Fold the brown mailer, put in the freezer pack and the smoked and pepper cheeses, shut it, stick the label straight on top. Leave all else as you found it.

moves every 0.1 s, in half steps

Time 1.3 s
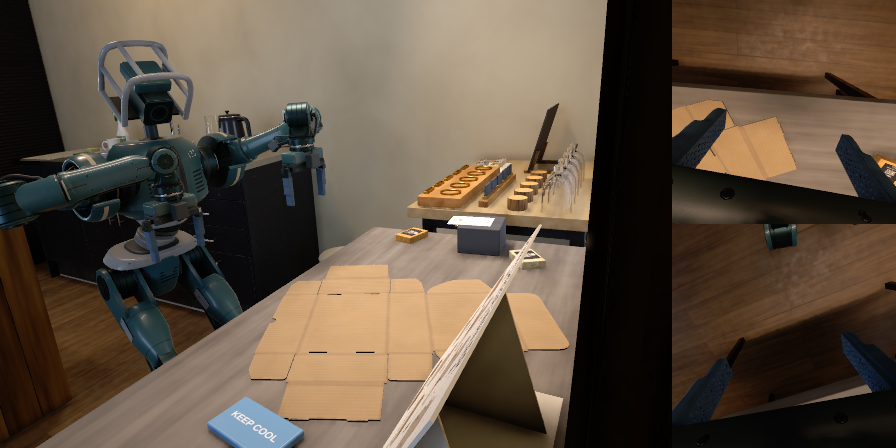C516 R401589508500600500563500577110e335544474 L474571551500600500563500577110e474527626

hold
B501499501
B503496504
B507492507
B511488510
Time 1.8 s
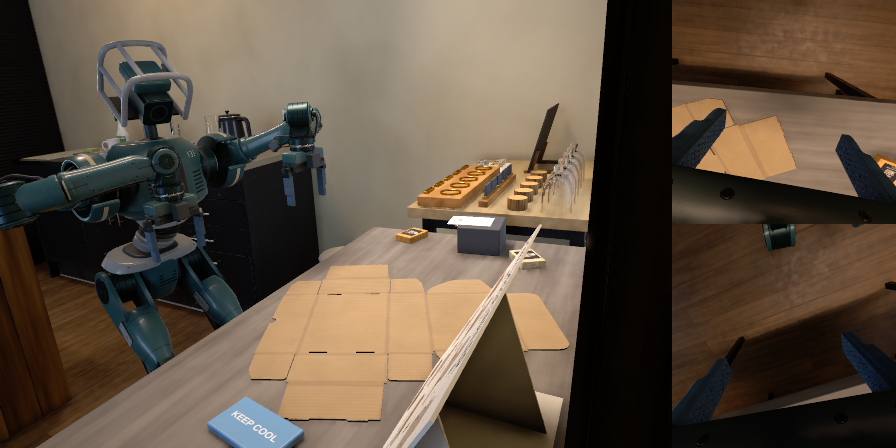C516 R401589508500600500563500578110e336544472 L475571551500600499563500578110e474527625

B514485514
B517481518
B520478521
B523475523
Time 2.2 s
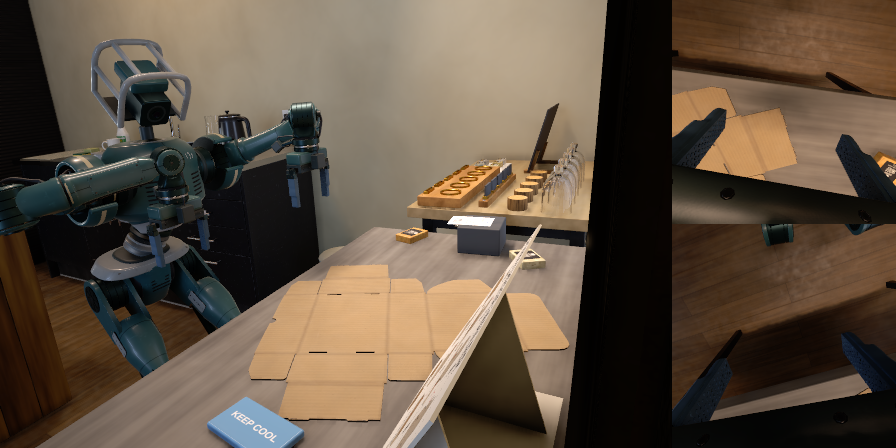C516 R407589499500600500558500581110e344544460 L478571546500600499558500581110e473527620

B526472525
B529470528
B530468530
B532467532
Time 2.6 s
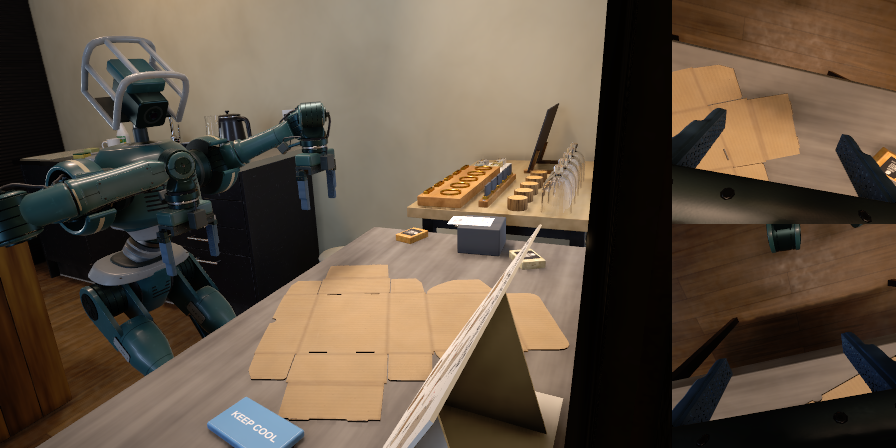C516 R416589487500600500552500585110e357544442 L483571540500600500552500585110e473527612

B533465533
B534464534
B535463535
B535463535
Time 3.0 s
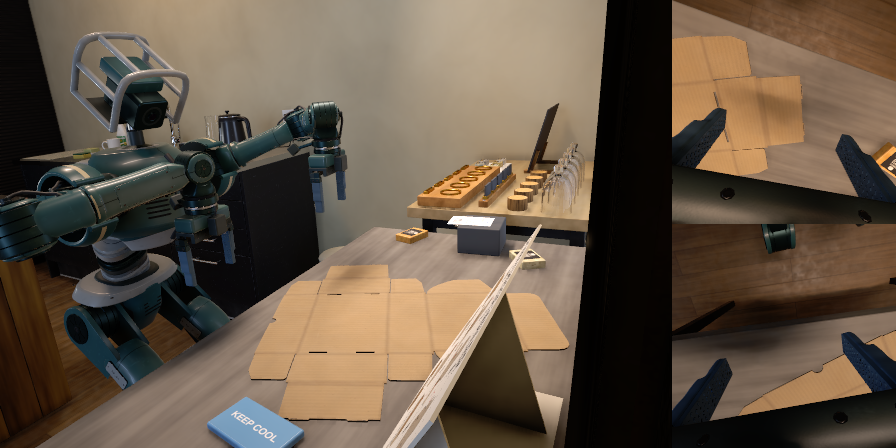C516 R431589471500600500542500591110e376544421 L492571531500600500542500591110e473527603

B535463535
B534464534
B533465533
B532466532
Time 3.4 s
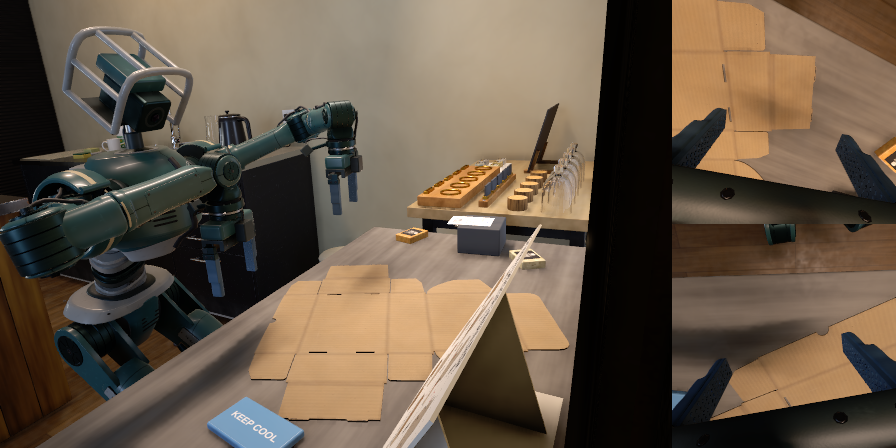C516 R447589457500600500533500595110e397544402 L501571523500600500532500595110e475527593

B531468530
B528470528
B526472526
B523474524
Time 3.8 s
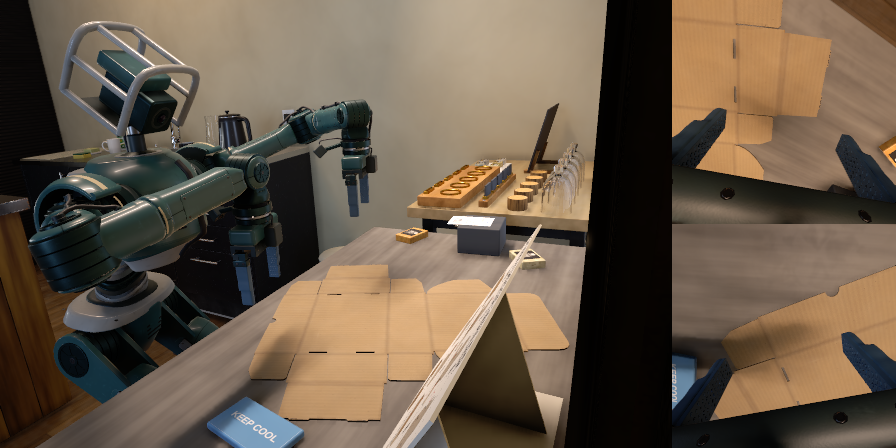C516 R461589447500600500524500597110e416544388 L509571518500600500524500597110e477527585

B521477521
B518481518
B515485515
B511488512
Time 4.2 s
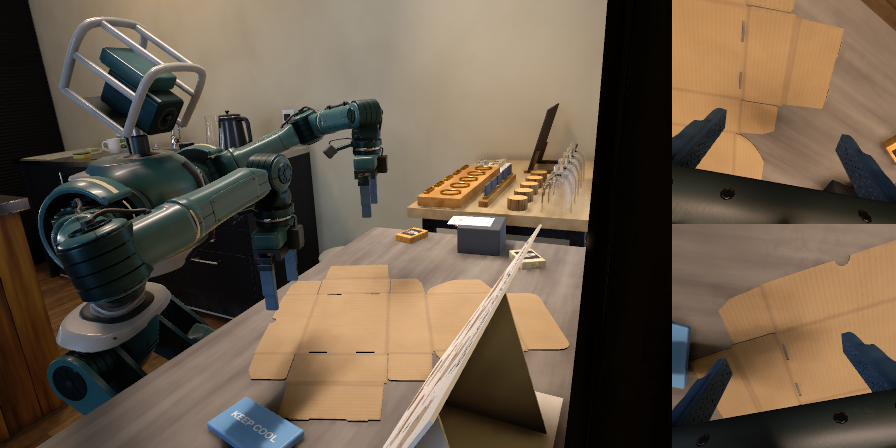C516 R470589442500600500519500598110e429544380 L514571515500600500518500598110e478527580

B507491508
B504495504
hold
hold
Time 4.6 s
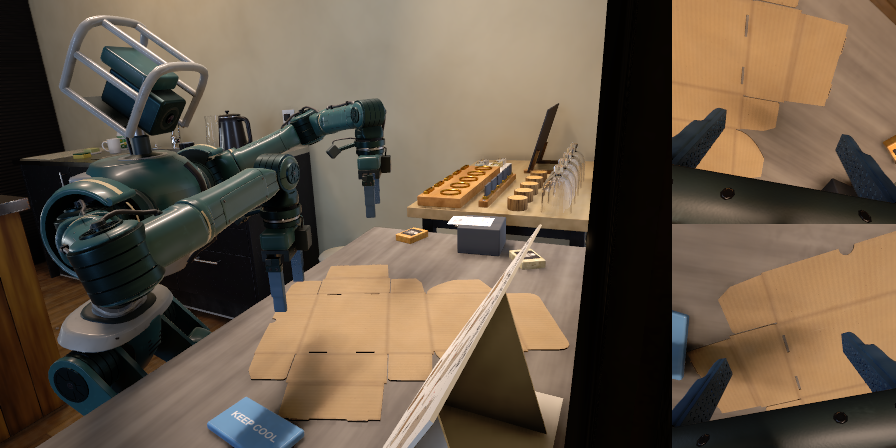C516 R473589440500600500517500599110e433544378 L516571514500600500517500599110e479527579

hold
hold
hold
hold
L504498498500502498500
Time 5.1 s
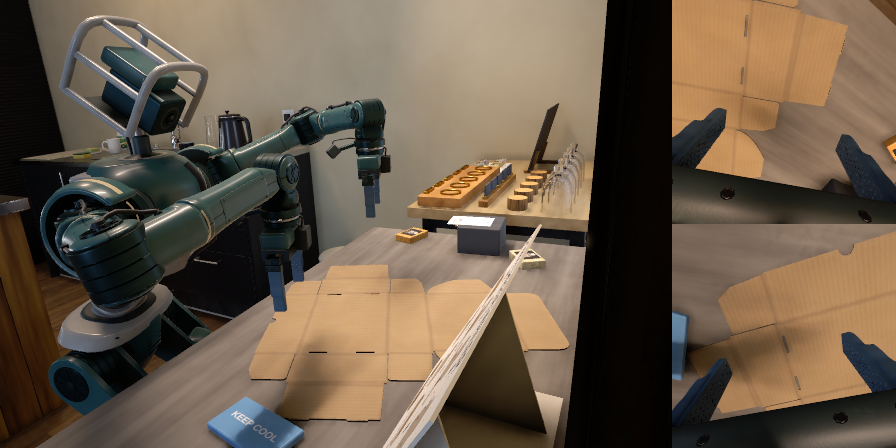C516 R473589440500600500517500599110e432544378 L516571514500600500517500599110e479527579

L510496493498504492500
L519492487497508486500e502506500
L525486483495510480500e504510500
L533482478493512474500e504512500
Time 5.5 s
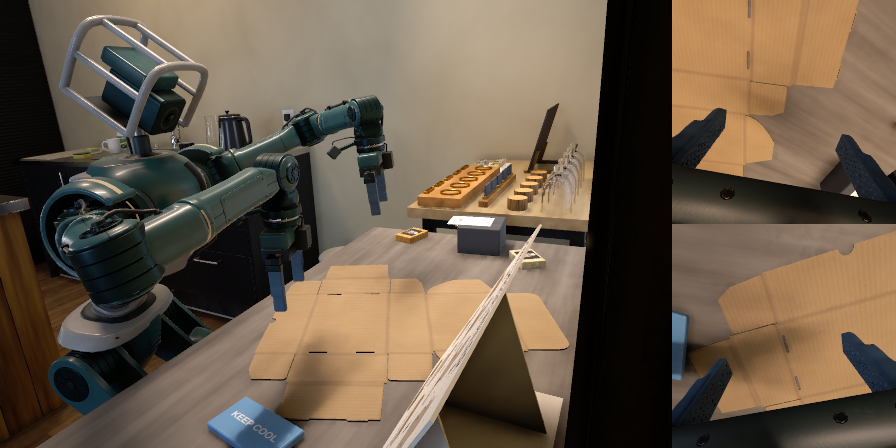C516 R473589440500600500517500599110e433544378 L520569511513599496523500597110e479528579

L540472472492516468500e504512500
L546462466490518461500e504512498
L550450463488520455500e504514500
L554436461489522451500e506516496
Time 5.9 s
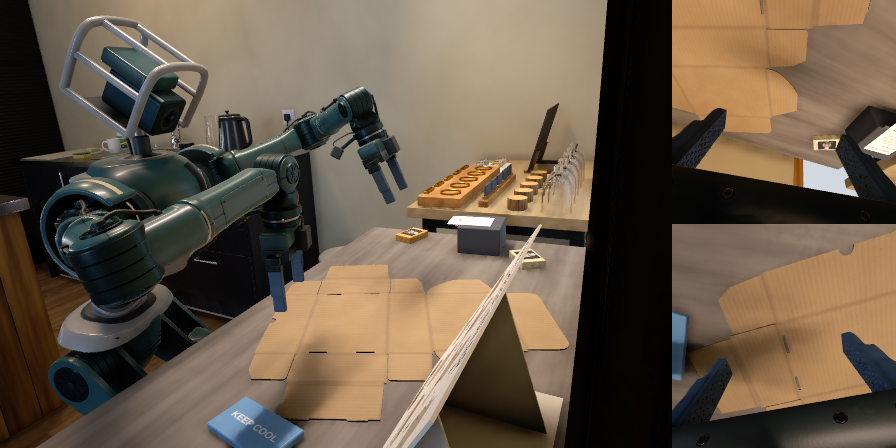C516 R473589440500600500517500599110e432544378 L529561505537592487535499594110e480531578

L554420461489522445500e506518498
L552404463487520439500e506520500
L550386469487518435500e506522500
L543368476488518431500e506522498
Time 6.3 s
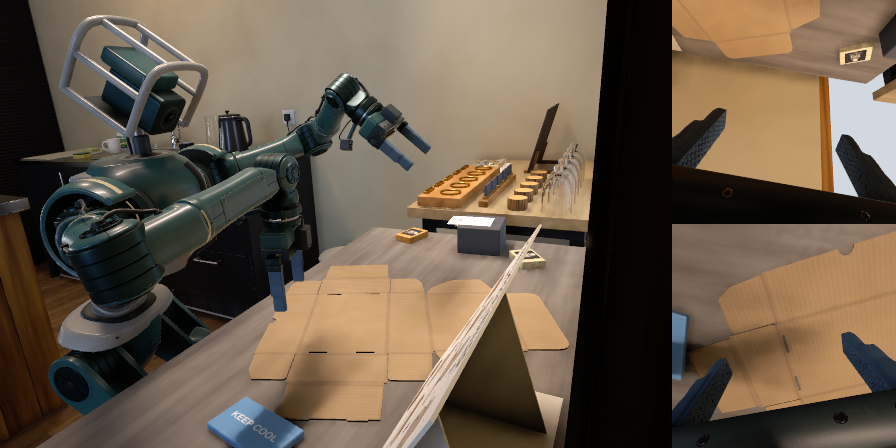C516 R473589440500600500517500599110e433544378 L542536496573561470547487587110e482535578

L535354484490516425500e504522502
L526344491494516420500e504522502
L514340493505518412500e504522502
L499352484521520405500e502512502
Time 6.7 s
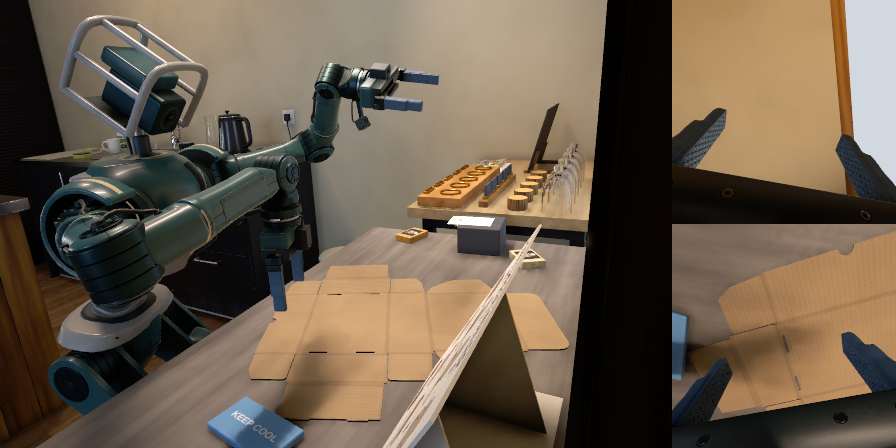C516 R473589440500600500517500599110e432544378 L546503494590509458541458581110e483539578

L486388465539520406500
L479436445551522415500
L478480433558522427500e496492508
L476512431560522435500e493484510
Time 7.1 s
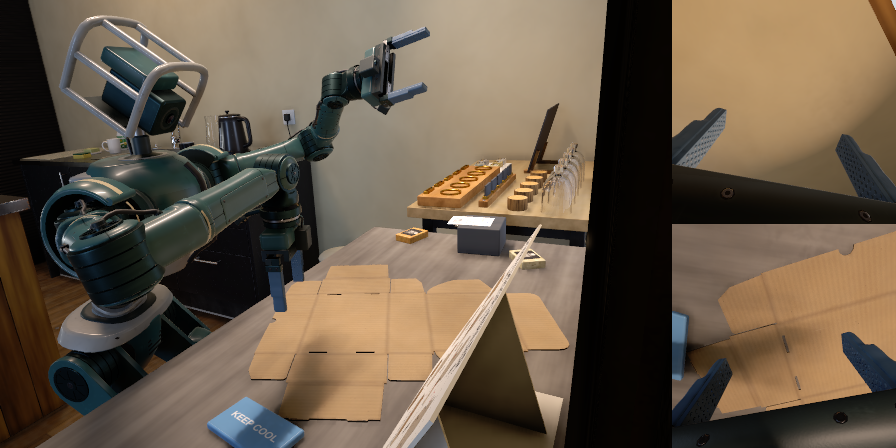C516 R473589440500600500517500599110e432544378 L542491482577476441512414550110e482539579

L475532435555522441500e493484510
L477546445553522447500
L478552455549520451500
L476554463542520454500
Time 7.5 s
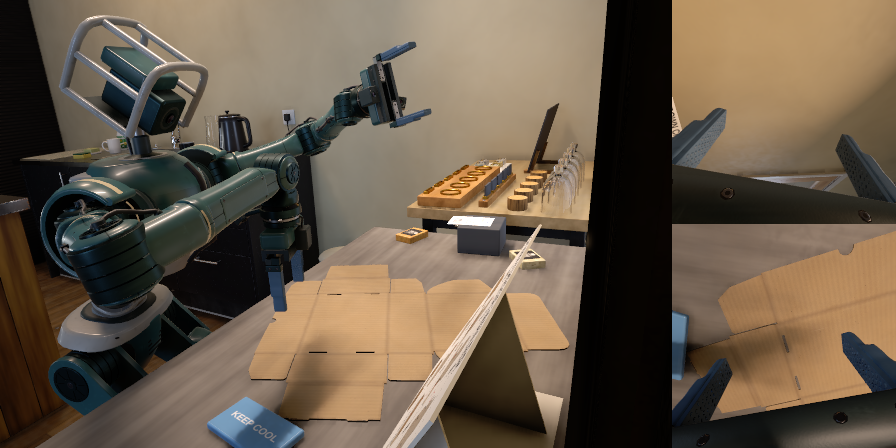C516 R473589440500600500517500599110e433544378 L537499471559476423483403517110e481535581

L478554469538518462500
L481552479534516468500
L483546487528516471500
L486540491521514477500
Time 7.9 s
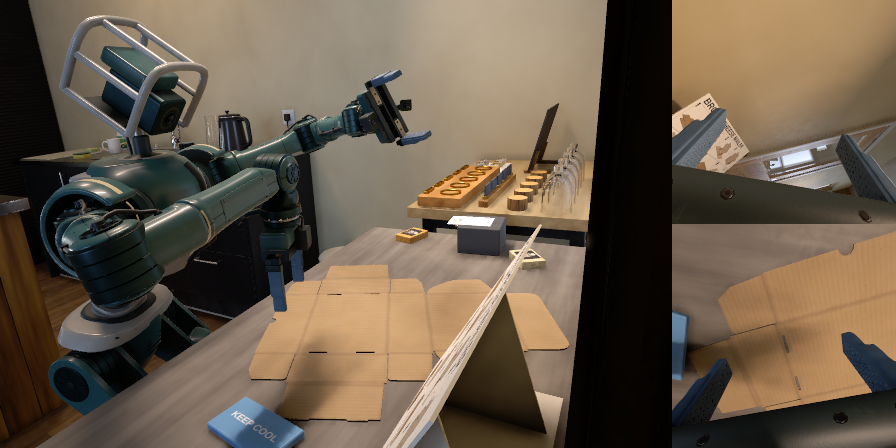C516 R473589440500600500517500599110e433544378 L533510466542484411458409497110e479533582

L490530493515510483500
L492520496511506489500
L496512498
hold
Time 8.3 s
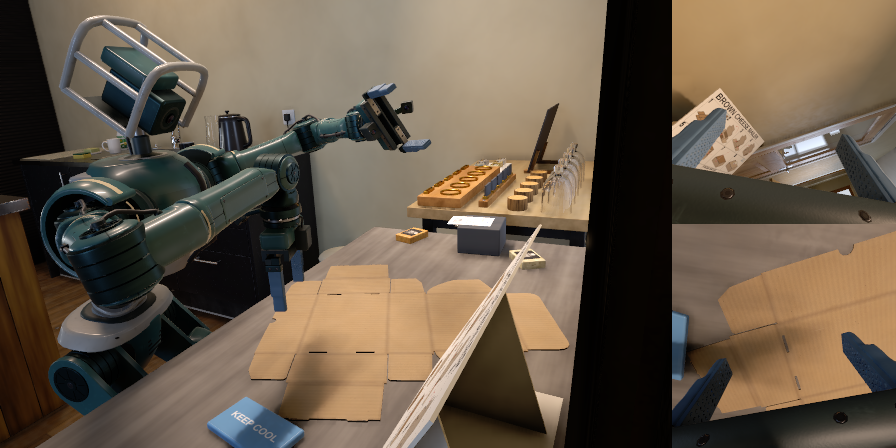C516 R473589440500600500517500599110e433544378 L531515465537487408449414492110e479533583

hold
hold
L498498500502502498500
L490500495505506490500
L476502493509510478500
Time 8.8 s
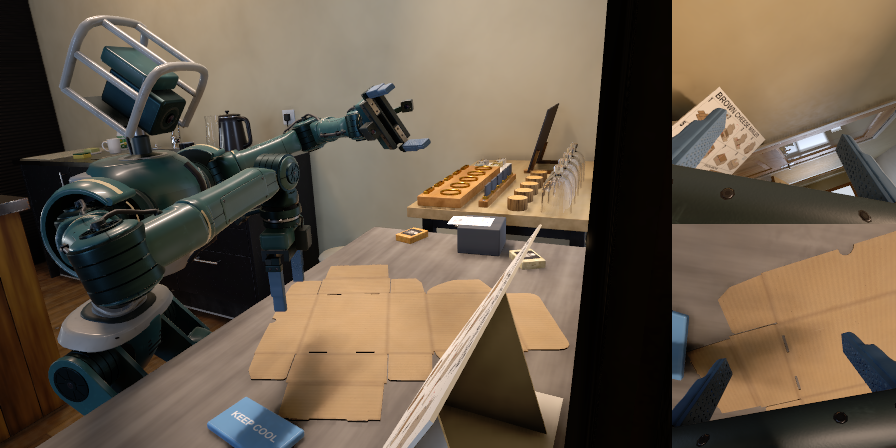C516 R473589440500600500517500599110e433544378 L530515464534488407446416491110e479533583

L461508488514516467500
L447512487518522455500
L435524487523528443500
L425538488526534431500e500504502
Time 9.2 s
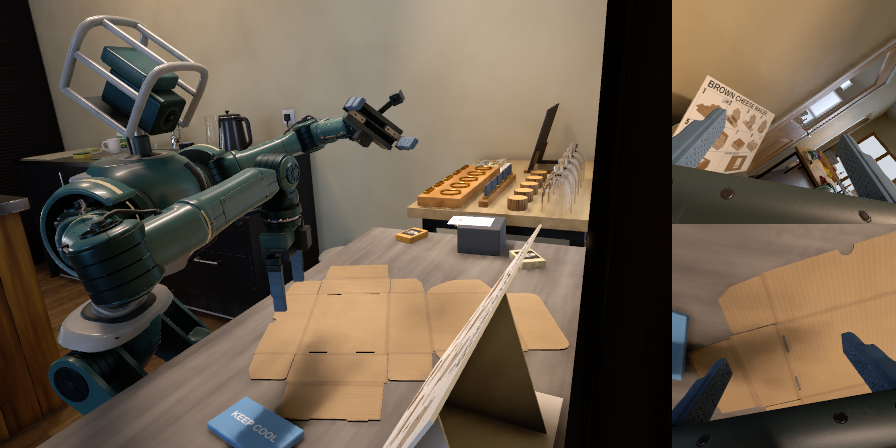C516 R473589440500600500517500599110e433544378 L521517462519491402425435491110e479534583

L418556496530540421500e500504502
L416572506535546416500e500506504
L421590520537550412500e502508502
L432606534541556410500e502508502
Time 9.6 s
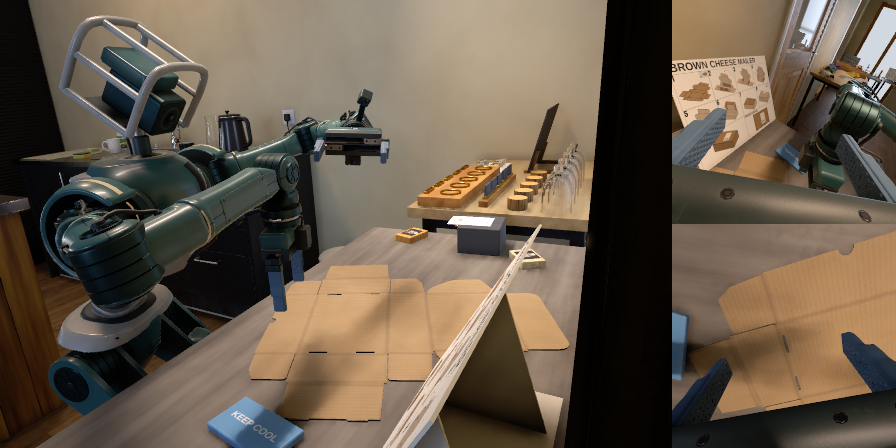C516 R473589440500600500517500599110e433544378 L501534463485518403401499515110e479535584

L447618551543558412500e502508500
L464622568545560414500e500504502
L484620583548562420500e500504502
L503608596550562427500e502508500
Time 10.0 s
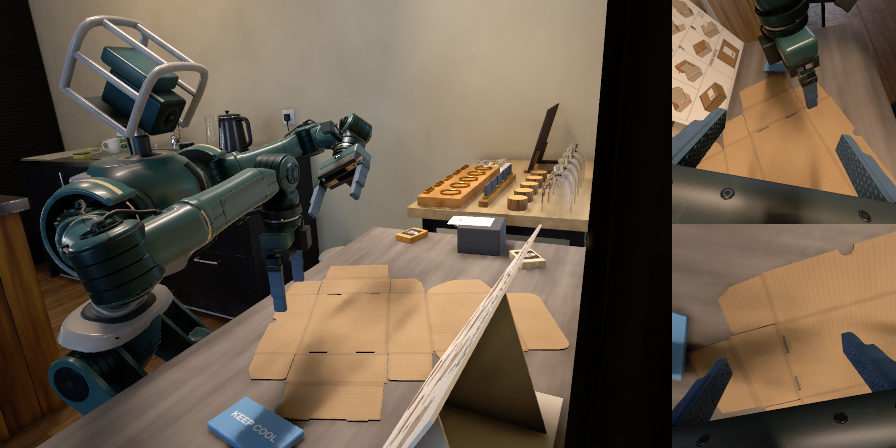C516 R473589440500600500517500599110e433544378 L493560477473563427434543562110e479536585

L519594603551560437500e502508500
L528576606551556445500e502506498
L535560602550550455500e500504502
L537542596548542462500e500502500
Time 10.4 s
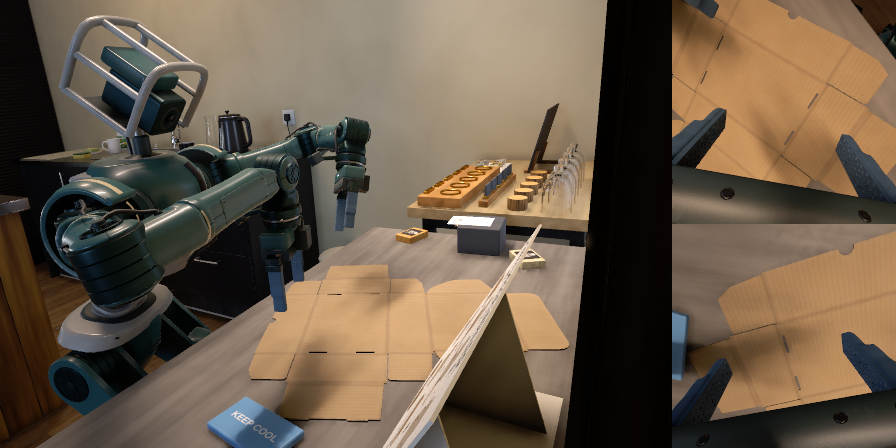C516 R473589440500600500517500599110e432544378 L499577499485593467486531594110e479538586

L534526584544534470500e500500500
L528514570535526478500e500500500
L523508553527518485500e500504502
L516504537521512491500e502504498
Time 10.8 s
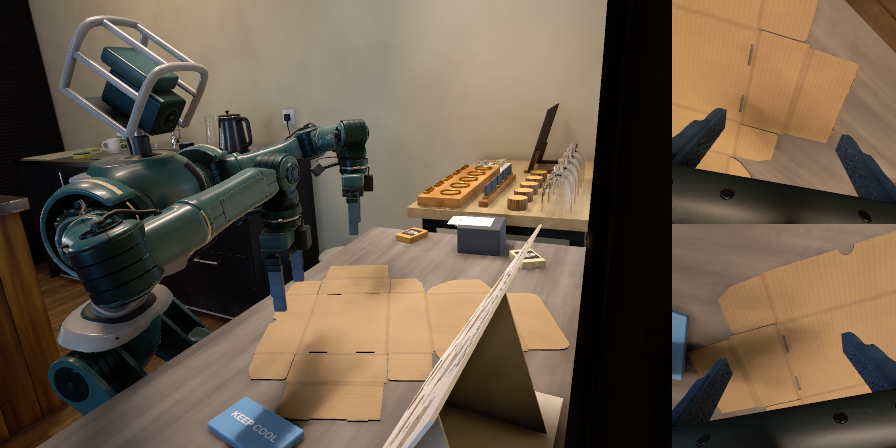C516 R473589440500600500517500599110e432544378 L505582515498600495509505599110e479539587

L509500519512506495500
L502498504504502498500
L500500500
L500500500
hold
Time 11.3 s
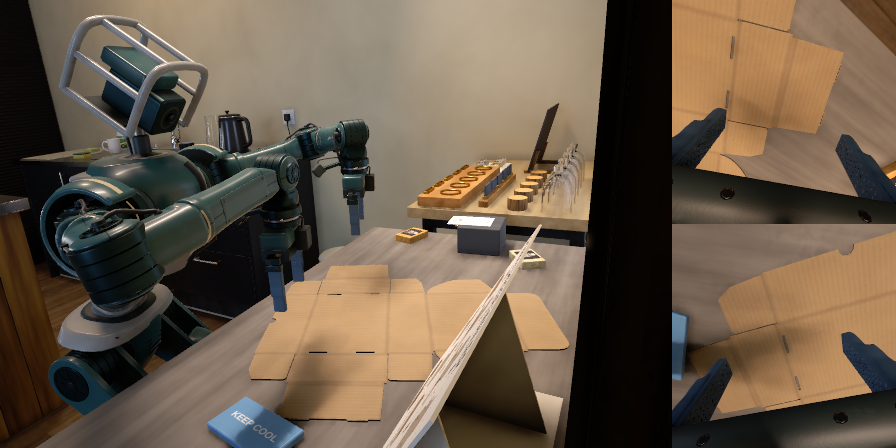C516 R473589440500600500517500599110e433544378 L506582517500600500512500599110e479539586

R510504493500500500460 L500508498500500500460
R540516466500498500460 L507530490500500500460
R569530444500496500460 L511550485500500500460
R580536434500496500460 L513558481500500500460
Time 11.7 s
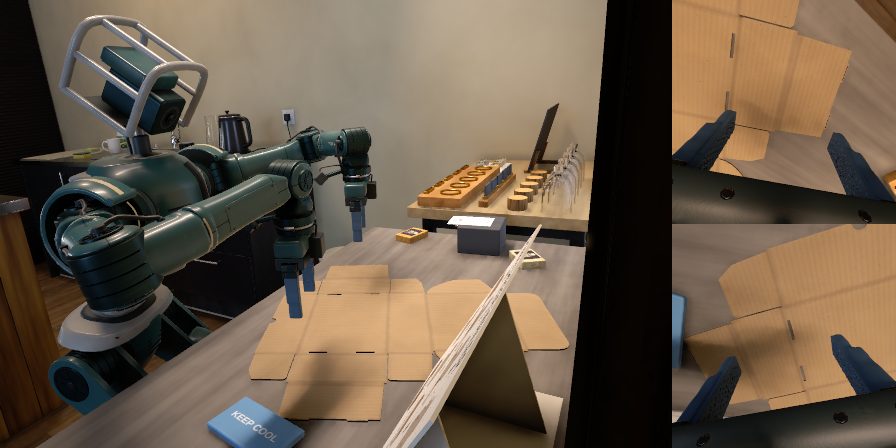C516 R479591435500600500516500599090e432546377 L507586516500600500512500599092e480542585

R580534434500496498460 L513556481500500500460
R582534434500496498460 L513556483498500500460
R571530442500496498460 L511550485498500500460
R540518466500498498460 L504528492500500500460
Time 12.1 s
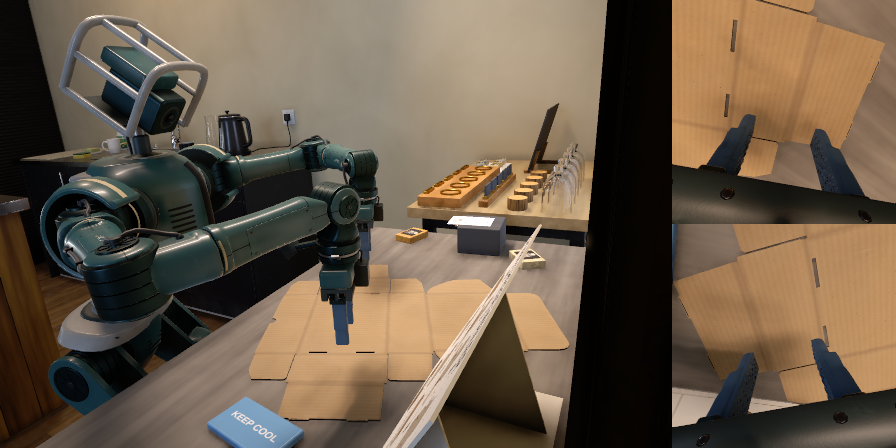C516 R497600419499600500513500599050e434550379 L510600512500600500512500599052e482547582

R513504491498498498460 L500506498500500500460
R500500502498500500460 L500500500500500500460
R500500502500500500500 L500500500500500500466
L500500500
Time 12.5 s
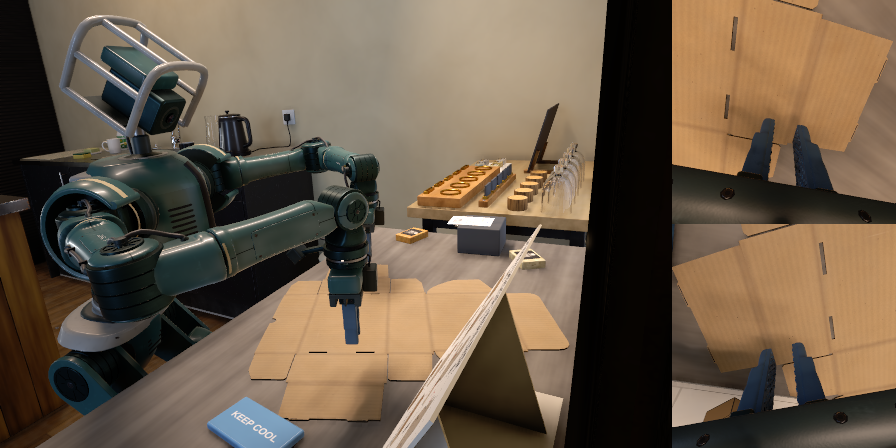C516 R499600418500600500512500599014e435550379 L510601511500600500512500599016e483548581

hold
hold
R502506500 L500504498
R508536504 L505526488
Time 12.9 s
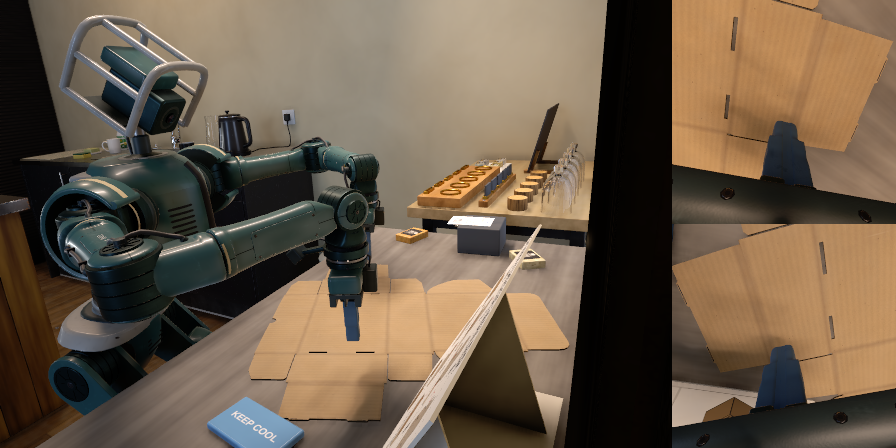C516 R499601418500600500512500599000e435551379 L510601511500600500512500599000e483548581

R512568507 L509552478
R512572505e510518507 L507558480
R506556504e508514506 L503550490
R502534502 L502534496
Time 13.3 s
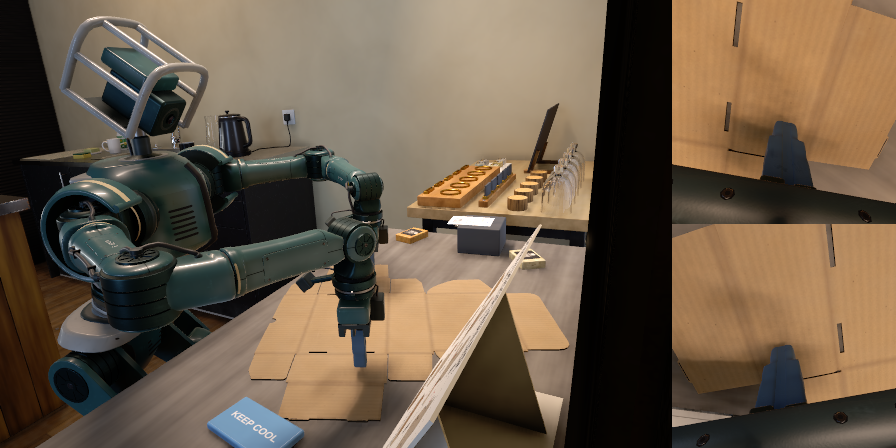C516 R501615419500600500512500599000e437555380 L512612508499600500512500599000e484553577

R502520500 L500522498
R500510500 L500512500
hold
hold
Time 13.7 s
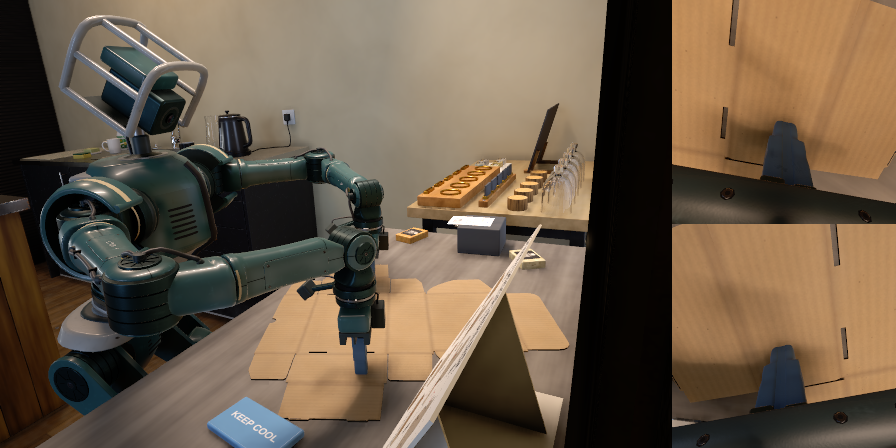C516 R501617419500600500512500599000e437556381 L512615507500600500512500599000e484555577

hold
R500502504 L502502506
R499504512 L503504512
R501504528500502500500 L509504528500502500500
R502504544500504500500 L516504543500504500500
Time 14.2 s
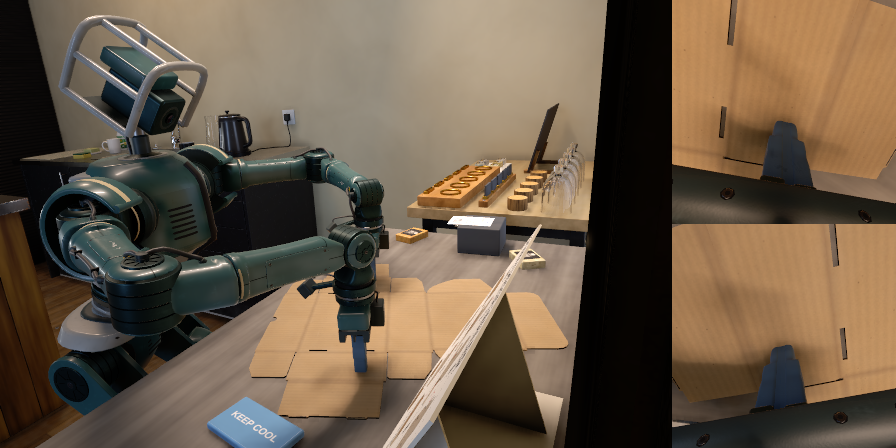C516 R501617421500600500513500599000e438556381 L512615509500600499513501599000e483555579

R503504554500506500500 L519504551500504500500
R503504556500506500500 L517504551502504500500
R504504546502504500500 L514504543502504500500
R502502534 L512502533
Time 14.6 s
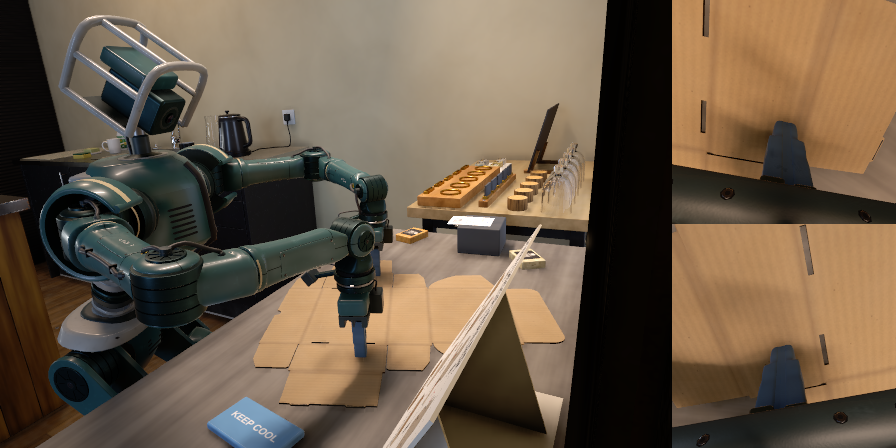C516 R501617433500600499517501599000e443557386 L516615520500600500516500599000e481555586

R501488518 L507488518500502502500
R504472502 L510472509
R527462473 L535462514
R551464449500502500500 L563464527
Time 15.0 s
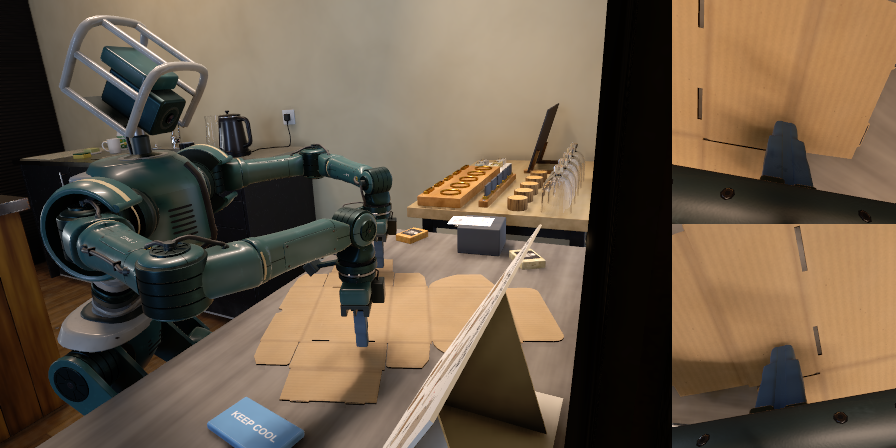C516 R504612433500600500517500599000e445555387 L520610524500600499517501598000e480553588

R563468441 L578468536
R557470443 L574472534
R536480466 L545482520
R513494489
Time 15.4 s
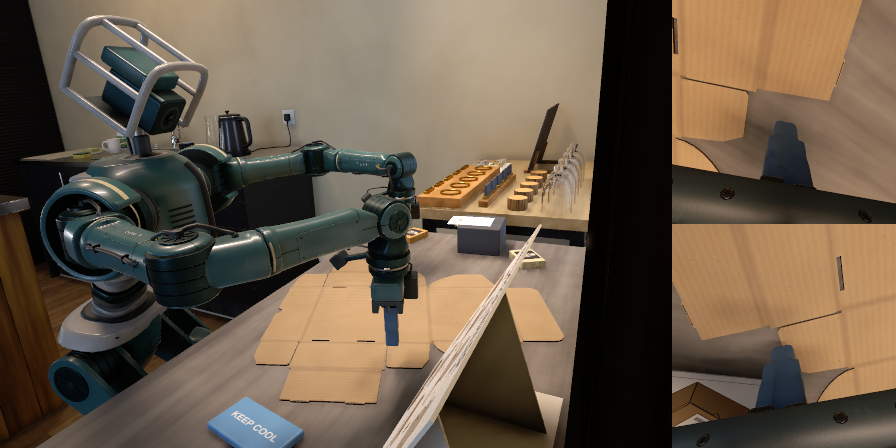C516 R515606422500600500518500598000e447552390 L534604531499600499517501599000e482551584

hold
L500500500
hold
hold
R509524476500498500500 L501524472500498498500e509502478
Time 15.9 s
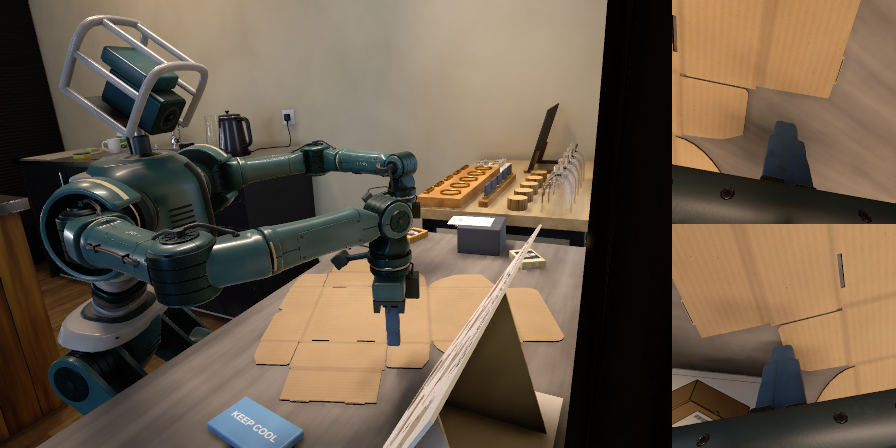C516 R515606422500600500518500598000e447552390 L535604531500600500517501598000e482551584

R516548457500496500500 L501548450500496498500
R514552467 L500552460
R504540492 L499540488
R500528504 L498530500
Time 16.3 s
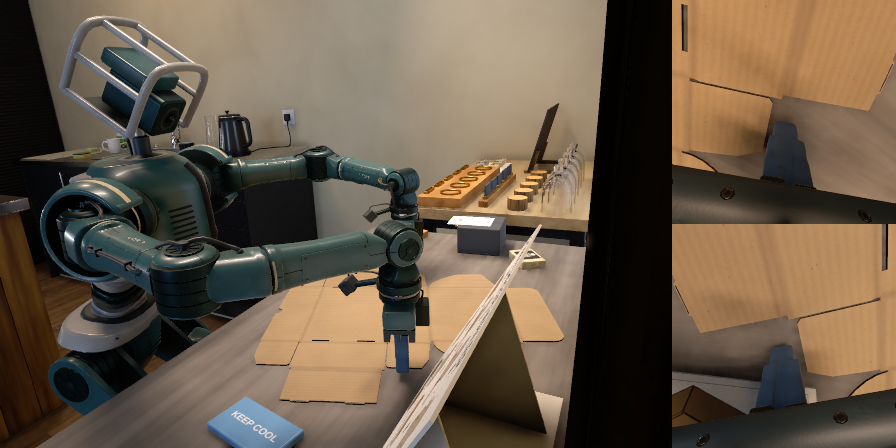C516 R518616416500600500516500599000e447557390 L535614523500600500515500599000e484554578

R500520500 L500522500500500500500
R502510500
R502508500
hold
hold
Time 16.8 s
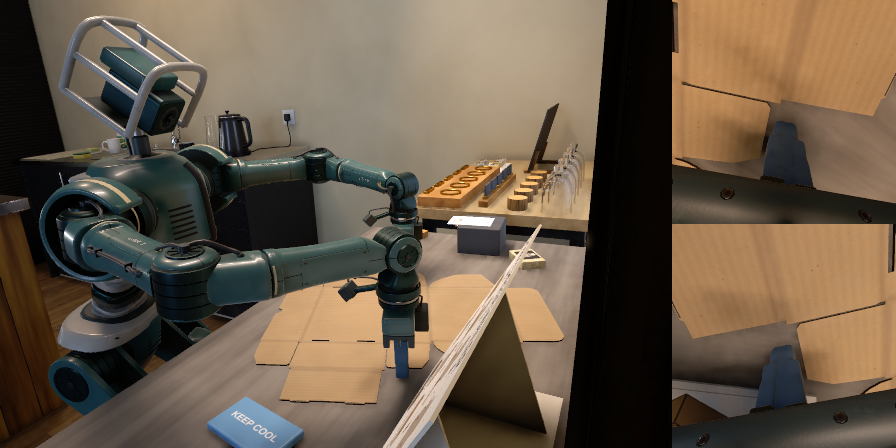C516 R517618416500600500516500599000e447558390 L535615524501600500515500599000e483555578

R504506508 L501508490
R503506516 L499506482
R505504520 L499506478
R503504514 L499504484
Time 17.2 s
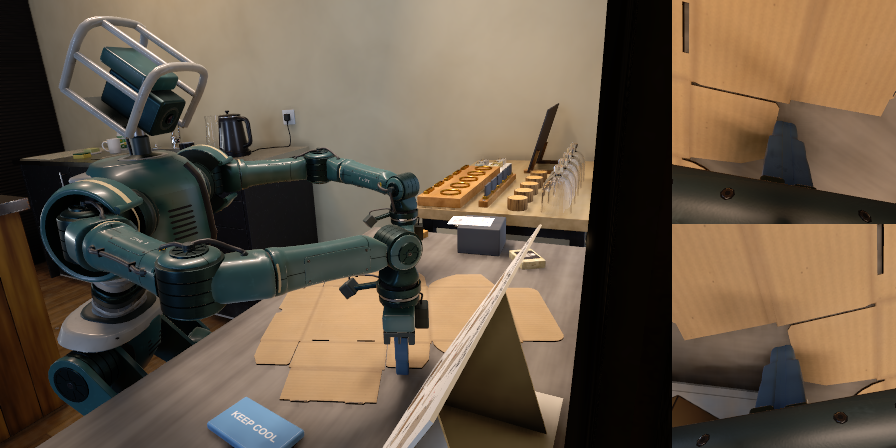C516 R518618418500600499516501599000e448558391 L535615522500600500515499599000e484555577

R502502508 L499502488
R502498506 L499498488
R502482508 L497482486
R501462512 L497464484
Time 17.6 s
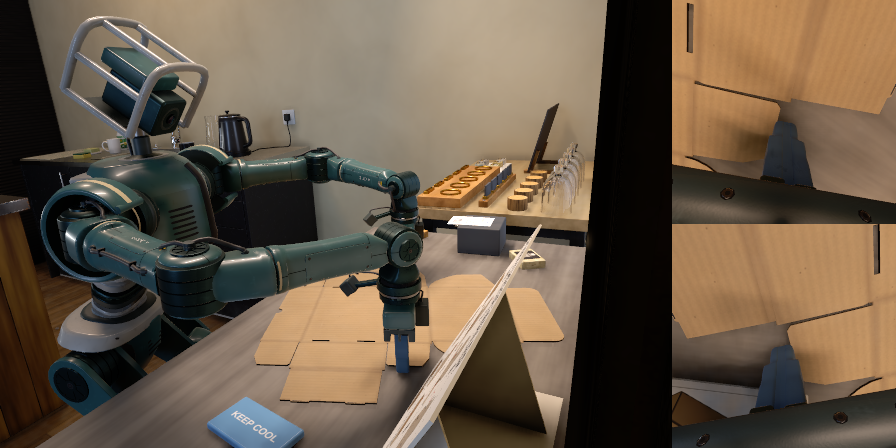C516 R518616418499600498516502599000e448557391 L535613521500600501515499599000e484554576

R503452520 L495454480
R505456526 L495456476
R504462532 L496460470
R502468530 L495468472
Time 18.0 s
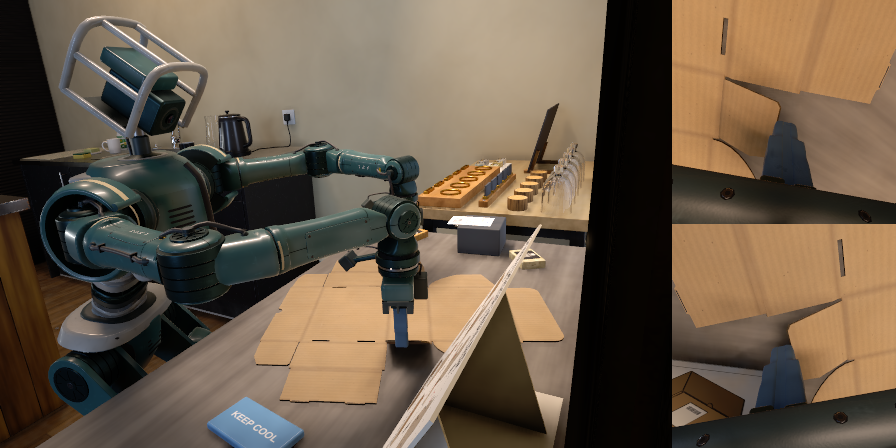C516 R519606422500600499516501599000e450553393 L534604517500600501515499599000e485550574

R498492498 L500492504
R494522462 L506520538
R496552460 L506552540
R499568482 L503568518
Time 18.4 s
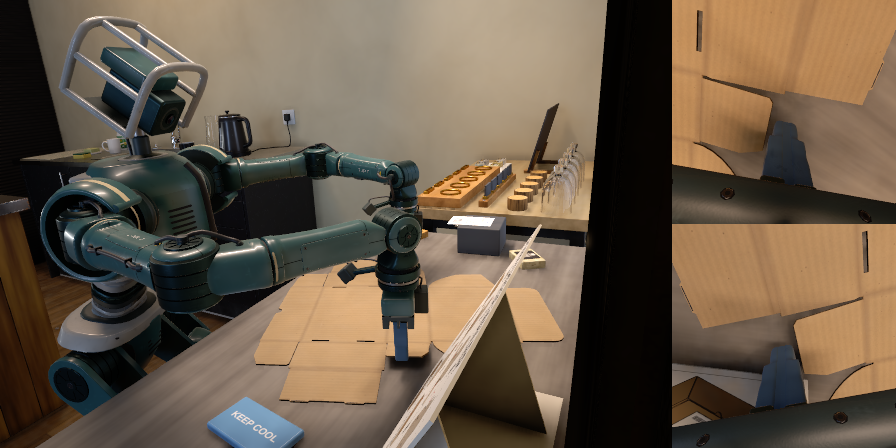C516 R518613417500600500516500599000e448555391 L534610523500600500515500599000e484552578

R502548504 L500548494
R503510518 L497510480
R502470530e509482511 L494470470
R504448536e511470513 L494448464
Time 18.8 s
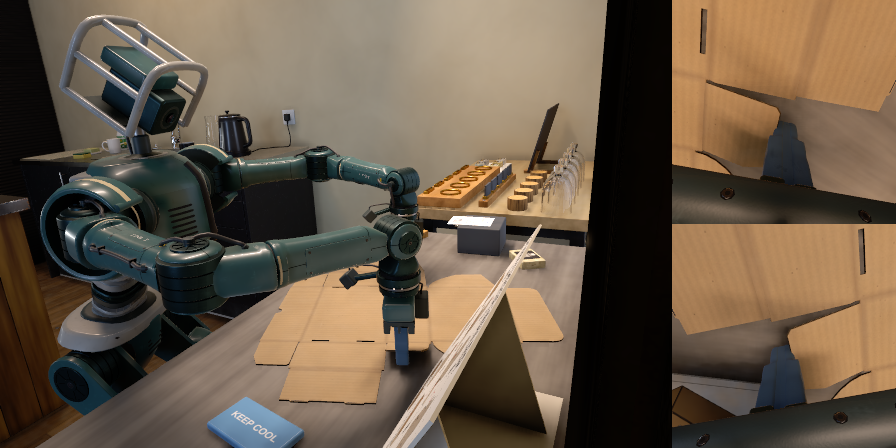C516 R518613420500600499516501599000e449556392 L534610519500600500515500599000e484553576

R507446552 L493444448
R509456563 L491456437
R510472571 L490472427
R510488571 L490490427
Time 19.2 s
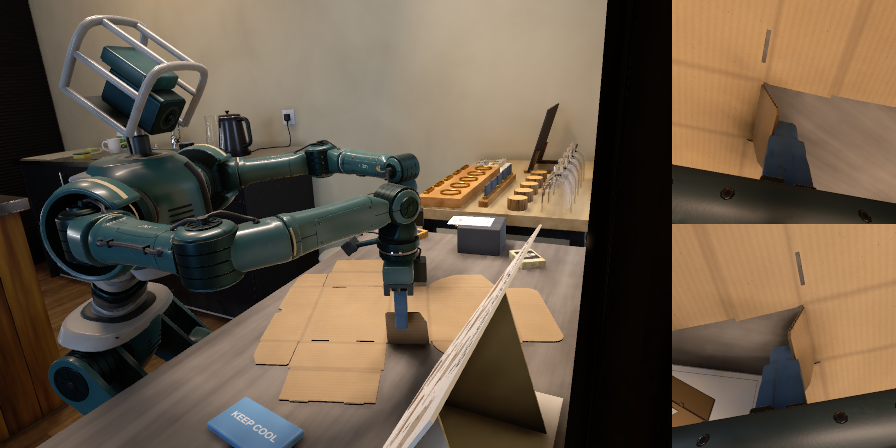C516 R520604433500600500516500599000e453551398 L532602506500600500516500599000e486549567

R510504571 L490504429
R510522567 L489522435
R509544557 L491542445
R508554542 L494554458
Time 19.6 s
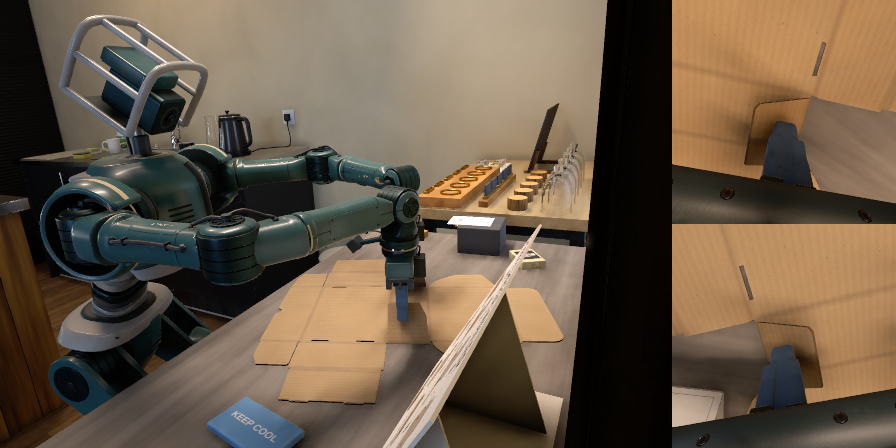C516 R522608446500600500516500599000e459553406 L530606494500600500515500599000e487551556

R505548522 L495548476
R502532508 L498534492
R500516502 L500516500
R500500500 L500500500
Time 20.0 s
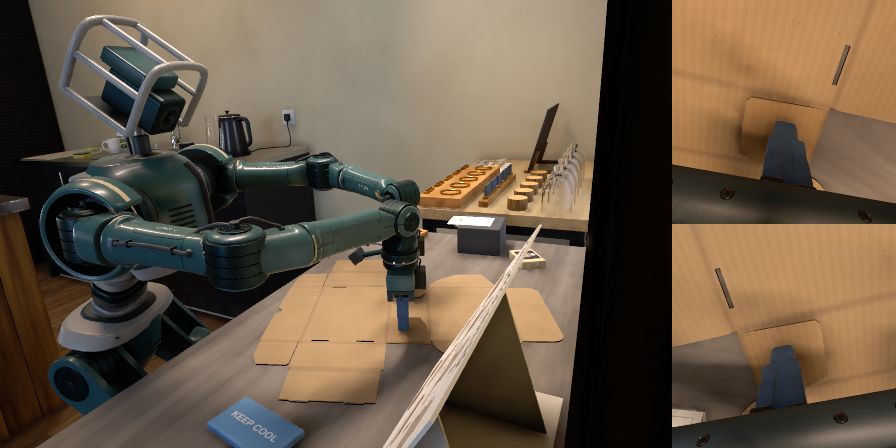C516 R523616449500600500516500599000e460556409 L530613491500600500515500599000e487554553

R498466498 L502466502
R498430496 L502430502
R500412502 L500410498
R494418506 L492418496
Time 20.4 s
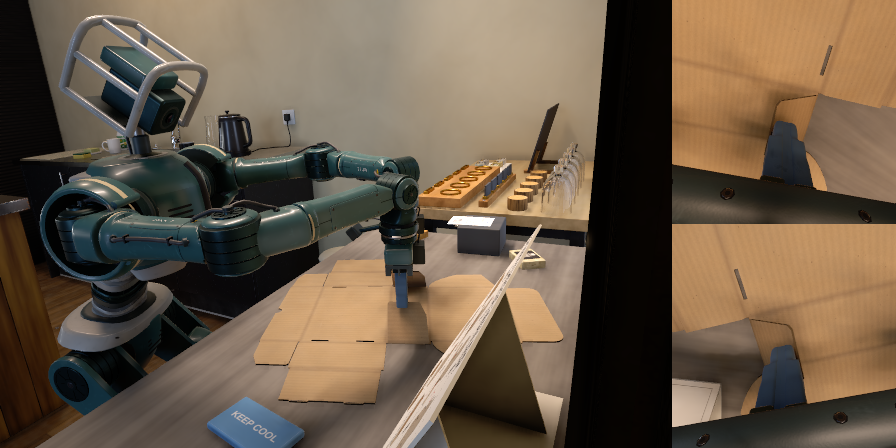C516 R523601449500600500516500599000e460550408 L529598491500600499516501599000e487548553

R458448496 L463448516
R421480482 L430480542
R405502471 L417500556
R404510465 L419510560e485498591
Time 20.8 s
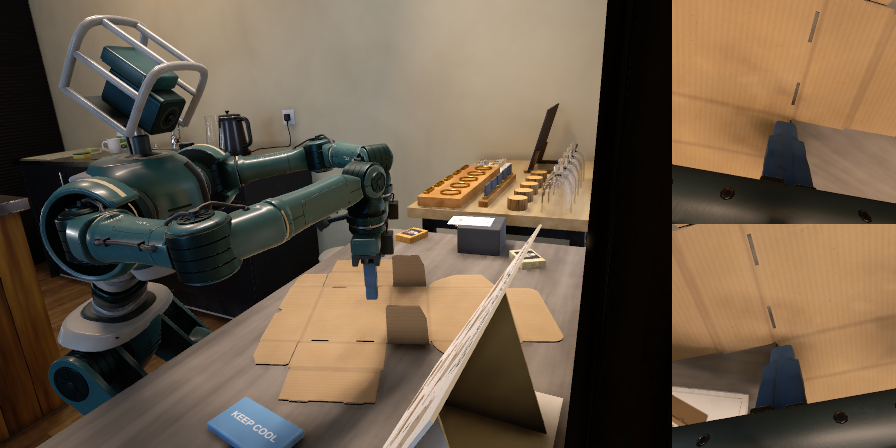C516 R506597445501600500516500599000e452548397 L515594500501600499516500599000e486545566

R406520461 L425518564
R408526457 L426524568
R410528455e431506438 L426528570
R412530455 L426528570
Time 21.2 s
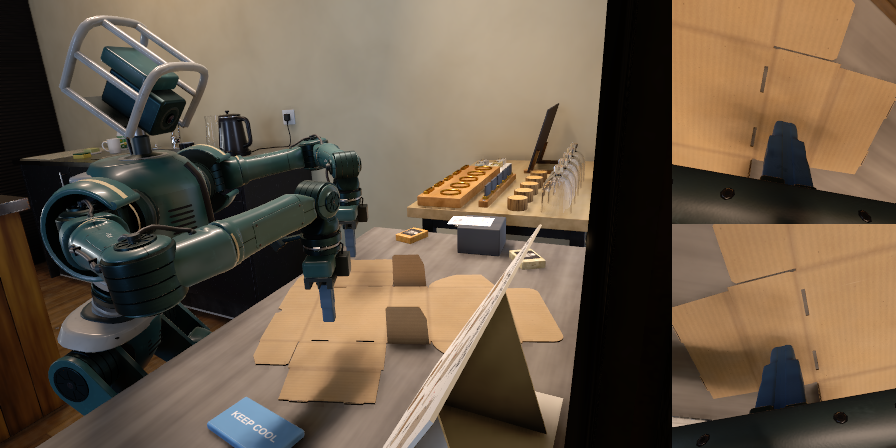C516 R489601437501600500516500599000e438550381 L501598512501600499516501599000e481546585

R410530455 L428528568
R410530457 L428528568
R412528457 L426528568
R418526460 L432526565
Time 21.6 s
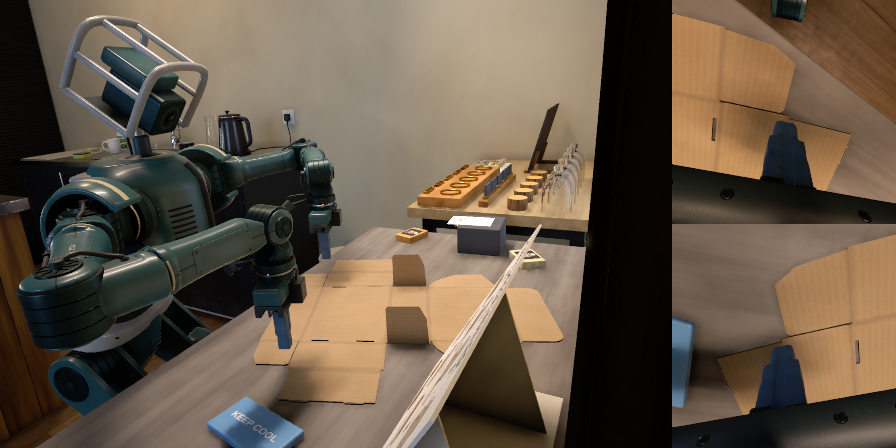C516 R470607427501600500516500599000e420553371 L486604527501600499516500599000e472550602

R449516475 L458516540
R482506491 L485506513
hold
hold
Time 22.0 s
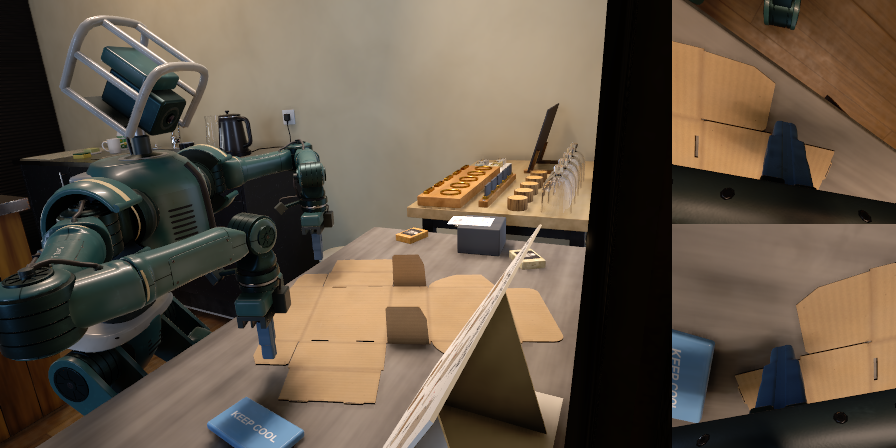C516 R463609424500600500516500599000e413554368 L480606532500600500515500599000e467551607

R502528506 L498530498
R503554510 L498556498e506516496
R504550508 L498550496
R502528504 L498526496
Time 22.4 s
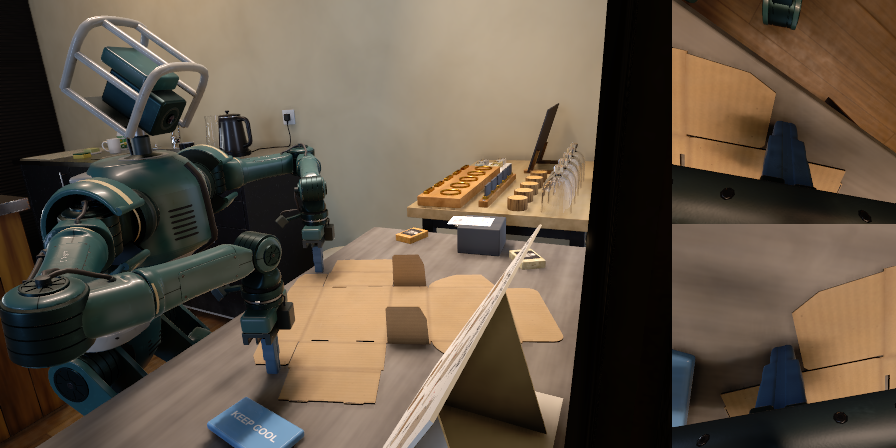C516 R463617426500600500516500599000e415557369 L480615532500600500516500599000e468554606

R502512508 L498510492
R501510514 L501504486
R501510518 L499504484
R501508520502498500500 L499502486
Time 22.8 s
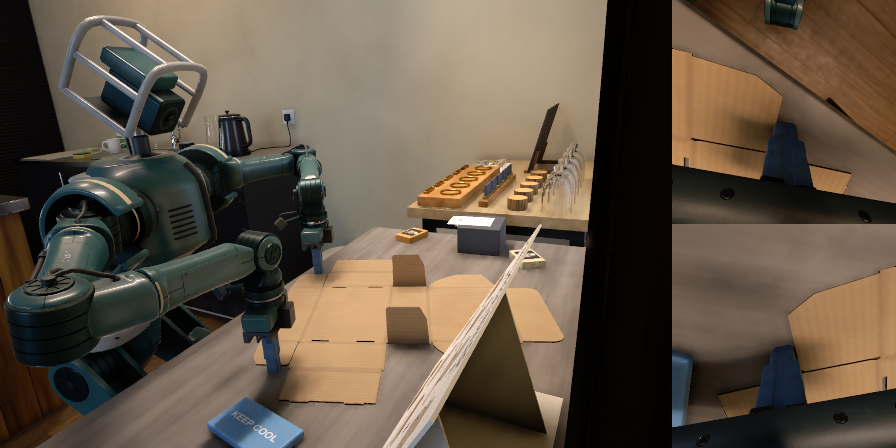C516 R463617427500600499516501599000e416557369 L480616530500600500515500599000e469554604

hold
R501502512 L500496494
R501486514 L500480492
R501468518 L499462488
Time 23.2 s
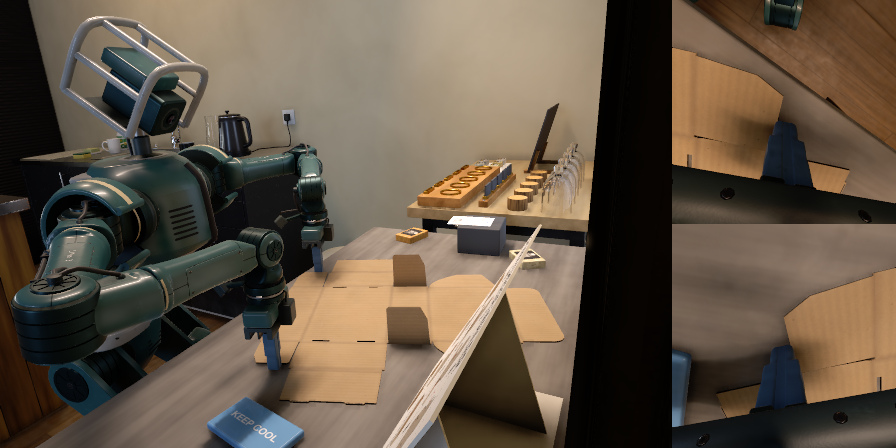C516 R464615427500600498516502599000e417557370 L480613530500600501515499599000e470554604

R501456522 L497454482
R503456524 L495458476
R504462530e524480507 L496462470
R505470528 L495468472
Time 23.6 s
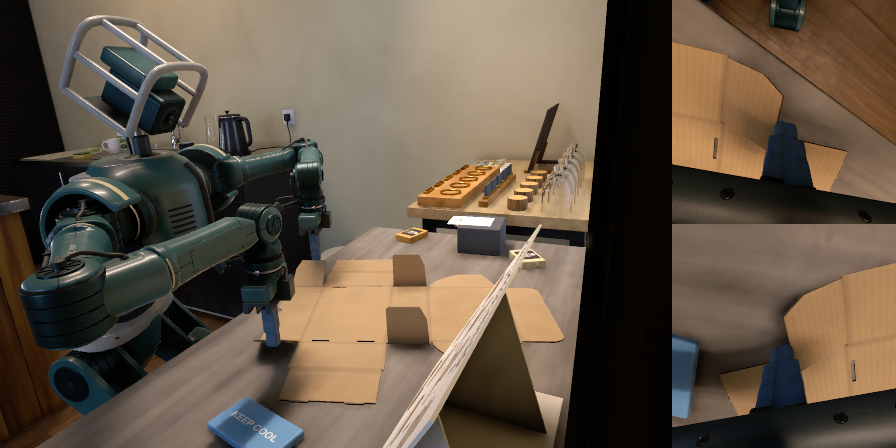C516 R464607431500600498516502599000e420553371 L479605527500600501515499599000e472549601

R500492498 L502492504
R496522464 L508522538
R504552460 L516552539
R515568479 L519568517
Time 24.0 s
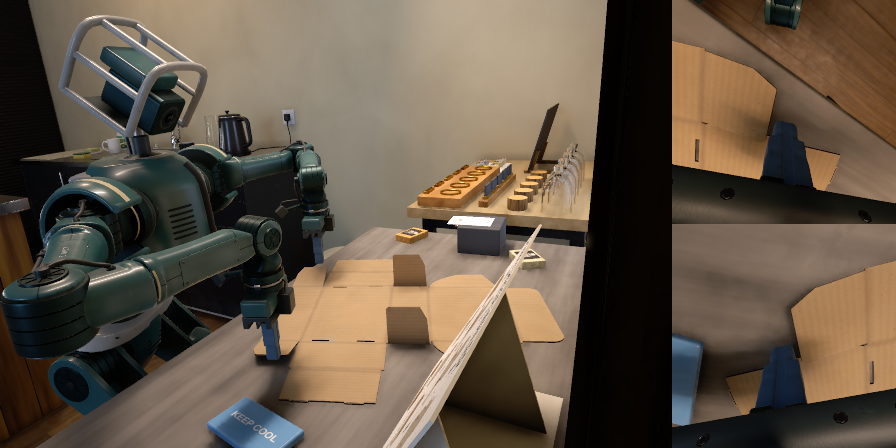C516 R465613426500600500515500599000e416554369 L481610532500600500515500599000e469552605

R516548501 L514548493
R509508519 L501510478
R504470530 L496470470
R504448536 L496448464
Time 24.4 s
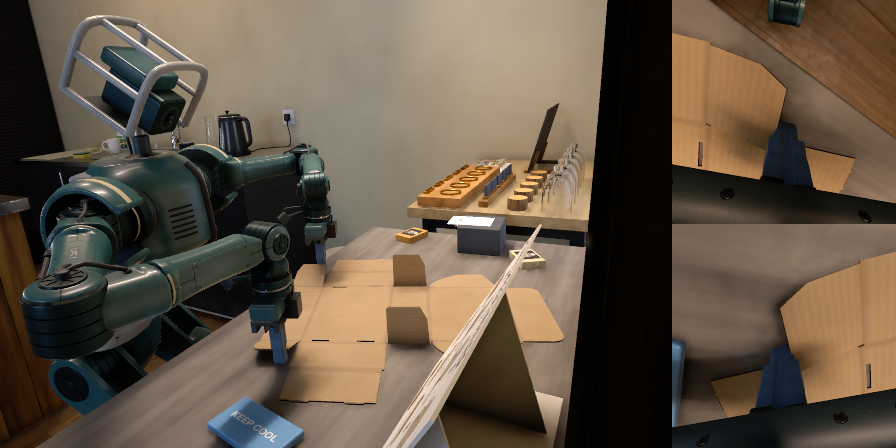C516 R467613429500600499516501599000e420556370 L482610527500600500515500599000e471553602

R505446550 L493446450e528468459
R507458562e555480525 L491456439
R508474571 L492472431
R512488571 L490486429
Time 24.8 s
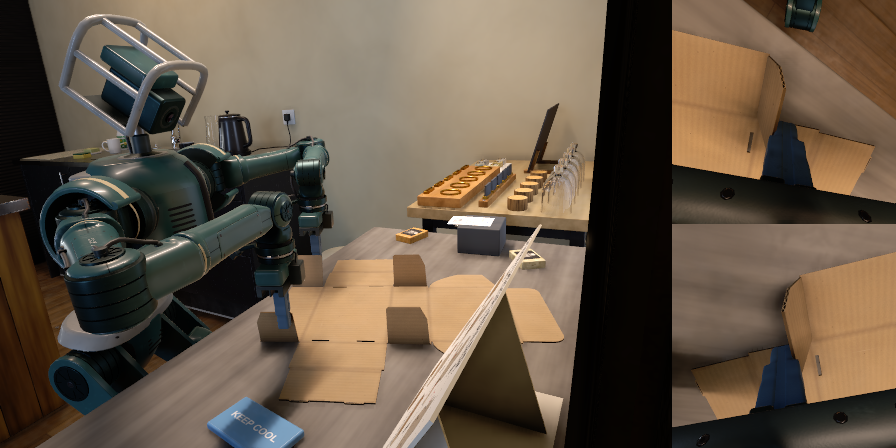C516 R469604442500600500515500599000e430552376 L480601514500600500516500599000e478547591

R510504571 L490504429
R510522567 L490522433
R509542555 L491542445
R508552540 L494554460
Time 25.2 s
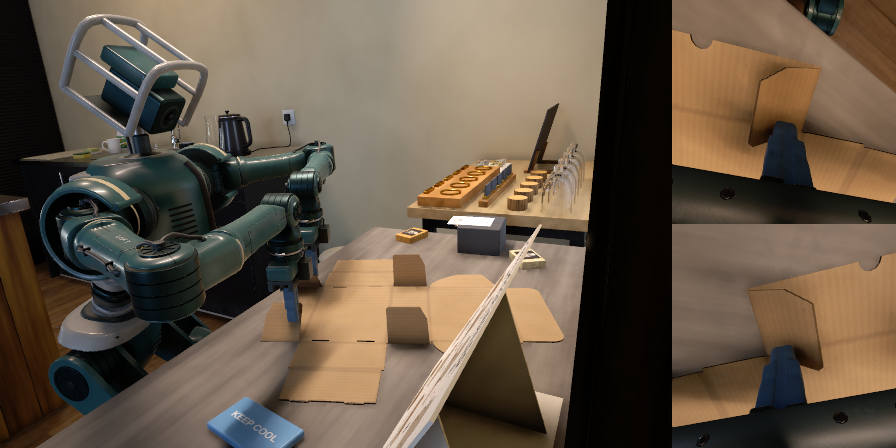C516 R471610455500600500515500599000e442554385 L478607501500600500516500599000e484549577

R503546524e517516517 L497548476
R501534510500500500500 L498532492
R500516502 L500516500
R500502500 L500500502
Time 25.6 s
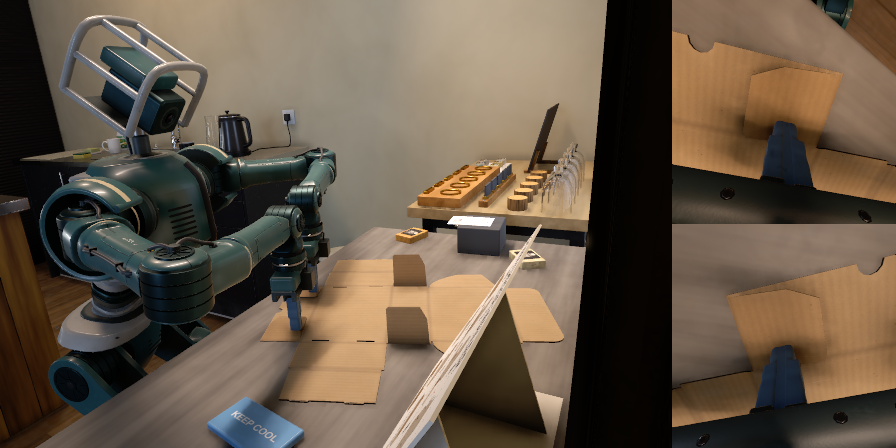C516 R471615458500600500515500599000e445557388 L478613499500600499515501599000e485554574

R500470498 L500466502
R498434496 L502430502
R498412502 L500412498
R506418502 L506418494e498454496
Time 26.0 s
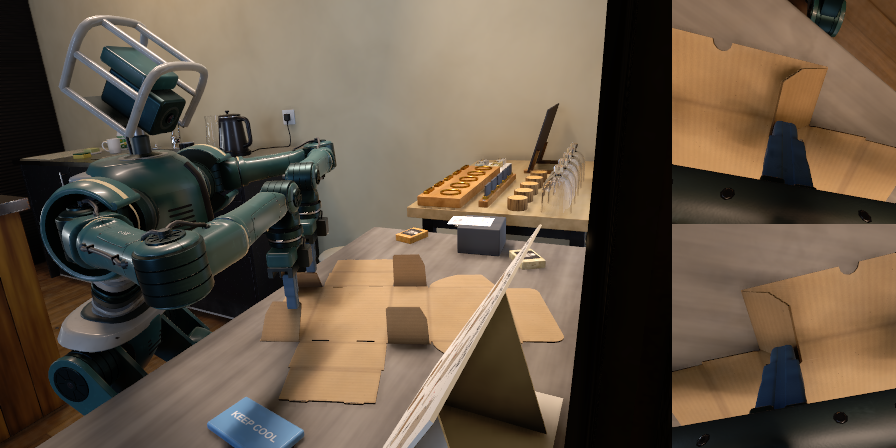C516 R471601458500600500515500599000e445551387 L478598499500600499516501599000e485548574

R535446480 L540448508e494466508
R561478449 L573480530e490492530
R556502427 L575504556
R535514414 L558514573
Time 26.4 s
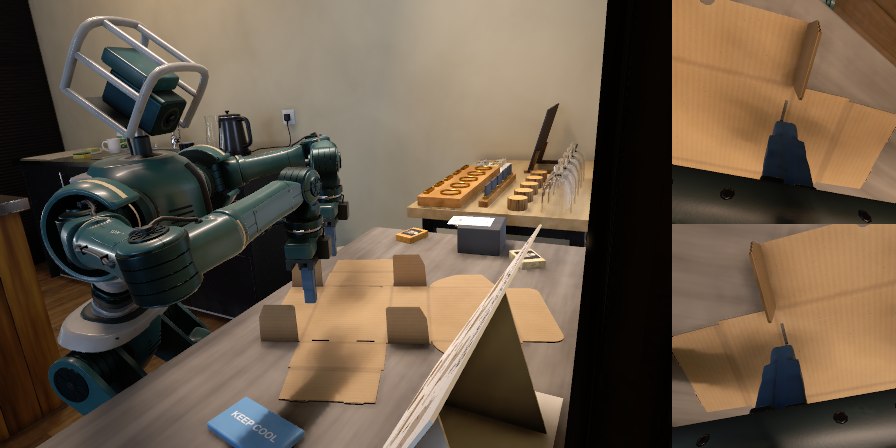C516 R481597448500600500516500599000e442549385 L490594505500600499516501599000e482544580

R517522407 L546522585
R513524403 L539524588
R511526402e444506463 L537526592
R509524402 L537526592
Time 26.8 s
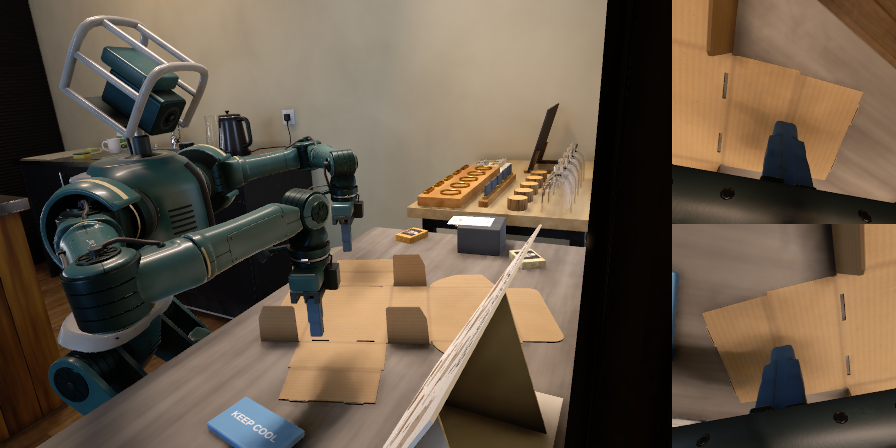C516 R484603424500600500515500599000e430551375 L500600527500600499516501599000e475548596

R509522402500500498500 L537524590
R509526402 L537526590
R509526402 L537524592
R509522408 L534524586
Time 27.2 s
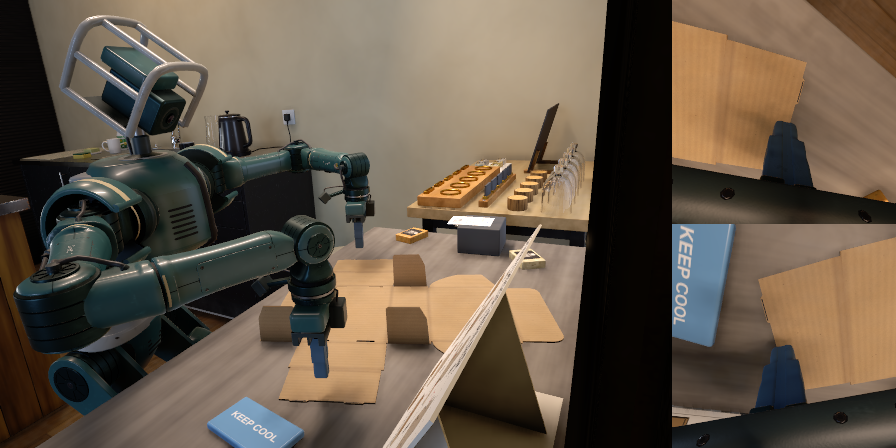C516 R486607405500600500515500599000e419554370 L507605545500600500516500599000e466552608

R505514444 L521514551
R501504482 L509504517
R500500498
hold
hold
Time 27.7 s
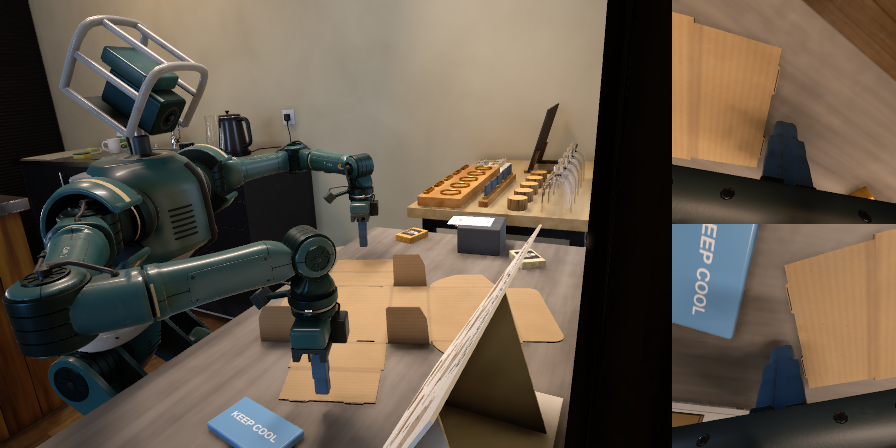C516 R486609398500600500515500599000e417554369 L511606552500600500515500599000e464552611

hold
R500528502500502500500 L504530496e506502494
R500554504 L510556493500502502500
R498550504 L508550494
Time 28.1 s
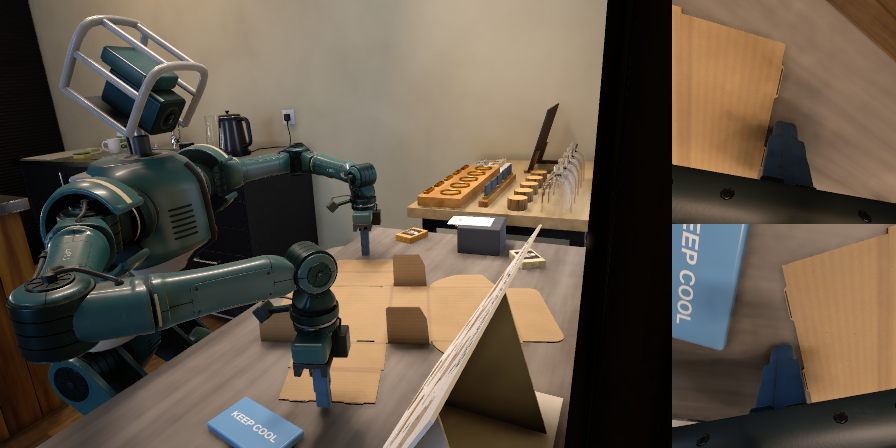C516 R486615398500600500516500599000e417556369 L512612551500600500516500599000e465554609

R500528504 L502528496
R502512508 L498510492
R503508514 L497506486
R503508518502500500500 L497506484
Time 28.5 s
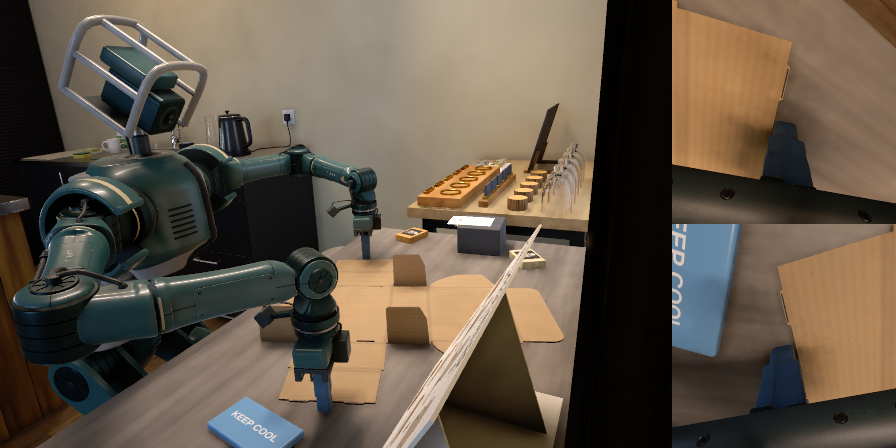C516 R486618399500600499516501599000e417557370 L512615549500600500516500599000e466555608

R503506516 L497504486
R501504512 L497502488
R501500510 L499498490
R501484512 L499482488
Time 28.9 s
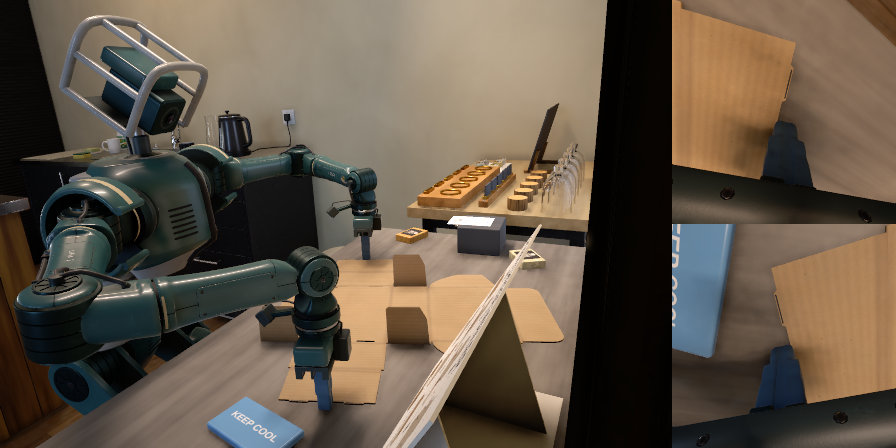C516 R486618400500600498517502599000e418557370 L512615549500600501516499599000e466555608

R501466516 L497464484
R503454520 L495454478
R503454526 L495454474496502500500
R504460530e516482505 L496458470
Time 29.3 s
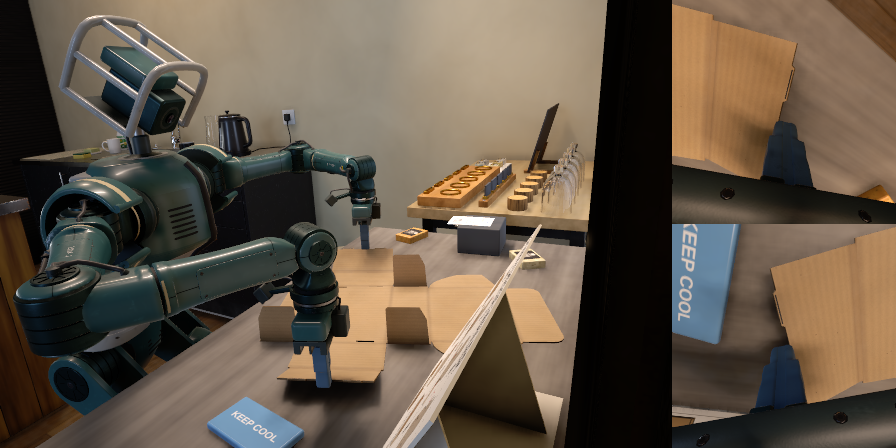C516 R486608402500600498517502599000e419555370 L511606546500600501516499599000e467552607

R506464536 L494464466
R506468542 L494468460
R506472544 L492472458
R506470542 L494468458
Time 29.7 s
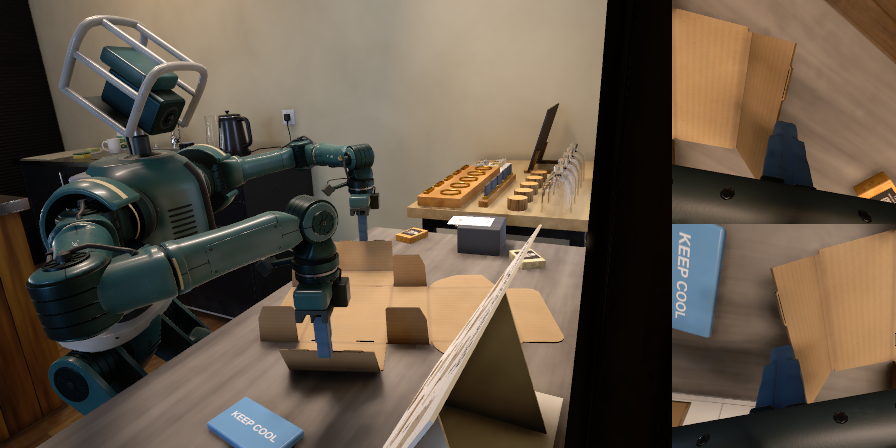C516 R488600410500600499517501599000e423551372 L510598539500600501516499599000e470549603

R506466544502504500540 L488462459
R504476572502528500540 L456462452e511474481
R502490604502552500540 L421470442e509478484
R504500618500564500540 L401484443498500504500e509488484
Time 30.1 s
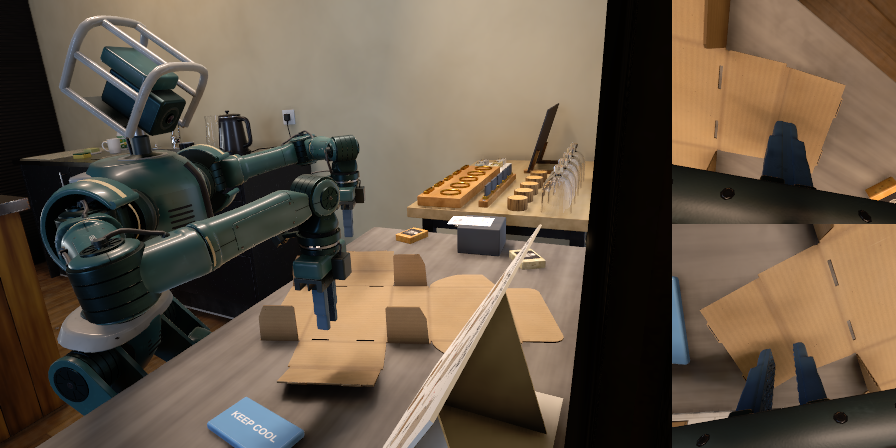C516 R489596428500600500542500591025e431549377 L498591528500600500517500599000e473545599

R504502620500568500540 L393494448496500508500
R504502620502568500540 L388498452495500510500
R504502616502568500540e567488566 L388500454495500510500
R506508606500568500540 L388502454495498512500
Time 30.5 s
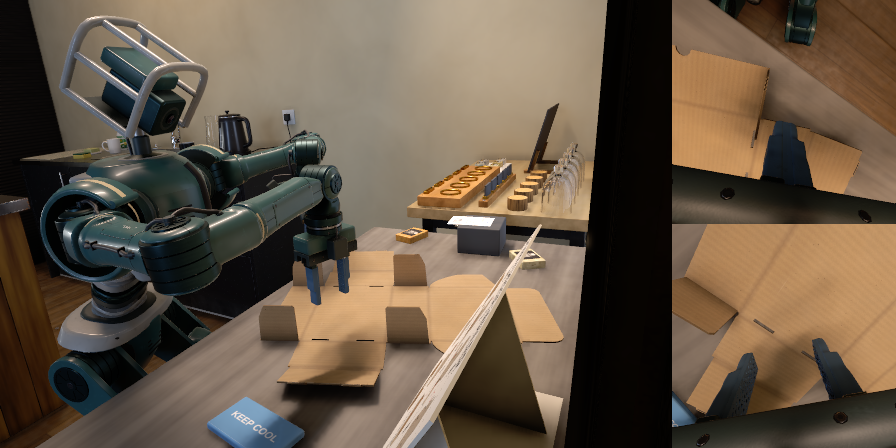C516 R490597454500600499581500558061e447548390 L474591517493600497516504599000e476544595

R509518591500568500538 L394508456495498512500
R513538555502568500500 L419538472496500508500e513508475
R519556521502568498500 L450570489e509530490
R522566505502568500500 L480584497e506546498
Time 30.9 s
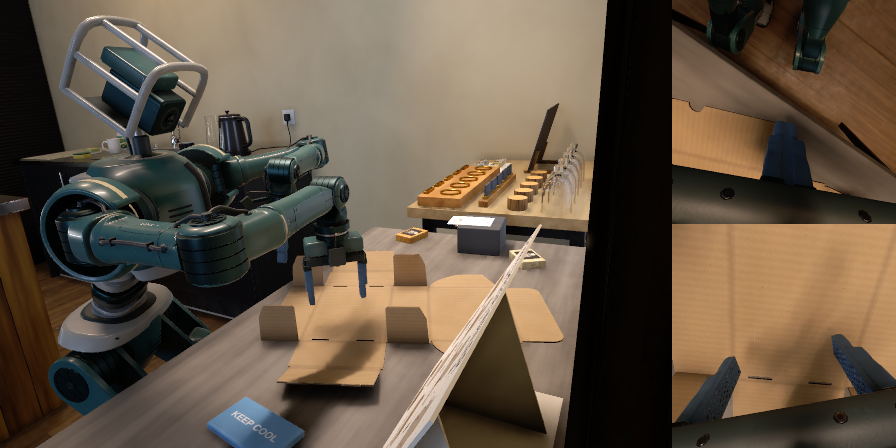C516 R492604464500600500599500517092e454550399 L459599513489599495516507599000e479547589

R520564503502562500500 L498580498e504544500
R514556503500542500500 L502550500
R508542500500522498500
R502534500
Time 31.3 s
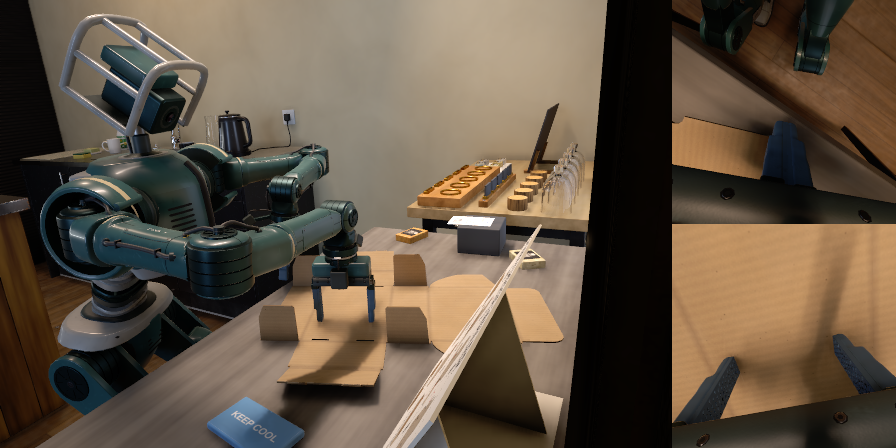C516 R496617464500600500599500483094e456556401 L459610512489599495516507598000e479553589

R500528500
R500528500
hold
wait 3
L506500498
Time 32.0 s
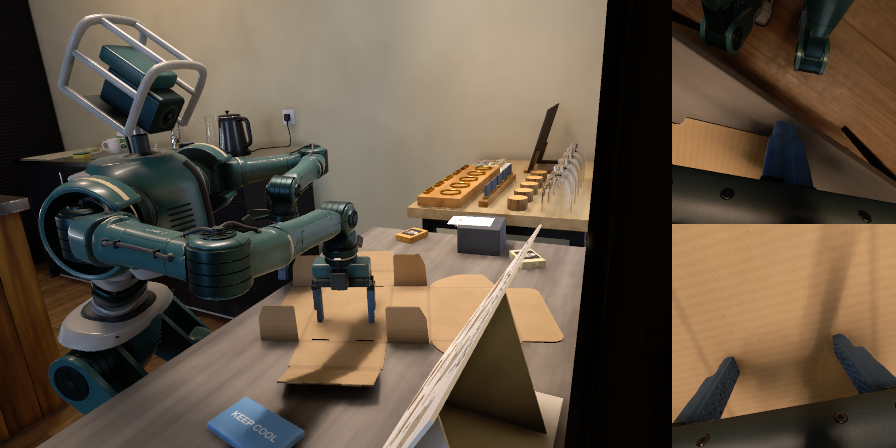C516 R496617464500600500599500483094e456556401 L459610512489599494516507598000e479553589

hold
hold
R500528500500500500500
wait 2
L514494501
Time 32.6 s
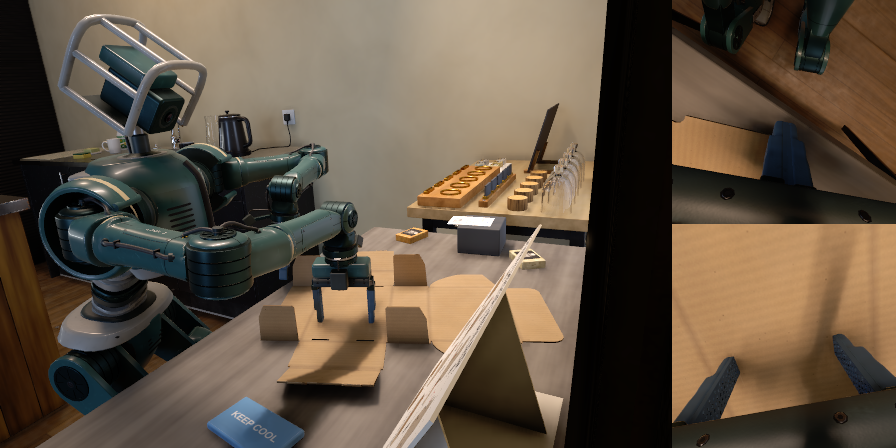C516 R496617464500600500599500483094e456556401 L459610512489599494516507598000e479553589

L524486499
L526476497502500500500
L524468497
L530462496502500500500
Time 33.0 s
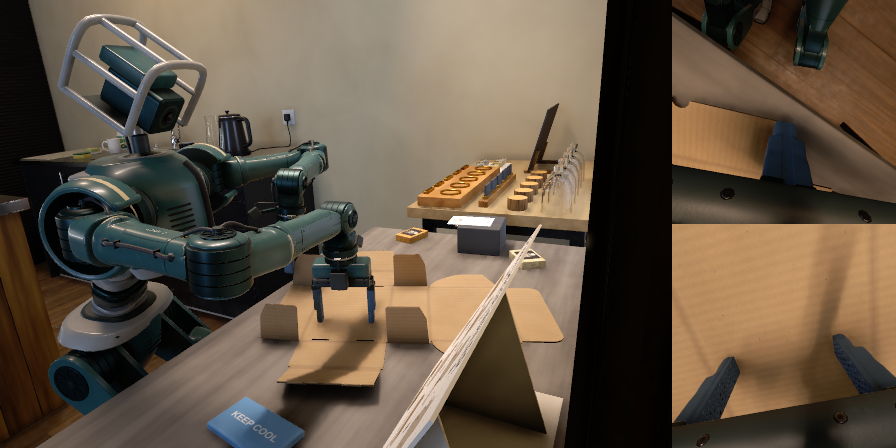C516 R496617464500600500599500483094e456556401 L464605512489599495516506598000e479550589

L538458494502500500500
L549462491504500498500
L555466491
L559476491502500498500
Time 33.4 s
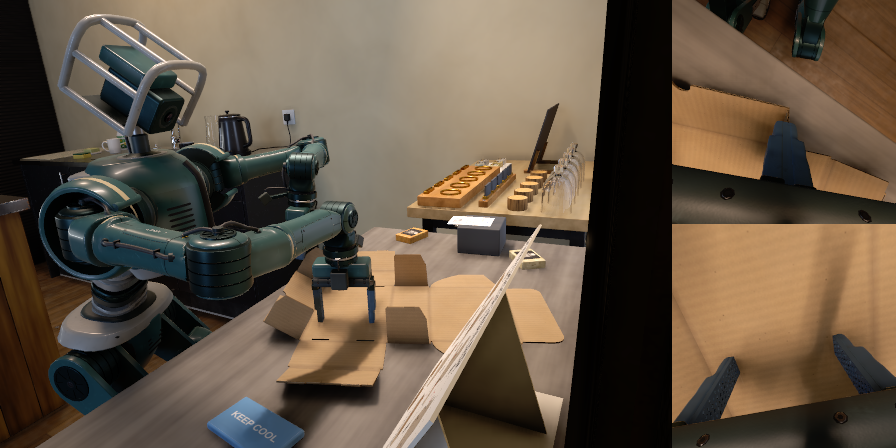C516 R496617464500600500599500483094e456556401 L472596511489599498516504599000e480546587

L561484489502500498500
L565490489502500498500
L565498489502500498500
L563510489504500498500e507496480
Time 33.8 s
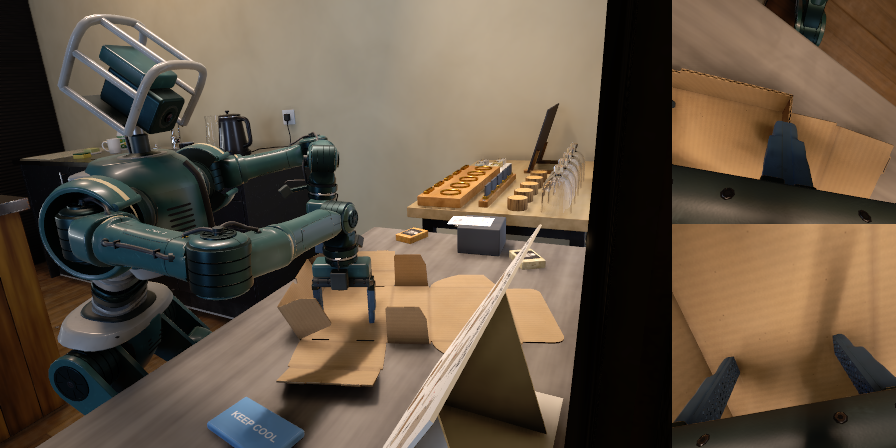C516 R496617464500600500599500483094e456556401 L484593508489599500517502599000e482545583

L559518491
L546522492
L534516496500500498500
L520478497496500494500
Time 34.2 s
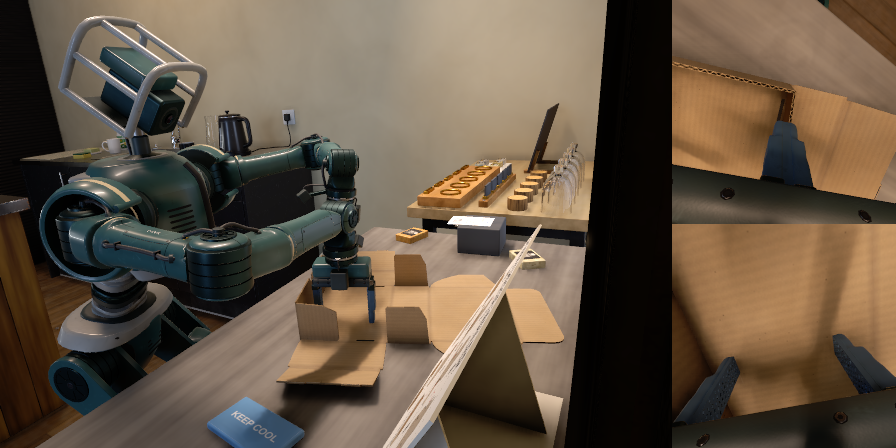C516 R496617464500600500599500483094e456556401 L493596507489599501517501599000e483546579

L520442497491500487500
L555456491491500485500
L595492483495500488500
L617510480497500490500
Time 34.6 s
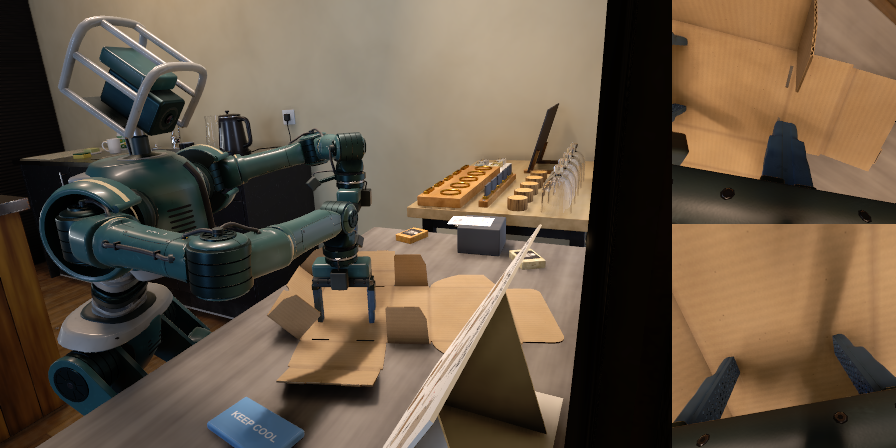C516 R496617464500600500599500483094e456556401 L506588505499600495517505598000e483543578

L619510480497500490500
L619510480497500488500
L619512478497500488500
L619512478495500488500
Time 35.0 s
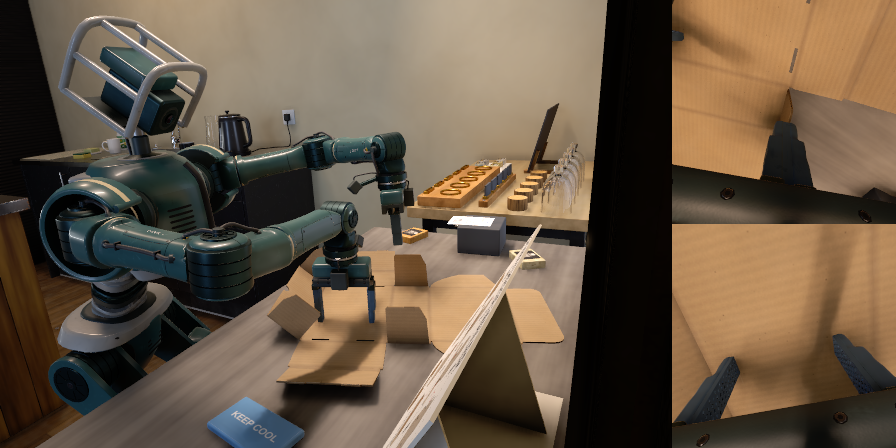C516 R496617464500600500599500483094e456556401 L531589501506600493517506598000e486544566

L613518480495500488500
L583546486
L549578491500500496500
L520590495
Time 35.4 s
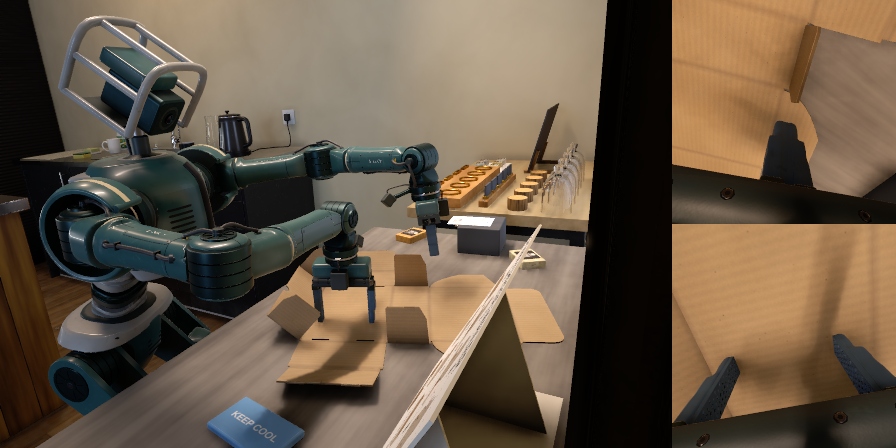C516 R496617464500600500599500483094e456556401 L549598498511599491517507598000e487549553

L500584498
L486548503500500498500
L480508505
L482484503500500498500
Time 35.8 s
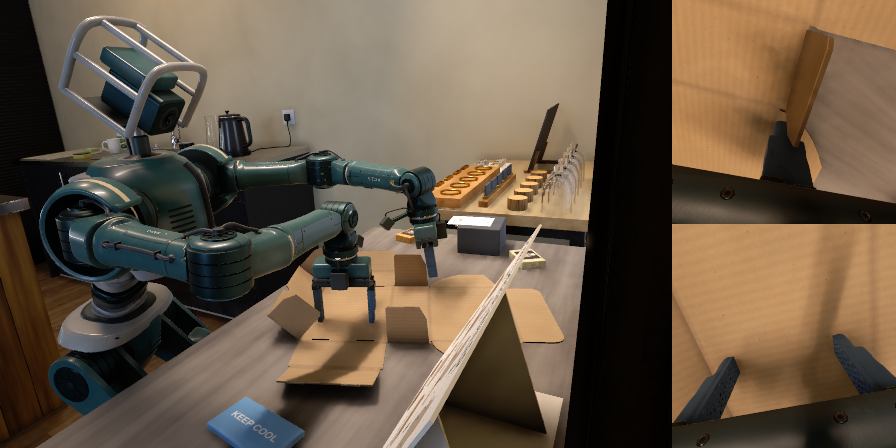C516 R496617464500600500599500483094e456556401 L546608498513599491517507598000e487554557

L484474501500500498500e499478522
L478466503502500498500
L468462504502500498500
L460464506502500498500
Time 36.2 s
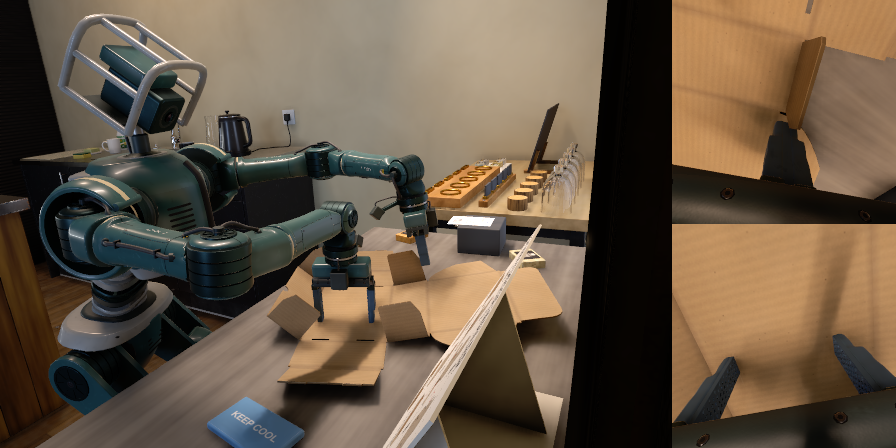C516 R496617464500600500599500483094e456556401 L543601499516598491517506598000e487549563

L454470506502500498500
L450474507504500498500
L448482507504500498500
L445492509502500498500
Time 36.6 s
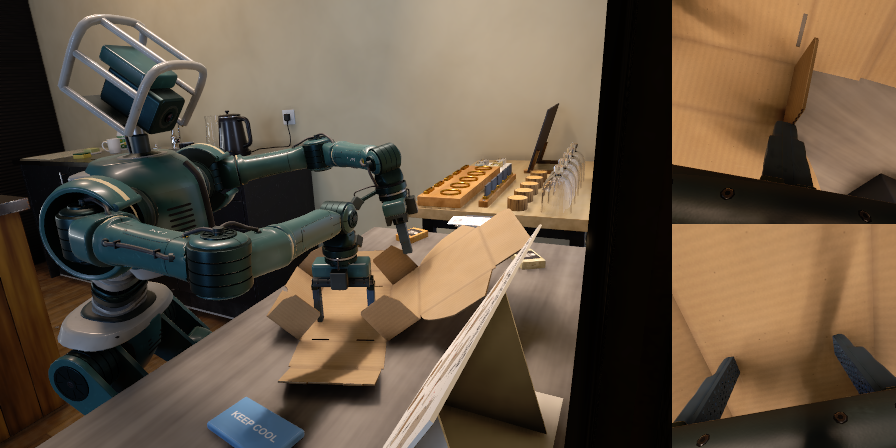C516 R496617465500600500599500484094e456556401 L532593500521598493517503598000e485544570

L443500509502500498500
L443506509502498500500
L445514509502498500500
L452520507502500498500
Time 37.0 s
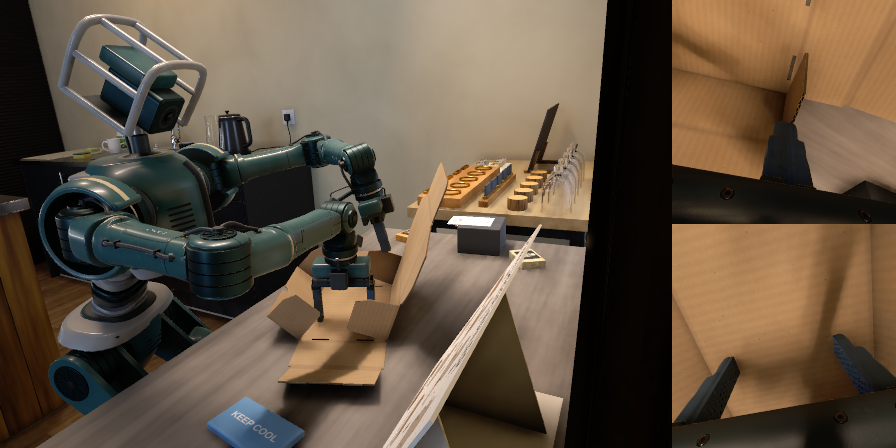C516 R496617465500600500599500484094e456556401 L520593503524597494517502599000e483543577

L460524506502500498500
L472526505
L484526503502500502500
L494520502
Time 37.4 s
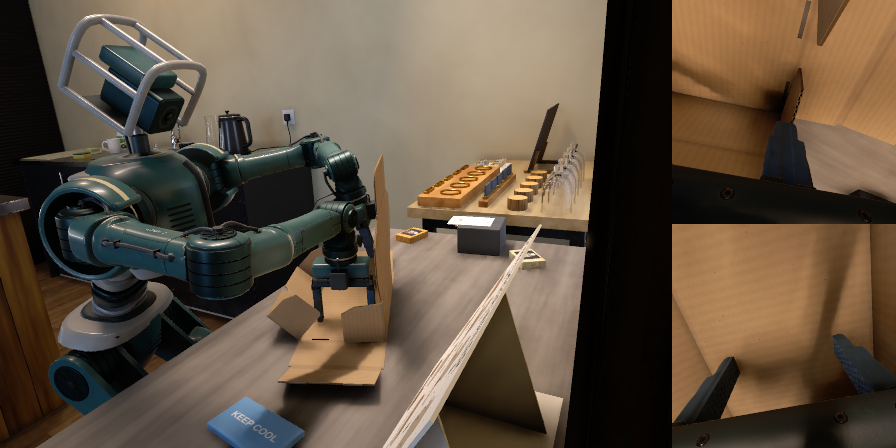C516 R496617465500600500599500484094e456556401 L514596503527596495517501599000e483544579

hold
hold
R498478498
R494428498500500500495
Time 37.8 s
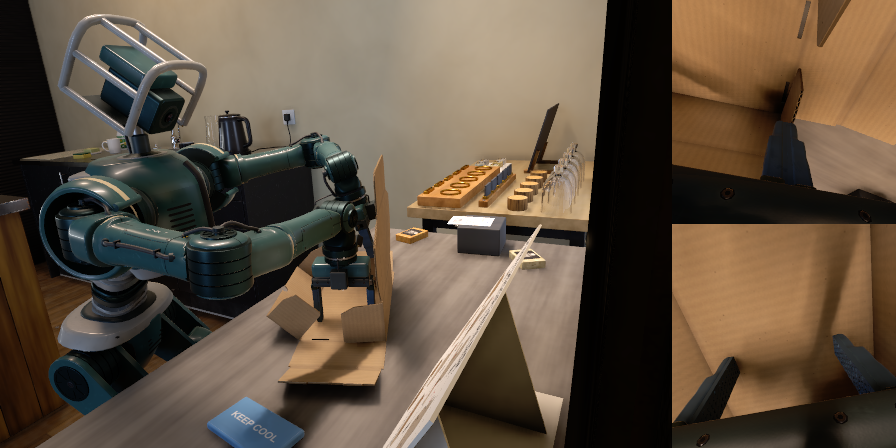C516 R495616464499600500599501484094e456555401 L513596504527596495517500599000e483544580

R482390495500500498500 L498518502
R465394484500500500496
R446420465
R429448448
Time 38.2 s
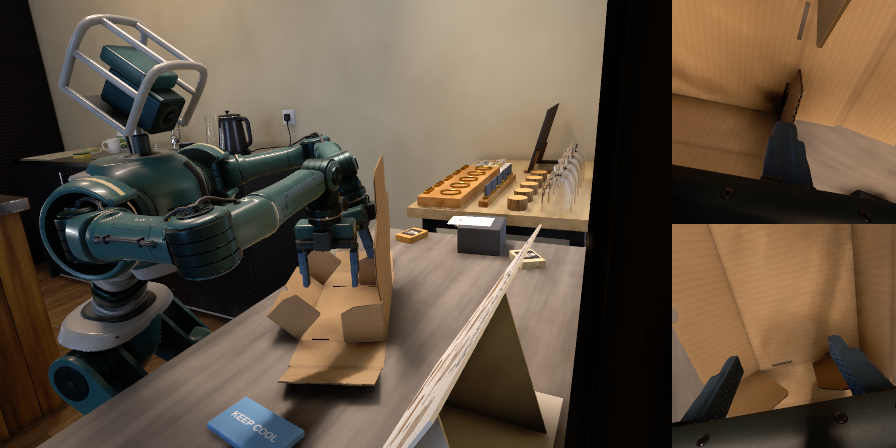C516 R488594461500600501599500483086e451546395 L513596504527596495517500599000e483544580

R419476436
R419500434
R444528455
R477548481498500502500
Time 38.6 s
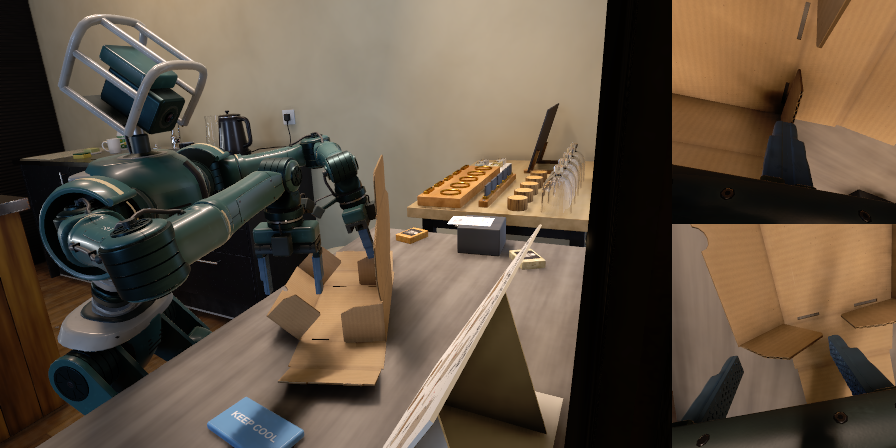C516 R472593448501600501599500483086e438546382 L513596504527596495517500599000e483544580

R508534492
R530508494500500502493
R540496494
R542494494500500500490
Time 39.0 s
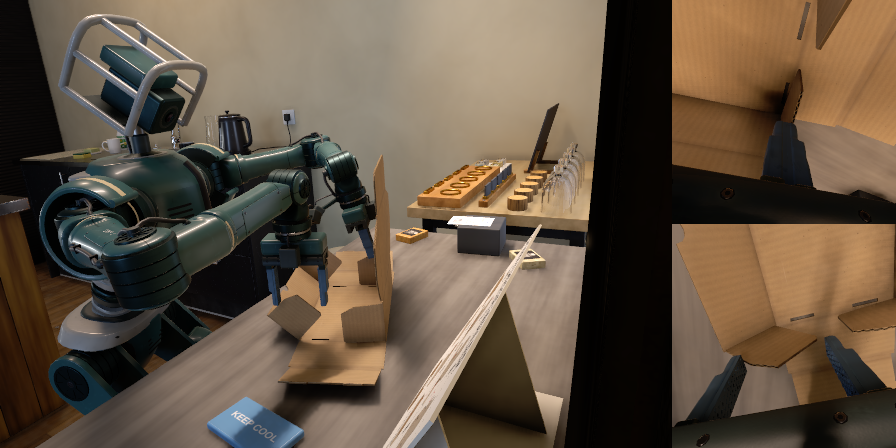C516 R477597447499600500599501483079e439548383 L513596504527596495517500599000e483544580

R546496492
R548502493500500498491
R546510492
R540514494500500498496
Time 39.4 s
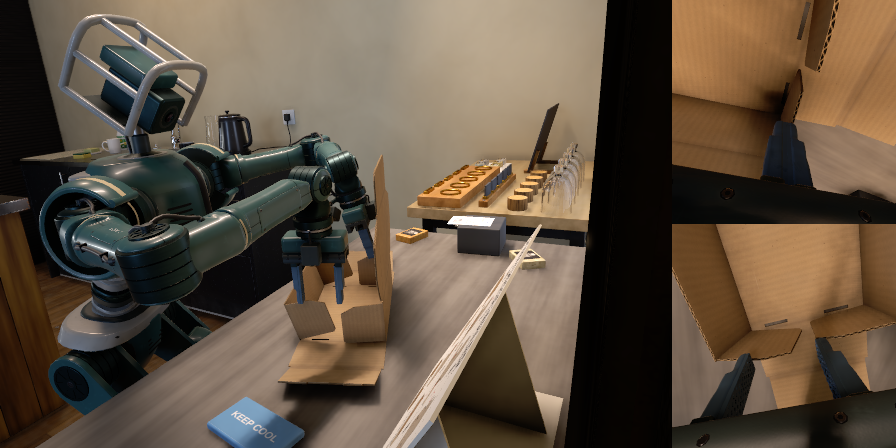C516 R486596445499600500599501483061e442548385 L513596504527596495517500599000e483544580

R532518494
R526520493
R518522495
R512522495 L498514506500500504500
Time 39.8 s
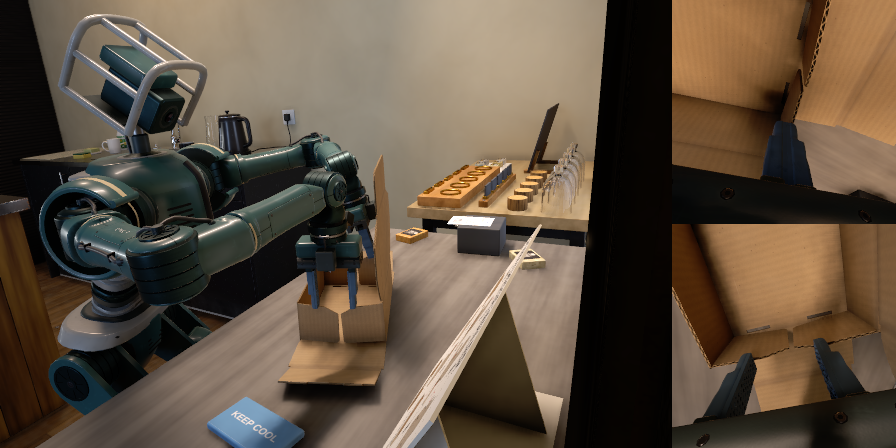C516 R491599444499600501599501483058e444549387 L513596504527596495517500599000e483544580

R510522495 L495492528495502514500
R508522494498500498497 L493472558493502526500
L499482590499500526500
L504510612507500524500
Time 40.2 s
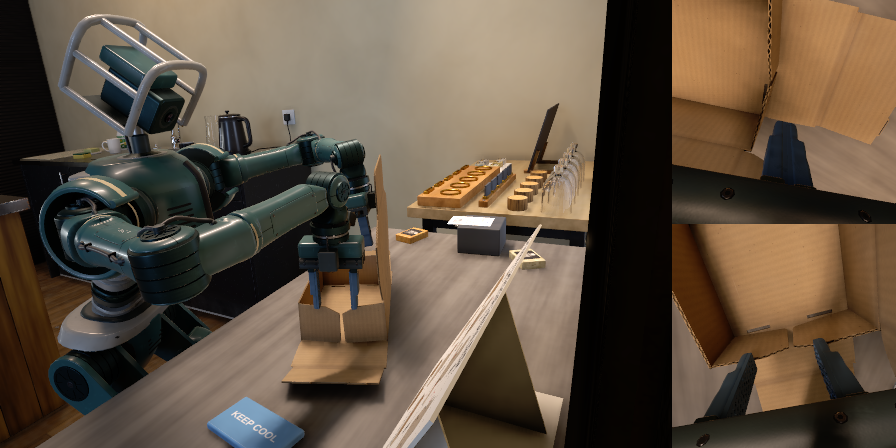C516 R492599444499600501599501484057e444550387 L512592516514599492517505598000e478545590

L508528623511500523500e465510562
Re498496498 L512532623513500521500e463506556
L516538617
L516542605504500504500
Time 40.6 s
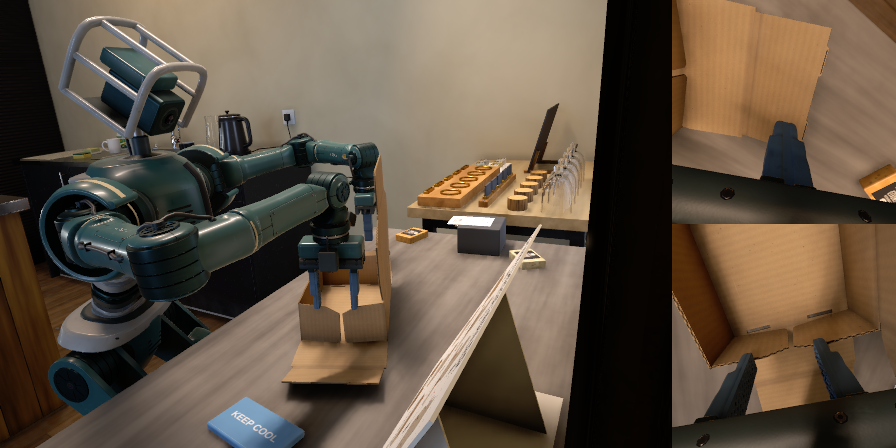C516 R492599444499600501599502484057e444548387 L514599542501600499517501599000e470547603

L511530565
L505512520
L504502500
hold
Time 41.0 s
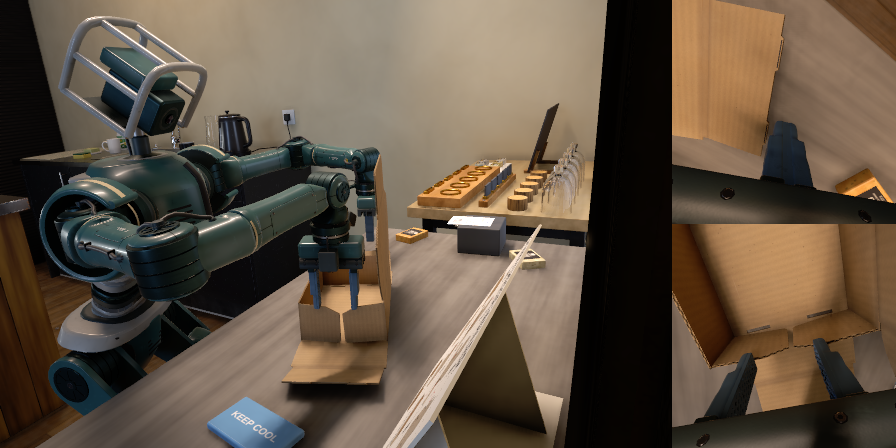C516 R492599444499600501599502484057e444548387 L515603551500600500517500599000e466549608

hold
hold
L502504496
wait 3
R504518496498500498504 L488530503500496500500
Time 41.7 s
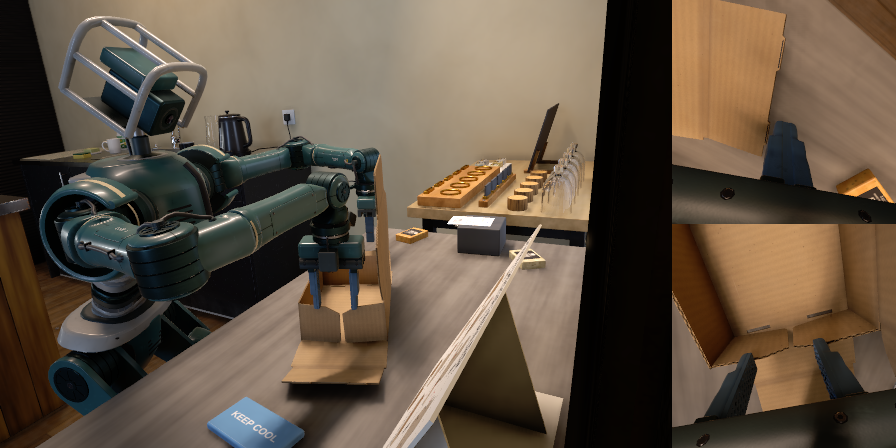C516 R492599444499600501599502484057e444548387 L515603551500600500517500599000e467549607

R502516498498500498510 L476556507500494500500
R500514498 L482556503500496502500
R498516500 L494538492
R498514500 L499516484
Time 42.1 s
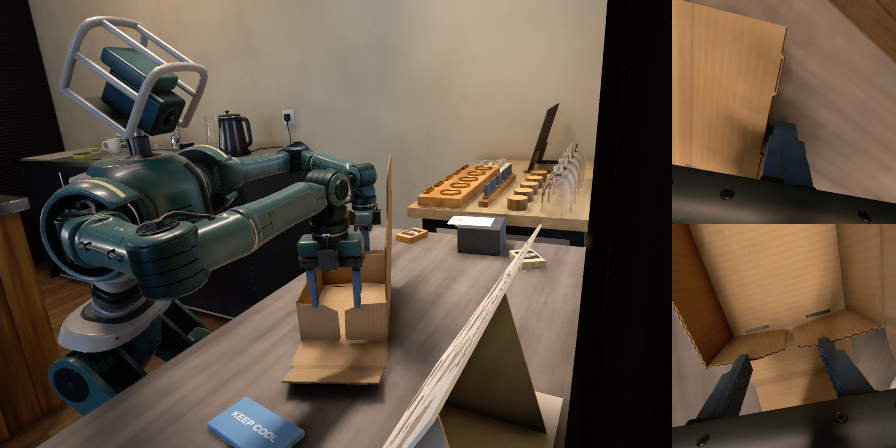C516 R492598444500600500599500484067e444548387 L512613551500600500514500599000e465553609

L499496482500500500510
L499472480500500500507
L497454474498500500515
L496452466494500502500
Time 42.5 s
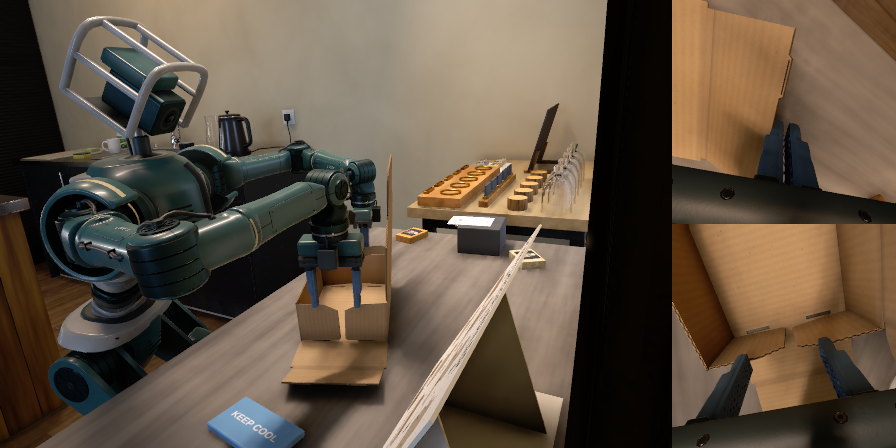C516 R492598444500600500599500484067e444548387 L511608547500600500513500599008e467551607

L494458456488500501522
L493472446480500503500e506492492
L493482442476500505520e506496492
L495476442472500505500
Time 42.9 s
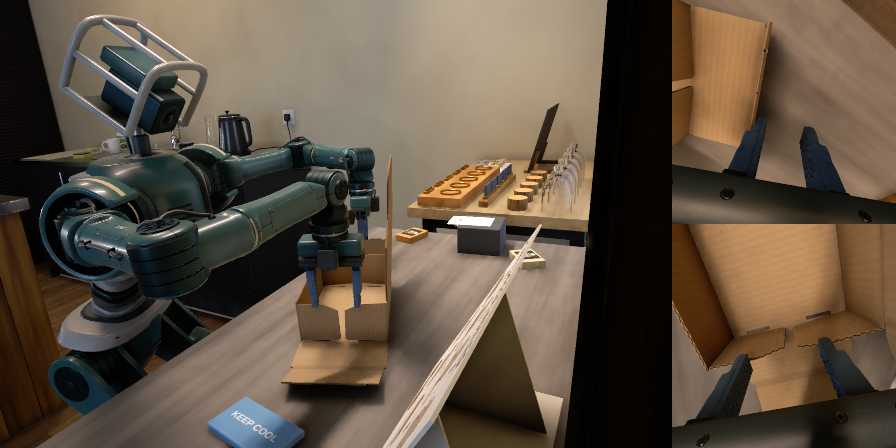C516 R492598444500600500599500484067e444548387 L510600537498599487513513598039e468549606

L495468444472500503519
L495470444472500503500
L493476440472500505518
L493486438474500505500
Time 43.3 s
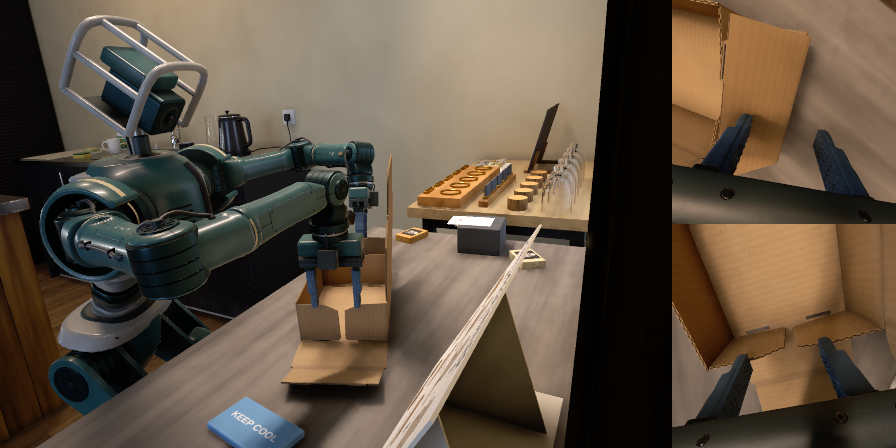C516 R492598444500600500599500484067e444548387 L508594524495594466513534593066e469550605

L493496438478500503509
L493502438484500501500
L493508440490500501496
Re500504500 L493508444500500500500e524494465
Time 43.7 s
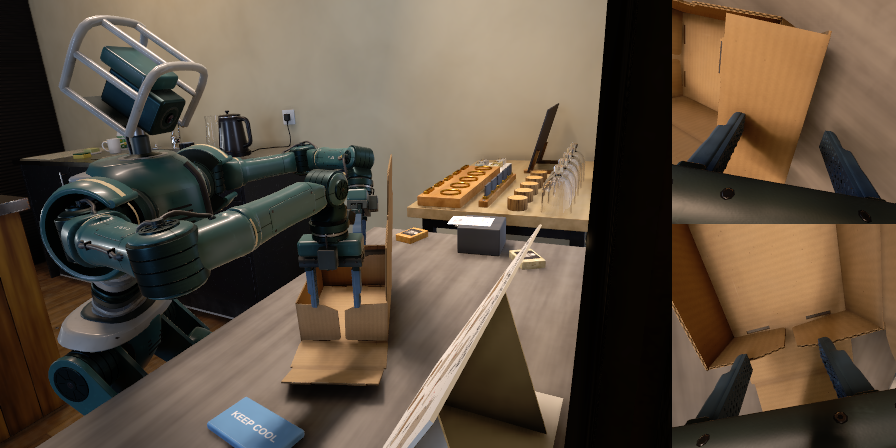C516 R492598444500600500599500484067e444548387 L506594511494589454512546588072e472553601

L493508448510500499491
R498516498500500500500 L494510454522500497500
L496516466532500498496
L499522480536500496500
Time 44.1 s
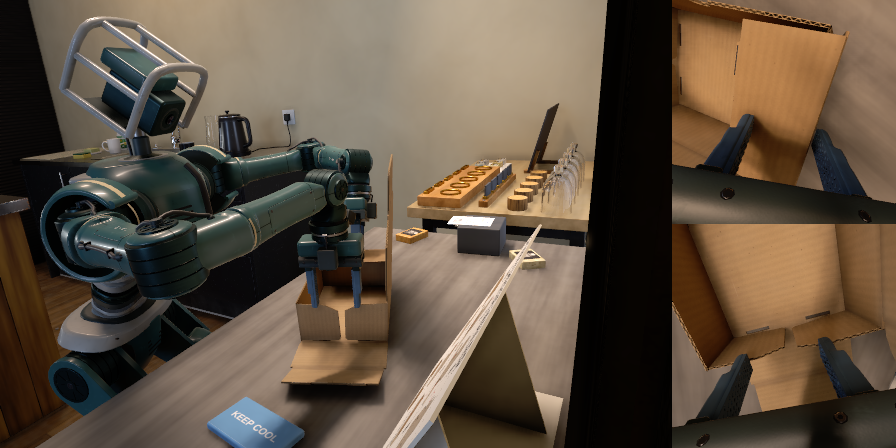C516 R492598444500600501599500483067e444548387 L505596501495595468513532594059e480549588

L501530490536500494500
L502534498533500486500
L504536504527498477492
L504538508520498471500
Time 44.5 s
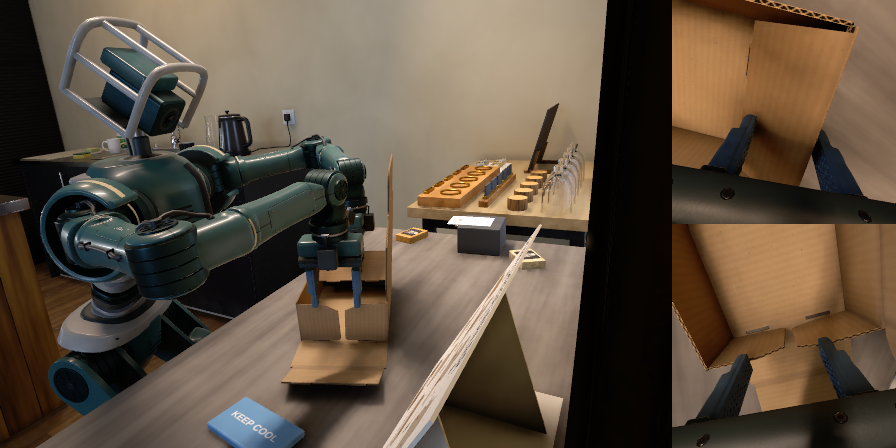C516 R492598444500600501599500483067e444548387 L505602500506599492514508599050e483545577

L503538512512498467489
L501534514504500468500
L503528514499500474485
L501520514497500482500
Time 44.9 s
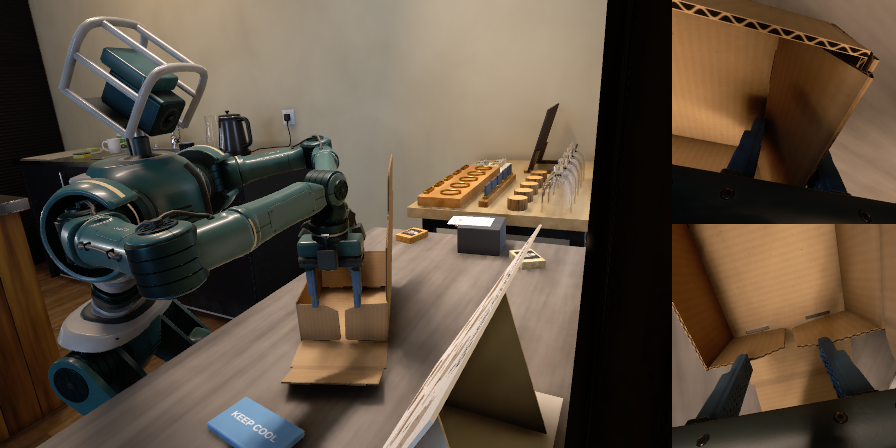C516 R492598444501600501599500483067e444548387 L505609502529596495514501599031e483546579

L503516518499500490480
L503512518
L503510516502500500489
L501512510
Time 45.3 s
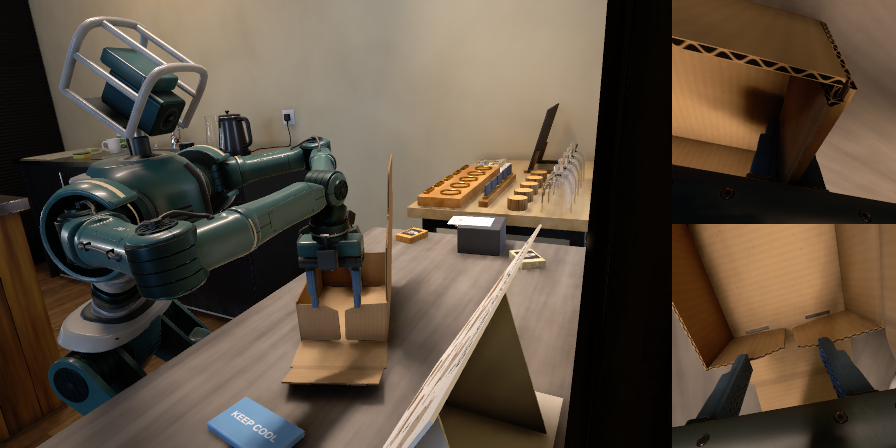C516 R492598444500600501599500483067e444548387 L505611505534594494514501599012e482547582

L502516508
L502526508
L502534506
L502540506e502508496
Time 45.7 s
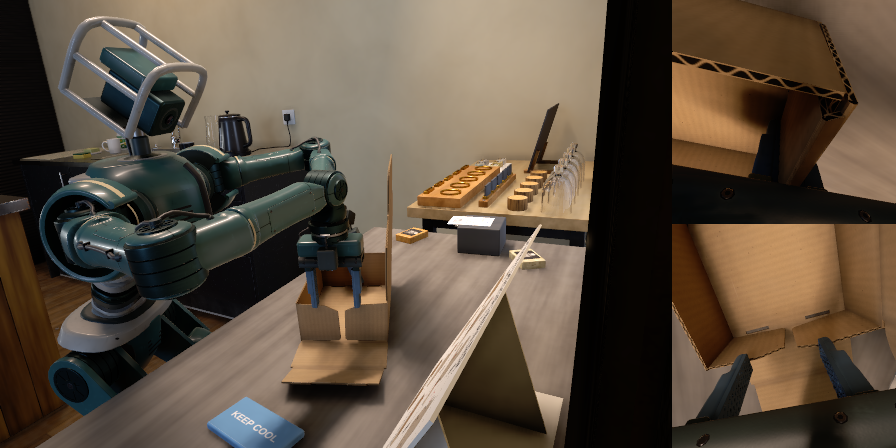C516 R492598444501600501599499483067e444548387 L505612505535594494514501599009e482548582

L502546506e502510496
L502542506e502518498
Re502512500 L502540506504500500497
hold
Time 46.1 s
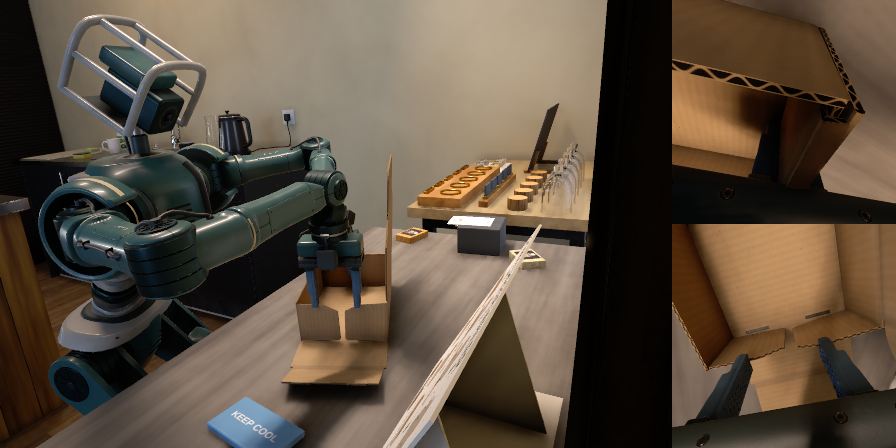C516 R492598444500600501599500483067e444548387 L505613505533594494514501599009e482547581

hold
hold
hold
hold
L504524502500500498495
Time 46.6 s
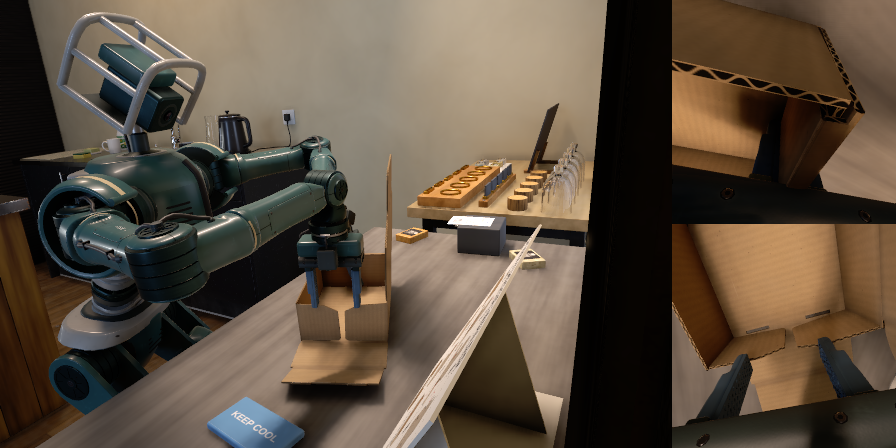C516 R492598444500600501599500483067e444549387 L505613505533594495514501599009e482546581

R500512502 L502512500
R506500504498496502500 L502508498
R514486505500488500460
R509480484500466500460
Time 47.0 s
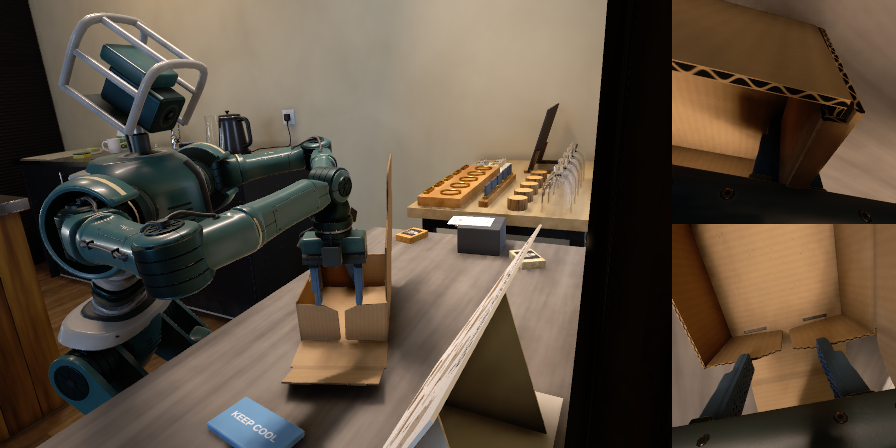C516 R494596444500600500600500491059e445548388 L505613505533594495514501599009e482546581

R498482460500444500460
R495486448500434500460
R493490446500430500460
R495500444500430498464
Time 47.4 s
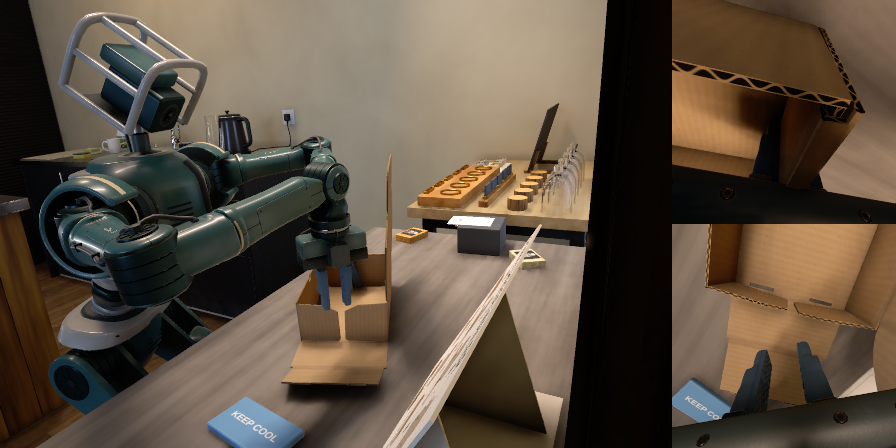C516 R493593433500600500592500539023e440548383 L505613505533594495514501599009e482546581

R499510444500430500500
R499514444500432500500
R499514444500432500500
R499514444498430500500e467500478
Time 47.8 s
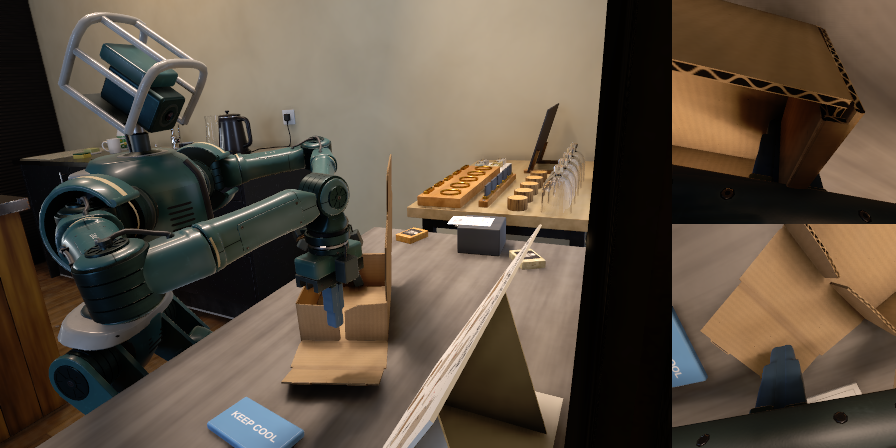C516 R492596420500600500560500580000e432550377 L505613505533594495514501599009e482546581

R501514444498430500500
R499514442500432500500
R499518440500436500500
R500534428500460498500
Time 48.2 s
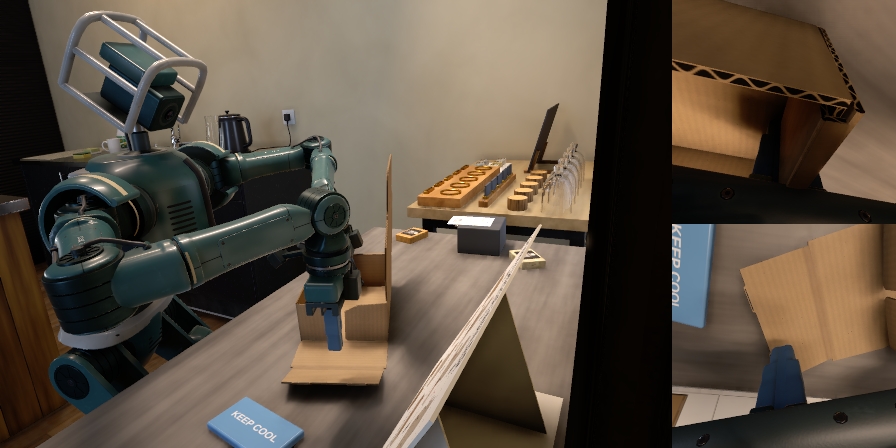C516 R492599409500600500520500598000e426550374 L505613505533594495514501599009e482546581

R500550422500486500500
R501538446
hold
hold
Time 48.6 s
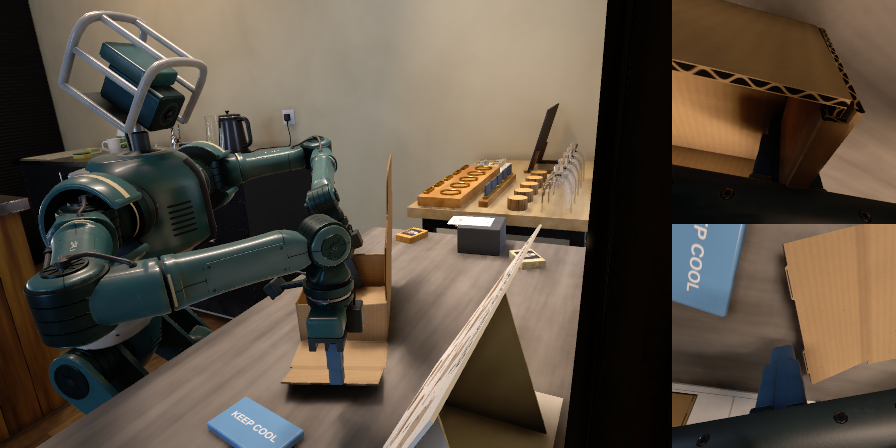C516 R491606398500600500514500599000e422553371 L505613505533594495514501599009e482546581

hold
hold
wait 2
R502502502
hold
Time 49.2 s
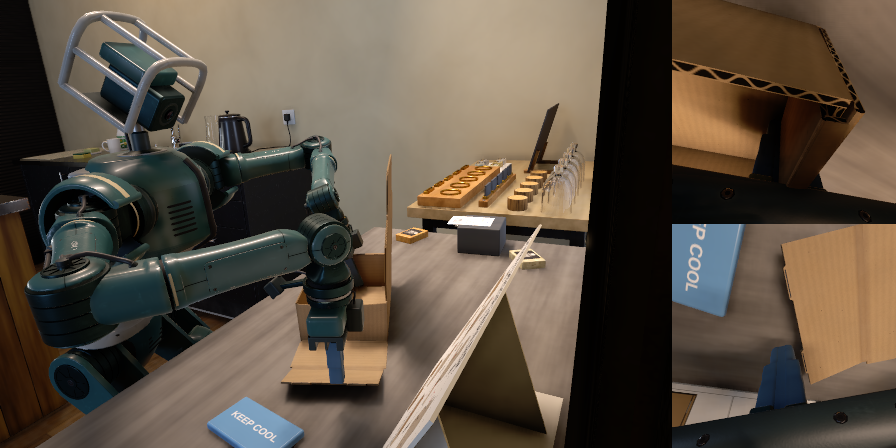C516 R492606398500600500514500599000e422553371 L505613505533594495514501599009e482546581

hold
hold
R490526499e490518495 Le500510496
R480552501
R486552503
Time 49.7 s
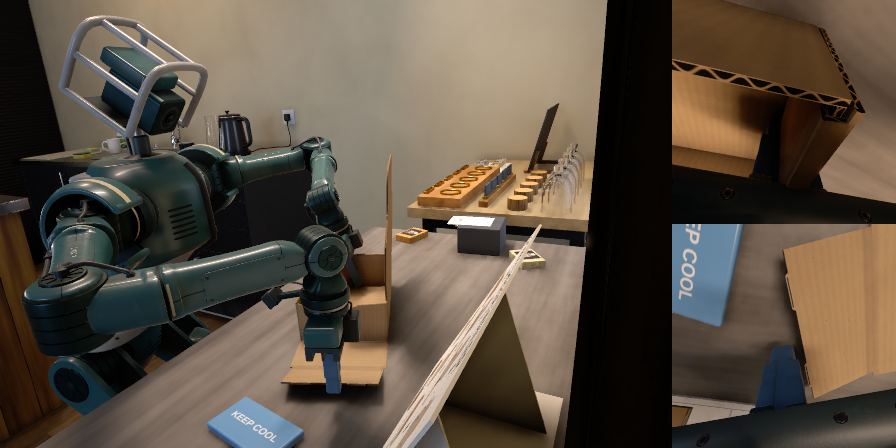C516 R489611398500600500514500599000e420556371 L505613505533594495514501599009e482547581

R498534508
R501516514
R503496516500500500510
R503474518500500500507
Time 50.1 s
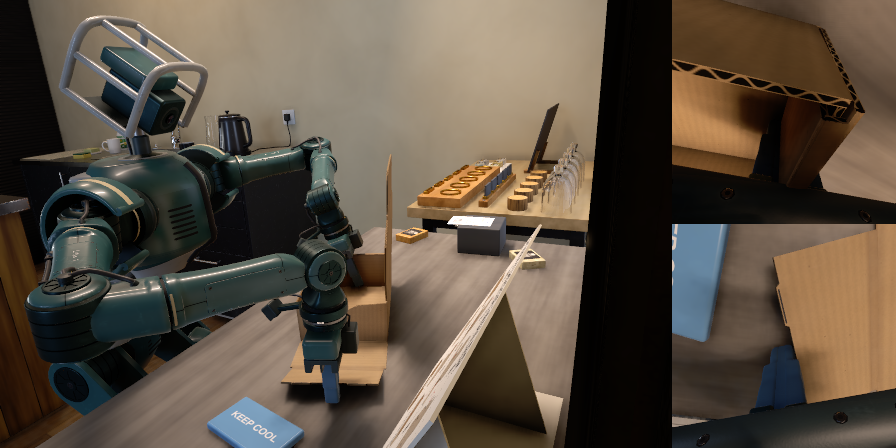C516 R489615401500600500514500599000e421557371 L505613505533594495514501599009e482547581

R503458520500500500516
R504454532506500498500
R506460542512500499524
R507472554520498499500
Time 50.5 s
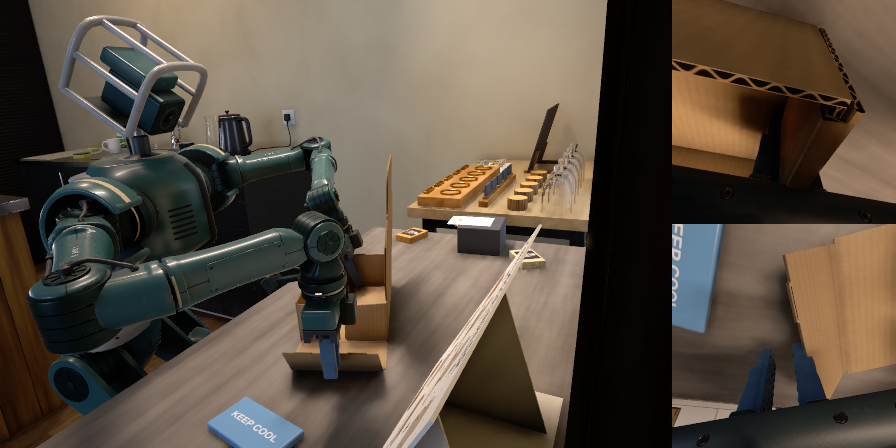C516 R490605406501600504514496599024e422555372 L505613505533594495514501599009e482547581

R507482560526498497520
R507476556528500495500
R507468554528500495519
R509468557528500497500
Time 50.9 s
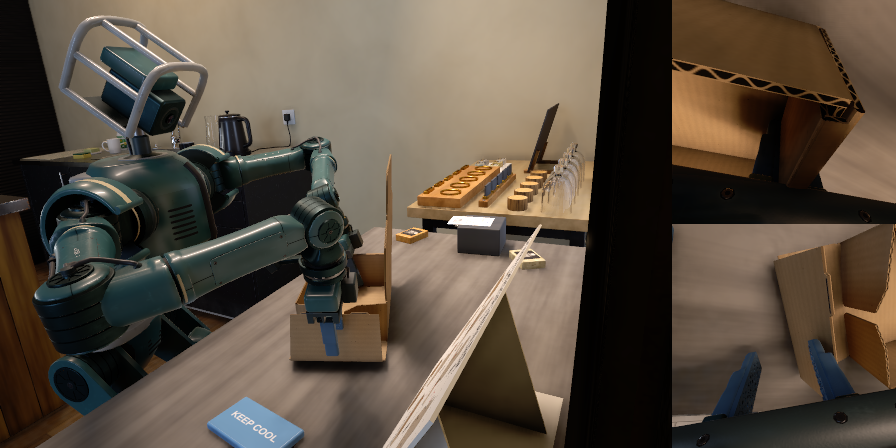C516 R492599419504597524514476596053e423555372 L505613505533594495514501599009e482547581

R509476559526500497518
R509486561526500497500
R509494563524500497509
R509502561518500497500e516506509
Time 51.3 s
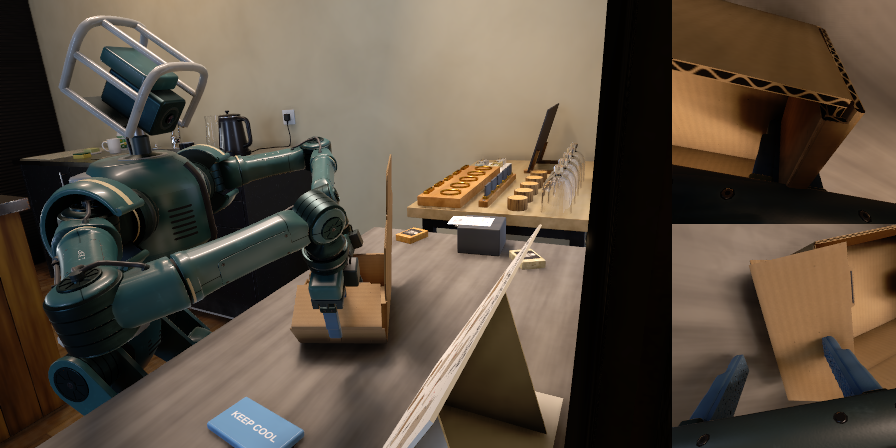C516 R494596432506591542513458590075e426557373 L505613505533594495514501599009e482547581

R509506561510500499496e523502513
R507508556500500500500
R507510552488498501490
R506512544476498503500
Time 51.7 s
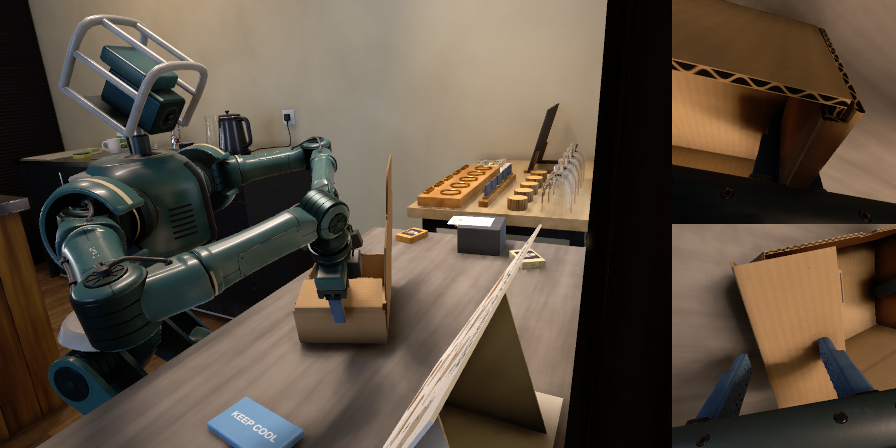C516 R495597444506590542513457590063e432557377 L505613505533594495514501599009e482547581

R504516534468500504496
R503524520464500506500
R504530508464500504500
R502534500466502494500
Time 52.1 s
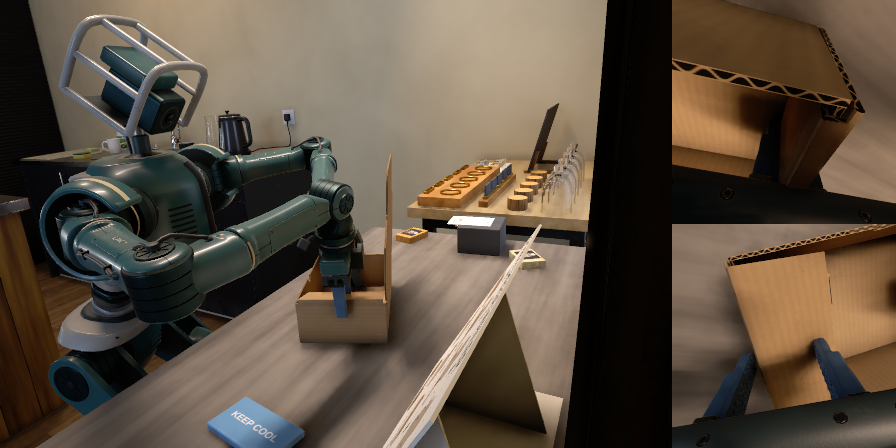C516 R496601450503598518513482597059e443554386 L505613505533594495514501599009e482547581

R502536496469502484492
R500538492473502479500
R501538488479502473490
R499534484487502471500
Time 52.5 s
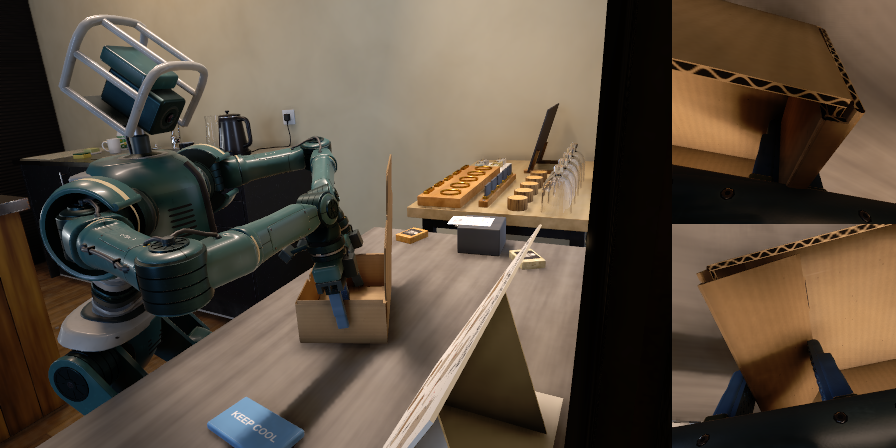C516 R496609449519598498514499599042e444554387 L505613505533594495514501599009e482547581

R499528484493502474485
R497520484497500482500
R497516480499500490479
R497512482
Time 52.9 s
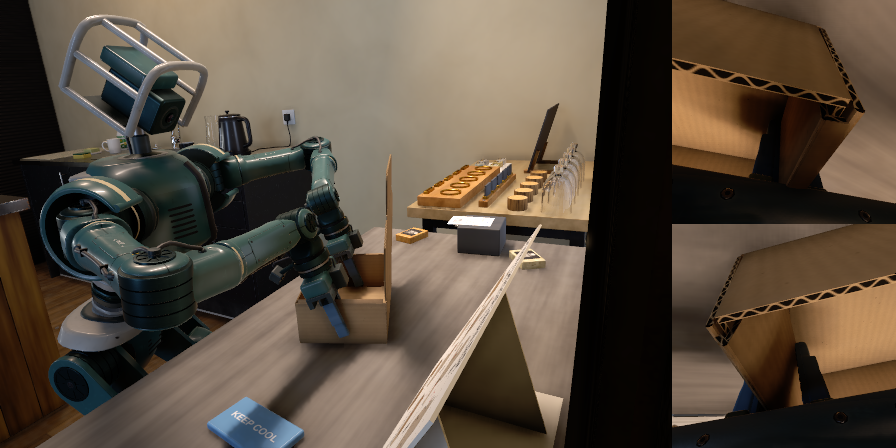C516 R495613446534594496514499599020e440556383 L505613505533594494514501599009e482547581

R499510484498500500489
R501512490
R500516492
R500526492
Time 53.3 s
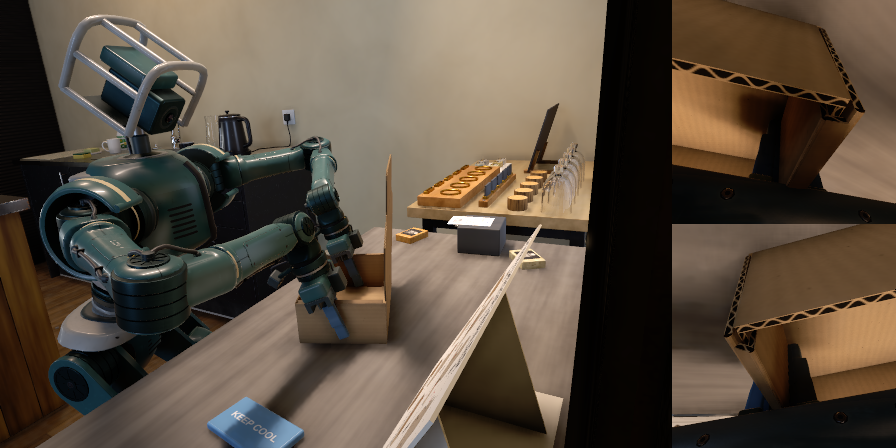C516 R495613445535594496514500599010e439557382 L505613505533594494514501599009e482547581

R500536492e500506500
R500544494
R500548494
R500546494
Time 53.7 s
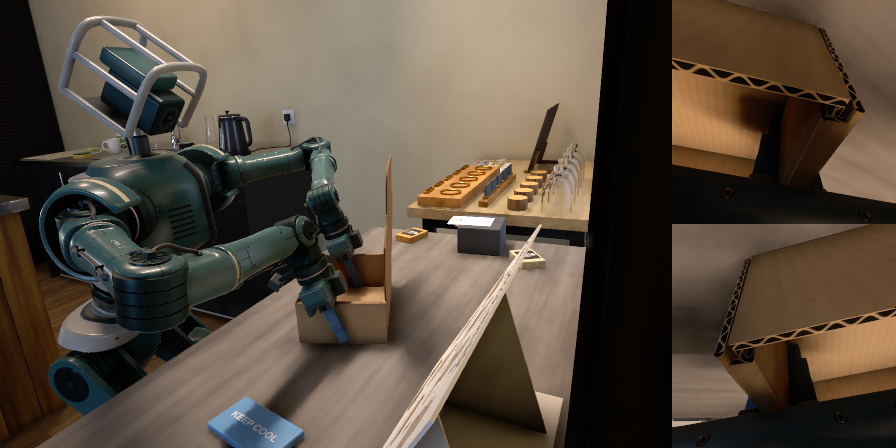C516 R495615445535594495514500599010e439556382 L505613505533594494514501599009e482547581

hold
hold
hold
R502532494500500500519 L502502500502498496519
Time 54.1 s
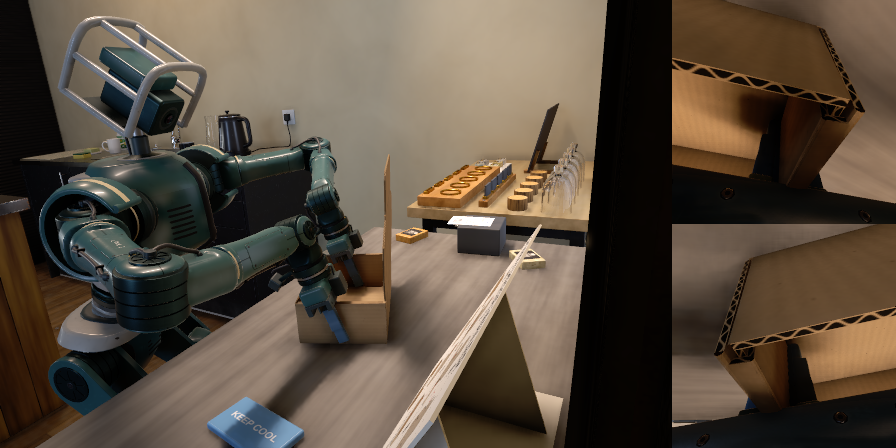C516 R495615445534594495514500599009e439556382 L505613505532594494514501599009e482547581

R502520496 L502490498502498496520
R504506498 L502450496500500498500
R504488500 L504408498500500498516
R504444500 L502394504
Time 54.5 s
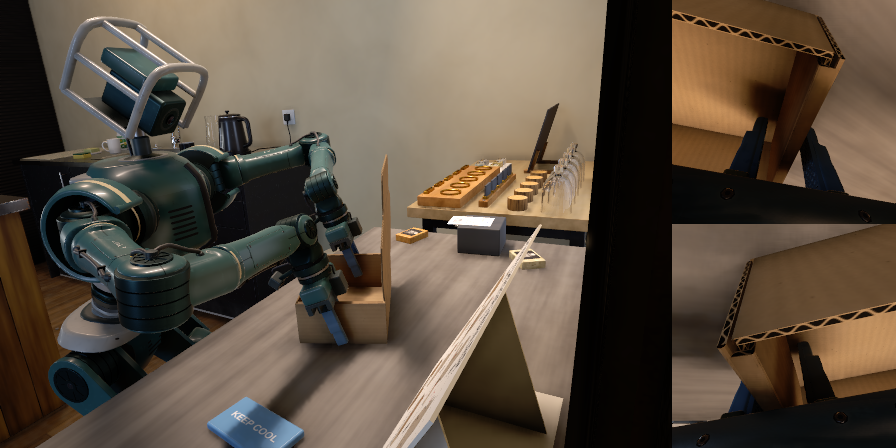C516 R495614445532594495514500599028e439556382 L505603505534594495514500599037e482542582

R500402498500500496540 L501406518500496500540
R493396486500504500540 L501448558498486504540
R486418465502508504540 L503490598498476506540
R476458429503516510540 L504510620498472506535
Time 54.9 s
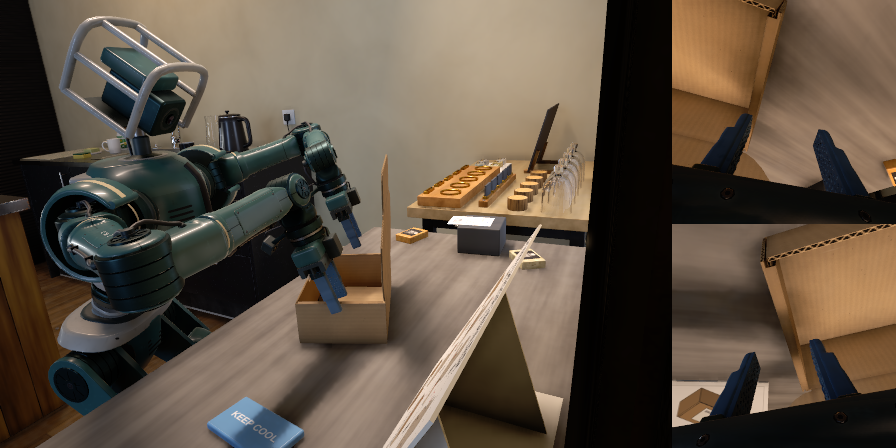C516 R494594441532594495517500599055e436548380 L506590517532595497504501600066e476538592

R462492394507524514540 L502512620500472506500
R456508378507526516540 L504512618500470506500e438512581
R454512377507526516537 L508512619500470506500
R454512381507528516500 L516512619500472506500
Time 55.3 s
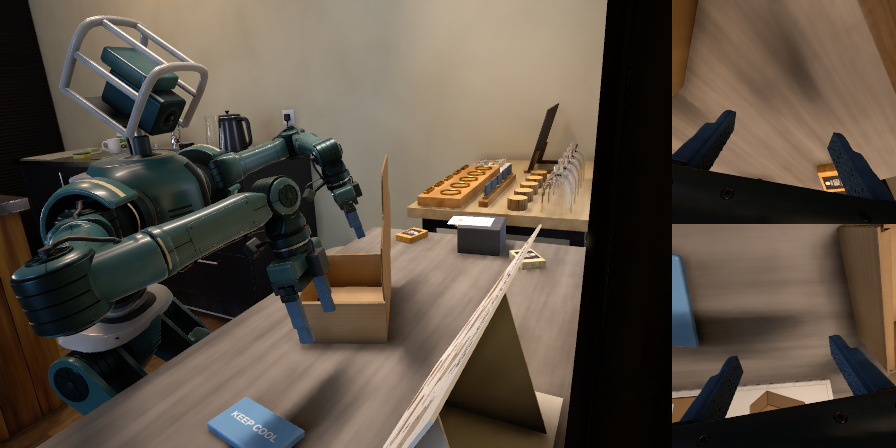C516 R486594419522597495533498594087e417549370 L507592540529596502484503599092e462541611

R452510381507528516500 L522514617500472506500
R446510383507528516500 L538514610500470506500
R437512395507528516500 L555514601500470506500
R427524436505526516500 L574516586500472506500
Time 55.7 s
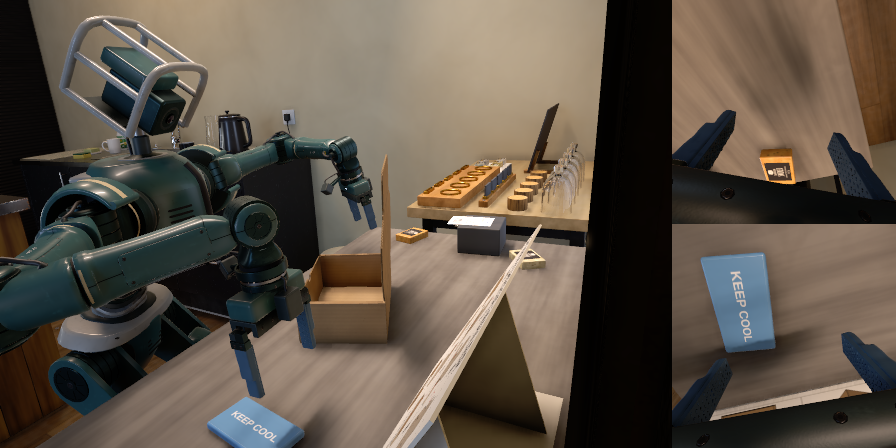C516 R474596393509600497552498585110e399551365 L513595565523597507463502593092e453546619

R425534480505524514500 L590516571500472506500
R452524501503516510500 L603516554500472506500e552490459
R484508501 L608514540500472504500
L601510529500474502500
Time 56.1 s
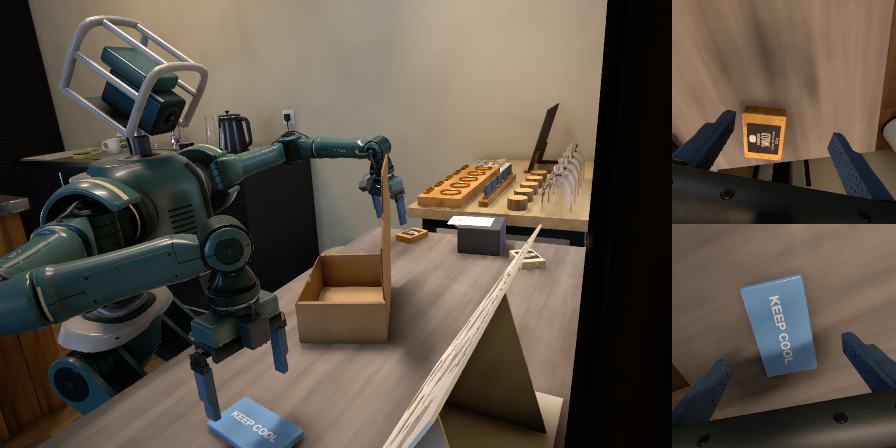C516 R462601388500600500564500577110e391552364 L533598580516598510444501583092e462545612

L581510522500480502500
L548504511500490500500
hold
hold
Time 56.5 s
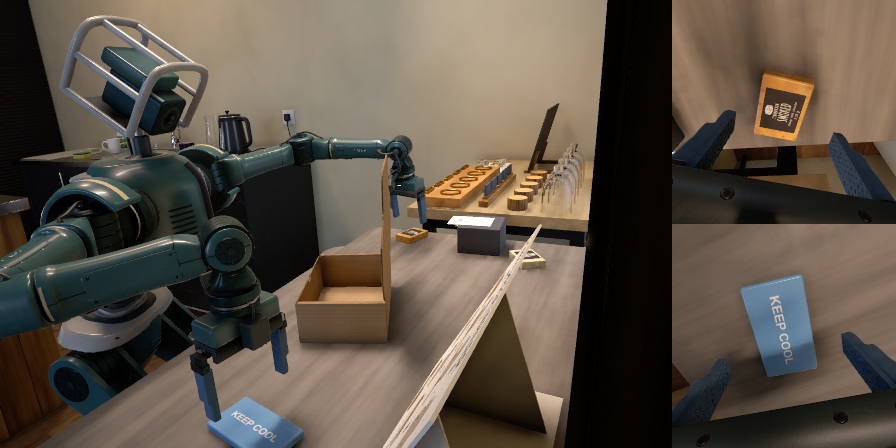C516 R462601388500600500564500577110e391552364 L547600584512599511434500575092e469545604

hold
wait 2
L500500500
hold
hold
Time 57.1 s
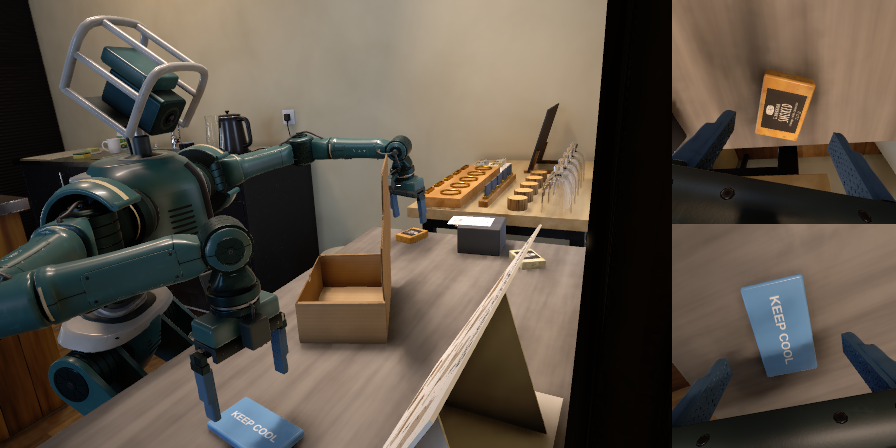C516 R462601388500600500564500577110e391552365 L547600584513598511435500576092e469545604

R502542500 L504536500500500500497
R502580500500500500491 L508568500500500500491
R500582500 L506570500
R500558500 L502548500
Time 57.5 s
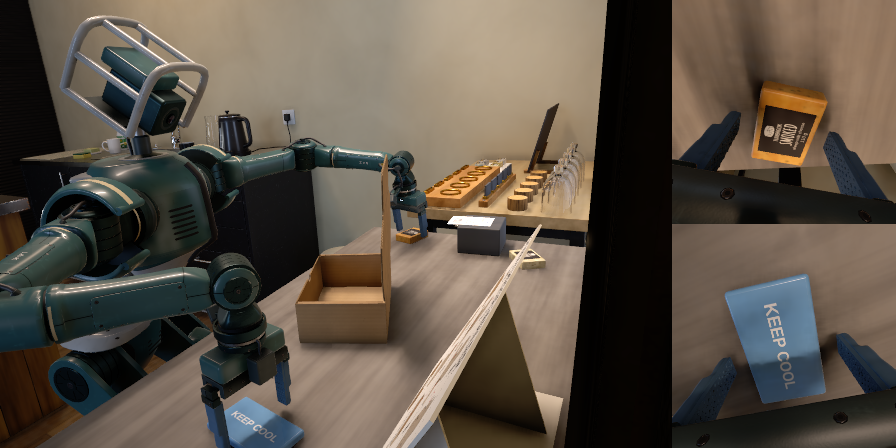C516 R462615388500600500564500577101e391554365 L548612584513599511434500576083e471550603

R500532500 L500524502
hold
L500500500
R500500500500500500460 L500500500500500500460
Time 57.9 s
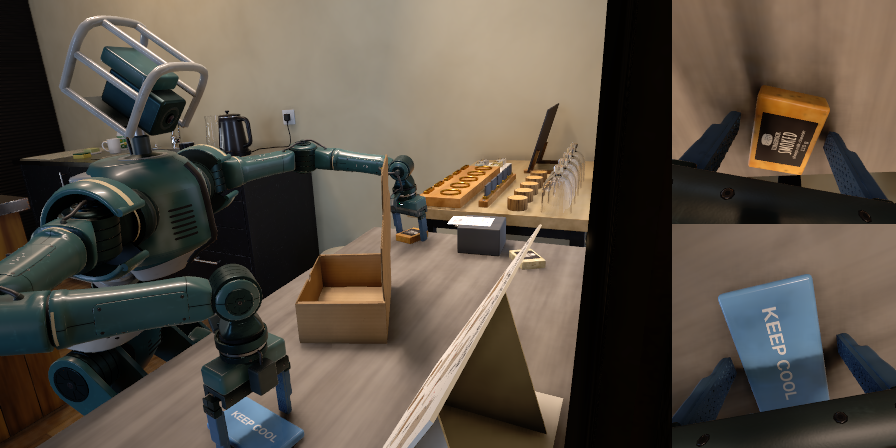C516 R462617388500600500564501577100e391555365 L548614584513598511434500576083e471551603

R500500500500500500460 L500500500500500500460
R500500500500500500461 L500500500500500500462
hold
hold
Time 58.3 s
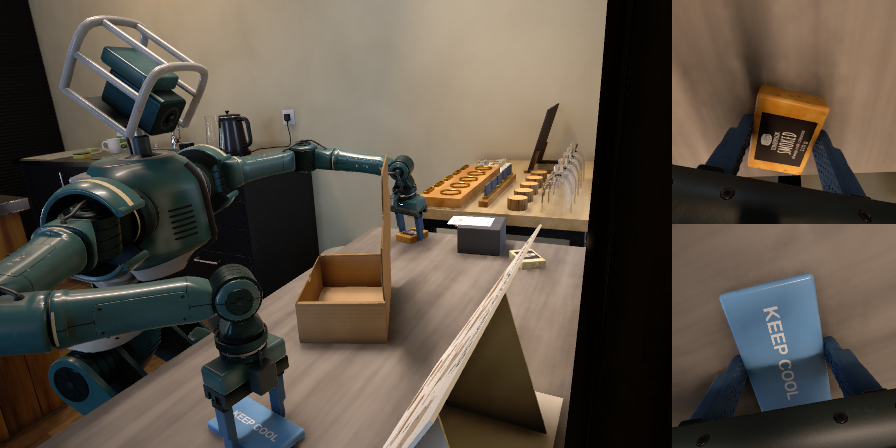C516 R462617388500600499564501577074e391555365 L548614584513598511434500576057e471551603

hold
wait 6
R500472500 L500478500
R500440500500502500500 L496454496500498500500
R500410502500510500500 L483440481500494500500
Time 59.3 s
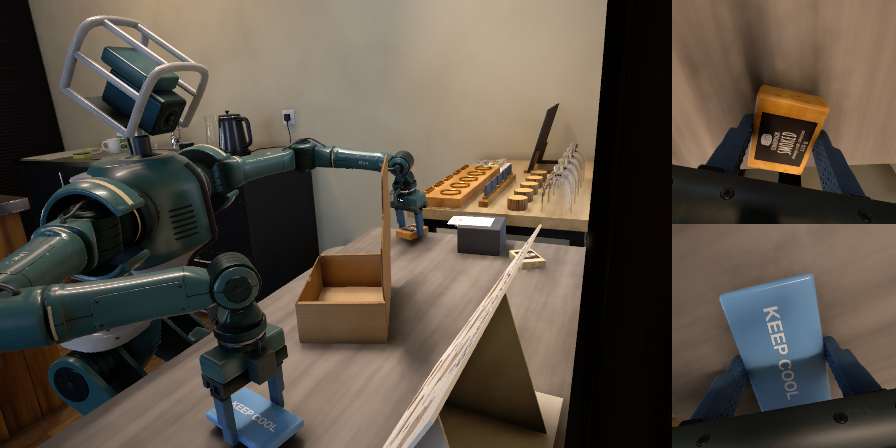C516 R462611388500600499565501576074e391554365 L548609584513598511434500575057e470549603

R501394512500522500500e510478501 L468442462500490500500e496486506
R514400543500530500500 L451448441500486500500e487472511
R528420578500534500500 L438456429500482500500
R537452602500534502500 L432460422500480500500
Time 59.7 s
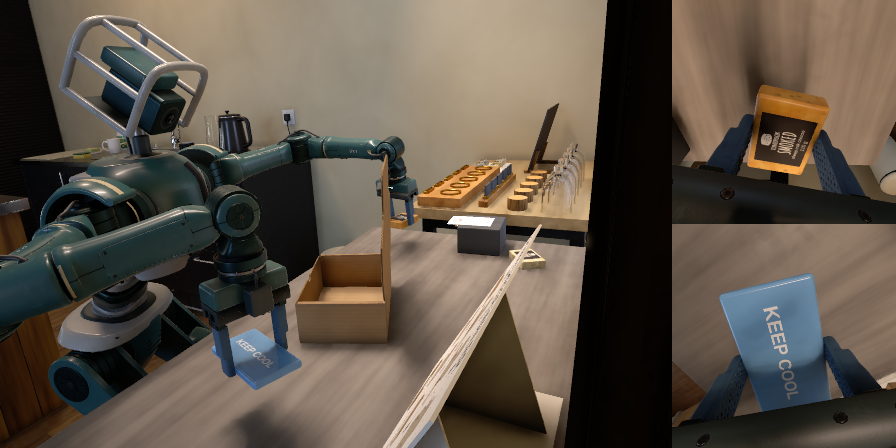C516 R465590397500600499579500561074e399549365 L538597572513598513427501568057e468544606

R542472614500534502500 L432462422500480502500
R546484621500534500500 L436462425500480502500
R546492621502536498500 L443466433500482502500
R546498621502536498500e601476551 L466480460
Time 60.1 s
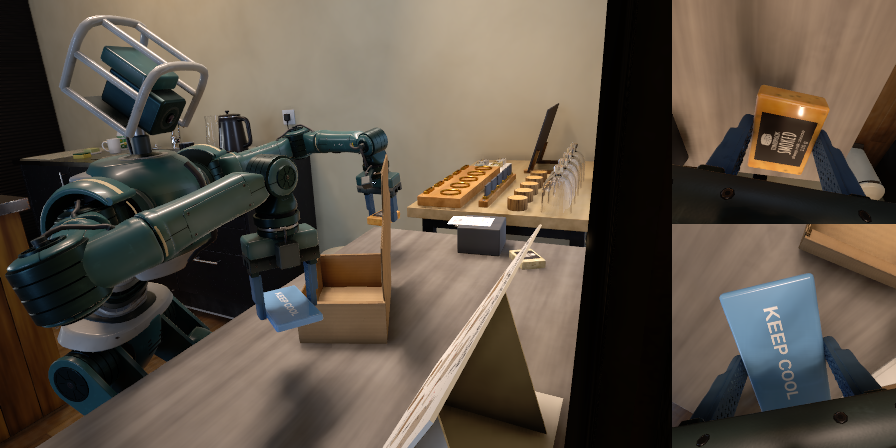C516 R475586423500600499592501539074e422545372 L524589556510598514418500557057e468540604

R546500623502536500500 L489494487
R546500623500534500500
R546500621500534500500
R546502621502536498500
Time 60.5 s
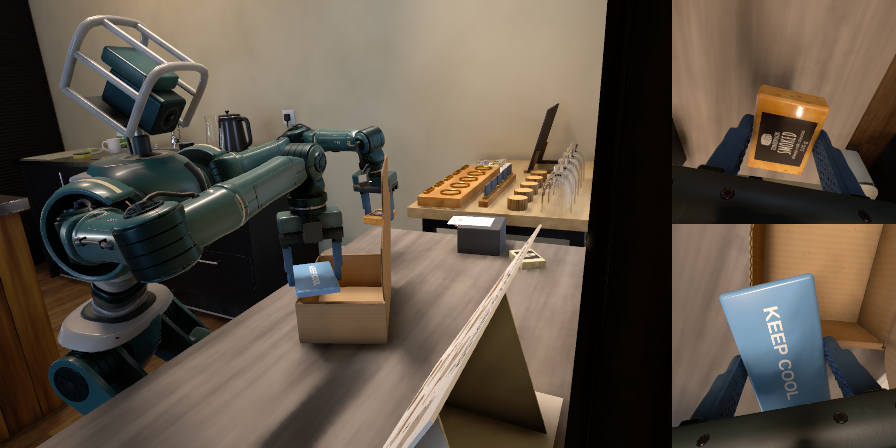C516 R485586450499600499599501513074e444541388 L523589555509599514417500556057e469540604

R546504619502536498500
R540514606500532498500
R533520588500528498500
R521516549502518498500
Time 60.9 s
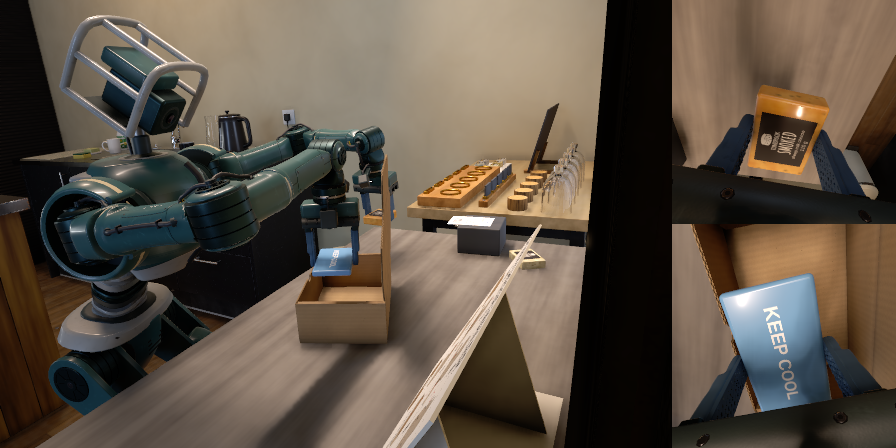C516 R493589473499600499599500489074e458540408 L523589555509599514417500556057e469540604

R509506515
hold
hold
hold
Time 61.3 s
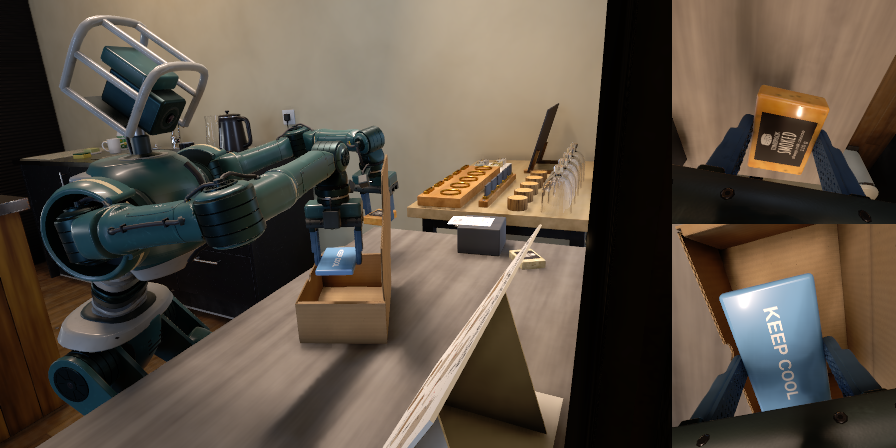C516 R494590475500600500599500486074e459541409 L523589555509599514417500556057e469540604

hold
hold
L498498500
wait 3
R518522499
R532548496
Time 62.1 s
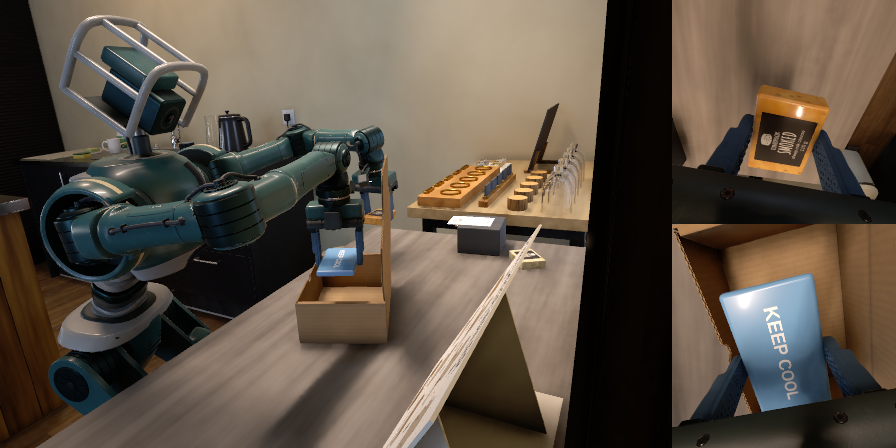C516 R496592475500600500599500486074e459542410 L522589555509599514417500556057e469540604

R524574497500502500500
R508584498e504538500
R502582500e504534502
R500570500
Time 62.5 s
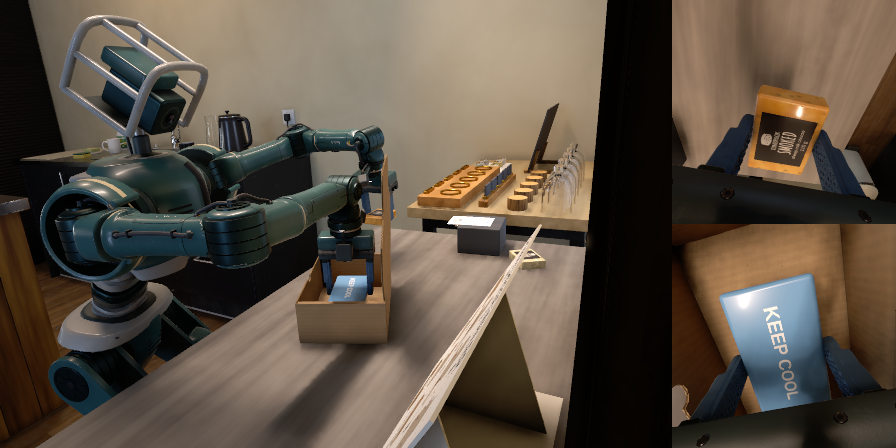C516 R499609475500600500599500486074e461549410 L522589555509599514417500556057e469539604

R500550500
R500532500500500500517
R500514502
hold
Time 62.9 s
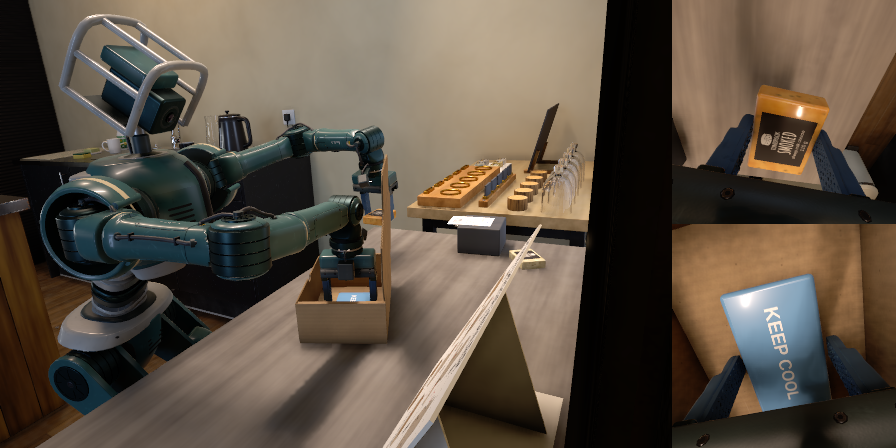C516 R499617475500600500599500486086e461553411 L522589555509599514417500556057e469539604

hold
hold
hold
R500470500
R500436500 L494500494500498498500
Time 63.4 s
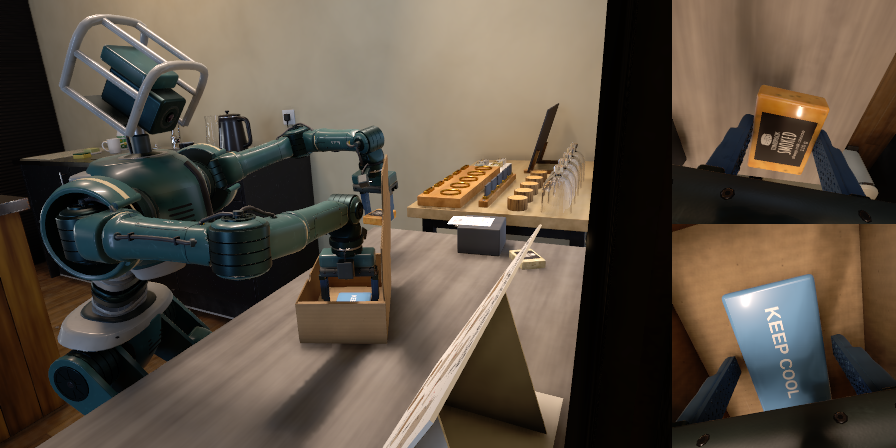C516 R499614475500600500599500486091e461552411 L522589555509599514417500556057e469539604

R498408500 L466496464500490498500
R496398496 L436494430500484500500
R489414471 L425494412500480500500e522482463
R479442443 L431494404500480500500e529480451
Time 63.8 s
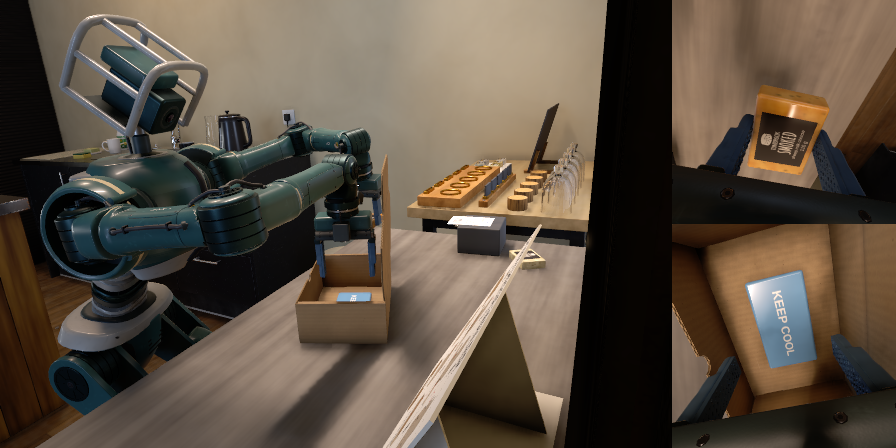C516 R498595472500600500599500485091e459543408 L511588542509598515412501547057e471537600

R470470414 L445494397500480500500e538480432
R465488396 L458494392500480500500e540480416
R462498390e431502412 L470496386500480500500e541486404
R462498390e426502418 L480496385500480500500e536488396
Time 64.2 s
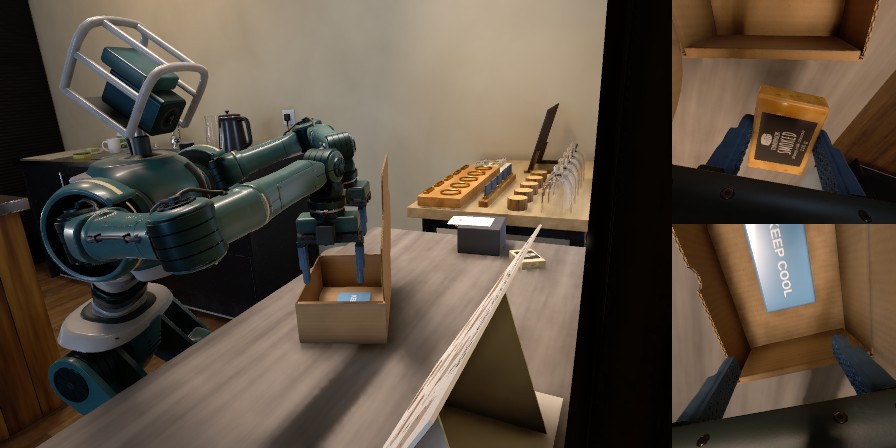C516 R491590451500600500599500485091e447542391 L501587518506598517406500533057e480534582

R462496390e422506426 L488496383500480500500e528488391
R462496390e417510434 L492498385498480500500e520492389
R462496390e415510441 L494498394498482498500
R464496392e411510447 L495496410500484498500
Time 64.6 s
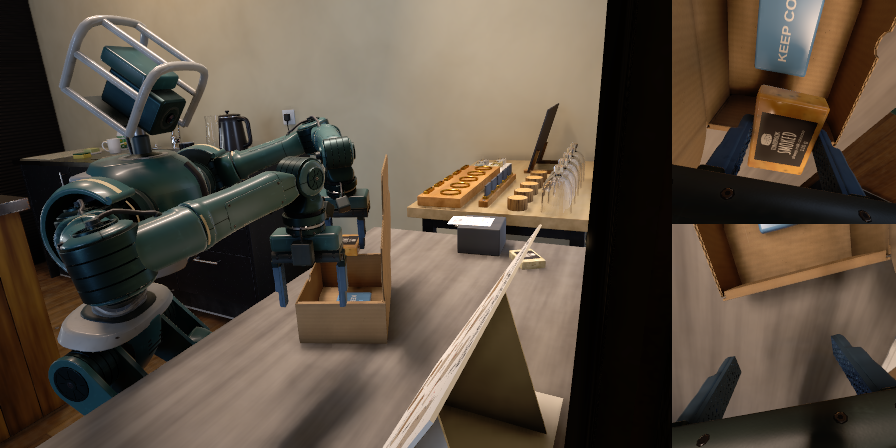C516 R482589427500600500599500485091e428544375 L499587494503598517402500518057e484532558

R465496400 L497498448
R470498416500500500500 L499500484498498500500
R483498451
hold
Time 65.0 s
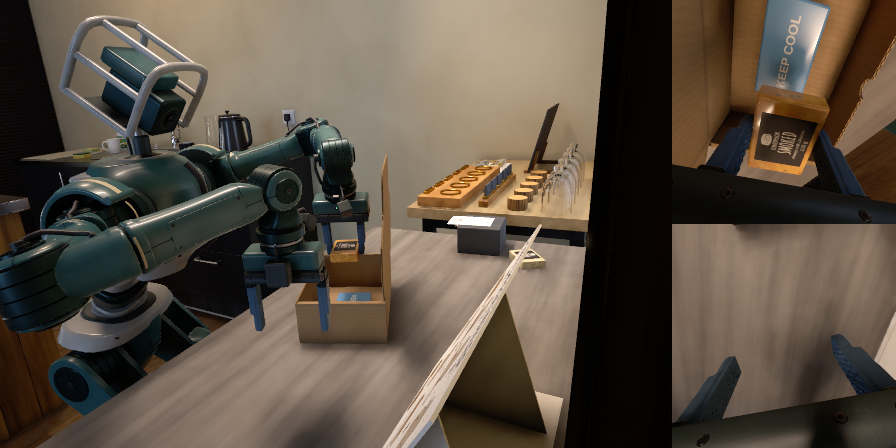C516 R476589409500600500599500486091e414546369 L498586487503599517401500514057e484532551

hold
hold
L508536494
L515574489
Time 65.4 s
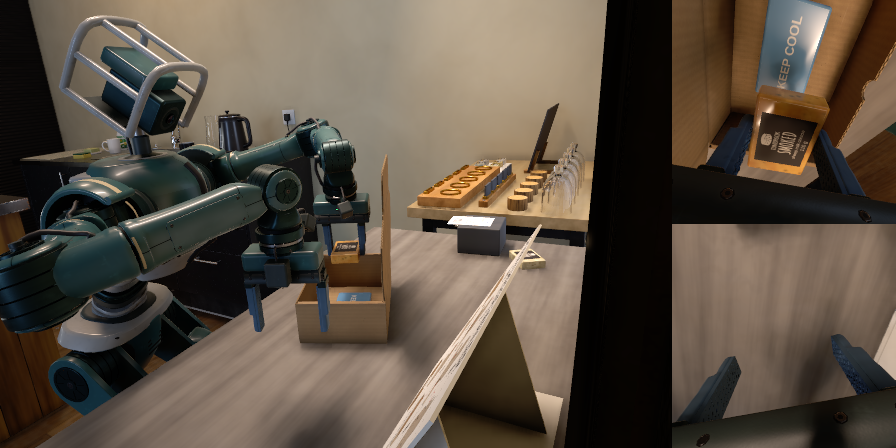C516 R476589409500600500599500485091e414546369 L499589486503599517401500514057e485533551

L510596493
L502594498
L498568500
L500540500500500498517
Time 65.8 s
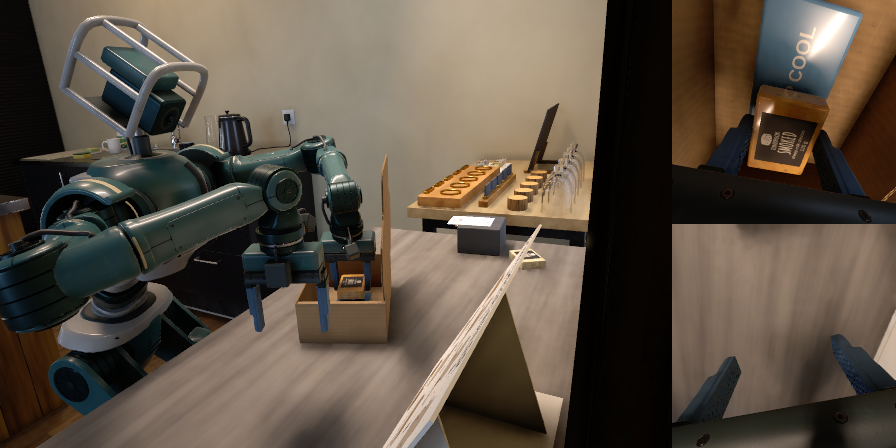C516 R476589409500600500599500485091e414546369 L500608485502598517401500514057e486543549

L500516500
hold
L500500500
L500500500
hold
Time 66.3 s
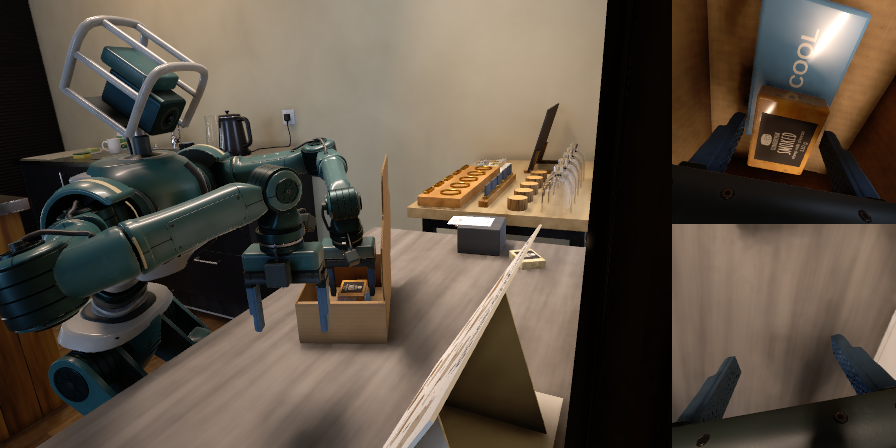C516 R476589409500600500599500485091e414546369 L500610485503598517401501514074e486544549

hold
L500470500
L500436500
L500408500
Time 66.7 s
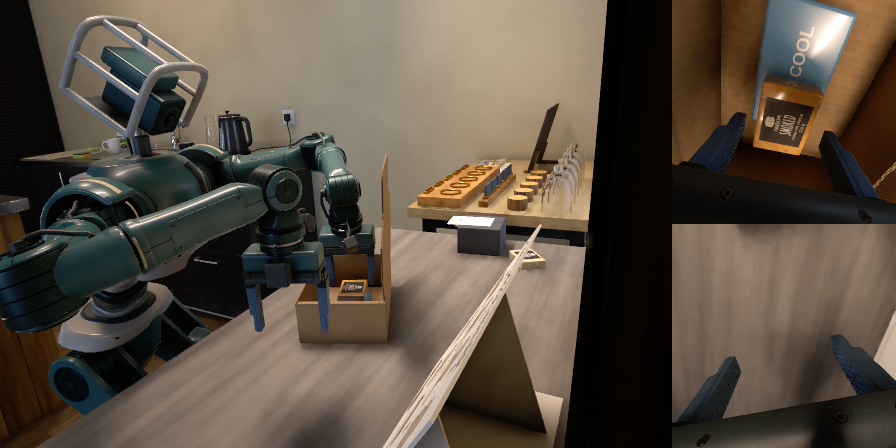C516 R476589409500600500599500485091e414546369 L500604485503598517401501514074e486541549

L500400508500498502519
L498428544498490500500
L493470586496482500500
L492494610496476500500
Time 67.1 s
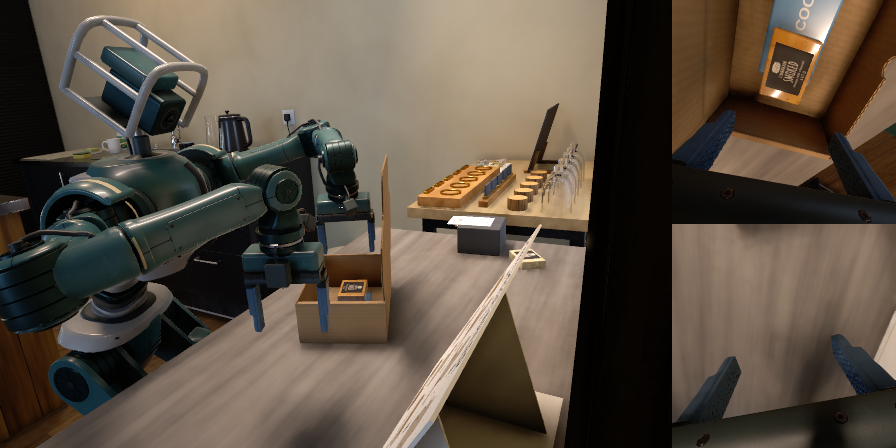C516 R476589409500600500599500485091e414546369 L499589498502599515400501505093e485534560

L494500616496474500500e480498617
L500500616498474500500e470498615
L508502617498474500500
L520504615496476500500
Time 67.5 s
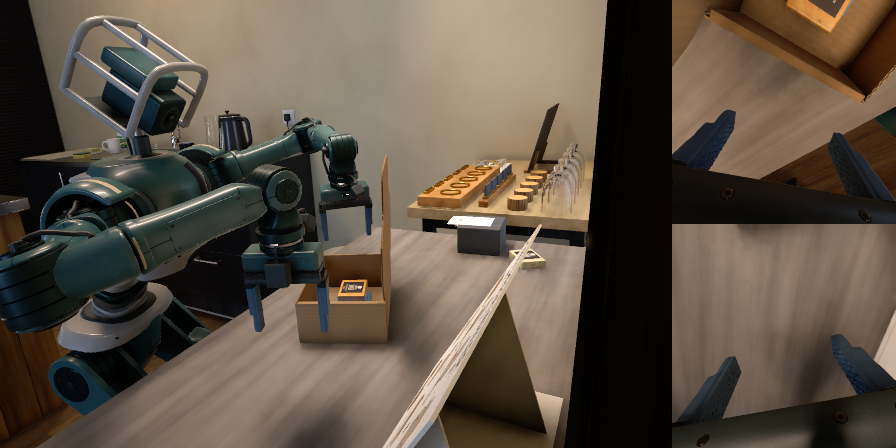C516 R476589409500600500599500485091e414546369 L500588520500599513401502488093e479534585

L534502612496476498500
L546500607496474498500
L555500601496474500500
L563502597498476500500
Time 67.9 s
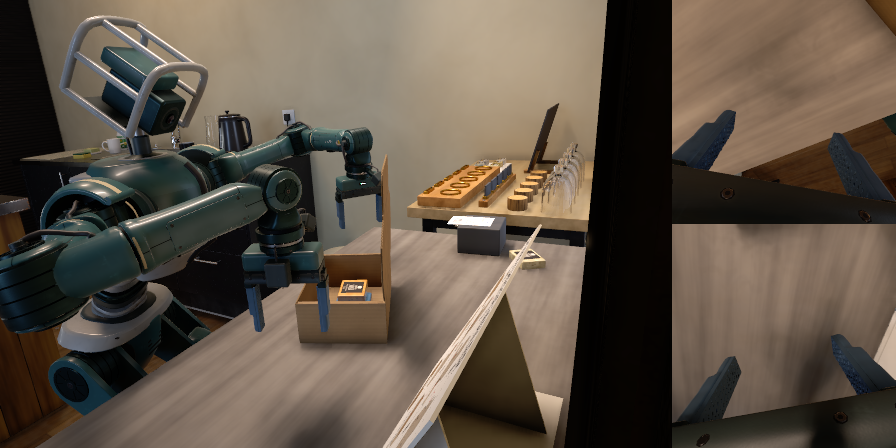C516 R476589409500600500599500485091e414546369 L511589546499600508406502467093e469538602

L565502594498476498500e476508531
L560502585498478498500e483504521
L550500571498482498500e487500513
L530500542498490498500e496502506
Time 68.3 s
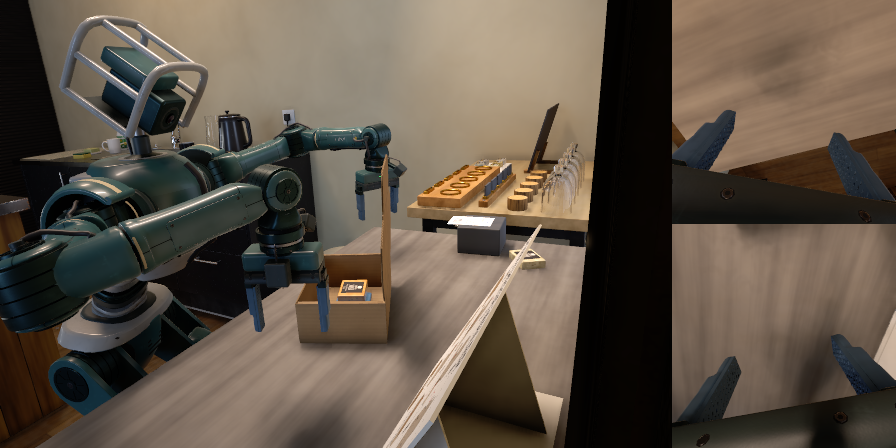C516 R476589409500600500599500485091e414546369 L523589563499600506412502453093e466539607

L509498513500496498500
L500500500
hold
hold
hold
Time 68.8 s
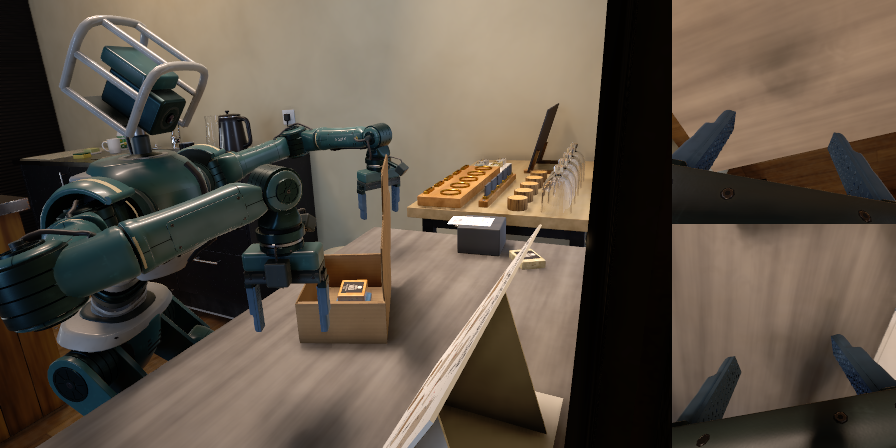C516 R476589409500600500599500485091e414546369 L523589564499600506412503453093e465540607

B500501499
B500504495
B500508489
B500512483
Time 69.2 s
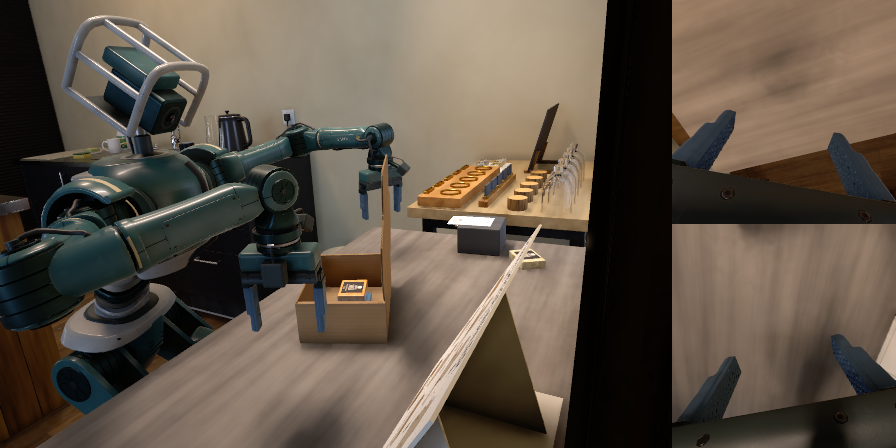C516 R474589409500600500599500483091e412546370 L525589563500600507411503455093e467540608

B500515477
B500519472
B501523468
B501526463
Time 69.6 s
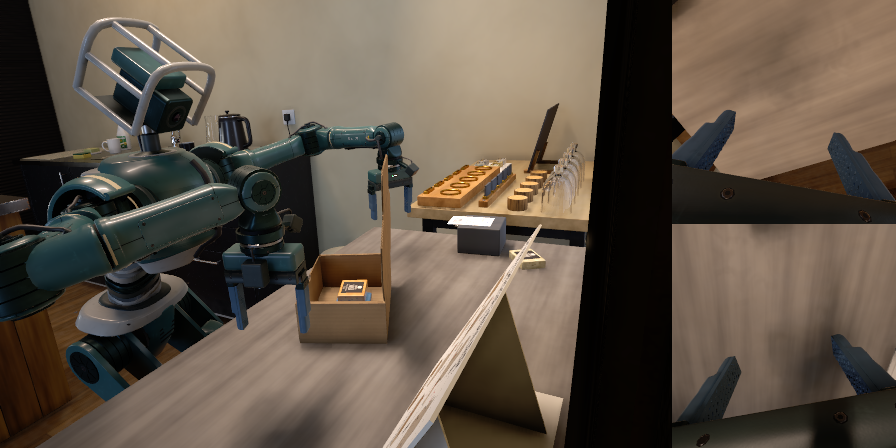C516 R468589411500600500597500474091e403546376 L532589559500600507407503463093e478540609

B501528459
B501531455
B502533452
B502535449
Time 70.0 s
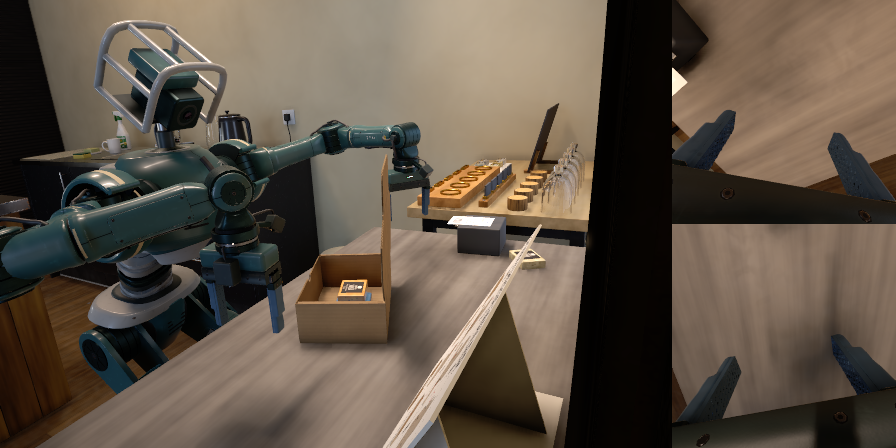C516 R458589414500600500592500461091e389546388 L542589552501600506403503476093e495540608

B502536447
B502537446
B502538445
B502538445
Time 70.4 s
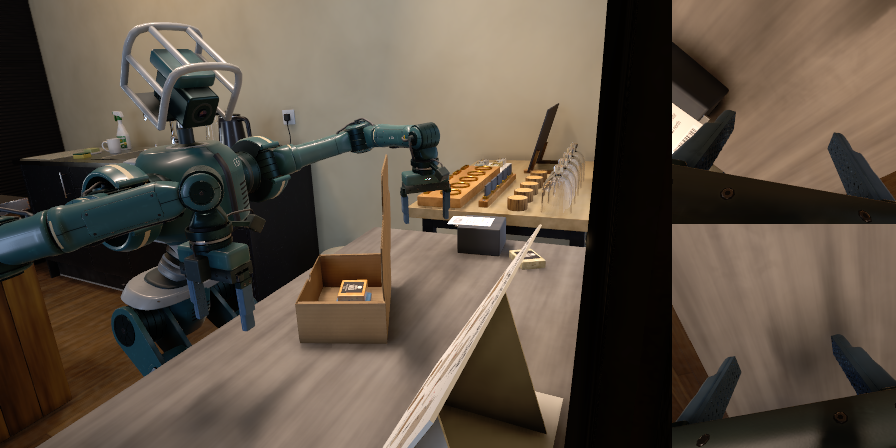C516 R446589419500600500584500446091e375546405 L553589541502600506400502493093e515540605

B502538446
B502537447
B501536448
B501534450
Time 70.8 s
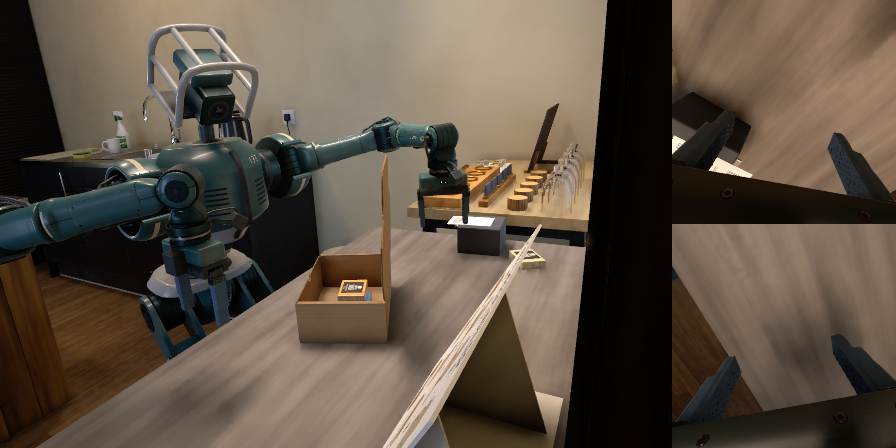C516 R437589426500600500575500433091e364546424 L561589530503600506400502509093e535540599

B501532453
B502530456
B501528460
B501525464
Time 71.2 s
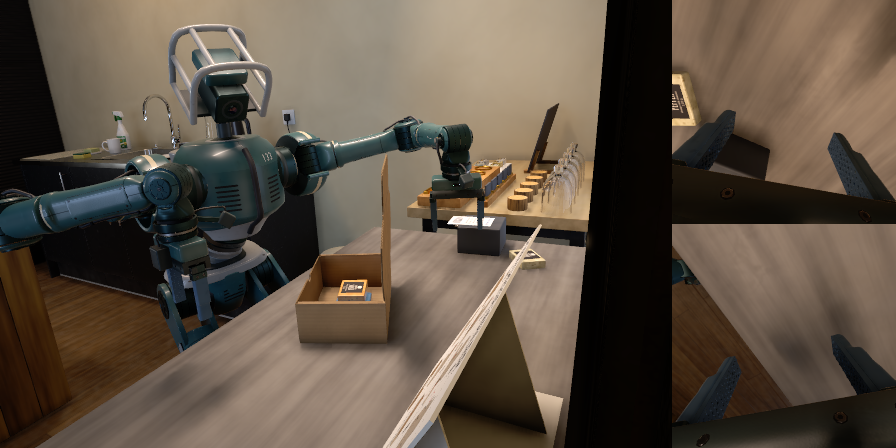C516 R430589433500600500565500424091e357546441 L567589519504600505402502522093e550540591

B501521469
B501517474
B500514480
B500511485
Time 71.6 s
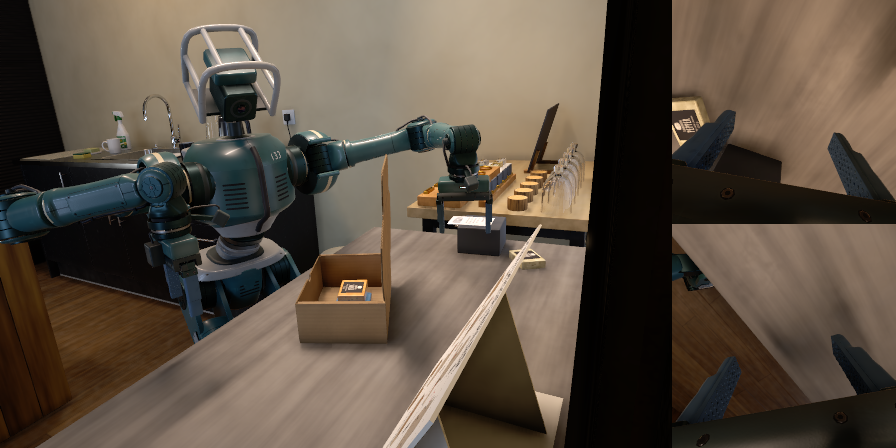C516 R426589437500600500559500420091e354546452 L569589513504600505404503529093e558540585

B500507491
B500502496
hold
hold
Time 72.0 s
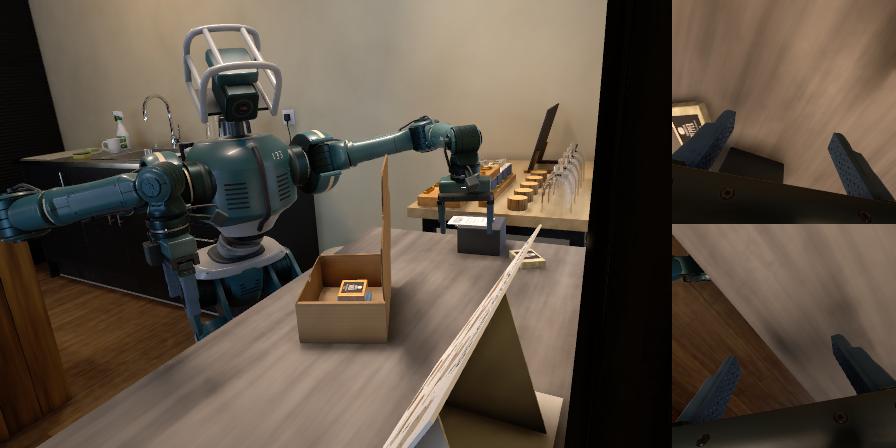C516 R425589438500600500559500419091e353546454 L569589512504600505405503530093e560540584

hold
hold
L540512510498490500500
L579522520498480502500
L595528525496478504500
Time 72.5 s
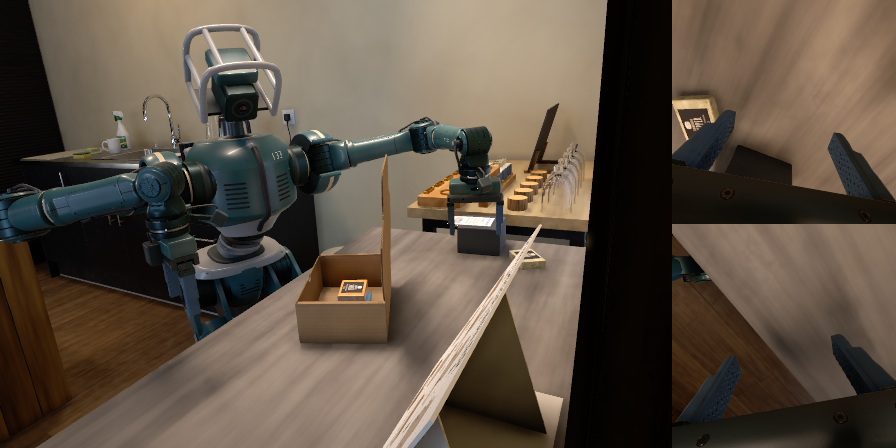C516 R425589438500600500559500419091e353546454 L578591514503600504403502523093e560541585

L593526525496478502500
L593526525496476500500
L593526523496478502500
L589524523496480502500
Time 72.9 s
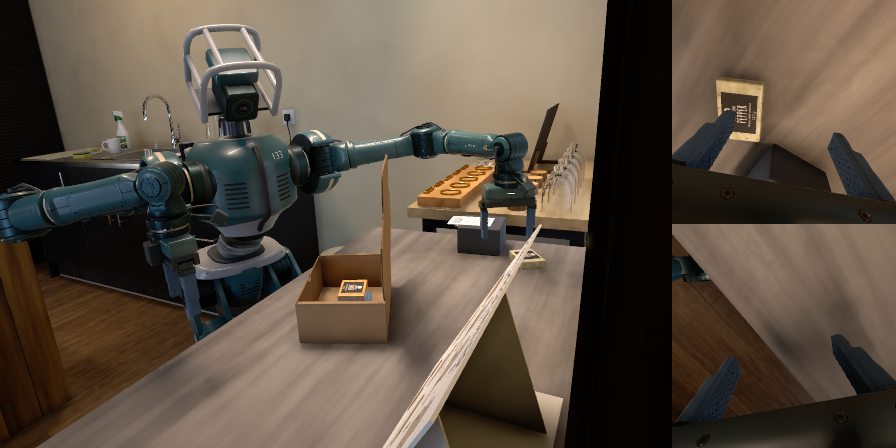C516 R425589438500600500559500419091e353546454 L598597519500600502400500506093e561545584

L577520518496480500500
L546512510
hold
hold
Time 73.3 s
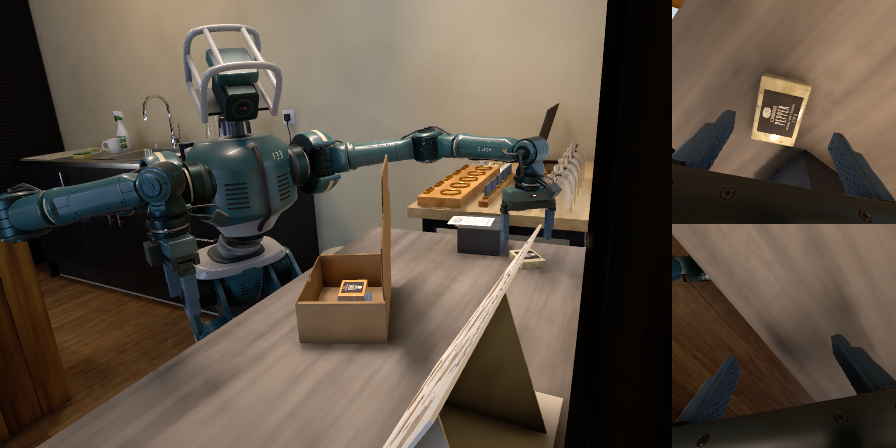C516 R425589438500600500559500419091e353546454 L609600522500600500400500497093e560546580

hold
L502500500
hold
L504518500500500500496
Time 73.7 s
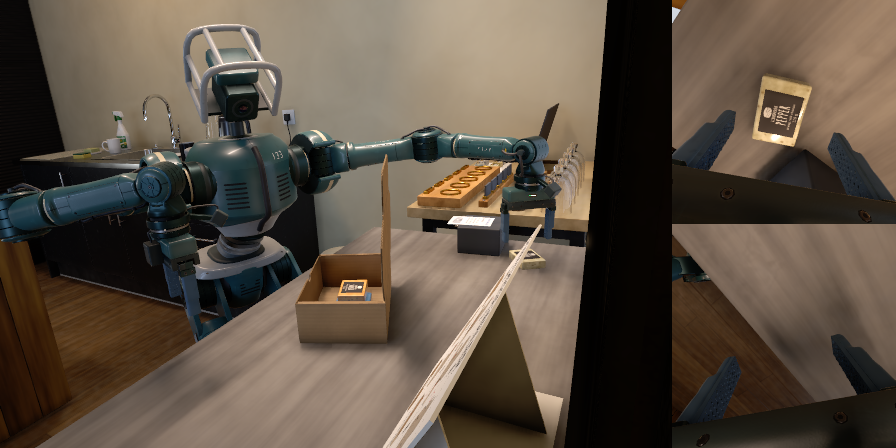C516 R425589438500600500559500419091e353546454 L609600522500600500400500497093e560546580

L508554502
L508570502500500500494
L504560500
L502536500
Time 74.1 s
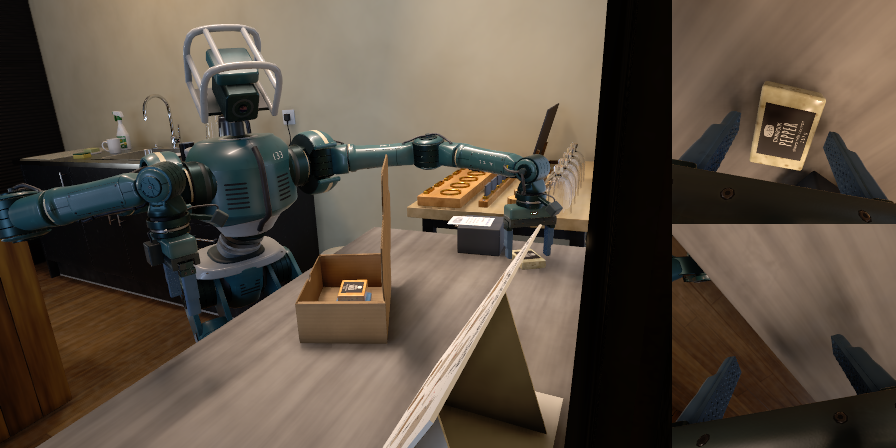C516 R425589438500600500559500419091e353546454 L610612522500600500400500497084e561551578

L500516500
hold
hold
L502498500500500500460
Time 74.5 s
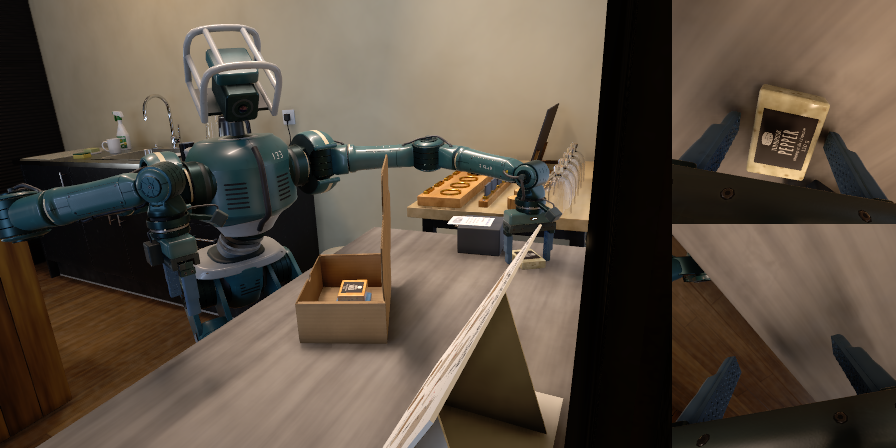C516 R425589438500600500559500419091e353546454 L610614522500600500400500497084e561552578

L502498500500500500460
L500500500500500500461
hold
hold
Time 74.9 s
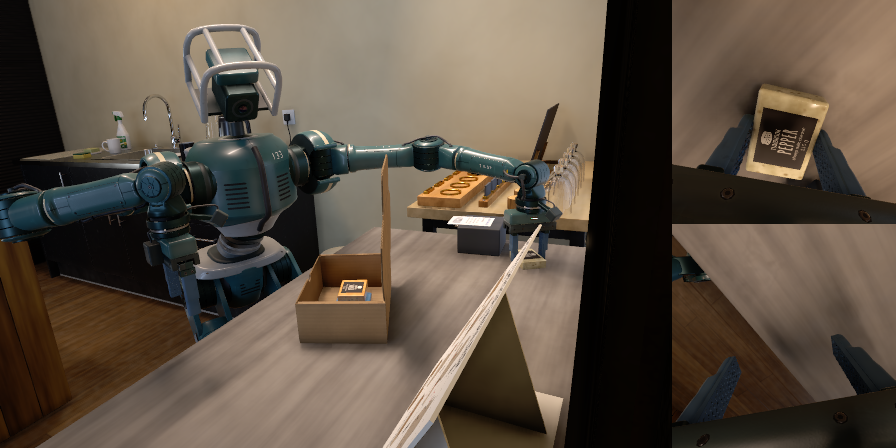C516 R425589438500600500559500419091e353546454 L610614522500600500400500497057e561552578

hold
hold
hold
R469500474 L500478500
R437500449 L500452500
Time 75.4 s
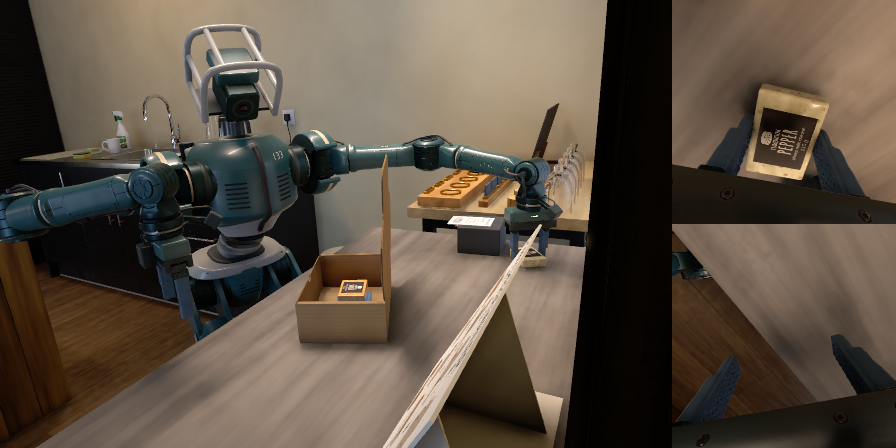C516 R421589434500600500559500419091e351546455 L611611522500600500400500497057e561552578

R425500440 L498422500e500462500
R435500446 L494410498
R460500468 L472422491500506500500
L445444483502512500500
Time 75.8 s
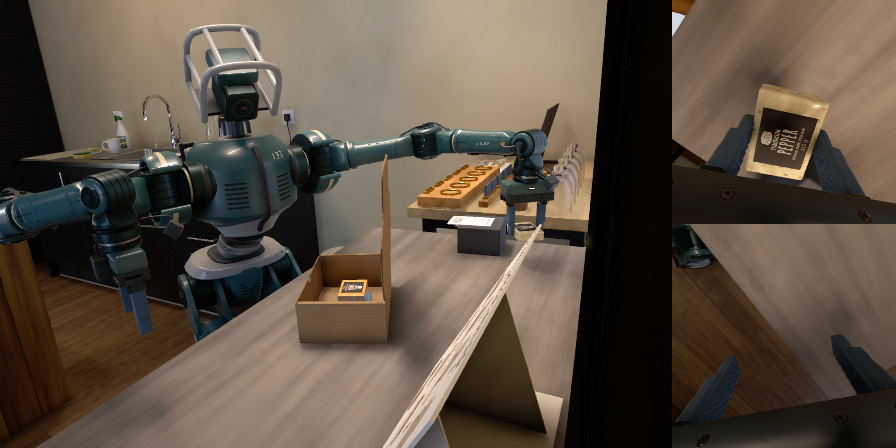C516 R409589425500600500559500419091e344548459 L606594521501600500400501501057e560544580

L419466478502516502500
L401482471500520502500
L394490468500522502500
R500500500 L394490466500524502500
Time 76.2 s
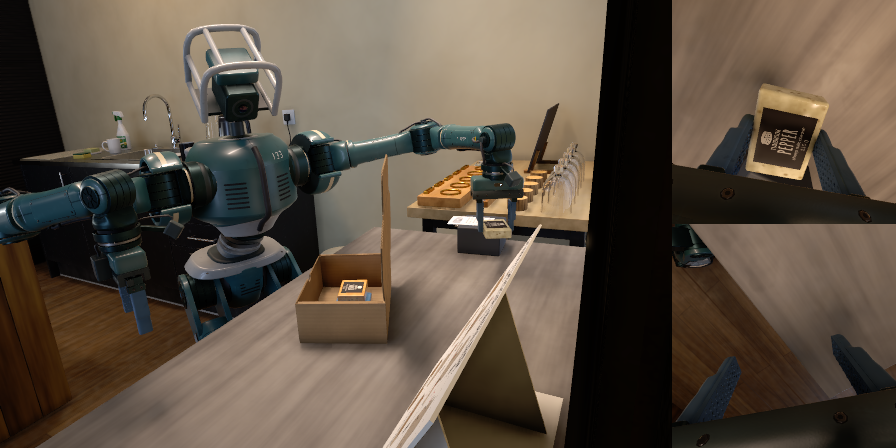C516 R409589425500600500559500419091e344548459 L585590515500600500401500516057e560542585

L398490469500522502500
L409492471500518502500
L445496483500512502500
hold
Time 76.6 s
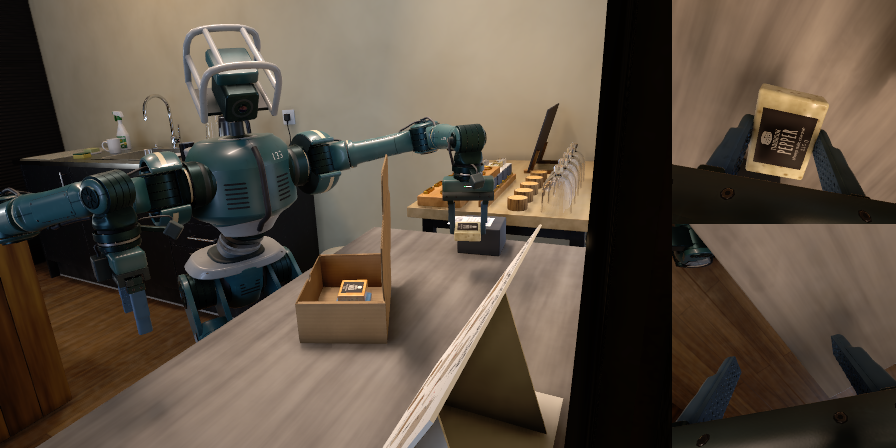C516 R409589425500600500559500419091e344548459 L569589510500600500404500527057e560541584

L498500500
hold
hold
B500498502
B500495507
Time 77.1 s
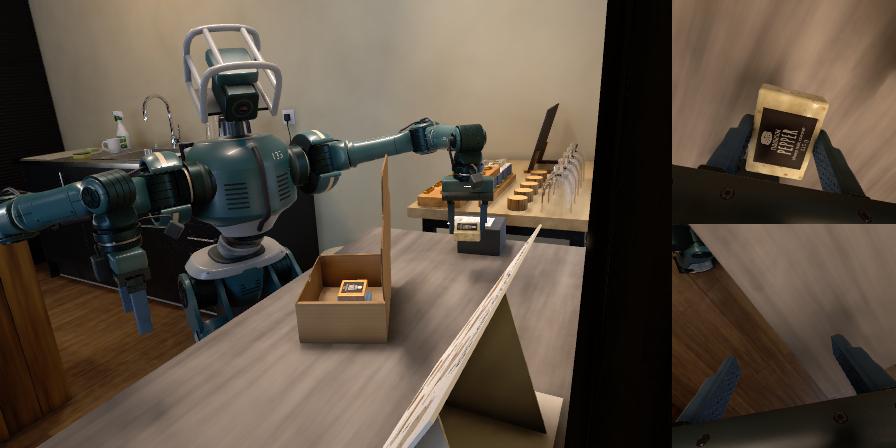C516 R410589425500600500559500419091e344548459 L569589511500600500404500527057e560541584

B500491512
B501487517
B501484521
B501481526
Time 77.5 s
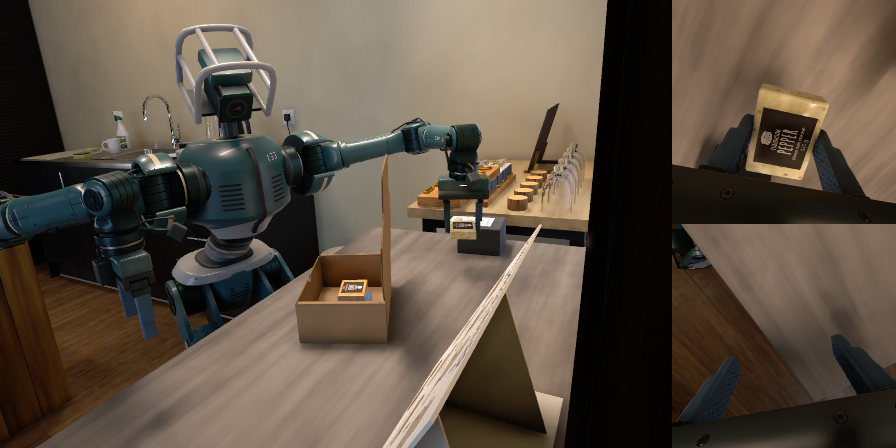C516 R413589420500600500563500423091e345548452 L567589515500600500402500521057e555541588

B502478530
B502475534
B502472537
B502470540
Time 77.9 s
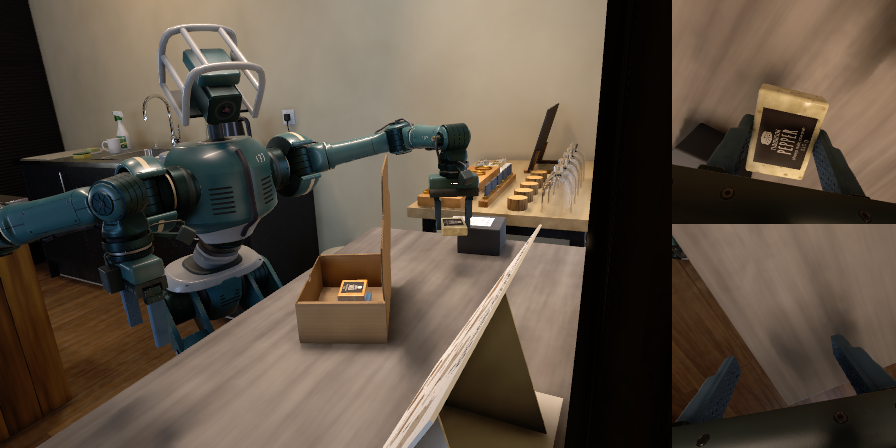C516 R420589412500600500571500430091e349548437 L563589523500600500401500511057e543541593

B502468543
B503466546
B503464548
B503463550
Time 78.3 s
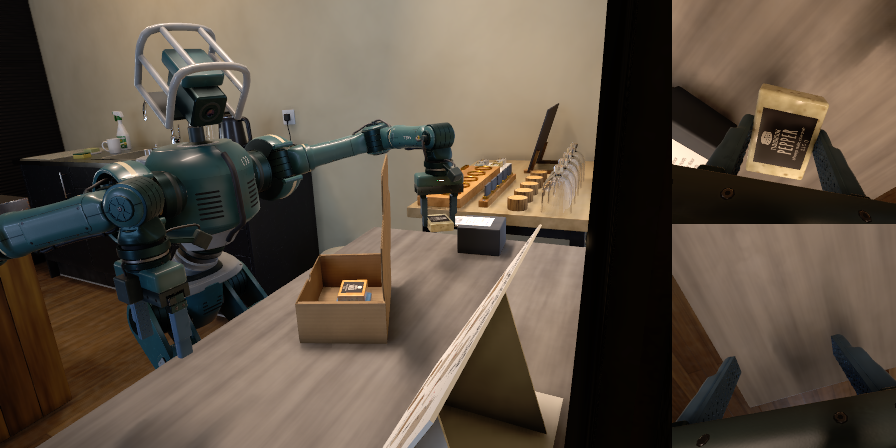C516 R430589402500600500580500441091e356548417 L556589532500600500400500496057e527541599

B503462551
B503462551
B504462551
B504462552
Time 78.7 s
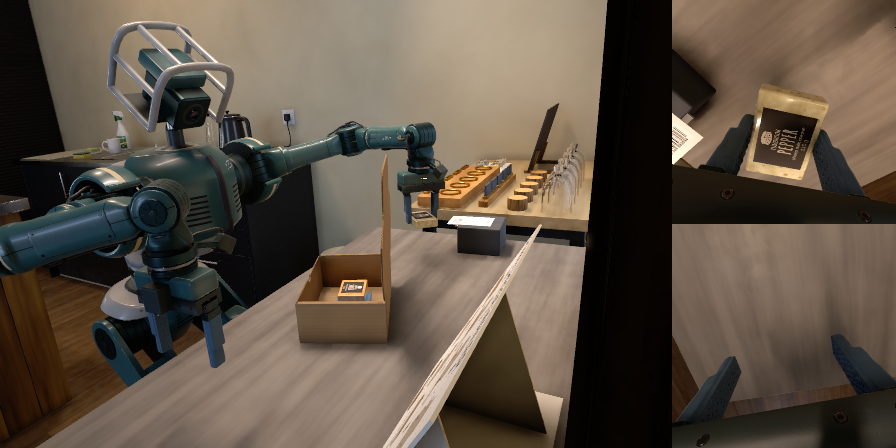C516 R443589393500600500589500454091e368548397 L547589542500600500402500481057e508541603

B503462551
B503463549
B503465548
B503466546
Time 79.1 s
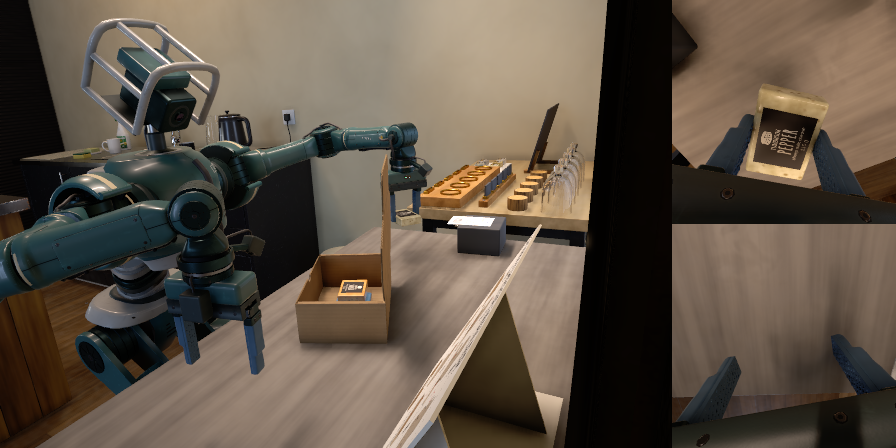C516 R457589387500600500595500468091e382548379 L537589549500600500406500466057e489541604

B502468543
B502470540
B502473537
B502475534
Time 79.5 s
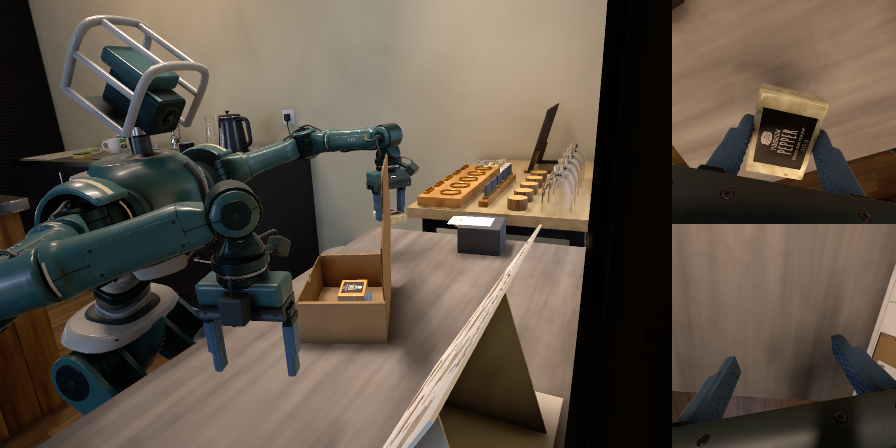C516 R468589383500600500598500480091e395548366 L528589554500600500411500455057e473541603

B502478530
B501481526
B501484521
B500488516
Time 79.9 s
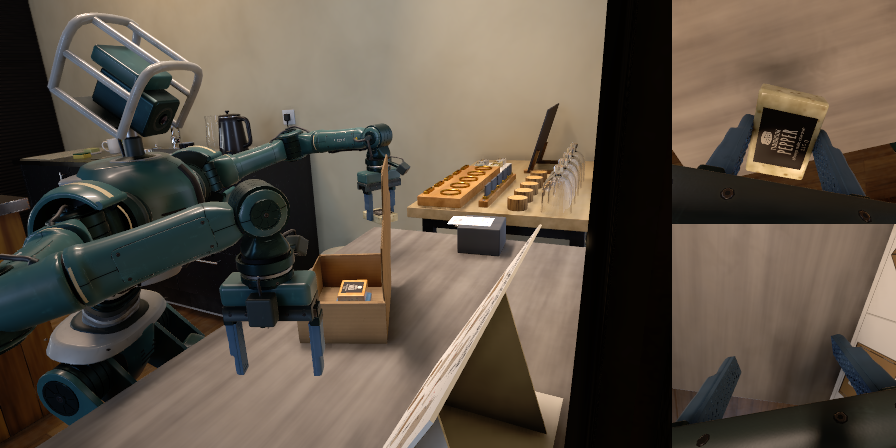C516 R475589382500600500599500487091e405548358 L523589556500600500414500449057e463541601

B500492512
B500495507
hold
hold
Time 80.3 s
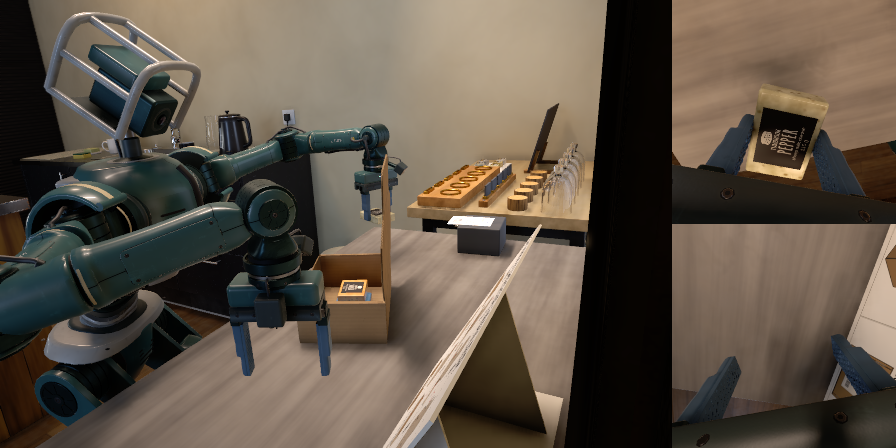C516 R477589381500600500599500489091e408548356 L521589557500600500415500447057e460541600

L500500500
hold
hold
L456498470500510500500
L409496439500520500500
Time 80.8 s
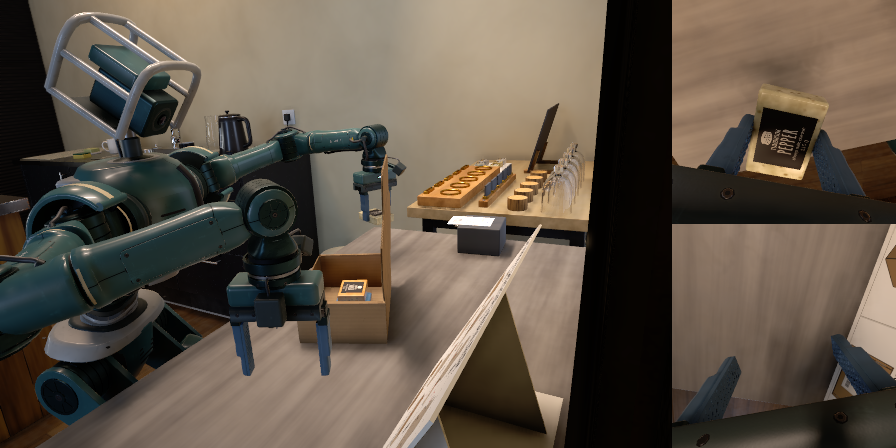C516 R477589381500600500599500489091e408548356 L518589554499600500414499450057e460541601

L396494424500524500500
L402494419500524502500
L419496404500524502500
L438496391498524500500e540478454
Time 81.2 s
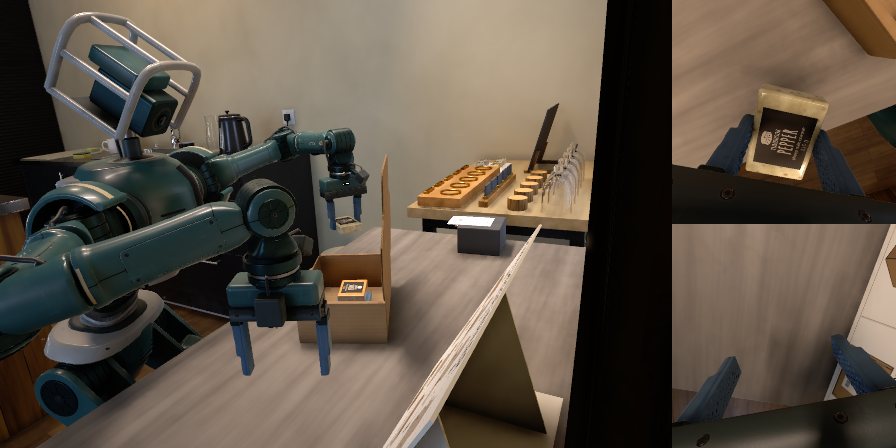C516 R477589381500600500599500489091e408548356 L497588536500600501406500466057e460540601

L458496380498524502500
L479496375500524502500
L491498373500524500500
L499498372498524500500
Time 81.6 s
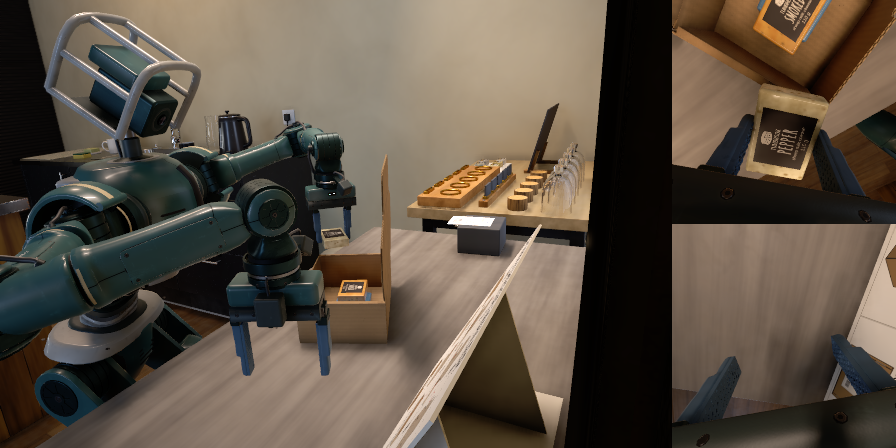C516 R477589381500600500599500489091e408548356 L491587510499600501401500484057e473536582

L505496372498524500500e546488384
L509498372498524498500e534486380
L511498370498524498500
L511498374498524500500
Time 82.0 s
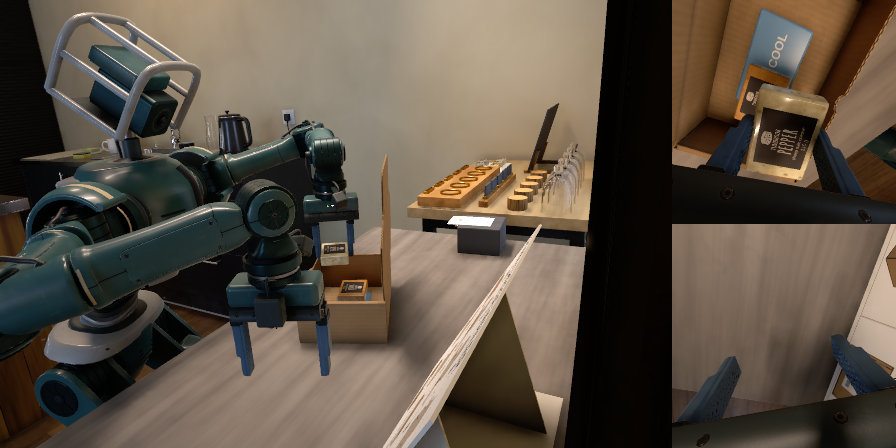C516 R477589381500600500599500489091e408548356 L492587481499600500400499502057e481534555

L510498386498520500500
L509498408498516498500
L505496448500510498500
L503498484
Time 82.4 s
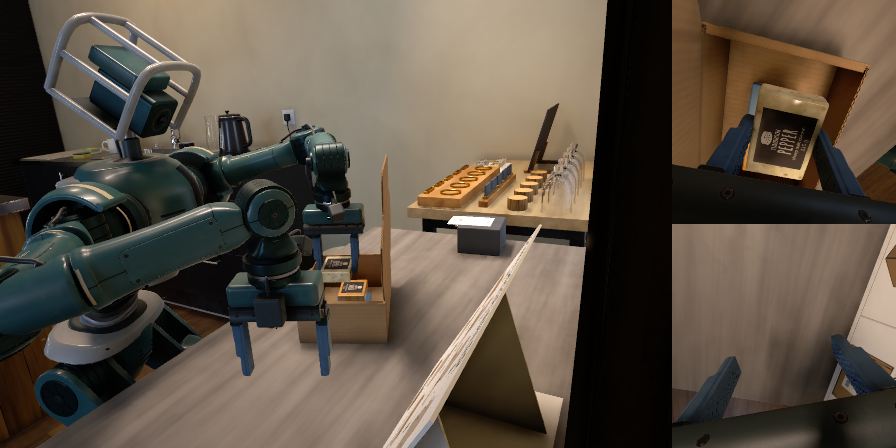C516 R477589381500600500599500489091e408548356 L493587462499600501401499514057e482535536

hold
hold
hold
hold
L502498500
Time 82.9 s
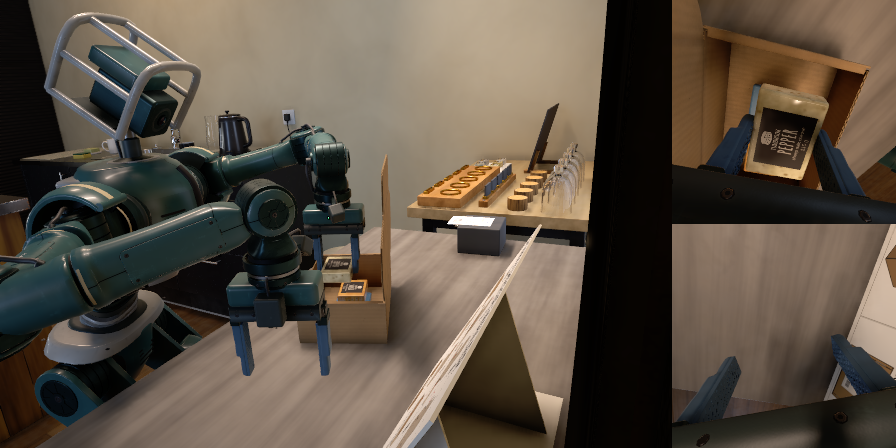C516 R477589381500600500599500489091e408548356 L494587462500600500401500514057e482535536

hold
hold
hold
L512536503
L522574503
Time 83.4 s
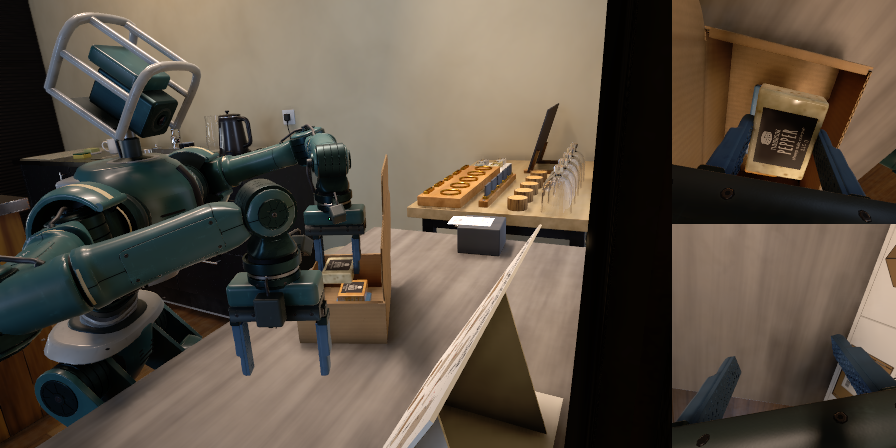C516 R477589381500600500599500489091e408548356 L495589462500600500401500514057e482536536

L516596503
L504594500
L498570500
L498540500498500498517
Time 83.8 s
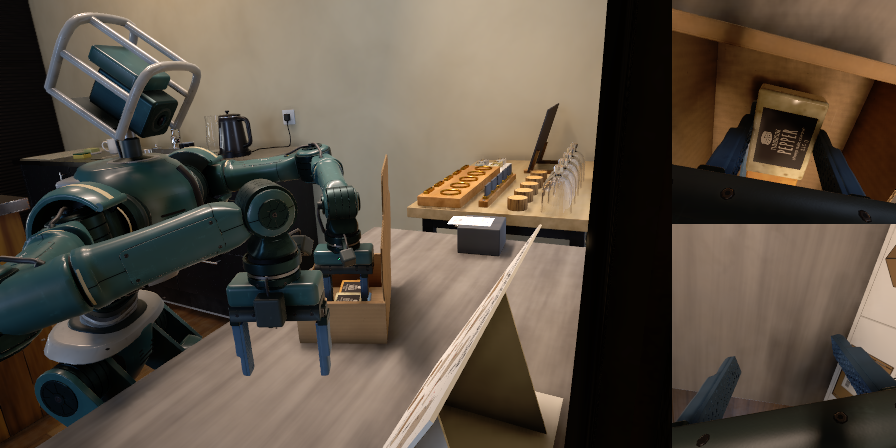C516 R477589381500600500599500489091e408548356 L497608462500600501401499514057e483546536

L500518502
L502504502500500500500
L500500500
hold
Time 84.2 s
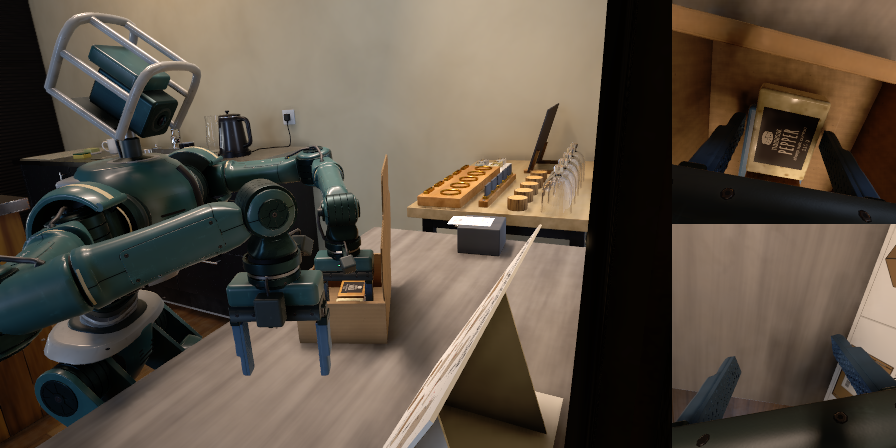C516 R477589381500600500599500489091e408548356 L497611462500600500401500514074e483547536

hold
hold
L500466500
R500496508500496500460 L500430500
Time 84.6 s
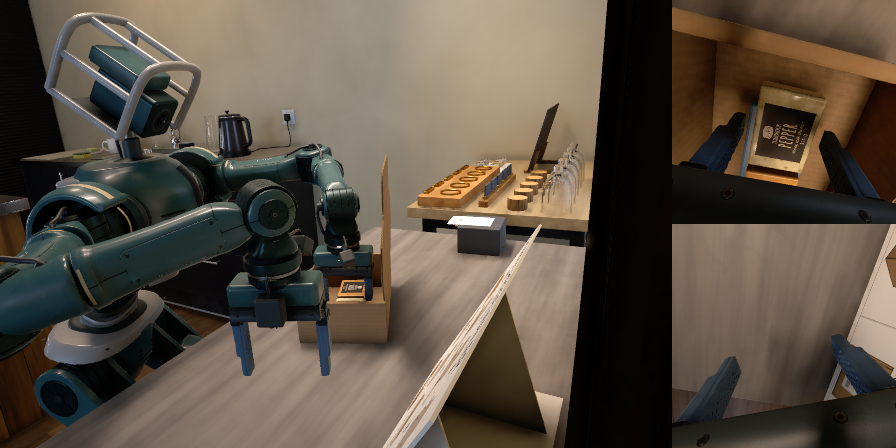C516 R477589382500600500599500489090e408548356 L497606462500600500401500514074e483546536

R499480548496480498460 L502400500
R501462592494464496460 L502386502500504500528
R502452614492456496460 L501388512502524496500
R502452616492454496460 L501402528507546490500
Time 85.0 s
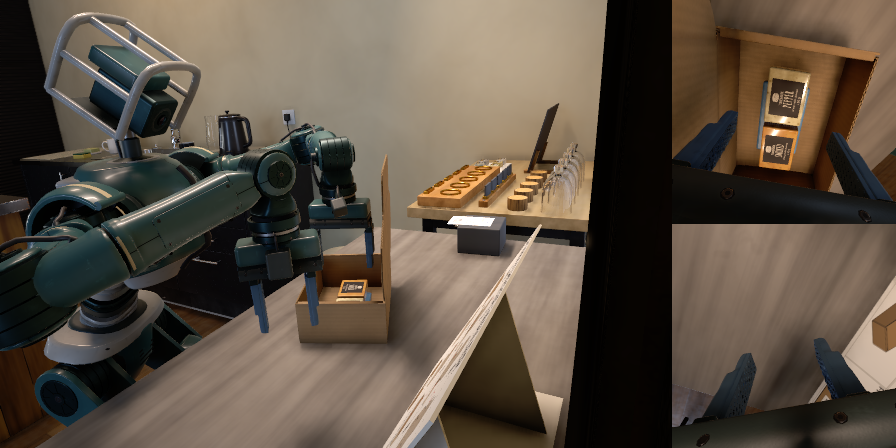C516 R477580402503600496599497516054e416545359 L497582464503600501404502527094e482535537

R504454614492454496460e570464534 L501426558509558486500
R504452614494454494460e572458542 L499450588509560486500e492466584
R508450615494454494460e569444552 L500470606507558488500
R514448611494454496500e567436562 L500482608507558488500
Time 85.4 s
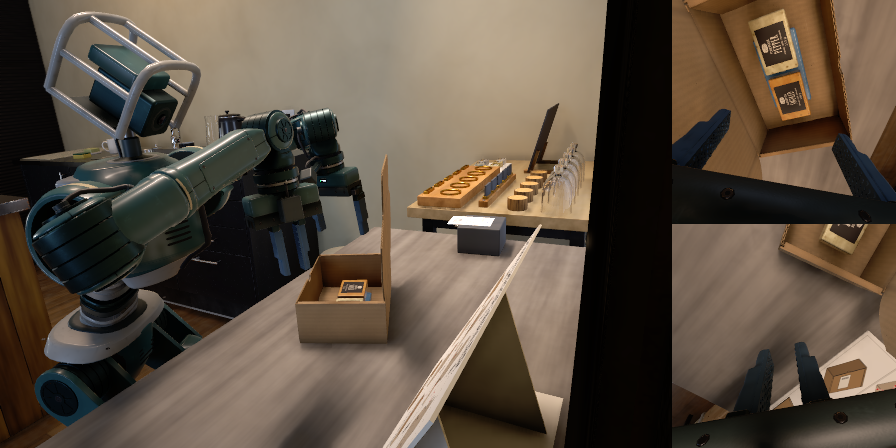C516 R479570427510599493587495550018e431535368 L497572484515599502426510566102e480527553

R524446607494454496500e560426573 L502486608509558488500
R533442604494454496500e556432581 L508486609509558488500
R547436597494454496500e547434587 L523480603509560488500
R564434585494454494500e539442588 L539472594509558488500
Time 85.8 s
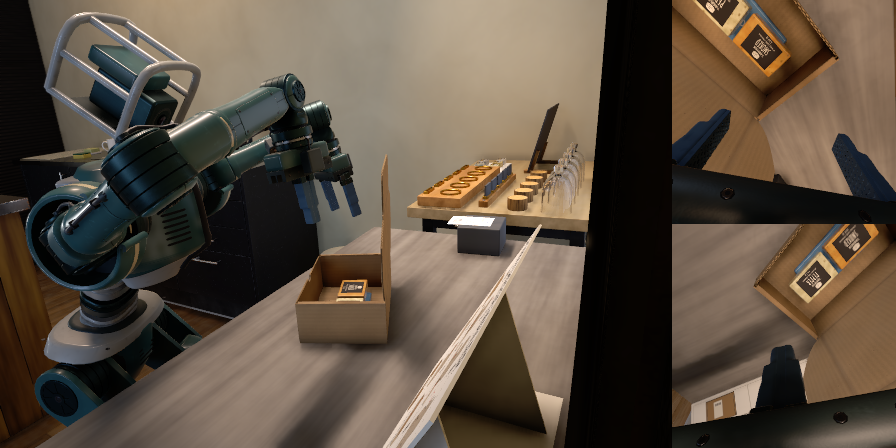C516 R486558446515599492567496574000e444520386 L500569504525597500458511590102e473529577

R576432570494454494500e538458586 L560462577507550488500
R587430559494454494500e536472586 L581452558504538492500
R593432551494454494500 L598446535504522496500
R596434543494454494500 L607444518
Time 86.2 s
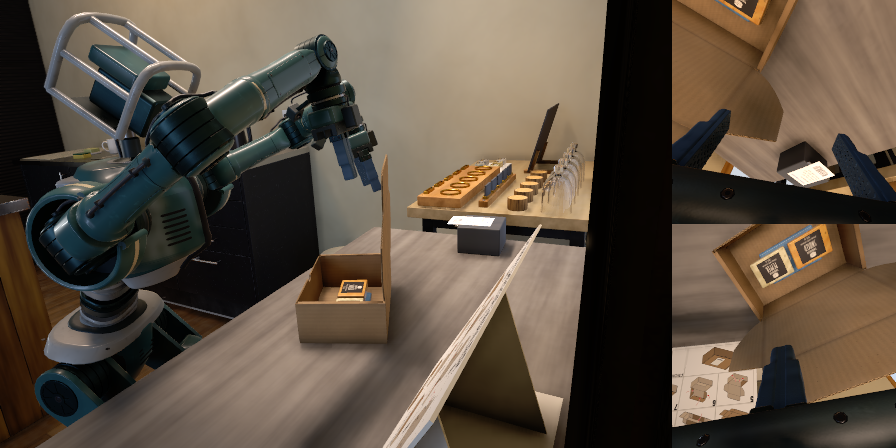C516 R504543460521598494538498593000e452513406 L516558518530595495486509599102e470530585

R586440535494460494500 L600450507
R571452526496468494500 L582458504
R541472514498482494500 L546476502
R516492503498494496500 L516492499
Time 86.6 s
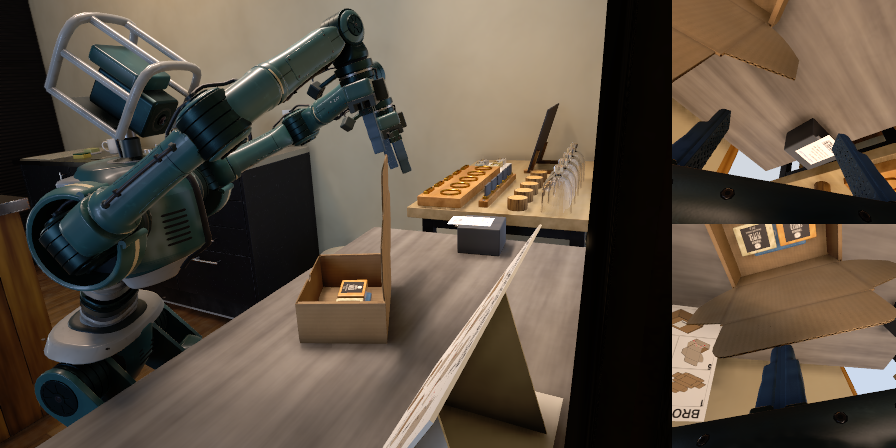C516 R519533467525597496514500599000e455510422 L533550519530595496486509599102e473526575

hold
hold
R500500498
hold
L498500498
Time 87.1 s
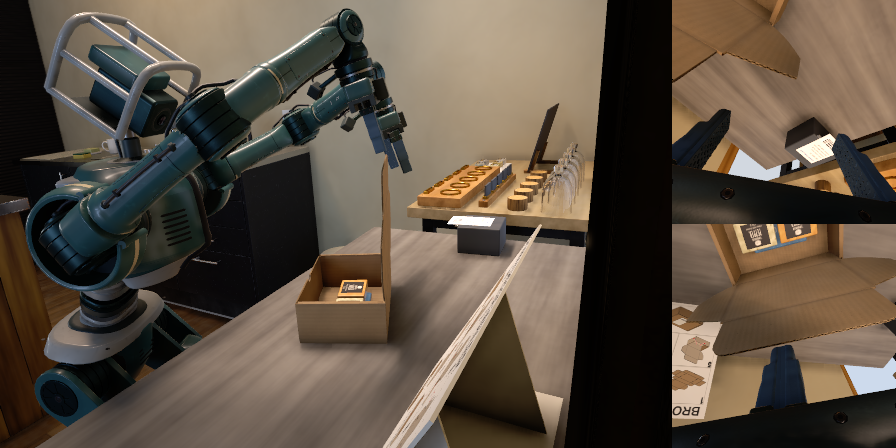C516 R519533466526597496514500599000e455510422 L533550519530595496486509599102e473526575

hold
L500500498
hold
hold
hold
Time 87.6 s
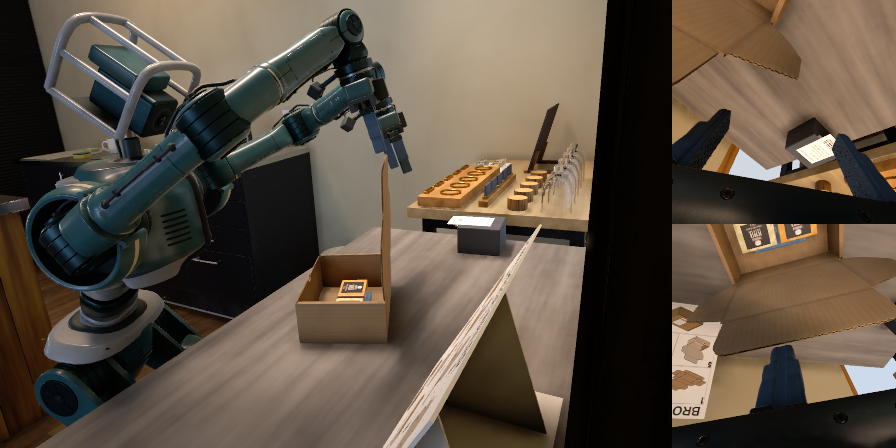C516 R519533466526596496514500599000e455510422 L533550519530595496486509599102e473526575

R512522499
R522540497
R514536497
R498522500
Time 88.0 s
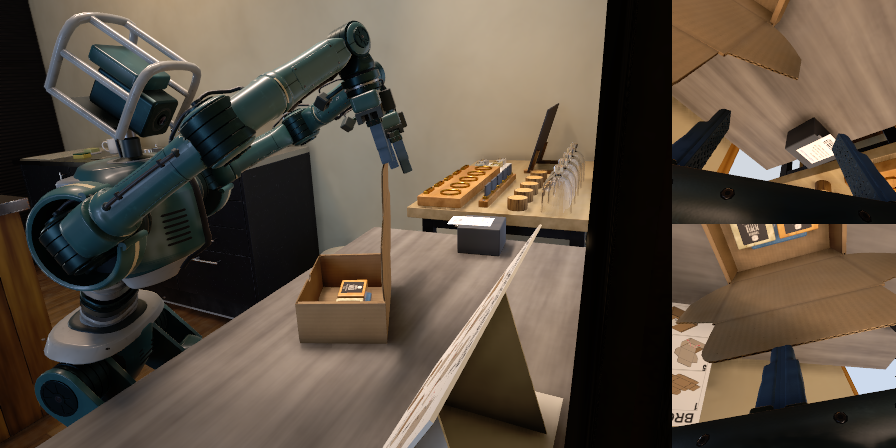C516 R522538466526596496514500599000e456513421 L533549519530595496486509599102e473526575

R486520501
R480524503
R464530504
R448540505
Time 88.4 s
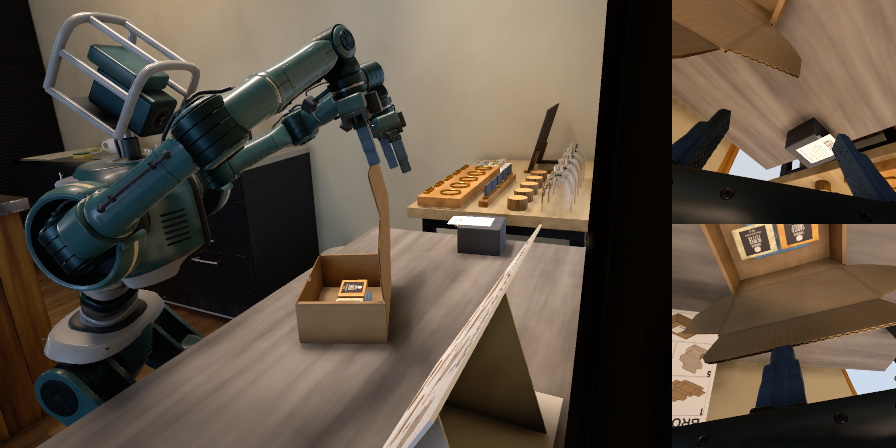C516 R514539467527596496515500599000e455513416 L533549519531595496486509599102e473526575

R446552505
R450560505
R456560504
R462558504
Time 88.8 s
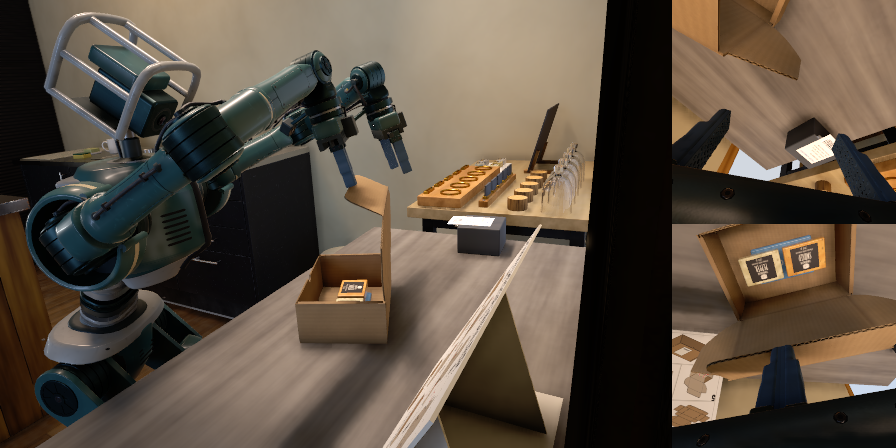C516 R503549469527596496514500599000e454515408 L533550519530595496486509599102e473526575

R474564501 L500500500
R488568499e505520482
R504568496
R516564495
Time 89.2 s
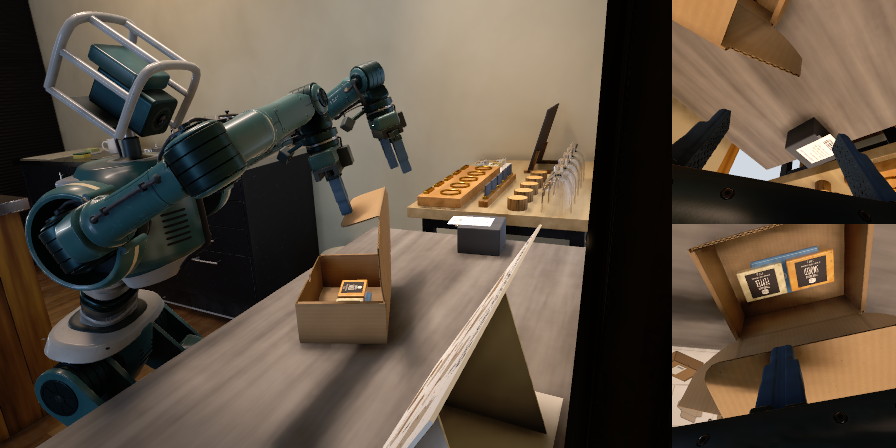C516 R502563469526596497514500599000e455520404 L533550519531595496486509599102e473526575

R530556494
R532542494
R500504498
R464462504
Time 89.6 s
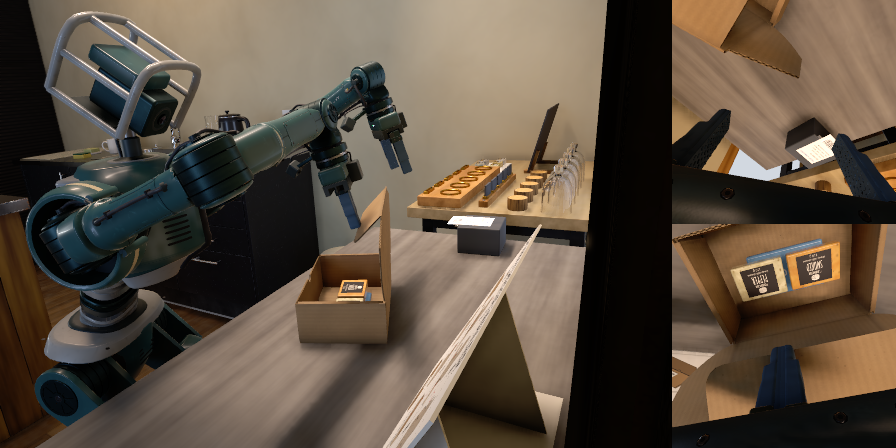C516 R504567468526597496514500599000e457524404 L533550519530595496486509599102e473526575

R460432506
R478420501500500500525
R503418476506502500500
R525424451514504501540
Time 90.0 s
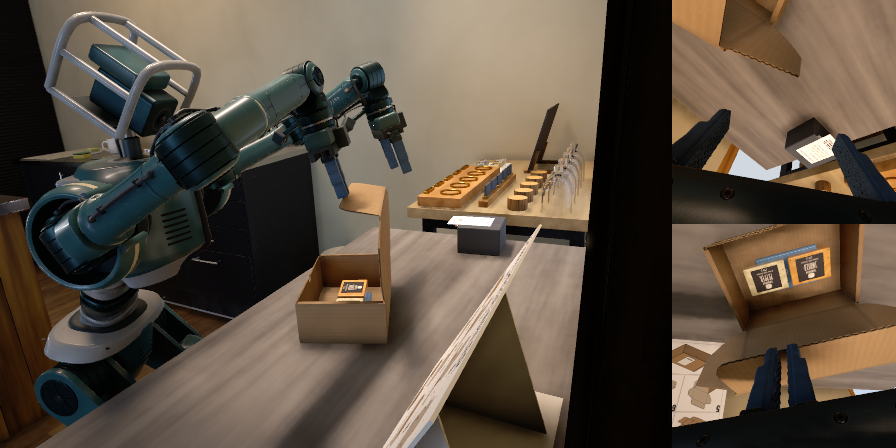C516 R501550466526596499515497599013e453517403 L533550519530595496486509599102e473526575

R546450432516508501540
R558482427512512503540 L502502494
R566506423510518503540 L510510470500500502500
R570518424510520505540 L517520445502500508500
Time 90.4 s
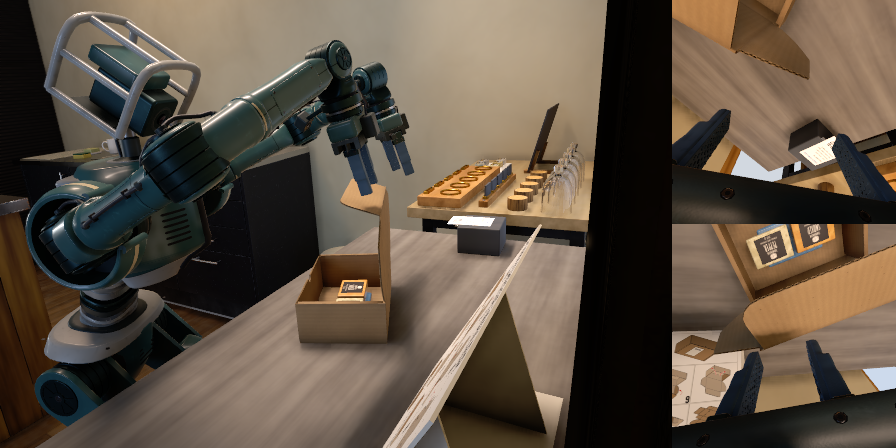C516 R514547449524597506526488596049e451520396 L535551514529596496486509599102e474526573

R566538431504520506540 L514532429503500514500
R555558445495520510540e513518511 L504542432503500518500
R538572466491518516540 L492552456503500524500
R521576481493514520500 L485556479503500528500
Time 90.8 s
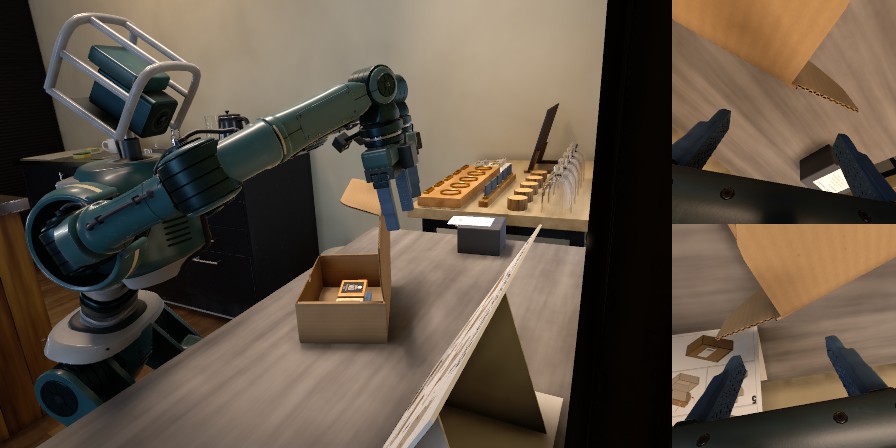C516 R524560439515599500540494591085e454525398 L535561502513599498485504599102e479529557

R496568494497508524500 L476546495503500524500
R472552501501502524500 L466534502503500518500
R454530506501500516500 L454520508501500512500
R448514503 L451510511
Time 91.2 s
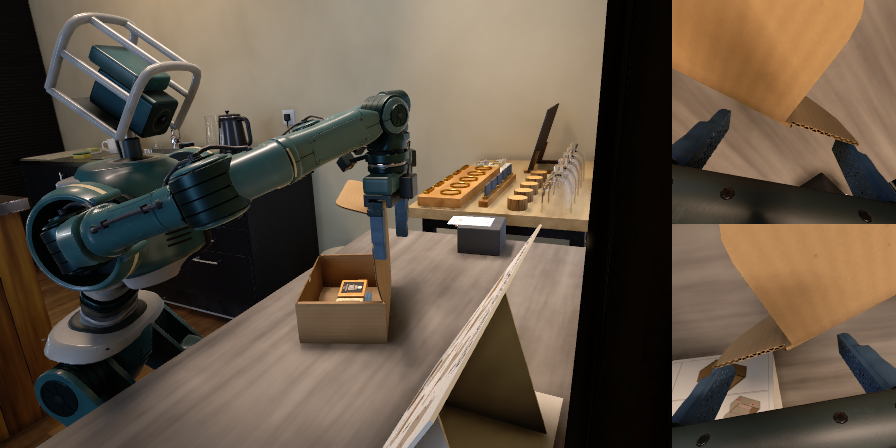C516 R519570438501600500542500591102e457530398 L528567503501600500485500599102e481533558

R462506490500500502500 L473504521500500502500
R485502475 L497500528
R499500480 L505500518
L504500506
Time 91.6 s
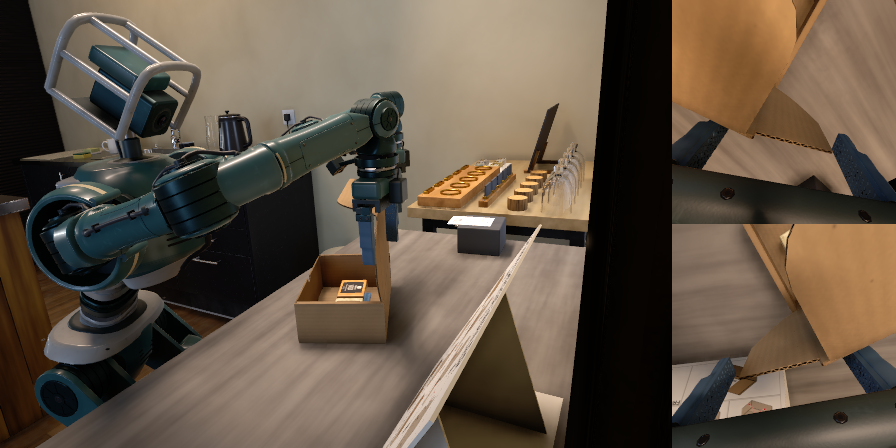C516 R514570435500600500542500591102e454530393 L525568507500600500485500599102e480533564

hold
L500500500
R502500500 Le498490500
R510500503502496504500 L504500496502504506500
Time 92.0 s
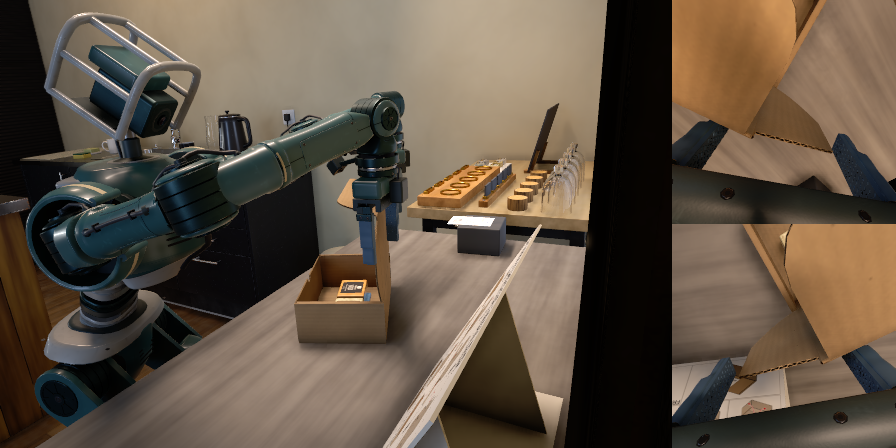C516 R514570435500600500542500591102e454530393 L525568507500600500485500599102e479533564

R514500509501492510500 L508500492502508508500
R507502512 L503502488500504506500e501492484
R497502516500502502500 L493500490500496502500e496484496
R489498513500512500500 L486498491502488500500
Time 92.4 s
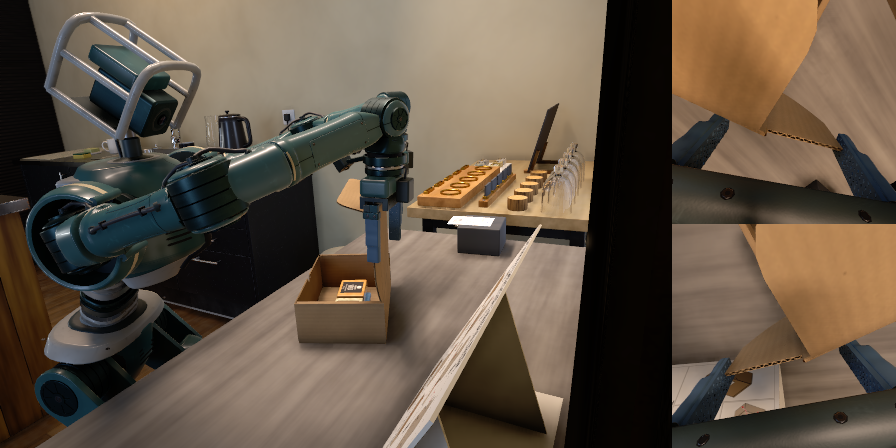C516 R515571437495600500541502591103e456530397 L525568506496600501485498599103e480531560

R487498513500518500497 L485498489500484500497
R485498517504526506500 L481496487498476506500
R483498519507534510500 L477498487495466514497
R483498517511540515497 L479500489495458518500
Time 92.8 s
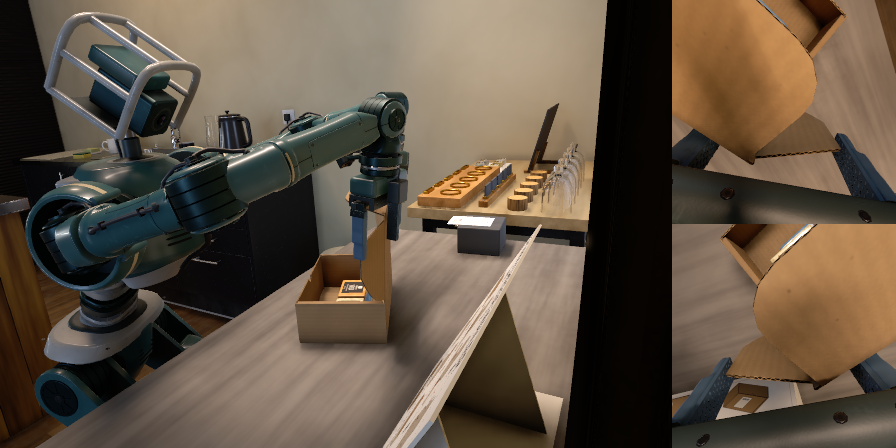C516 R512570439491600503557503582101e456530397 L522568505491600500469498595099e479530561

R483498519513544515494 L479498485493456516495
R483498521513546511500 L477498485489454513500
R481500525516546505493 L475500483485452509494
R481500525518548501500 L475502481484452505500
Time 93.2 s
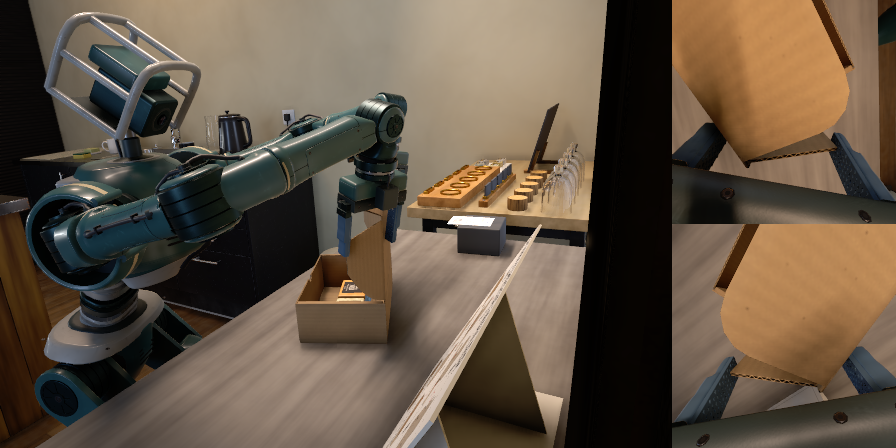C516 R508570442487598515581502558093e455532393 L517568503483598489438498578093e479532564

R481500527520548499490 L475502479482454503492
R485500527520546497500 L477502479482454503500
R487500525520544493490e470504460 L481502479482454501490e483504547
R489500523515542491500 L483502479484456495500
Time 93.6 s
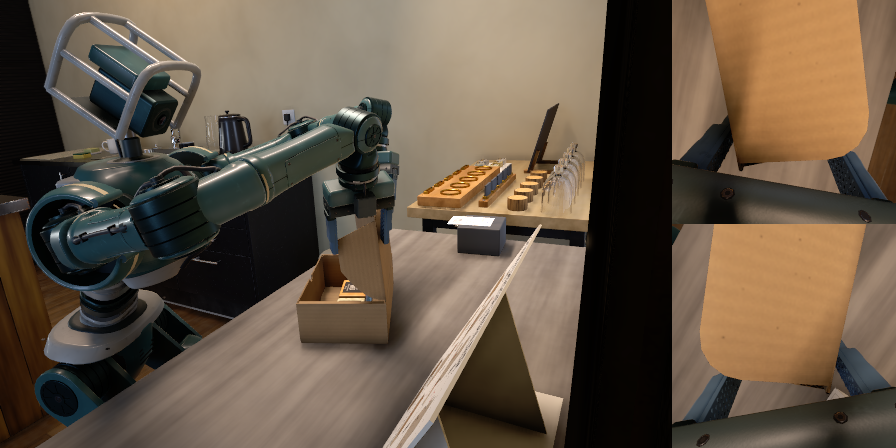C516 R505571447499595531598494520082e449534385 L513569499491595471412506547081e476534574

R491500522509540490490 L485502481490460491490
R493500520507538490500 L489502483492462492500
R495500518507532490492 L491502485492466494492
R497498514504522492500 L495500490494478496500
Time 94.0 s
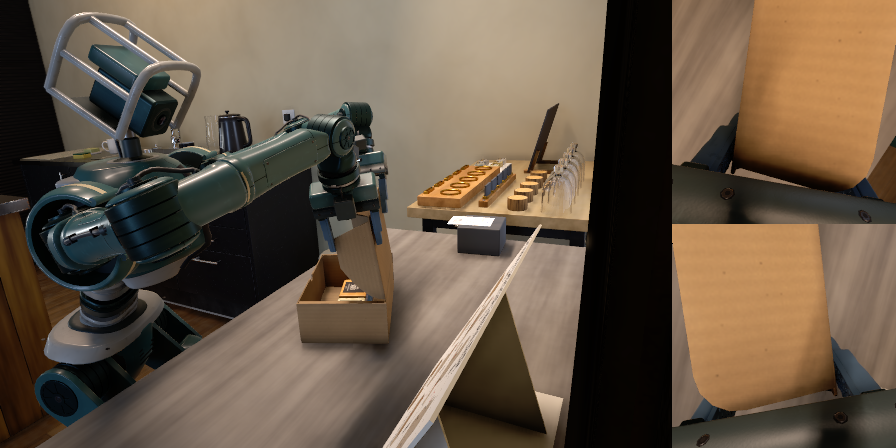C516 R504572450514594531599488491072e445533380 L510569496505594466403512519071e473533580

R497498510504510496500 L496500494496490498500
hold
R500500504502498498500
hold
hold
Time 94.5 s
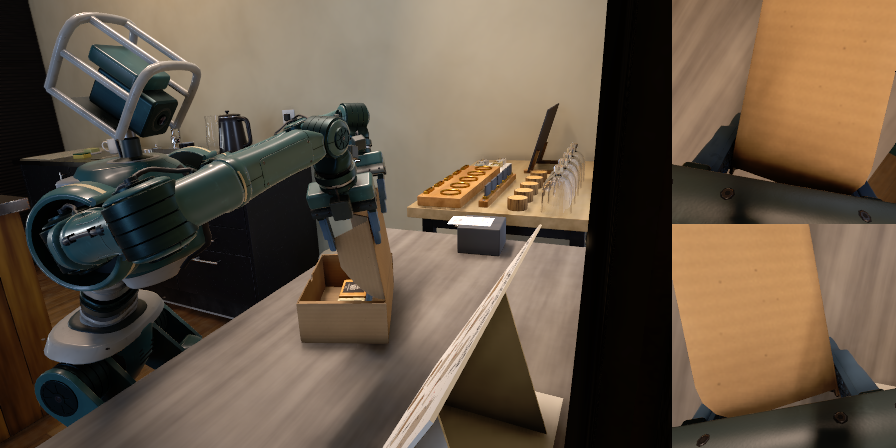C516 R504572451517593532598487488071e444533379 L510569496506594465402513516070e473532581

R488506503499498486497 L488506499497502486500
R474514505495498472500 L476514501496502470500
R466522504494498462500 L466522504494502460500
R466528504494498458500 L466526504494500458500
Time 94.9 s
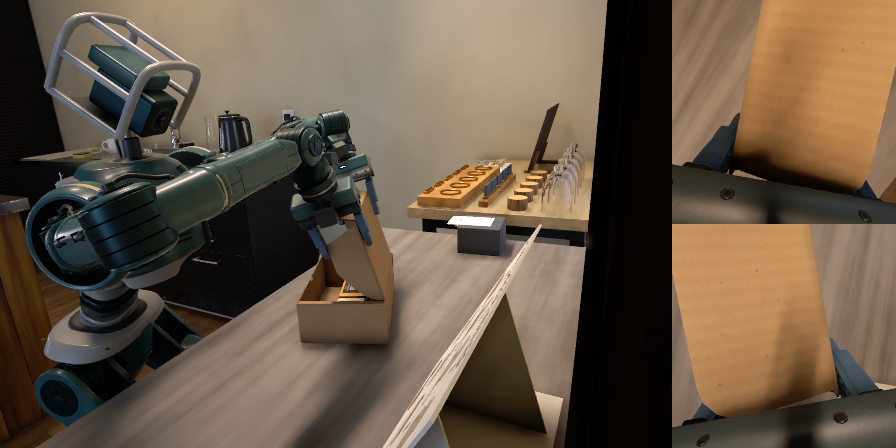C516 R499574452534589529594468488071e439533374 L506572497524589463407532516070e469533588

R466532504494498458500 L466530504494500458500
R466534502494496462500 L468532506494504462500
R462534498491484481500e475510481 L465532510501518480500e478512529
R460534494488470505514 L463532518512530501514
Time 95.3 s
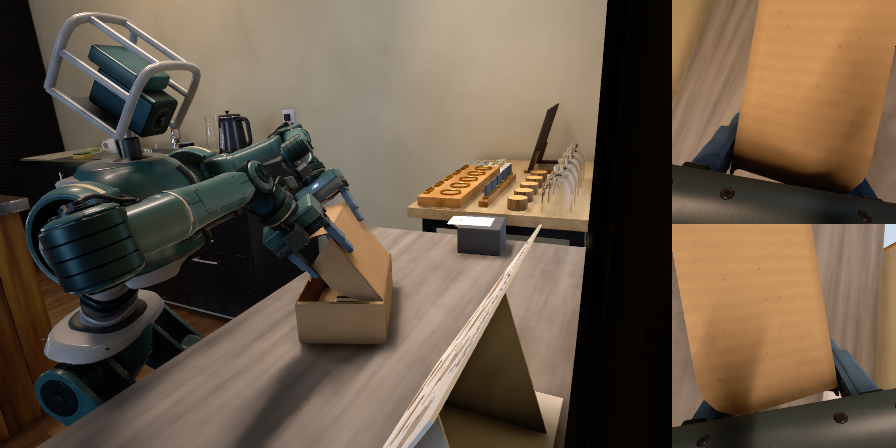C516 R492580452557578528582442495072e431536368 L499577498546578457420557518072e463536596

R458540490485464517500 L463538522519536513500
R461540488485462519521 L467538522519536515521
R465536486485464519500 L469534522517536513500
R469536484485466517516 L473532525517536511516
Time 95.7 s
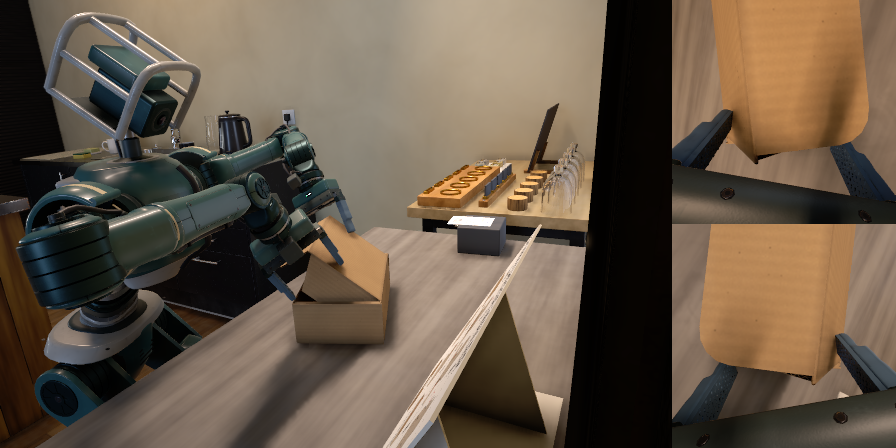C516 R483587450540586532585452523099e428539365 L491585503528586458425547546099e461539599

R477532485485466515500 L483530521518534509500
R489522483487466515500 L493520518517532511500
R505492478493478518496 L511490521511520515496
R516460469497494518489e502478506 L527460525505508516490
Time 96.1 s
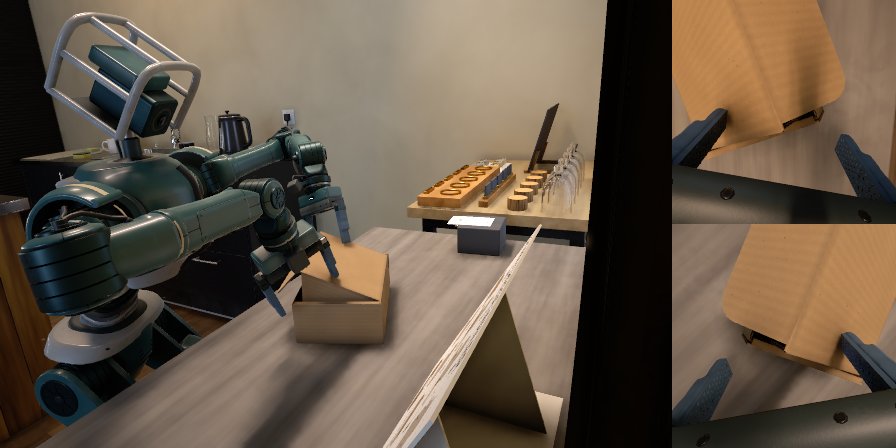C516 R481591446522592532582464545106e428540365 L490588507512592464434535566105e461540599

R520452459499500516500 L532454534503500514500
R519460451501500512492 L532460540503500512492
R511462450499500512500 L524460543503500512500
R496456456495500512489 L508456542507498510488e490480503
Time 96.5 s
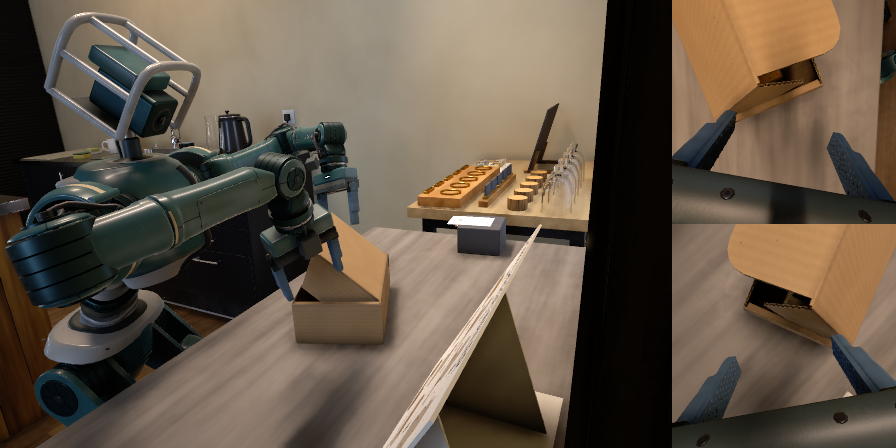C516 R484581436512594532585474545091e426537365 L496579516502594466431526568092e460538600

R474448467489502513500 L484450539515498511500e492470500
R455446476485502515500 L464446534520500509500e492468498
R467464488487500509500 L473464521514500505500
L490488507
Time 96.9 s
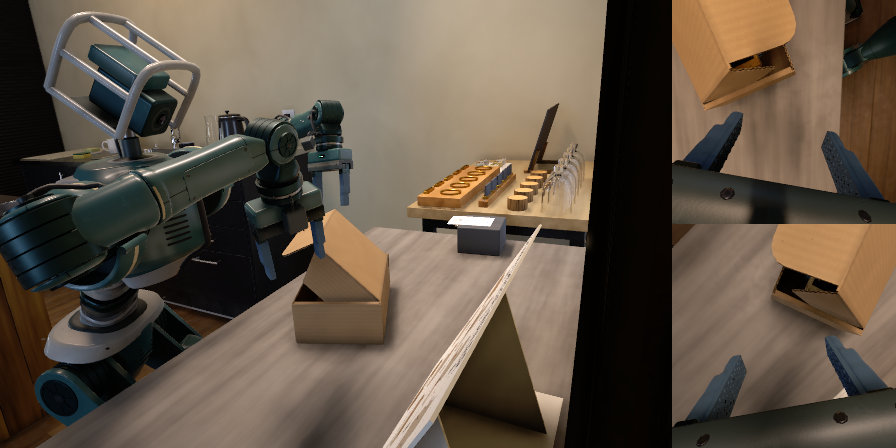C516 R478571431504597524587485547080e424532365 L491569523497597476429515569079e458532600

hold
hold
R518474535494524506505 L513502551503490486483
R538450570485546511507 L531506598506480470476
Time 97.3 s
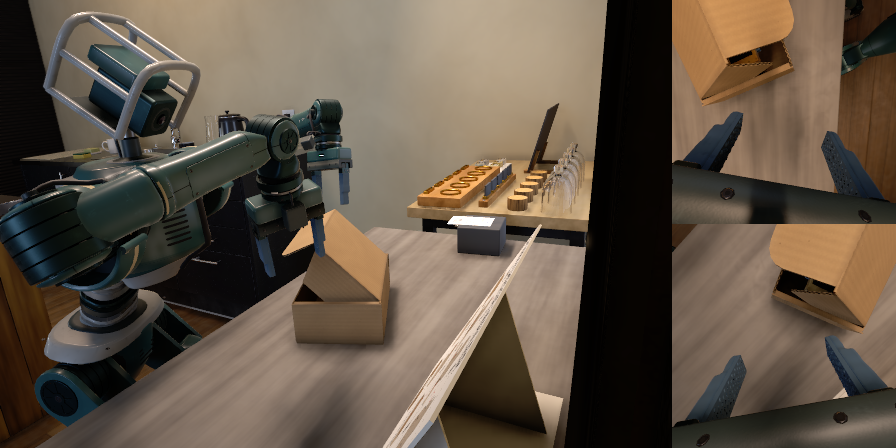C516 R479569433503597522591488540080e427530367 L492569526502597478428517567077e455533603

R539456596481546515500 L559518599498478468500
R533480604485540515500e579442602 L588530569491484472500
R531498604485538515500e570452610 L607536552489486471500
R526504608485538515500 L612538550487488471500
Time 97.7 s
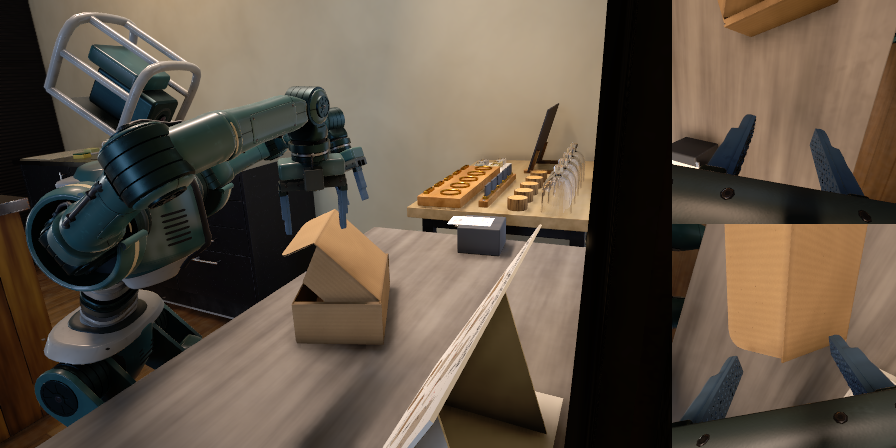C516 R487563455497600509599502510087e445517390 L510574544527593475425537556055e446541611

R520514609487538517500 L614538550486488471500
R515526601489534517500 L614538548486488471500e500516502
R496538568493522512500 L614536548486488471500
R480546531498510504500 L614534548486488471500
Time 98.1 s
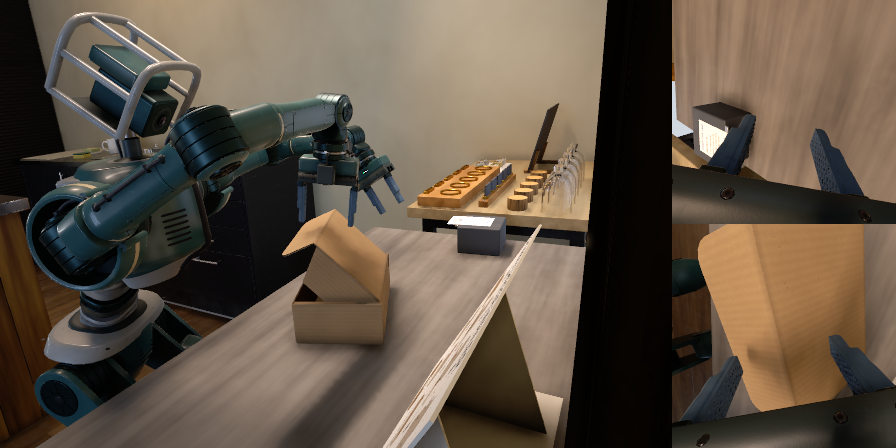C516 R490568476486599502598514485087e456516411 L534582555547582468431557544055e445545612

R478546507 L614534546486488471500
R486542501500500496497 L614534546486488471500
R496540500497500478500 L604532546485488473500
R504538498494500462487 L588526539487490475500
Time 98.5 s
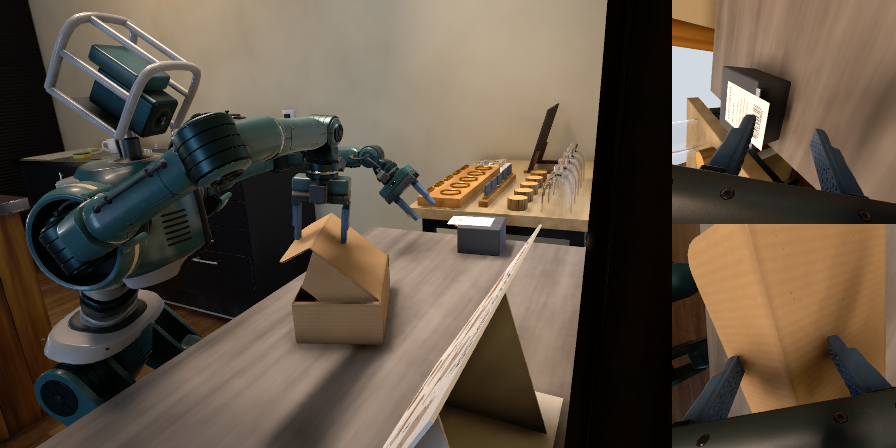C516 R486577477489599502598511484084e456517409 L556589564563569465439572533055e451551609

R506530498494500462500e482474493 L553514521493494484500
R506526498496500470482e486476499 L520506505
R510520497494500466500
R512516497494500462490
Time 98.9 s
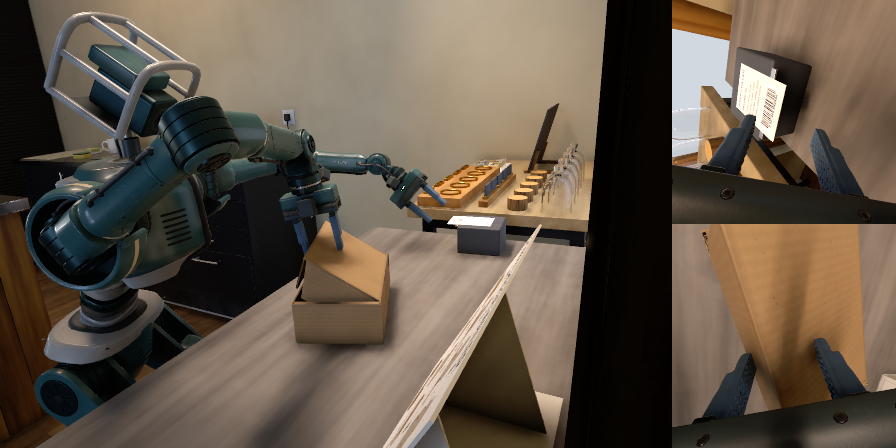C516 R488583477521598497597479485058e453512409 L565591568571562465445579528055e454553607

R512510497494500464490
R512508497494500468490
R504516498495500472490
R496524500497500476500
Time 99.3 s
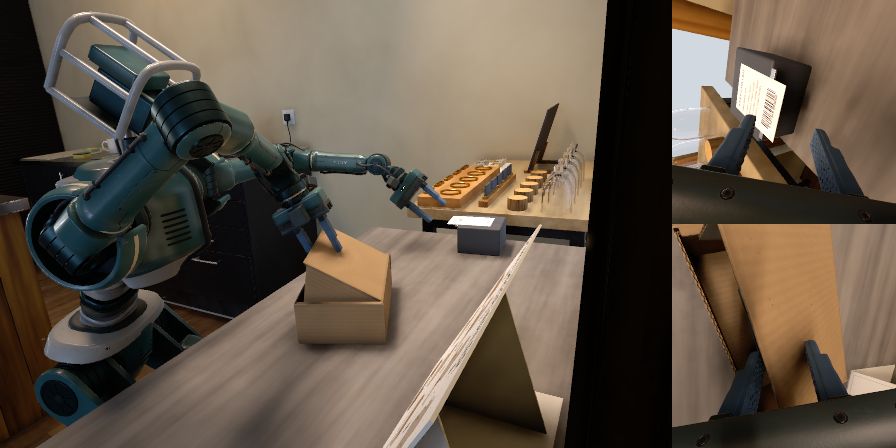C516 R490586476545589493588455486039e450507412 L565591568571562465445579528055e454553607

R490528499497500482497
R490526499497502488503
R488524499498502502500
R488522501501500518511
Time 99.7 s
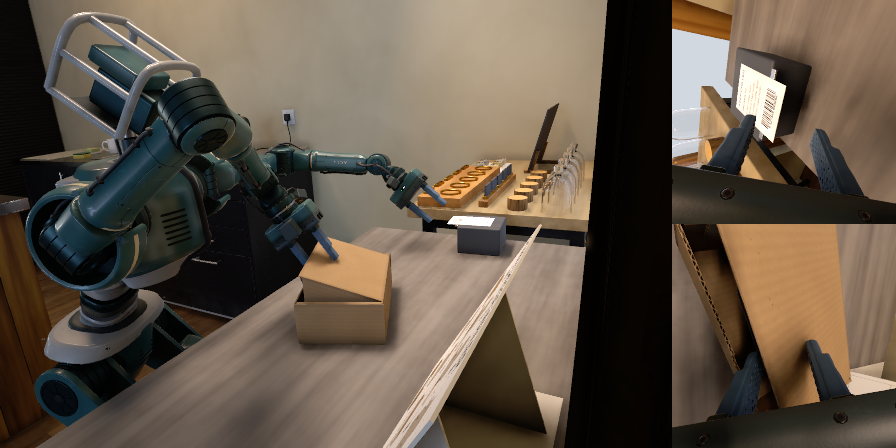C516 R488591477553584492583446487044e451507416 L565591568571562465445579527055e454553607

R484518501506500536500
R482510503509500549511
R480510503509500553500
R484510503507500548507
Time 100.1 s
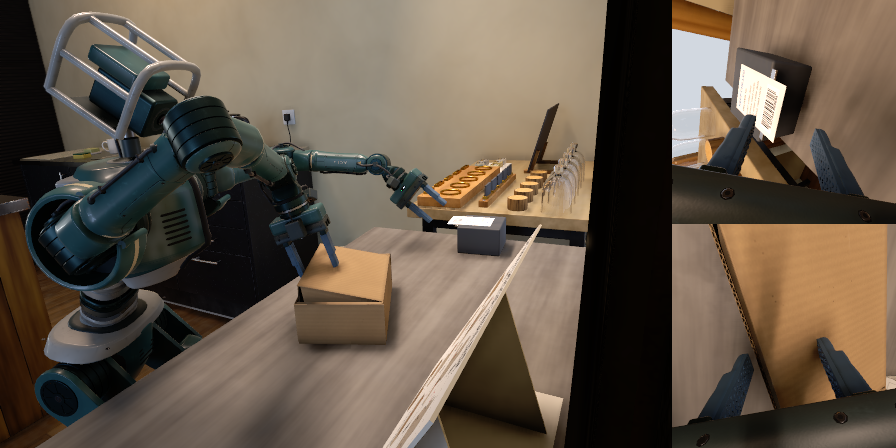C516 R484593477529596496594471485064e454514410 L565591568571562465445579527055e454553607

R488514503506500540500
R494518502506500532500
R496520502505500520500
R498520502501500510500e508514504
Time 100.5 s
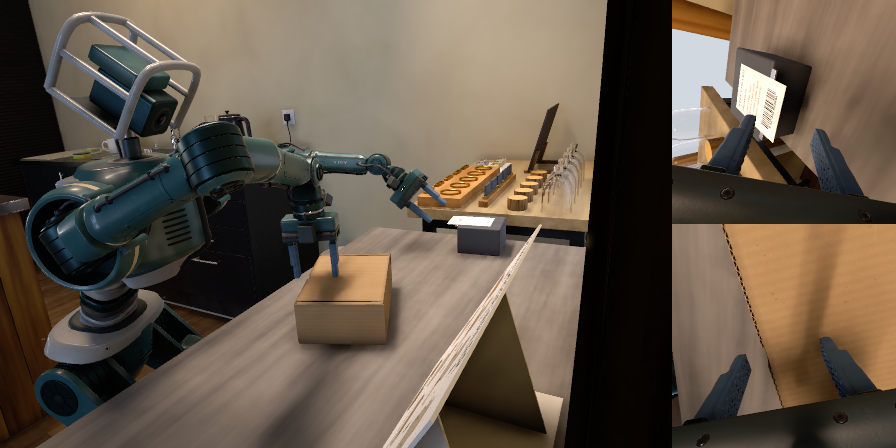C516 R482597477502600500599498484070e458521409 L565591568571562465445579528055e454553607

R498514502e504502506
hold
hold
hold
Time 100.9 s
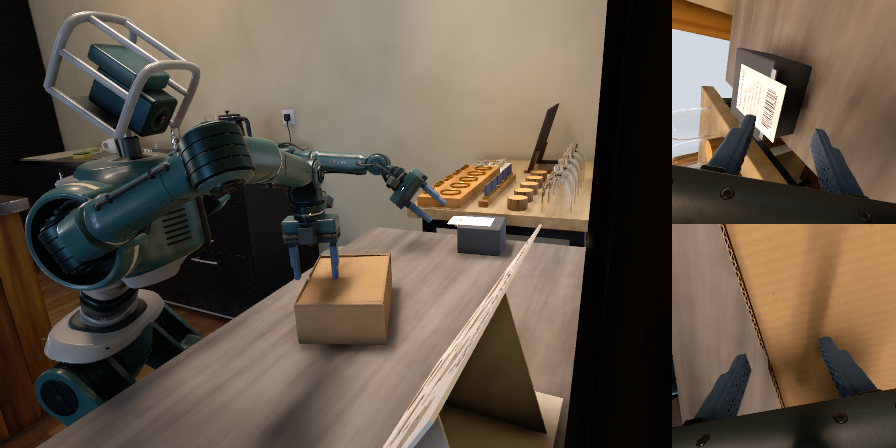C516 R482597477502600500599498484070e458521409 L565591568571561465445579527055e454553607

R498492502502498504460 L525500489
R498476502 L545500480
R502462500 L543502478
R500460500 L531502484
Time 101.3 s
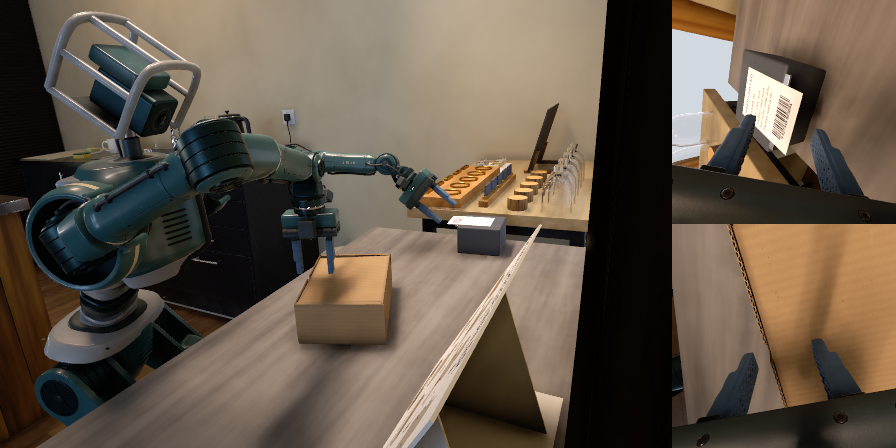C516 R482593477500600500599500484050e457519409 L572591565570562465445579527055e460553602

R498476502 L527502487
R500492500 L525502489
L516502493
hold
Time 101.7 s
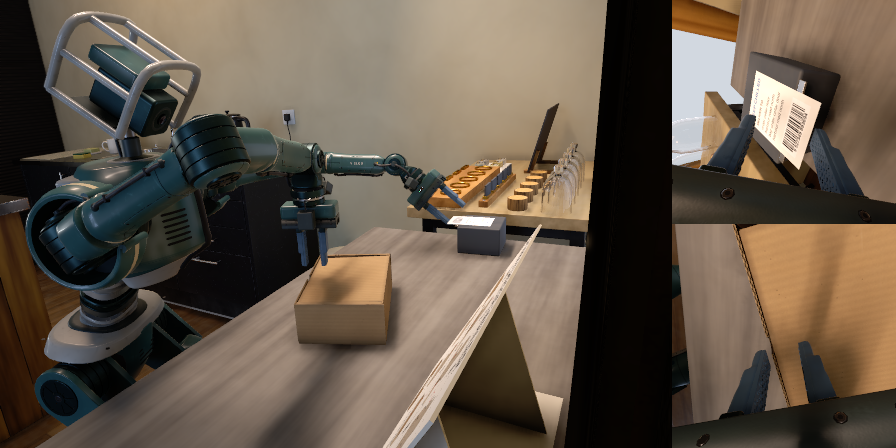C516 R482590477500600500599500484030e456518408 L577592563570562465445579527055e464554597

hold
L500500500500500500496
L500500500
L500498500500500500482
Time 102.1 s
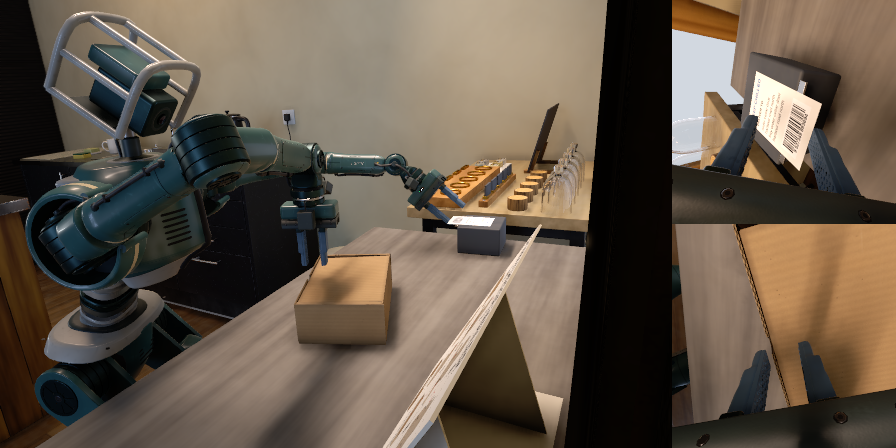C516 R482590477500600500599500484030e456518408 L577592563570562465444578527048e465554597

L498496502
L500494500500500498476
L502498500
L502498500500500500472
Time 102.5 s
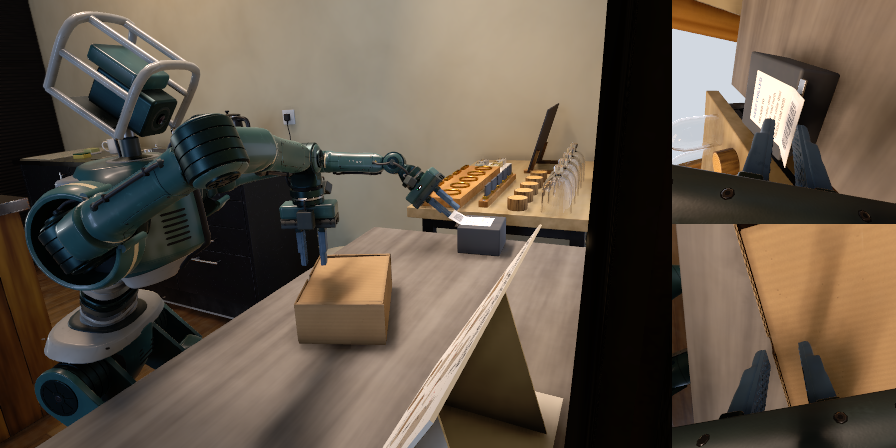C516 R482590477500600500599500484030e456518408 L576591563570562465445579527015e464554598

R502502500 L502500500500500500500
hold
L498498500
hold
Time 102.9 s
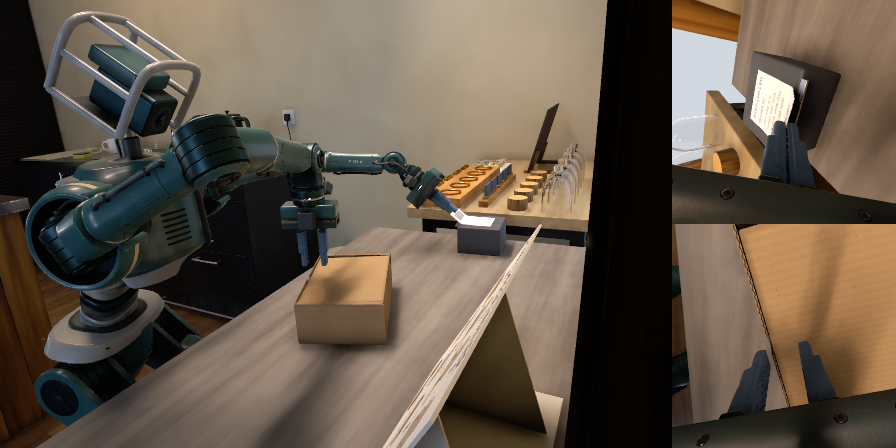C516 R482590477500600500599500484030e456518408 L576590563570562465445579527000e464553598

hold
R518494461510500503470 L500482498
R538486424522502507500e486514453 L504462496e502478496
R545484406526502509500e465534404 L510442493
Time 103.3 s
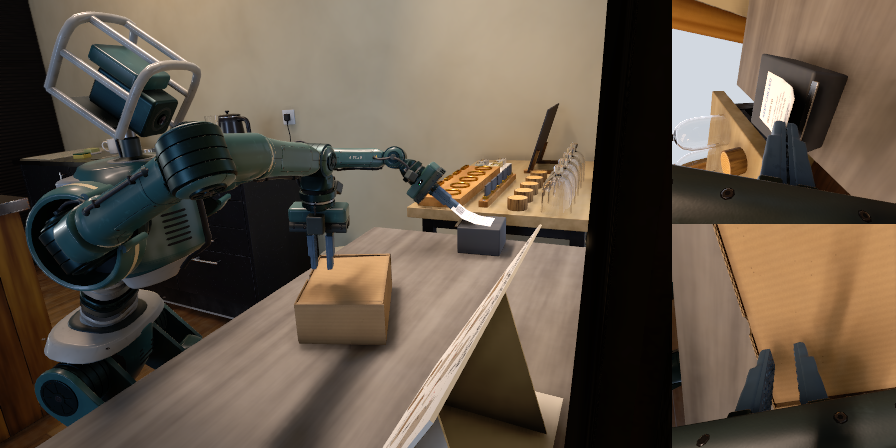C516 R488588467496599510599505484016e453520400 L577585562570562465445579527000e464551598

R543480410528502507500 L517430491
R543484408528502507500 L509426482
R545482410526502507500 L490428469500498500500
R542484416522502507500 L455456448500494500500
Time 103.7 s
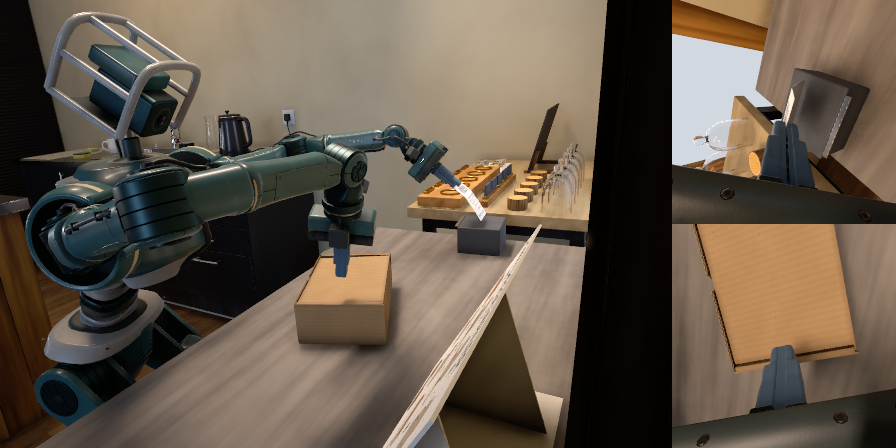C516 R497584447491595529598514484000e446530382 L576570557571562466444579527000e466545595

R536486426520502505500 L426486426500490500500
R520492455512500503500 L414500415500490500500
L413502411500492500500
R502500502500500500500 L413504411500492500500
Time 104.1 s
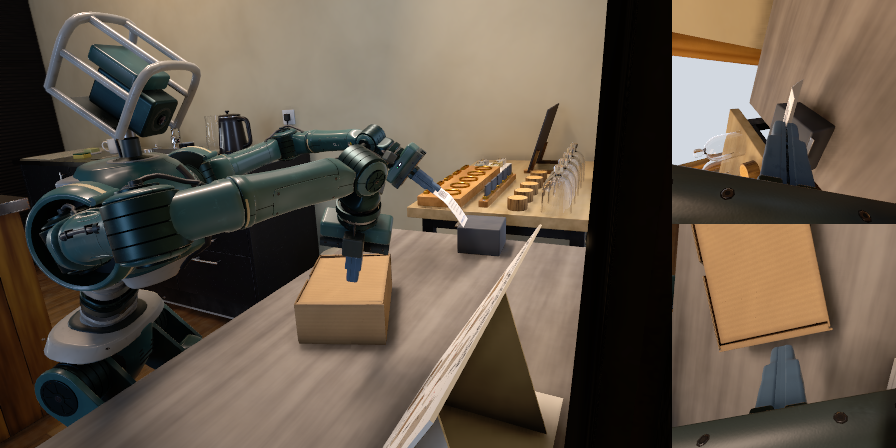C516 R501583439489592537597517485000e443534378 L557569538573562471443579523000e459540601

L413502411500490500500
L413500411500490500500e507480488
L413500411498492502500e515478479
L414502413498492502500e524480471
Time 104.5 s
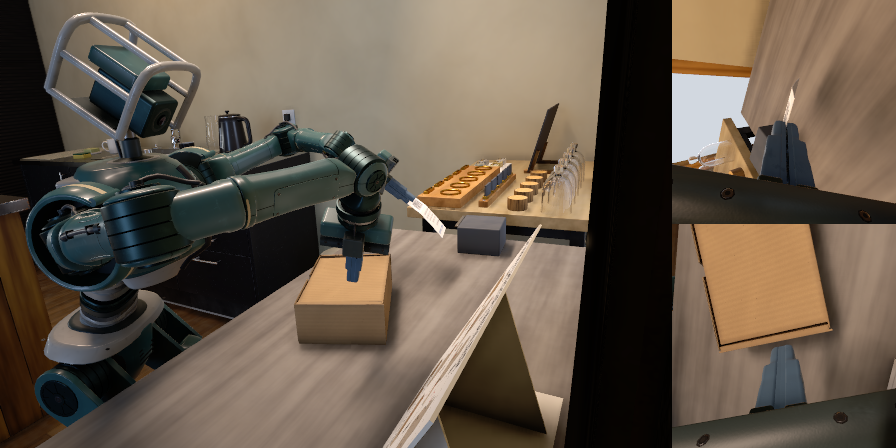C516 R501583439489592537597518485000e443534378 L538570519575562476441579519000e460537599

R500500500 L415500411500492500500e534478456
L413500411500490500500e541474442
L413502411500490500500e544470428
L415500411500492500500
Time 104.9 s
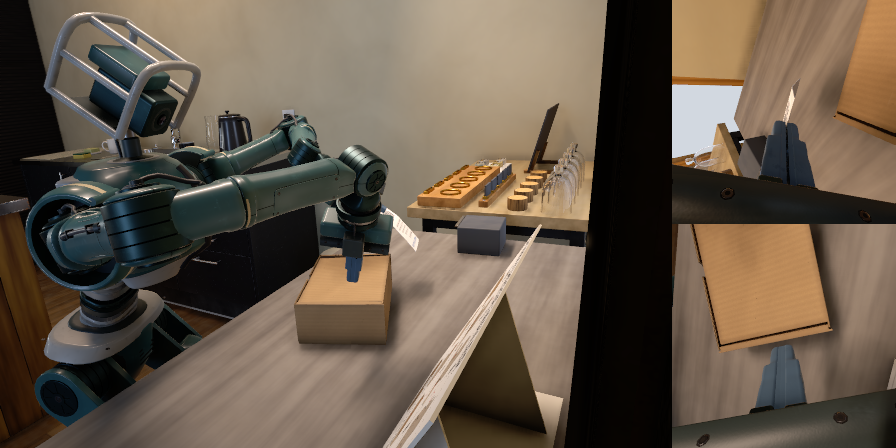C516 R501583439489592536597518485000e443534378 L518570500577561481441579515000e468531587

L415500411500492500500
L414500413500490500500
L416500415500490500500e530468381
L424500426500492500500e518472389
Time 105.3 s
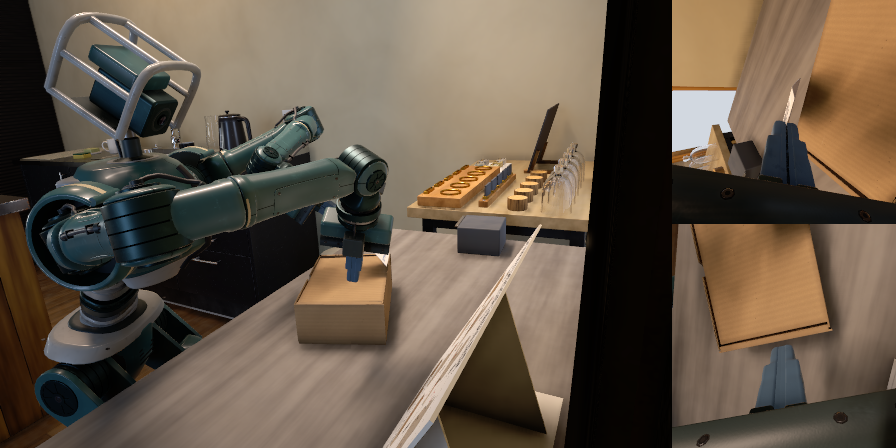C516 R501583439489592536597517485000e443534378 L500570481578561486440579511000e477524563

L439500439500494500500e509480406
L466502464
hold
hold
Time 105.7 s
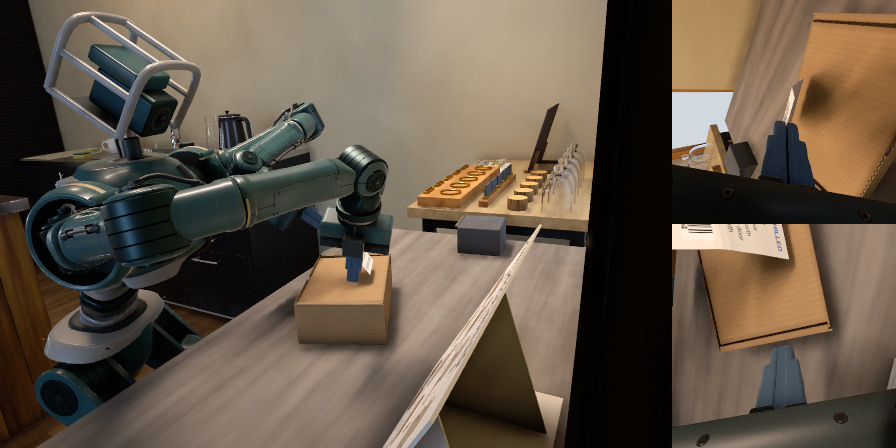C516 R501583439489592536597517485000e443534378 L493570475578561488439579510000e478522550

hold
L498524498
R502500506 L496548496500502500500
R508504538496500502500 L490550497
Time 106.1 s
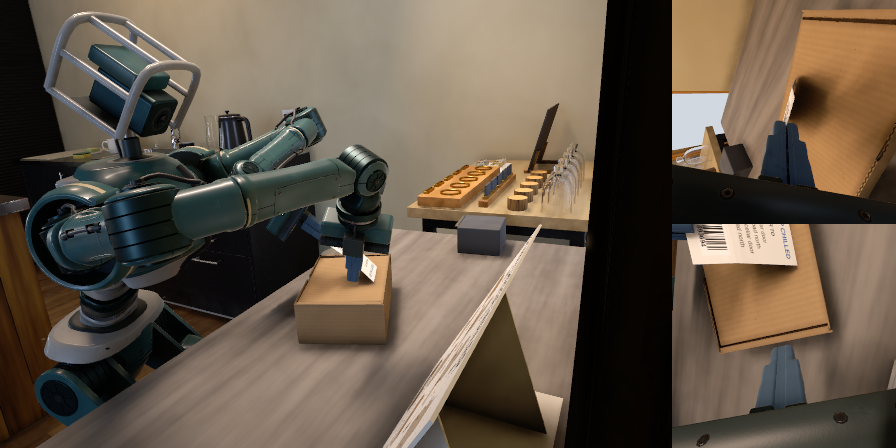C516 R501583440489593536597518484000e444534379 L493577474578562487439579510000e479524549

R512506577492500502500e541484552 L486540501
R515508595490500501500e548480569 L482536505
R515508593492500502500e546486573 L480534503
R516514585494500500500 L482534503
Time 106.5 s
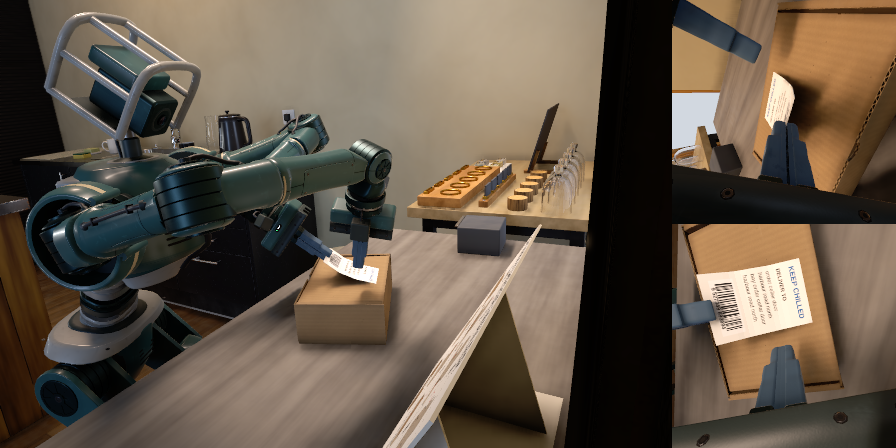C516 R505585460488595530597518484000e453531392 L489584475578562487439579510000e480528545

R514520579494500500500 L486534501
R510528567 L490532501
R507536552 L494526502
R504534530 L496516502
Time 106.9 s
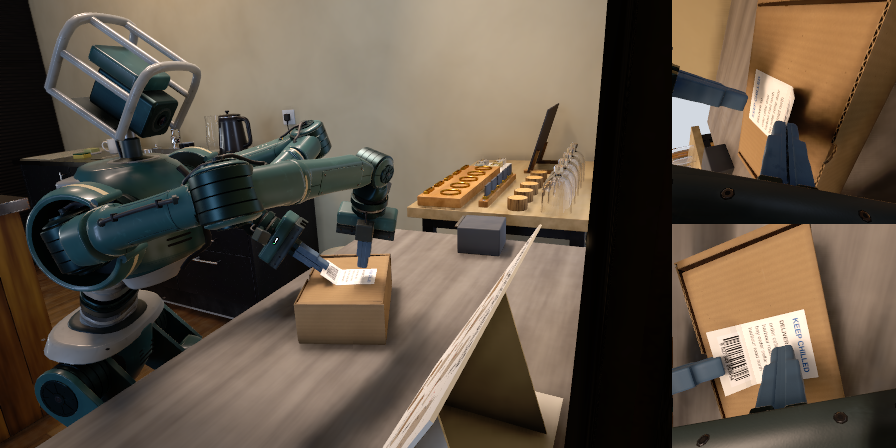C516 R507592473487595528597518484000e460533404 L487591475578561487440579510000e481532543

R501530510
R500528500
R498526500 L498502500
R498516500
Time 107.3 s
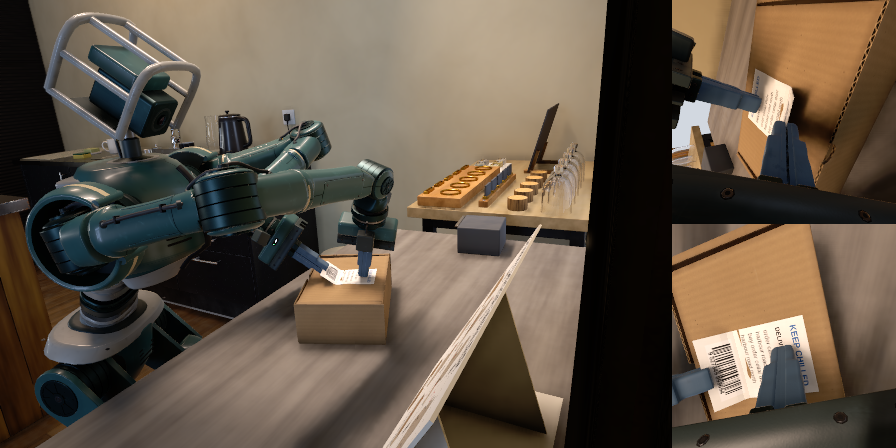C516 R507596474488595528597517484000e461535405 L487591475578561487440579510000e482533543

hold
hold
L498500500502502502512
L496498500502502502514
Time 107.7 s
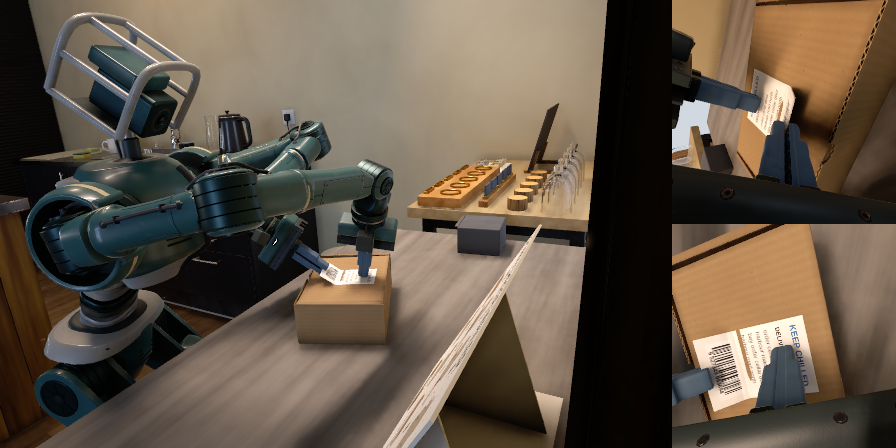C516 R507596474488595528597517484000e461535404 L487591475578561487439579510007e482533543

L484496503
L466494504500500500505
L456494506e491476472
R502508498500500500512 L465494512502502502513e487460483
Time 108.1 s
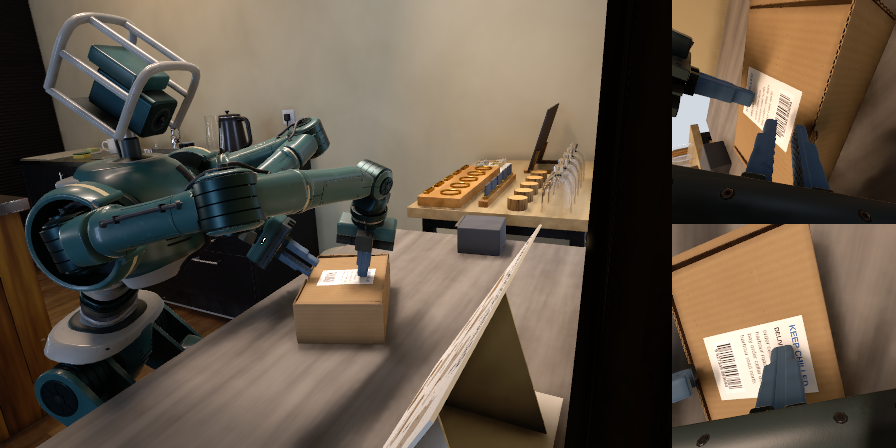C516 R506596474488595529597517484000e461535405 L480590476578561487440579510020e481531540

R498490500 L492482546511512517500e486458567
R494474500496500500519 L518470581520522531517
R476476503482498493500 L529464598524528537500
R456492504469498486508 L529464600524530535517
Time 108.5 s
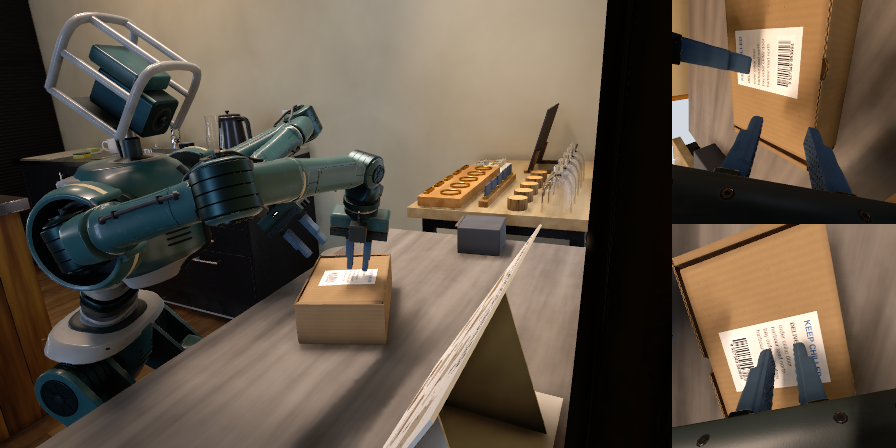C516 R502592474491598520598512483024e460531405 L483584494560578485428561532046e476524566

R448504501463498484500 L535468602522528533500
R452506501465498484500 L543476604522528533517
R468514500478498491500e495470524 L546480607522528531500
R484524499e501494512 L546480609522526531516
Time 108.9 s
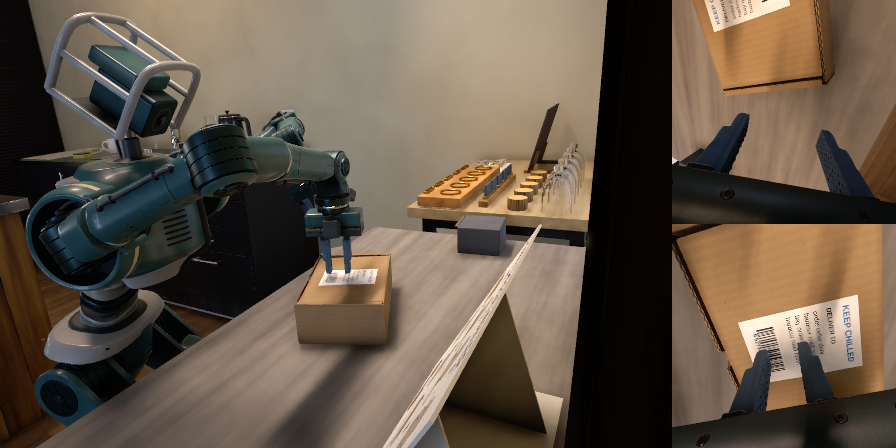C516 R494595475500600500599500484028e458522410 L492578517537592489426537556072e461529595

R496528500500500504500 L546478609522526531500
R500526500 L543478602520526529500
R500516502500500496500 L527488563513516517500
R500516500499500490500 L511498521
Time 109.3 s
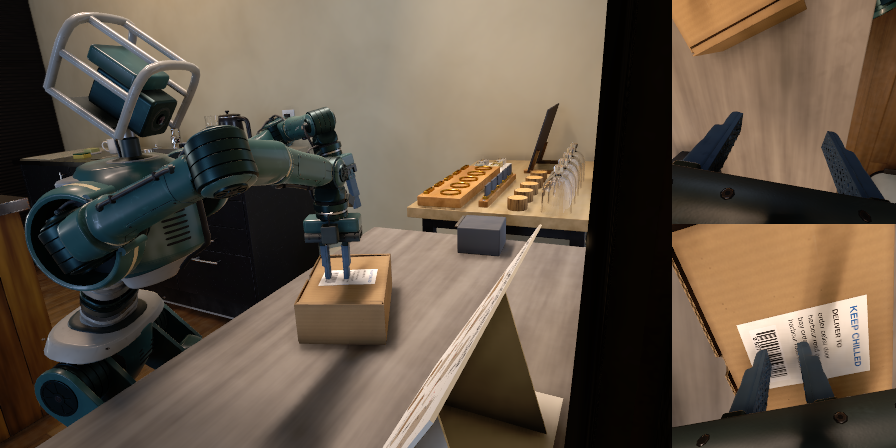C516 R493597475502600500599498483028e459523411 L499574534521598495430518569080e455532603

R500516500499500490500 L504502502504500500500
R500516500499500490500 L502500500502500500500
hold
hold
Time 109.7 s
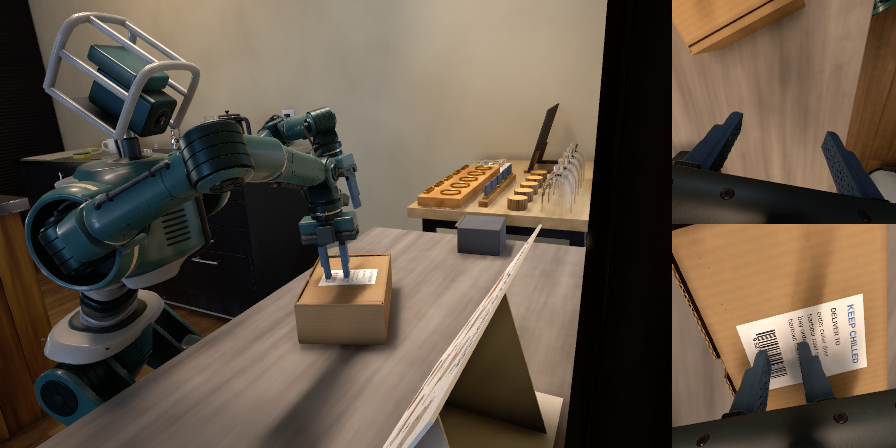C516 R493597475508600499598492483028e458520410 L499574534520598496430517570080e455532602

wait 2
L502502500
L504502500
hold
L504502500
hold
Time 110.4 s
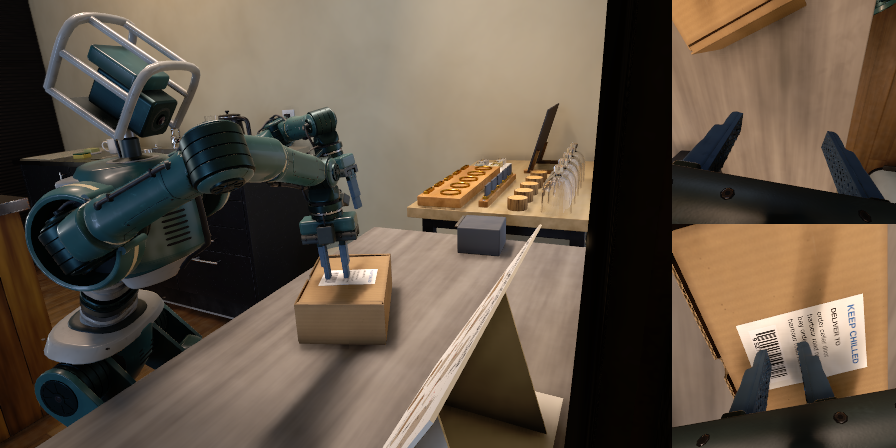C516 R493597475508600499598492483028e458521410 L500574534521598496430517570080e455532602

hold
R500482500498498498513
R498450492498496498534
R490430459498490496500
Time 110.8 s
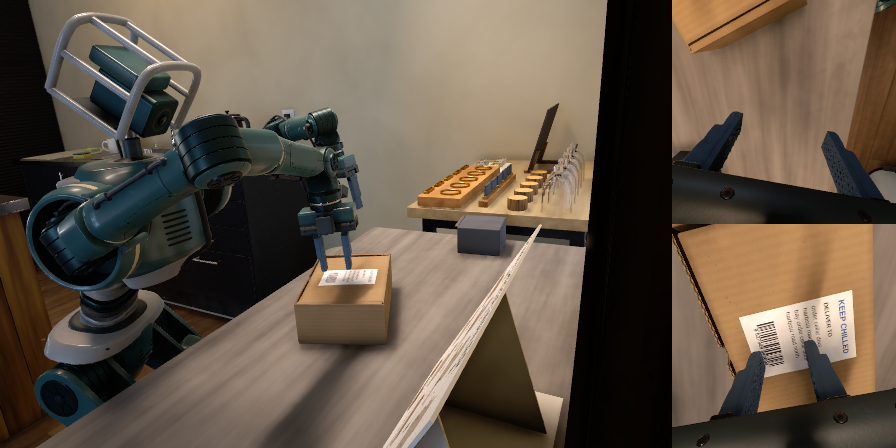C516 R493590473509600498599491486045e456518410 L500575534520598496430517569080e455532602

R478434423498482494540
R475440405496476494500e439474411
R475448401496472494500e435484412
R475466397494468496500e433502412
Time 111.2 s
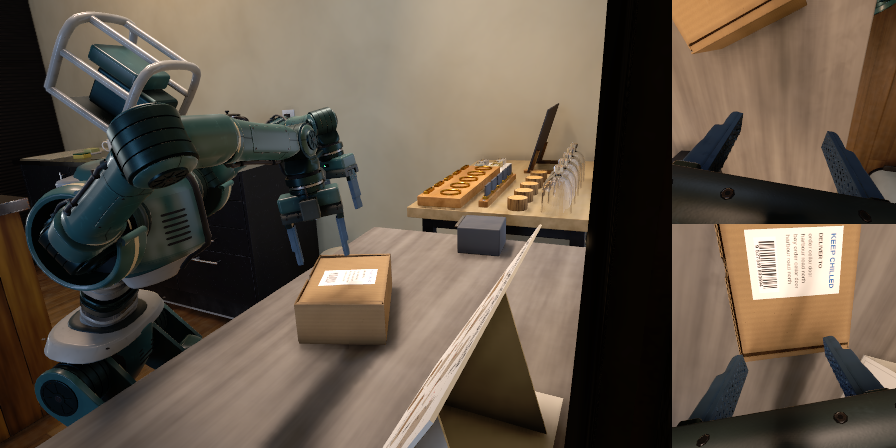C516 R488578452514599498599486505080e444513391 L500574534520598496430517570080e455532602

R478482389492466496500e431518412
R478490385492466496500e426528414
R478490387492464496500e422534420
R478490387492464496500e420540430
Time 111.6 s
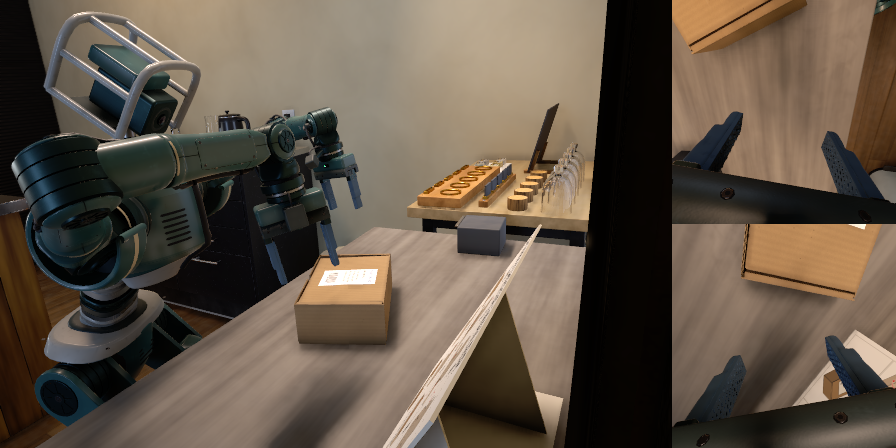C516 R483575431519598497594483528080e428519373 L500574534520598496430517570080e455532602

R480490395492466498500e423542440
R487494435494480500500
R497500478 L500500500
R500502498498500500500
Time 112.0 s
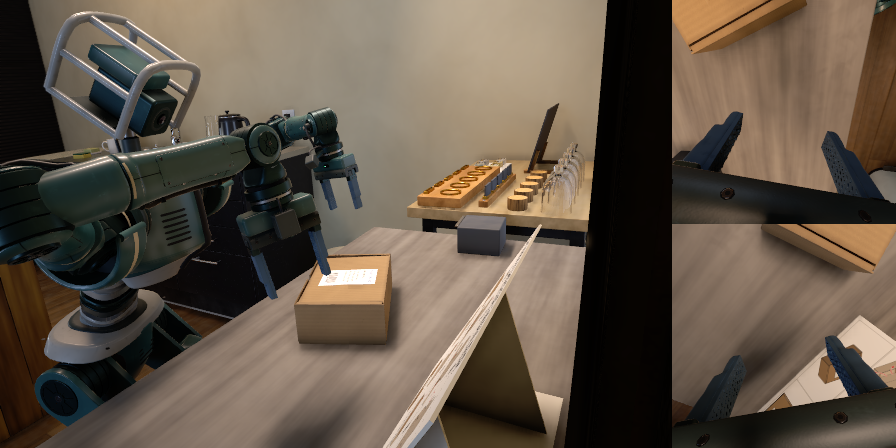C516 R481574416520598497589483543080e417525364 L500574534520598496430517569080e455532602

hold
R500500500500500500500
hold
hold
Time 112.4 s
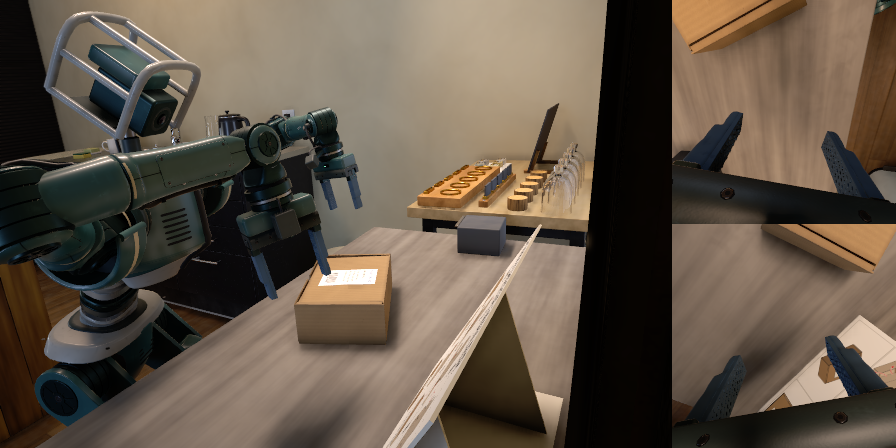C516 R481574416520598496589483543080e417525364 L500574534520598496430517569080e455532602

hold
hold
hold
hold
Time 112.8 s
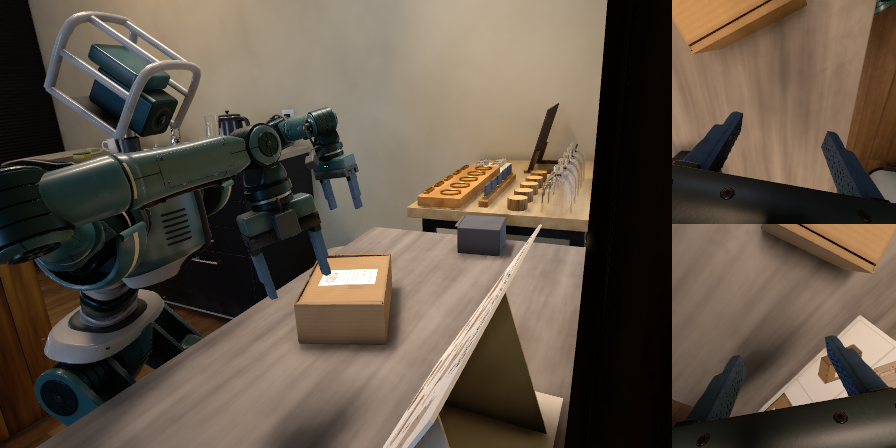C516 R481574416520598496589483543080e417525364 L500574534520598496430517570080e455532602

hold
hold
hold
hold
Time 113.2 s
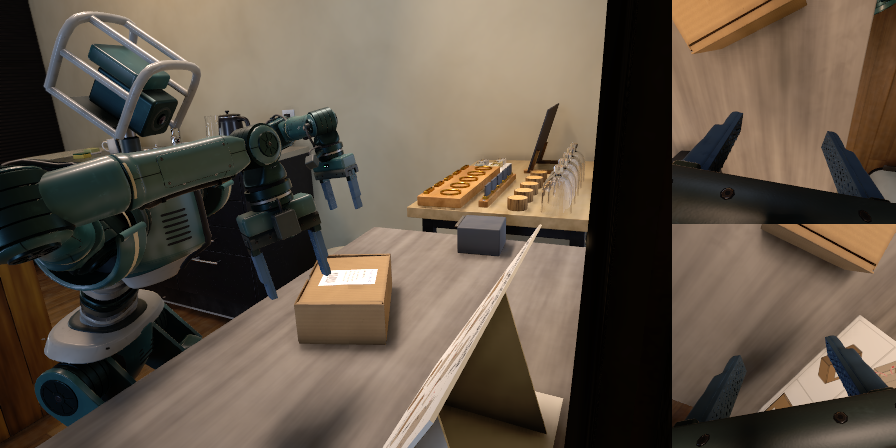C516 R481574416520598496589483543080e417525364 L500574534520598496430517570080e455532602

done
